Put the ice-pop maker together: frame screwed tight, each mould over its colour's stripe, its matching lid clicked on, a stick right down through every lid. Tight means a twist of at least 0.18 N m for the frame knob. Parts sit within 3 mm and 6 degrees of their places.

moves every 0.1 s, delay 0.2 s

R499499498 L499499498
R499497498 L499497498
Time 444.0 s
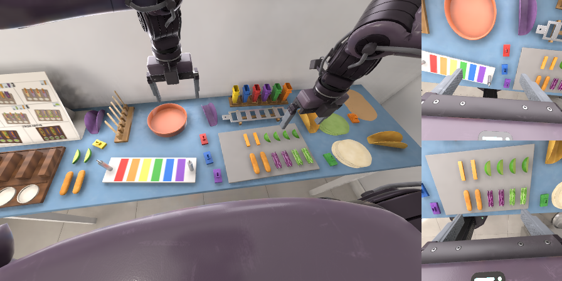C559 R574599326500600500599500515110e619515269 L475588344500600500599500515110e424512291

R499492499e498491502 L499492499e502494501
R500484499e498483503 L499485499e502486502
R500478498e499478502 L499479498e502480501
R499474498e498476501 L499474498e503478500
R499475498e498477502 L499475498e503479500
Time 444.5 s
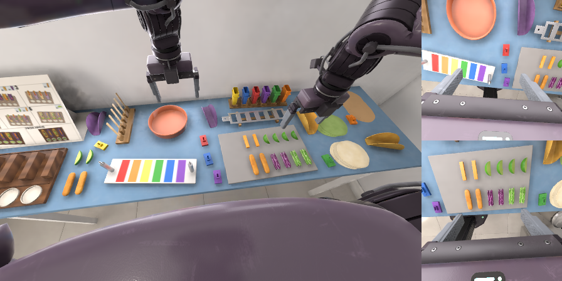C559 R574598326500600500599500515110e619516269 L475587344500600500599500515110e424513291

R499477499e498478503 L499478498e503480501
R499480499e498478503 L499481499e502481502
R499479499e498477502 L499479499e502481502
R499478498e498477502 L499478498e502480501
R499478498e498478502 L499478498e502480501
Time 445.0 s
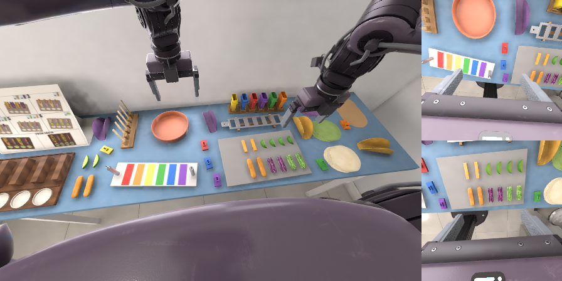C559 R574597326500600500599500515110e619515269 L475586344500600500599500515110e424512291

R500479498e499479502 L499480498e503481501
R500480498e499479502 L499481498e503482502
R499482498e498479503 L499482498e502482502
R499486499e499481505 L499486499e501484503
R499493499e499489504 L499493499e502491502
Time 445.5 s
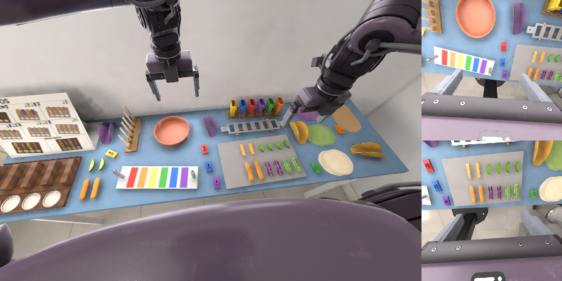C559 R574597326500600500599500515110e619514268 L475586344500600500599500515110e424511291

hold
R499499498
hold
hold
hold
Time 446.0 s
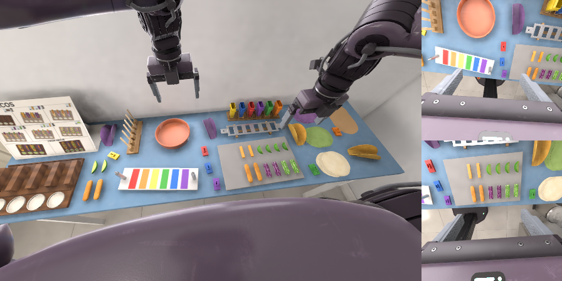C559 R574599326500600500599500515110e619515269 L475588344500600500599500515110e424512291

hold
R501499499
R504499500501500500500
R507499500501500501500e501500497
R509499500501500501500e501499495
R510499500501500501500e502501495
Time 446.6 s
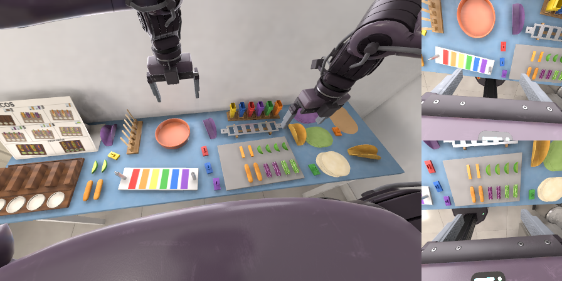C559 R575599327500600501599500515110e619515268 L475588344500600500599500515110e424512291

R512500500501500501500e504503494
R514501501502500502500e505504491
R515502501502499502500e505506491
R516503500502499502500e505508492
R516505500502498503500e506509491
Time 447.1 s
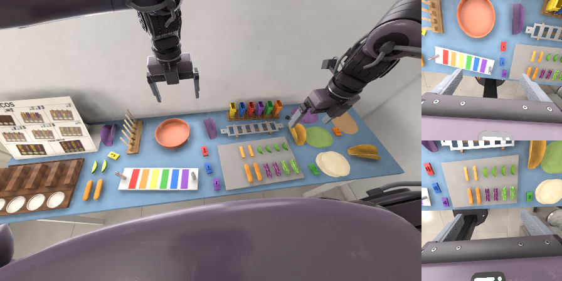C559 R581600328497600503599503516110e622518263 L475588344500600500599500515110e424512291

R516507500502498503500
R515508499502497503500
R513510498501496504500e506515493
R512513498501495504500e506518495
R509515498502494504500e506521496
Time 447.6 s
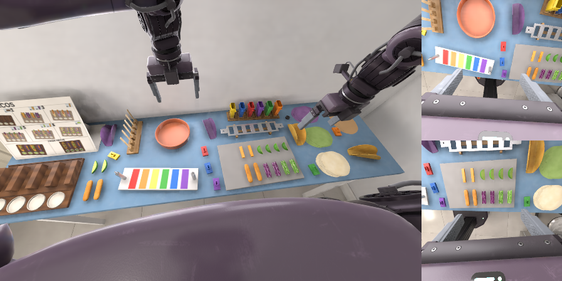C559 R591604329490599506597509521110e626524257 L475588344500600500599500515110e423512291

R506516499502493504500e506522497
R503518500502492504500e505522500
R500519500502490504500e503525505
R497520501502489504500e503526506
R494520503502488503500e502523509
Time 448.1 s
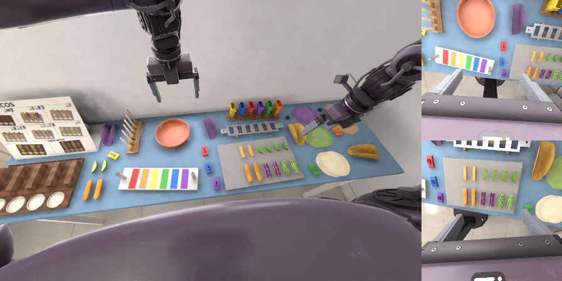C559 R595613329480598507593516534110e628534254 L475588344500600500599500515110e423512291

R492519504502487502500e501521513
R491519504502486501500e499520515
R491518505502485501500e498517515
R491517505502484500500e497516517
R491515506503484499500e497515517
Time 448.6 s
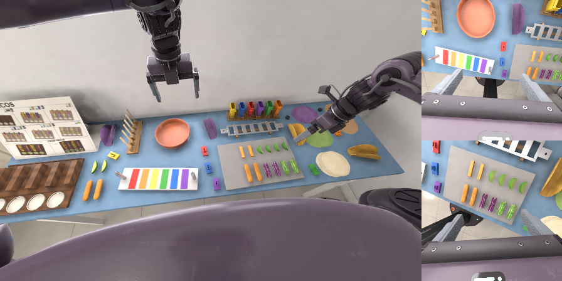C559 R591624332474596504580519557110e629544258 L475588344500600500599500515110e423512291

R491513506503484499500e496514518
R493511507502484498500e495512519
R496508507502484496500e494500521 Le503501501
R498506509503485495500e495496520
R501505510503483494500e494494521
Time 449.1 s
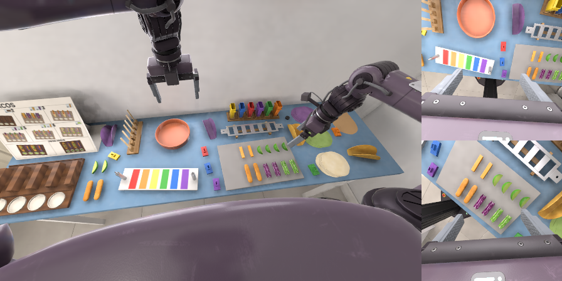C559 R588633336475597500561516577110e627552266 L475588344500600500599500515110e423512291

R503503509503483494500e494493519
R505501508502486494500e494494517
R507501507502488494500e493493516 Le504501502
R508499507502489494500e494493513
R508497507502490494500e493492512
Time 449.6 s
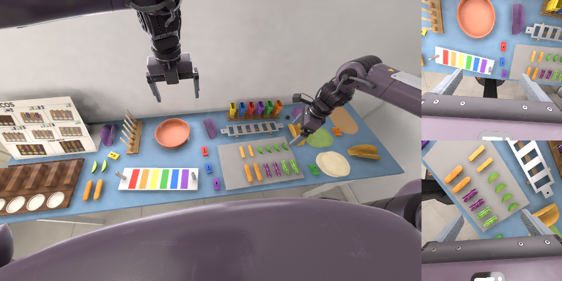C559 R589635341485599498536507593110e625548275 L475588344500600500599500515110e423511290

R508497506501491494500e494492512
R509496506501492495500e495494510
R508495504501494496500e495494508
R507496503501495496500e495493508 L499499498
R506496502501496497500e496493506
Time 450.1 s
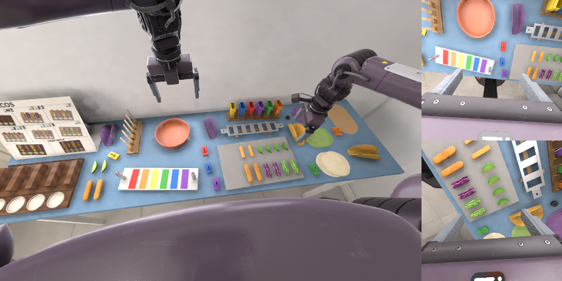C559 R595634346495600499520502598110e622545279 L475588344500600500599500515110e423512290

R504497501501497498500e497497505
R501497500
R500499499500500499500
hold
hold
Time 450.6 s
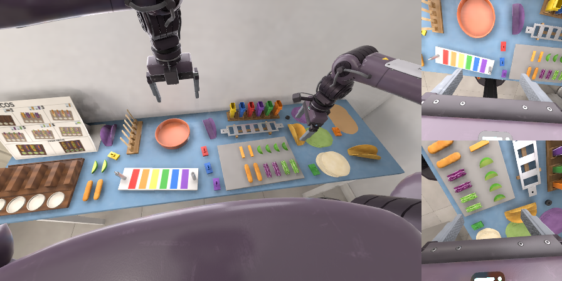C559 R597633347499600500514500599110e621542280 L475588344500600500599500515110e423511290

hold
hold
R499498498
R498498497
R498498497
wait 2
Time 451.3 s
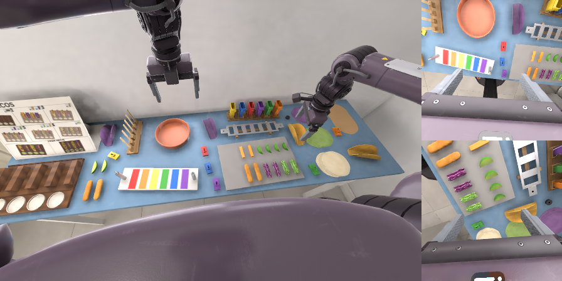C559 R597633347500600500514500599110e621542280 L475588344500600500599500515110e423512290

L491506496500504500460e496499498
L481513494500510500460e489496494
L470522491500516500460e482494489
R498498498 L461529488500521499500e475499488
L456533486500523499500e470507488
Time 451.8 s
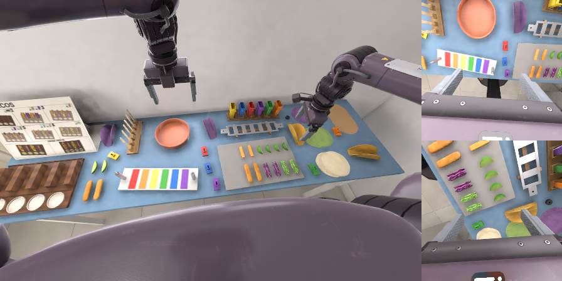C559 R597633347500600500515500599110e621542280 L472590343500600500599501511110e420511289

L454535486500524500460e468515490
L453535487500525500460
L454535487500525500467
L455535486501525500500e473519488
L455535486501525500500e471525487
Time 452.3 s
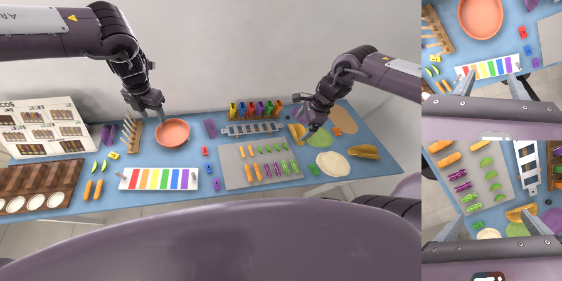C559 R597633347500600500514500599110e622542280 L448609337500600499594500465054e404515282

L453536486500525500500e472532487
L452536486500526500500e474533485
L453536487500526500500e477530483
L454535487500525500500e481529484
L454535487501525500500e483526482
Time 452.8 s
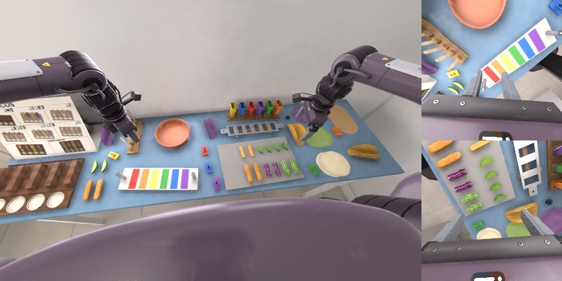C559 R597633347500600500515500599110e622542280 L425627331500600499570499429035e387529273

L455535487501525500500e486526483
L457533487500524501500e490523487
L460530488500523501500e493519490
L469523491501518500500e495514492
L479515494501511500500e498510496
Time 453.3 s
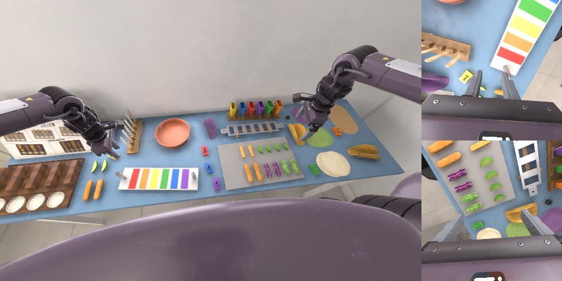C559 R597633347500600500515500599110e622542280 L398649324500600499525499403035e378543263

L490506497500505500500
L498501498500502500500
hold
hold
hold
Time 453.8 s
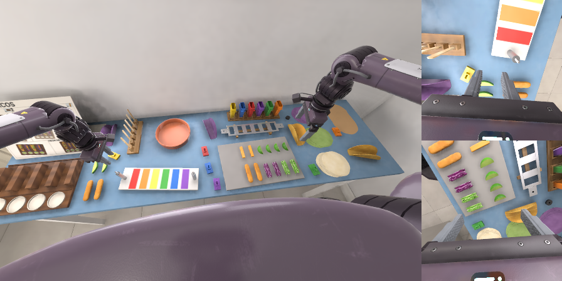C559 R597633347500600500515500599110e622542281 L389656322501600499506499400035e377547260

hold
hold
L500499498
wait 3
B500500505
B499499518
B498497536
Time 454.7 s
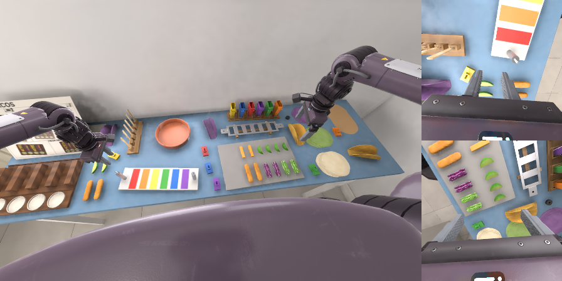C559 R597633347500600500515500599110e622542281 L389656321500600499506499400035e376547259

B498496551
B498496559
B498496558
B498497551
L501499499 B498498537
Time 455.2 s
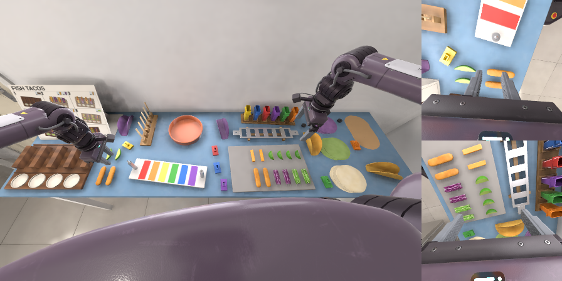C559 R597633347500600500514500599110e621542283 L388656321500600499506499400035e375547256

B499499519
hold
hold
hold
hold
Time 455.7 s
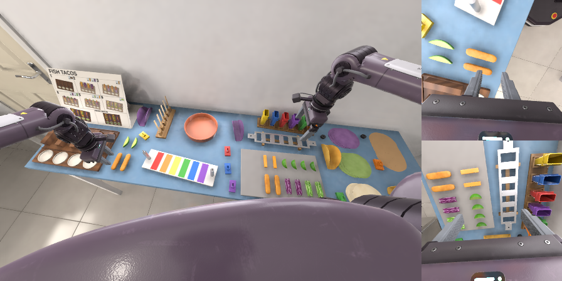C559 R597633347500600500515500599110e622542281 L389656322501600500506500400035e377547259

hold
R500507502500500500476
R501517507
R503529514
R504539519
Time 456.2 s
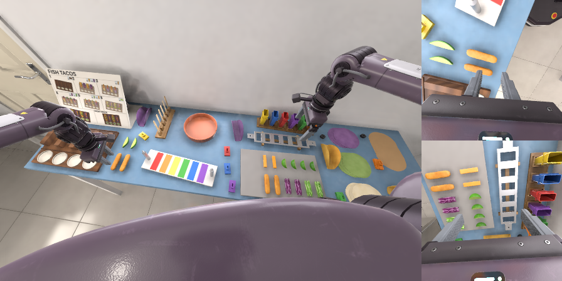C559 R597634348500600500515500599110e622543282 L389656321500600499506499400035e376547259

R504545521
R504547522
R504545520
R503541516e473521525
R502532510
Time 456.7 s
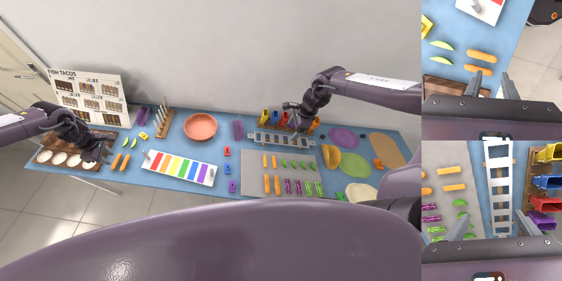C559 R599656358500600499515501599086e612549295 L389656321500600499506499400035e376547259

R500521504
R500510500
hold
R500499499501500500500
hold
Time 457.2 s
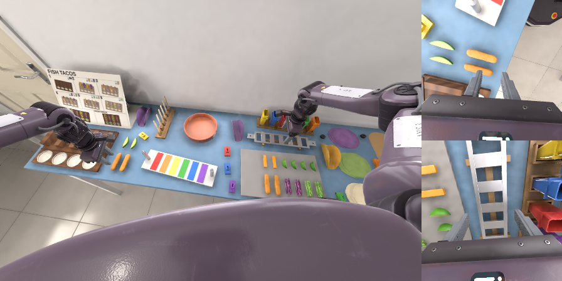C559 R601672363500600499515501599086e604557302 L389656321500600499506499400035e376547259

R500500499
R500507499
R500515499
R500521499
R499523499
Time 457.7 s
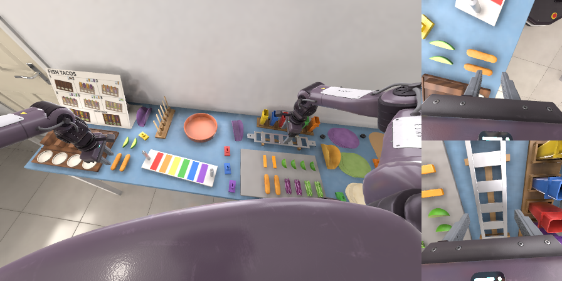C559 R601673363500600500515500599086e604558303 L389656321500600499506499400035e376547259

R499521498501500500500
R500516499501500500460
R501509499501500499460
R500502498500500499460
R500499498500500500500
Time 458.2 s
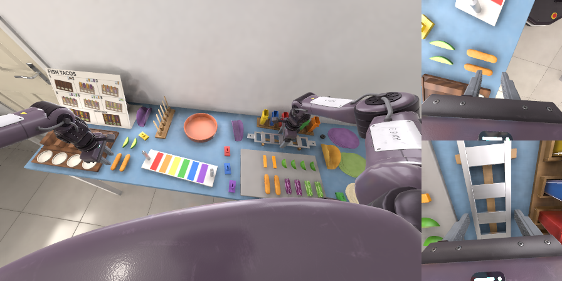C559 R601685363500600500515500599086e599566304 L389656321500600499506499400035e376547259

R500499499500500500460
R500499499500500500490
R500499499500500500490
R500499498500500500490
hold
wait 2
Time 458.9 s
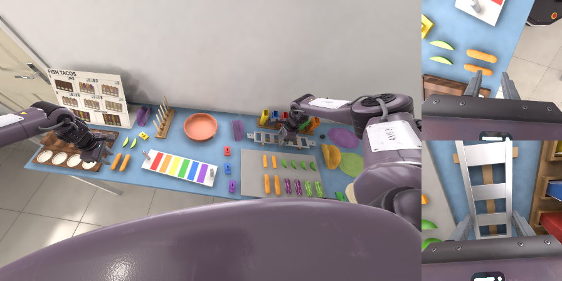C559 R600685363500600501514499599072e598566305 L389656321500600499506499400035e376547259

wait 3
R501499498
hold
hold
R501489498
R500477498
R494462498
R485454494e515471494
R469461488e511475495
R453475483500501500500e504486499
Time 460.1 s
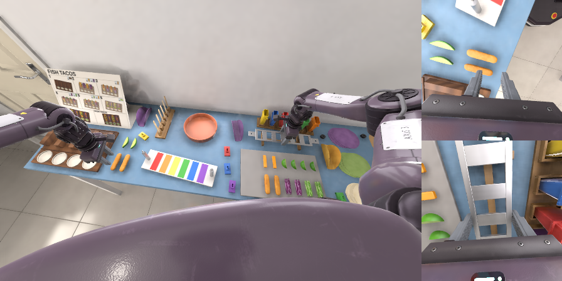C559 R600677363501600501514499599072e603560302 L389656321500600499506499400035e376547258

R445486480e498494503
R443490480500501501500
R443492481500502501500
R445492480
R445492480
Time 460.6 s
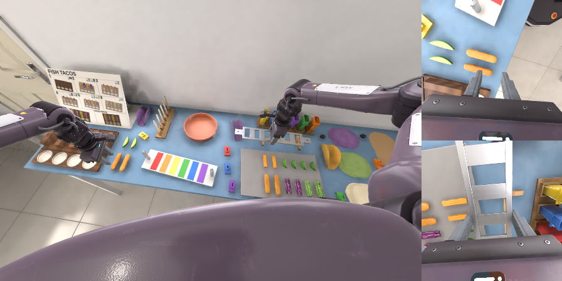C559 R576664355501600501516499599072e607552301 L389656321500600499506499400035e376547259

R444492480500501501500e478500517
R444492479
R444492480500501500500
R445492480500501500500
R445492480499501500500
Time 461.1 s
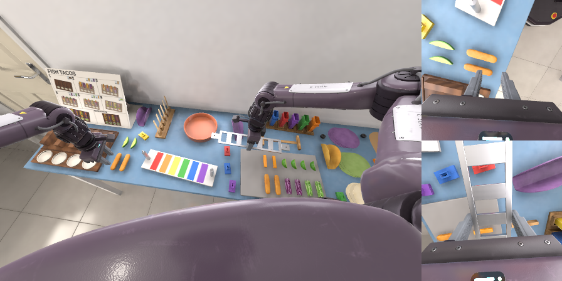C559 R548660345500600501519499598072e598552308 L389656321500600499506499400035e376547259

R445492480500501500500e460503517
R445492480500501501500e458502515
R446492480500501501500e457504512
R446492480e452504510
R445492480500501500500
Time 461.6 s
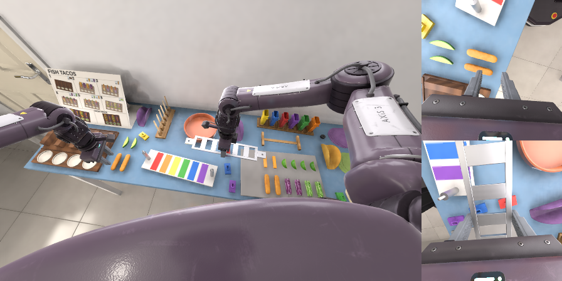C559 R514657334500600501522499598072e578555317 L389656321500600500506499400035e377547259

R445492480
R446492480500501501500
R446492480501502501500e446495496
R449493481e445492492
R455495483e451498489
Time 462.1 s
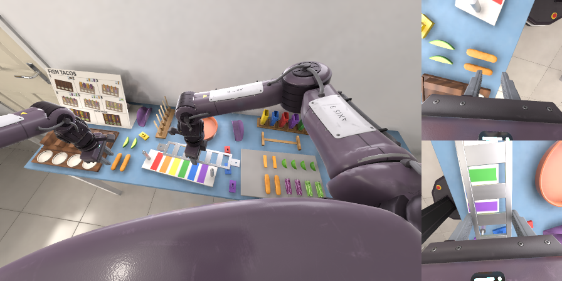C559 R483653324500600500524500597072e552558320 L389656321501600499506499400035e377547259

R470505488500501501500e467506490
R487512494e483508494
R498508499
hold
R502498499
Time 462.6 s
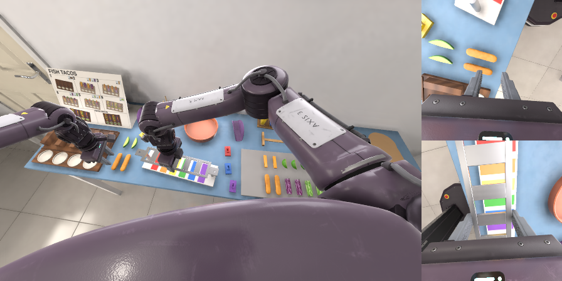C559 R463654317501600501526499597072e532557316 L390656321501600499506499400035e378547259

hold
R500500499
R499504506500500499500
R498509512
R498511515499501500500
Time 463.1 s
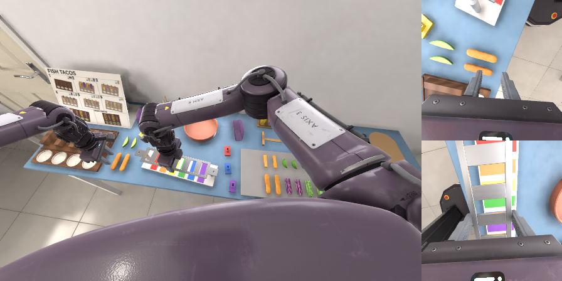C559 R463655317500600501526499597072e531557315 L389655321500600499506499400035e377547259

R498511514
R500511508500500500500
R501512501
R501511498
R501510499
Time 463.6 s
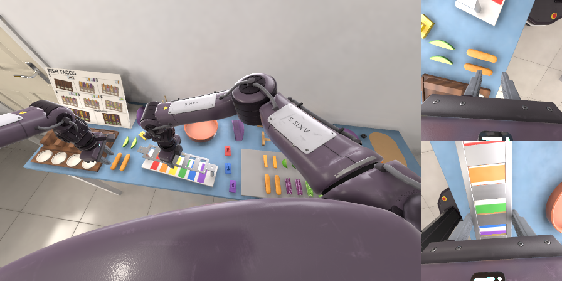C559 R461662323501600499526500596072e527561313 L390656321500600499506499400035e377547259

R501508499
R501506499
hold
hold
hold
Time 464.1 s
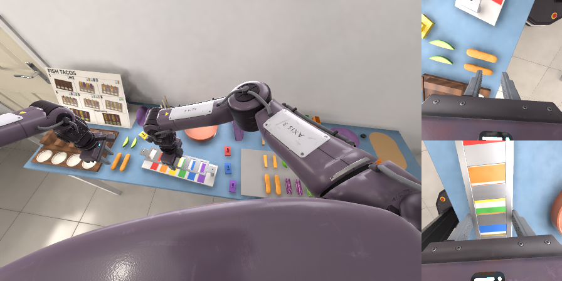C559 R461667323501600500526500596072e526564312 L389656321501600499506499400035e377547259

hold
R501500499500500500515
hold
hold
hold
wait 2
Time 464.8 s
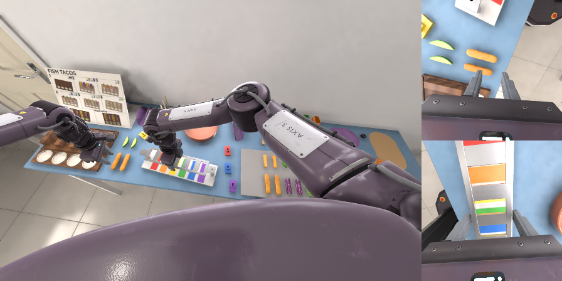C559 R461668324501600500526500596086e525565312 L389656321500600499506499400035e377547259

hold
hold
hold
hold
hold
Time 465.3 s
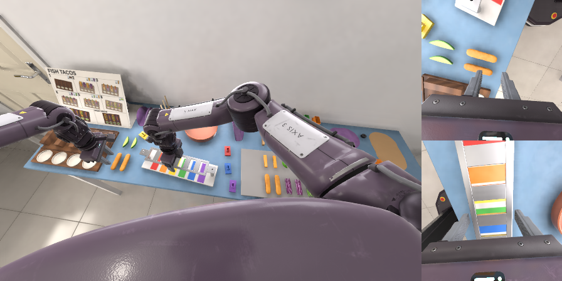C559 R461668324501600500526500596087e525565311 L389656321501600499506499400035e377547259

R502499499
R503499499
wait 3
R503489500500500500460 L512499502
R508478502500498500460 L525499506
R523475510500494500460e520481512 L541500511
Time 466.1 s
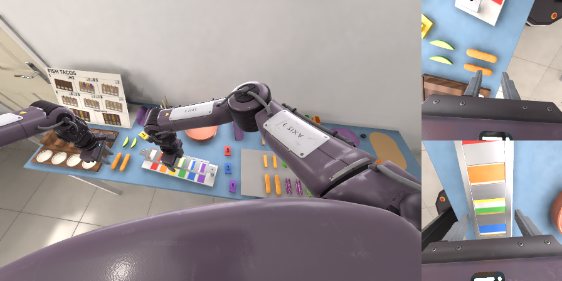C559 R461668324501600500526500596087e526565312 L389656321500600499506499400035e377547259

R538480517500490500500e533479514 L552500514
R549488523500487501500e540483514 L559500517
R554496525499486500460e542488510 L561500517
R555499525499485500474e541490507 L561500517
R554499525500484500500e539487504 L560500516
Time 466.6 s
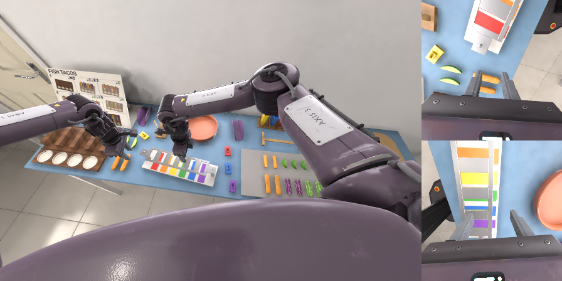C559 R473659329501600500515500599070e541556318 L409656327500600500506499400035e385548271

R554498525500484500500 L560500516
R555498525500485500500 L560500516
R555499526500485500500 L561500517e545506530
R554500525500485500500 L561501517
R552499525500486500500 L558501516
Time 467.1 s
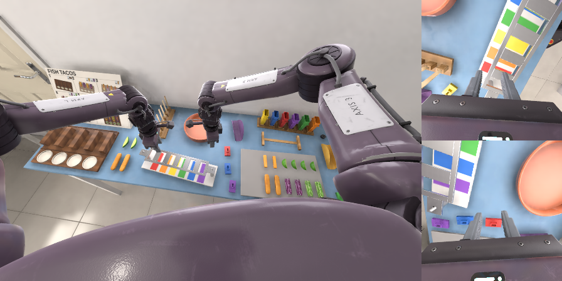C559 R505658345501600500483500599037e563549320 L444657338500600499506499400035e401552289

R548499522500487500500 L553501514501500500500
R536498517501490500500 L541499511
R524499510500493500500e511504498 L526499506
R511499504500496500500e505506499 L512499502
L502499500
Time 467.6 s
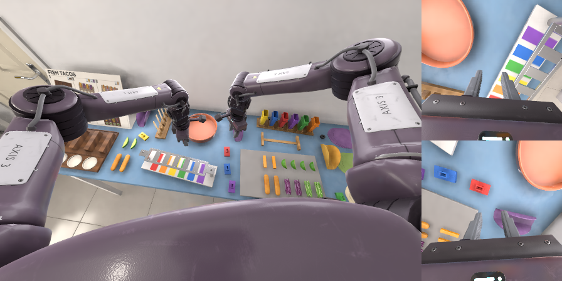C559 R530659358500600500459500591037e576546317 L473659346500600500506500400035e424557299

hold
hold
hold
hold
hold
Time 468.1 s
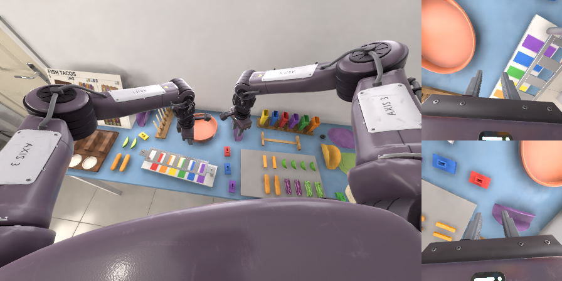C559 R534658360500600500456500590037e579546316 L477658347500600500506500400035e428557300

R499499498
R498499498
hold
hold
hold
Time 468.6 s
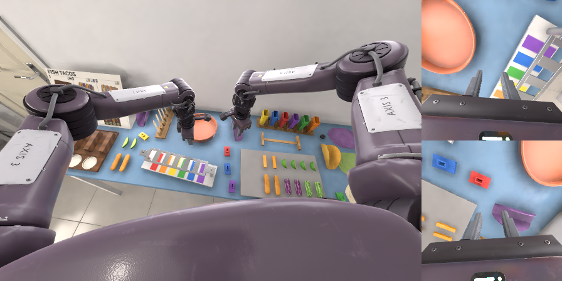C559 R533658359500600500456500590037e579546316 L477658347500600500506500400035e428557300

B500499500
B501495498
B501489497
L501499499 B502483495
B503477493
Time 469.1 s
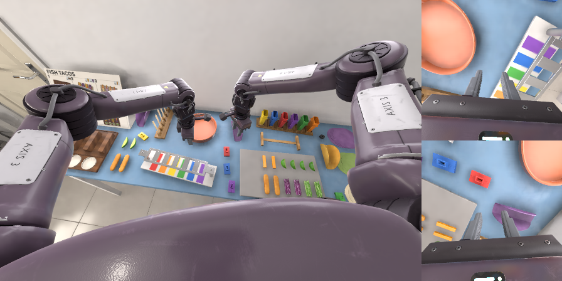C559 R534658360500600500456500590037e579546317 L477658347501600500506500400035e428557300

B504471491
B504466490
B504462489
B505458487
B505453486
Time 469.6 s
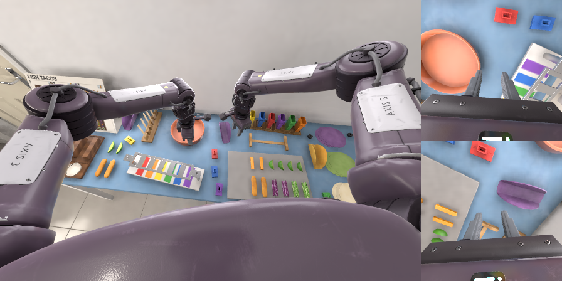C559 R534658359500600500456500590037e577546316 L477658347501600500506500400035e426557299

B506449485
B506447484
B506444483
B506442483
B507440482
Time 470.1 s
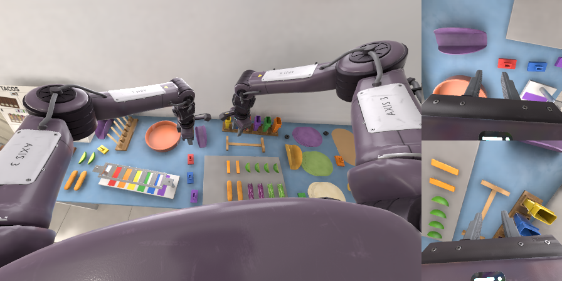C559 R534658359500600500456500590037e575546316 L477658347500600500506500400035e425557299

B507439481
B507438481
R500499499 B507438482
B507439482
B507440482
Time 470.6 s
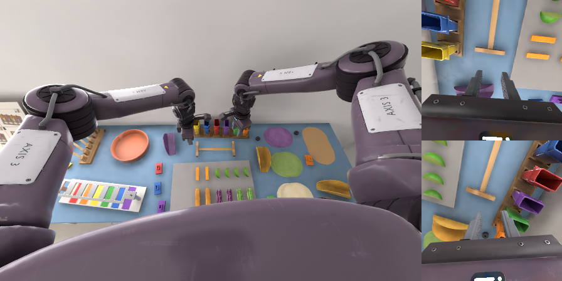C559 R534658359500600500456500590037e579546316 L477658347500600500506500400035e428557300

B506441482
B506443483
B506446484
B506449485
B505453486
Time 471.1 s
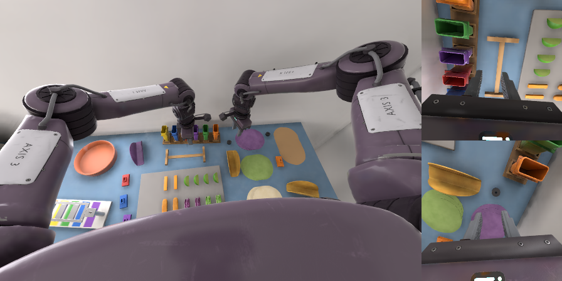C559 R533658359500600500456500590037e575546316 L477658347500600500506500400035e424557299

B505457487
B505461488
B504466490
B503471491
B503477493
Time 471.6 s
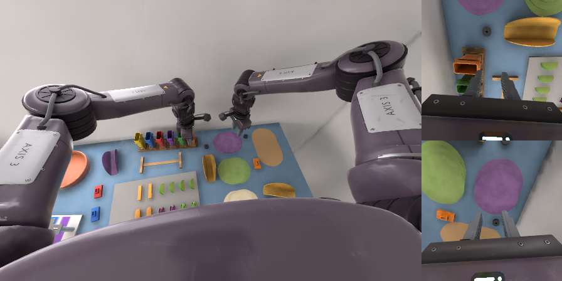C559 R533658359500600500456500590037e576546316 L476658347500600500506500400035e425557299

B502482495
B501488496
B501494498
hold
hold
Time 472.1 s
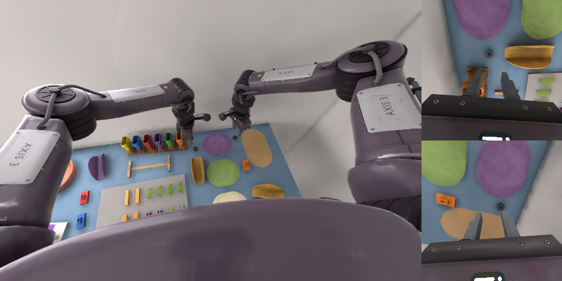C559 R533658359500600500456500590037e577546316 L476658347500600500506500400035e426557300

hold
hold
hold
hold
hold
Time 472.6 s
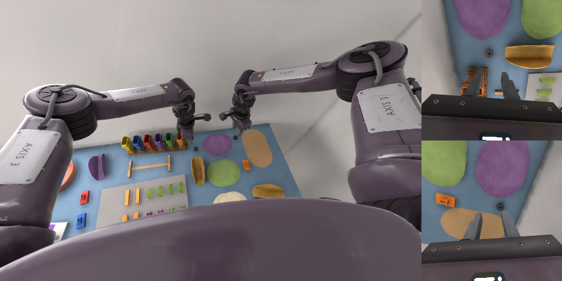C559 R534658360500600500456500590037e579546317 L477658347500600500506500400035e428557300

hold
hold
R500505504 L499506499
R502512511 L500514500
R503520516 L500523500
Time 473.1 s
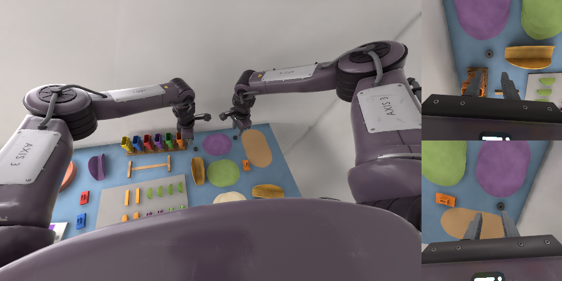C559 R534658360500600500456500590037e579546317 L477658347500600500506500400035e428557300

R503525518e481527503 L500527500500499500500
R502524512 L500524499
R501518504 L500516499
R500508500 L499507498
hold
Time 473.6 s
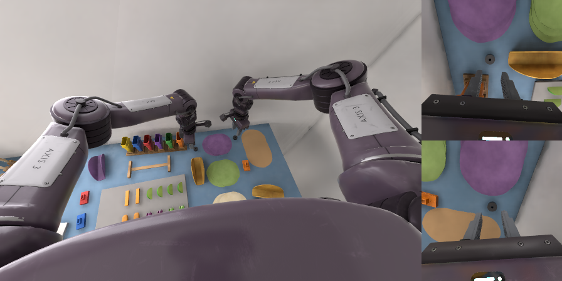C559 R535671367500600500456500590037e572556317 L477671348500600499507499400035e433564299

hold
R499499498
hold
hold
R499499499
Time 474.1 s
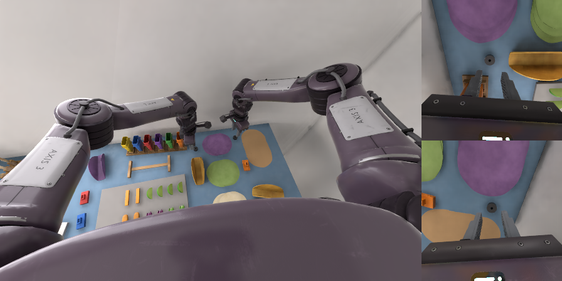C559 R535672368500600500456500590037e571558318 L477672348500600500507500400035e434566300

hold
R499498498
hold
R499499498
hold
R501499498500503500500 L501497500
R504498498500511500500 L506492502
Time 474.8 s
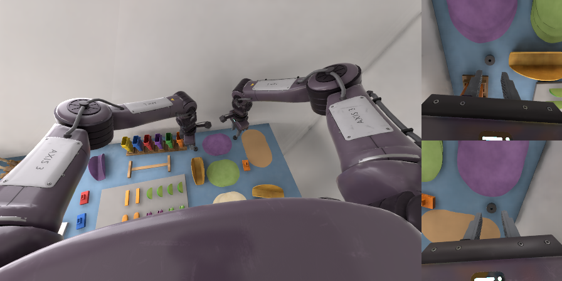C559 R535672368500600500456500590037e571558318 L477672348500600500507500400035e434565300

R508497497500521500500 L508493503
R511496497500530500500 L506502503
R514495497500536500500 L503507501
R515495497500540500500
R514495496500541500500 L499500498
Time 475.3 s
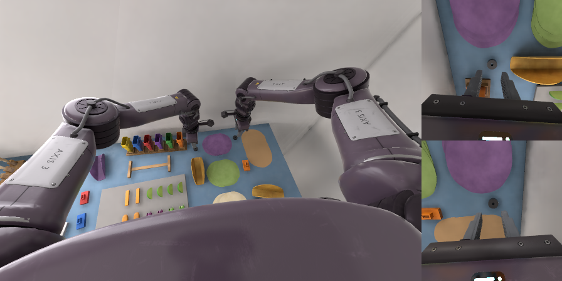C559 R539671367500600500491500600037e575559317 L480672350500600500507500400035e437565300

R514495496500541500500e510505496
R514494496500541500500e509503497
R514494497500541500500
R515495496500540500500
R515495497500541500500
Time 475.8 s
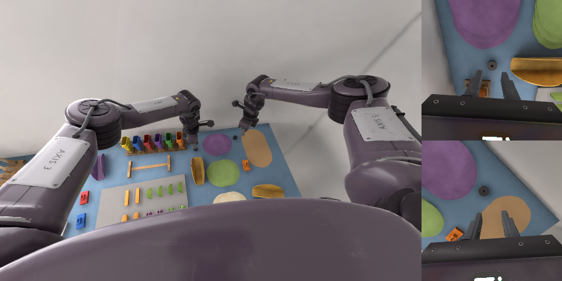C559 R547668366500600500564500577037e584561313 L480672350500600500507500400035e438566300

R514495496500541500500
R514495497500541500500
R514495497500541500500
R514494497500541500500e506502496
R514495496500540500500e506501496
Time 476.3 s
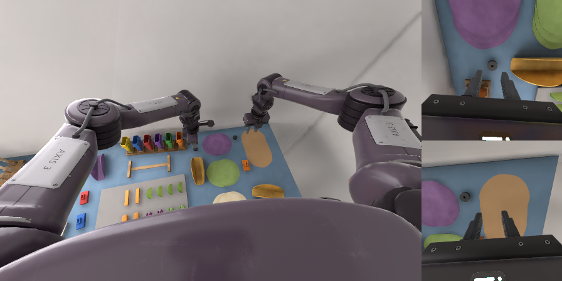C559 R554666365500600500599500517037e591565309 L480672350500600500507500400035e438566300

R514495497500538500500
R511496497500532500500
R508496497500523500500
R504497498500514500500
R501499498500506500500
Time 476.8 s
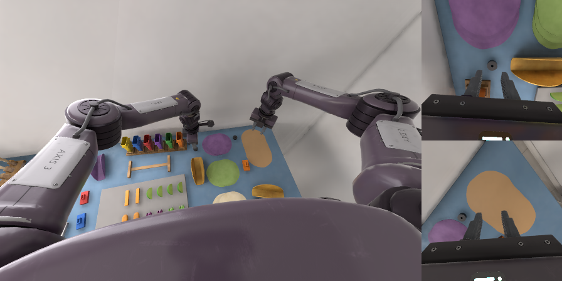C559 R563664365500600500583500444037e596566305 L480672350500600500507500400035e438566300

hold
hold
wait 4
L498499498
hold
hold
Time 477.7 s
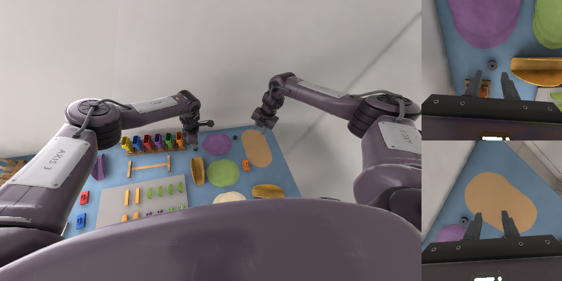C559 R564664364500600500578500437037e597567304 L480672350500600500507500400035e438566300

hold
L499508498
L500517497
L500523497
L499525497
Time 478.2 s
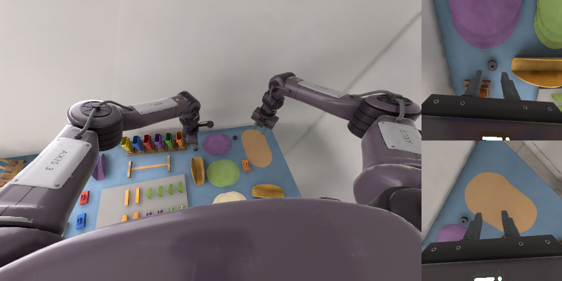C559 R564664365500600500578501437037e598567304 L480674350500600500507500400035e438567300

L500523497
L499517498501501501464
L499509499
L499503498
hold
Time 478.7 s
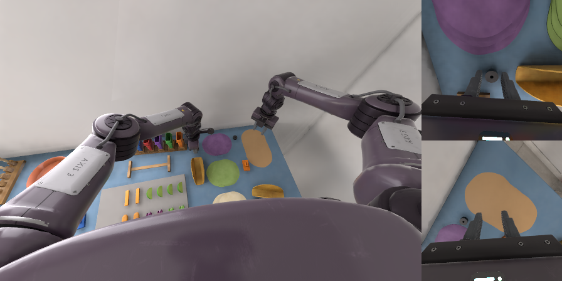C559 R564664364500600500578500437037e597567304 L480686350500600500506500400035e445575297

hold
hold
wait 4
L498499497
hold
hold
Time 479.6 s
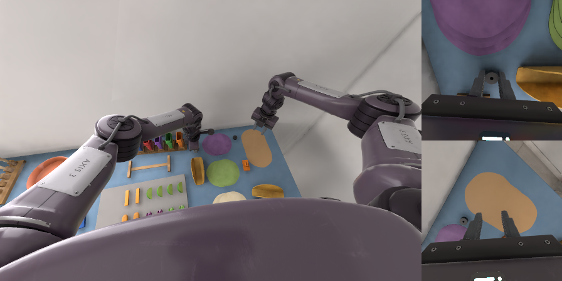C559 R563664364500600500578500437037e597567304 L480687350499600500506500400025e446576297

hold
R497499499500493500500 L499489498
R494499499500484500500 L499477498
R489499500500473500500 L498463498500499499500
R486500500500465499500 L496454496500496499500e478472508
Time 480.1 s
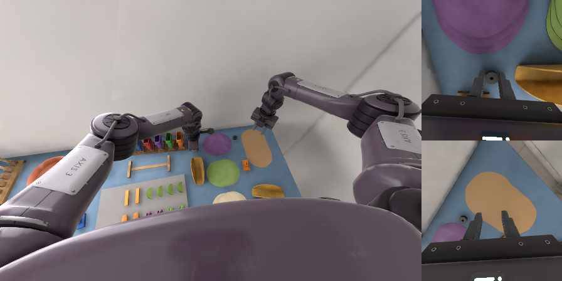C559 R563664365499600500582501443037e597567304 L480684350499600501506501400025e444575298

R485500500500461499500 L488454492499484500500
R485500500500459500500e486493510 L480461488499472500500
R485500500500458500500 L476471486500465500500
R485500501501459500500 L474480485500463500500
R485501501500459500500 L474485485499462500500
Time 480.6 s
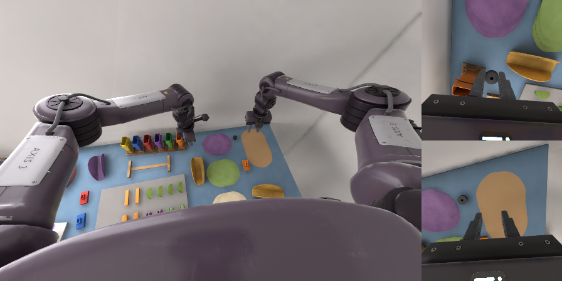C559 R556665365500600500600500509037e592564308 L474662347500600501535501406025e428562299

R485501501500458500500 L474486485499462500500e474500489
R484500501500458500500 L474487485500462500500e475491490
R485500500500459500500 L474487486500462500500e477489490
R485500500500459500500 L474487485499462500500e479487490
R485500501500458500500 L475487485500462500500e478487488
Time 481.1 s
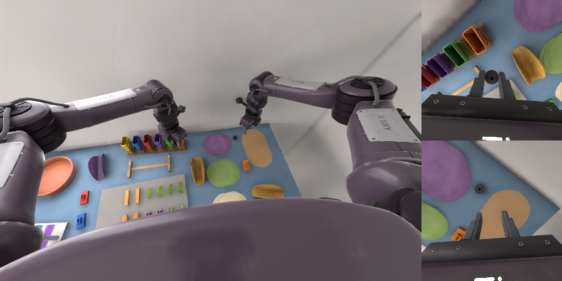C559 R548666367500600500563500578037e586562312 L460654339499600501589501454025e410560293

R485500501501458500500 L476488486500464500500e480487488
R485500500501459500500 L478489488500468500500e483492488
R486502500500460500500 L483491491500475500500e487496490
R488504501500464500500 L489494493499483500500
R492510500500474500500 L495497496499492500500
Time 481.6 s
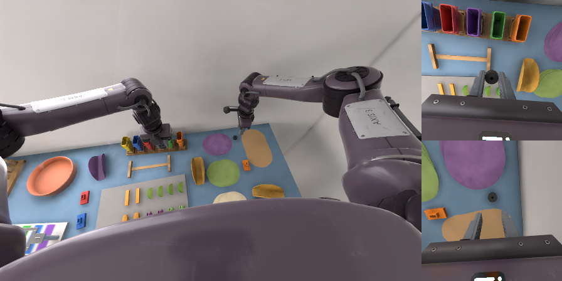C559 R540667368500600500488500599037e579558316 L448648333499600500598500518025e398554286

R496514500500485500500 L499498498500498500500
R498511498
R500503498500499500500
hold
hold
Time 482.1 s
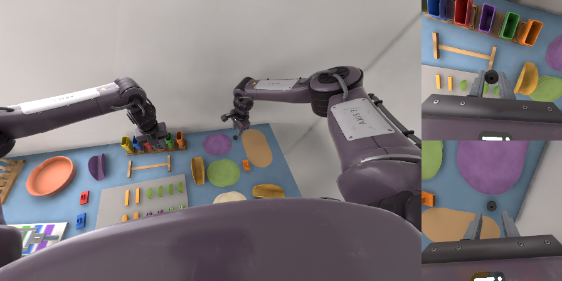C559 R536672368500600500456500590037e572559317 L446646331500600499596501529025e395553284

hold
hold
R502499499 L501500500
L502500500
hold
hold
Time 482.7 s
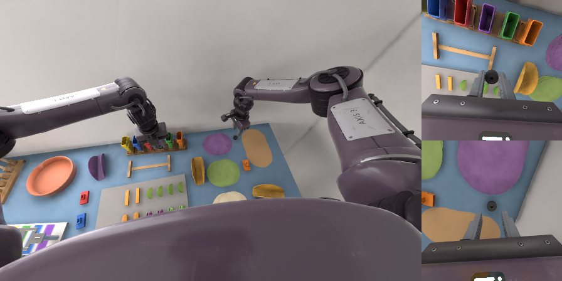C559 R536671368500600500456500590037e572559317 L446646332500600499596501528025e396553284

hold
R500508498e491505500
R500518498e486511500
R500524499
R499525499
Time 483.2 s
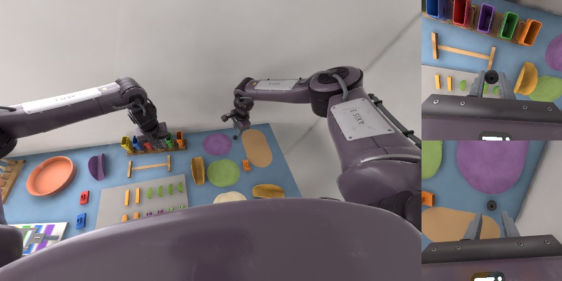C559 R537673368500600500456500590037e572560318 L446647332500600500596501528025e396553284

R500522498
R500517498501500500464
R501509498
R501503498
hold
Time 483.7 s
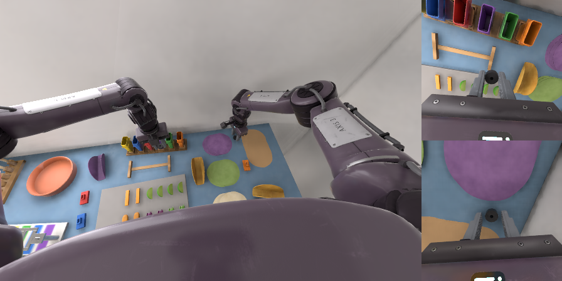C559 R537686368500600500456500590037e565568316 L446647332500600499596501528025e396553284

hold
hold
hold
R500489499
R500476498
R501460497
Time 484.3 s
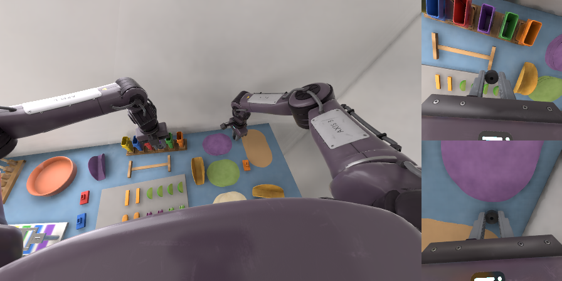C559 R537687368500600500456500590023e565569316 L446647332500600499596501528025e396553284

R500451493500499500500
R499454484500495500500
R497464474499489500500e519473497
R497478476499478500500e509480500
R498488484499466500500e500483500
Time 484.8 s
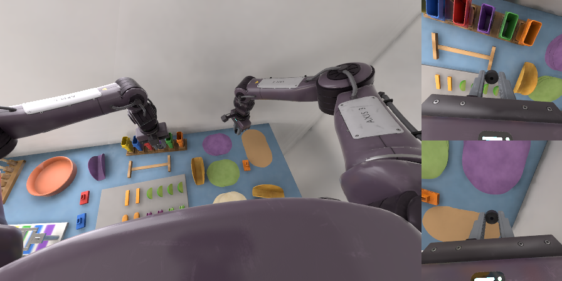C559 R536667365500600501453499588023e577555317 L446647332500600499596501528025e396553284

R498493488499461500500e498488502
R498494489500460500500e502495500
R499494488500460500500e502496499
R499493488500461500500e503497499
R499493488500461500500e503497499
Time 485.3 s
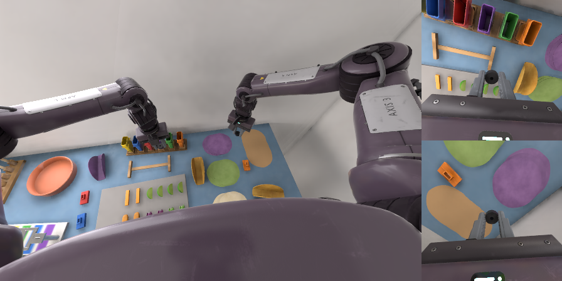C559 R535659357500600500411500545023e581547316 L446647332500600499596500528025e396554284

R499493488500461500500e502495499
R499493488499461500500e503498499
R498494488499460500500e500496500
R498494488500460500500e499494500
R498494488500461500500e502497499
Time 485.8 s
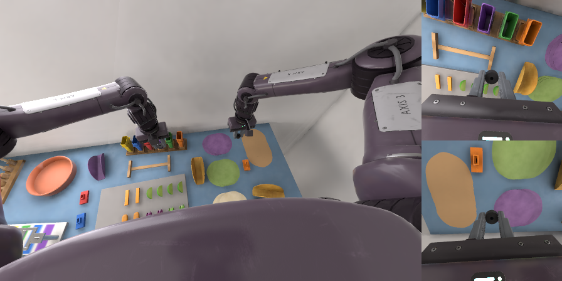C559 R534655351500600500404500472023e584543315 L446646332500600499596501528025e396553284

R499493488500460500500
R498492489500460501500e502495499
R498493488499460501500e502499499
R499494488499460500500
R499494488500461500500e502499499
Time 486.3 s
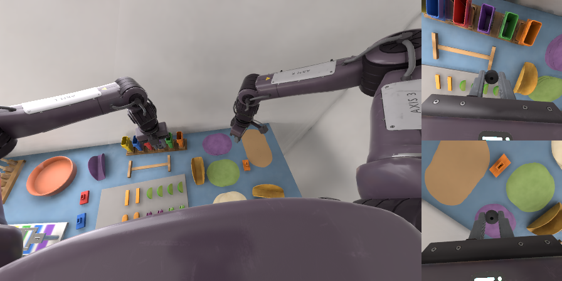C559 R533653345500600500444500417023e586540313 L446647332500600499596501528025e396553284

R498493488500461500500e502499499
R499493488500460500500
R499493489500460500500e501494499
R498494489500463500500e503500499
R499494490500466500500
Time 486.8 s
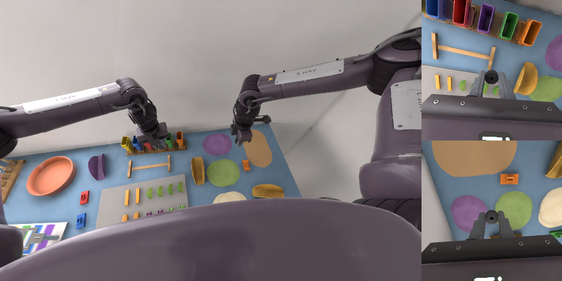C559 R532649339500600500524500403023e588538312 L446647332500600499596501528025e396553284

R499495491500473500500
R499497494500482500500
R499498496500491500500
hold
hold
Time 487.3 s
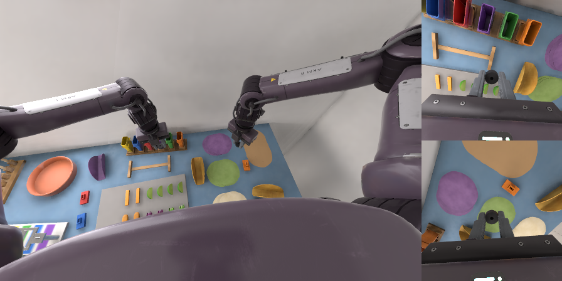C559 R531647335500600500572500431023e589536312 L446647332500600499596501528025e396554285

R501499499500500500500
hold
R500500499
B499503500
B498507500
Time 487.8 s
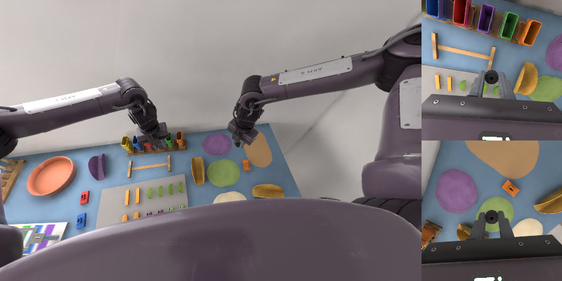C559 R532647334500600500574500433023e589536312 L446647332500600499596501528025e396554284

B497512500
B495517500
B493522500
B492526500
B491531500
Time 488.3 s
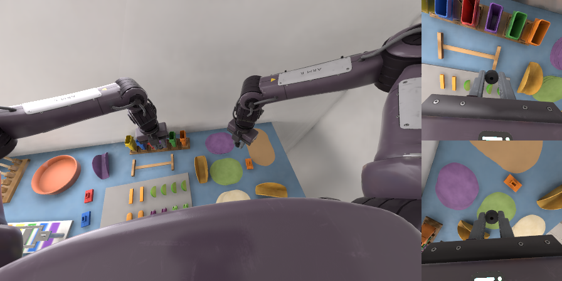C559 R531647334500600500574500432023e589536312 L446647332499600499596501528025e396553284

B490535500
B489539500
B488543500
B487547500
B485550500
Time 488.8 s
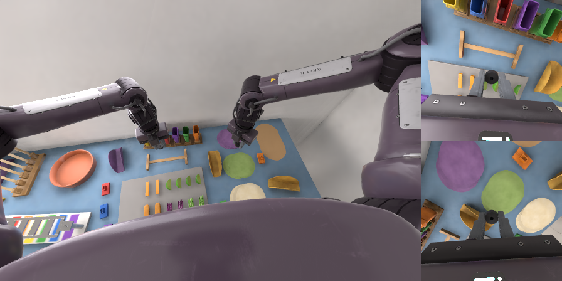C559 R531647334500600500574500432023e591536312 L446647332499600499596501528025e397554285

B484553501
B483556501
B483559500
B483561500
B482563500
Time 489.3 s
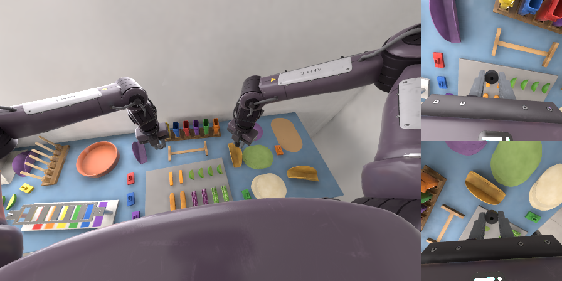C559 R531647334500600500574500432023e592536313 L446647332499600499596501528025e398554286

R499499499 B481564500
B481566500
B481566500
B481566500
B480566500
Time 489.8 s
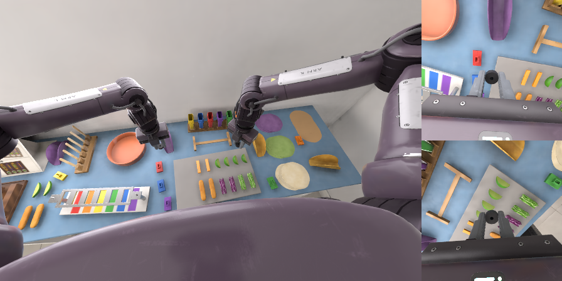C559 R531647334500600500574500432023e592536313 L446647332500600499596501528025e399554286

B480566500
B481566500
B482565500
B482563501
B482562501
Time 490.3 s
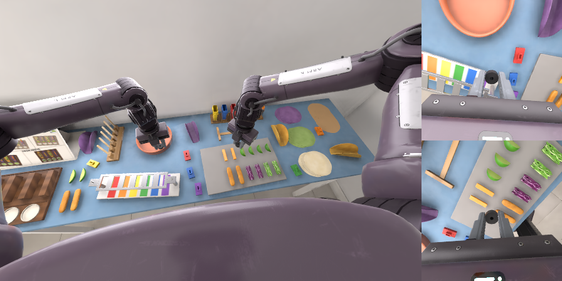C559 R532647335500600500574500432023e593536313 L446647332500600500596500528025e399554286

B483560500
B483557500
B484554500
B485551500
B486548500
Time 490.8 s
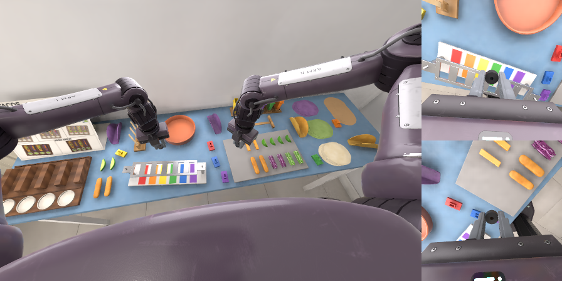C559 R532647334500600500574500432023e593536313 L446647332500600499596500528025e399554286

B487544500
B488540500
B490536500
B491533500
B492528500
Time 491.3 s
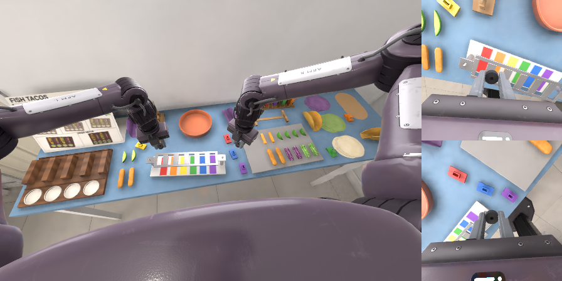C559 R532647335500600500574500432023e592536313 L446647332500600500596500528025e398554286

B493523500
B494519500
B496514500
B498509500
hold
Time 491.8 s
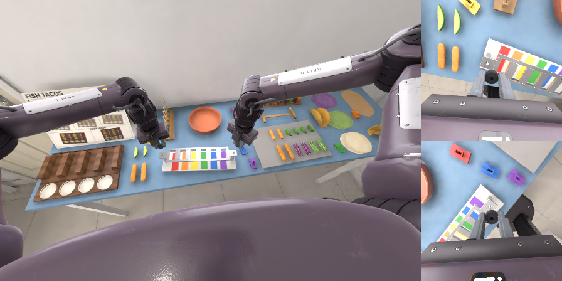C559 R532647335500600500574500432023e590536312 L446647332500600500596500528025e397554285

hold
hold
hold
hold
hold
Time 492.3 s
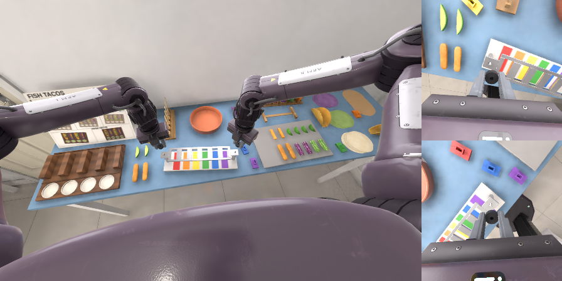C559 R531647334500600500574500432023e589536311 L446647332500600499596501528025e396554284

hold
hold
hold
R499507499 L500501499500495500500
R498514499 L499503498500489500500
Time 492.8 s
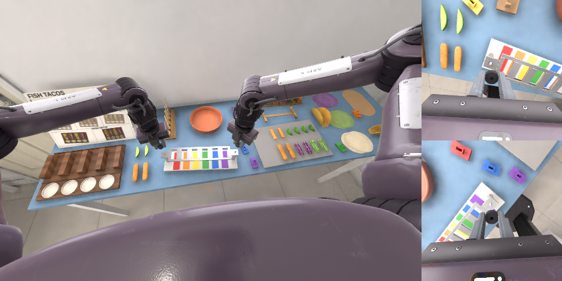C559 R532647334500600500574500432023e589536312 L446647332500600499596500528025e396554285

R499517499501500500500 L497507497501483500500
R499515499 L497511497501480500500
R500509498 L498514498500485499500
L499515498500492500500
L501509499501497500500
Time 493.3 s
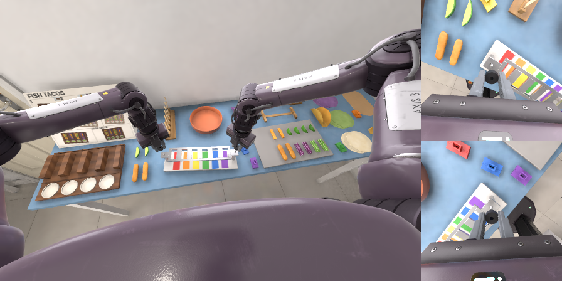C559 R531654334500600500574500432023e587540313 L445650332500600500587500550025e395556283

L501502499
R500499499 L500499499500500500500
hold
hold
hold
hold
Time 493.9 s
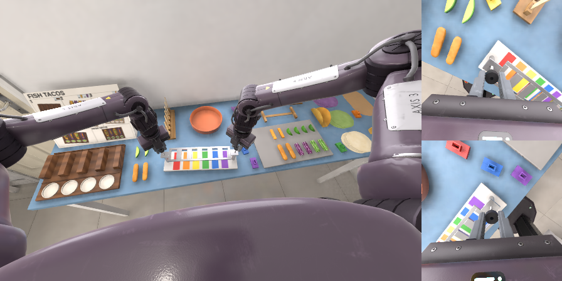C559 R531654334500600500574500432023e587540313 L445655332500600500583500556025e395559283

R500506499 L500505499
R500512499499499500500 L500511499
R500512499 L500512498
R500509500 L500510498
R500508499 L500508499
R500508499 L500508499
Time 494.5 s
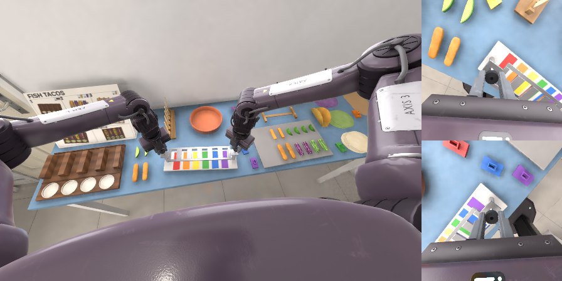C559 R531658335500600499574500433023e586543314 L445658332500600500583500556025e396561284

R501508499 L500508498
R500507498 L500507498
R500504498 L500504499e503498503
R500501499 Le503498503
hold
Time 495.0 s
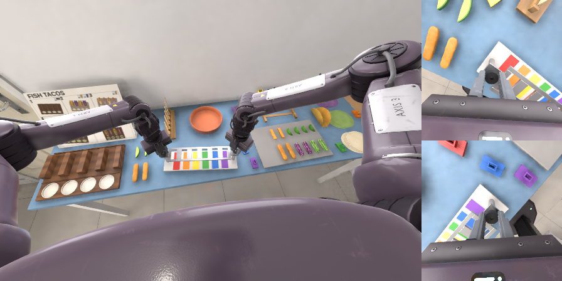C559 R531663335500600499574500433023e584546315 L445663332500600500583500556025e397563284

hold
R500501499500521500500 L500500499500521500500
R500501499500543500500 L500500499500542500500
R500501499500553500500 L500500499500552500500e504487506
R500501499500557499500 L500500498500556500500
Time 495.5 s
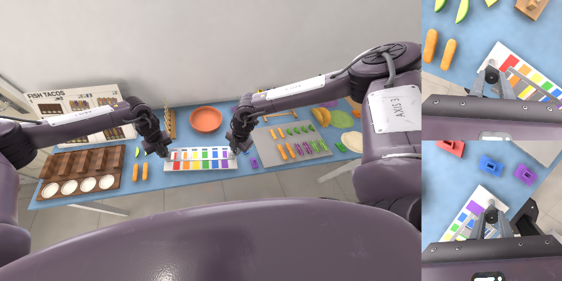C559 R531663335500600500566500425023e585546315 L445663332500600500589500545025e398562285

R500501499500558499500 L500500498500558500500
R500501499500559500500e503512498 L500500498500558500500e506487506
R500501499500559500500 L500500498500558500500
R499501499500559500500 L500500498500558500500
R499501499500559500500 L500500498500558500500e509487508
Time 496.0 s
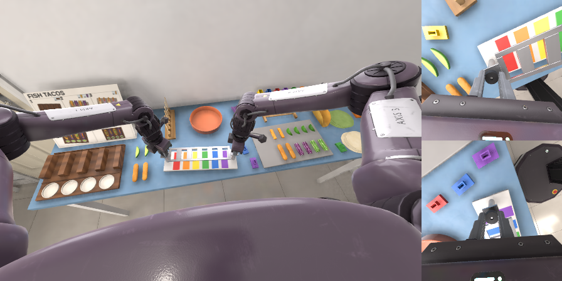C559 R531663335500600500467500406023e589553313 L445663332500600500584500445025e399555288

R499501499500558500500 L499500498500557500500
R499501499500558500500 L499500499500558500500
R499501499500558500500e500509498 L499500499500558500500e506494505
R499501499500559500500 L499500499500557500500e502501503
R499501499500559500500 L499500499500557500500e501503502
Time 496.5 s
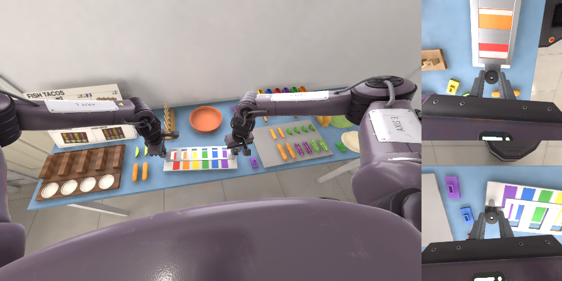C559 R531663335500600500403500476023e592560310 L445663332500600500500500400025e403547290

R499501499500559500500 L499500499500558500500e502500502
R499501499500558500500 L499500499500558500500e502501502
R499501499500558500500 L499500499500558500500e500504501
R499501499500559500500 L499500499500558500500e501503501
R499501499500559500500 L499500499500558500500e502501502
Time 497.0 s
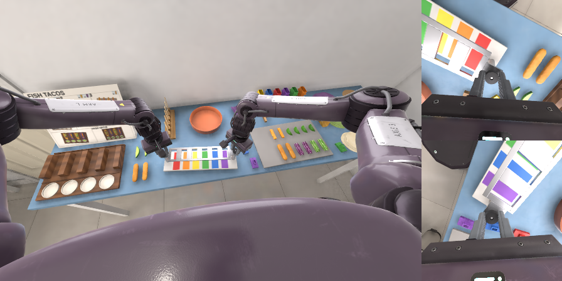C559 R531663335500600500435500576023e593565308 L445663332500600500411500455025e403547291

R499501499500558500500 L499500499500557500500e501503501
R499501499500558500500e497508499 L500500499500557500500e502503501
R499501499500559500500e497503501 L500500499500558500500e504500502
R499501499500559500500 L500500499500559500500e503500503
R499501499500558500500e497500502 L500500499500557500500e503500502
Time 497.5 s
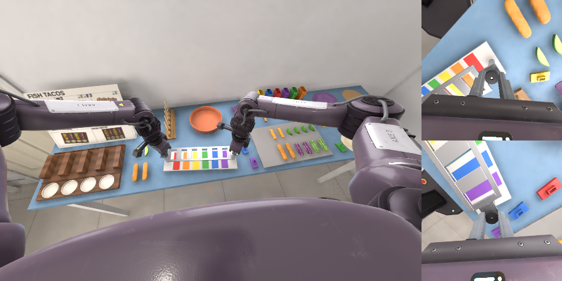C559 R531663335500600500547499588023e594570306 L445664332500600500426500567025e402548290

R499501499500555500500 L500500499500554500500e502501503
R499501499500549500500 L500500499500548500500
R499501499500530501500 L500500499500529500500
L500500499500510500500
R499501499500502500500
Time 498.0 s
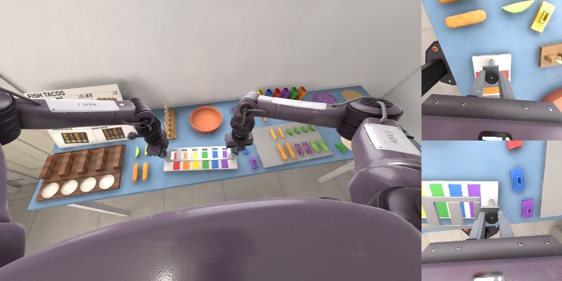C559 R531663335501600500600499504023e594571306 L445664332500600500520500598025e403547291

hold
hold
R500499499
hold
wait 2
R500499499500500500515 L500500499500500500515
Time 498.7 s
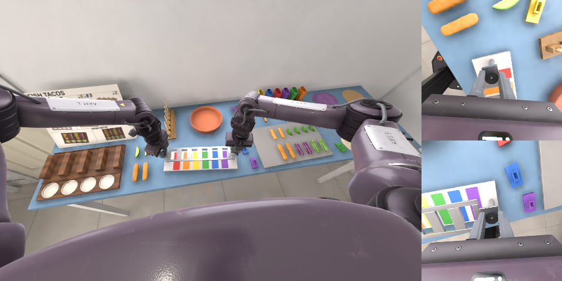C559 R531663335500600500600500495023e594571306 L445664332500600500528500596025e404546291

R500499499500500500513 L500500499500500500511
hold
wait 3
R500500499500499500500 L500499499500499500500
R500500499500484500500 L500499498500484500500
R499501498500465500500 L500499498500465500500
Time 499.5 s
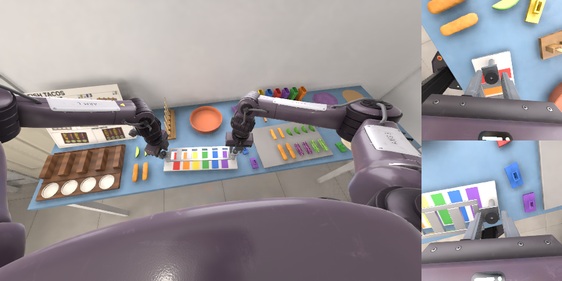C559 R531663335500600500600500495036e594571305 L445664332500600500528500596036e404546291

R499500498500452500500 L499499499500452500500
R499500498500445500500e497491505 L499499499500445500500
R500499499500443500500 L500500499501443500500
R500499499500442500500 L500500499500442501500
R500499499500442501500 L500499499500442500500
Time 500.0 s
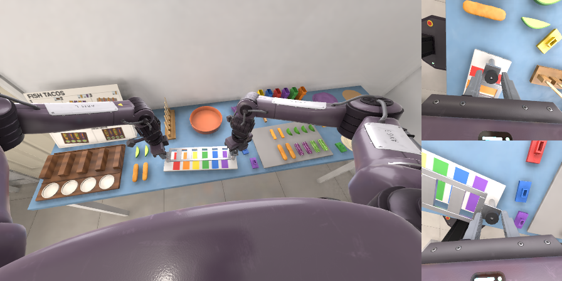C559 R531664335500600500581500559036e594569307 L445664331500600500462500593036e401551289

R501499499500442500500e495489506 L500499499500442500500
R501499499500443500500 L500499498500443500500
R499499499500443500500 L500499498500443500500e500511498
R500500499500442500500 L500500499500442501500
R500499499500442500500e495490505 L500500499500442501500
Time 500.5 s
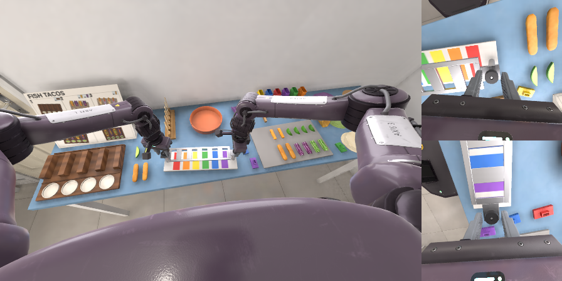C559 R531664335500600500484500599036e593564309 L445664331500600500400500508036e398560285

R500499498500443501500 L500500499500443500500
R500499499500443501500e494488505 L500499499500443500500
R500499499500442500500 L500499498500442500500
R500499499500442500500 L500499498500442500500
R500500498500442500500 L500500499500442500500
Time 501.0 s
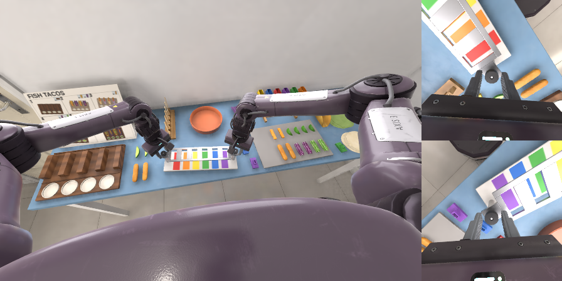C559 R531664335500600500405500531036e591558311 L445664331500600499447500415036e397566283

R501499499500443500500e491486505 L500499499500443501500e502505500
R501499499500442500500 L500499499500442501500e502498503
R500499499500442501500e494494503 L500499499500442500500
R500499499500442501500 L500499499500442500500e502501501
R501499499500443500500e498501501 L500500499500442500500e502501502
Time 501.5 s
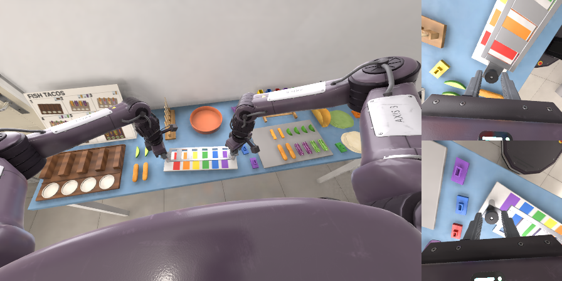C559 R531664335500600500429500429036e587551314 L445664331500600500552500415036e397570281

R500499499500443500500e498503501 L501499499500443500500e502499503
R500500499500442500500e499504500 L500499499500443500500
R500499499500446500500 L500499499500446500500
R501500498500452500464 L500500498500451500464
R500499499500468500500 L500500498500469500500
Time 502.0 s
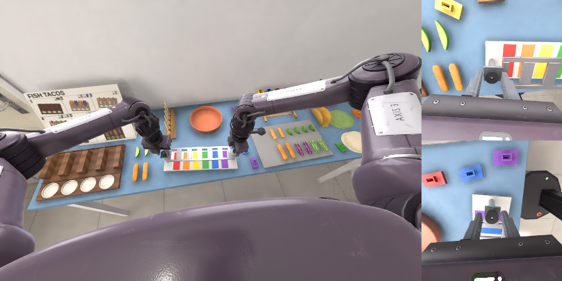C559 R531664335500600500531500405036e587551314 L445664332500600500600500507036e397570281

R499499499500488500500 L500499499500488500500
R500499499500498500500
hold
hold
R500499499500502500500 L500499498501502500500
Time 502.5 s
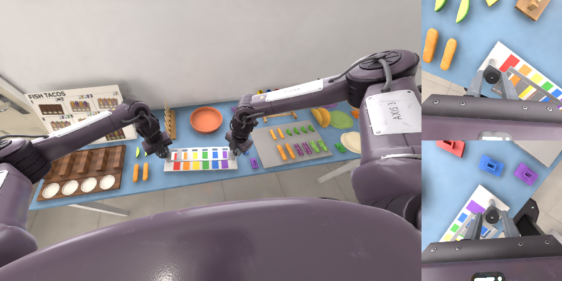C559 R531665335500600500571500430029e586549314 L445665332500600500585500553025e397574280

R500499499500516500500 L500499498500516500500
R500499499500535500500 L500499498500535500500
R500499499501548500500 L500499498500549500500e501490507
R500499499501555500500e505513497 L500499498500555500500
R500499499500557500500 L500499498500557500500
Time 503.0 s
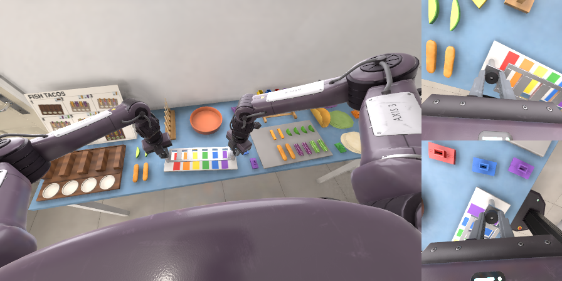C559 R531665334500600499551499414023e587551314 L445665331500600500596500529024e397573280

R500499499501557500500 L500499498500558500500
R500499499501558500500 L499499498500558500500
R500499499500558500500e502511498 L499499498500558500500e504487508
R500499499500558500500 L499499498500558500500
R500499499501558500500 L499499498500557500500
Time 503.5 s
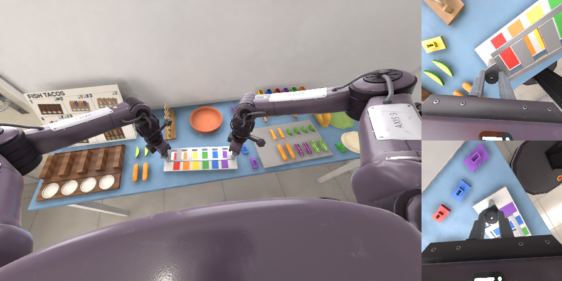C559 R531664334500600500449500414023e590557311 L445664331500600500571500430024e397566282

R500500499500558500500 L499499499500557500500
R500500498500558500500 L499499499500558500500e506485508
R500499498500557499500e500508498 L499499499500558500500
R499499498500557499500 L499499499500558500500
R499499498500558499500 L499499499500558500500
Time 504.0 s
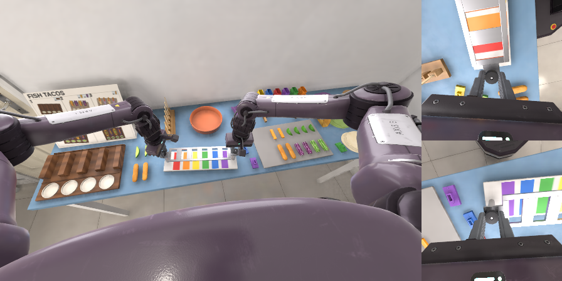C559 R531664335499600500400499496023e593563309 L445664331500600500480500402024e398559286

R499499498500558500500 L499499499500558500500
R499500499500558500500 L499499499500557500500
R499500499500558500500e497508499 L500499499500557500500e509485508
R499500499500558500500 L500499499500558500500
R499500499500557500500e497505500 L500499499500558500500e506493504
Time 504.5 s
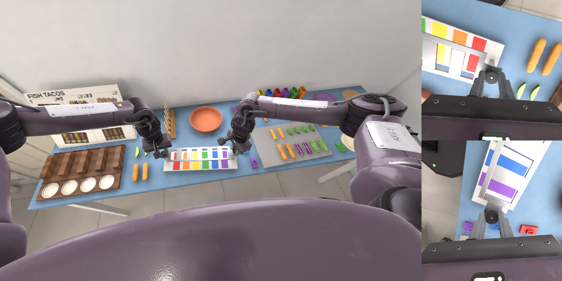C559 R531664335500600500451499587023e594569306 L445664331500600500404500473024e401552289

R499500499500558500500e496501502 L500499499500558500500e501501501
R499499499500558500500 L500499499500558500500
R499499499500558500500e497500502 L500499499500558500500e503499502
R499500499500557500500e497498503 L500499499500558500500e500504500
R499500499500554500500 L500499499500554500500
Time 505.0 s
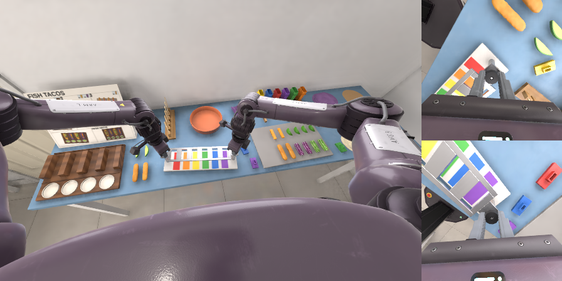C559 R531664335500600501556499583023e594571306 L445664331500600500432500573024e403547291

R499499499500549501514 L500499499500548500514
R499499499500532501513 L500499499500531500511
R499498499500512500500 L500498499500512500500
hold
hold
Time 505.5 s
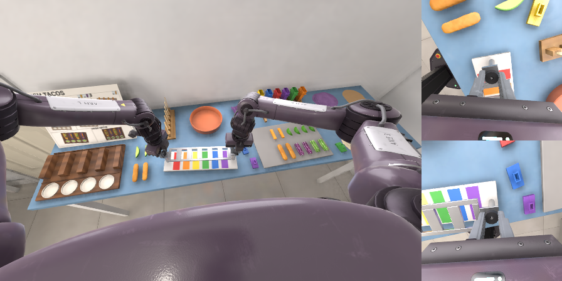C559 R531664335500600500600500497023e594572305 L445664331500600500526500596024e405545291

hold
hold
hold
hold
R500500499500480500500 L500499499500480500500
R500500499500460500500e498492504 L500499498500460500500
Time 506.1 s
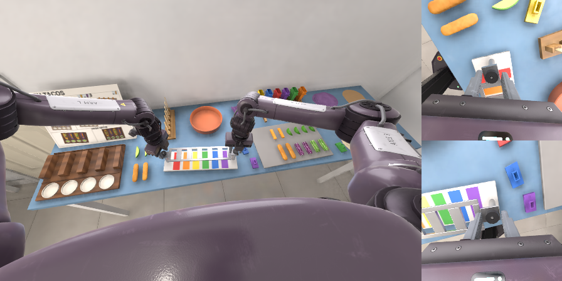C559 R531663335500600500600500495036e594572305 L445663332500600500528500596035e405544291

R500499499500449500500 L499500498500449500500
R500499499500445500500 L500500499500445500500
R500499499500443500500 L500500499500443500500
R500499499500442500500e496489506 L500499499501442500500
R500499499500442500500 L499499498501442500500
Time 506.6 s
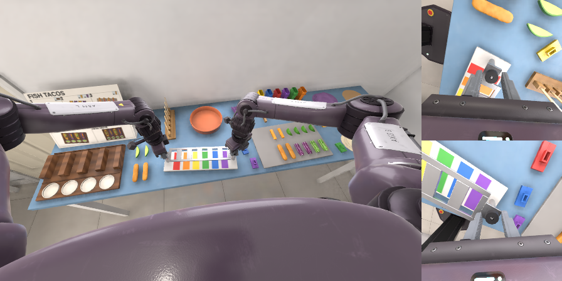C559 R531664335500600500578500562036e594569306 L445664331500600500458500591035e402551289

R500499499500442500500 L500500498500443500500
R500499498500442500500 L500500499500442500500
R500499499500442501500e495488506 L501499499500442500500
R500500499500443500500 L500499499500443500500
R500499499500443500500 L500500499500443500500
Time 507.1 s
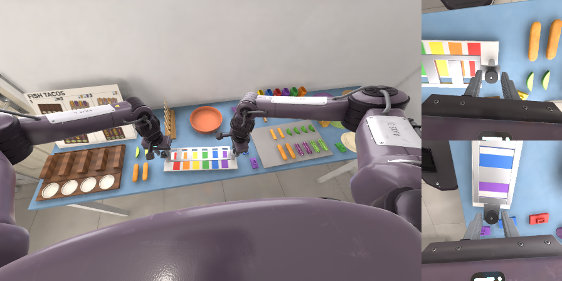C559 R531664335500600500480500598036e593564309 L445664331500600500400500503035e398559286

R500499499500442500500 L500500499500442500500e501510498
R500499499500442500500 L500499499500442500500
R500499499500442500500 L500499498500442501500
R501500499500442500500e494487505 L500500498500442500500
R500499499500443501500 L500500499500443500500
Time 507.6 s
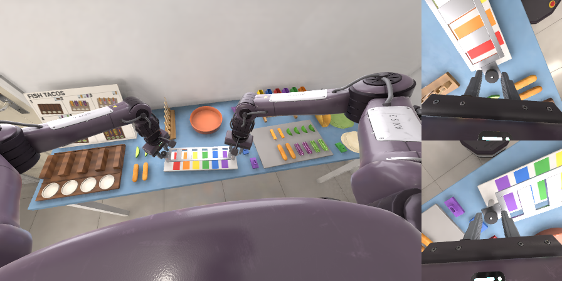C559 R531664335500600500401500516036e591558311 L445664331500600500461500408035e397565283

R500499499500443500500 L500499499500443500500e503507500
R500499498500442500500 L501499499500442500500e503500502
R500499499500442500500 L500499499500442500500
R500500499500443500500e496497502 L500499499500443500500e502500502
R500500499500443500500e500502500 L500500498500443500500
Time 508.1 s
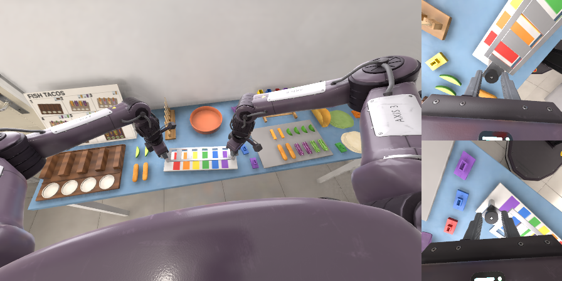C559 R531664335500600500441500419036e588551313 L445664331500600500565500424035e397570281

R501499499500443500500e498501501 L500499499500442500500e502500502
R501499499499443500500e499502500 L500500499500443500500e502499502
R500500499499446500500 L500499499500447500500
R500500498500454500464 L500499499500454500464
R500499499500473500500 L500500498500472500500
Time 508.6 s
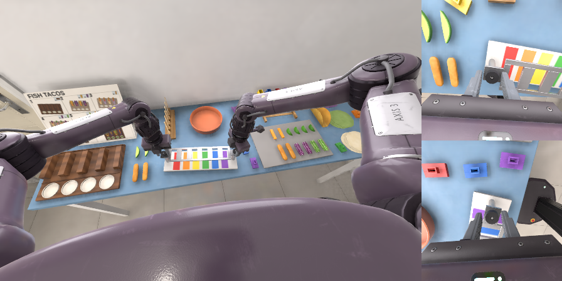C559 R531664335500600500544499410036e587550314 L445664331500600500598500521035e397570281

R500499499500491500500 L500500499
hold
hold
hold
R500499499500503500500 L500499499500503500500
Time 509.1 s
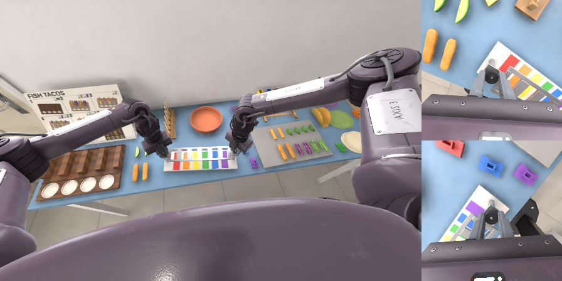C559 R531664335500600500571500430024e585548314 L445664332500600500585500553024e397573280

R500499499500520500500 L500499499500520500500
R500499499500539500500 L500499499500538500500
R500499499500550500500 L500499499500550500500e502490506
R500499499501555500500 L500499499500555500500
R500499499501557500500 L500499499500558500500
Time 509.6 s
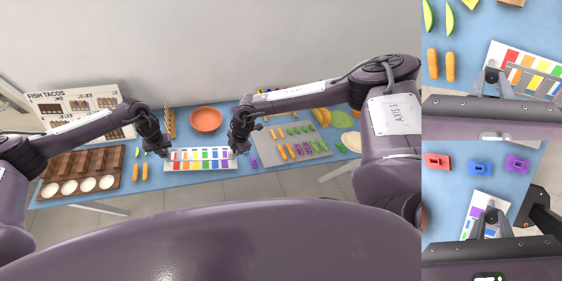C559 R531664335500600499547499412024e587550314 L445664331500600500597500525024e397571281

R499499499500557500500 L500499498500558500500e503488507
R499499499500558500500 L500499498500558500500
R499499499500558500500 L500499499500557500500
R499499499500558500500 L500499499500558500500e504487507
R499499499500558500500 L500499499500558500500
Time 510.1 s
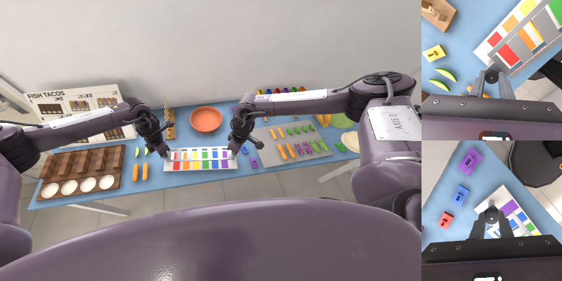C559 R531664335500600500436500423023e590558311 L445664331500600500559500420024e397565283

R499499499500557500500e500509498 L499499499500557500500
R499499499500557500500 L499499499500558500500
R499499499500558500500 L499499499500558500500
R499499499500558500500 L500499499500558500500e508486508
R500499499500558499500 L500499499500557500500
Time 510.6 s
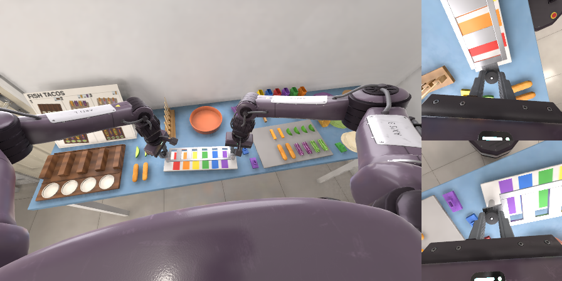C559 R531664335500600500402500522023e593563309 L445664331500600500455500411024e398558286

R499499499500558499500 L500499499500558500500
R499499499500557500500 L500499499500558500500e510485509
R499499499500558500500e499508499 L500499499500558500500
R499499499500558500500 L500499499500557500500e508491505
R499499499500558500500e497500501 L500499499500558500500e503499502
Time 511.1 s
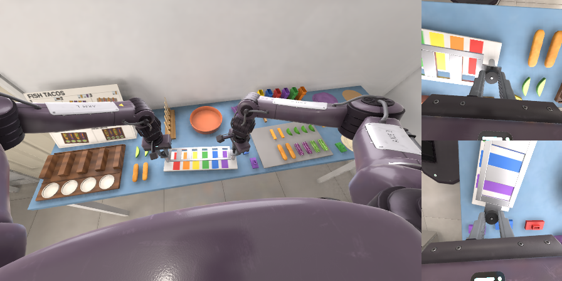C559 R531664335500600500476500597023e594569306 L445664332500600500400500499024e402550290

R499499499500558500500 L500499499500558500500e502502501
R499499499500558500500e497502501 L500499499500558500500e501502501
R499499499500557500500e496498503 L500499499500558500500e501502501
R499499499500556500500 L500499499500557500500e502501502
R499499499500554500500 L500499499500553500500e502502502
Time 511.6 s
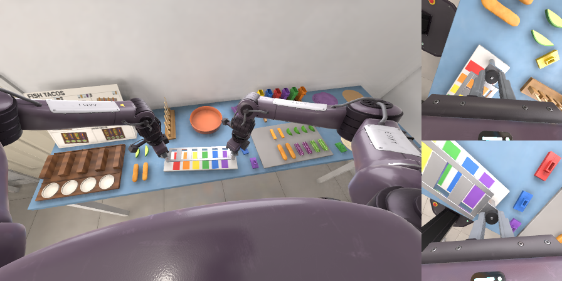C559 R531664335500600500575500566023e594571306 L445664331500600500454500589024e403548290

R499499499500546500514 L500499499500545500515
R499499499500527500513 L500498499500527500512
R499498499500509500500 L500498499500510500500
hold
R500499498500500500500
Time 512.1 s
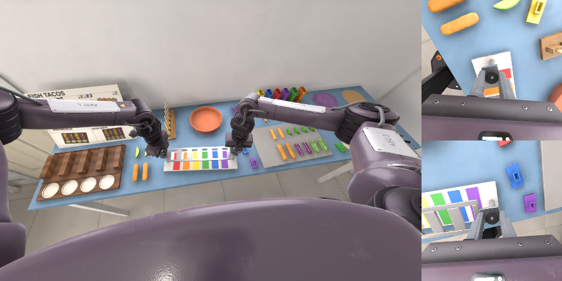C559 R531664335500600500600500496029e594573305 L445664331500600500527500596024e404547291

R501499498
hold
hold
hold
hold
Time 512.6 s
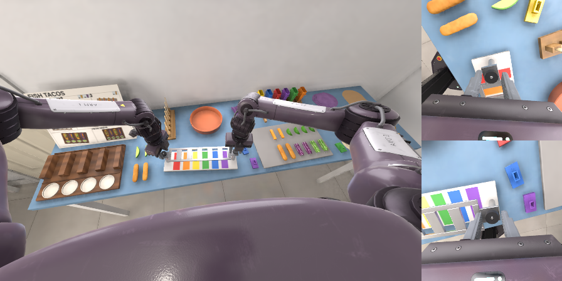C559 R531664335500600500600500495036e594573305 L445664332500600500529500596036e404547291

hold
hold
hold
R499500499
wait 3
R500499499500480500500 L500499499500480500500
R500499499500460500500 L500499499500459500500
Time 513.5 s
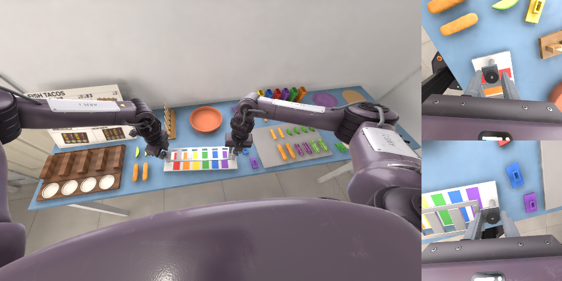C559 R530664335500600500600500495036e594573305 L445664331500600500528500596036e404547291

R500499499500449500500e497491506 L499500498500449500500
R500499498500444500500 L499500498500445500500
R500499499500443500500 L499499498500443500500
R500499499500443500500 L499499499500442500500
R500499499500442500500e496489506 L500500499500442500500
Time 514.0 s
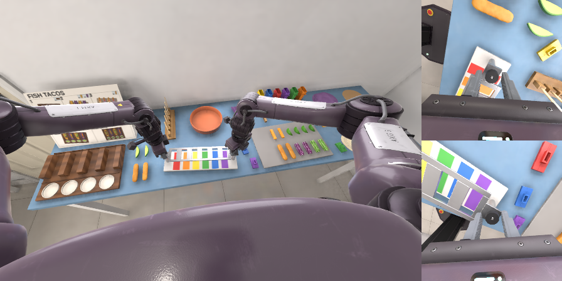C559 R530664335500600500571500571036e594570306 L445664331500600500448500586036e401552288

R500499499500442500500 L500500499500442500500
R500499499500443500500 L500500499500443500500
R500500498500443501500 L500499499500443501500
R500500498500442500500e496489505 L500499498500442501500
R500499499500442500500 L501499498500443500500
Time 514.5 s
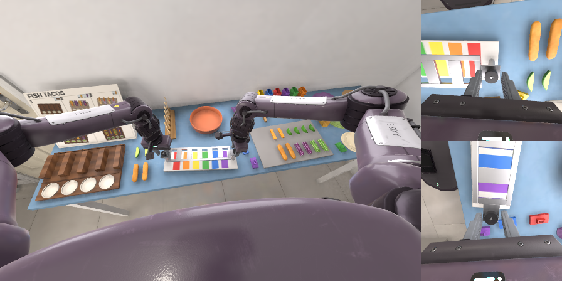C559 R530664335500600500470500595036e593565309 L445664331500600500400500493036e398561285

R500499499500442500500 L500500499500443500500e501509498
R500499499500442500500 L500500499500442500500
R500499499500443500500e494489505 L501499499500442500500
R500499499500443501500 L500500498500442501500
R501499499500442500500e493488505 L500500499500442501500
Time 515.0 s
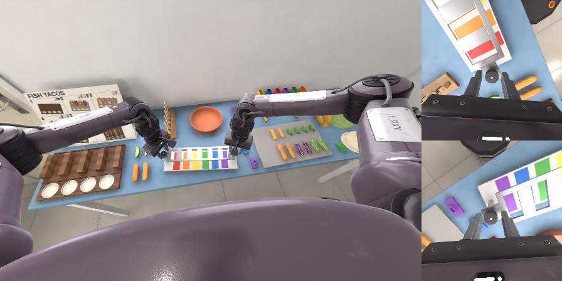C559 R530664335500600500401500516036e591559311 L445664331500600500461500408036e397567283

R501500499500442500500 L500499499500442500500e502502501
R500499499500443500500 L500499499500443500500
R500499499500442500500 L500499499500443500500e502499502
R500499499500442500500e494494503 L500500498500443500500
R500499498500442501500 L500499499500442500500e502498503
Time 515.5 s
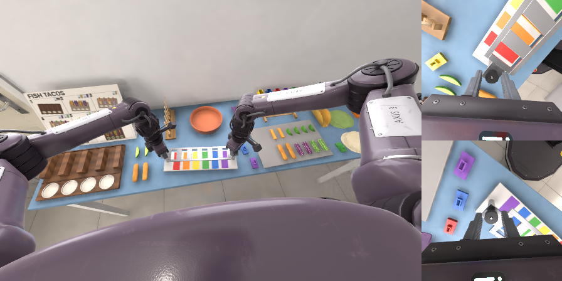C559 R530664335500600500441500419036e588552313 L445664331500600500564500424036e397571281

R500500498499443501500e497501501 L500500498500442500500
R500500499500443500500 L500499499500443500500
R501500499500447500500 L500500499500447500500
R500499499500454500464 L500500499500454500464
R500499499500473500500 L500499499500472500500
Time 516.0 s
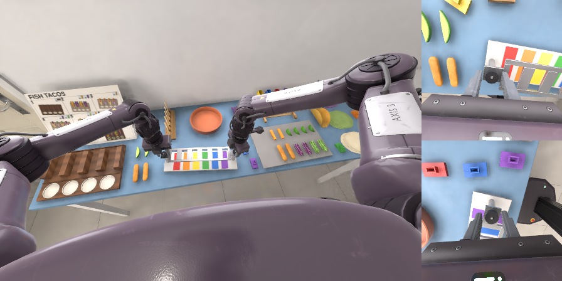C559 R530665335500600500535500406036e586550314 L445665331500600500599500511036e397572280

R500499499500491500500
hold
R501499499
hold
R500499499500503500500 L500499499500503500500
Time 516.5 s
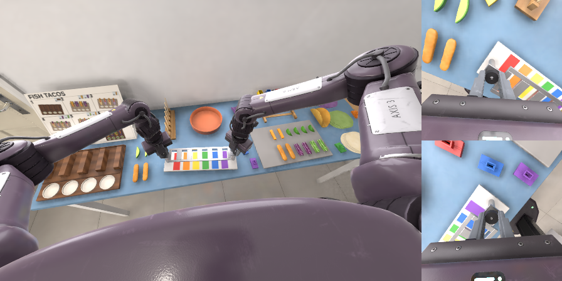C559 R531665335500600499571500430024e584547315 L445665331500600500585500553024e397575279

R500499499501520500500 L500499499500520500500e500494505
R499499499501539500500 L500499499501539500500
R499499499500550500500 L500499499501550500500
R499499499500555500500 L500499498500555500500
R499499499500557500500e504511498 L500499498500557500500e503488507
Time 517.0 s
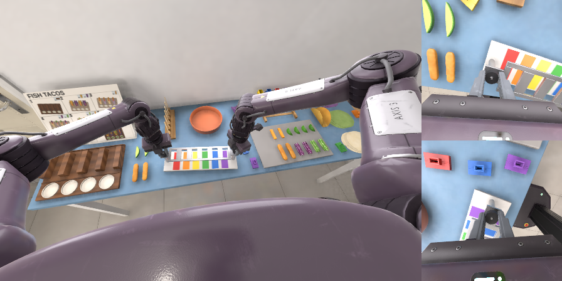C559 R531664335500600500547500412023e586549314 L445664331500600500597500525024e397572280

R499499499500558500500 L500499498500558500500
R499499499500557500500 L500499498500558500500
R499499499500557500500 L500499499500558500500
R499499499500558500500 L500499499500557500500e504486508
R499499499500558500500 L499499499500557500500
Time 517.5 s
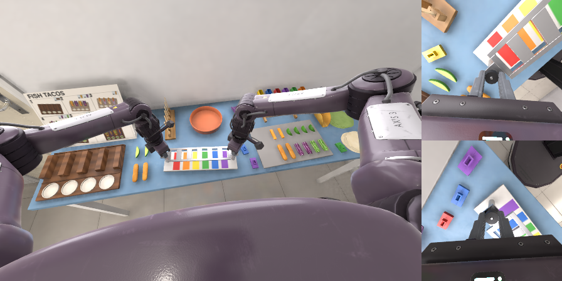C559 R531664335500600500436500423023e589556312 L445664331500600500559500419024e397567282

R499499499500558500500e501508498 L499499499500558500500
R499499498500558500500 L499499499500558500500
R499499498500558500500 L499499499500558500500
R499499498500558500500 L499499499500558500500
R499499498500558499500 L499499499500558500500e508487508
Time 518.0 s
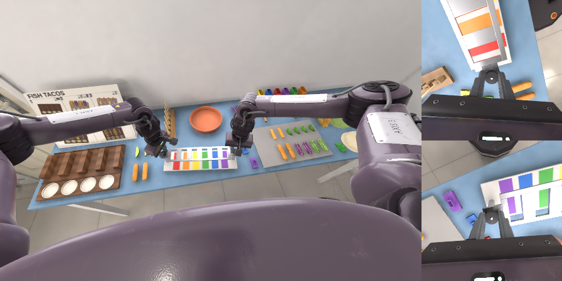C559 R531664335500600500402500522023e592562310 L445664331500600500456500410024e398560286

R498499499500558499500 L499499499500558500500
R498499499500557499500 L500499499500557500500
R498499499500557500500 L500499499500558500500e509484507
R498499499500558500500 L500499499500558500500
R498499499500558500500e498508499 L500499499500557500500e506493504
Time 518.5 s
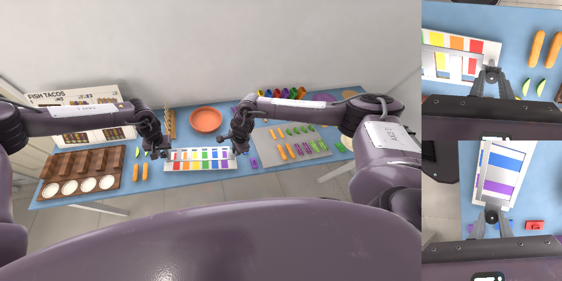C559 R531665335500600500475500597023e593568307 L445665331500600500400500499024e401553289

R498499499500558500500e497502501 L500499499500558500500e503499502
R498499499500558500500e497499502 L500499499500558500500e503499502
R498499499500558500500 L500499499500558500500e503500503
R498499499500557500500e497498503 L500499499500557500500e502500501
R498499499500553500500 L500499499500553500500e502501502
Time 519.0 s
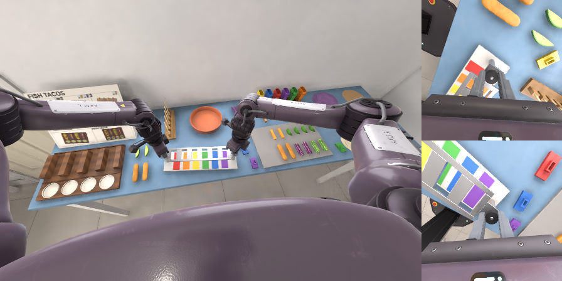C559 R531665335500600500576500565023e594571306 L445665331499600500454500589024e403548291

R498499499500545500500 L500499499500546500500
R499499499500527500500 L500499499500527500500
R499499499500510500500 L500499499500509500500
hold
hold
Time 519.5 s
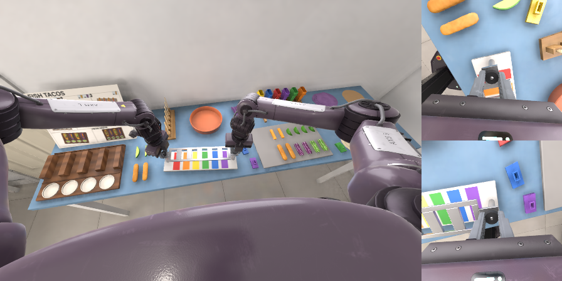C559 R531665335500600500600500495023e594572305 L445665331500600500528500596024e404547291

R499499499500499500515 L500499499500500500514
R499499499500499500513 L500499499500500500512
hold
hold
R499499499
hold
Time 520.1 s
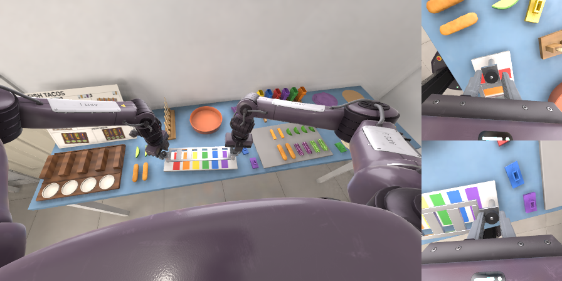C559 R530665335500600499600500495034e593572305 L445665332500600500528500596038e404547291

R500500499501497500500 L500499498500497500500
R500500499501479500500 L500499498500479500500
R501499498500460500500 L500499499500460500500
R500499498499448500500e497490506 L499500499500449500500
R500499499500444500500 L499500499500444500500
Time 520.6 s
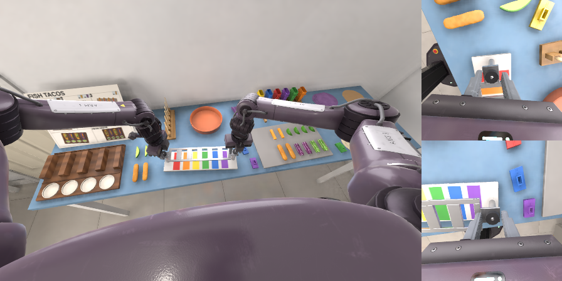C559 R530665335500600500599499517036e593572306 L445664331500600500507500600036e403548291

R499499499500443500500 L499499498500442500500
R500499499500443500500 L499499498500442500500
R500499499500442500500e496488506 L500500498500443500500
R500499499500442500500 L501500499500443500500
R500499499500442500500 L500499499501442500500
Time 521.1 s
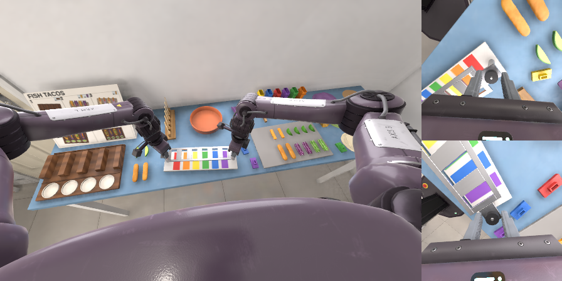C559 R531664335500600500543500590036e593567308 L445664331500600500422500563036e400556287

R500499499500443500500 L500499499500442500500e499510497
R500499499500442500500 L500499499500442500500
R500499499500442500500e493488506 L501499499500443501500
R501499499500443500500 L500500498500443501500
R500499499500443500500 L500500499500442500500
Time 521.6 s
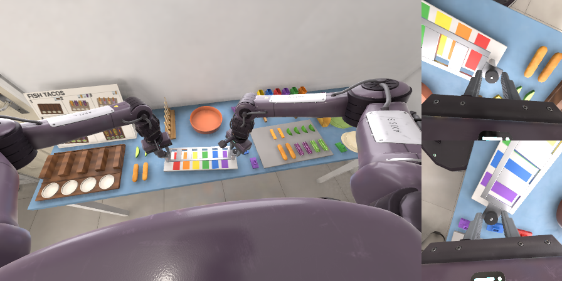C559 R530664335500600500430500572036e591561310 L445664331500600500414500449036e397562284

R500500498500442500500 L500499499500442500500
R500499499500442500500e493487505 L500499499500443500500
R501499499500443500500 L500500499500443500500
R500499499500442500500 L500500498500442500500e502504500
R500499498499442500500 L500499499500442500500e502500502
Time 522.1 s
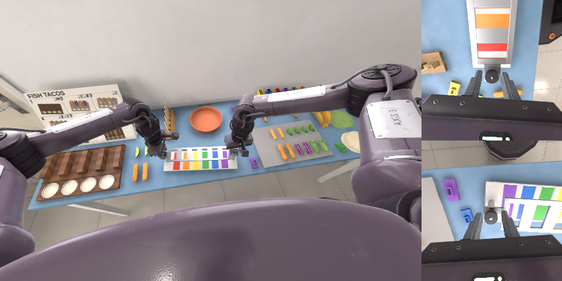C559 R531664335500600500404500471036e589555312 L445664331500600500506500400036e397570281

R500499499500443500500e495496502 L500499499500443500500e502499503
R500500499500446501500e499503500 L500499499500446500500e502500502
R501500499500452500464e500502500 L500499499500452500464
R501499499500471500500 L500499499500471500500
hold
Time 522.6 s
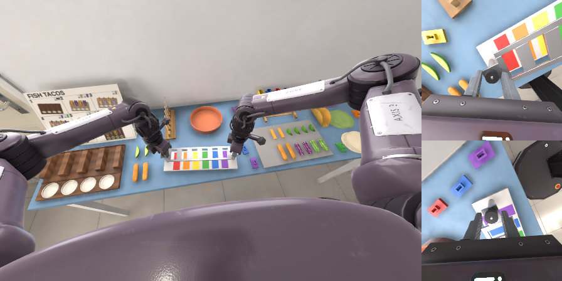C559 R531664335500600500479500402036e587550314 L445664332500600500590500456036e397570281

L500499499500499500500
hold
hold
R500499499500502500500 L500499499500502500500
R500499499500514500500 L500499499500514500500
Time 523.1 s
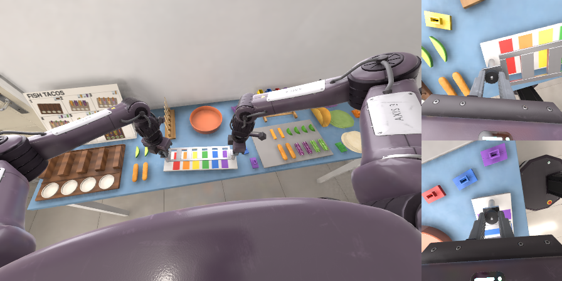C559 R531664335500600500495500400023e586550314 L445664331501600500596499472024e397572281

R500499499500529500500 L500499499501529500500
R499499499500544500500 L500499499501544500500e503489507
R499499499500553500500 L500499499500553500500
R499499499500556500500 L500499499500556500500
R499499499500557500500 L500499499500557500500
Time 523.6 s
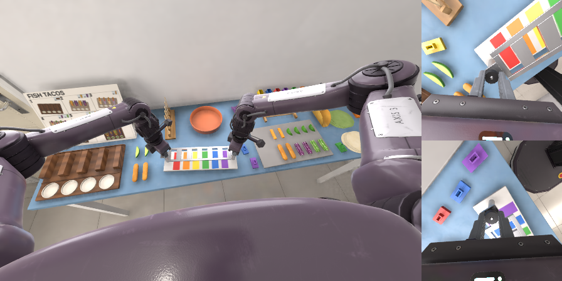C559 R531664335500600500456500410023e588553313 L445664331501600500577499436024e397569281

R499499499500558500500 L500499499500558500500
R499499499500558500500e501511497 L500499499501558500500e503486507
R499499498500557500500 L500499499500558500500
R499499498500557500500 L500499499500557500500
R499499498500558500500 L500499499500557500500
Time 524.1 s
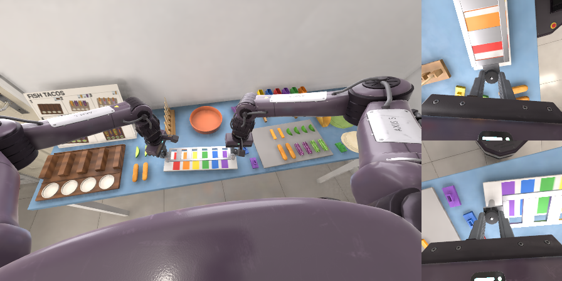C559 R531664335500600500400500508023e591560310 L445664331500600500468500405024e397563284

R498499499500557499500e500509498 L500499499500557500500
R498499499500557499500 L500499499500557500500
R498499499500557499500 L500499499500558500500e507485507
R498499499500557500500 L500499499500558499500
R498499499500557500500 L500499499500557499500
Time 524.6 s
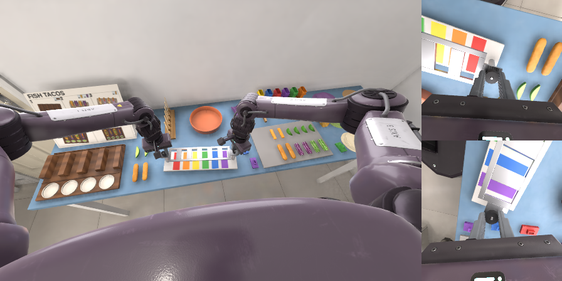C559 R531664335500600500462500592023e593566308 L445664332500600500401500484024e399557287

R498499499500558500500e498508498 L500499499500558500500e508485507
R498499499500557500500 L500499499500557500500
R498499499500548500500 L500499499500549500500e505496504
R498499499500538500500e498502501 L499499498500538500500
R499499499500522500500 L499499498500522500500
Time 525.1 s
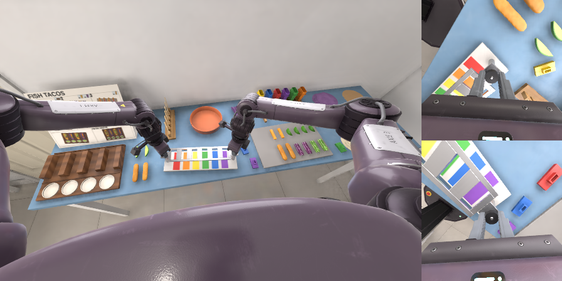C559 R531665335500600500561500579023e593571306 L445665332499600500437500578025e403549291

R499499499500509500500
hold
hold
hold
hold
hold
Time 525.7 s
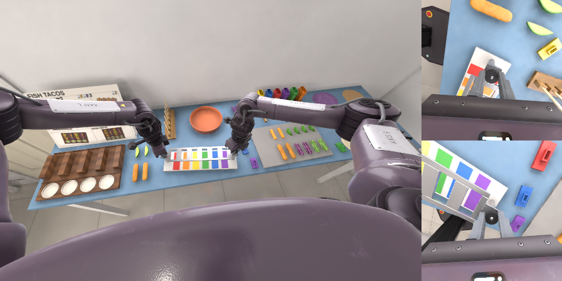C559 R531664335500600500579500561023e593571306 L445664331500600500460500592024e403547291

L498499498
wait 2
L498499498500515500500e500503501
L498499498500531500500e500503501
L499499499500536500500e501503501
L500499499500534500500e502503501
L500499499500523500500
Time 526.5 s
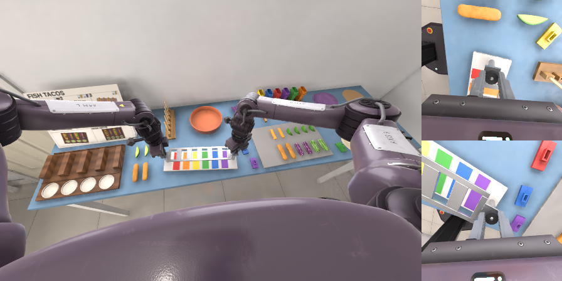C559 R531664335500600499580500561023e593571306 L445664331500600500482500598023e403548290

hold
hold
R499499499501501501515 L500499498500502500514
R499499499501501500513 L500499498500502500512
hold
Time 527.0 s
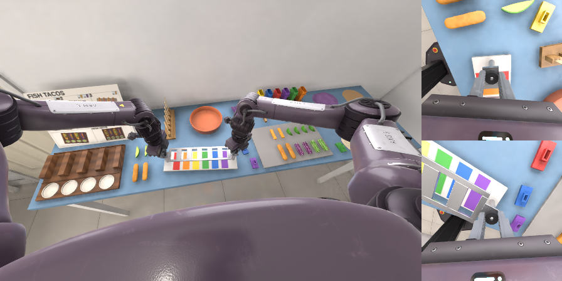C559 R531664335501600499580500561023e593571306 L445664331500600500513500599024e403548290

hold
hold
L500499499
hold
hold
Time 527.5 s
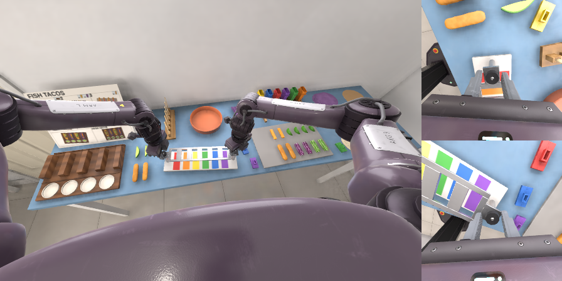C559 R531664335500600500580499560036e594571306 L445664331500600500514500599036e403548290

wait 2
R501490499500500500506e500489504 L499489499500498500506
R505480501500502500500e503480505 L498478499500494500500
R518475507500508500500e511474501 L495475500500482500500
R531476512500513500500e518477494 L493480500500470500500
R542482518500518500500e523485487 L491487501500463500500
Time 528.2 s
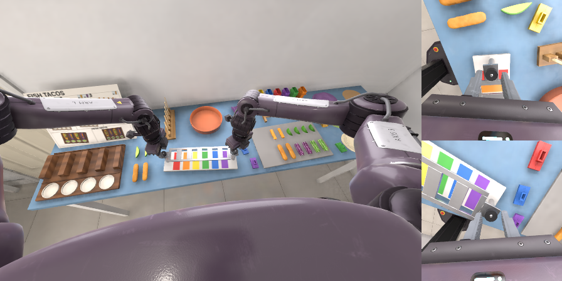C559 R531662335500600500580500560036e595567306 L445661331500600500512500599036e402546289

R549490521499521500500e521493485 L491494501500461500500
R552494523500521500500e518494486 L491498501500460500500
R551494523500521500500e515495487 L490499502500460500500
R551494522500522500500e512495489 L490498501500461500500
R550494522500522500500e507495494 L490498500500461500500
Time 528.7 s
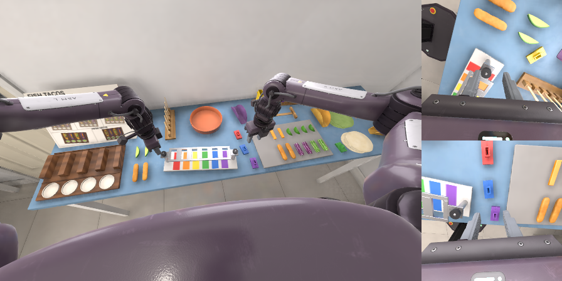C559 R554652346500600500596500529042e606559300 L440654333500600500446500584042e396547285

R547493521500520499500 L489498500500460500500
R543494518500518499500 L489498501500460500500
R532495514501514500500 L490498502500461500500
R521497509501509500500 L490498501500461501500
R510498504 L489498500500460501500
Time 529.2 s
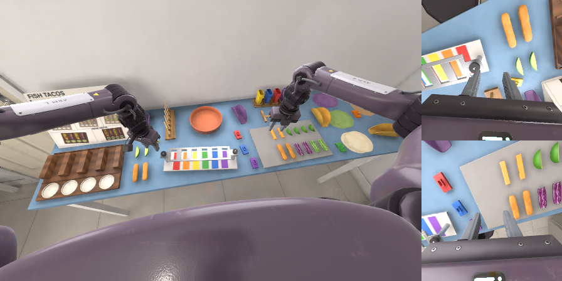C559 R581649358500600499599500490042e611557295 L434653334500600499403500523042e392551282

R502498500500501499500 L490498501501460500500
L490498501501460500500
R499499498 L489498501500461500500
L490498501500461500500e499503498
L490497501500460500500e500502500
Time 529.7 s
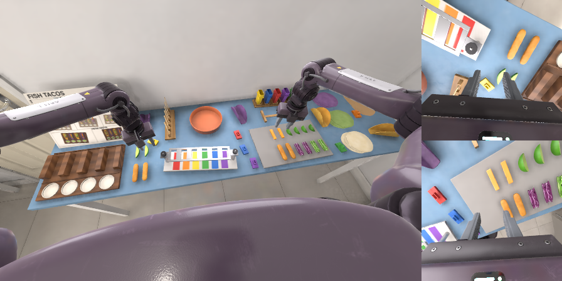C559 R587649361500600500598500481042e611556295 L429652335500600500413500450042e390555279

L490497501500460500500
L490498500500461500500
L490498501500461500500
L490498501500460500500
L490498500500460500500
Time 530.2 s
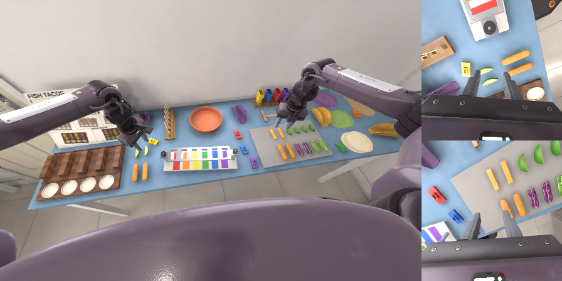C559 R587649361500600500598500481042e611556295 L424651336500600500471500404042e388557276

L490498501500460500500e500502499
L490498501500461500500e502495504
L490497501500461500500e501494503
L491497501500460500500
L490498501500460500500
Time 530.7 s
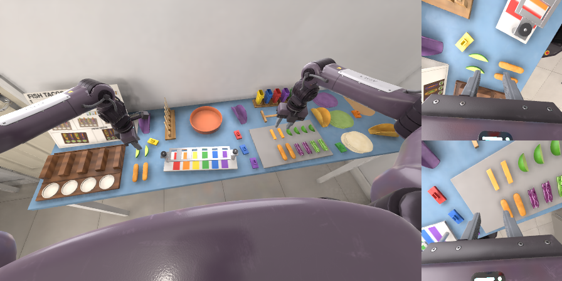C559 R587649361500600500598500481042e612556295 L419651337500600500539500408042e387558275

L490498501500461500500e501500501
L490498501500461500500e501497501
L490498501500460500500e501499501
L490498501500460500500
L491497501500462500500e502501503
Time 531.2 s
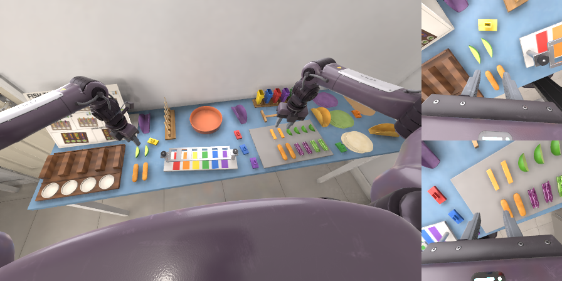C559 R587649361500600500598500481042e612556295 L413649339500600500594500466042e386557274

L491498500500466500500e502496504
L493498500500474500500
L496498500500482500500
L498499499500491500500
hold
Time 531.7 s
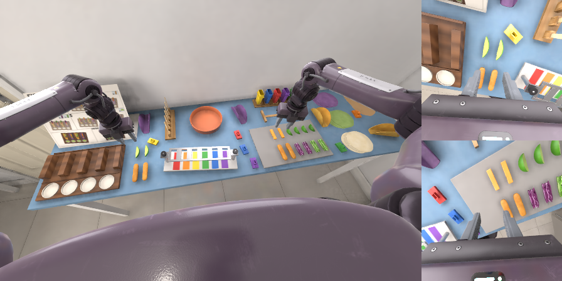C559 R587649361500600500598500481042e612556295 L409648340500600500596500527042e386556273

hold
B501498502
B505491506
B511480513
L502500500500500501500 B517470520
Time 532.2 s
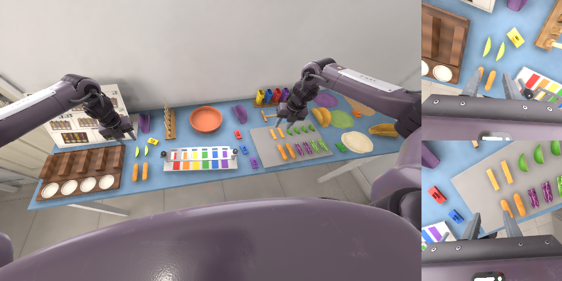C559 R587649361500600500598499481042e612556295 L408648340501600500592500539042e386557273

B522461526
B526454530
B530449534
B532446536
B532445538
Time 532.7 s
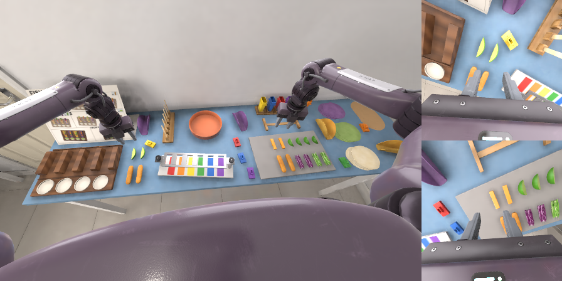C559 R588649361501600500598499481042e614557299 L409649341500600500592500538042e389557275

B532446538
B531448536
B528452532
B524458528
B520465523
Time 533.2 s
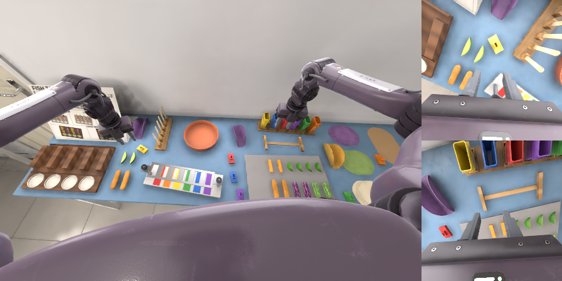C559 R587649361500600500598500481042e611556295 L408648340500600500592500539042e385557273

L498499497 B514474517
B508484511
hold
hold
hold
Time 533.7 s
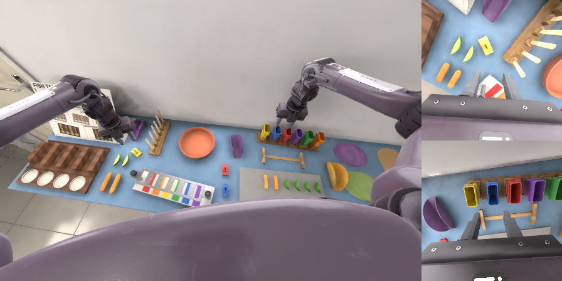C559 R586649360500600499598500481042e610556293 L407648339500600500592501538042e384557271

hold
hold
hold
hold
hold
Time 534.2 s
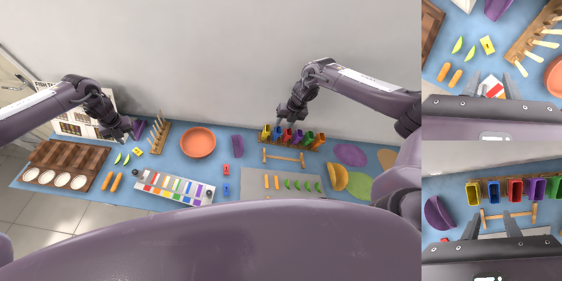C559 R587648361501600500598499481042e612556295 L408648340500600500592500538042e386557274

hold
hold
R504504507
R508510515500501500500
R507515513
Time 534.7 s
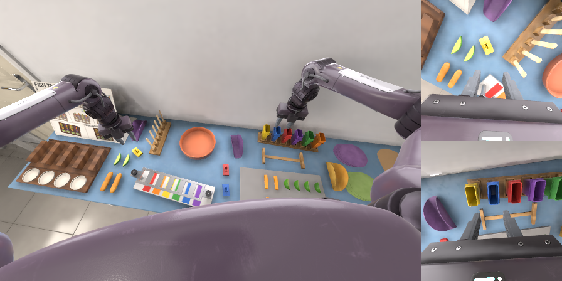C559 R587649361500600500598500481042e612556295 L408648340500600500592500538042e386557273

R504517507
R502511502501500500500
hold
hold
hold
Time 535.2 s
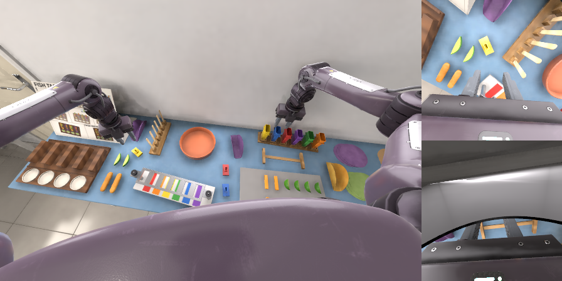C559 R590656366500600500598500481042e607560299 L408648340500600500592500538042e385557273

R499506499
R499514500
R500518499
R500518499
R499516498
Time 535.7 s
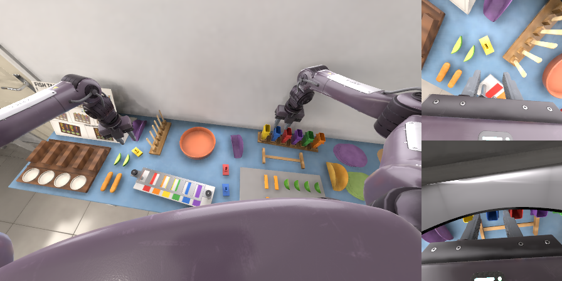C559 R590659366500600500598500480042e606561300 L408648340500600500592500538042e386557273

R499513498500501500460
R499507498500500500460
R500502499501500500460
hold
R500499498500500500470
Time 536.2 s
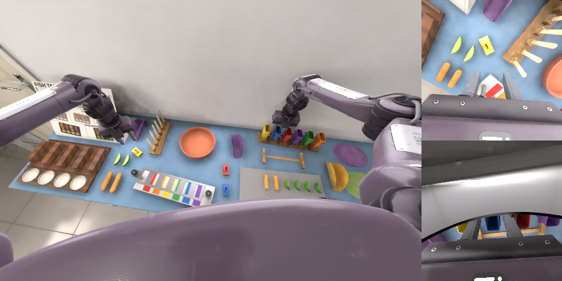C559 R590667366500600500598500480042e603565301 L408648340500600500592500538042e385557273

hold
R499499499
hold
hold
hold
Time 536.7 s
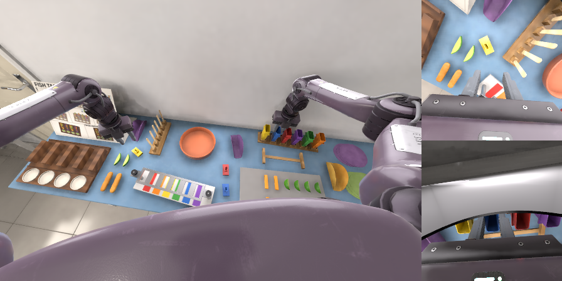C559 R590667366500600500598500480025e603565301 L408648340500600500592500538042e385557273

hold
R500489498
R500476498
R500461499
R498450497500499500500e508479498
R491446493500494500500e509476495
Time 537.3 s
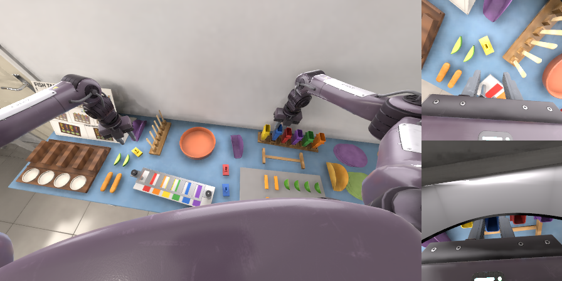C559 R590661366500600500598500480025e605563299 L408648340500600500592500538042e385557273

R481451487500486500500e507475496
R467468478499475500500e503475499
R455485470499466500500e499475502 Le503502504
R451495466499463500500e496482504
R450497466499462500500e492490508
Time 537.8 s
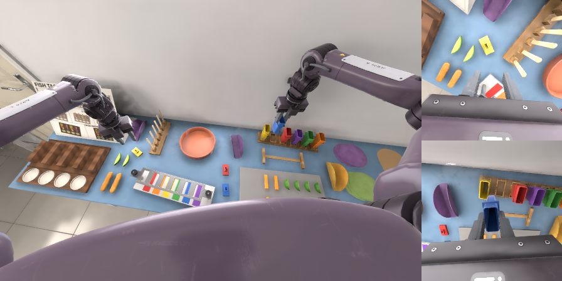C559 R579638360500600501600500509025e611549296 L408648340500600500592500538042e385557273

R450498466500462500500e490495510
R449498466500462501500e486491513
R450498466500462501500e480490517
R450497467500461500500e478492519
R450498466500461500500e473495521
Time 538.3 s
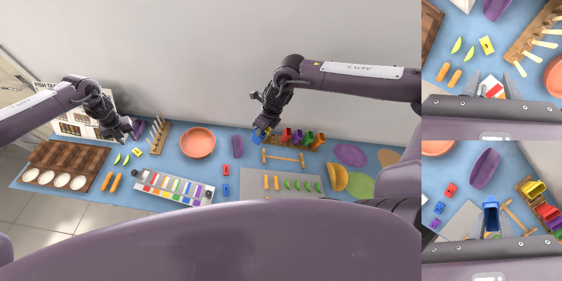C559 R552637342500600500568500573025e608542299 L408648340500600500592500538042e386557273

R450499466499462500500e470496522
R450498467499462500500e465496523
R450497467500462501500e458496522
R450498466500462501500e456495520
R452498466500462500500
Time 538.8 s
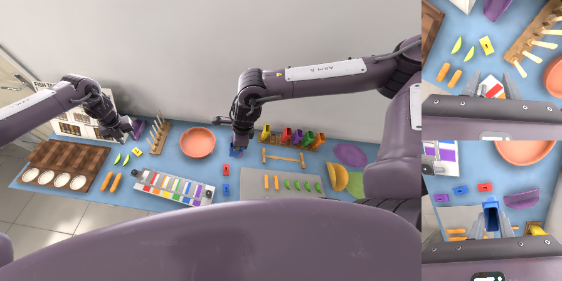C559 R527636326500600500508500600025e593539310 L408648340500600500592500539042e386557273

R451498467500462500500
R450498467499462500500
R451498467499462500500
R452498467500463501500e443496501
R455499468500464501500e444497496
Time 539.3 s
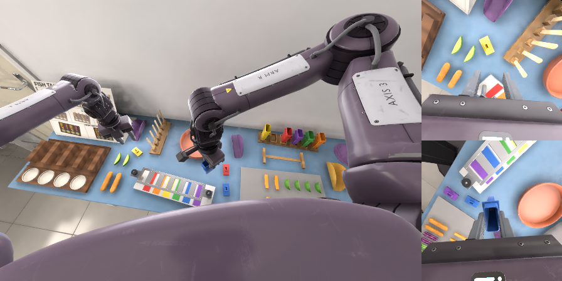C559 R497635306501600499433501574025e566537319 L408648340500600500592500538042e386557273

R459501471500468501500e451499493
R473509481500479501500e467503494
R488514491500490501500
R498510497500496501500
hold
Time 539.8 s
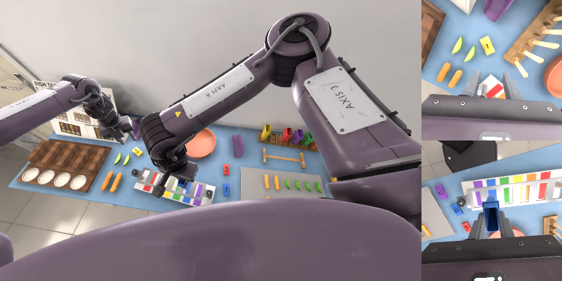C559 R476638293501600500404501529025e539536318 L409648340500600500592500539042e387557274

hold
hold
hold
hold
hold
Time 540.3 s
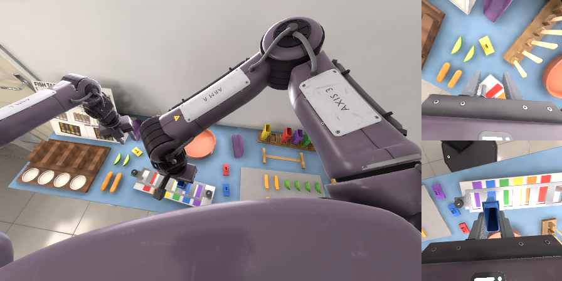C559 R475639292500600500404500527025e537538317 L408648340500600500592500538042e386557273

hold
R503499499
hold
hold
hold
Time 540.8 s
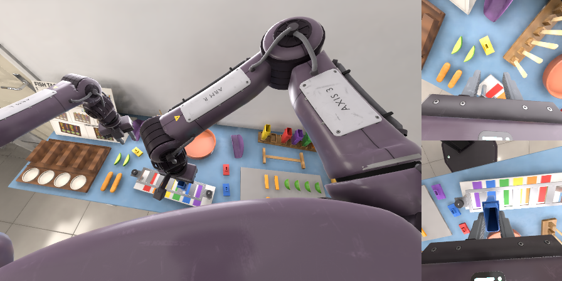C559 R476639292500600500404500527025e537538317 L409648340500600500592500538042e386557273

R501504499
R501509499
R501510499
R501510499
R501516498501500500500
R501524498
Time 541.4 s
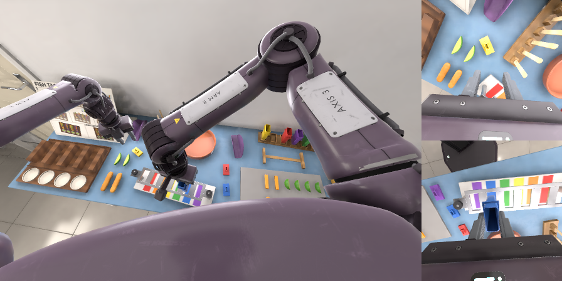C559 R476642292500600500404500527025e536540317 L409648340500600500592500538042e386557274

R501532499
R501536499
R502531499
R502521500500500500518
R501510499
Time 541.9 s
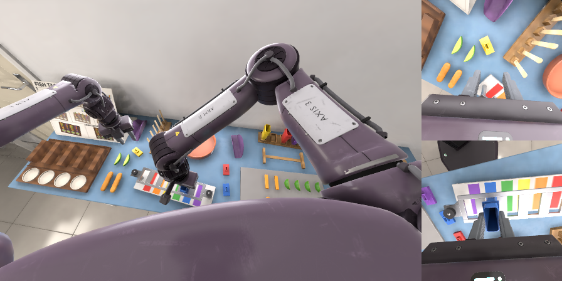C559 R476657292501600500404501527025e533549317 L409648340500600500592500538042e386557274

R501504498
R501500499
hold
hold
hold
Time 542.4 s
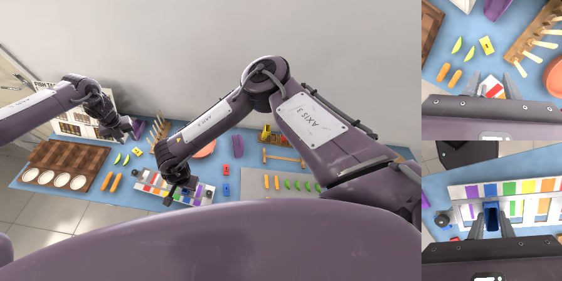C559 R476663292501600500404501527034e532553316 L409648340500600500592500538042e386557274

hold
R503489500500501501500
R507478502500504501500
R521474509500512500500e524482508
R536476516500521500500e539483509 Le502500502
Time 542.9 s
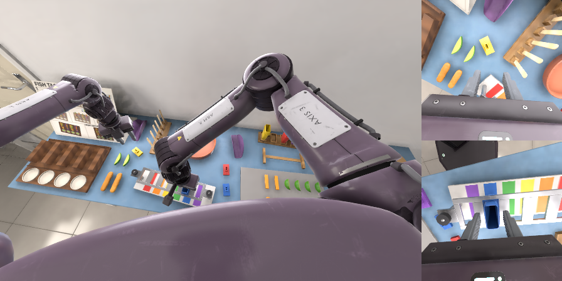C559 R476662292500600500404500527043e533552316 L409648340500600500592500538042e387557274

R548485521500528500500e552490509 Le502500502
R554495524500533500500e558498505
R555499526500534500500e559500500
R555500525500533500500e560498494
R555499525500533500500e557498489
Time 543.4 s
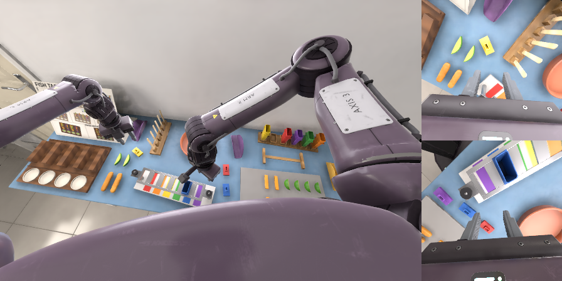C559 R496653302500600500424500565043e556546321 L409649340500600500592500538042e387557274

R554498524500534500500e556498484
R555499525500534500500e552498480
R555499525500533500500
R556499526500533500500
R555499526500534499500
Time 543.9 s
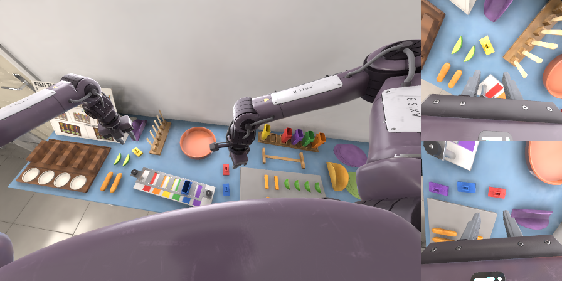C559 R528652318500600500485500599043e589544313 L408648340500600500592500539042e386557273

R554499526500534499500
R554499525500533500500e526500476
R553499525500533500500e523505477
R554499525500534500500e519509479
R555499525500534499500e512506485
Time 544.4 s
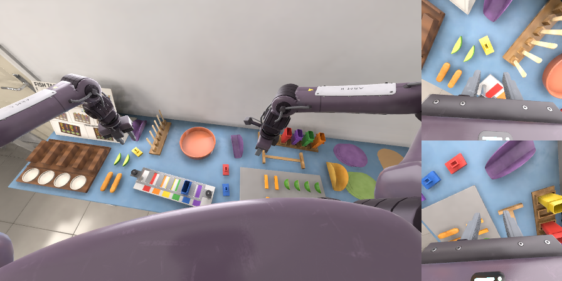C559 R558652332500600500547500588043e610545297 L408648340500600500592500539042e386557273

R554498526500533499500e508502491
R553498526501533500500e505502494
R554498526501534500500e502502498
R554499525500534499500e497503506
R553499525500533499500e493504511
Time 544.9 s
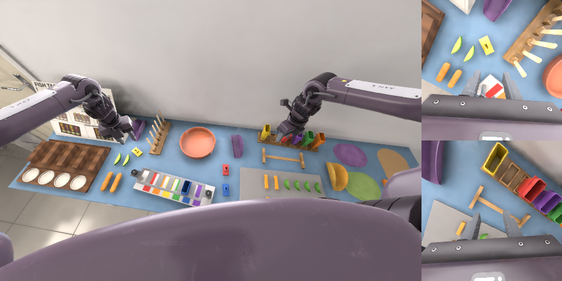C559 R588652347499600500591501541043e618548288 L408648340500600500592500539042e386557273

R550499524500531499500e489506514
R545501522501528500500e488506518
R530509513501519500500
R515513506501510499500
R504509501
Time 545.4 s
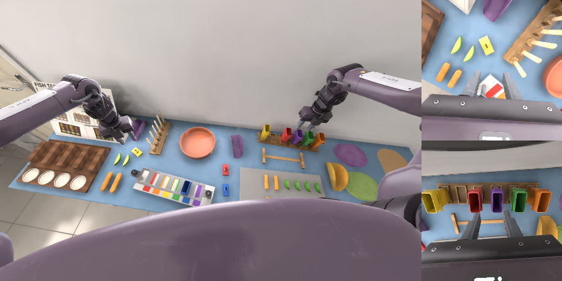C559 R615653360499600500599501484043e614549292 L408648340500600500592500538042e385557273

R500502499
hold
hold
R499499499500500500500
hold
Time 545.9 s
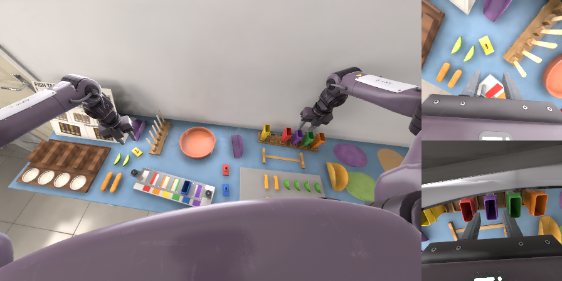C559 R618656361500600500598500479043e613552294 L408648340500600500592500538042e385557273

R499503498
R498509498
R498514498500499500500
R499517498
R499517498
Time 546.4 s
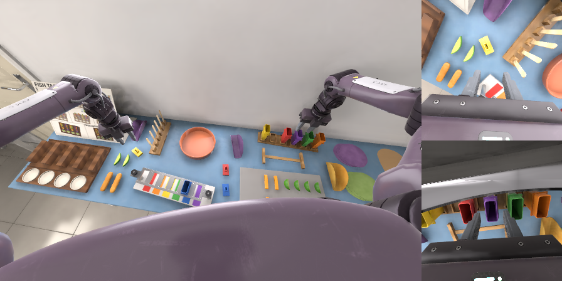C559 R617659361500600500598500479043e612553295 L408648340500600500592500538042e385557273

R499515499
R499510499500500499460
R499504498500500500460
R499500498500500500460
R500499498
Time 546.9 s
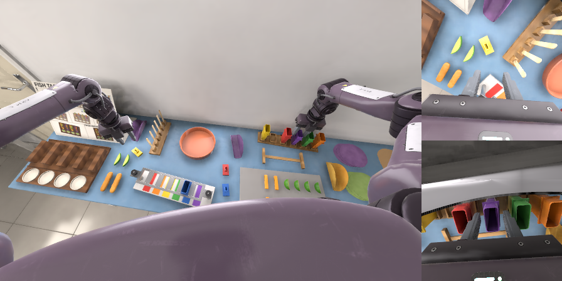C559 R617667361500600500598500480043e609558297 L408648340500600500592500538042e385557273

R500499498500500500472
hold
hold
hold
hold
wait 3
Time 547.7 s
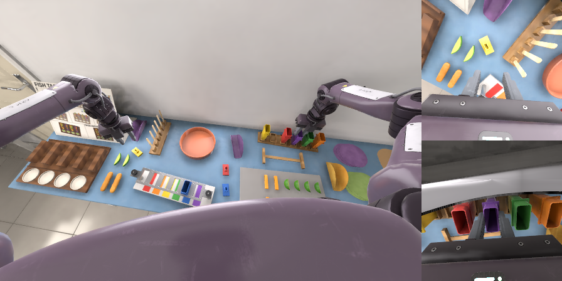C559 R617667361500600500598500480025e609558298 L408648340500600500592500538042e385557273

R498499498
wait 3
R499488498
R499476498
R499461499
R498450497500499500500
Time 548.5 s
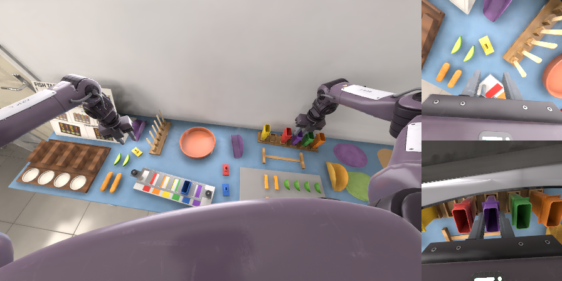C559 R617667361500600499598500480025e610557297 L408648340500600500592500538042e385557273

R491446493500494500500e511477488
R480451488500487500500e509478487
R466467480500478500500
R454484473499470500500
R448494470499466500500
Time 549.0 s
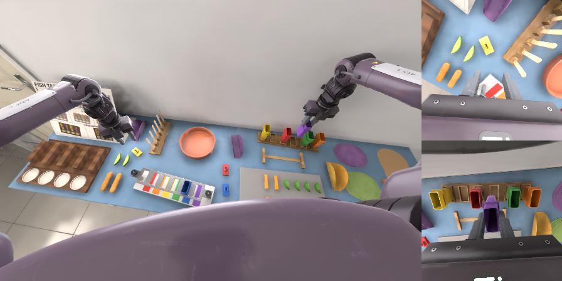C559 R613641359500600500599500490025e617546289 L408648340500600500592500539042e385557273

R447497470500464500500
R448498470500464500500
R447498470500465500500
R447498469499465501500e494495510
R448498469499465501500e489493516
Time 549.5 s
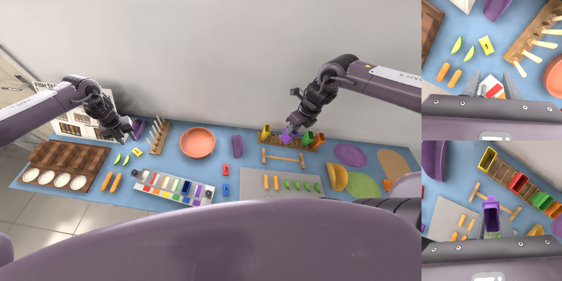C559 R589637345501600500589499545025e621545283 L408649340500600500592500538042e386557273

R448498470500465500500
R448499470500465500500
R448499470499465500500
R448498470499466501500e471494531
R449498470500466501500e468493531
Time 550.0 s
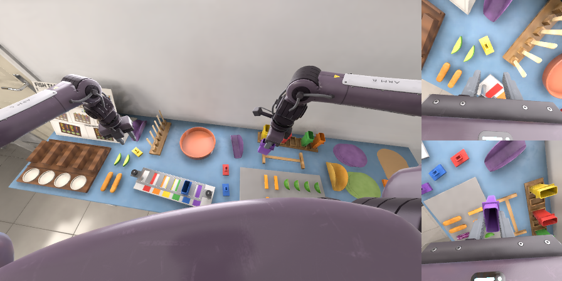C559 R557637328501600500535499594025e616542291 L408648340500600500592500538042e386557274

R449497470500465501500e462495532
R449497470500465500500e456496533
R449499470500465500500e448497532
R448499470500465500500e443497528
R449498471500466501500e442498522
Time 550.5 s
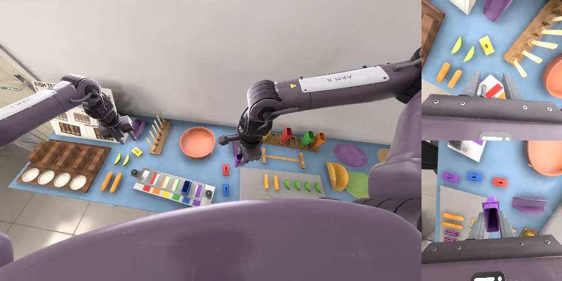C559 R529635312501600500470500595025e596539308 L408648340500600500592500539042e386557273

R449497470499466501500e439499516
R450498470499465500500
R453500471500467500500
R458502475500471501500
R472509483500480501500
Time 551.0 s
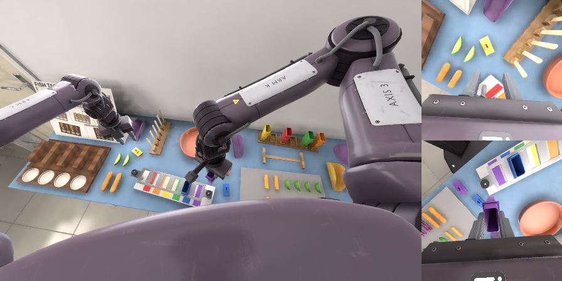C559 R500635296501600500417501555025e563538319 L408648340500600500592500538042e386557273

R488514492500491501500
R498510497500497501500
hold
hold
hold
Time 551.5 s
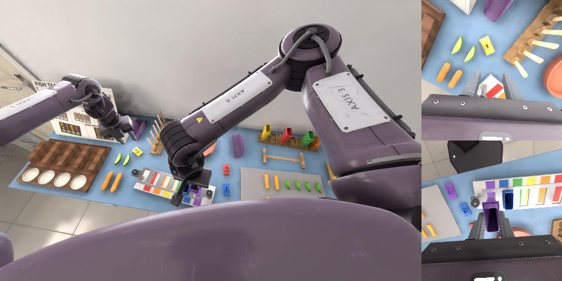C559 R487639288500600500404500526025e547541320 L409648340500600500592500538042e387557274

hold
hold
R502500500
hold
hold
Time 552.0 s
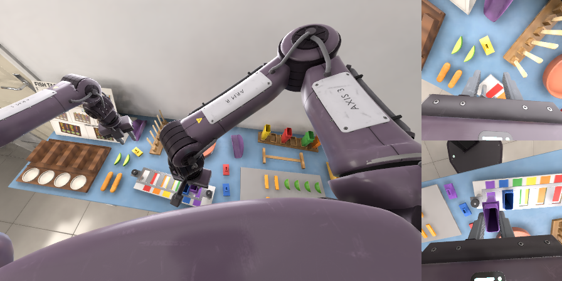C559 R487639288500600500404500526025e546541320 L408648340500600500592500538042e386557274

R502499499
hold
hold
R501504499
R502509499
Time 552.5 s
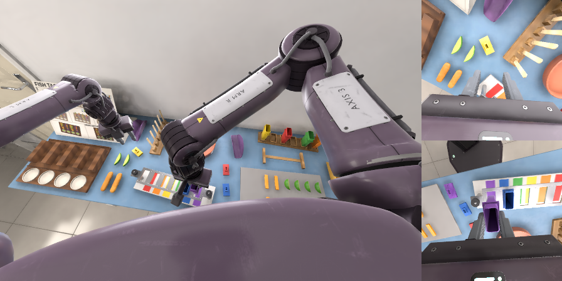C559 R487640289500600500404500527025e547541320 L408648340500600500592500538042e386557274

R502510499
R502510500
R502516499499500500500
R501524499e496513500
R501532499e495516500
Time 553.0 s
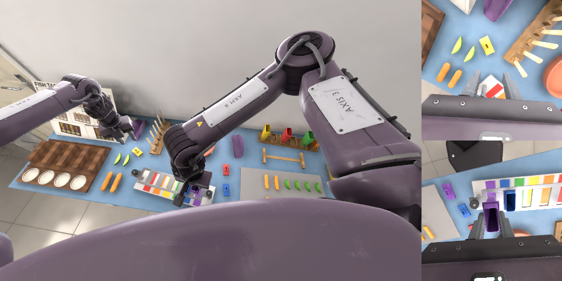C559 R488645289500600500404500526025e546544320 L408648340500600500592500539042e386557274

R501536499
R501531499501500501500
R501521499501500501518
R502511499
hold
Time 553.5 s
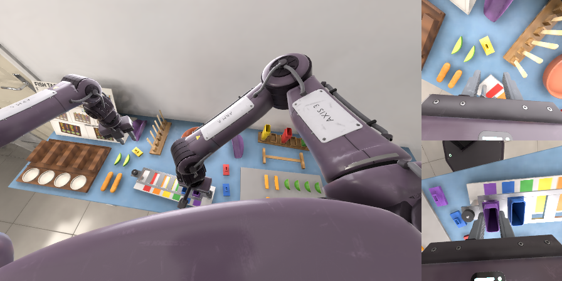C559 R488662289500600499404500527025e543553319 L409648340500600500592500538042e386557273

hold
hold
hold
hold
hold
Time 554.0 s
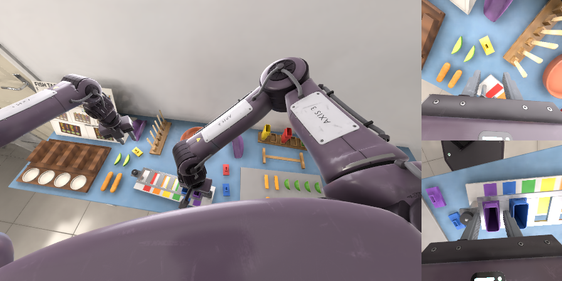C559 R488664289500600499404500527043e543555319 L409648340500600500592500538042e386557274

R502489499500501500500
R507478501500504500500
R521474509500513500500
R536476517500521500500
R548486522500528500500e556487501
R555495525500532500500e562491495
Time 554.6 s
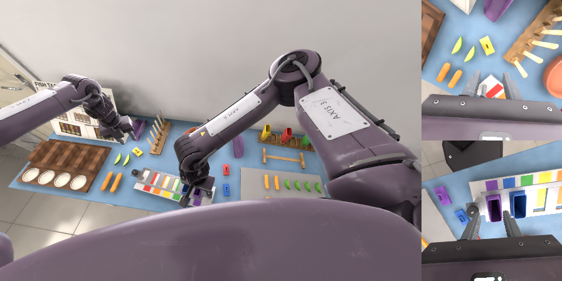C559 R492656291500600500406500535043e550551320 L409648340500600500592500538042e387557274

R556499525500533500500e563494489
R555499525500534499500
R555499525500534499500
R555499525500533499500
R555499526500533500500
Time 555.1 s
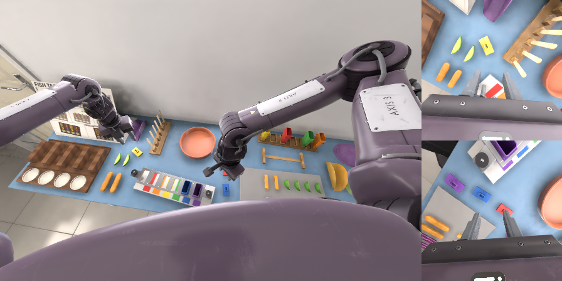C559 R517652303499600500437500578043e583546315 L408648340500600500592500538042e386557273

R555499526500533500500
R555499526500534499500
R555499526500534499500
R555499525500533499500
R555499525500533499500
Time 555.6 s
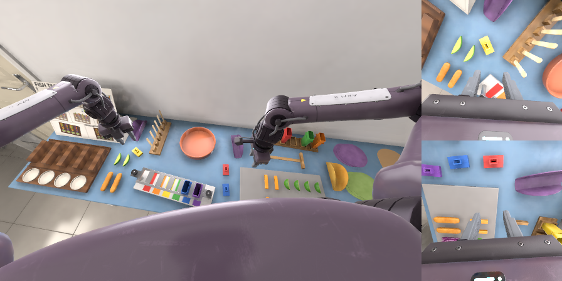C559 R550652319500600499504501600043e610546297 L408648340500600500592500538042e386557273

R555499526501533499500
R554499526501534500500
R554499525500534500500
R554498525500533499500
R555498526501533499500
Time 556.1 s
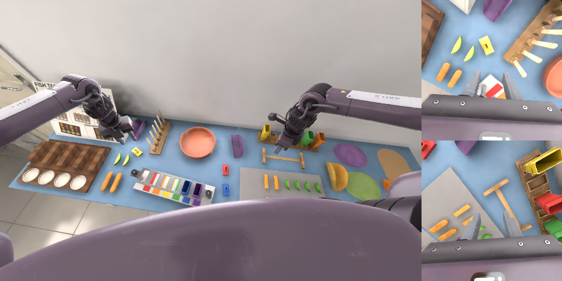C559 R580652334500600500563501577043e621548283 L408648340500600500592500538042e386557274

R554498526501533499500
R554498526500533499500e492500515
R553498526500533499500e488501521
R551499525501532499500e486505523
R546502521501529499500e483508525
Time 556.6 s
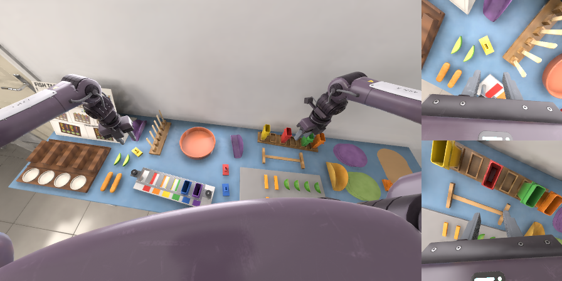C559 R607652347500600499595500530043e621549283 L408648340500600500592500538042e385557274

R530508513501519500500
R515513506500509500500
R505510501500503499500
hold
hold
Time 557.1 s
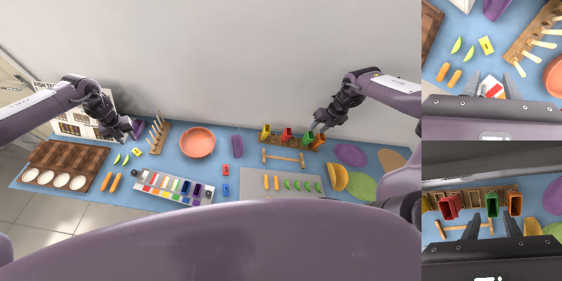C559 R631655358499600499598501481043e613552293 L408648340500600500592500538042e385557273

hold
hold
hold
R498499499
R497498498
hold
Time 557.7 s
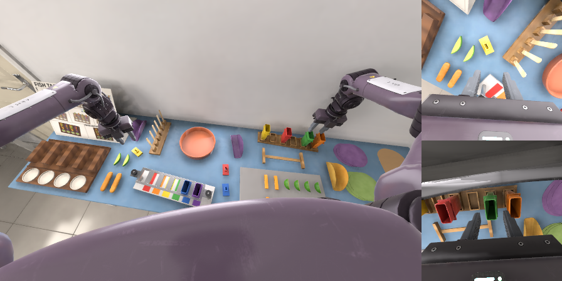C559 R631656359500600500598500480043e613553293 L408648340500600500592500539042e385557273

hold
hold
hold
R499506498
R499513498
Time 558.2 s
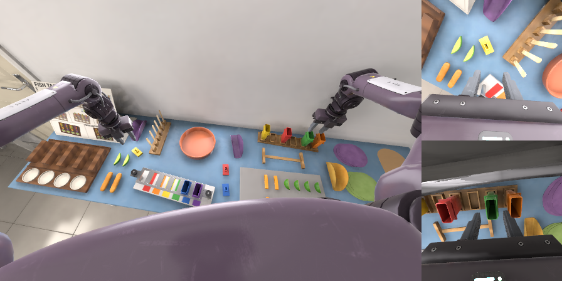C559 R631656358500600500598500480043e613553293 L408648340500600500592500538042e385557273

R499516498
R499517499501500500500
R499516498
R499513498500500500460
R498507498500500500460
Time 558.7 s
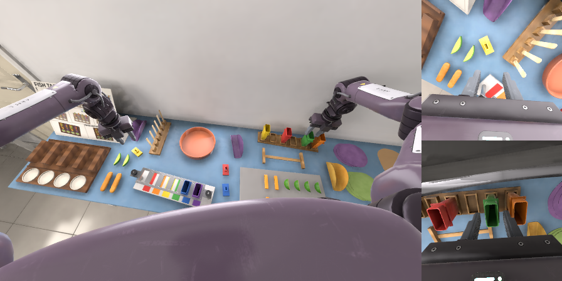C559 R631663358500600500598500480043e611557295 L408648340500600500592500538042e385557273

R499502498500500500460
R500499498500501500463
hold
hold
hold
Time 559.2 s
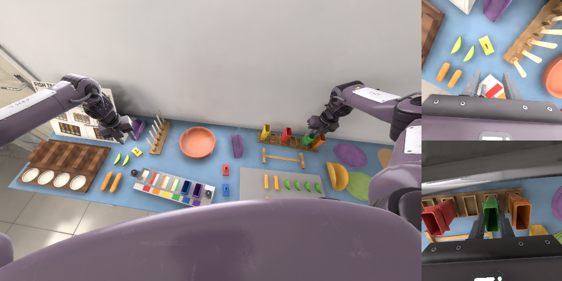C559 R631667358500600500598500480025e610559296 L408648340500600500592500538042e385557273

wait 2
R499488498
R498474498501499500500
R493459496501497500500
R486451492500493500500e515475486
R470455487499485500500e513477484
R455466482499477500500e512484483
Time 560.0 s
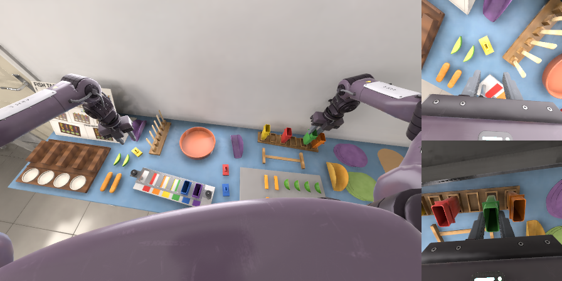C559 R629657358500600501598500482025e614553291 L408648340500600500592500538042e385557273

R446477479500473500500e510491484
R443485477499471500500
R442492477499470500500
R441495477500469501500
R442497476500469501500
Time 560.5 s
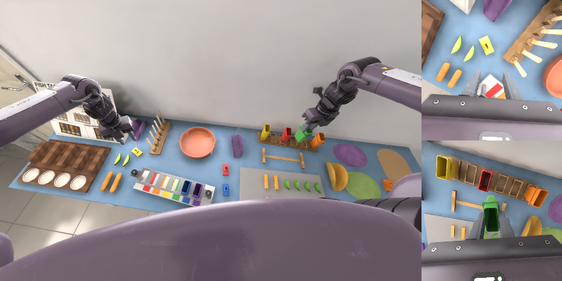C559 R606641349500600500597500523025e622546281 L408648340500600500592500538042e385557274

R442497476500470500500e492495513
R441497477499470500500
R441496477499470500500
R442497476499470501500
R442497477500469501500e477495529
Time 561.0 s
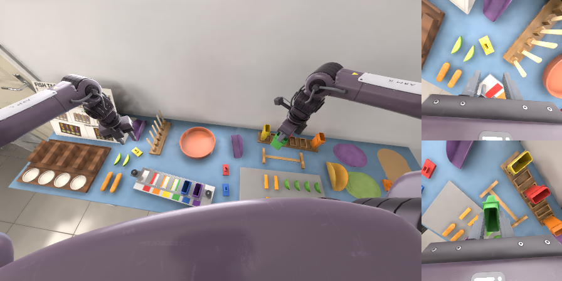C559 R574639337500600500568499574025e619544285 L408648340500600500592500538042e385557274

R442497477500469500500e472494533
R443497477500470500500e465494535
R443497477500470501500e460494534
R442497477500470501500
R442497477500470500500
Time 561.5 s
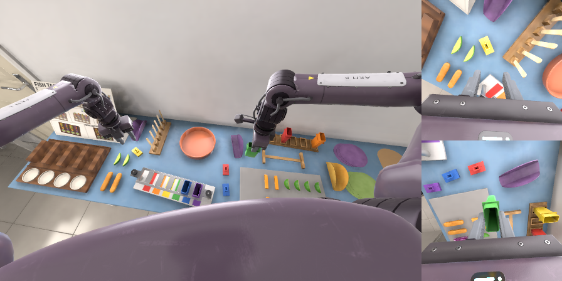C559 R545638326500600500521500598025e606542301 L408648340500600500592500538042e386557273

R443497477500470500500
R443496477500470501500e444497522
R443497477500470501500e440496517
R442496477500470500500e433487511
R443497477500469500500e432484504
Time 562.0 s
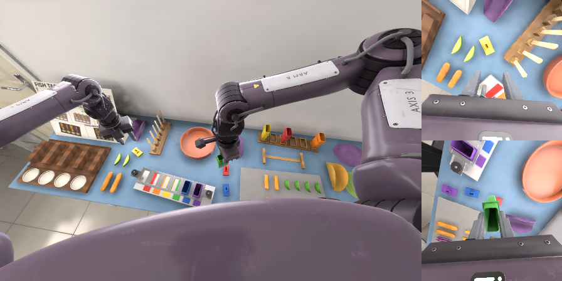C559 R511637313500600500459500591025e579540317 L408649340500600500592500538042e386557273

R444497477500469501500e438490498
R444497477500470501500
R446498478500472501500
R452500480500474500500
R468507486500482500500
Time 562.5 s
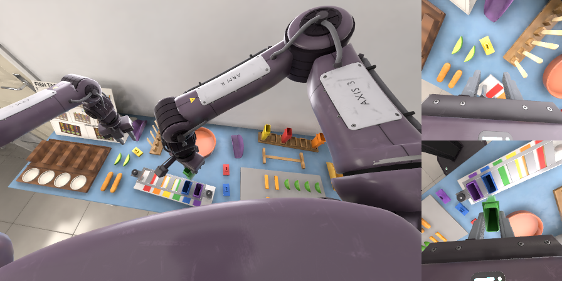C559 R479635301500600500415500553025e543535318 L408648340500600500592500539042e386557273

R485514493500491501500
R497511498
hold
hold
hold
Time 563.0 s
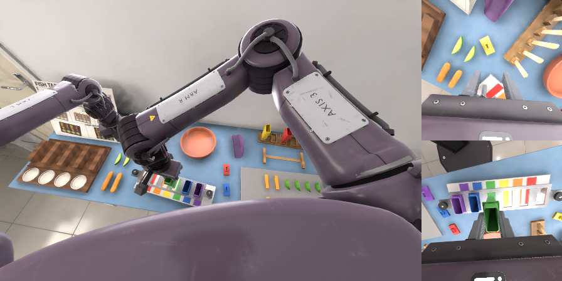C559 R464639295501600500404501527025e528538314 L409648340500600500592500538042e387557274

hold
hold
hold
R503500499
hold
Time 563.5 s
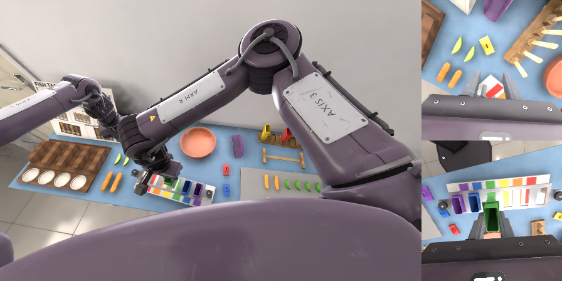C559 R463640295500600500404500527025e527538314 L409648340500600500592500538042e387557274

hold
hold
R501499499
R501501499
R501506499
R502509499501500500500
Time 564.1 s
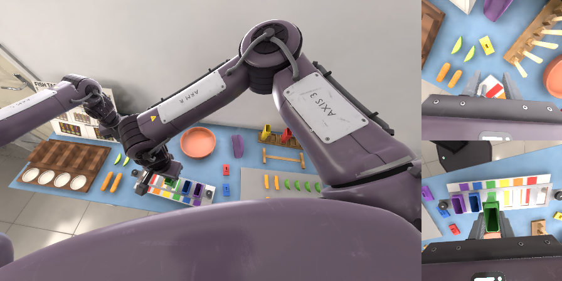C559 R464640295500600500404500527025e527538314 L409648340500600500592500538042e387557274

R502509499
R502512499
R501519499
R501528499
R501536499
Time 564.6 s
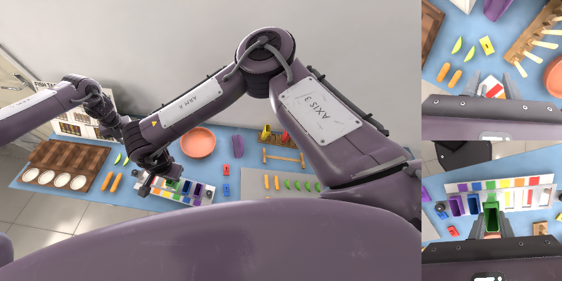C559 R464645295500600501404500527025e526541314 L409648340500600500592500539042e387557274

R501535499e494526497
R502526499e501527499
R502515499501499500518e504522500
R502507499e504516500
hold
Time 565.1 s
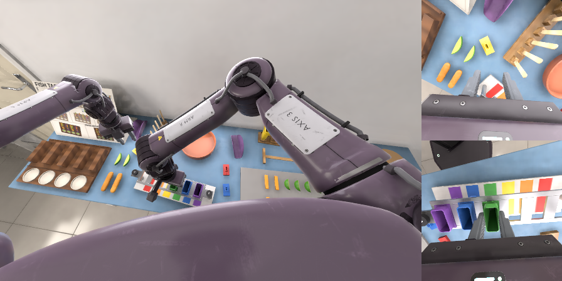C559 R464662295500600500404500527025e524554313 L409649340500600500592500538042e387557274

hold
hold
hold
hold
hold
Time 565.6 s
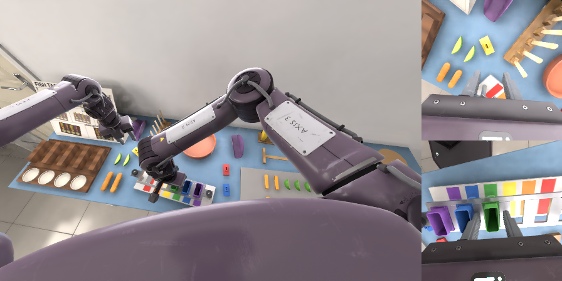C559 R464664295501600501403500526043e525557313 L409648340500600500592500539042e387557274

hold
hold
R502499500
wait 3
R503488499500501501500
R508477501500504501500
R524475507500511500500
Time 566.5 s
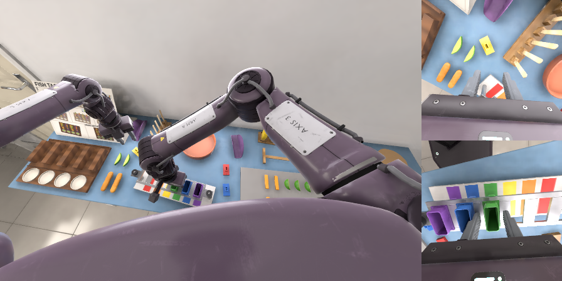C559 R464664295501600501403500526043e525557313 L409648340500600500592500538042e387557274

R541478513500519500500
R552486517500525500500
R558495518499527500500
R560499518499528500500e559498505
R560499518500529500500e561494500
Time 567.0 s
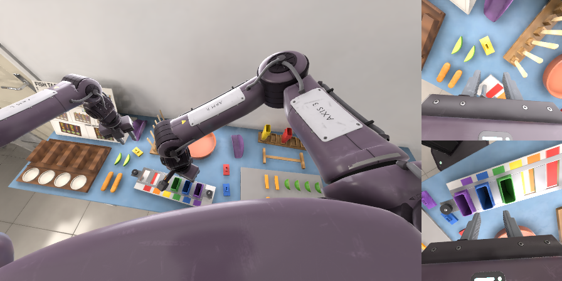C559 R480653301500600501414499551043e543552319 L409648340500600500592500538042e387557274

R559499518500529500500
R559499518500528500500
R560499519500528500500
R561499519500529500500
R561499519500529500500e552496472
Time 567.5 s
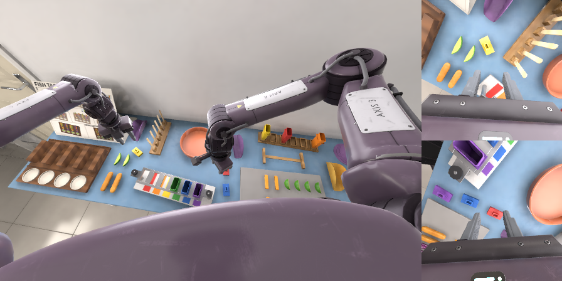C559 R508652310500600501448499586043e578550317 L408648340500600500592500539042e386557273

R559499518500528500500e547494470
R559499519500528500500e542495468
R559499519500528499500
R559499519500528499500
R559499519500529500500
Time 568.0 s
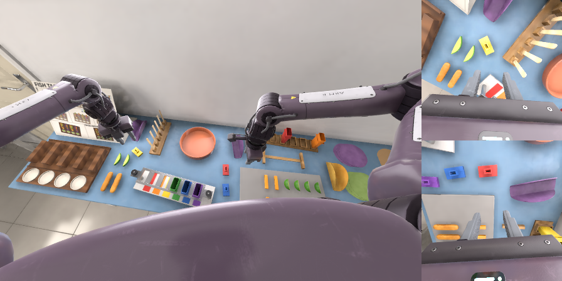C559 R541652321499600501501499600043e607548301 L408648340500600500592500539042e386557273

R559499518500529500500
R559499519500529500500
R558499519500528500500
R558499519500528499500e507497489
R558498519500529499500
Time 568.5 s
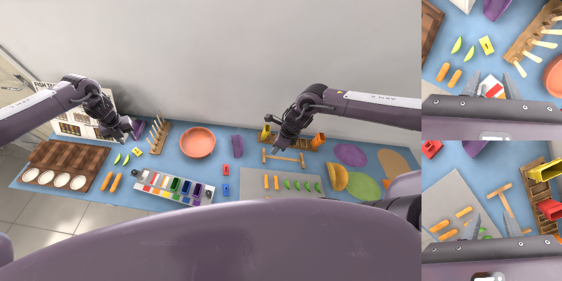C559 R577652333499600500558500581043e621549283 L408648340500600500592500538042e385557274

R558498519500529499500
R559499518500528499500
R558498519501528500500
R558499519501528500500
R558499519500528499500
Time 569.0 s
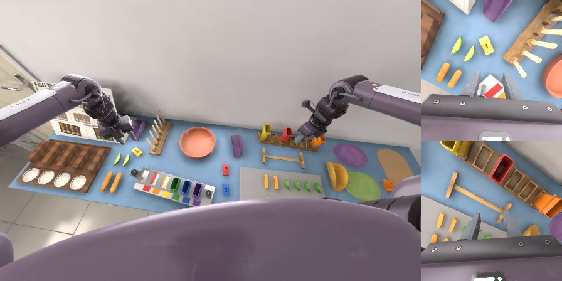C559 R609651344500600500592500539043e623549279 L408648340500600500592500538042e385557274

R555499518500527499500e482505530
R549501516500525499500e476508535
R533507511501517499500e478513529
R516513505501508499500e483515521
R506510500500503499500
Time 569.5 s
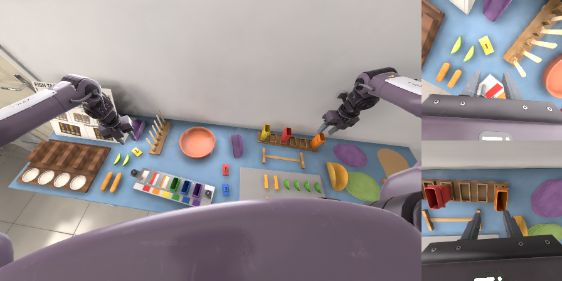C559 R640652354499600499599501488043e616551290 L408648340500600500592500538042e385557273

hold
hold
hold
hold
hold
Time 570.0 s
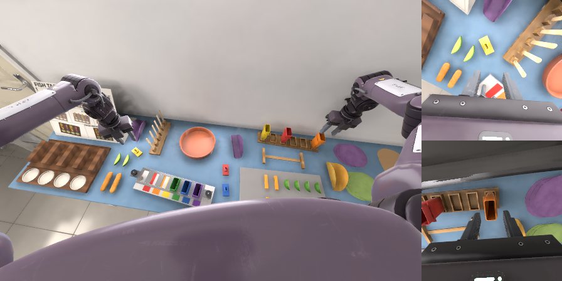C559 R645656356500600500598500481043e611555295 L408648340500600500592500539042e385557273

R497499498
R496498497
hold
hold
hold
R498500498
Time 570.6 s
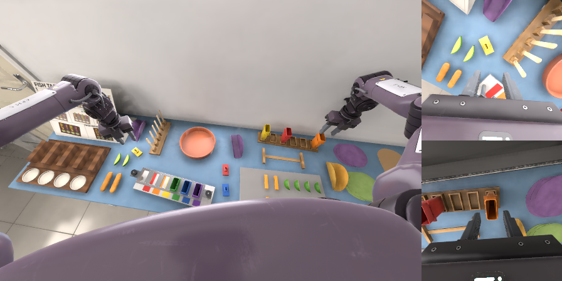C559 R644656356500600500598500481043e612555294 L408648340500600500592500538042e385557273

R498506498
R498512498
R499516498501501500500
R499517498
R498516498
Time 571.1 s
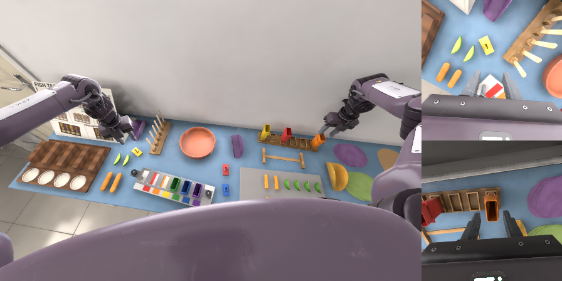C559 R644659356500600500598500481043e611557295 L408648340500600500592500538042e385557273

R498513498500500500460
R499507498500500500460
R499501498500500500460
hold
hold
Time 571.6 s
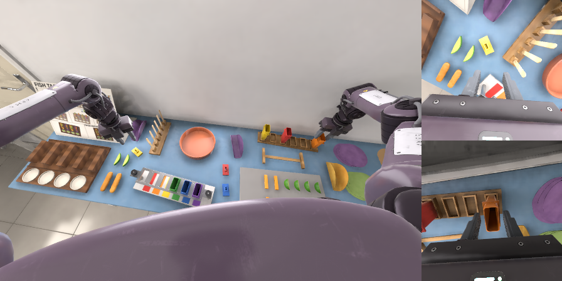C559 R644667356500600500598500480043e608563297 L408648340500600500592500538042e385557273

R499498498501500500466
hold
hold
hold
hold
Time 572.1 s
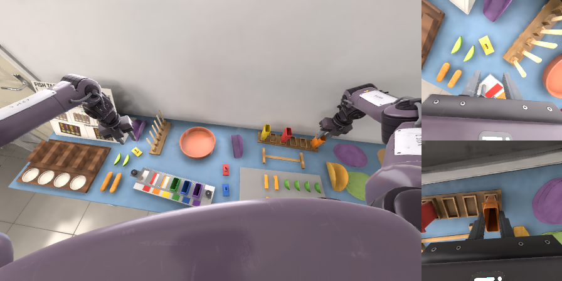C559 R644667356499600501598501480025e608563297 L408648340500600500592500539042e385557273

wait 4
R498498497
hold
hold
hold
R499487497
R498475497500499499500
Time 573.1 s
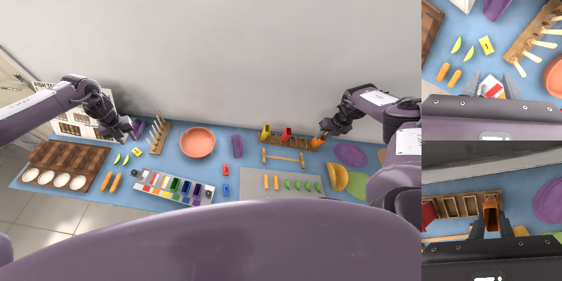C559 R644667356499600501598501480025e608562297 L408648340500600500592500538042e385557273

R492461496500497500500
R483454492499493500500
R466463487499485500500
R450478483500477500500
R443488481500473500500
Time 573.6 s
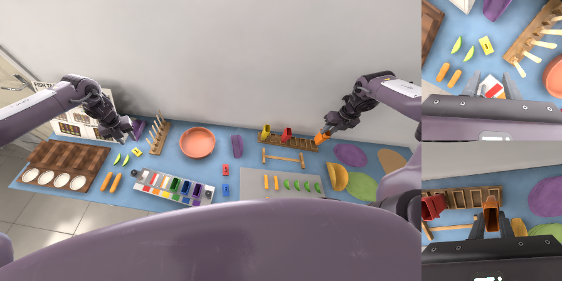C559 R640652354500600500599500485025e616552289 L408648340500600500592500538042e385557273

R441492481499472501500
R441494481499472501500
R440495481500473501500e501496499 Le502501502
R441494480500473501500
R441493481500472500500
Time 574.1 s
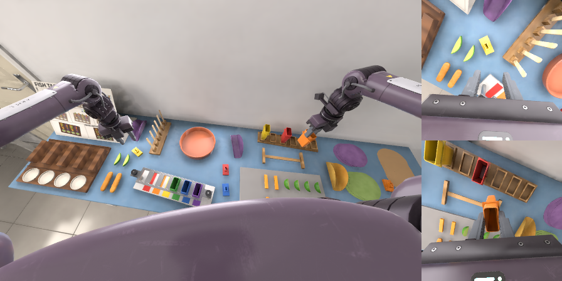C559 R611645346500600500594500534025e624548278 L408648340500600500592500538042e385557274

R441494480500472500500
R441495481499473500500
R441494481499473501500e486495524
R441494481500472501500e483493527
R442494481500473500500e479493531
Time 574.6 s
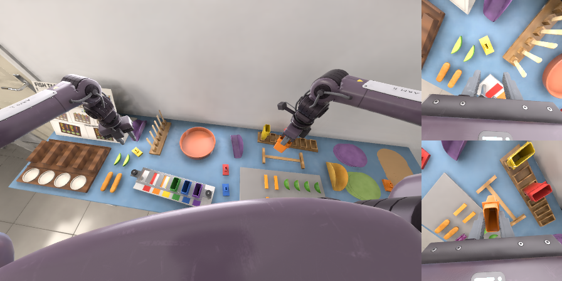C559 R579643336500600500565499576025e622547282 L408648340500600500592500539042e386557274

R442494480500473500500
R442494481500472500500
R442494481500472501500
R443495481499473501500e457496535
R443494481500473500500e452494534
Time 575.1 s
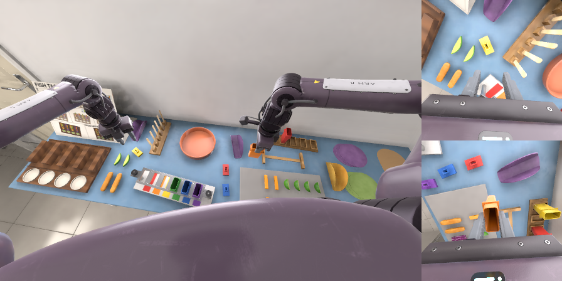C559 R550640327500600500522500598025e609544298 L408649340500600500592500538042e386557273

R443494481500473500500e447494531
R442494481500473501500e443492526
R442494481500472501500e442493521
R442494481500472501500e438487515
R443494481500473500500e434483508
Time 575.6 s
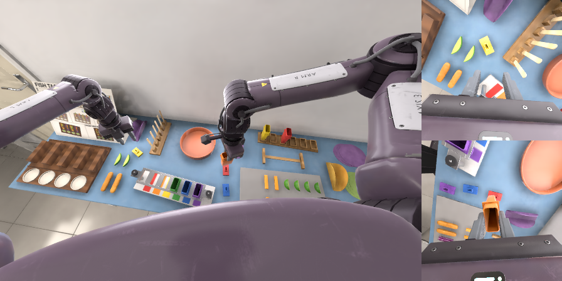C559 R515637316500600500465500594025e583541315 L408649340500600500592500539042e386557273

R444494481500473500500e436488502
R443494481500473501500e440494497
R444494481500473501500
R447494482500474501500
R451494483500476501500
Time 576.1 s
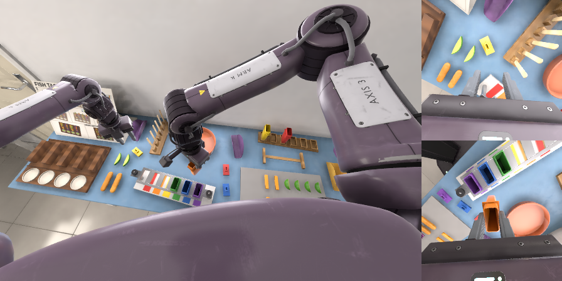C559 R486634307501600499426501567025e549534319 L408648340500600500592500539042e386557273

R462495487500481501500
R476497491500487501500
R489498495
hold
R502500500501500500500
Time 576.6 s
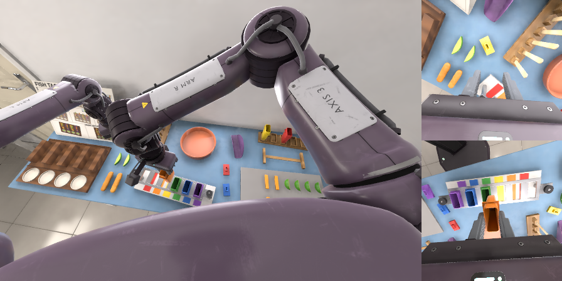C559 R460632298500600499404500528025e527533313 L409649340500600500592500538042e387557274

hold
R501499499500500500500
B500501500
B503508500
B507519499
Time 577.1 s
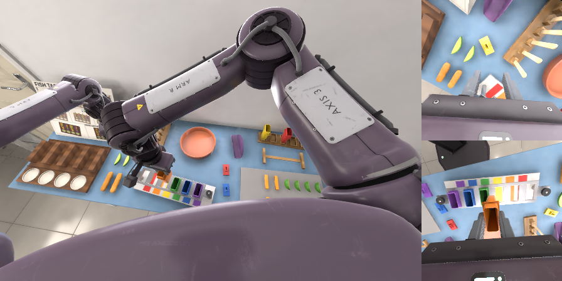C559 R458632298500600500404500526025e525533312 L409648340500600500592500538042e386557273

B511530499
B512535499
B512533500
B508524500
B504511500
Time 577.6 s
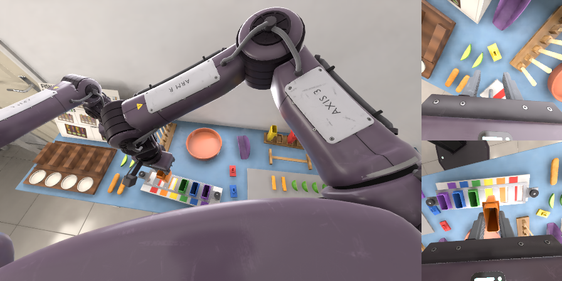C559 R458632298500600500404500527025e524533312 L408648341500600500592500539042e385557274

hold
hold
hold
hold
hold
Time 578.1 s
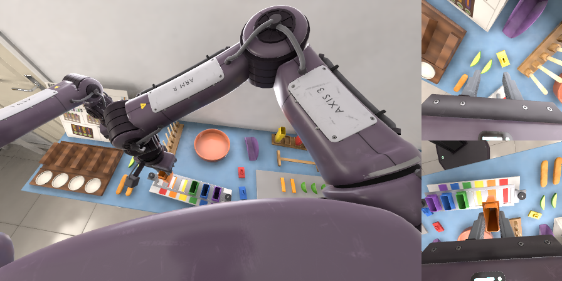C559 R460631298500600500404500526025e527533313 L410648340500600500592500538042e387557274

hold
hold
hold
hold
R503507499 L503497491
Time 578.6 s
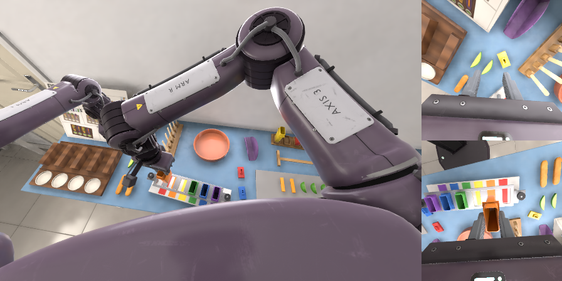C559 R459632298500600499404501527025e526533312 L409649340500600500592500539042e388557273

R501515499 L502497482
R500517498 L501497474
R500515498501500500500 L503495470
R502509498 L505495473
L505496480
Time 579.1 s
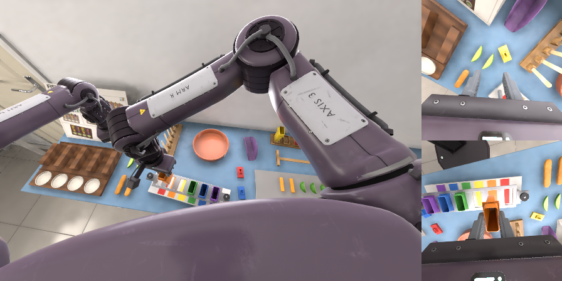C559 R458636298500600499404500527025e524536312 L409648335500600500592500538042e382557268

R503499500 L504498490
L502499497
hold
hold
hold
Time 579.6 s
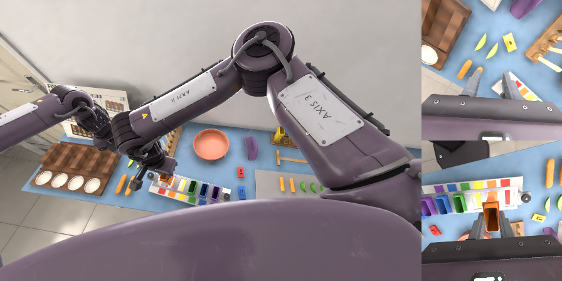C559 R459639298500600500404500527025e524538313 L410646326500600500592500539042e379557263

hold
R503499499 L503498498
R504500500
hold
hold
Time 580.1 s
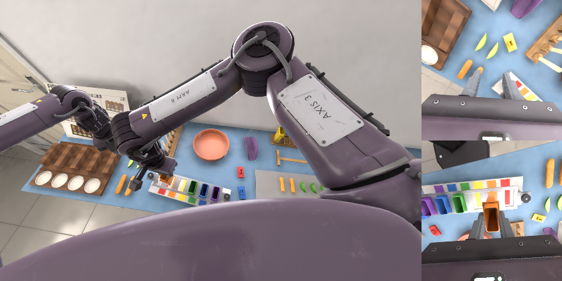C559 R459640298500600500404500527025e524538313 L411646325500600500592500539042e379556262

hold
hold
R500503498
R499508498
R498509499 L502499499
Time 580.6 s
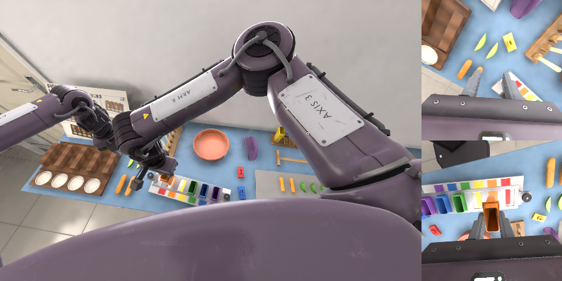C559 R459640298500600500404500527025e524538313 L411646325500600500592500538042e379556262

R498510499501500500500
R500516498
R501523498
R501531499
R501537499e495532497
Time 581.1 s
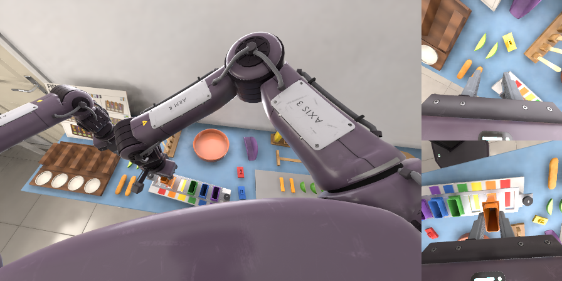C559 R458646298500600501404500527025e522542312 L411646325500600500592500538042e379556262

R501532499e499535498
R502521500500500501518e504528500
R502510500e503518500
R502503499e500511499
Re499506499
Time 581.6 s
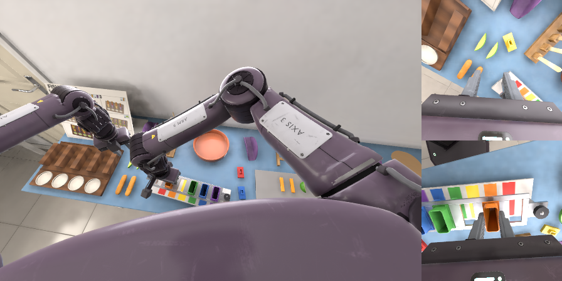C559 R458662298500600501404500527025e521557311 L411647325500600500592500538042e380557262

hold
R501498499500500500500
hold
R501499499
hold
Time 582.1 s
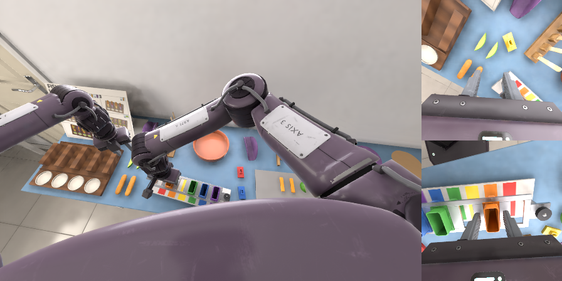C559 R458664298500600501404500526043e522559311 L411646325500600500592500538042e379556262

hold
R503488500500501500500
R508477502501504500500
R524474510501514500500
R540477518501524500500
R552486525502532501500
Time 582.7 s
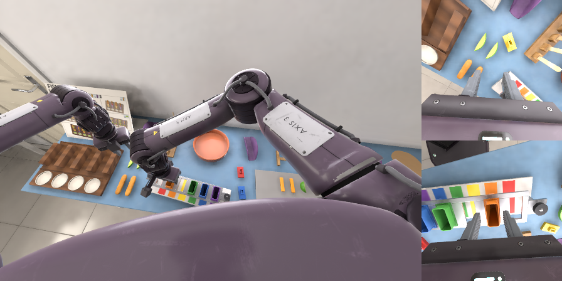C559 R459659299500600501404500529043e524557312 L411646325500600500592500538042e380556262

R557495527503535501500e554498513
R558499527502536500500e554499508
R557499527502536501500e556500503
R557499526503537501500e557499499
R558499526503537501500
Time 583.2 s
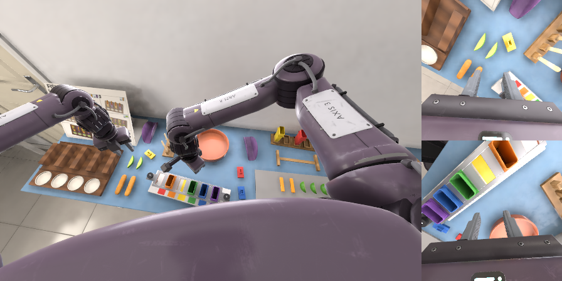C559 R486652312500600505437497577043e551554320 L411646325500600500592500538042e379556262

R558499527503536502500
R558499527503536503500
R558499527502536503500
R558498527502536503500e544497478
R557498527503536503500e540494477
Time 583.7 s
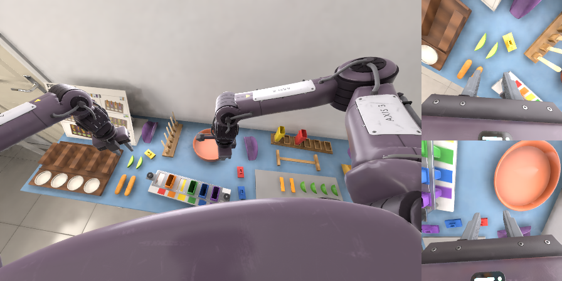C559 R514651326501600509495491599043e584553315 L410645325500600500592500539042e379556262

R557499527504536503500
R557499527503536503500
R557498527503535504500
R557498527504536505500
R557499527504536505500
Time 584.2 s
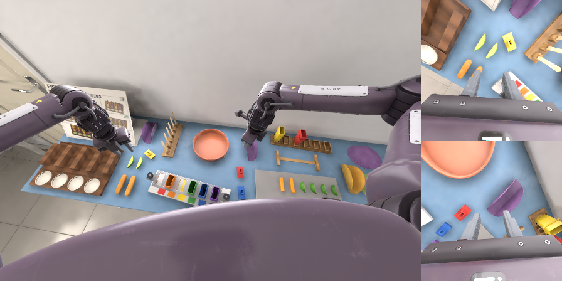C559 R548651343503599513566488574043e606552301 L410646325500600500592500538042e379556262

R557499527503535505500e512498486
R556498527504535505500e508498490
R554498527504534505500e506500492
R549501523503531505500e502502497
R533508515503521504500
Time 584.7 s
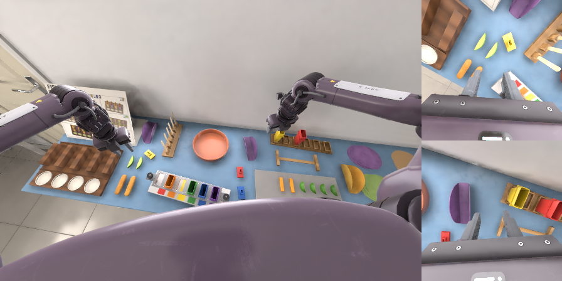C559 R577651357503599517597493522043e616552290 L410646325500600500592500539042e378557262

R517514507502511502500
R505510502501504500500
hold
hold
R500499498
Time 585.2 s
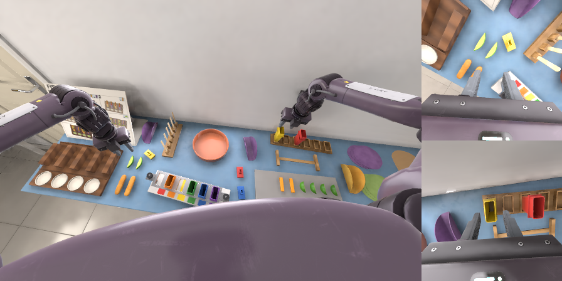C559 R596655366504598519598500480043e616554289 L410646325500600500592500538042e378556262

R500500498
R499506498
R498512499
R499517499
R499518499
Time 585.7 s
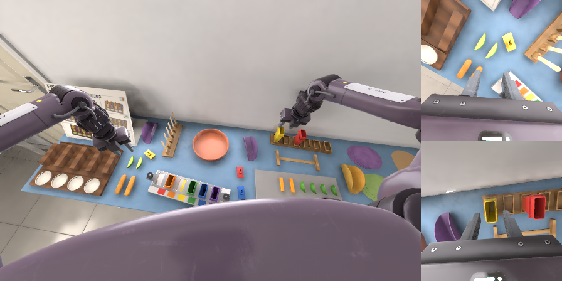C559 R595656366504598520598500480043e616554290 L410646325500600500592500538042e378556262

R499516499
R500513499500500500460
R500507498500500500460
R499502498500500500460
hold
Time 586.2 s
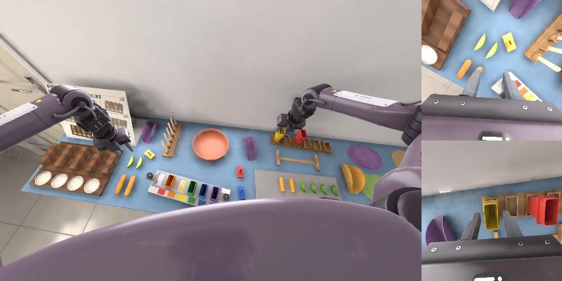C559 R595666366504598519598500480043e614558292 L410646325500600500592500538042e378556262

hold
R500499499500500500464
hold
hold
hold
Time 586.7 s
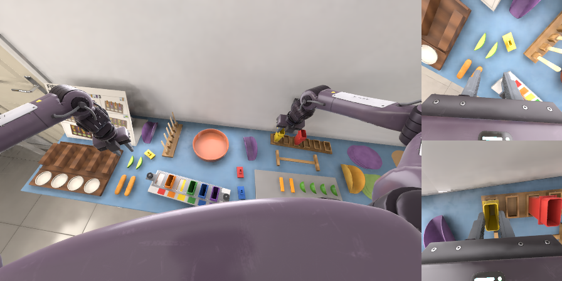C559 R595667366504598519598500480025e614559292 L410646325500600500592500539042e378556262

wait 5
R498499499
hold
hold
hold
R500488499
R499475498500499500500
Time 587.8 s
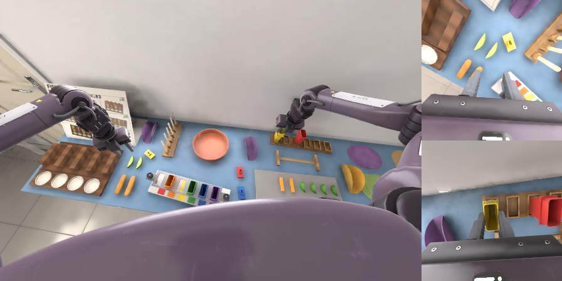C559 R595667366504598519598500480025e613559292 L410646325500600500592500538042e378556262

R494460496500496499500
R486452491499491498500
R469461482496480497500e502485499
R454476473494469496500e495489508
R446487470494463495500e491493513
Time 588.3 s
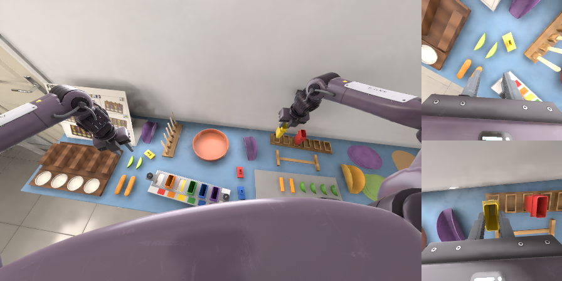C559 R591651364504598519599499487025e617553288 L410646325500600500592500538042e378556262

R444492468494461496500e487496517
R443494467494461497500
R444494467494461498500
R445494467494461498500
R445494467494461499500
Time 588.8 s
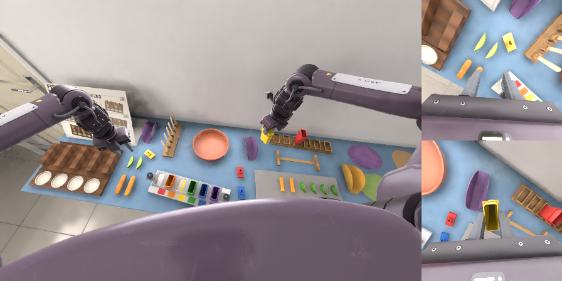C559 R564643349502599511585493553025e613549294 L410646325500600500592500538042e378556262

R445493468495462500500e469495528
R444493468495462501500e463486528 Le502500504
R445494468495461501500e460488527
R445494467496461502500e457491524
R445493467496462503500e452485522
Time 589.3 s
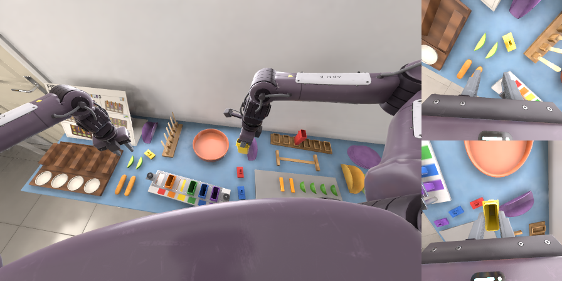C559 R533640331499600501526500596025e598546307 L410646325500600500592500538042e378556262

R446493468496462503500e450486519
R446494468496461504500e450493515
R446494468496461505500e449497510
R445493468496462506500e450497507
R446494468496463507500e448499502
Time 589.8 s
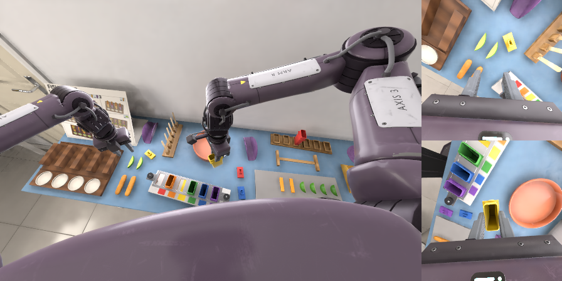C559 R503638314498600491453506588025e573541319 L410647325500600500592500538042e379556262

R448495469497464507500
R454498471497467507500
R469506480498477506500
R486513490499488503500
R497510496
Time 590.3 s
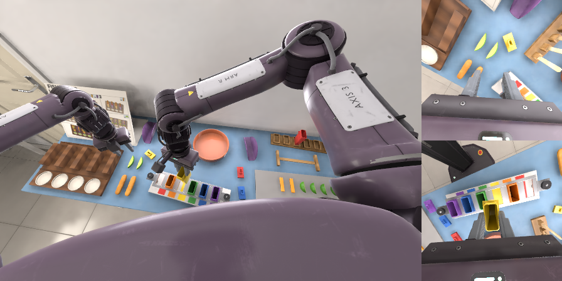C559 R476635299496598483409503542025e545540319 L411646325500600500592500538042e379556262

R501503499500499501500
hold
hold
hold
hold
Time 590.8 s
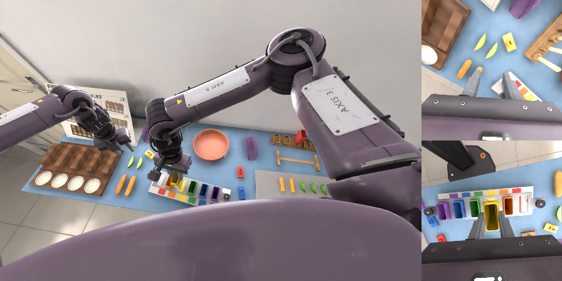C559 R469639295495598480403500526025e541542319 L411646325500600500592500538042e379556262

hold
R503499500
hold
R502500499
hold
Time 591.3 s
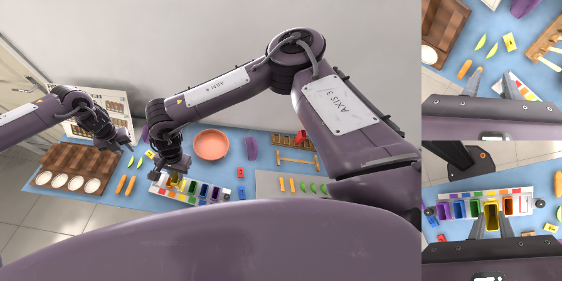C559 R469639295495598481403500526025e541542319 L411646325500600500592500538042e379556262

hold
R501503499
R502508499501500500500
R503510499
R502510499
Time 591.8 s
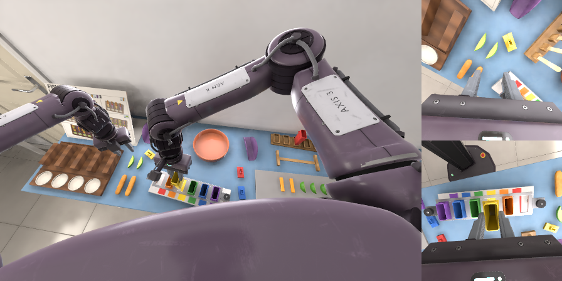C559 R469640295495598481403500526025e541543319 L411646325500600500592500538042e379556262

R501516499
R501523499
R502532499501501500500
R501537499e490520497
R501531499e490517497
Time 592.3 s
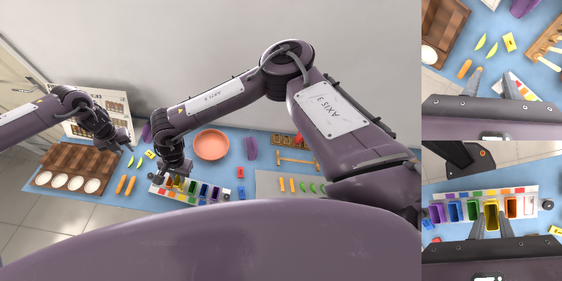C559 R470649295495598481403500526025e539548319 L411646325500600500592500538042e379556262

R501521499500500501518e495513498
R502511499
hold
hold
hold
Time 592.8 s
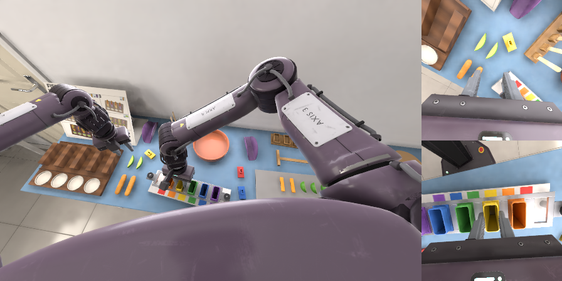C559 R470662295495598482404500526025e536555317 L411646325500600500592500538042e379556262

hold
hold
hold
R503490500500500500492 L511499504e506494512
R507480502501501499500 L522499509e511492521
R520477510501505499500 L535498517
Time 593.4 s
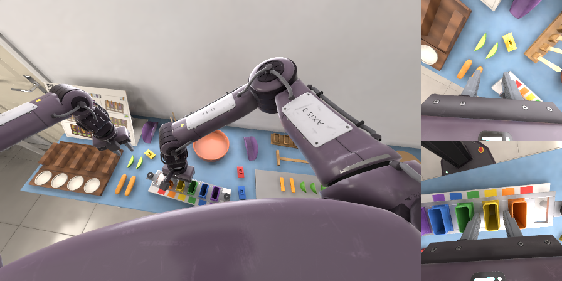C559 R470663295495598482404500527043e536555317 L411646325500600500592500538042e379556262

R535479517501509498500 L546499522
R546488523501511498500 L553499525e533502541
R552498526502512497500 L555500526e537496540
R553502527502513497500 L552499525e539498536
R552502526502513497500 L546499522e539501531
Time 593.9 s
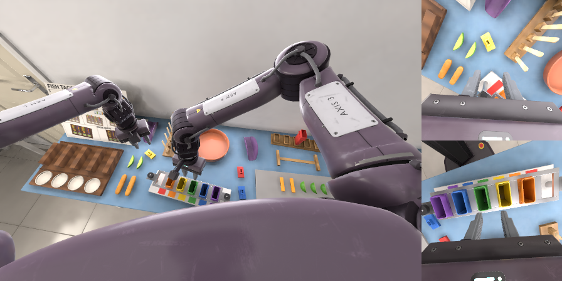C559 R483653302495599484407501538035e551548320 L430646335500600499592500539042e390555278

R552502525502513497500 L536499516
R552502526502513497500 L524499511
R552502526502513497500 L512499504
R551502527503513498500e535493488
R551502527503513498500
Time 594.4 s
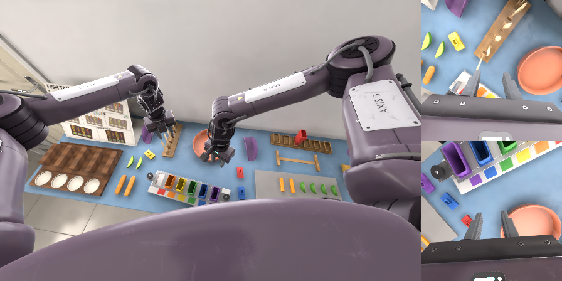C559 R511655317497599489420504560035e575545318 L452646346500600500592501539042e407555292

R551502527503514498500e534503484
R552502526502514498500e534509482
R552502526502513498500
R552502526503513498500 L500499499
R550502527503513499500e521508484 Le503500502
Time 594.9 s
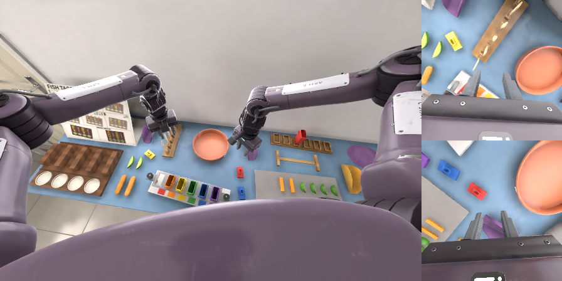C559 R540656333498600494438503578035e596545309 L453647347500600500592500538042e408555293

R548502525503512499500
R544501522503511498500
R533500517502509499500
R521500511501506499500
R509499505501503499500
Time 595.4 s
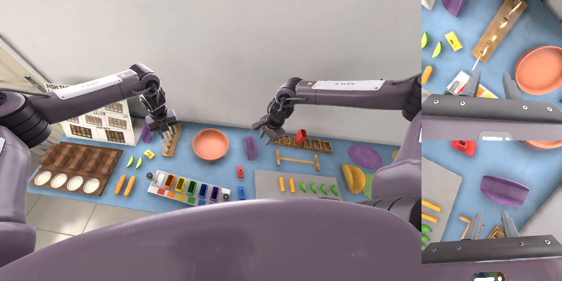C559 R567657347500600499458501591035e607547300 L452646347500600500592500539042e407554293

R502499501
hold
hold
hold
hold
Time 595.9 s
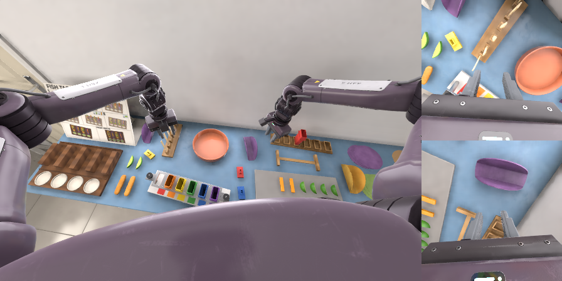C559 R573658350500600500463500593035e608547299 L452646347500600500592500539042e407555293

R498499498 L498500499
L497500499
R498499499
hold
hold
hold
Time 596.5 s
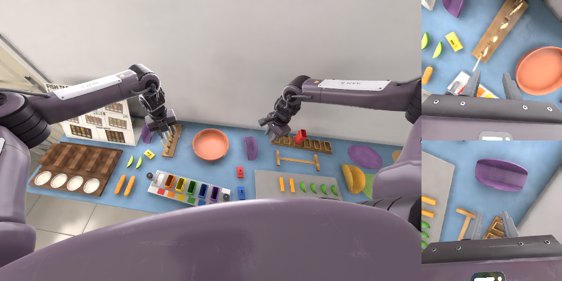C559 R573658350500600500463500593035e608547299 L452646347500600500592500538042e407555292

B500498498
B501492492
B503484483
B504475473
B504466465
B504459457
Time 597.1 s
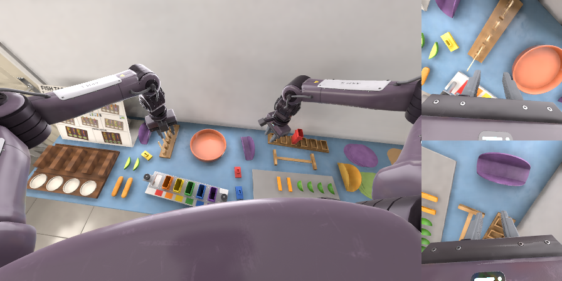C559 R573657351501600500463500593035e610547300 L453646347500600500592500538042e409555293

B505453451
B505449446
B505446443
R499498498 B505444440
L500499498 B506443439
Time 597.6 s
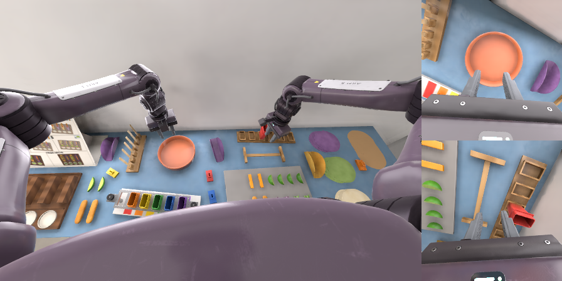C559 R573658350500600500463500593035e609547298 L452646346500600500592500538042e407554292

B506443440
B505445442
B505449446
B505454451
B504459457
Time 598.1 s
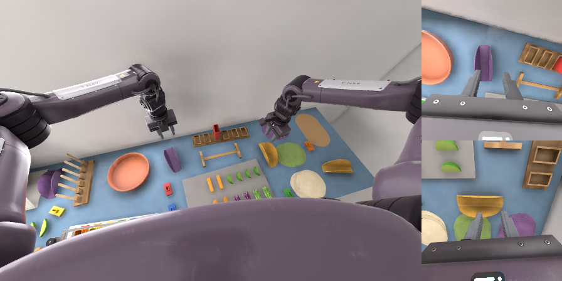C559 R572658350500600500463500593035e608547298 L452646346500600500592500538042e407554292

B503466464
B503474472
B503483481
B502492491
hold
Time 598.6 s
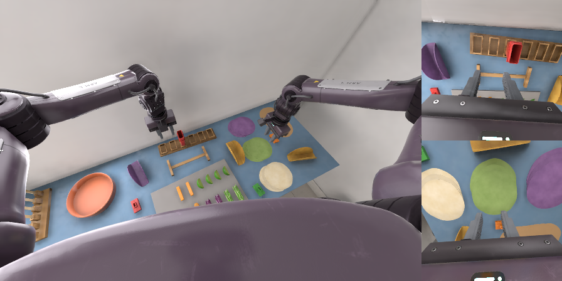C559 R571658350500600500463500593035e609547298 L451646346499600500592501538042e407555293

hold
hold
hold
hold
hold
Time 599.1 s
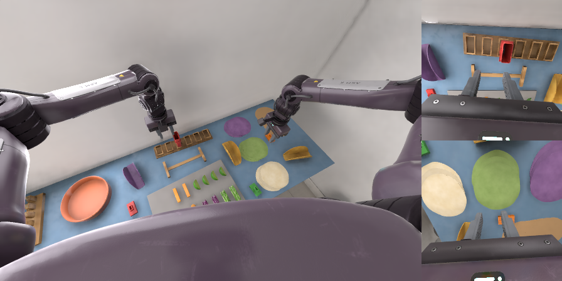C559 R572657350500600500463500593035e609547299 L452646347500600500592500539042e408555292

hold
hold
hold
R500499499 L499500499
R505502505 L503502505
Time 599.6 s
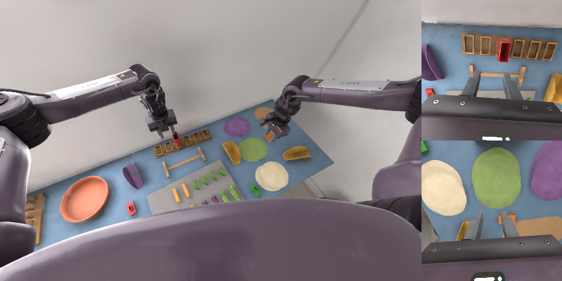C559 R572658350500600500463500593035e608547299 L452646347500600500592500538042e407555292

R510506512 L506506513
R517510522 L508512520
R522514529 L508516523
R523517531 L505517516
R520518528 L502515506
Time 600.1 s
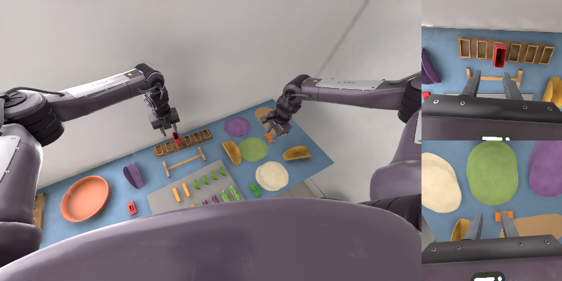C559 R577660357500600500463500593035e606549302 L454649353500600500592500539042e414556296

R512516516e481521512 L499508500
R504514505
R501508499
hold
hold
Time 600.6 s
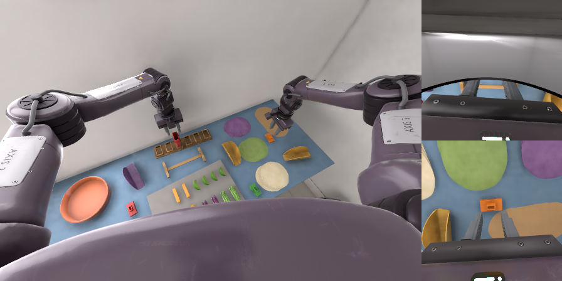C559 R586670368500600500463500593035e597557307 L456656357500600500592500538042e420560297

hold
hold
hold
R500498498
hold
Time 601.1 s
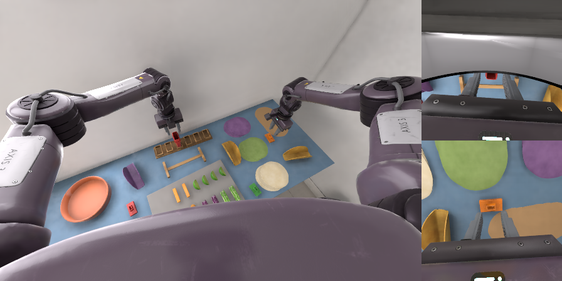C559 R586671368500600500463500593035e597558307 L456656357500600500592500538042e420560297

hold
hold
L500506498
L501513498
L500518498
L500518498501500499500
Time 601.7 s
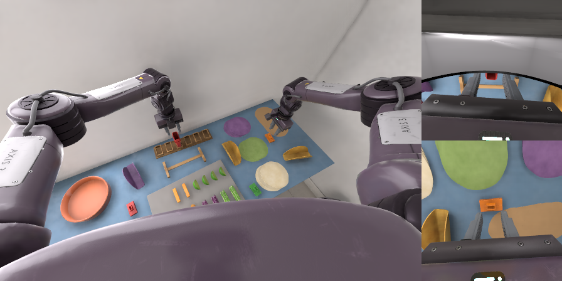C559 R586671368500600500463500593035e597558307 L456657357500600500592500538042e420560298

L500517497
R499498498 L499513498500500500460
L499508498500500500460
L499502498501500500460
L499500498
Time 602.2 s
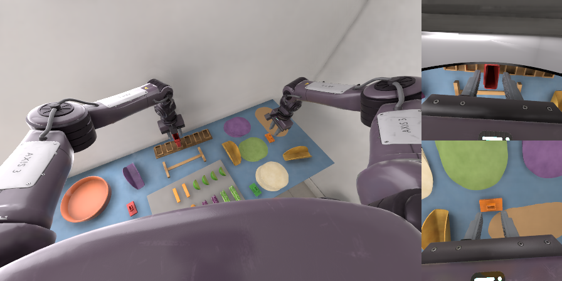C559 R586671368500600500463500593035e597558307 L456665357500600500592500538042e423566297

hold
L499499498500500500466
hold
hold
hold
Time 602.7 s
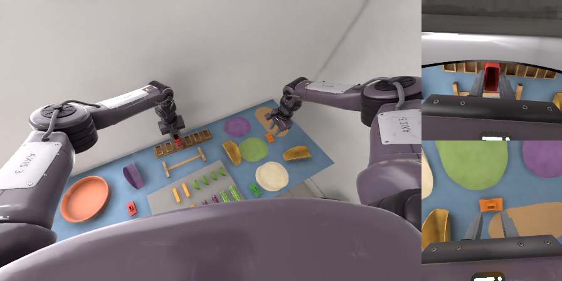C559 R586671368500600500463500593035e597558307 L456667357500600501592500539024e423566297

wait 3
R499507498
R499515498500501500500
R499521497
R500522497
R499520498
R499515498500500500466
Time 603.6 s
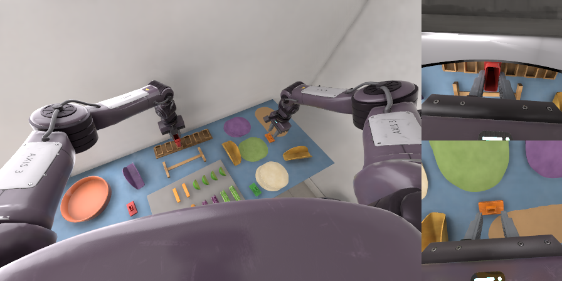C559 R586677368500600500464500593035e594562308 L456667357500600501592500539024e423566297

R499508498
R500502498
hold
hold
hold
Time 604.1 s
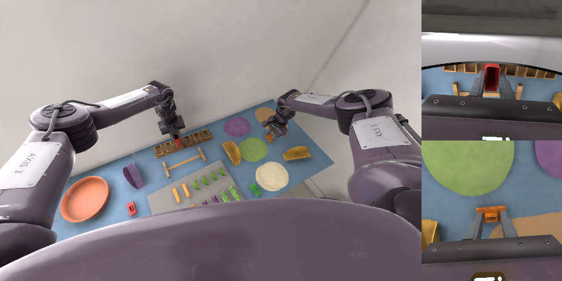C559 R586685368500600499464501593032e590567309 L456667357500600501592500539024e423566297

hold
hold
R499488498 L499488498
R498475498 L499474497500501500500
R496461497500501500500 L500458492500504500500e487476500
R491453494500502500500 L501450484500508499500e481471499
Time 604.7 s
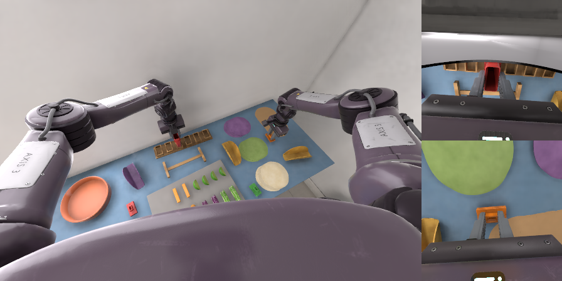C559 R586683368500600500464500593022e591566308 L456665357500600500592500538024e422565297

R476456487500505500500 L502451470500518500500e476466495
R461466480500508500500e508483496 L504458455499528500500e475459490
R451476478500510500500e499489502 L505466448499532500500e478462488
R446483477499511500500 L504472450499531500500e484464488
R445487476499511500500 L503480461499524500500e491473491
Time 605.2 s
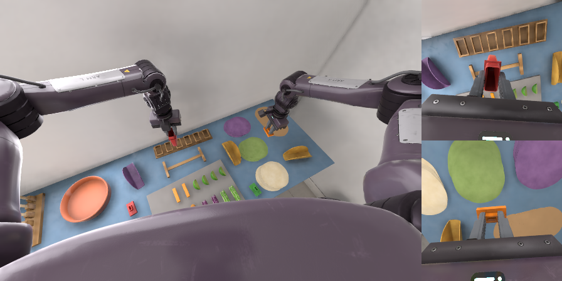C559 R574661363500600501473499596022e601553304 L458639342500600501600500506024e409548294

R446487476500511500500 L502486474499516500500
R446487476500512500500 L501493486499509500500
R446487476499512500500
R446487476499511501500 L500499499
R446486476500511501500e471500516
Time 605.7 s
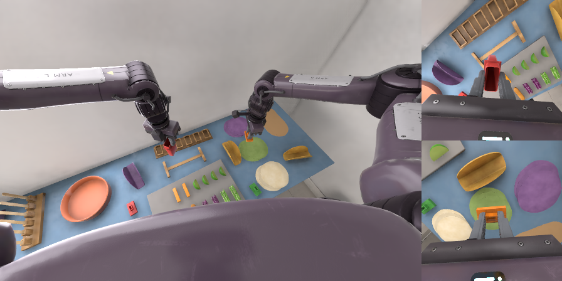C559 R544653350500600500495500600022e597551308 L460631328500600500596500473024e402535289

R446486476500512500500
R447486476500511500500
R449487477500511500500e462493514
R453488479500510500500e459485513
R465491484500508500500e467486509
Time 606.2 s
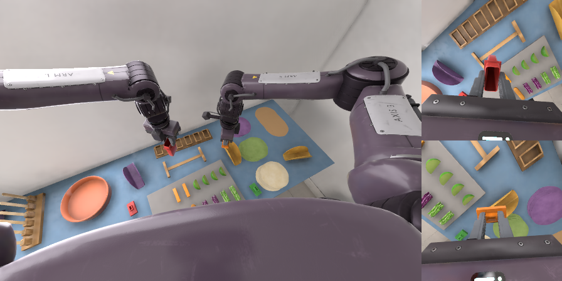C559 R515646338500600500516500599022e583552315 L460631327500600500596500473024e403535289

R477494489500505500500e478494506
R489496494e489498503
hold
hold
hold
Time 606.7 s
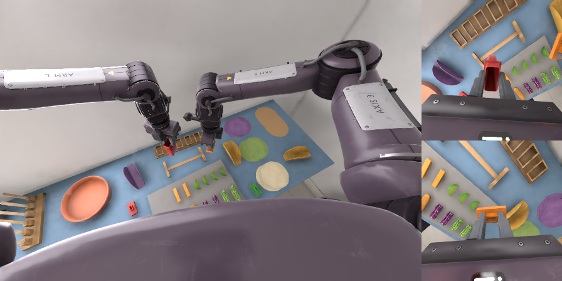C559 R501643332500600500526500596022e569547319 L460632328501600500596499473024e403536289

hold
hold
R500500499500501500500
R501500499 L502499499
hold
hold
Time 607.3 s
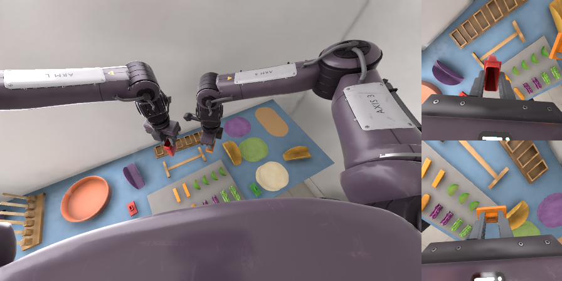C559 R501643332500600500527500596022e568547319 L460632328501600500596500473024e403536289

R501500499
hold
B499502502
B497508507
B493516515
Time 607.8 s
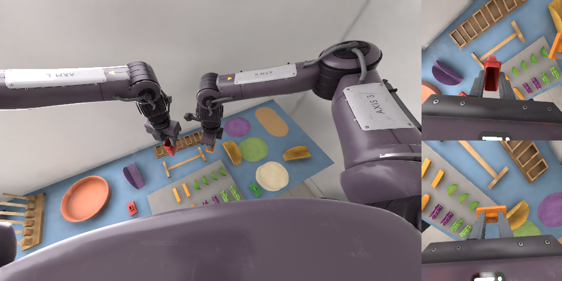C559 R501643332500600500527500596022e569547319 L461632328500600500596500473024e403536289

B488525523
B484533530
B481540537
B477545543
B474550548
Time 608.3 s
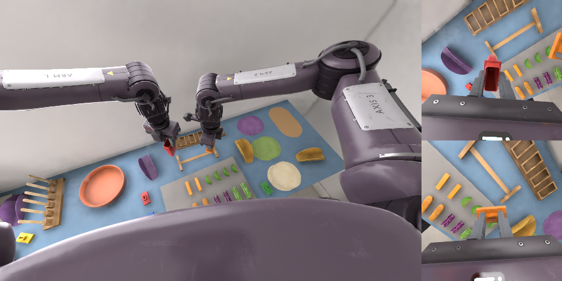C559 R500643331500600500527500596022e570547319 L460632327500600500596500473024e404535290

B473554551
B472556553
B470558556
B469559557
B470558555
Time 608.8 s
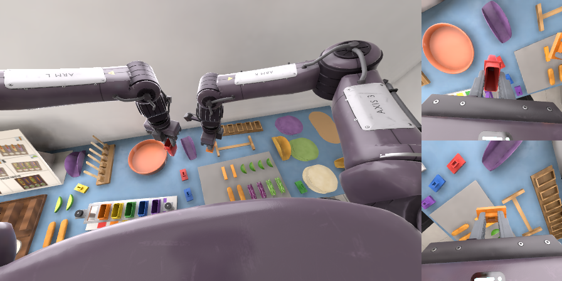C559 R501643331500600500527500596022e568547319 L461632327500600500596500473024e403535288

B472556553
B473553550
B476548546
B479543541
B482537535
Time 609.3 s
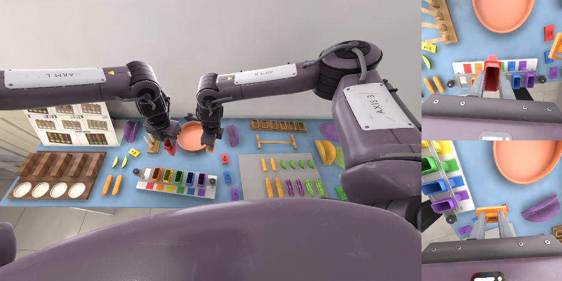C559 R502643332500600500527500596022e574547320 L461632328501600500596499473024e408536293

B485530528
B490522520
B494513513
hold
hold
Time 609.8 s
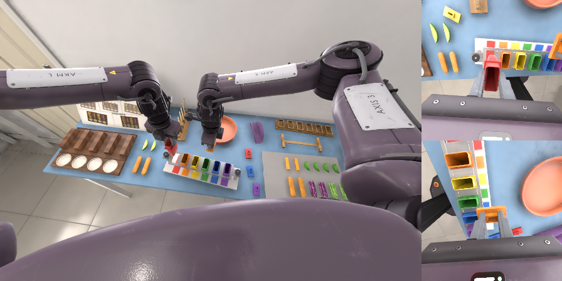C559 R502643333500600500527500596022e572547320 L462632328501600500596499473024e406536291

hold
hold
hold
hold
hold
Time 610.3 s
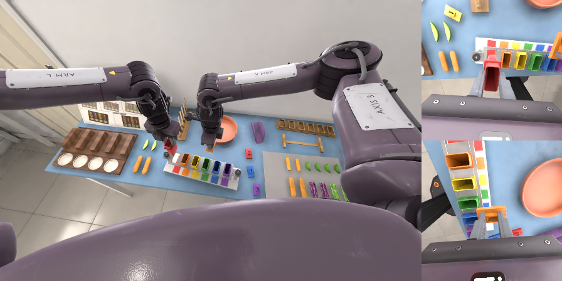C559 R501644332500600500527500596022e568547319 L460632327500600500596500473024e402536289

hold
hold
hold
L501507499
L500514498500499501500
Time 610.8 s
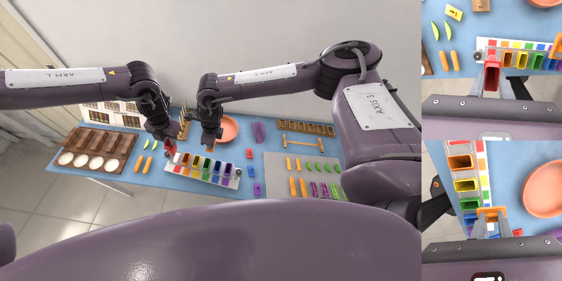C559 R501643332500600500527500596022e569547319 L461632328501600500596500473024e403536289

L500517498
L500515499
L500509499
hold
hold
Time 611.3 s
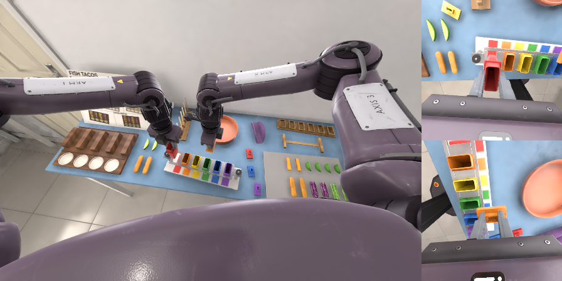C559 R501643332500600500527500596022e569547319 L461639328500600500597500474024e404539290

L501504498
L501508498
L501509498
L501510499501501499500
L501516499
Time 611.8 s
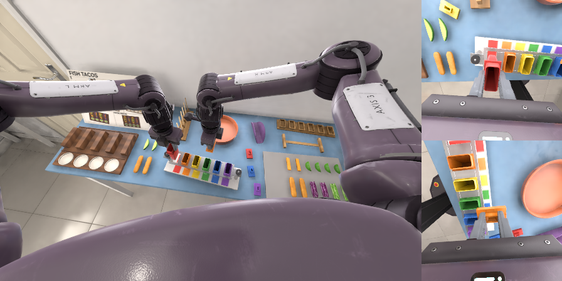C559 R501643332500600500527500596022e569547319 L461642327500600500597500474024e405541291

L500523498
L500532498e508515506
L500537499
L500531499
L500521498500500500518
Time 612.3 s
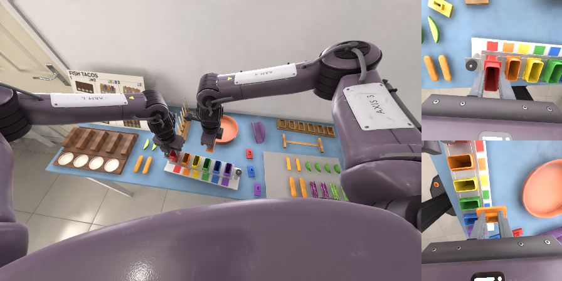C559 R501644332500600500527500596022e569547319 L461653327500600500596500473024e406547292

L500510499
hold
L501499499
hold
hold
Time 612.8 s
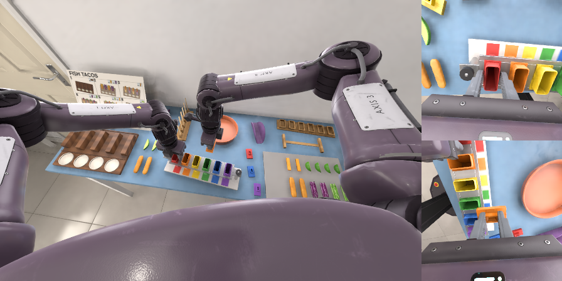C559 R501644332500600500527500596022e569547319 L461664327500600500596500473040e408553293

hold
hold
L498489499500500500492
R499499498 L493479500
R491500496 L477478503
R480501493 L459484506500501500500e478485486
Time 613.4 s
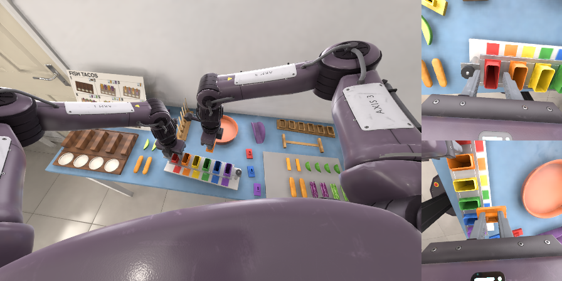C559 R501644332500600500527500596022e568547319 L460662327501600500596500473042e408552293

R465502489e465499503 L446495509500502500500e478489484
R454503487e454497502 L441504510500503500500
R451505486e450502498 L439509510
R455507486e454507496 L441509511500502500500
R471512490 L442508511500502501500
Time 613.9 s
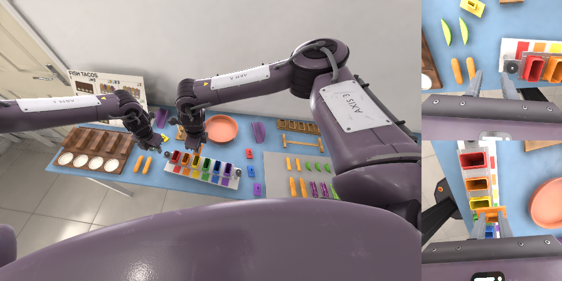C559 R485645328500600500527500596022e555547320 L435656332501600500595499470034e396546285

R488515495 L444508510500502501500
R499510498 L446508509500502501500e495513493
R502503499 L451507509500502500500
L461505507500502500500
L474503504e502511502
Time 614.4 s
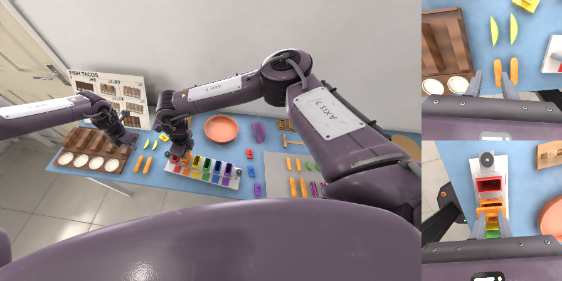C559 R474651324500600500527500596022e541551319 L403662339500600500594499467034e390549279

L488501501
hold
hold
hold
L501499499
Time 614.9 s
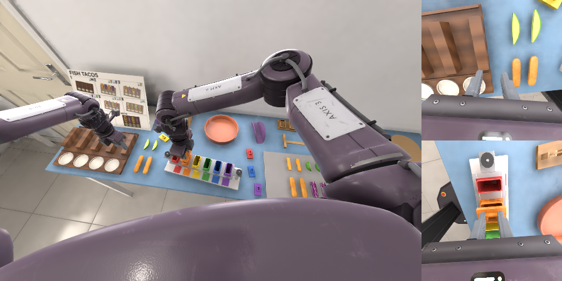C559 R474651324500600500527500596022e541551319 L394664341501600500594499465034e390552278

hold
R501502499501499501500
R501506498504499503500
R501509498505500505500
R501510498505500506500
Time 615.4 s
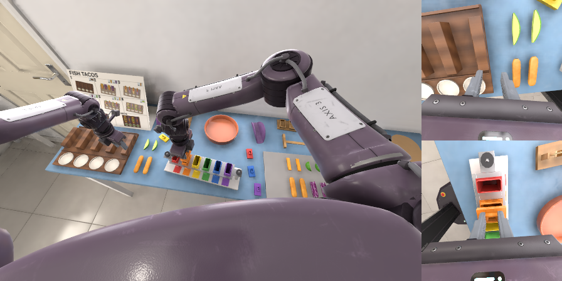C559 R474652324499600501526499596022e541551319 L394664341501600500594499465034e390552278

R501508498504499504500
R501505499502500502500
R500502500
R500501501
R500501501
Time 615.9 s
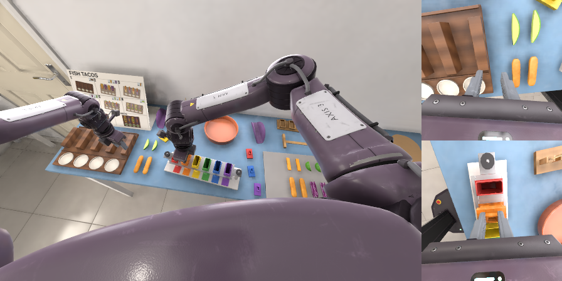C559 R473656324492599508526495596022e545554319 L393664341500600500594499465034e389552278

R500501500499500499500
R501501500498500498500
R501502500496500496500
R501503499495500495500
R502505498497500496500
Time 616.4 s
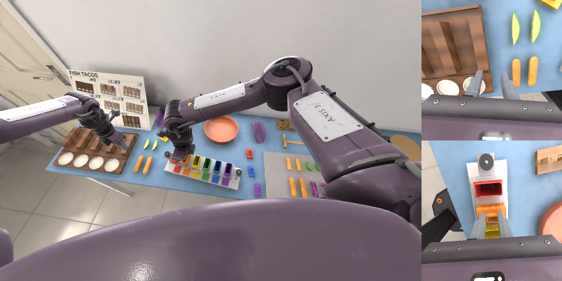C559 R473657325494600505526497596022e543555319 L393664341501600500594499465034e389552278

R503506498498500497500
R503507498
hold
R503502498
R503500498
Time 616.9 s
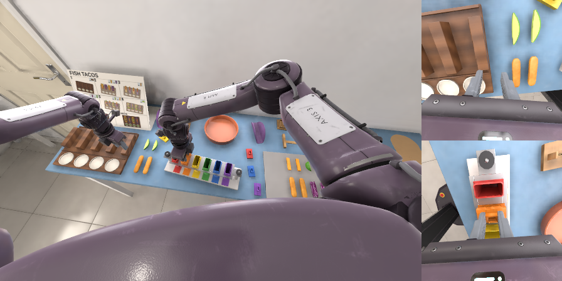C559 R473659325500600500526500596022e539556318 L393664341500600500594499465034e390552278

hold
hold
hold
R502500499501500500514
R502500499500500500512
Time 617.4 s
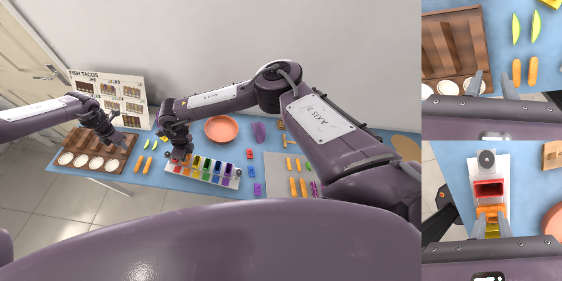C559 R473659324500600500526500596022e539556318 L394664341501600500594499465034e390552278

hold
hold
hold
hold
hold
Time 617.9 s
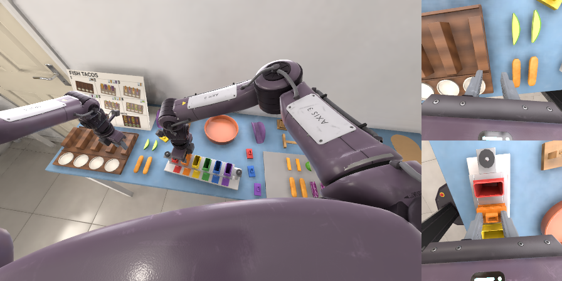C559 R473659324500600500526500596036e539556318 L393664341501600500594499465034e390552278

hold
hold
hold
R503490499
R507481499500499500500
R522479498500497500500
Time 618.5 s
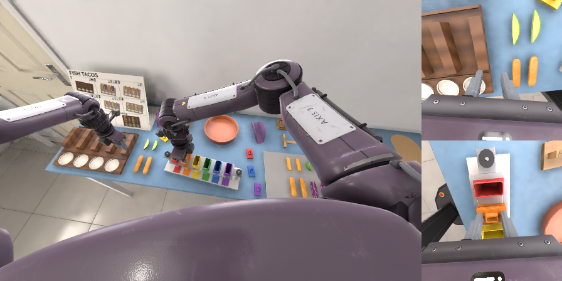C559 R473659324500600500526500596034e539556318 L394664341501600500594499465034e390552278

R538482495500496500500e535483506
R549492495500495500500e544487504
R555502495500494500500e545494502
R557507494500494500500e547496498
R556506494500494500500
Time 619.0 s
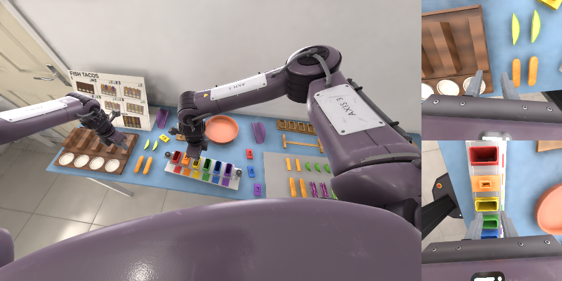C559 R491652323500600500519500598034e554550320 L394664341501600500594499465034e390553278

R556505494500494500500
R557507494500494500500
R557507495500494500500
R557508494500494500500
R555512494500494500500e546506474
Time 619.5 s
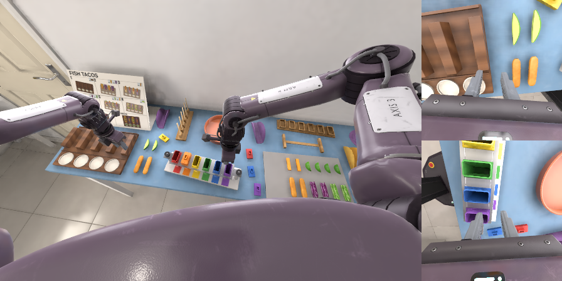C559 R521655320500600501508499600034e582547316 L393664341501600500594499465034e389552278

R553517495500495500500e541510472
R546523495500495500500e533515473
R538526496500496499500e523517479
R525525498500498499500e508512491
R511521498
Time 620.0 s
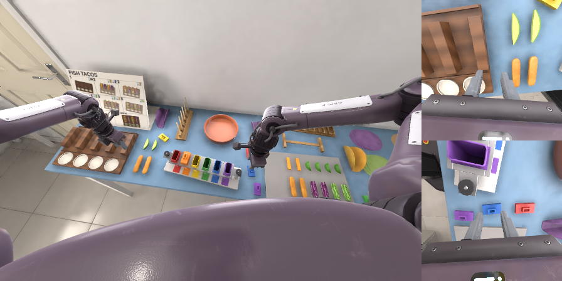C559 R548664318499600500498500600034e606552301 L393663341500600500594500465034e389553278

R502510499
R500503499
hold
hold
R500507499
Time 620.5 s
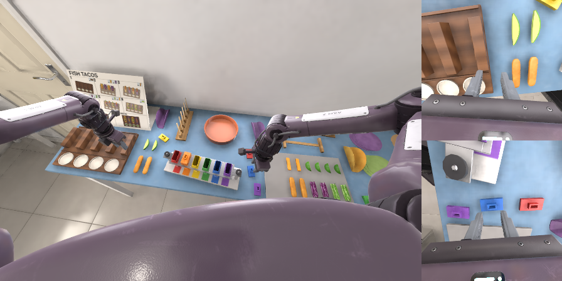C559 R553671318500600500496500600034e609555298 L393664341500600500594499465034e389552278

R499516499
R499522499e495517502
R499523499
R500521498
R500516499500500500466
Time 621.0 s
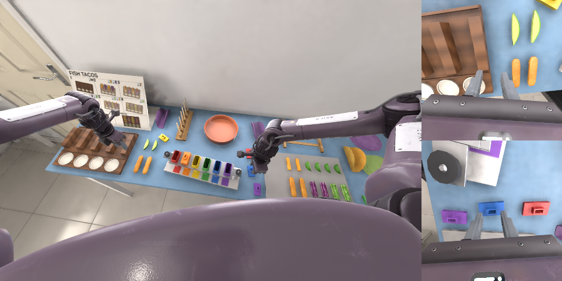C559 R553678318500600500496500600034e607559299 L393664341500600500594499465034e389552278

R500509499
R500503499
hold
hold
hold
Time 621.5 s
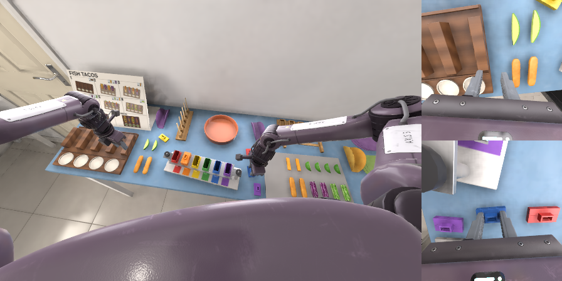C559 R553685318500600500497500600023e605564300 L393664341500600500594499465034e389552278

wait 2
R500490499
R500478499
R500463499
R498452499
R487449498500503500500e503479501
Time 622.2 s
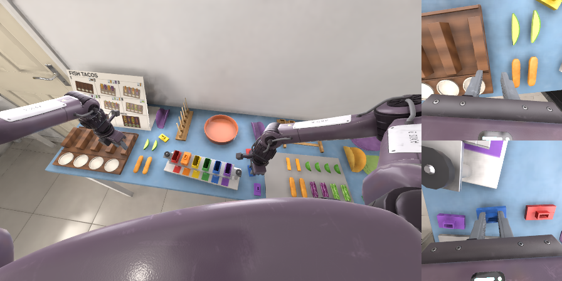C559 R552682318500600500496500600022e606562299 L393664341500600500594499465034e389552278

R473453497500505500500
R460462497500507500500
R450471496499510500500
R446479495499511499500
R444483494500510500500e450498531
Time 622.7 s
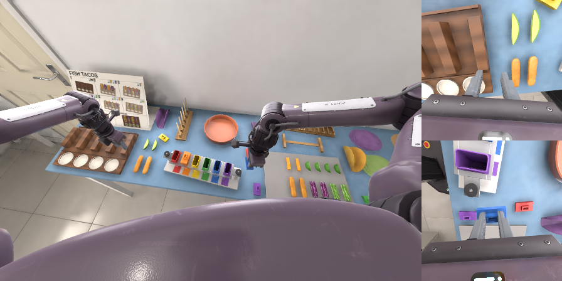C559 R542656317499600501504499600022e606553301 L393663341500600500594500465034e389552278

R447486494500510500500e451497526
R453490494500510500500e452492521
R468501495500506501500e464495513
R485510498501503501500
R497509499
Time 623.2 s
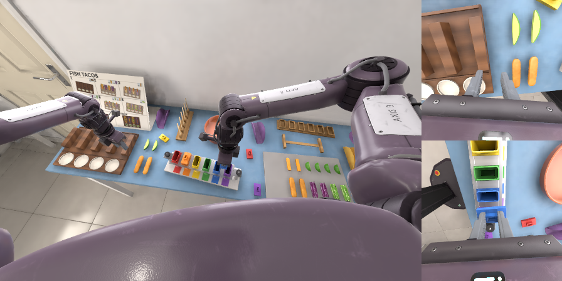C559 R516648315500600500521500598022e581551316 L393664341501600500594499465034e390553278

hold
hold
hold
R500505499502500502500
R500510499504500504500
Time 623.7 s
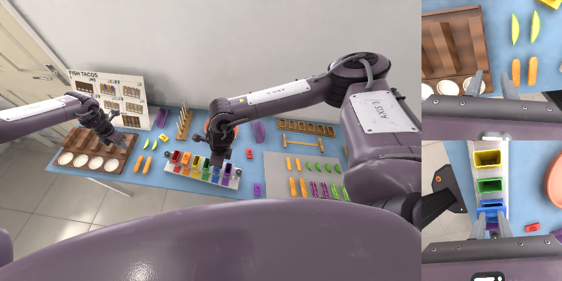C559 R509650314500600500526500597022e576552318 L393663341500600500594499465034e389552278

R502511498505500505500
R503509498504500505500
R502507499503500503500
R501504500
R500502500
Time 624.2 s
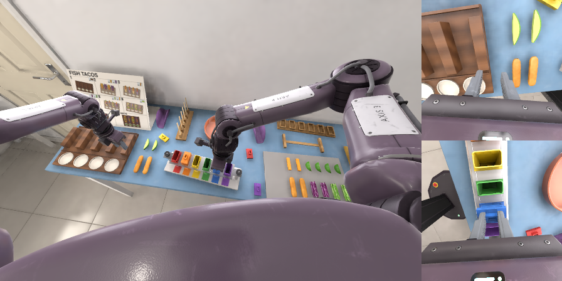C559 R509655314493600506526496596022e581555316 L393663341501600500594499465034e389552278

R499501501
R499501501499500500500
R500501500499500499500
R501502499497500497500
R501503499495500495500
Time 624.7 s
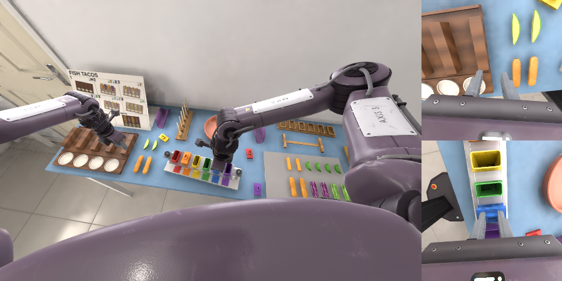C559 R509656315493599508526495596022e580556316 L393663341501600500594499465034e389552278

R502504499496500495500
R502506498497500497500
R502507498
R502507499
R502504499500500500500
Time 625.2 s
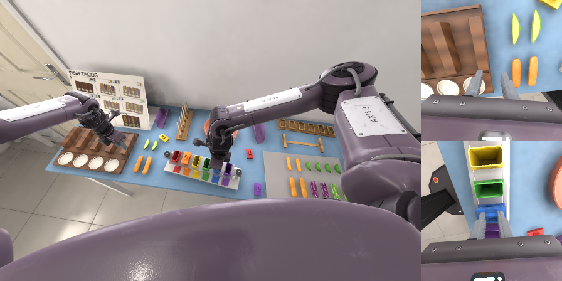C559 R509658315500600501526500597022e575557317 L393663341501600500594499465034e389552278

R502500499
hold
hold
hold
hold
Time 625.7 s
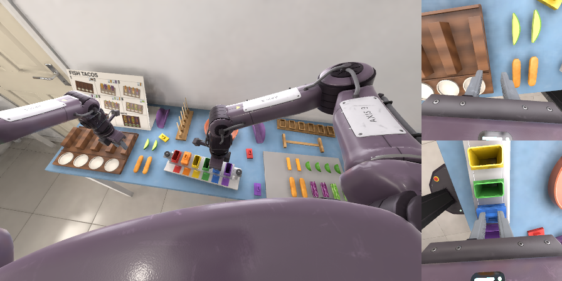C559 R509658315500600500526500597022e575557318 L393664341501600499594499465034e389552278

R501499498500500500515
R501499499500500500512
hold
hold
hold
hold
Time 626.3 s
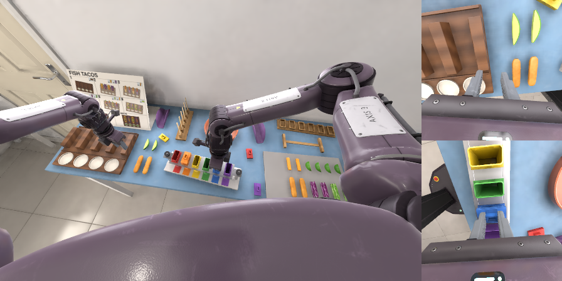C559 R509658315500600500526500597022e575557318 L393663341501600500594499465034e389552278

hold
hold
R501491499
R504482500e503488500
R515481507500498500500e515485497
R528487515500496500500e526487493
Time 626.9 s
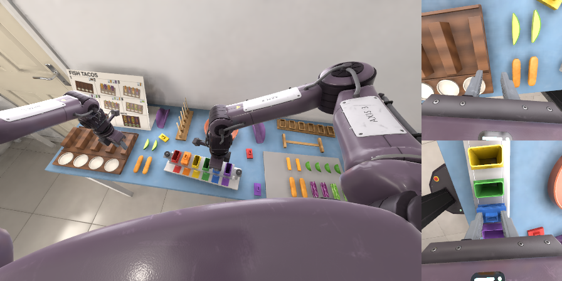C559 R509657315500600500526500597034e575556318 L393663341501600500594499465034e389552278

R539499522500494500500e530491490
R544510526500493500500
R546515527499493500500
R546517527500493500500
R545519527500493500500
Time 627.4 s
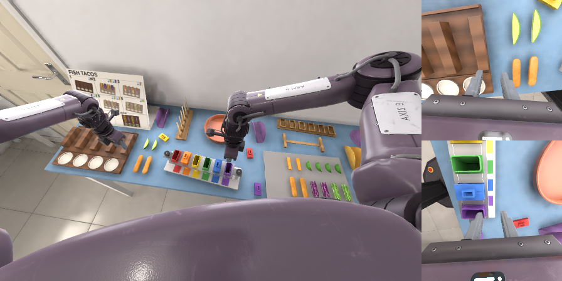C559 R522652323500600500519500598034e589549313 L393663341500600500594499465034e389552278

R544519526500494500500e514500491
R541519524501494500500
R535519521501495500500
R522519512500497500500
R510517505
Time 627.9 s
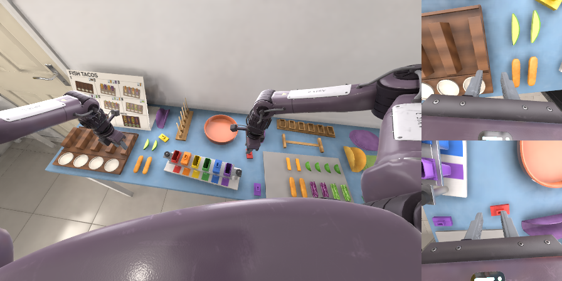C559 R546663338500600500506500600034e599551307 L393663341500600500594499465034e389552278

R503510501501499500500
R500502499
hold
hold
R500507499
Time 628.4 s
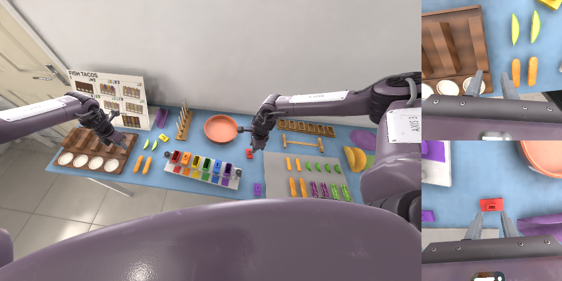C559 R554671343500600500501500600034e599554306 L393663341500600500594499465034e389552278

R500516499
R500521499
R499522499
R500520499e491519502
R500516499500500500466
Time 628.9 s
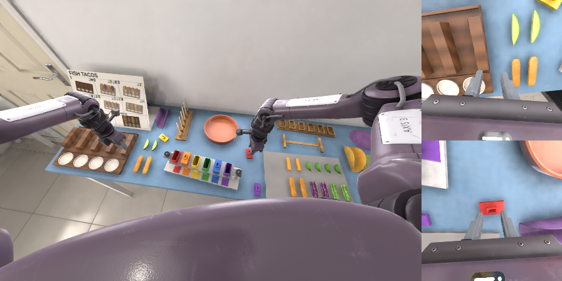C559 R554677343500600500502500600034e597558307 L393663341500600500594499465034e389552278

R501509498
R501503498
hold
hold
hold
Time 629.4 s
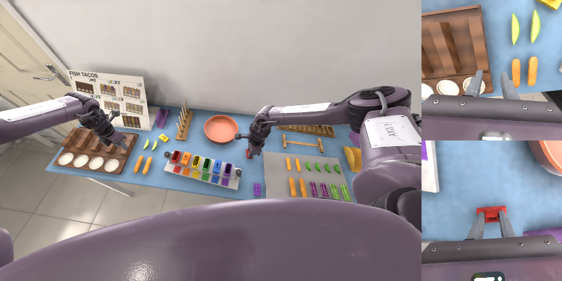C559 R554685343500600500502500600022e595564307 L393664341500600500594499465034e389553278

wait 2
R500489499
R499476499
R496460499
R490452497500501500500
R473457494500503500500
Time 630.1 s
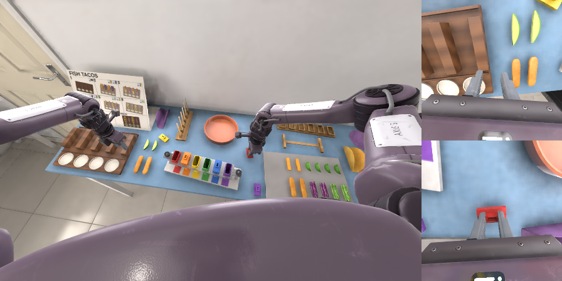C559 R554680343500600500502500600022e597561306 L393664341500600500594499465034e389553278

R456468492499504499500e478489516
R445477491499504499500
R441484490500504500500
R440487488500504500500
R442486488500504500500e453502518
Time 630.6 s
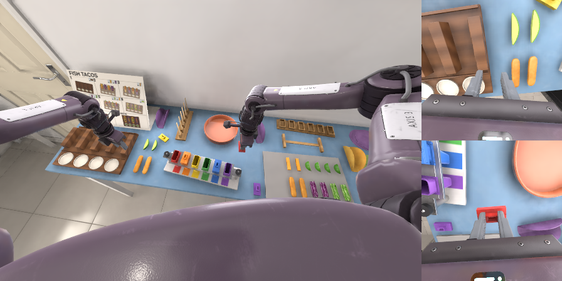C559 R536660341500600500507500600022e592553311 L393663341500600500594500465034e389552278

R442486489500505500500e451500515
R442486489500505501500e449501512
R442487489500504501500
R442487490500504500500
R442488489500505500500e439488501
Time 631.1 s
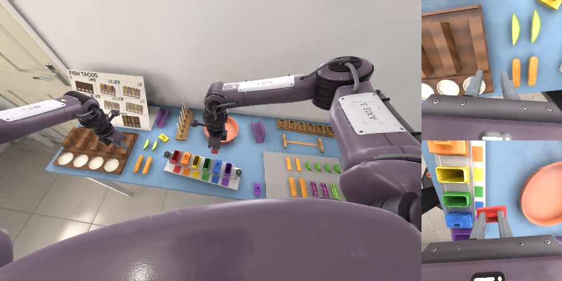C559 R503653334500600500516500599022e569554319 L393663341500600500594499465034e389552278

R442490489501505500500e437480495
R444491490501504501500e442491491
R450495490500504501500e450503487
R467505492e463508488
R485512496
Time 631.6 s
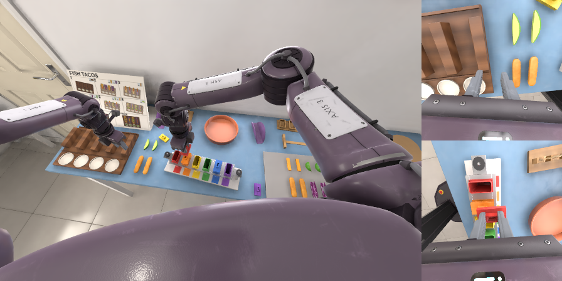C559 R471647329501600500524500597022e538550318 L393664341501600500594499465034e390552278

R497510499
hold
R502499499501501500500
R501499498
R500499498500500500500
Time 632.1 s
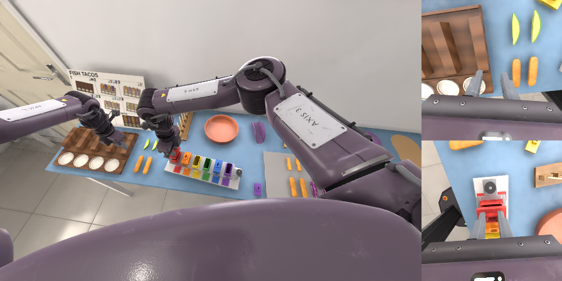C559 R461651328500600500526500597022e528553314 L394664341500600500594499465034e390552278

hold
R502500499
R503504499502500503500
R503508498504500505500
R502510498505500505500
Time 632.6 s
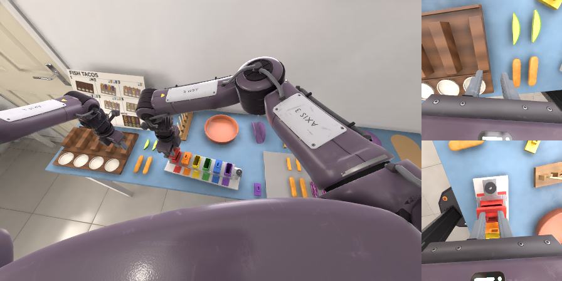C559 R461651328500600500527500596022e528553314 L394664341501600500594499465034e390552278

R502509497504500504500
R501506497503500503500
R501503499
R501502500
R500501501
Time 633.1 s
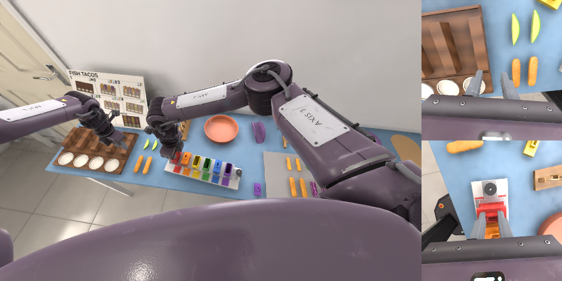C559 R461655327493600507527496596022e533555316 L394664341500600500594499465034e389552278

R500500501499500500500
R501501500499500499500
R502502500497500497500
R501503499495500495500
R501504498496500495500
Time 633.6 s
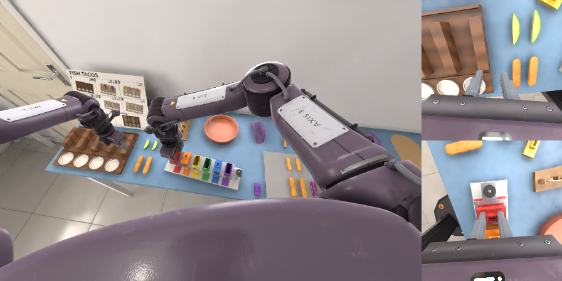C559 R461657328493600506527496596022e532556316 L394664341501600500594499465034e390552278

R502505498497500496500
R502506499
R503507499
R503504499
R503500499
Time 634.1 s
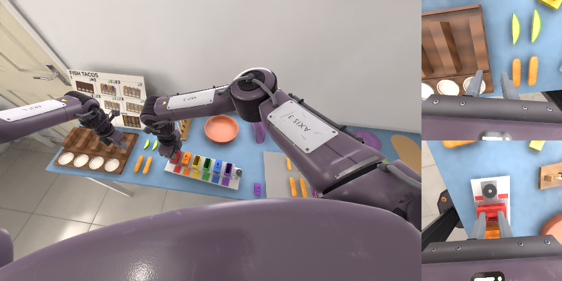C559 R461659328501600500527500596022e526558313 L394664341501600500594499465034e390552278

hold
R502499499
hold
hold
hold
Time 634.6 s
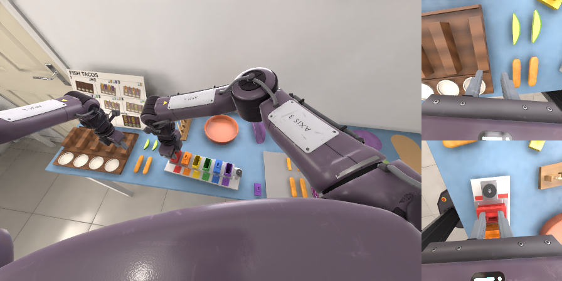C559 R461658328500600499527500596022e527558313 L394664341501600500594499465034e390552278

hold
R502499498
hold
R502499499
hold
hold
R502499499500500500514
R502499499500500500512
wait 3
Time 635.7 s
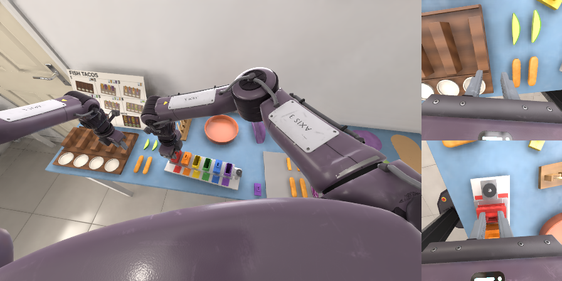C559 R461658328500600499527500596026e527558313 L394664341501600500594499465034e390552278

hold
hold
hold
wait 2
R503490498
R507481497500499500500
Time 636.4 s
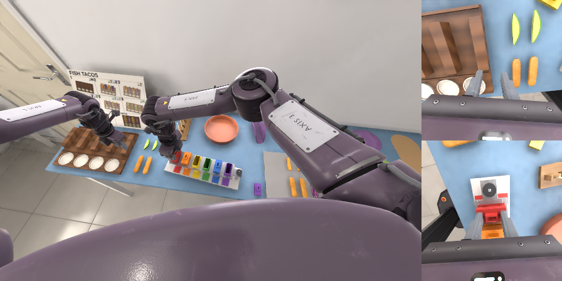C559 R461658328500600499527500596034e527558313 L394664341501600500594499465034e390552278

R521478494500497500500
R537481489500494500500e536484513
R548489487500492501500e544485513 L502498499
R554498485500491500500e547492509
R555502483500491500500e546497506
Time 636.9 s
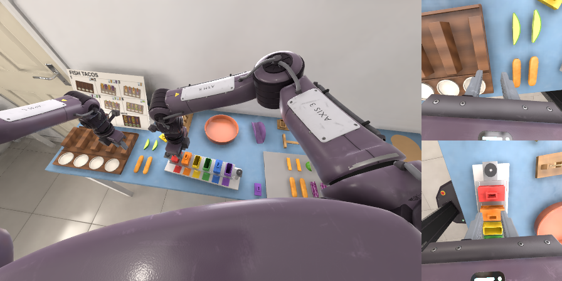C559 R470650325500600500522500598034e538552318 L394664341501600500594499465034e390552278

R554503483499491500500e546495502
R554503484499491499500e547495498
R555502484500491500500e547496495
R555503484500490500500
R555504484500491500500
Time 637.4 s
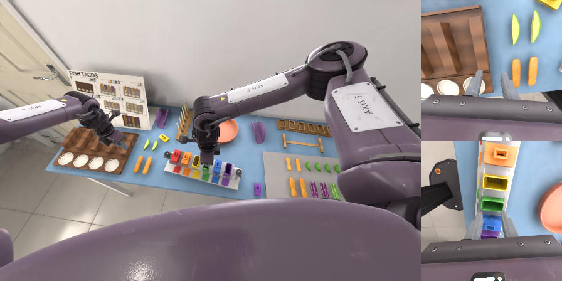C559 R498651317500600500505500600034e564548320 L393664341501600500594499465034e389552278

R552505485500492500500
R546505487500492499500
R534504489499494499500
R523503492499496500500e517497491
R512501496500498500500e509498495
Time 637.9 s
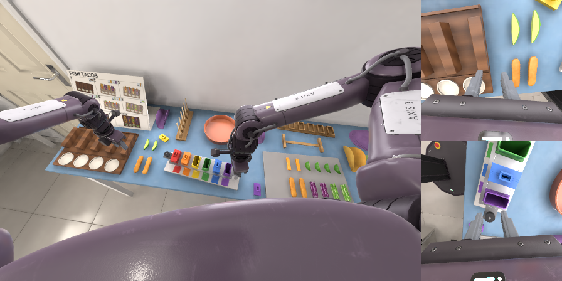C559 R528653309500600500487500599034e590547313 L393664341500600500594499465034e389552278

Re502500499
hold
hold
hold
hold
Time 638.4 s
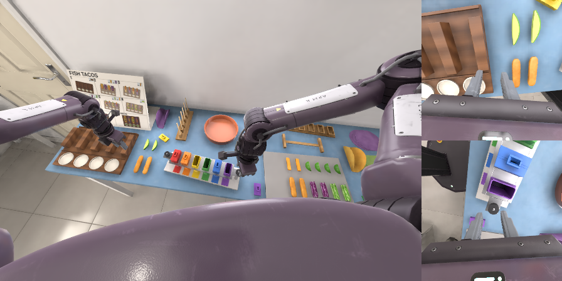C559 R532654308500600500484500599034e596546309 L393664341500600500594499465034e389552278

hold
R500500500
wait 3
B500500496
B500500483
B500500465
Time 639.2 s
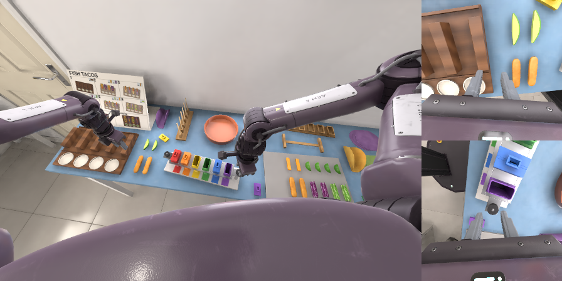C559 R532654308500600500484500599034e595546310 L393664341500600500594499465034e389552278

B500499450
B501499441
B501499437
B500499441
B500499452
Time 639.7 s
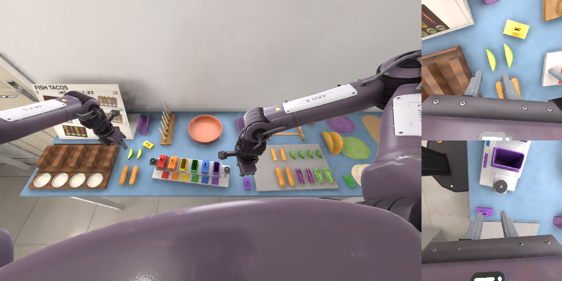C559 R532654308500600500484500599034e593546312 L393663341501600500594499465034e388552275

B500499466
B500500484
hold
hold
hold
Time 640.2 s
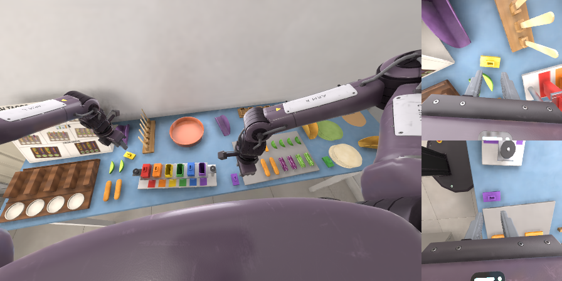C559 R532654308500600500484500599034e595546309 L393663341500600500594500465034e388552278

hold
hold
R502508499 L502506498
R501518498 L501514498
R501529498 L500517498
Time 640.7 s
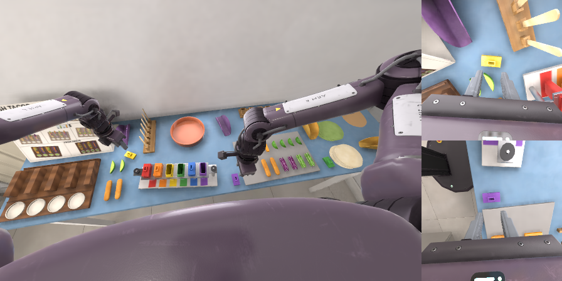C559 R532654308500600500484500599034e595546310 L393664341501600500594499465034e389552278

R501534499e496528500 L500515499501500501500
R502529498e499526498 L500509499
R502520498e498516499
R501510498e497506501 L501498498500500500500
R501503498 L501498498
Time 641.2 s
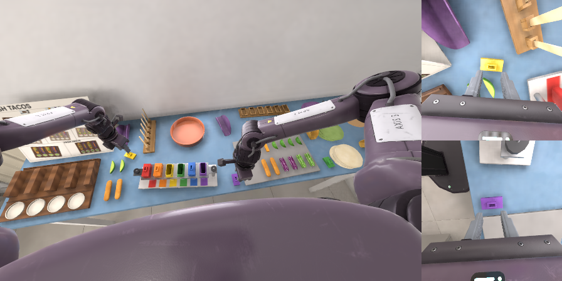C559 R533670307500600499484501599034e594556310 L393671341500600500594500465034e391557279

hold
hold
R499508500
R499516500
R499521499
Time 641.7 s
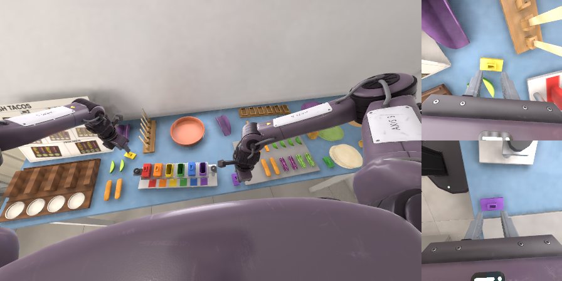C559 R533672308500600500484500599034e593558310 L393671341500600500594500465034e391557279

R499523499501500500500e495518499
R499521499e498520496
R501516499500500500466
R501509499
R500503499
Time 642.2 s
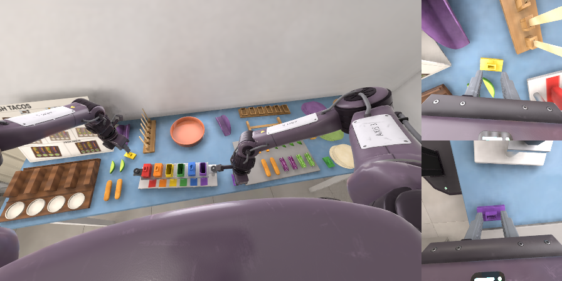C559 R532683307500600500484500599034e590566310 L393671341500600500594500465034e391557279

hold
R501500499
hold
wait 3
R501488499
R500474499
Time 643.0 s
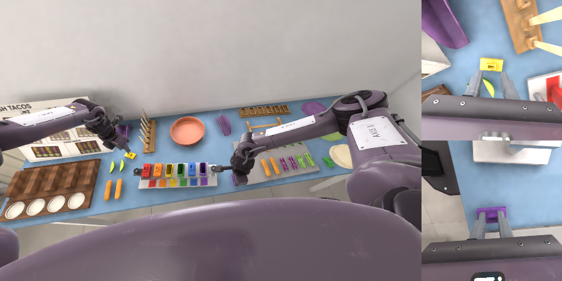C559 R532685308500600500484500599022e590568309 L393671341500600500594500465034e391557279

R496459500501501501500
R491450500
R476451502500502500500e485478512
R459458504499504499500
R447466506499504499500
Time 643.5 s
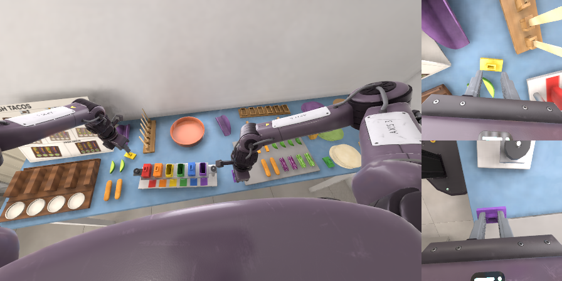C559 R530669308499600501485499599022e594560309 L393671341500600500594500465034e391557279

R443472506500505499500
R445475505500505500500e447487515
R450479504500504501500e448482510
R465493503501503501500e463491505
R482507501
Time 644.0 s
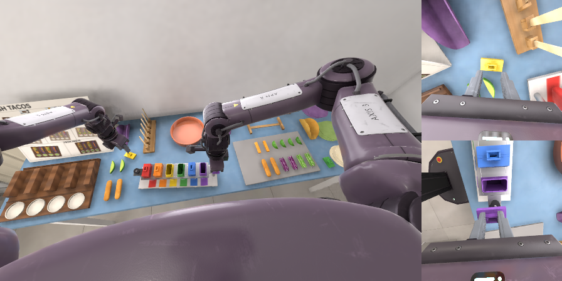C559 R503650311500600500494500600022e570553319 L393671340500600500594500465034e392557279

R495509500
hold
R501500499500500500500
hold
hold
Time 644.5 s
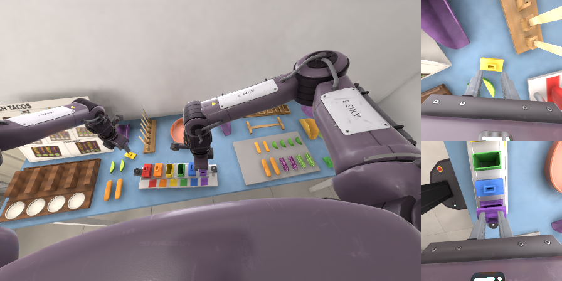C559 R492651312500600501496499600022e560552320 L393671341500600500594500465034e391557279

R501504499501500503500
R503509499502500506500
R504511498503500507500
R503509498503500506500
R502506499
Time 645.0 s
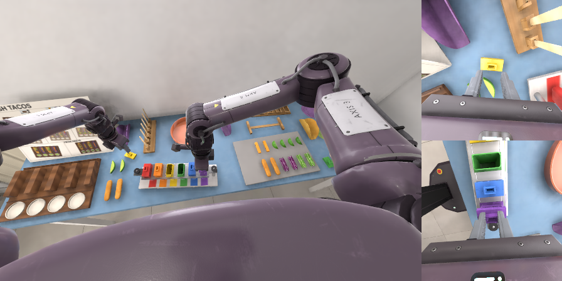C559 R492652312497600501496499600022e562554320 L393671341500600500594500465034e392557279

R500504499501500501500
R499502500
R499501501
R500501501
R501501500499500499500
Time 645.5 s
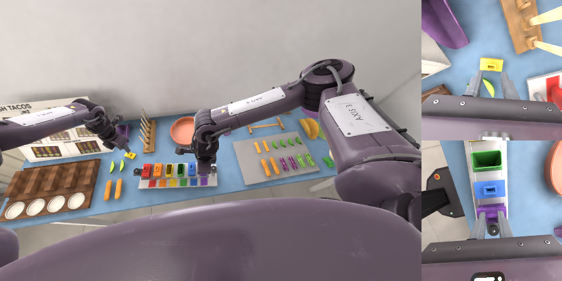C559 R492656312491599505496495600022e565556319 L393671341500600500594500465034e391557279

R501502500498500496500
R500503499497500493500
R501505499498500494500
R502506498499500496500
R503506498
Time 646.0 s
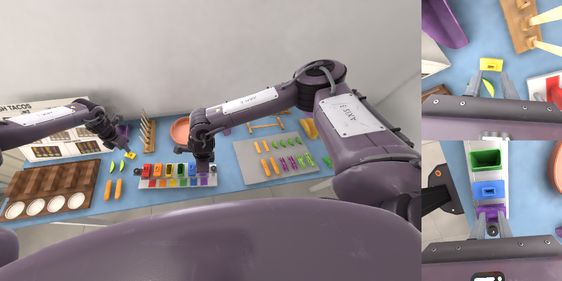C559 R492658312496600501496499600022e560557320 L393671341500600500594500465034e391557279

R502507498
R502504498
R502500498
hold
hold
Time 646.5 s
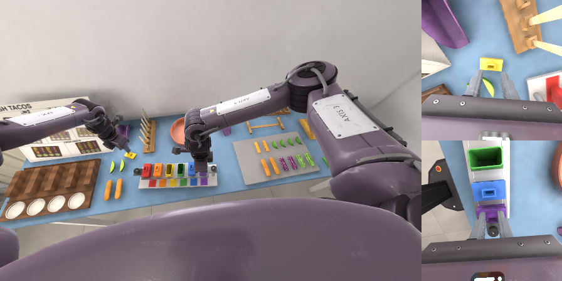C559 R492659313500600500496500600022e558558320 L393671341500600500594500465034e391557280

hold
R502500499500500500514
R502500499500500500512
hold
hold
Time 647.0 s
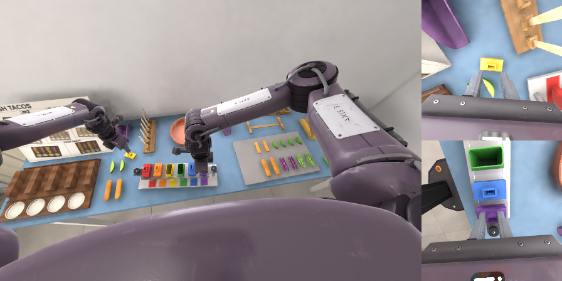C559 R492659312500600500496500600022e558557320 L393671341500600500594500465034e391557279

hold
hold
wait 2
L501507499
L501516499
L501521499
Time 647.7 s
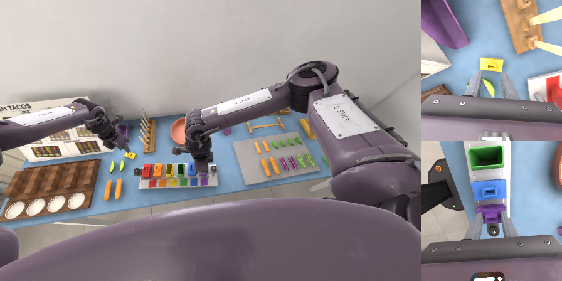C559 R492659312500600500496500600034e558557320 L393671341500600500594500465034e391557279

L500522499
L501520499
L501516499501500500466
L501508499
L501502498
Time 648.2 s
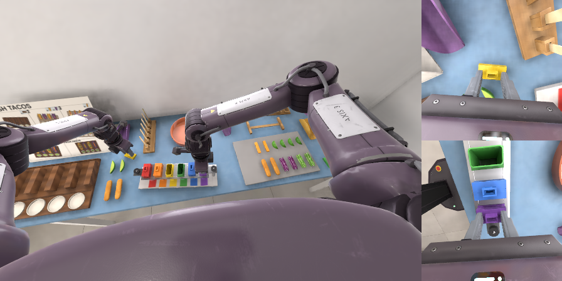C559 R492659312500600500496500600034e558557320 L393682341500600500594500465034e396565282

hold
L501499498
hold
hold
hold
hold
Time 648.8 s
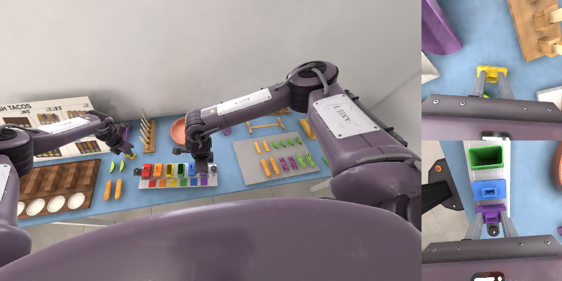C559 R492659312500600500496500600034e558557320 L393685341500600501594500465021e397566282

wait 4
R503488500 L502487499
R509478502e508485501 L502473498
R527478507500499500500e527480500 L505457496500502500500
R545486511500498500500 L512449493499506500500e486467491
R557495515500498500500 L527451487499514500500e489466493
R561503517500498500500 L542459480499521500500
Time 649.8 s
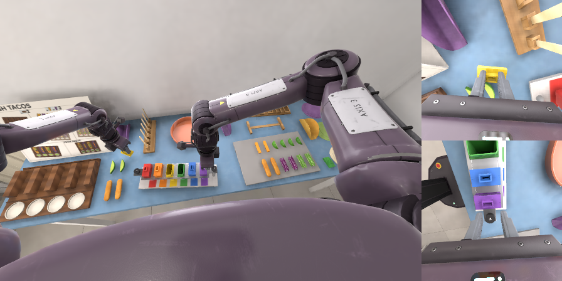C559 R501651315500600500495500600034e565551320 L395671340500600501593500463021e392559279

R562507516500497500500 L550467476499526500500
R561506516500497500500 L552472475500528500500
R561506515500498500500 L553478473500529500500
R561506513500498500500 L555482472499530500500e508487509
R562506512500497500500 L557487472499530499500e512489514
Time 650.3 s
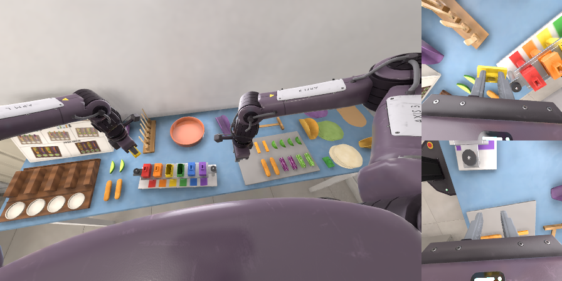C559 R533653324500600500490500600034e593548311 L417652329500600501568501426021e385544273

R562506511500497500500 L557491472500530500500e516494518
R562506509500498500500e529505466 L555494473500529500500e520495521
R562506508500498500500 L550497476499527500500e523497523
R563506506500497499500 L534506483500519499500e519503518
R561506506501497499500e516504472 L517514490500510499500
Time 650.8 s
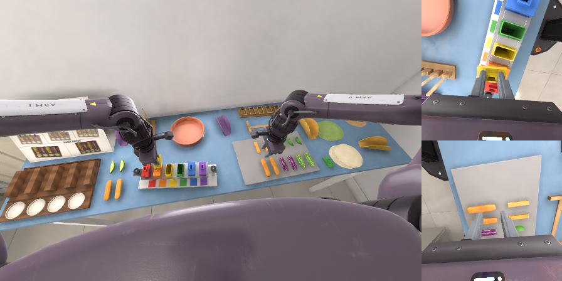C559 R567657330499600500486500599034e614548292 L448647314500600500517500402021e391539281

R561506504501497500500e515505473 L504511495
R561505501500497500500e511503477 L499504498
R562504501
R562506499500498499500
R562506498500497499500
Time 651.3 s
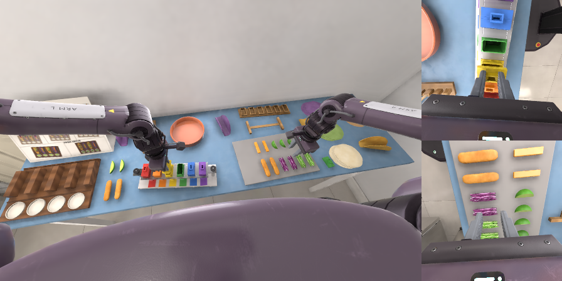C559 R601661333499600500481500598034e624550276 L455651311500600500504500400021e397541286

R562506497500497500500
R561505497501498500500
R561505495501498499500
R559506495500497499500
R553507496
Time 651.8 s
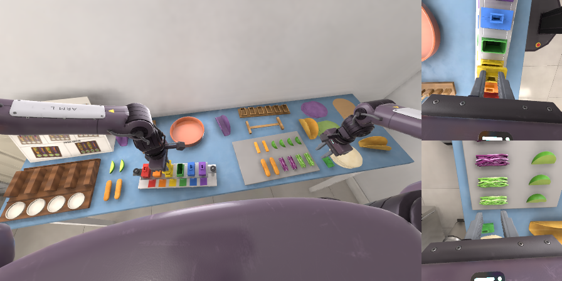C559 R636665332499600500476500597034e626551272 L454651311500600500504500400021e396541286

R535512497
R517516497501499499500
R505510498
hold
hold
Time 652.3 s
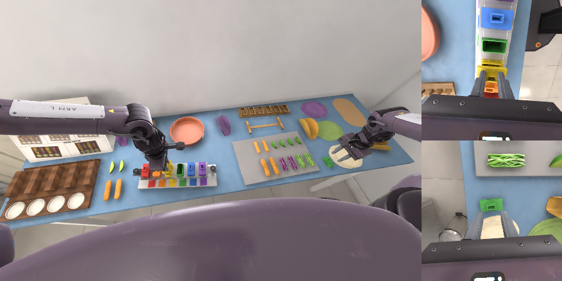C559 R656671331500600500473500596034e622556278 L454651311500600500504500400021e396541286

hold
R499499499
hold
L499500500
L498500500
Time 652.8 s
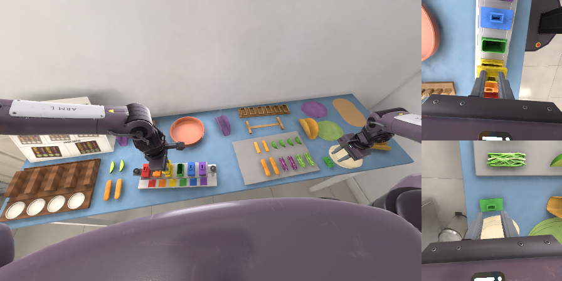C559 R656671331500600500473500596034e622556279 L454651311500600500504500400021e396541286

L498500499
hold
hold
hold
L499505498502501497500
L499509497503501495500
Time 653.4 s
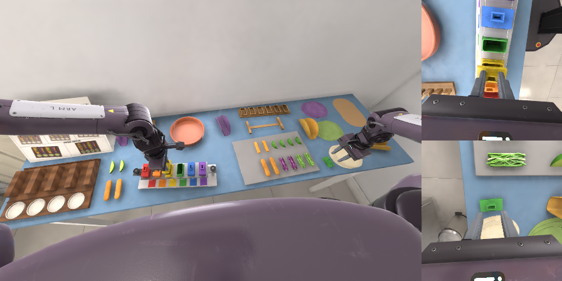C559 R656671331500600500473500596034e622556279 L454651311500600500504500400021e396541286

L499510496503500494500
L499509497504500494500
L499507498503500496500
L499504499e496508496
L501502501e499509501
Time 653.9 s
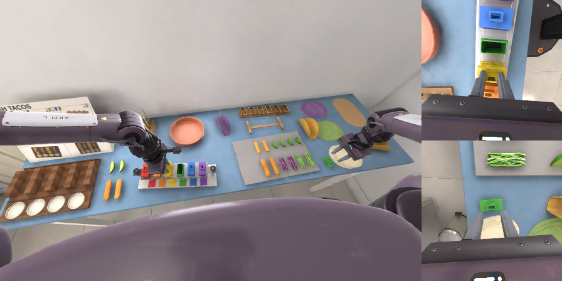C559 R656671331500600500473500596034e622556279 L454655310507600504503504400021e391545281

L502501501e500507502
Le503504503
L500501499499500501500
R499498498500500500500 L499502499497500504500
L499503499496500506500
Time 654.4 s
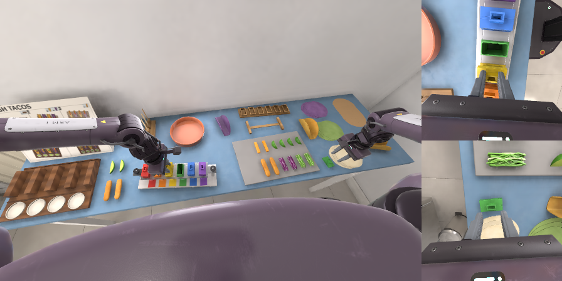C559 R656672331500600500473500596034e622556279 L455657311509599505503505400021e390548280

L499505499497500506500
L499506499498500504500
L498507499
L498507499
L498504499
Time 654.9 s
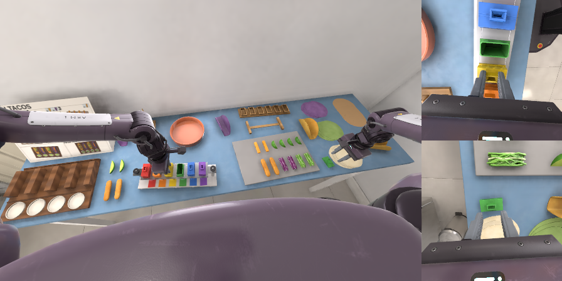C559 R656672331500600500473500596034e622557279 L454659311501600500503500400021e396549286

L498501499
L498500499
L498500499500500500500
hold
hold
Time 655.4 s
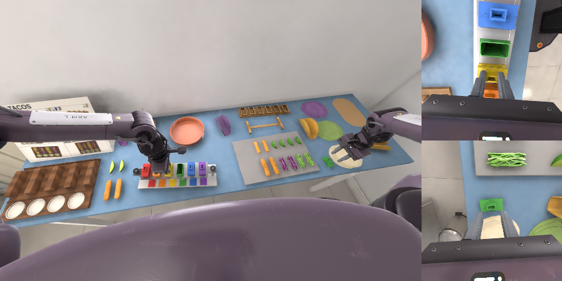C559 R656672331500600500473500596034e622557279 L454659311501600500503500400021e396549286

L499500498500500500515
L499500498500500500512
R499499499
hold
hold
hold
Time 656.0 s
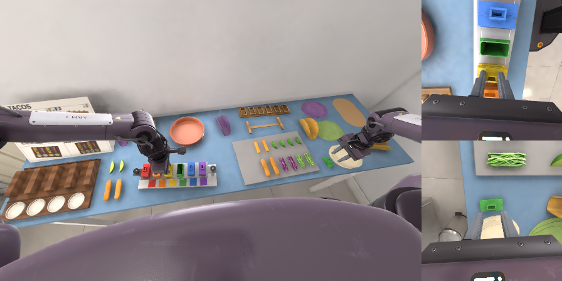C559 R656672331500600500473500596034e622557279 L454659311500600500503500400021e396549286

hold
hold
hold
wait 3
R499507498
R499515498
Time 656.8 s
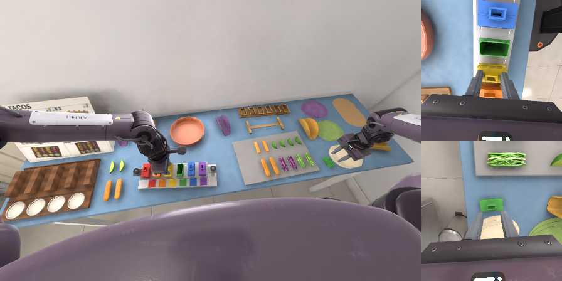C559 R656672331500600500473500596034e622557279 L454659311500600500503500400033e396549286

R499520498
R499522499
R498520498
R498515498500500500466
R499508498
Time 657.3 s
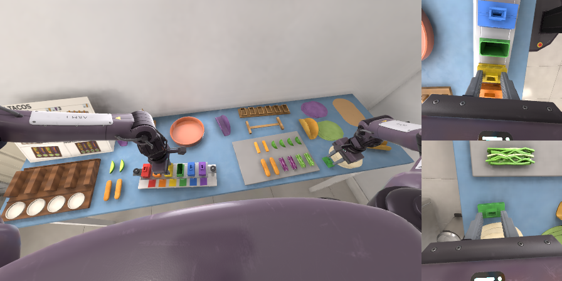C559 R656682331500600500473500596034e619562283 L454659311500600500503500400033e396549286

hold
hold
hold
R499499499
hold
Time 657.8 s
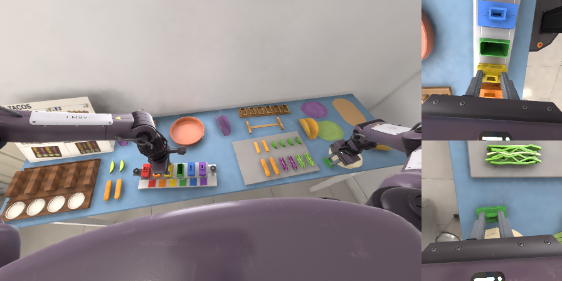C559 R656685331500600500473500596022e617566285 L454659311500600500503500400033e397549286

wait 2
R499488499 L498489501500500500490
R499475499 L494477505
R495460499 L482472515500498500500
R486452498500501500500 L469474527500497500500
R468459499 L460480536500497500500e493487492
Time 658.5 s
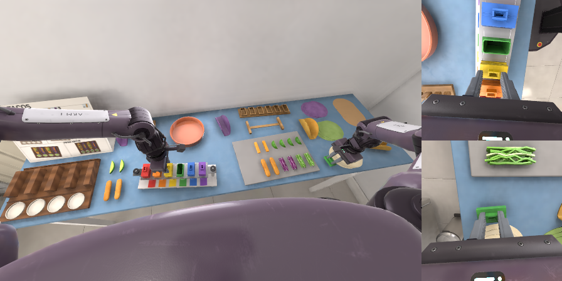C559 R656680331500600500473500596022e619562282 L453654312500600500503500400033e395546285

R450472501500502500500 L455487541500497500500e497490496
R441484502499502500500 L454490544500496500500e502493501
R438491502499502501500 L455491543500496500500
R438494502500502501500 L457492542500497501500
R439494501500502500500 L461494537501497501500
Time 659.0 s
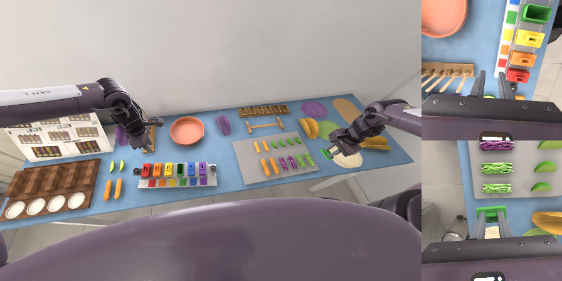C559 R637662332500600500476500597022e626551270 L433644333501600500510500400023e391540281

R438493500500502500500 L473503524
R438492499500502500500e494498518 L485512511
R438493498500502500500e491498522 L494510503500499500500
R438493498500502501500e488499527 L498503500
R438494496500502501500
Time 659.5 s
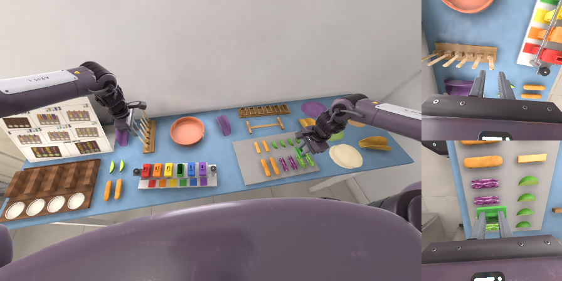C559 R603659333500600500480500598022e625551273 L416645349500600500513500401023e396541285

R438493496500502500500
R439493494500502500500
R439493494500502500500
R439493493500502500500e471501537
R438493492500502500500
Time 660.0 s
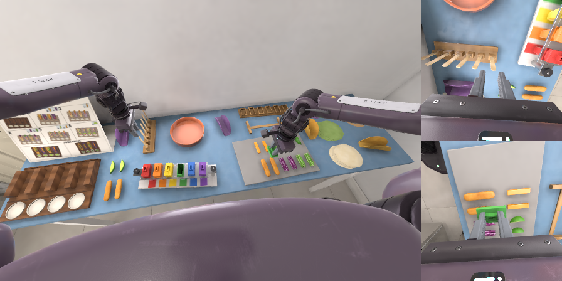C559 R570656331500600500483500599022e618551287 L416646349500600500514500401023e396542285

R439493491500503500500
R439493489
R440493488500502501500e457504530
R441493487500502501500e451503528
R441493487500502500500e448504525
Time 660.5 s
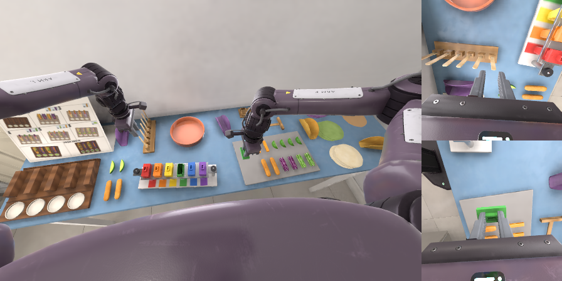C559 R536652327500600500487500599022e600553306 L416645349500600500514500401023e396542285

R440494486500502500500e443499522
R440494485500503501500e442495517
R441493484e440492512
R442494484500502500500e437490507
R443494484500502500500e440495501
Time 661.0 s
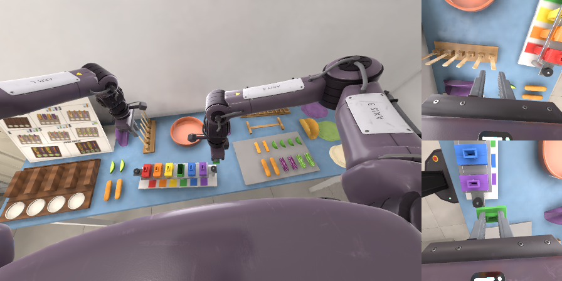C559 R503649320500600500492500600022e572553318 L416646349500600500514500401023e397542285

R445495484500502501500
R450498484500502501500e448500493
R467507489e461497492 Le504502503
R484512495e478501494
R496509498e492504498
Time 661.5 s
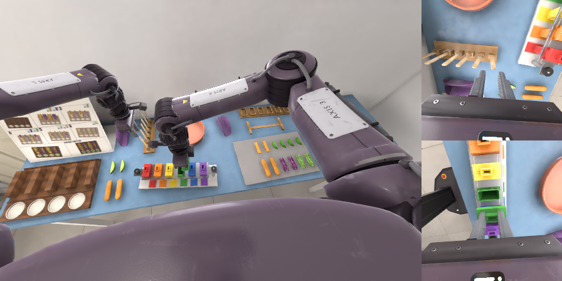C559 R472647312500600499496501600022e540550319 L416646349500600500514500401023e397542285

hold
hold
hold
hold
hold
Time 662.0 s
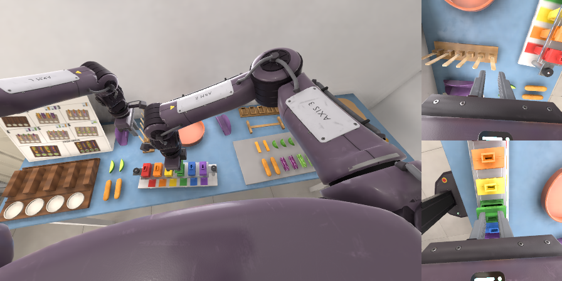C559 R468650311500600500496500600022e535550317 L416644349500600500514500401023e397541285

L501499498
L502499498
hold
hold
hold
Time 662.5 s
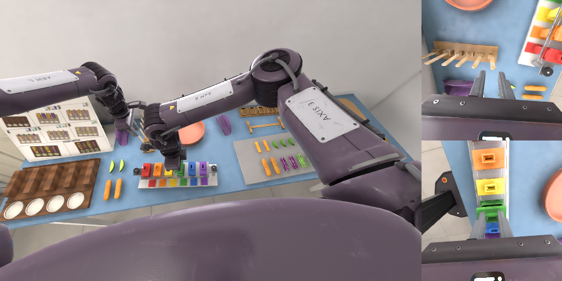C559 R468650311500600500496500600022e535550317 L416644349500600500514500401023e397541285

R501504499502500502500
R502509499504501505500
R503510498504500506500
R503509498503500506500
R502507498
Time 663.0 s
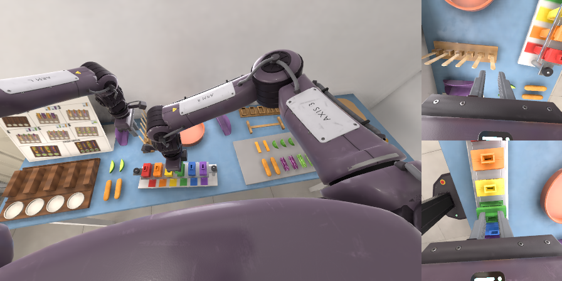C559 R468652311496600502497497600022e537551318 L416644349500600500514500401023e397541285

R501504499
R499501501500500501500 L501499498
R499500501
R500501500500500500500
R501501499499500498500
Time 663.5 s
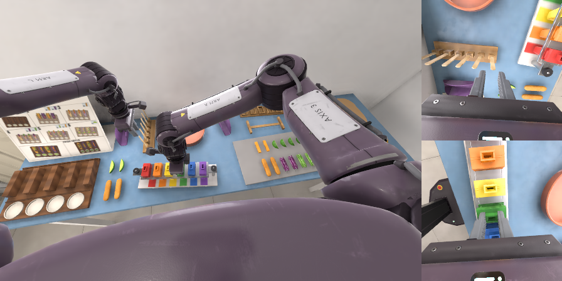C559 R468655311491599505497495600022e540553318 L416644349500600500514500401023e397541285

R501502499498500495500
R501503499497500494500
R501504499497500494500
R502505499498500496500
R503506499
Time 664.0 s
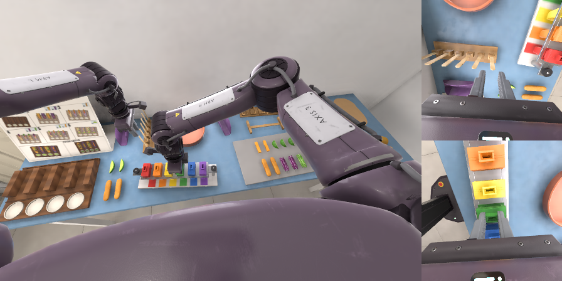C559 R467656311497600502497498600022e536554317 L416644349500600500514500401023e397541285

R503507499
R503504499
R503500499
hold
hold
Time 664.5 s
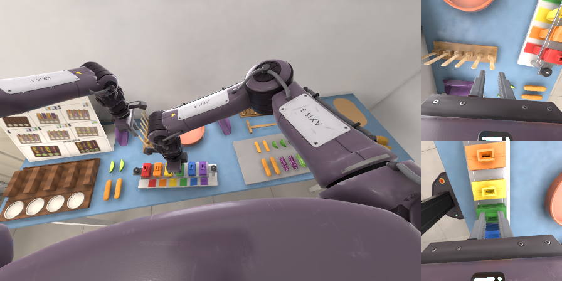C559 R467658312499600500497500600022e533555317 L416644349500600500514500401023e397541285

hold
R501499499500500500515
R501499499500500500512
hold
hold
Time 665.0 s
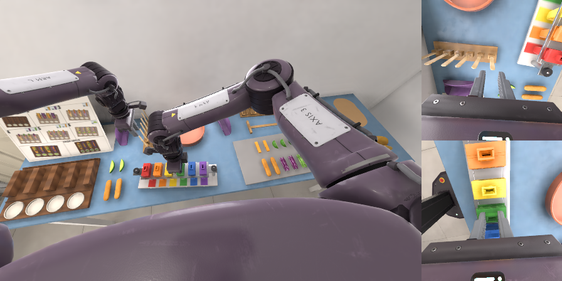C559 R468657311500600500496500600022e534555317 L416644349500600500514500401023e397541285

hold
hold
hold
hold
L502506498
R502500499 L502514498
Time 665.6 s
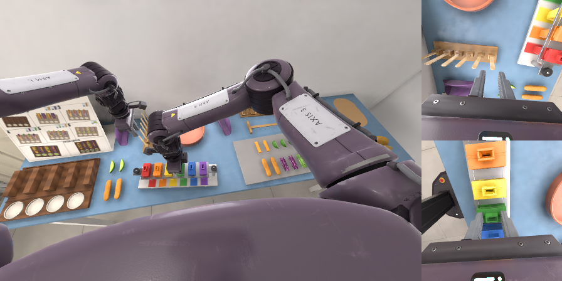C559 R468657311500600500496500600034e534555316 L416644349500600500514500401023e397541285

L502518498
L502519498501500501500
L501517498
L501514498500500500476
L501508499
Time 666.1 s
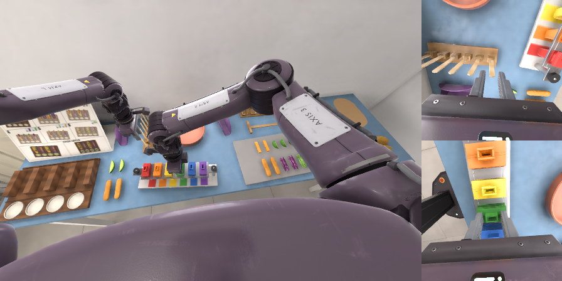C559 R468657311500600500496500600034e534555316 L417653349500600500514500401023e398545286

L501502500
hold
hold
L501499499
hold
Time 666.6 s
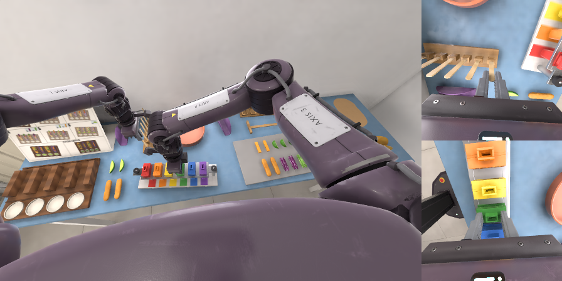C559 R468657311500600500497500600034e534555316 L417656349500600500514500401010e399548287

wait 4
L502499499
R501499499
hold
hold
R503490499 L502489498
R507480500 L502478498
R522478502e519485507 L501464499
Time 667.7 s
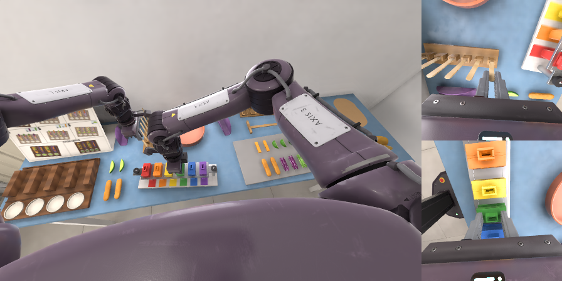C559 R468657311500600500496500600034e534555316 L417656349500600500514500401010e399548287

R539482505e535483509 L502454497
R551492507 L506449489500501500500
R556501508 L509452478500502500500e488475484
R557506508 L513463464499503500500e485479479
R557507508 L516475453499503500500
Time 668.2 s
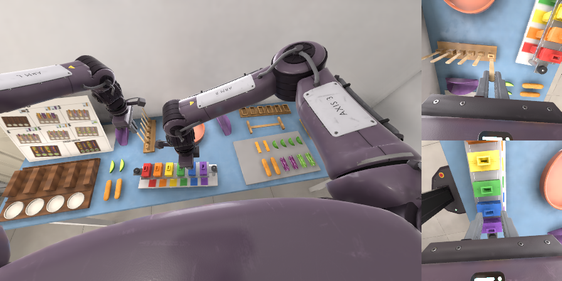C559 R483649313500600500497500600034e549548320 L418637347500600501514501401010e395537282

R556509507 L518482448500504500500
R556510507e547498490 L519484447500504500500
R556511508e545498487 L518487450499504500500
R556511509e545497483 L517491455499504500500
R556511509e546503479 L512502470
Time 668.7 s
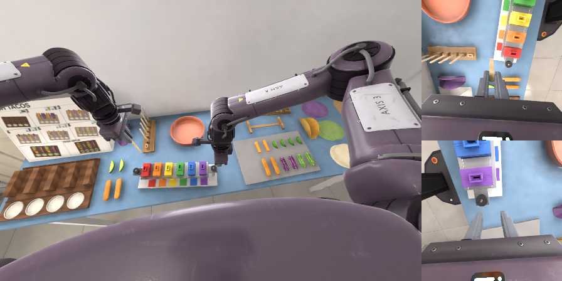C559 R510653318500600500496500600034e577547318 L425623326500600501508501400010e383530267

R555511508e546509475 L506511485499501500500
R553512507e541513472 L503510494
R548511507e535511473
R536507505
R524503503
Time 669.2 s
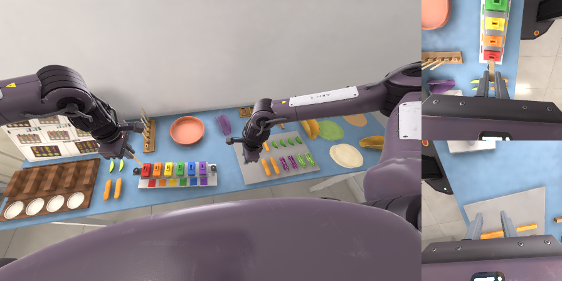C559 R543660324500600500496500600034e602549305 L430623310500600500503500400010e380531262

R512502500
L499500498
hold
hold
hold
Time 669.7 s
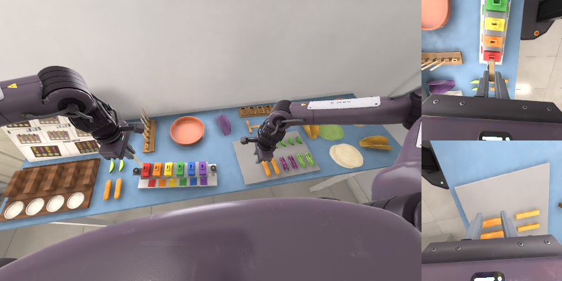C559 R554663325500600500496500600034e609551298 L430623310500600500503500400010e379531262

hold
L500499499
R499499499 L499499499
hold
hold
hold
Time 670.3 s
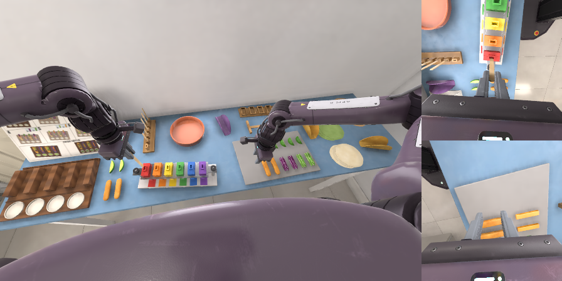C559 R554662325500600500496500600034e609551298 L430623310500600500503500400010e379532262

L500506499
L500513499500501500500
L500518498
L500523499
L500530499e505508511
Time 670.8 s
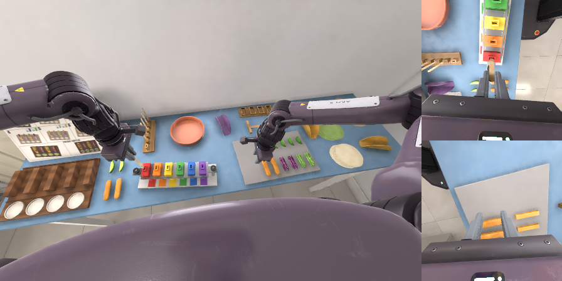C559 R554662325500600500496500600034e609551298 L430627310500600500502500400010e380533263

L500537499e506512513
L500538499e505519512
L500536498e502526508
L500528498
L499519498500500500514
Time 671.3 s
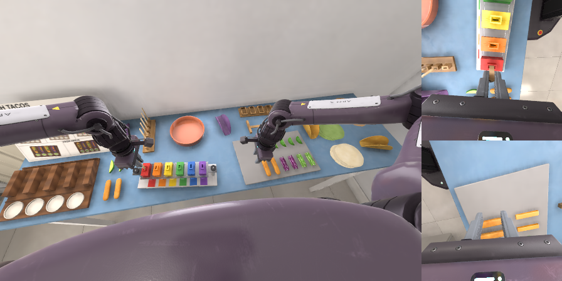C559 R554662325500600500496500600034e609551298 L430643310500600500502500400010e381539267

L499509499
L500503499
L501500499
hold
R500499499 L500499499
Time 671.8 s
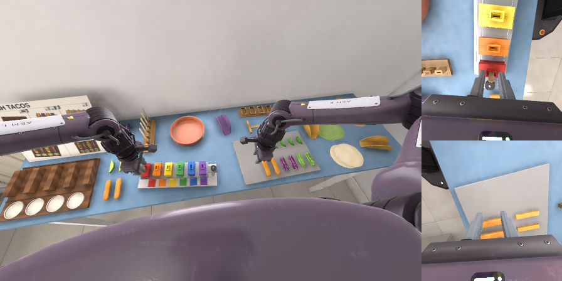C559 R554662325500600500496500600034e609551298 L430653310499600499502499400024e382545269

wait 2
L500488499
L499477503
L494470517501498500500
L490470532500497500500
L486480546500497500500
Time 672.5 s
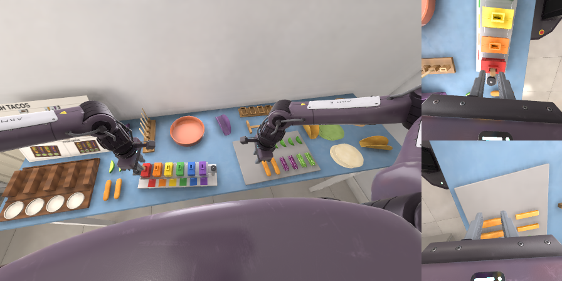C559 R554662325500600500496500600034e609551298 L429647312500600500503500400024e381543268

L483492554500497500500e519496526
L481498557500496500500e525498531
L481499557500496500500e529500532
L482499554501496500500
L485500548501496500500
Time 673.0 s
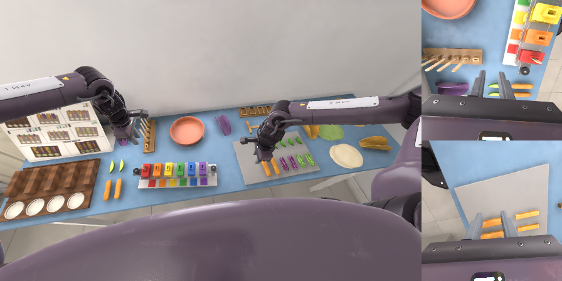C559 R554663325500600500496500600034e609551298 L421640339500600499510499400024e389540277

L490508532
L494515515501499501500
L497511504
hold
L499499498
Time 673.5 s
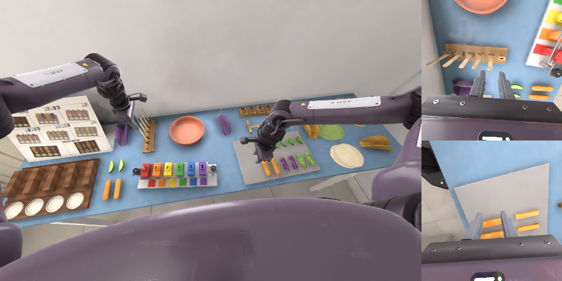C559 R554662325500600500497500600034e609550297 L415644358500600499514499401024e402544289

hold
hold
hold
L500507499
L500515499
L499519499
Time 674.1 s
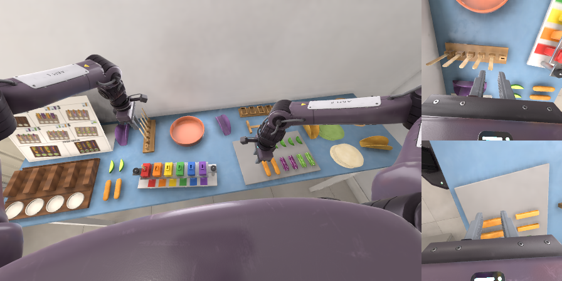C559 R554662325500600500497500600034e609551298 L415644358500600500514500401024e403545290

L499519499
L500517498
L500514498500499500476
L500508497
L501503497
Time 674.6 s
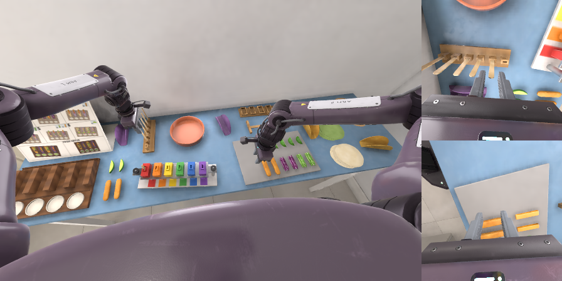C559 R554662325500600500496500600034e610551298 L415654358500600500514500401024e405550292

hold
hold
hold
hold
hold
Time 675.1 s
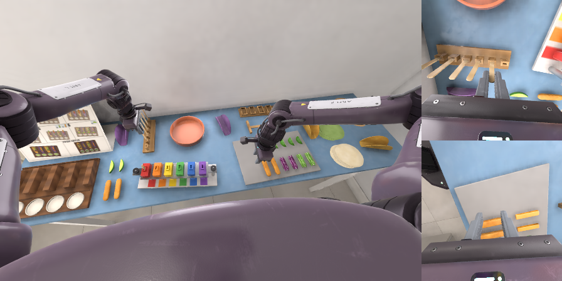C559 R554662325500600500496500600034e609551298 L415656358500600500515500401010e406552292

hold
hold
hold
L499499497
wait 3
L500489498
L500478498
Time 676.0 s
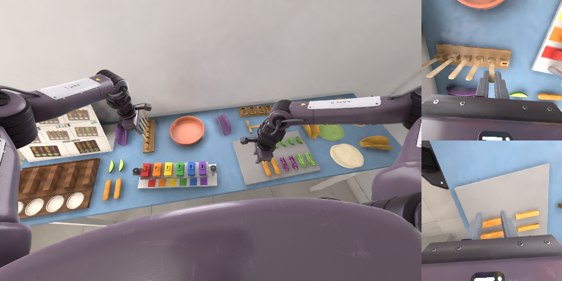C559 R554662325500600500496500600034e609551298 L415656358500600500515500401010e405552292

L500464498e496480499
L501454496e494473496
L505450488500501499500e490472491
L512454478
L519466465500502500500
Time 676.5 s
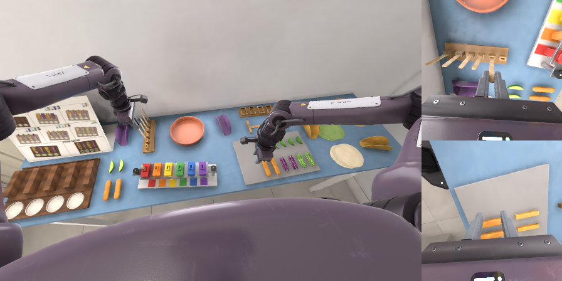C559 R554662325500600500497500600034e610551298 L415642358500600500515500401010e402543289

L524479455499503500500
L527486452499504500500e484489481
L528488451500504500500e489484483
L529489450499503500500e490487484
L529489450499503499500e491493486
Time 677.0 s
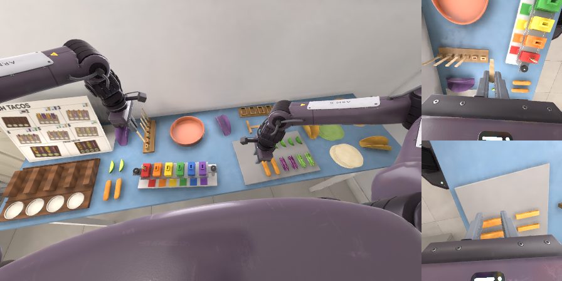C559 R554662325500600500496500600034e610551298 L426625339500600501510501401010e390533278

L527490453499503499500e495489489
L523494458499503500500e499488494
L516504471e501496500
L508512485e501504504
L503510495e501504504
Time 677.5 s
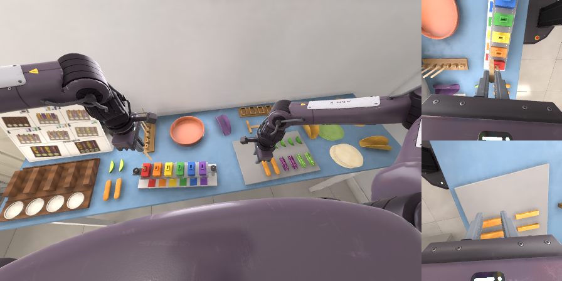C559 R554662325500600500497500600034e609551298 L440620314500600501504501400010e386526270

hold
L500500499
hold
L500500498
L501504498501501500500
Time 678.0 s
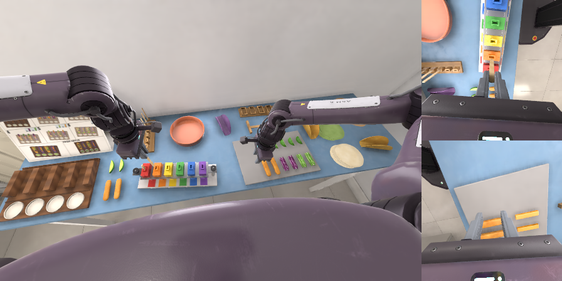C559 R554662325500600500496500600034e609551298 L442623310500600500504500400010e386527270

L501508498
L501508499
L500506499
L500503499
L500501498
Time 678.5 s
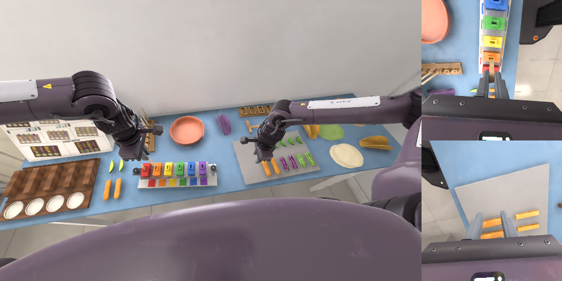C559 R554662325500600500497500600034e609551298 L443626310500600500503500400010e386528272

hold
hold
hold
hold
L500500500
hold
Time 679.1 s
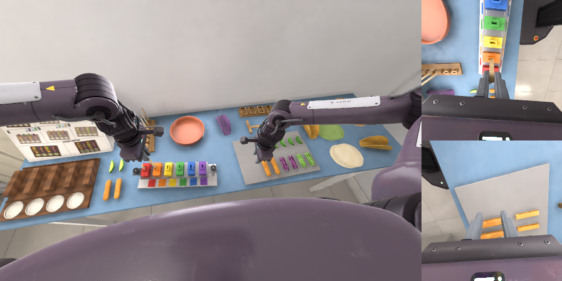C559 R554662325500600500497500600034e609551298 L443627310500600500503500400010e386529272

hold
L500499499
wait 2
L500501499
L500503499
L499504498
L499504498
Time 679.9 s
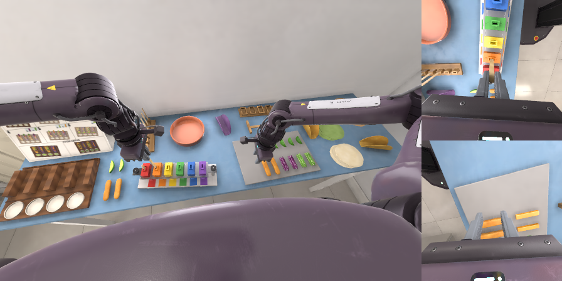C559 R554662325500600500496500600034e609551298 L443627311500600500503500400010e387529272

L500504499
L500504499
L500504499
L500504499
L500504499
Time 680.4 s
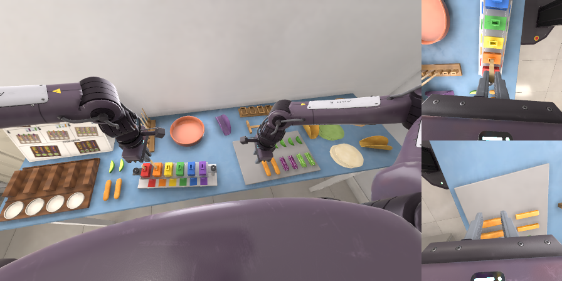C559 R554662325500600500496500600034e609551298 L443630311500600500503500400010e387530273

L500504498
L500503498
hold
L500500499
hold
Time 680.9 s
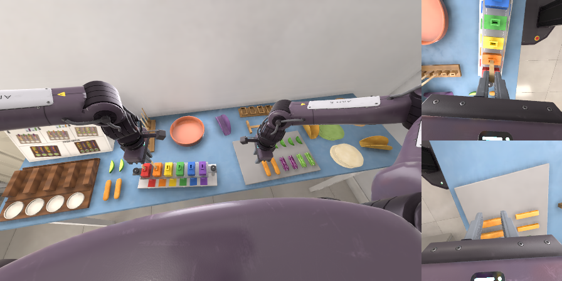C559 R554662325500600500496500600034e609551298 L443632310500600500503500400010e387532273

hold
L500507499
L500515499
L499524498
L499530499e507512511
L499531499e506516510
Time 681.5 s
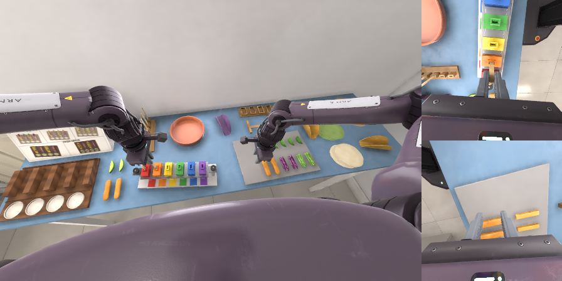C559 R554662325500600500497500600034e609551298 L443637311500600500503500400010e387533275

L499528499e502523506
L499521498e499521502
L499514498501500500514
L500507498
L500502499
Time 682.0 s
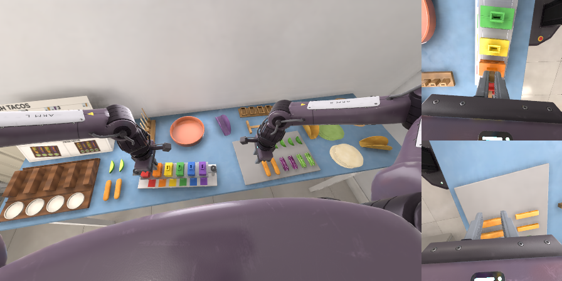C559 R554662325500600500497500600034e609551298 L442652310500600500503500400010e389543278

L500501499
hold
hold
L500501499500500500500
hold
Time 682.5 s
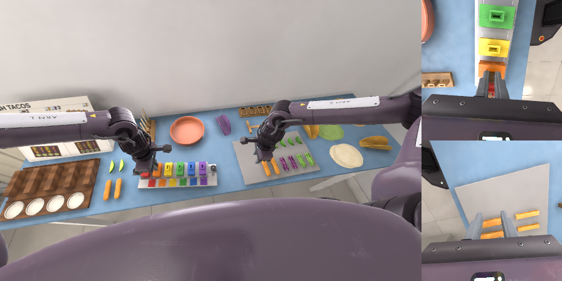C559 R554662325500600500497500600034e609551298 L442653311499600501503501400010e389544278

hold
hold
L499488499
L497476502500498500500
L487467510500492500500
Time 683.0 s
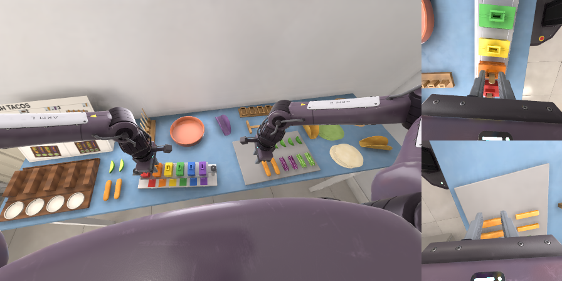C559 R554662325500600500496500600034e609551298 L443654310499600501503501400024e389544278

L475466519500486500500
L466475528500480499500
L462486531500477499500e498494495
L468493526500481500500e501496500
L479496518500487500500
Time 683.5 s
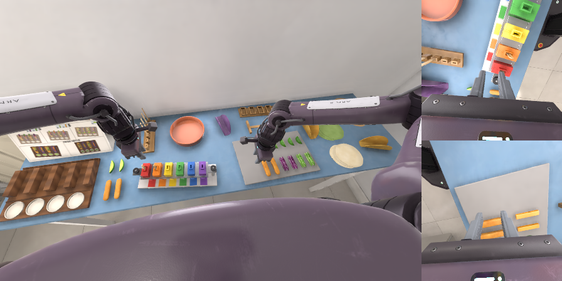C559 R554662325500600500496500600034e609551299 L431638321500600500527500404024e384539272

L490497508500493500500
hold
hold
hold
L500500499 B500501499
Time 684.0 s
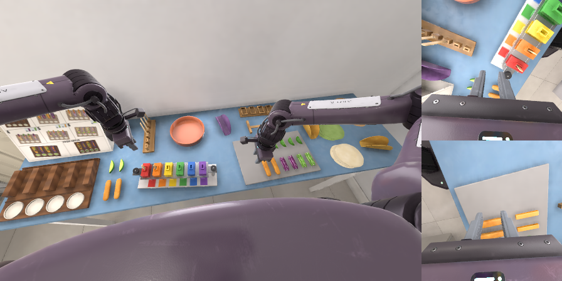C559 R554662325500600500496500600034e610550298 L423636327500600500543500410024e384537271

B503507493
B509518482
B516531470
B522542460
B526549453
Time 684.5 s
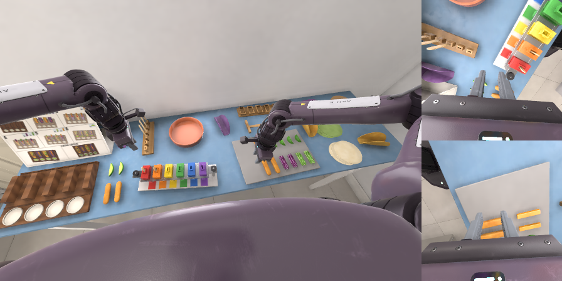C559 R553662326500600500497500600034e608551300 L422636328499600501543501410024e383537270

B528552450
B528551450
B526547453
B521540460
B516530470
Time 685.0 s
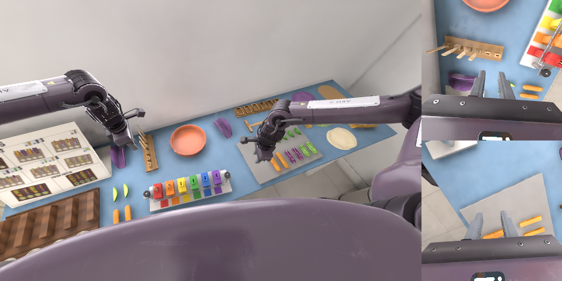C559 R555662325501600500497500600034e612551299 L424637328500600500543500410024e388537268

B510518481
hold
hold
L504505496 B500500500
L503513496
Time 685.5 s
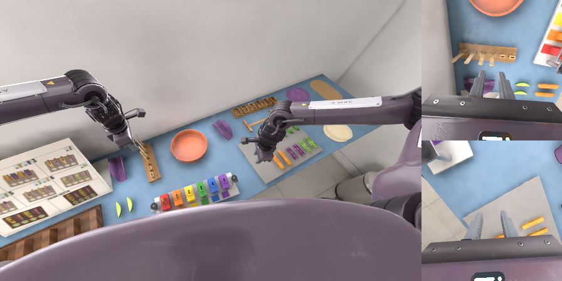C559 R555662325500600500497500600034e611550297 L424637327500600500543500410024e386537271

L499517498
L497516500
L499509499
hold
L501498498
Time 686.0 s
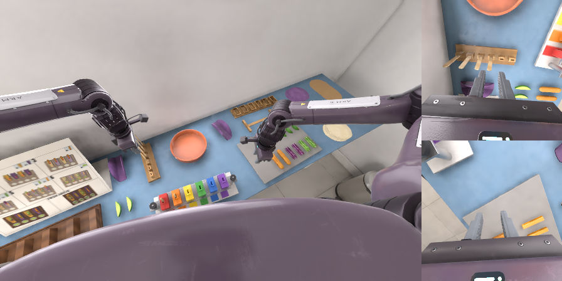C559 R554662325500600500496500600034e610551298 L424643327500600500543500410024e385540273

hold
hold
hold
hold
L500500499
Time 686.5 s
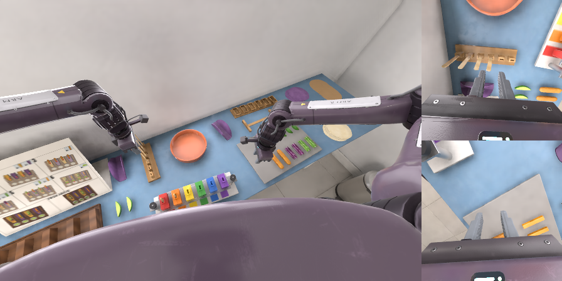C559 R554662325500600500497500600034e609551298 L423643327500600500543500410024e384540273

hold
L500499499
hold
hold
L498507500
L497515500
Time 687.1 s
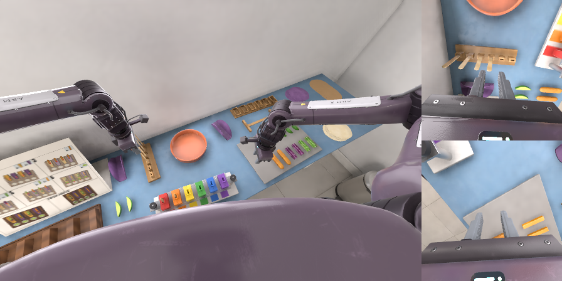C559 R554662325500600500496500600034e609551298 L423644327500600500543500410024e385540273

L497519500499499500500
L499519500
L500518499
L500515498501500500476
L500509497
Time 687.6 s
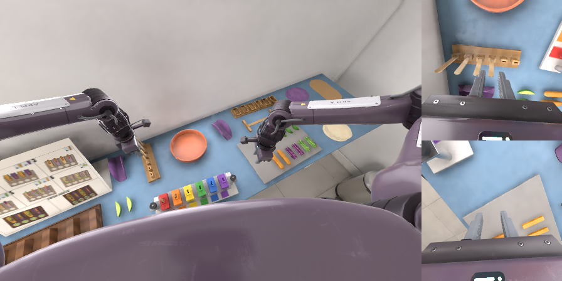C559 R554662325500600500497500600034e610551298 L422652327500600499544499410024e386544275

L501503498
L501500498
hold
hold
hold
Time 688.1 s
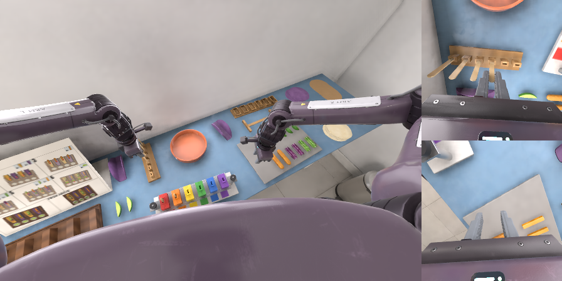C559 R554662325500600500496500600034e610551298 L423656327500600500544500410010e386547275

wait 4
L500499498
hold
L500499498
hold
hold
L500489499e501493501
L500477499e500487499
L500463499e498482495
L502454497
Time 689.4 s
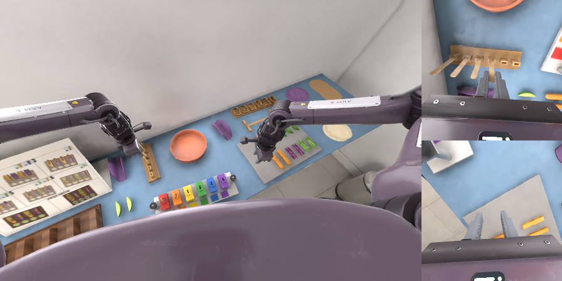C559 R554662325500600500496500600034e610551298 L423653327500600500544500410010e386545275

L511450491500501500500
L521454483499502500500
L533468475499502500500
L542482468499502500500e508488508
L547488466500503500500e512482512
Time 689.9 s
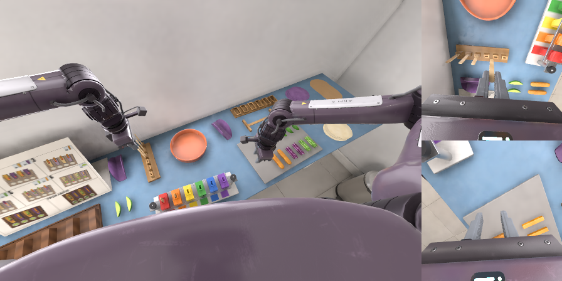C559 R554661325500600500497500600034e610550298 L427630323500600500542500409010e384534270

L547490465500503500500e516485516
L547491464499503500500e518491519
L546490465499503499500e522493521
L546490465500503499500e529484522
L545491466500503499500e536481523
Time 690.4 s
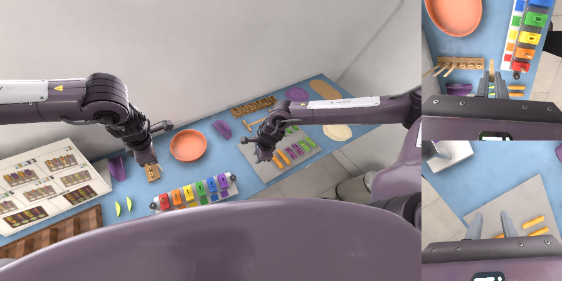C559 R554662325500600500496500600034e609551298 L454623304499600500537500407010e390528276

L543492466499503500500e537487524
L539495470e536495522
L526505479500502499500
L512512489
L503509496
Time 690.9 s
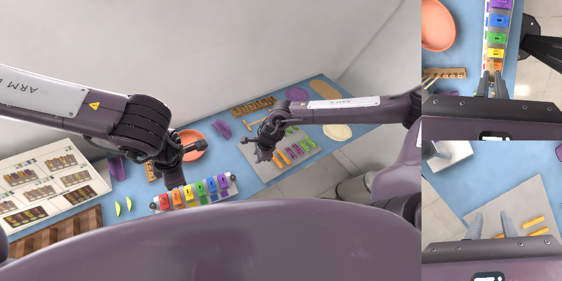C559 R554662325500600500496500600034e609550298 L477619287499600500533500406010e408521288

hold
L499500499
hold
L500501499
L499506499
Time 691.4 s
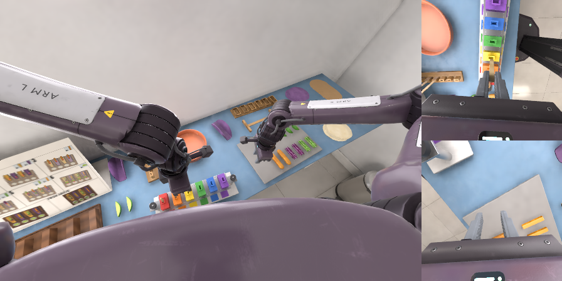C559 R554662325500600500496500600034e609550298 L479623285500600500532500405010e412523291

L498512499
L498518499
L499523499
L499530499
L499536499e508522509
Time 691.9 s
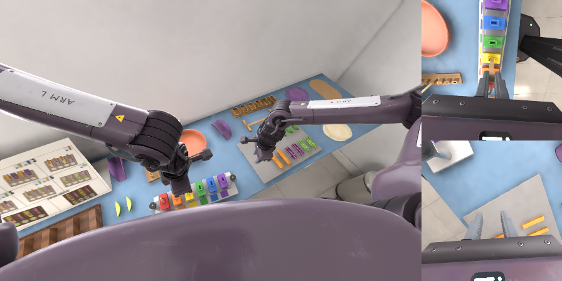C559 R554662325500600500497500600034e609550298 L479629285500600500532500405010e413526293

L499538499e508523508
L499536498e508523507
L499528498
L499519499501500500514
L499510498
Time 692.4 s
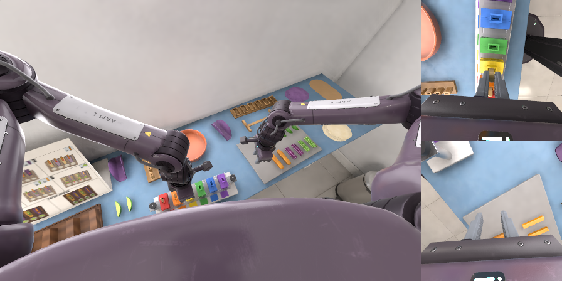C559 R554663325500600500497500600034e609551298 L478649285500600500532500405010e417539298

L500503498
hold
hold
L499499499
hold
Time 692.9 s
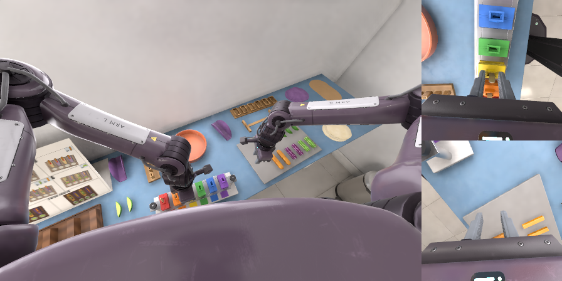C559 R554663325500600500496500600034e609551298 L479654285500600500532500405024e419544299

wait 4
L498500499
hold
hold
hold
L499488499
L496477501
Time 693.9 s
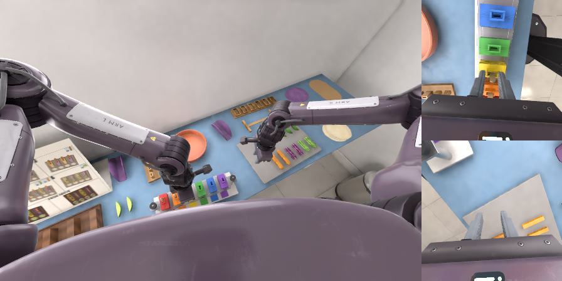C559 R554663325500600500497500600034e609551298 L478654285500600500532500405024e418543298

L485471511500499500500
L472471521500498500500
L461481530500498499500
L454493535500497500500e463488473
L451498538500497500500e472491475
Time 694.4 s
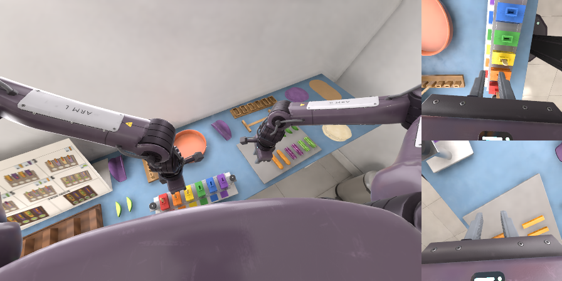C559 R554663325500600500496500600034e608551298 L470641292500600500534500406024e409535293

L453498538500498500500e476496478
L454498538500498500500e476508480
L452499537500497501500e481511484
L451500537500497501500e488505489
L452499537500497501500e493506494
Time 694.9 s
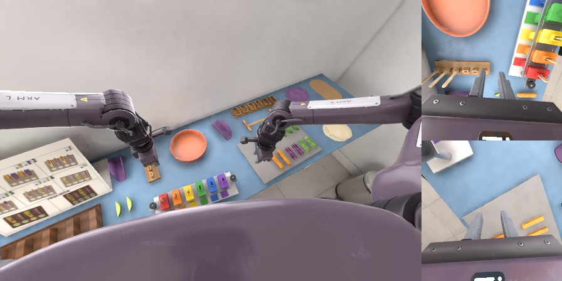C559 R554662325500600500497500600034e609550298 L444639314501600500538500408024e392532279

L455499536501497500500e496510498
L460502532501498500500e500508502
L473509521e504509507
L487514510500499501500e505509508
L496510502
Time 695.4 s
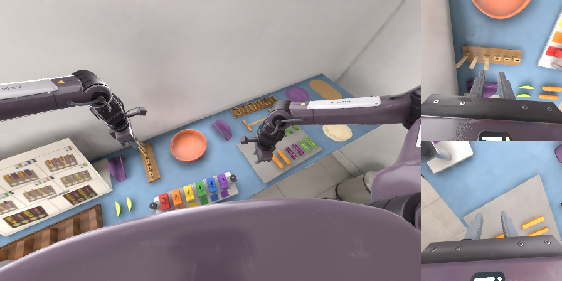C559 R554662325500600500496500600034e610551298 L422640332500600500543500409024e388536275

L500503499
hold
hold
hold
hold
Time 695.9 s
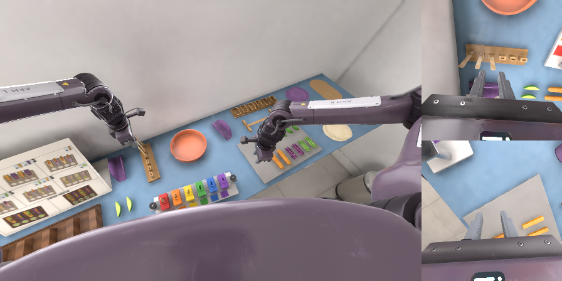C559 R554662325500600500496500600034e609550298 L419644335500600500543500410024e388538277

hold
L501500499
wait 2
L500499499
hold
L500503499
L500510498
L500516497
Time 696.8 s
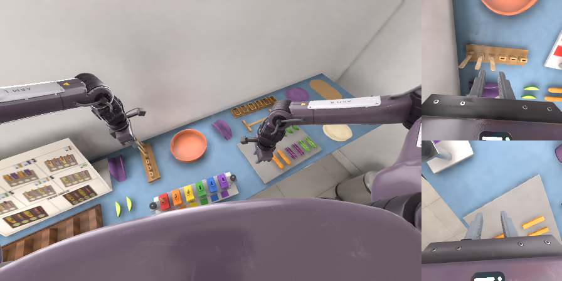C559 R554662325500600500496500600034e610550298 L419644335500600500543500410024e389538277

L500519497
L500518498
L500516498
L500511500501500500476
L500505500
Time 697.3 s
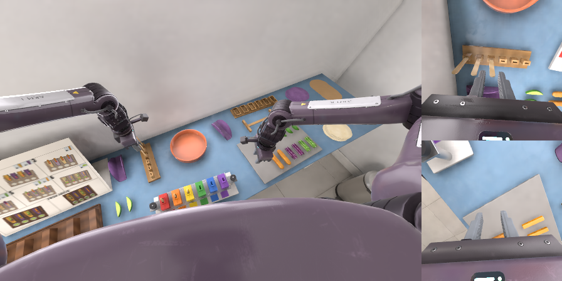C559 R554662325500600500497500600034e610550298 L419653334500600499543500410024e390542279

L500501500
hold
hold
hold
hold
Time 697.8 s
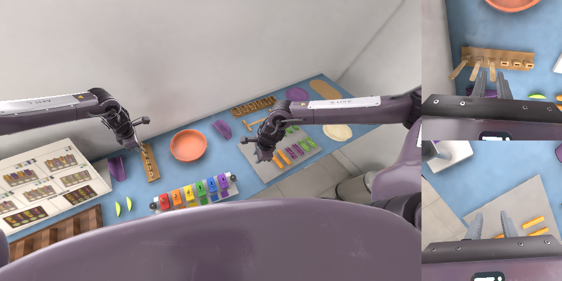C559 R554662325500600500496500600034e610550298 L419656335500600500543500410011e390544280

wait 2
L500489499
L500477499
L500462498
L502452496
L512450491
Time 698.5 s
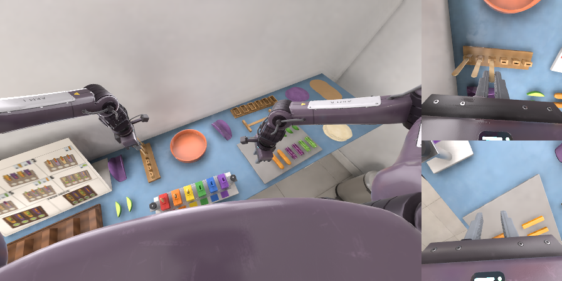C559 R554662325500600500497500600034e610550298 L419651335500600500543500410010e389542278

L524456484499501500500
L537470476499502500500
L546484470500502500500e506492505
L549490468500502500500e510493510
L550492468499503499500e514494514
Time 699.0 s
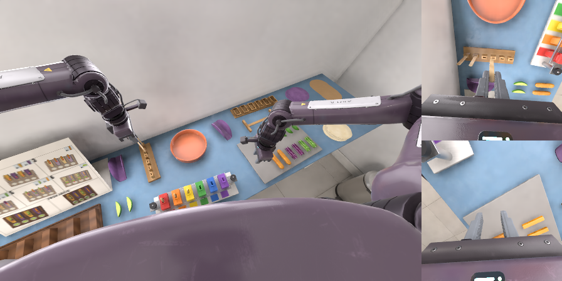C559 R554662325500600500497500600034e610551298 L429628329500600500542500409010e387533273

L550492468e517495517
L549492468500502500500e523487519
L549492468500502500500e528484521
L549492468500502499500e530490521
L549491468500503499500e533494522
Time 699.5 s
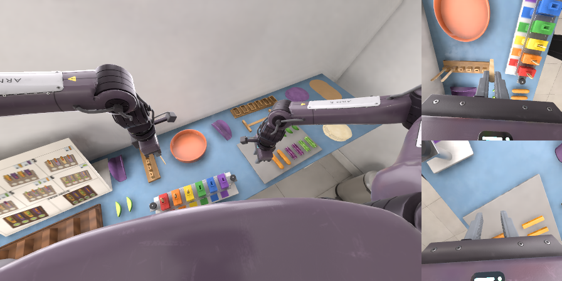C559 R554662325500600500496500600034e609551298 L453624313500600500539500408010e395528280

L548492468e539497523
L546494469499502500500e540498522
L541497472499502499500e541494516
L527505481e532490508
L512512490500501499500
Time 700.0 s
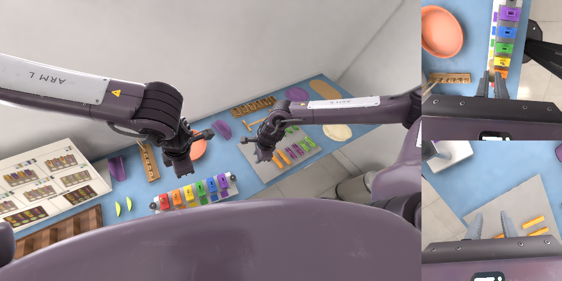C559 R554662325500600500496500600034e609551298 L482620295499600500534501406010e414524293

L503510496
hold
hold
hold
L500505498500500501500
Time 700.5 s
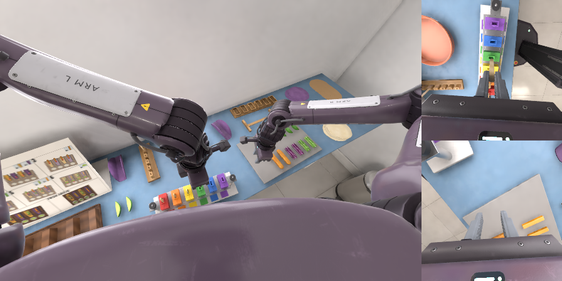C559 R554662325500600500496500600034e609550298 L490623290500600500533500406010e424522296

L500512499
L500518499
L499522499
L498530499
L499537499501500500500e511522508
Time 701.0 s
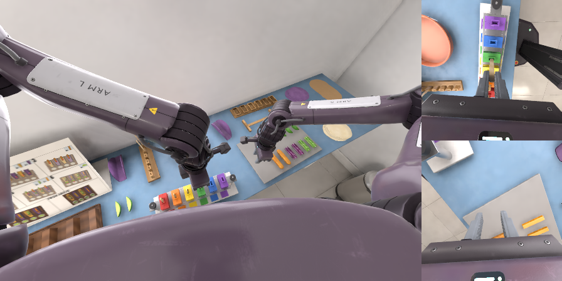C559 R554662325500600500497500600034e609551298 L490628290499600500533500406010e425525297

L500539498e511523508
L500536499e509523506
L499528499
L498518499500500500514
L499509498
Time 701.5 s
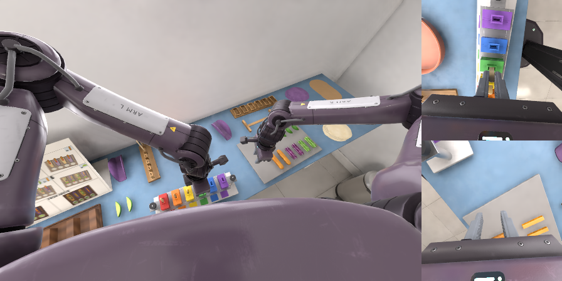C559 R554662325500600500496500600034e609551298 L490648290499600500533500406010e431537301

hold
L499500498
L499500499
hold
hold
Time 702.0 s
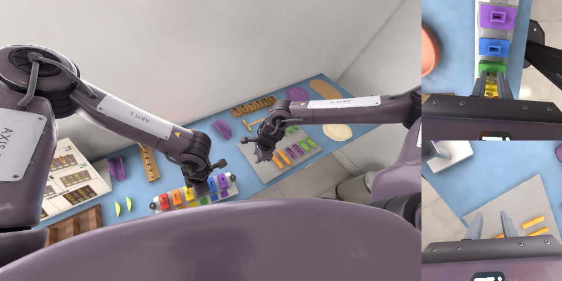C559 R554662325500600500496500600034e609550298 L490653290499600500533500406019e432541302

hold
hold
hold
L499499498
L498499498
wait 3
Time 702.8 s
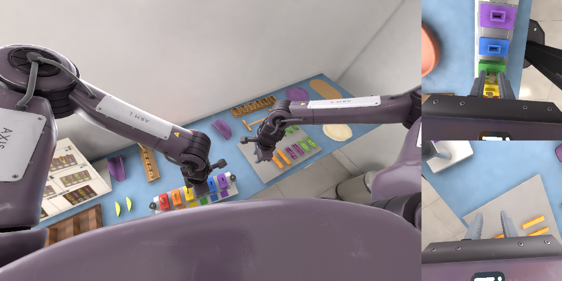C559 R554662325500600500496500600034e609550298 L490653289499600500533500406024e432541302

L499489499
L496477502
L484470510500499500500
L470470519e465473486
L458480527500498499500e458478481
L451493532
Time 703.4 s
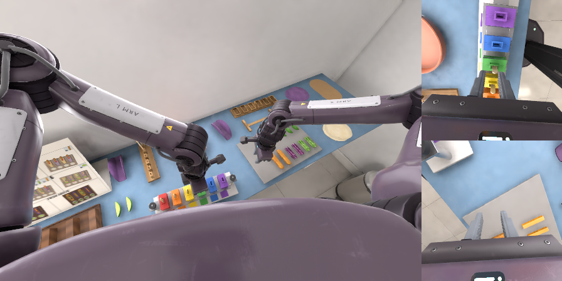C559 R554662325500600500496500600034e608550298 L487644292499600500534500406024e426535300

L448499534500498500500
L449499535500498500500
L449499535501498500500
L449499534501498501500e473507482
L449499534500497501500e476511484
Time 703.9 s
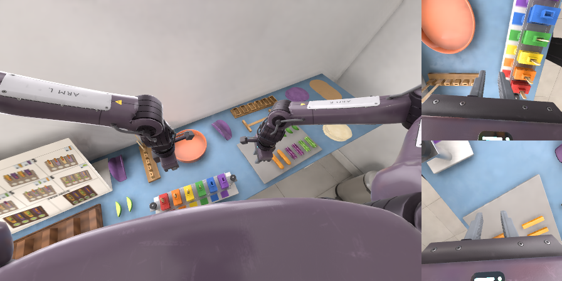C559 R554662325500600500496500600034e609551298 L462640310500600500537500407024e404528288

L449499534e481513487
L449499534500498500500e488509491
L449499534501498500500e493508495
L451500532501498501500e496511499
L457502529500498501500
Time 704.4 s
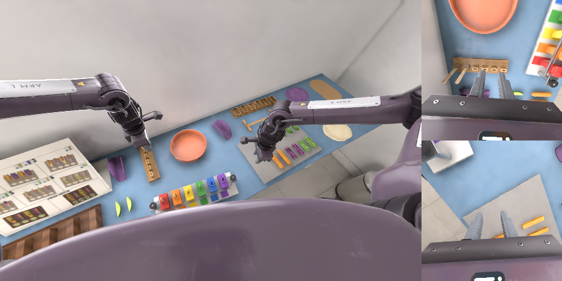C559 R554662325500600500496500600034e609551298 L437639327500600500540500408024e392533280

L470509519e503513506
L486514509501499500500e502517505
L495510502e501512503
hold
L501499499
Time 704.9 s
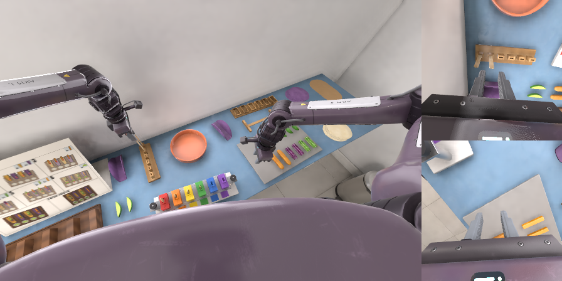C559 R554662325500600500496500600034e610551298 L415643342500600500543500410024e391539280

hold
L501501499
L501507498
L502514498
L501518498
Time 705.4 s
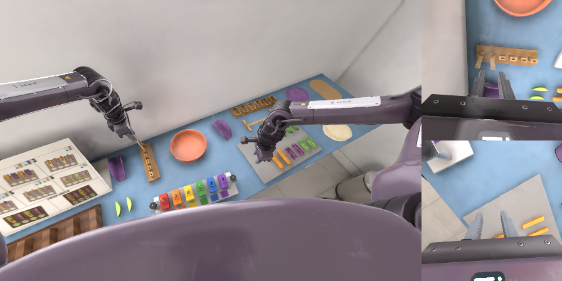C559 R554662325500600500497500600034e609551298 L414644343500600500543500410024e391540280

L501519498
L500518498
L500514499500500500476
L500508499
L500503500
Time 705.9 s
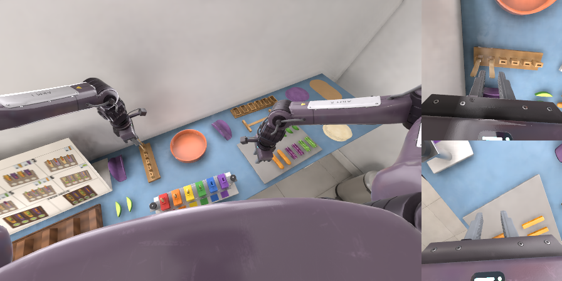C559 R554662325500600500496500600034e610551298 L415653342500600500543500410024e393545282

hold
L500499499
hold
hold
hold
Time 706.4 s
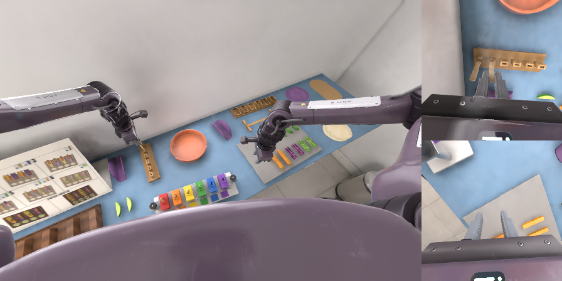C559 R554662325500600500496500600034e610551298 L415656343500600500543500410010e393547283

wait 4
L501499499
hold
hold
hold
L500488498
L500474498
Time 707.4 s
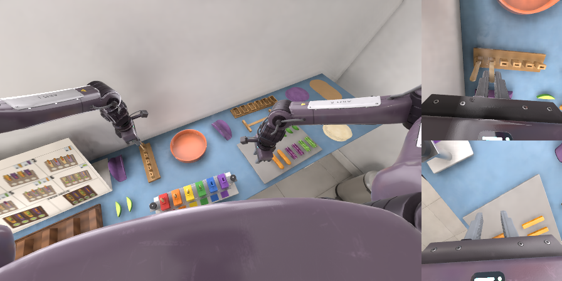C559 R554662325500600500496500600034e610551298 L415656343500600500543500410010e393547283

L501457498
L504448497e497475494
L519450490500501500500e500473495
L535460483e502481498
L548475477499502500500e506491504
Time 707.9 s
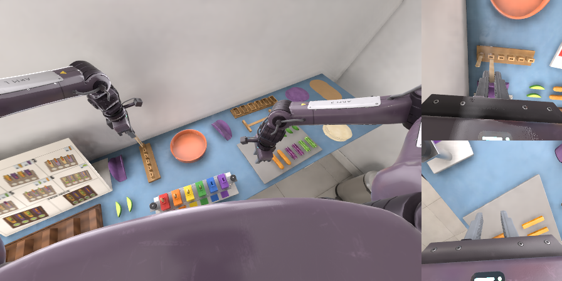C559 R554662325500600500497500600034e610551298 L416640342500600501543501410010e391539279

L555487474e511495510
L558493473499502500500e515497514
L558493473500502500500e521491517
L557493472500502499500e525487518
L557493472500502499500e527491519
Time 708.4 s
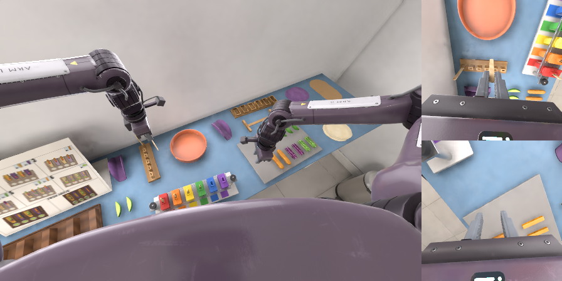C559 R554662325500600500496500600034e609550298 L445626330499600500540501408010e393532281

L557493472e532495521
L557493473499502500500e538487520
L556493473e543487519
L557493473500502499500e544494517
L557493473500502499500
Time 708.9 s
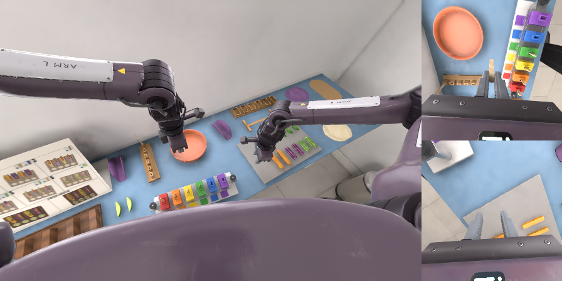C559 R554662325500600500496500600034e609551298 L473623316499600500537500407010e410526291

L556493473500502500500
L553494474500502500500
L549496476500502499500e547496504
L533505483e536492499
L516513490e522499500
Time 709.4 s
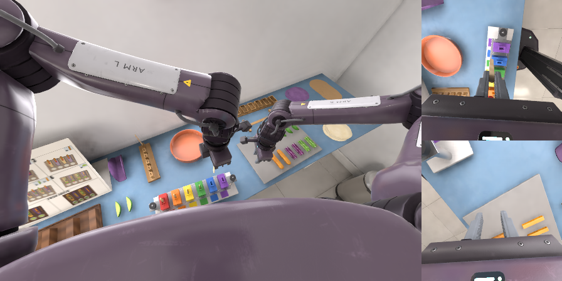C559 R554662325500600500496500600034e609550298 L504619302499600500534500406010e436524299

L504510496
L499503499
hold
hold
L500506498
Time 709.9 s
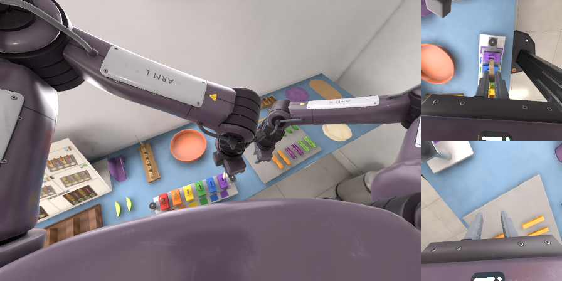C559 R554662325500600500496500600034e608551298 L514623298500600500533500406010e446523299

L499513498
L498518499
L498522499
L498530499
L499537499
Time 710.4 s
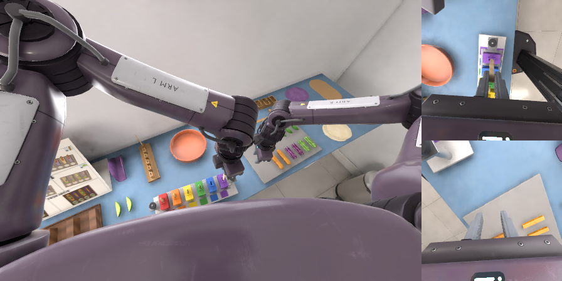C559 R554662325500600500497500600034e608551298 L514630298500600500533500406010e447526300

L499539499e512522503
L500536499
L500527499
L499518499500500500514
L498510499
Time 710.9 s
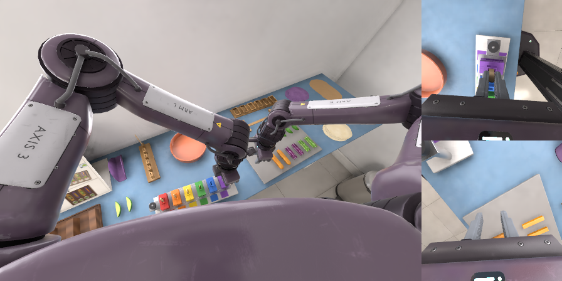C559 R554662325500600500496500600034e608551298 L514649298500600500533500406010e452537302

hold
hold
hold
hold
hold
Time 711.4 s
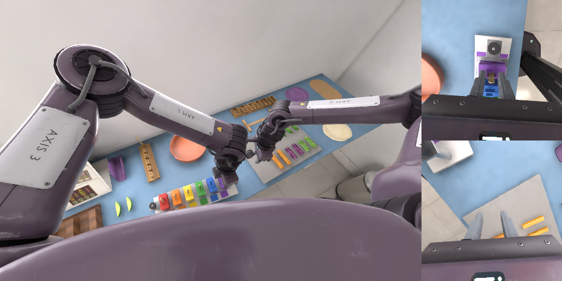C559 R554662325500600500496500600034e609551298 L514653298500600500533500406024e453541302

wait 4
L498500498
hold
hold
hold
L499488499
L496477501501499500494
L484471507501493501500e482480499
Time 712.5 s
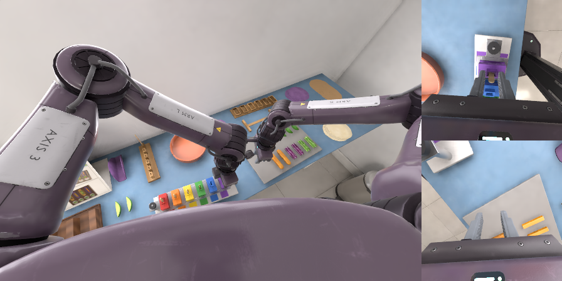C559 R554662325500600500496500600034e609551298 L514653298500600500533500406024e453541302

L470470514501486501500e469478498
L456479520502480501500e458485497
L448492525503477500500e454494495
L445499527503475500500e455499493
L445499526503475501500e456497490
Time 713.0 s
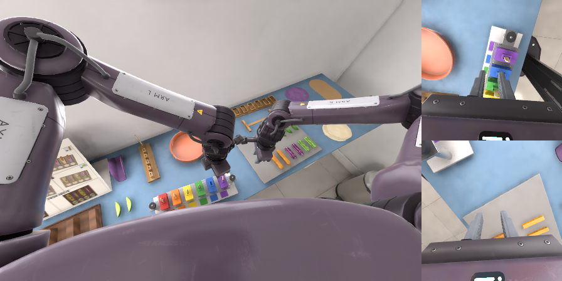C559 R553662325500600500496500600034e608551299 L502640304498600502551502414024e439532302

L446499526504475501500
L447499525504475500500
L446498526504475500500
L445499526504475500500e467500483
L446499526504475499500e467508482
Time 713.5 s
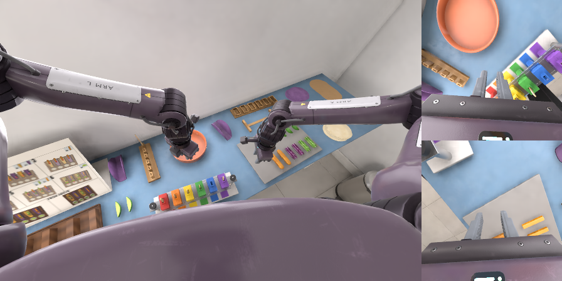C559 R554662325500600500497500600034e609550298 L476640318497600506582506443018e415531295

L445498527504475499500e467514481
L445499526505476499500e473510482
L446499526505476498500e477512483
L446498527505475498500e479514483
L446499526505475498500
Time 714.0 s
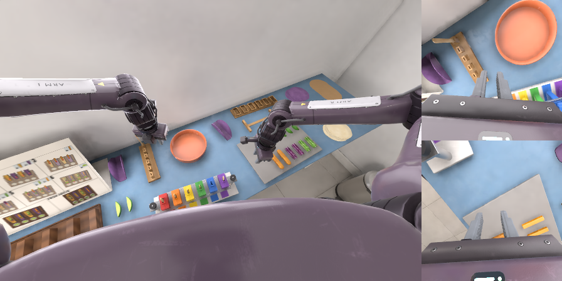C559 R554662325500600500496500600034e609550298 L446639333494599511599507488018e397535284

L449500525504477498500
L454502522504479498500
L470508514503486499500
L486514506502493499500
L496510501
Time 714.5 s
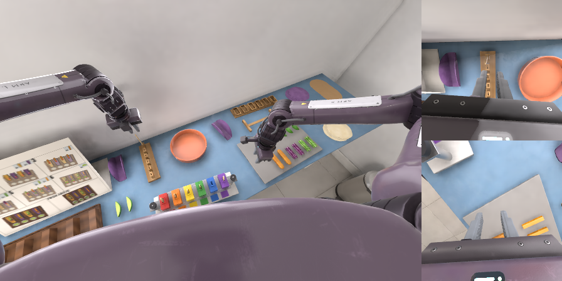C559 R554661325500600500497500600034e610550298 L417639348492598516594502534018e389540277

hold
L501499499
hold
hold
hold
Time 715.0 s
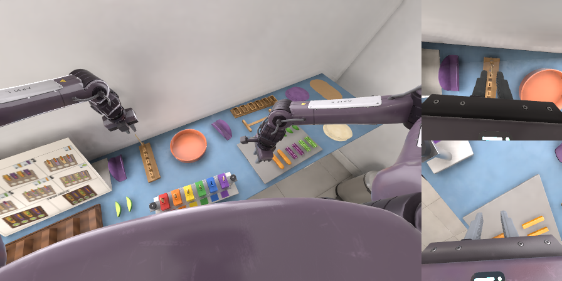C559 R554662325500600500496500600034e610550298 L411643351492598517590500543018e388543277

L501499499
hold
L501499499
hold
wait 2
L501507497
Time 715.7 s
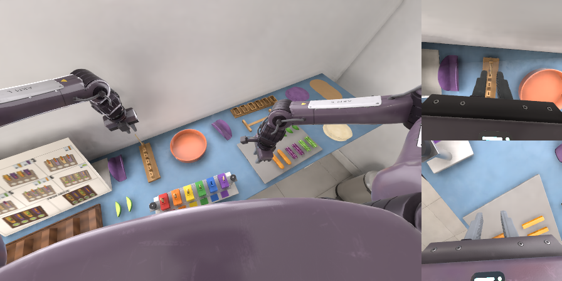C559 R554662325500600500496500600034e610550298 L411643351492598517590500543018e388543278

L502514496
L501518497
L500519498
L500517498
L500514498501500500482e503512503
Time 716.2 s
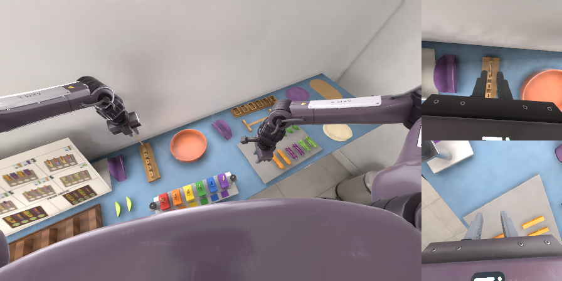C559 R554662325500600500496500600034e610550298 L412650350492598517590500543018e389546278

L499508500e502510502
L499503501
hold
L500499500
hold
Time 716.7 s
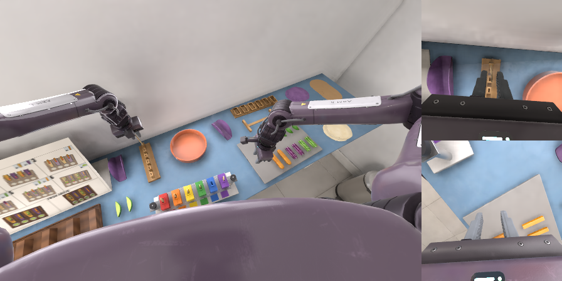C559 R554662325500600500496500600034e610550298 L411655351492598518590500543018e390550279

hold
hold
hold
L500489498
L500476498
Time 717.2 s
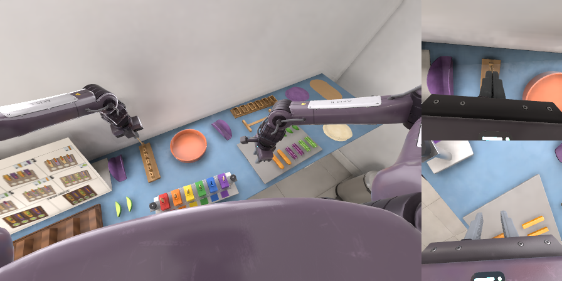C559 R554662325500600500497500600034e610550298 L411655351491598518590500543001e390550279

L500461499
L503451497499503501500
L513451491497513502500e500476498
L524458484496523503500e503474500
L532473479494532504500
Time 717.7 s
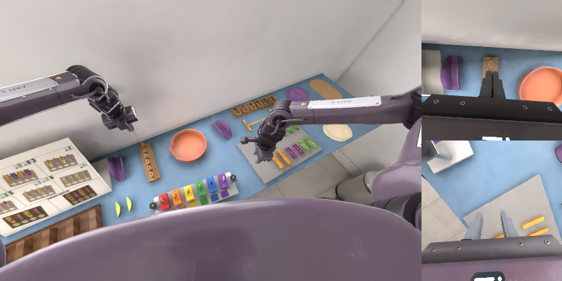C559 R554662325500600500496500600034e610550298 L413637350491598518592501539001e387544276

L537487476493537504500
L538494474493538503500
L538495474494539503500
L538495474494539502500e513490511
L539495474494538502500
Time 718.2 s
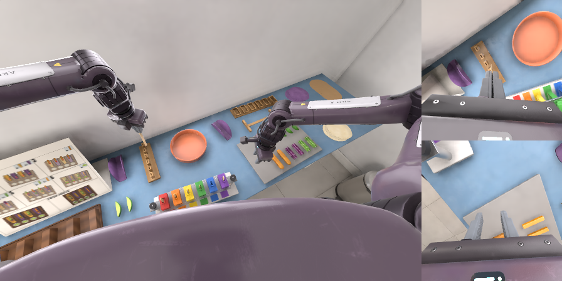C559 R554662325500600500496500600034e609551298 L431627338494599511596508475001e389535277

L539494475494538501500
L538495475495539500500
L538495475495539500500
L538495474495539500500e520490514
L537495474496539499500e521490513
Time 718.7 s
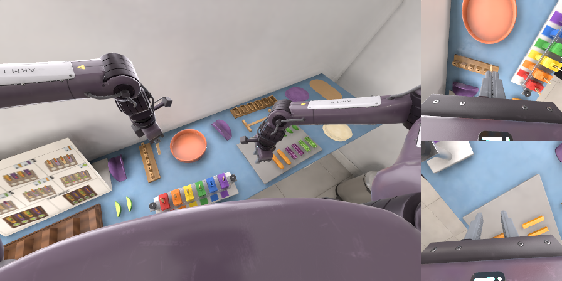C559 R554662325500600500497500600034e609550298 L452624325497600504553505415001e395530282

L537495474496539498500e520492512
L538495474496538497500e523494513
L538495474496538497500e525494513
L537495475496539496500e527495512
L537494475496539496500e526495511
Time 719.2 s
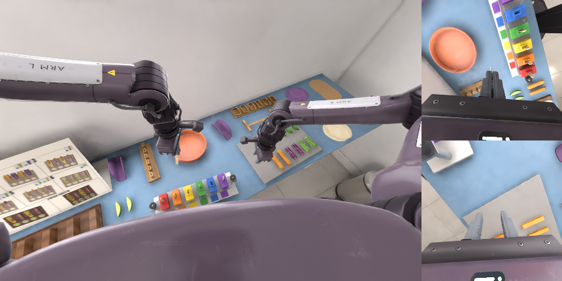C559 R554662325500600500497500600034e609551298 L473622311500600497482497402001e407525289

L537494474497538495500e527495510
L537495474498538494500e528496509
L535496476498537494500e528496508
L531499478498533495500e527498507
L522507484499523496500e521503506
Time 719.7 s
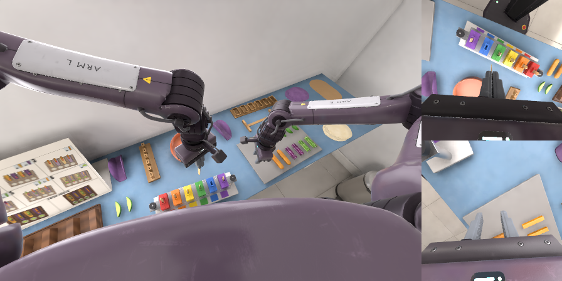C559 R554662325500600500496500600034e609551298 L494619298504599490420497441001e421522295

L511513491499512497500
L503510496
hold
L498500499500500500500
L499499498
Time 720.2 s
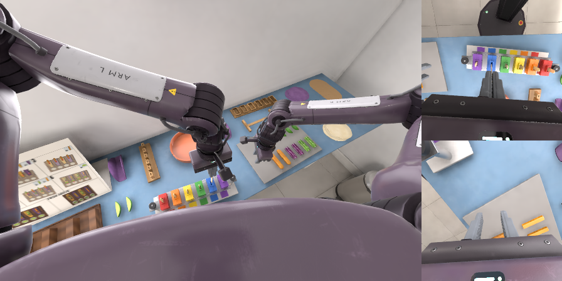C559 R554662325500600500497500600034e608551298 L502623292505599486406500467001e431523298

L500500498
L499503499499500499500
L498507499499501499500
L498508499499501499500
L499506499
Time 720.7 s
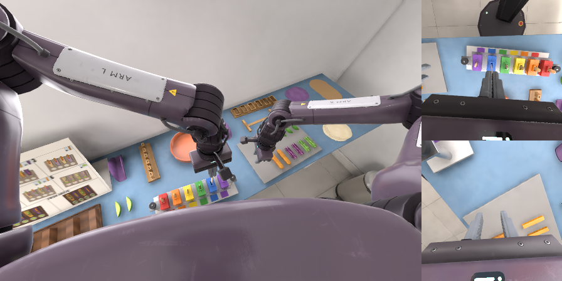C559 R554662325500600500496500600034e609551298 L502624293505599485405500467001e431524298

L499503499
L500501498
hold
hold
hold
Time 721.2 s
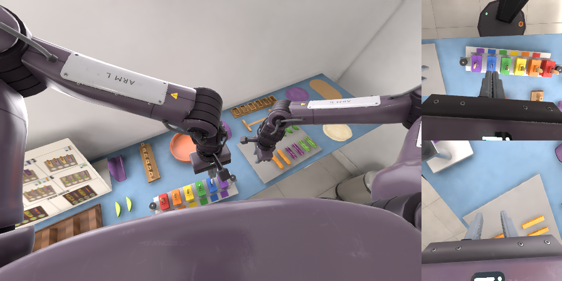C559 R554662325500600500496500600034e609550298 L502627292506599484405500468001e431526299

hold
L498499499
L497499499
hold
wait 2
L499501498
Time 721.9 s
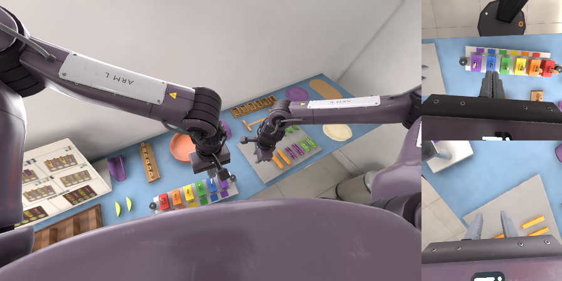C559 R554662325500600500496500600034e609550298 L502626293506599484405501468001e430526299

L499503498
L499504498
L500504499
L500504499
L499504499
L499504499
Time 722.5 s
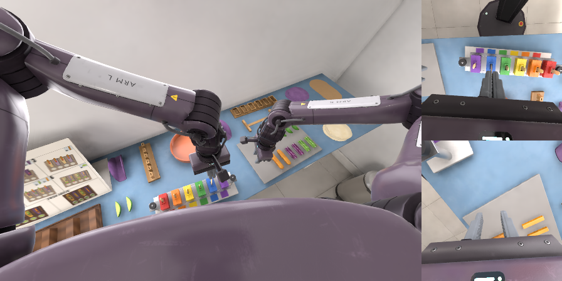C559 R554662325500600500497500600034e609550298 L502628292506599484405501468001e431527299

L499504498
L499504498
L499504499
L499503499
hold
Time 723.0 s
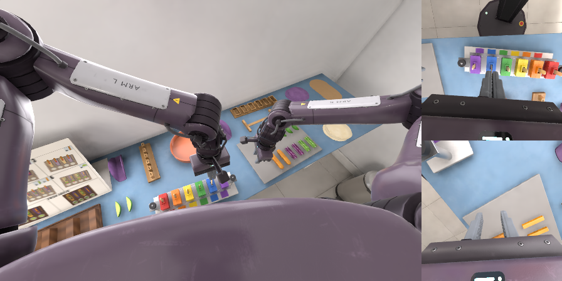C559 R554662325500600500497500600034e609550298 L502631292506599484405501468001e431528300

hold
hold
L499507499
L499516499
L499524499
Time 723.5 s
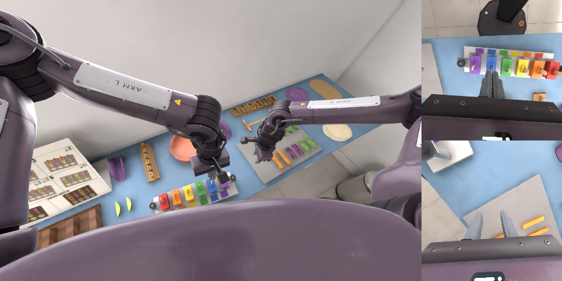C559 R554662325500600500496500600034e609551298 L502632292506599484405501468001e432529300

L499530499
L499531498e510517504
L500528499
L500521499
L499514498500500500517
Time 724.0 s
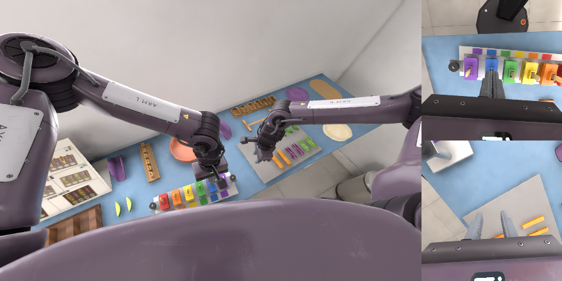C559 R554662325500600500497500600034e609551298 L502647292506599484405500468001e435537302

L499507499
L499502499
L499501499
hold
hold
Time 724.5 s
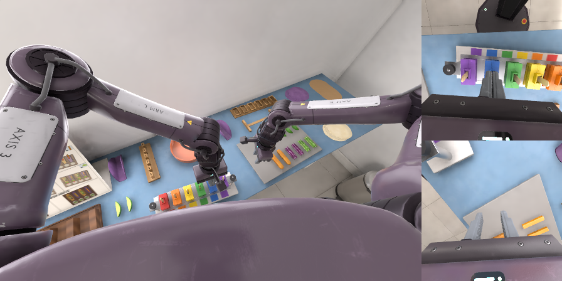C559 R554662325500600500496500600034e609551298 L502652293506599484405500468005e437541303

hold
hold
hold
L498488499501500500540
L495476499501500500540
L480469499501500500540
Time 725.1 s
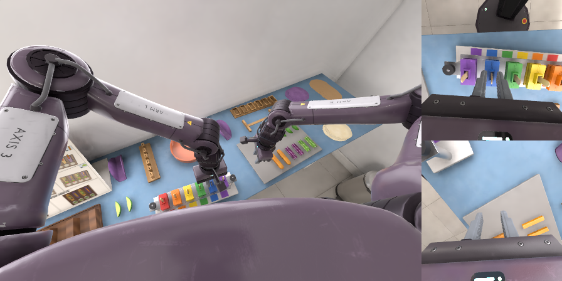C559 R554662325500600500496500600034e609550298 L502652292506599484405500468018e437541303

L463468500502500501540
L448476501503500501528e456474483
L440487501504500501500e452480478
L437493502504500502500e451485474
L437494502504500502500e452488469
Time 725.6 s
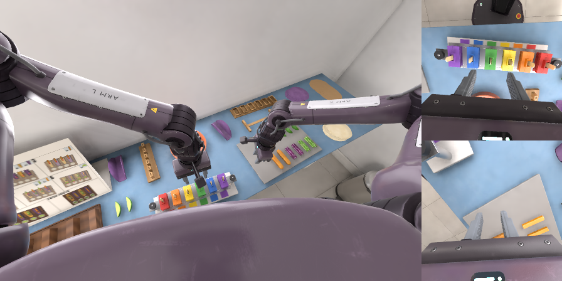C559 R554662325500600500496500600034e609551298 L484638293505599489405501468058e421530297

L438493502504500502500e449493463
L438493502504500502500e444511456
L440494501504500502500e445523451
L443495500503500502500e455523450
L455496501503500502500
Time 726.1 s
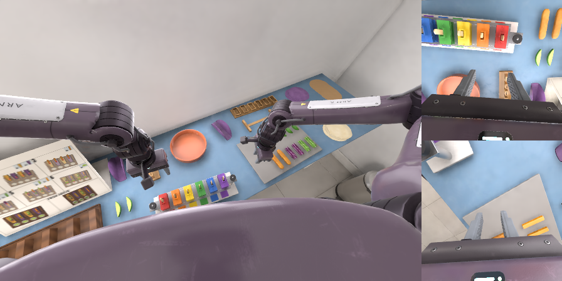C559 R554662325500600500497500600034e609551298 L450634295502600497405501468060e392526278

L470497501
L486498500
hold
hold
hold
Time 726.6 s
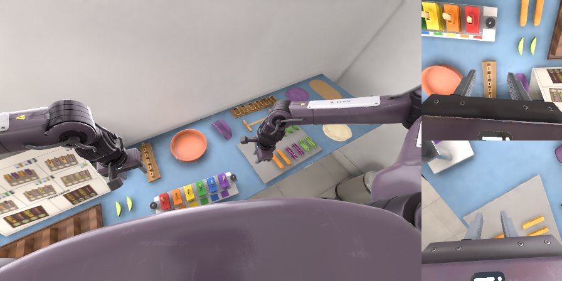C559 R554662326500600500497500600034e610551299 L434633296501600500405501468060e378533259

L500499499
hold
hold
hold
hold
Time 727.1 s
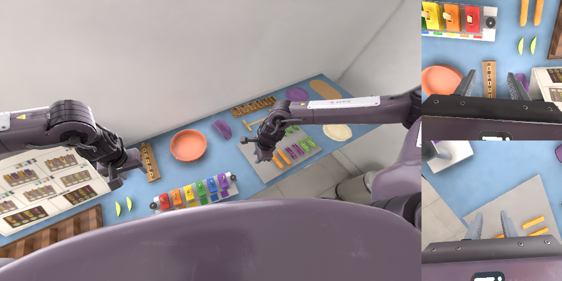C559 R554662325500600500496500600034e609551298 L433633296500600500405500468060e378533259

hold
hold
hold
hold
hold
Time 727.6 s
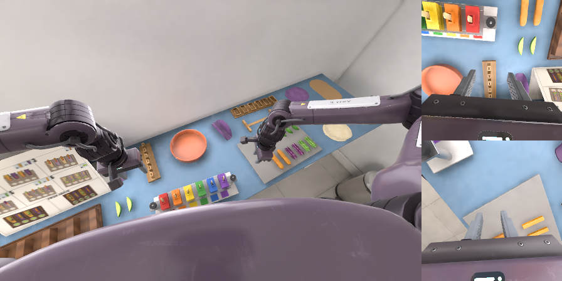C559 R554662325500600500497500600034e609551298 L433633296500600500405500468060e378533259

hold
hold
hold
hold
hold
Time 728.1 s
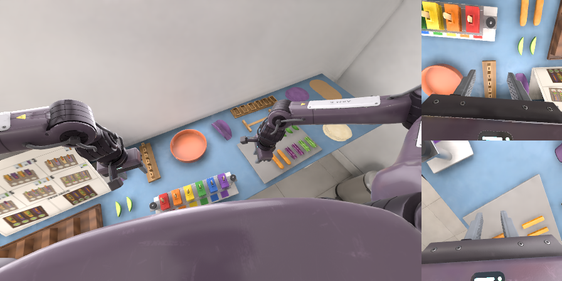C559 R554662325500600500497500600034e609551298 L433633296500600500405500468060e378533259

done
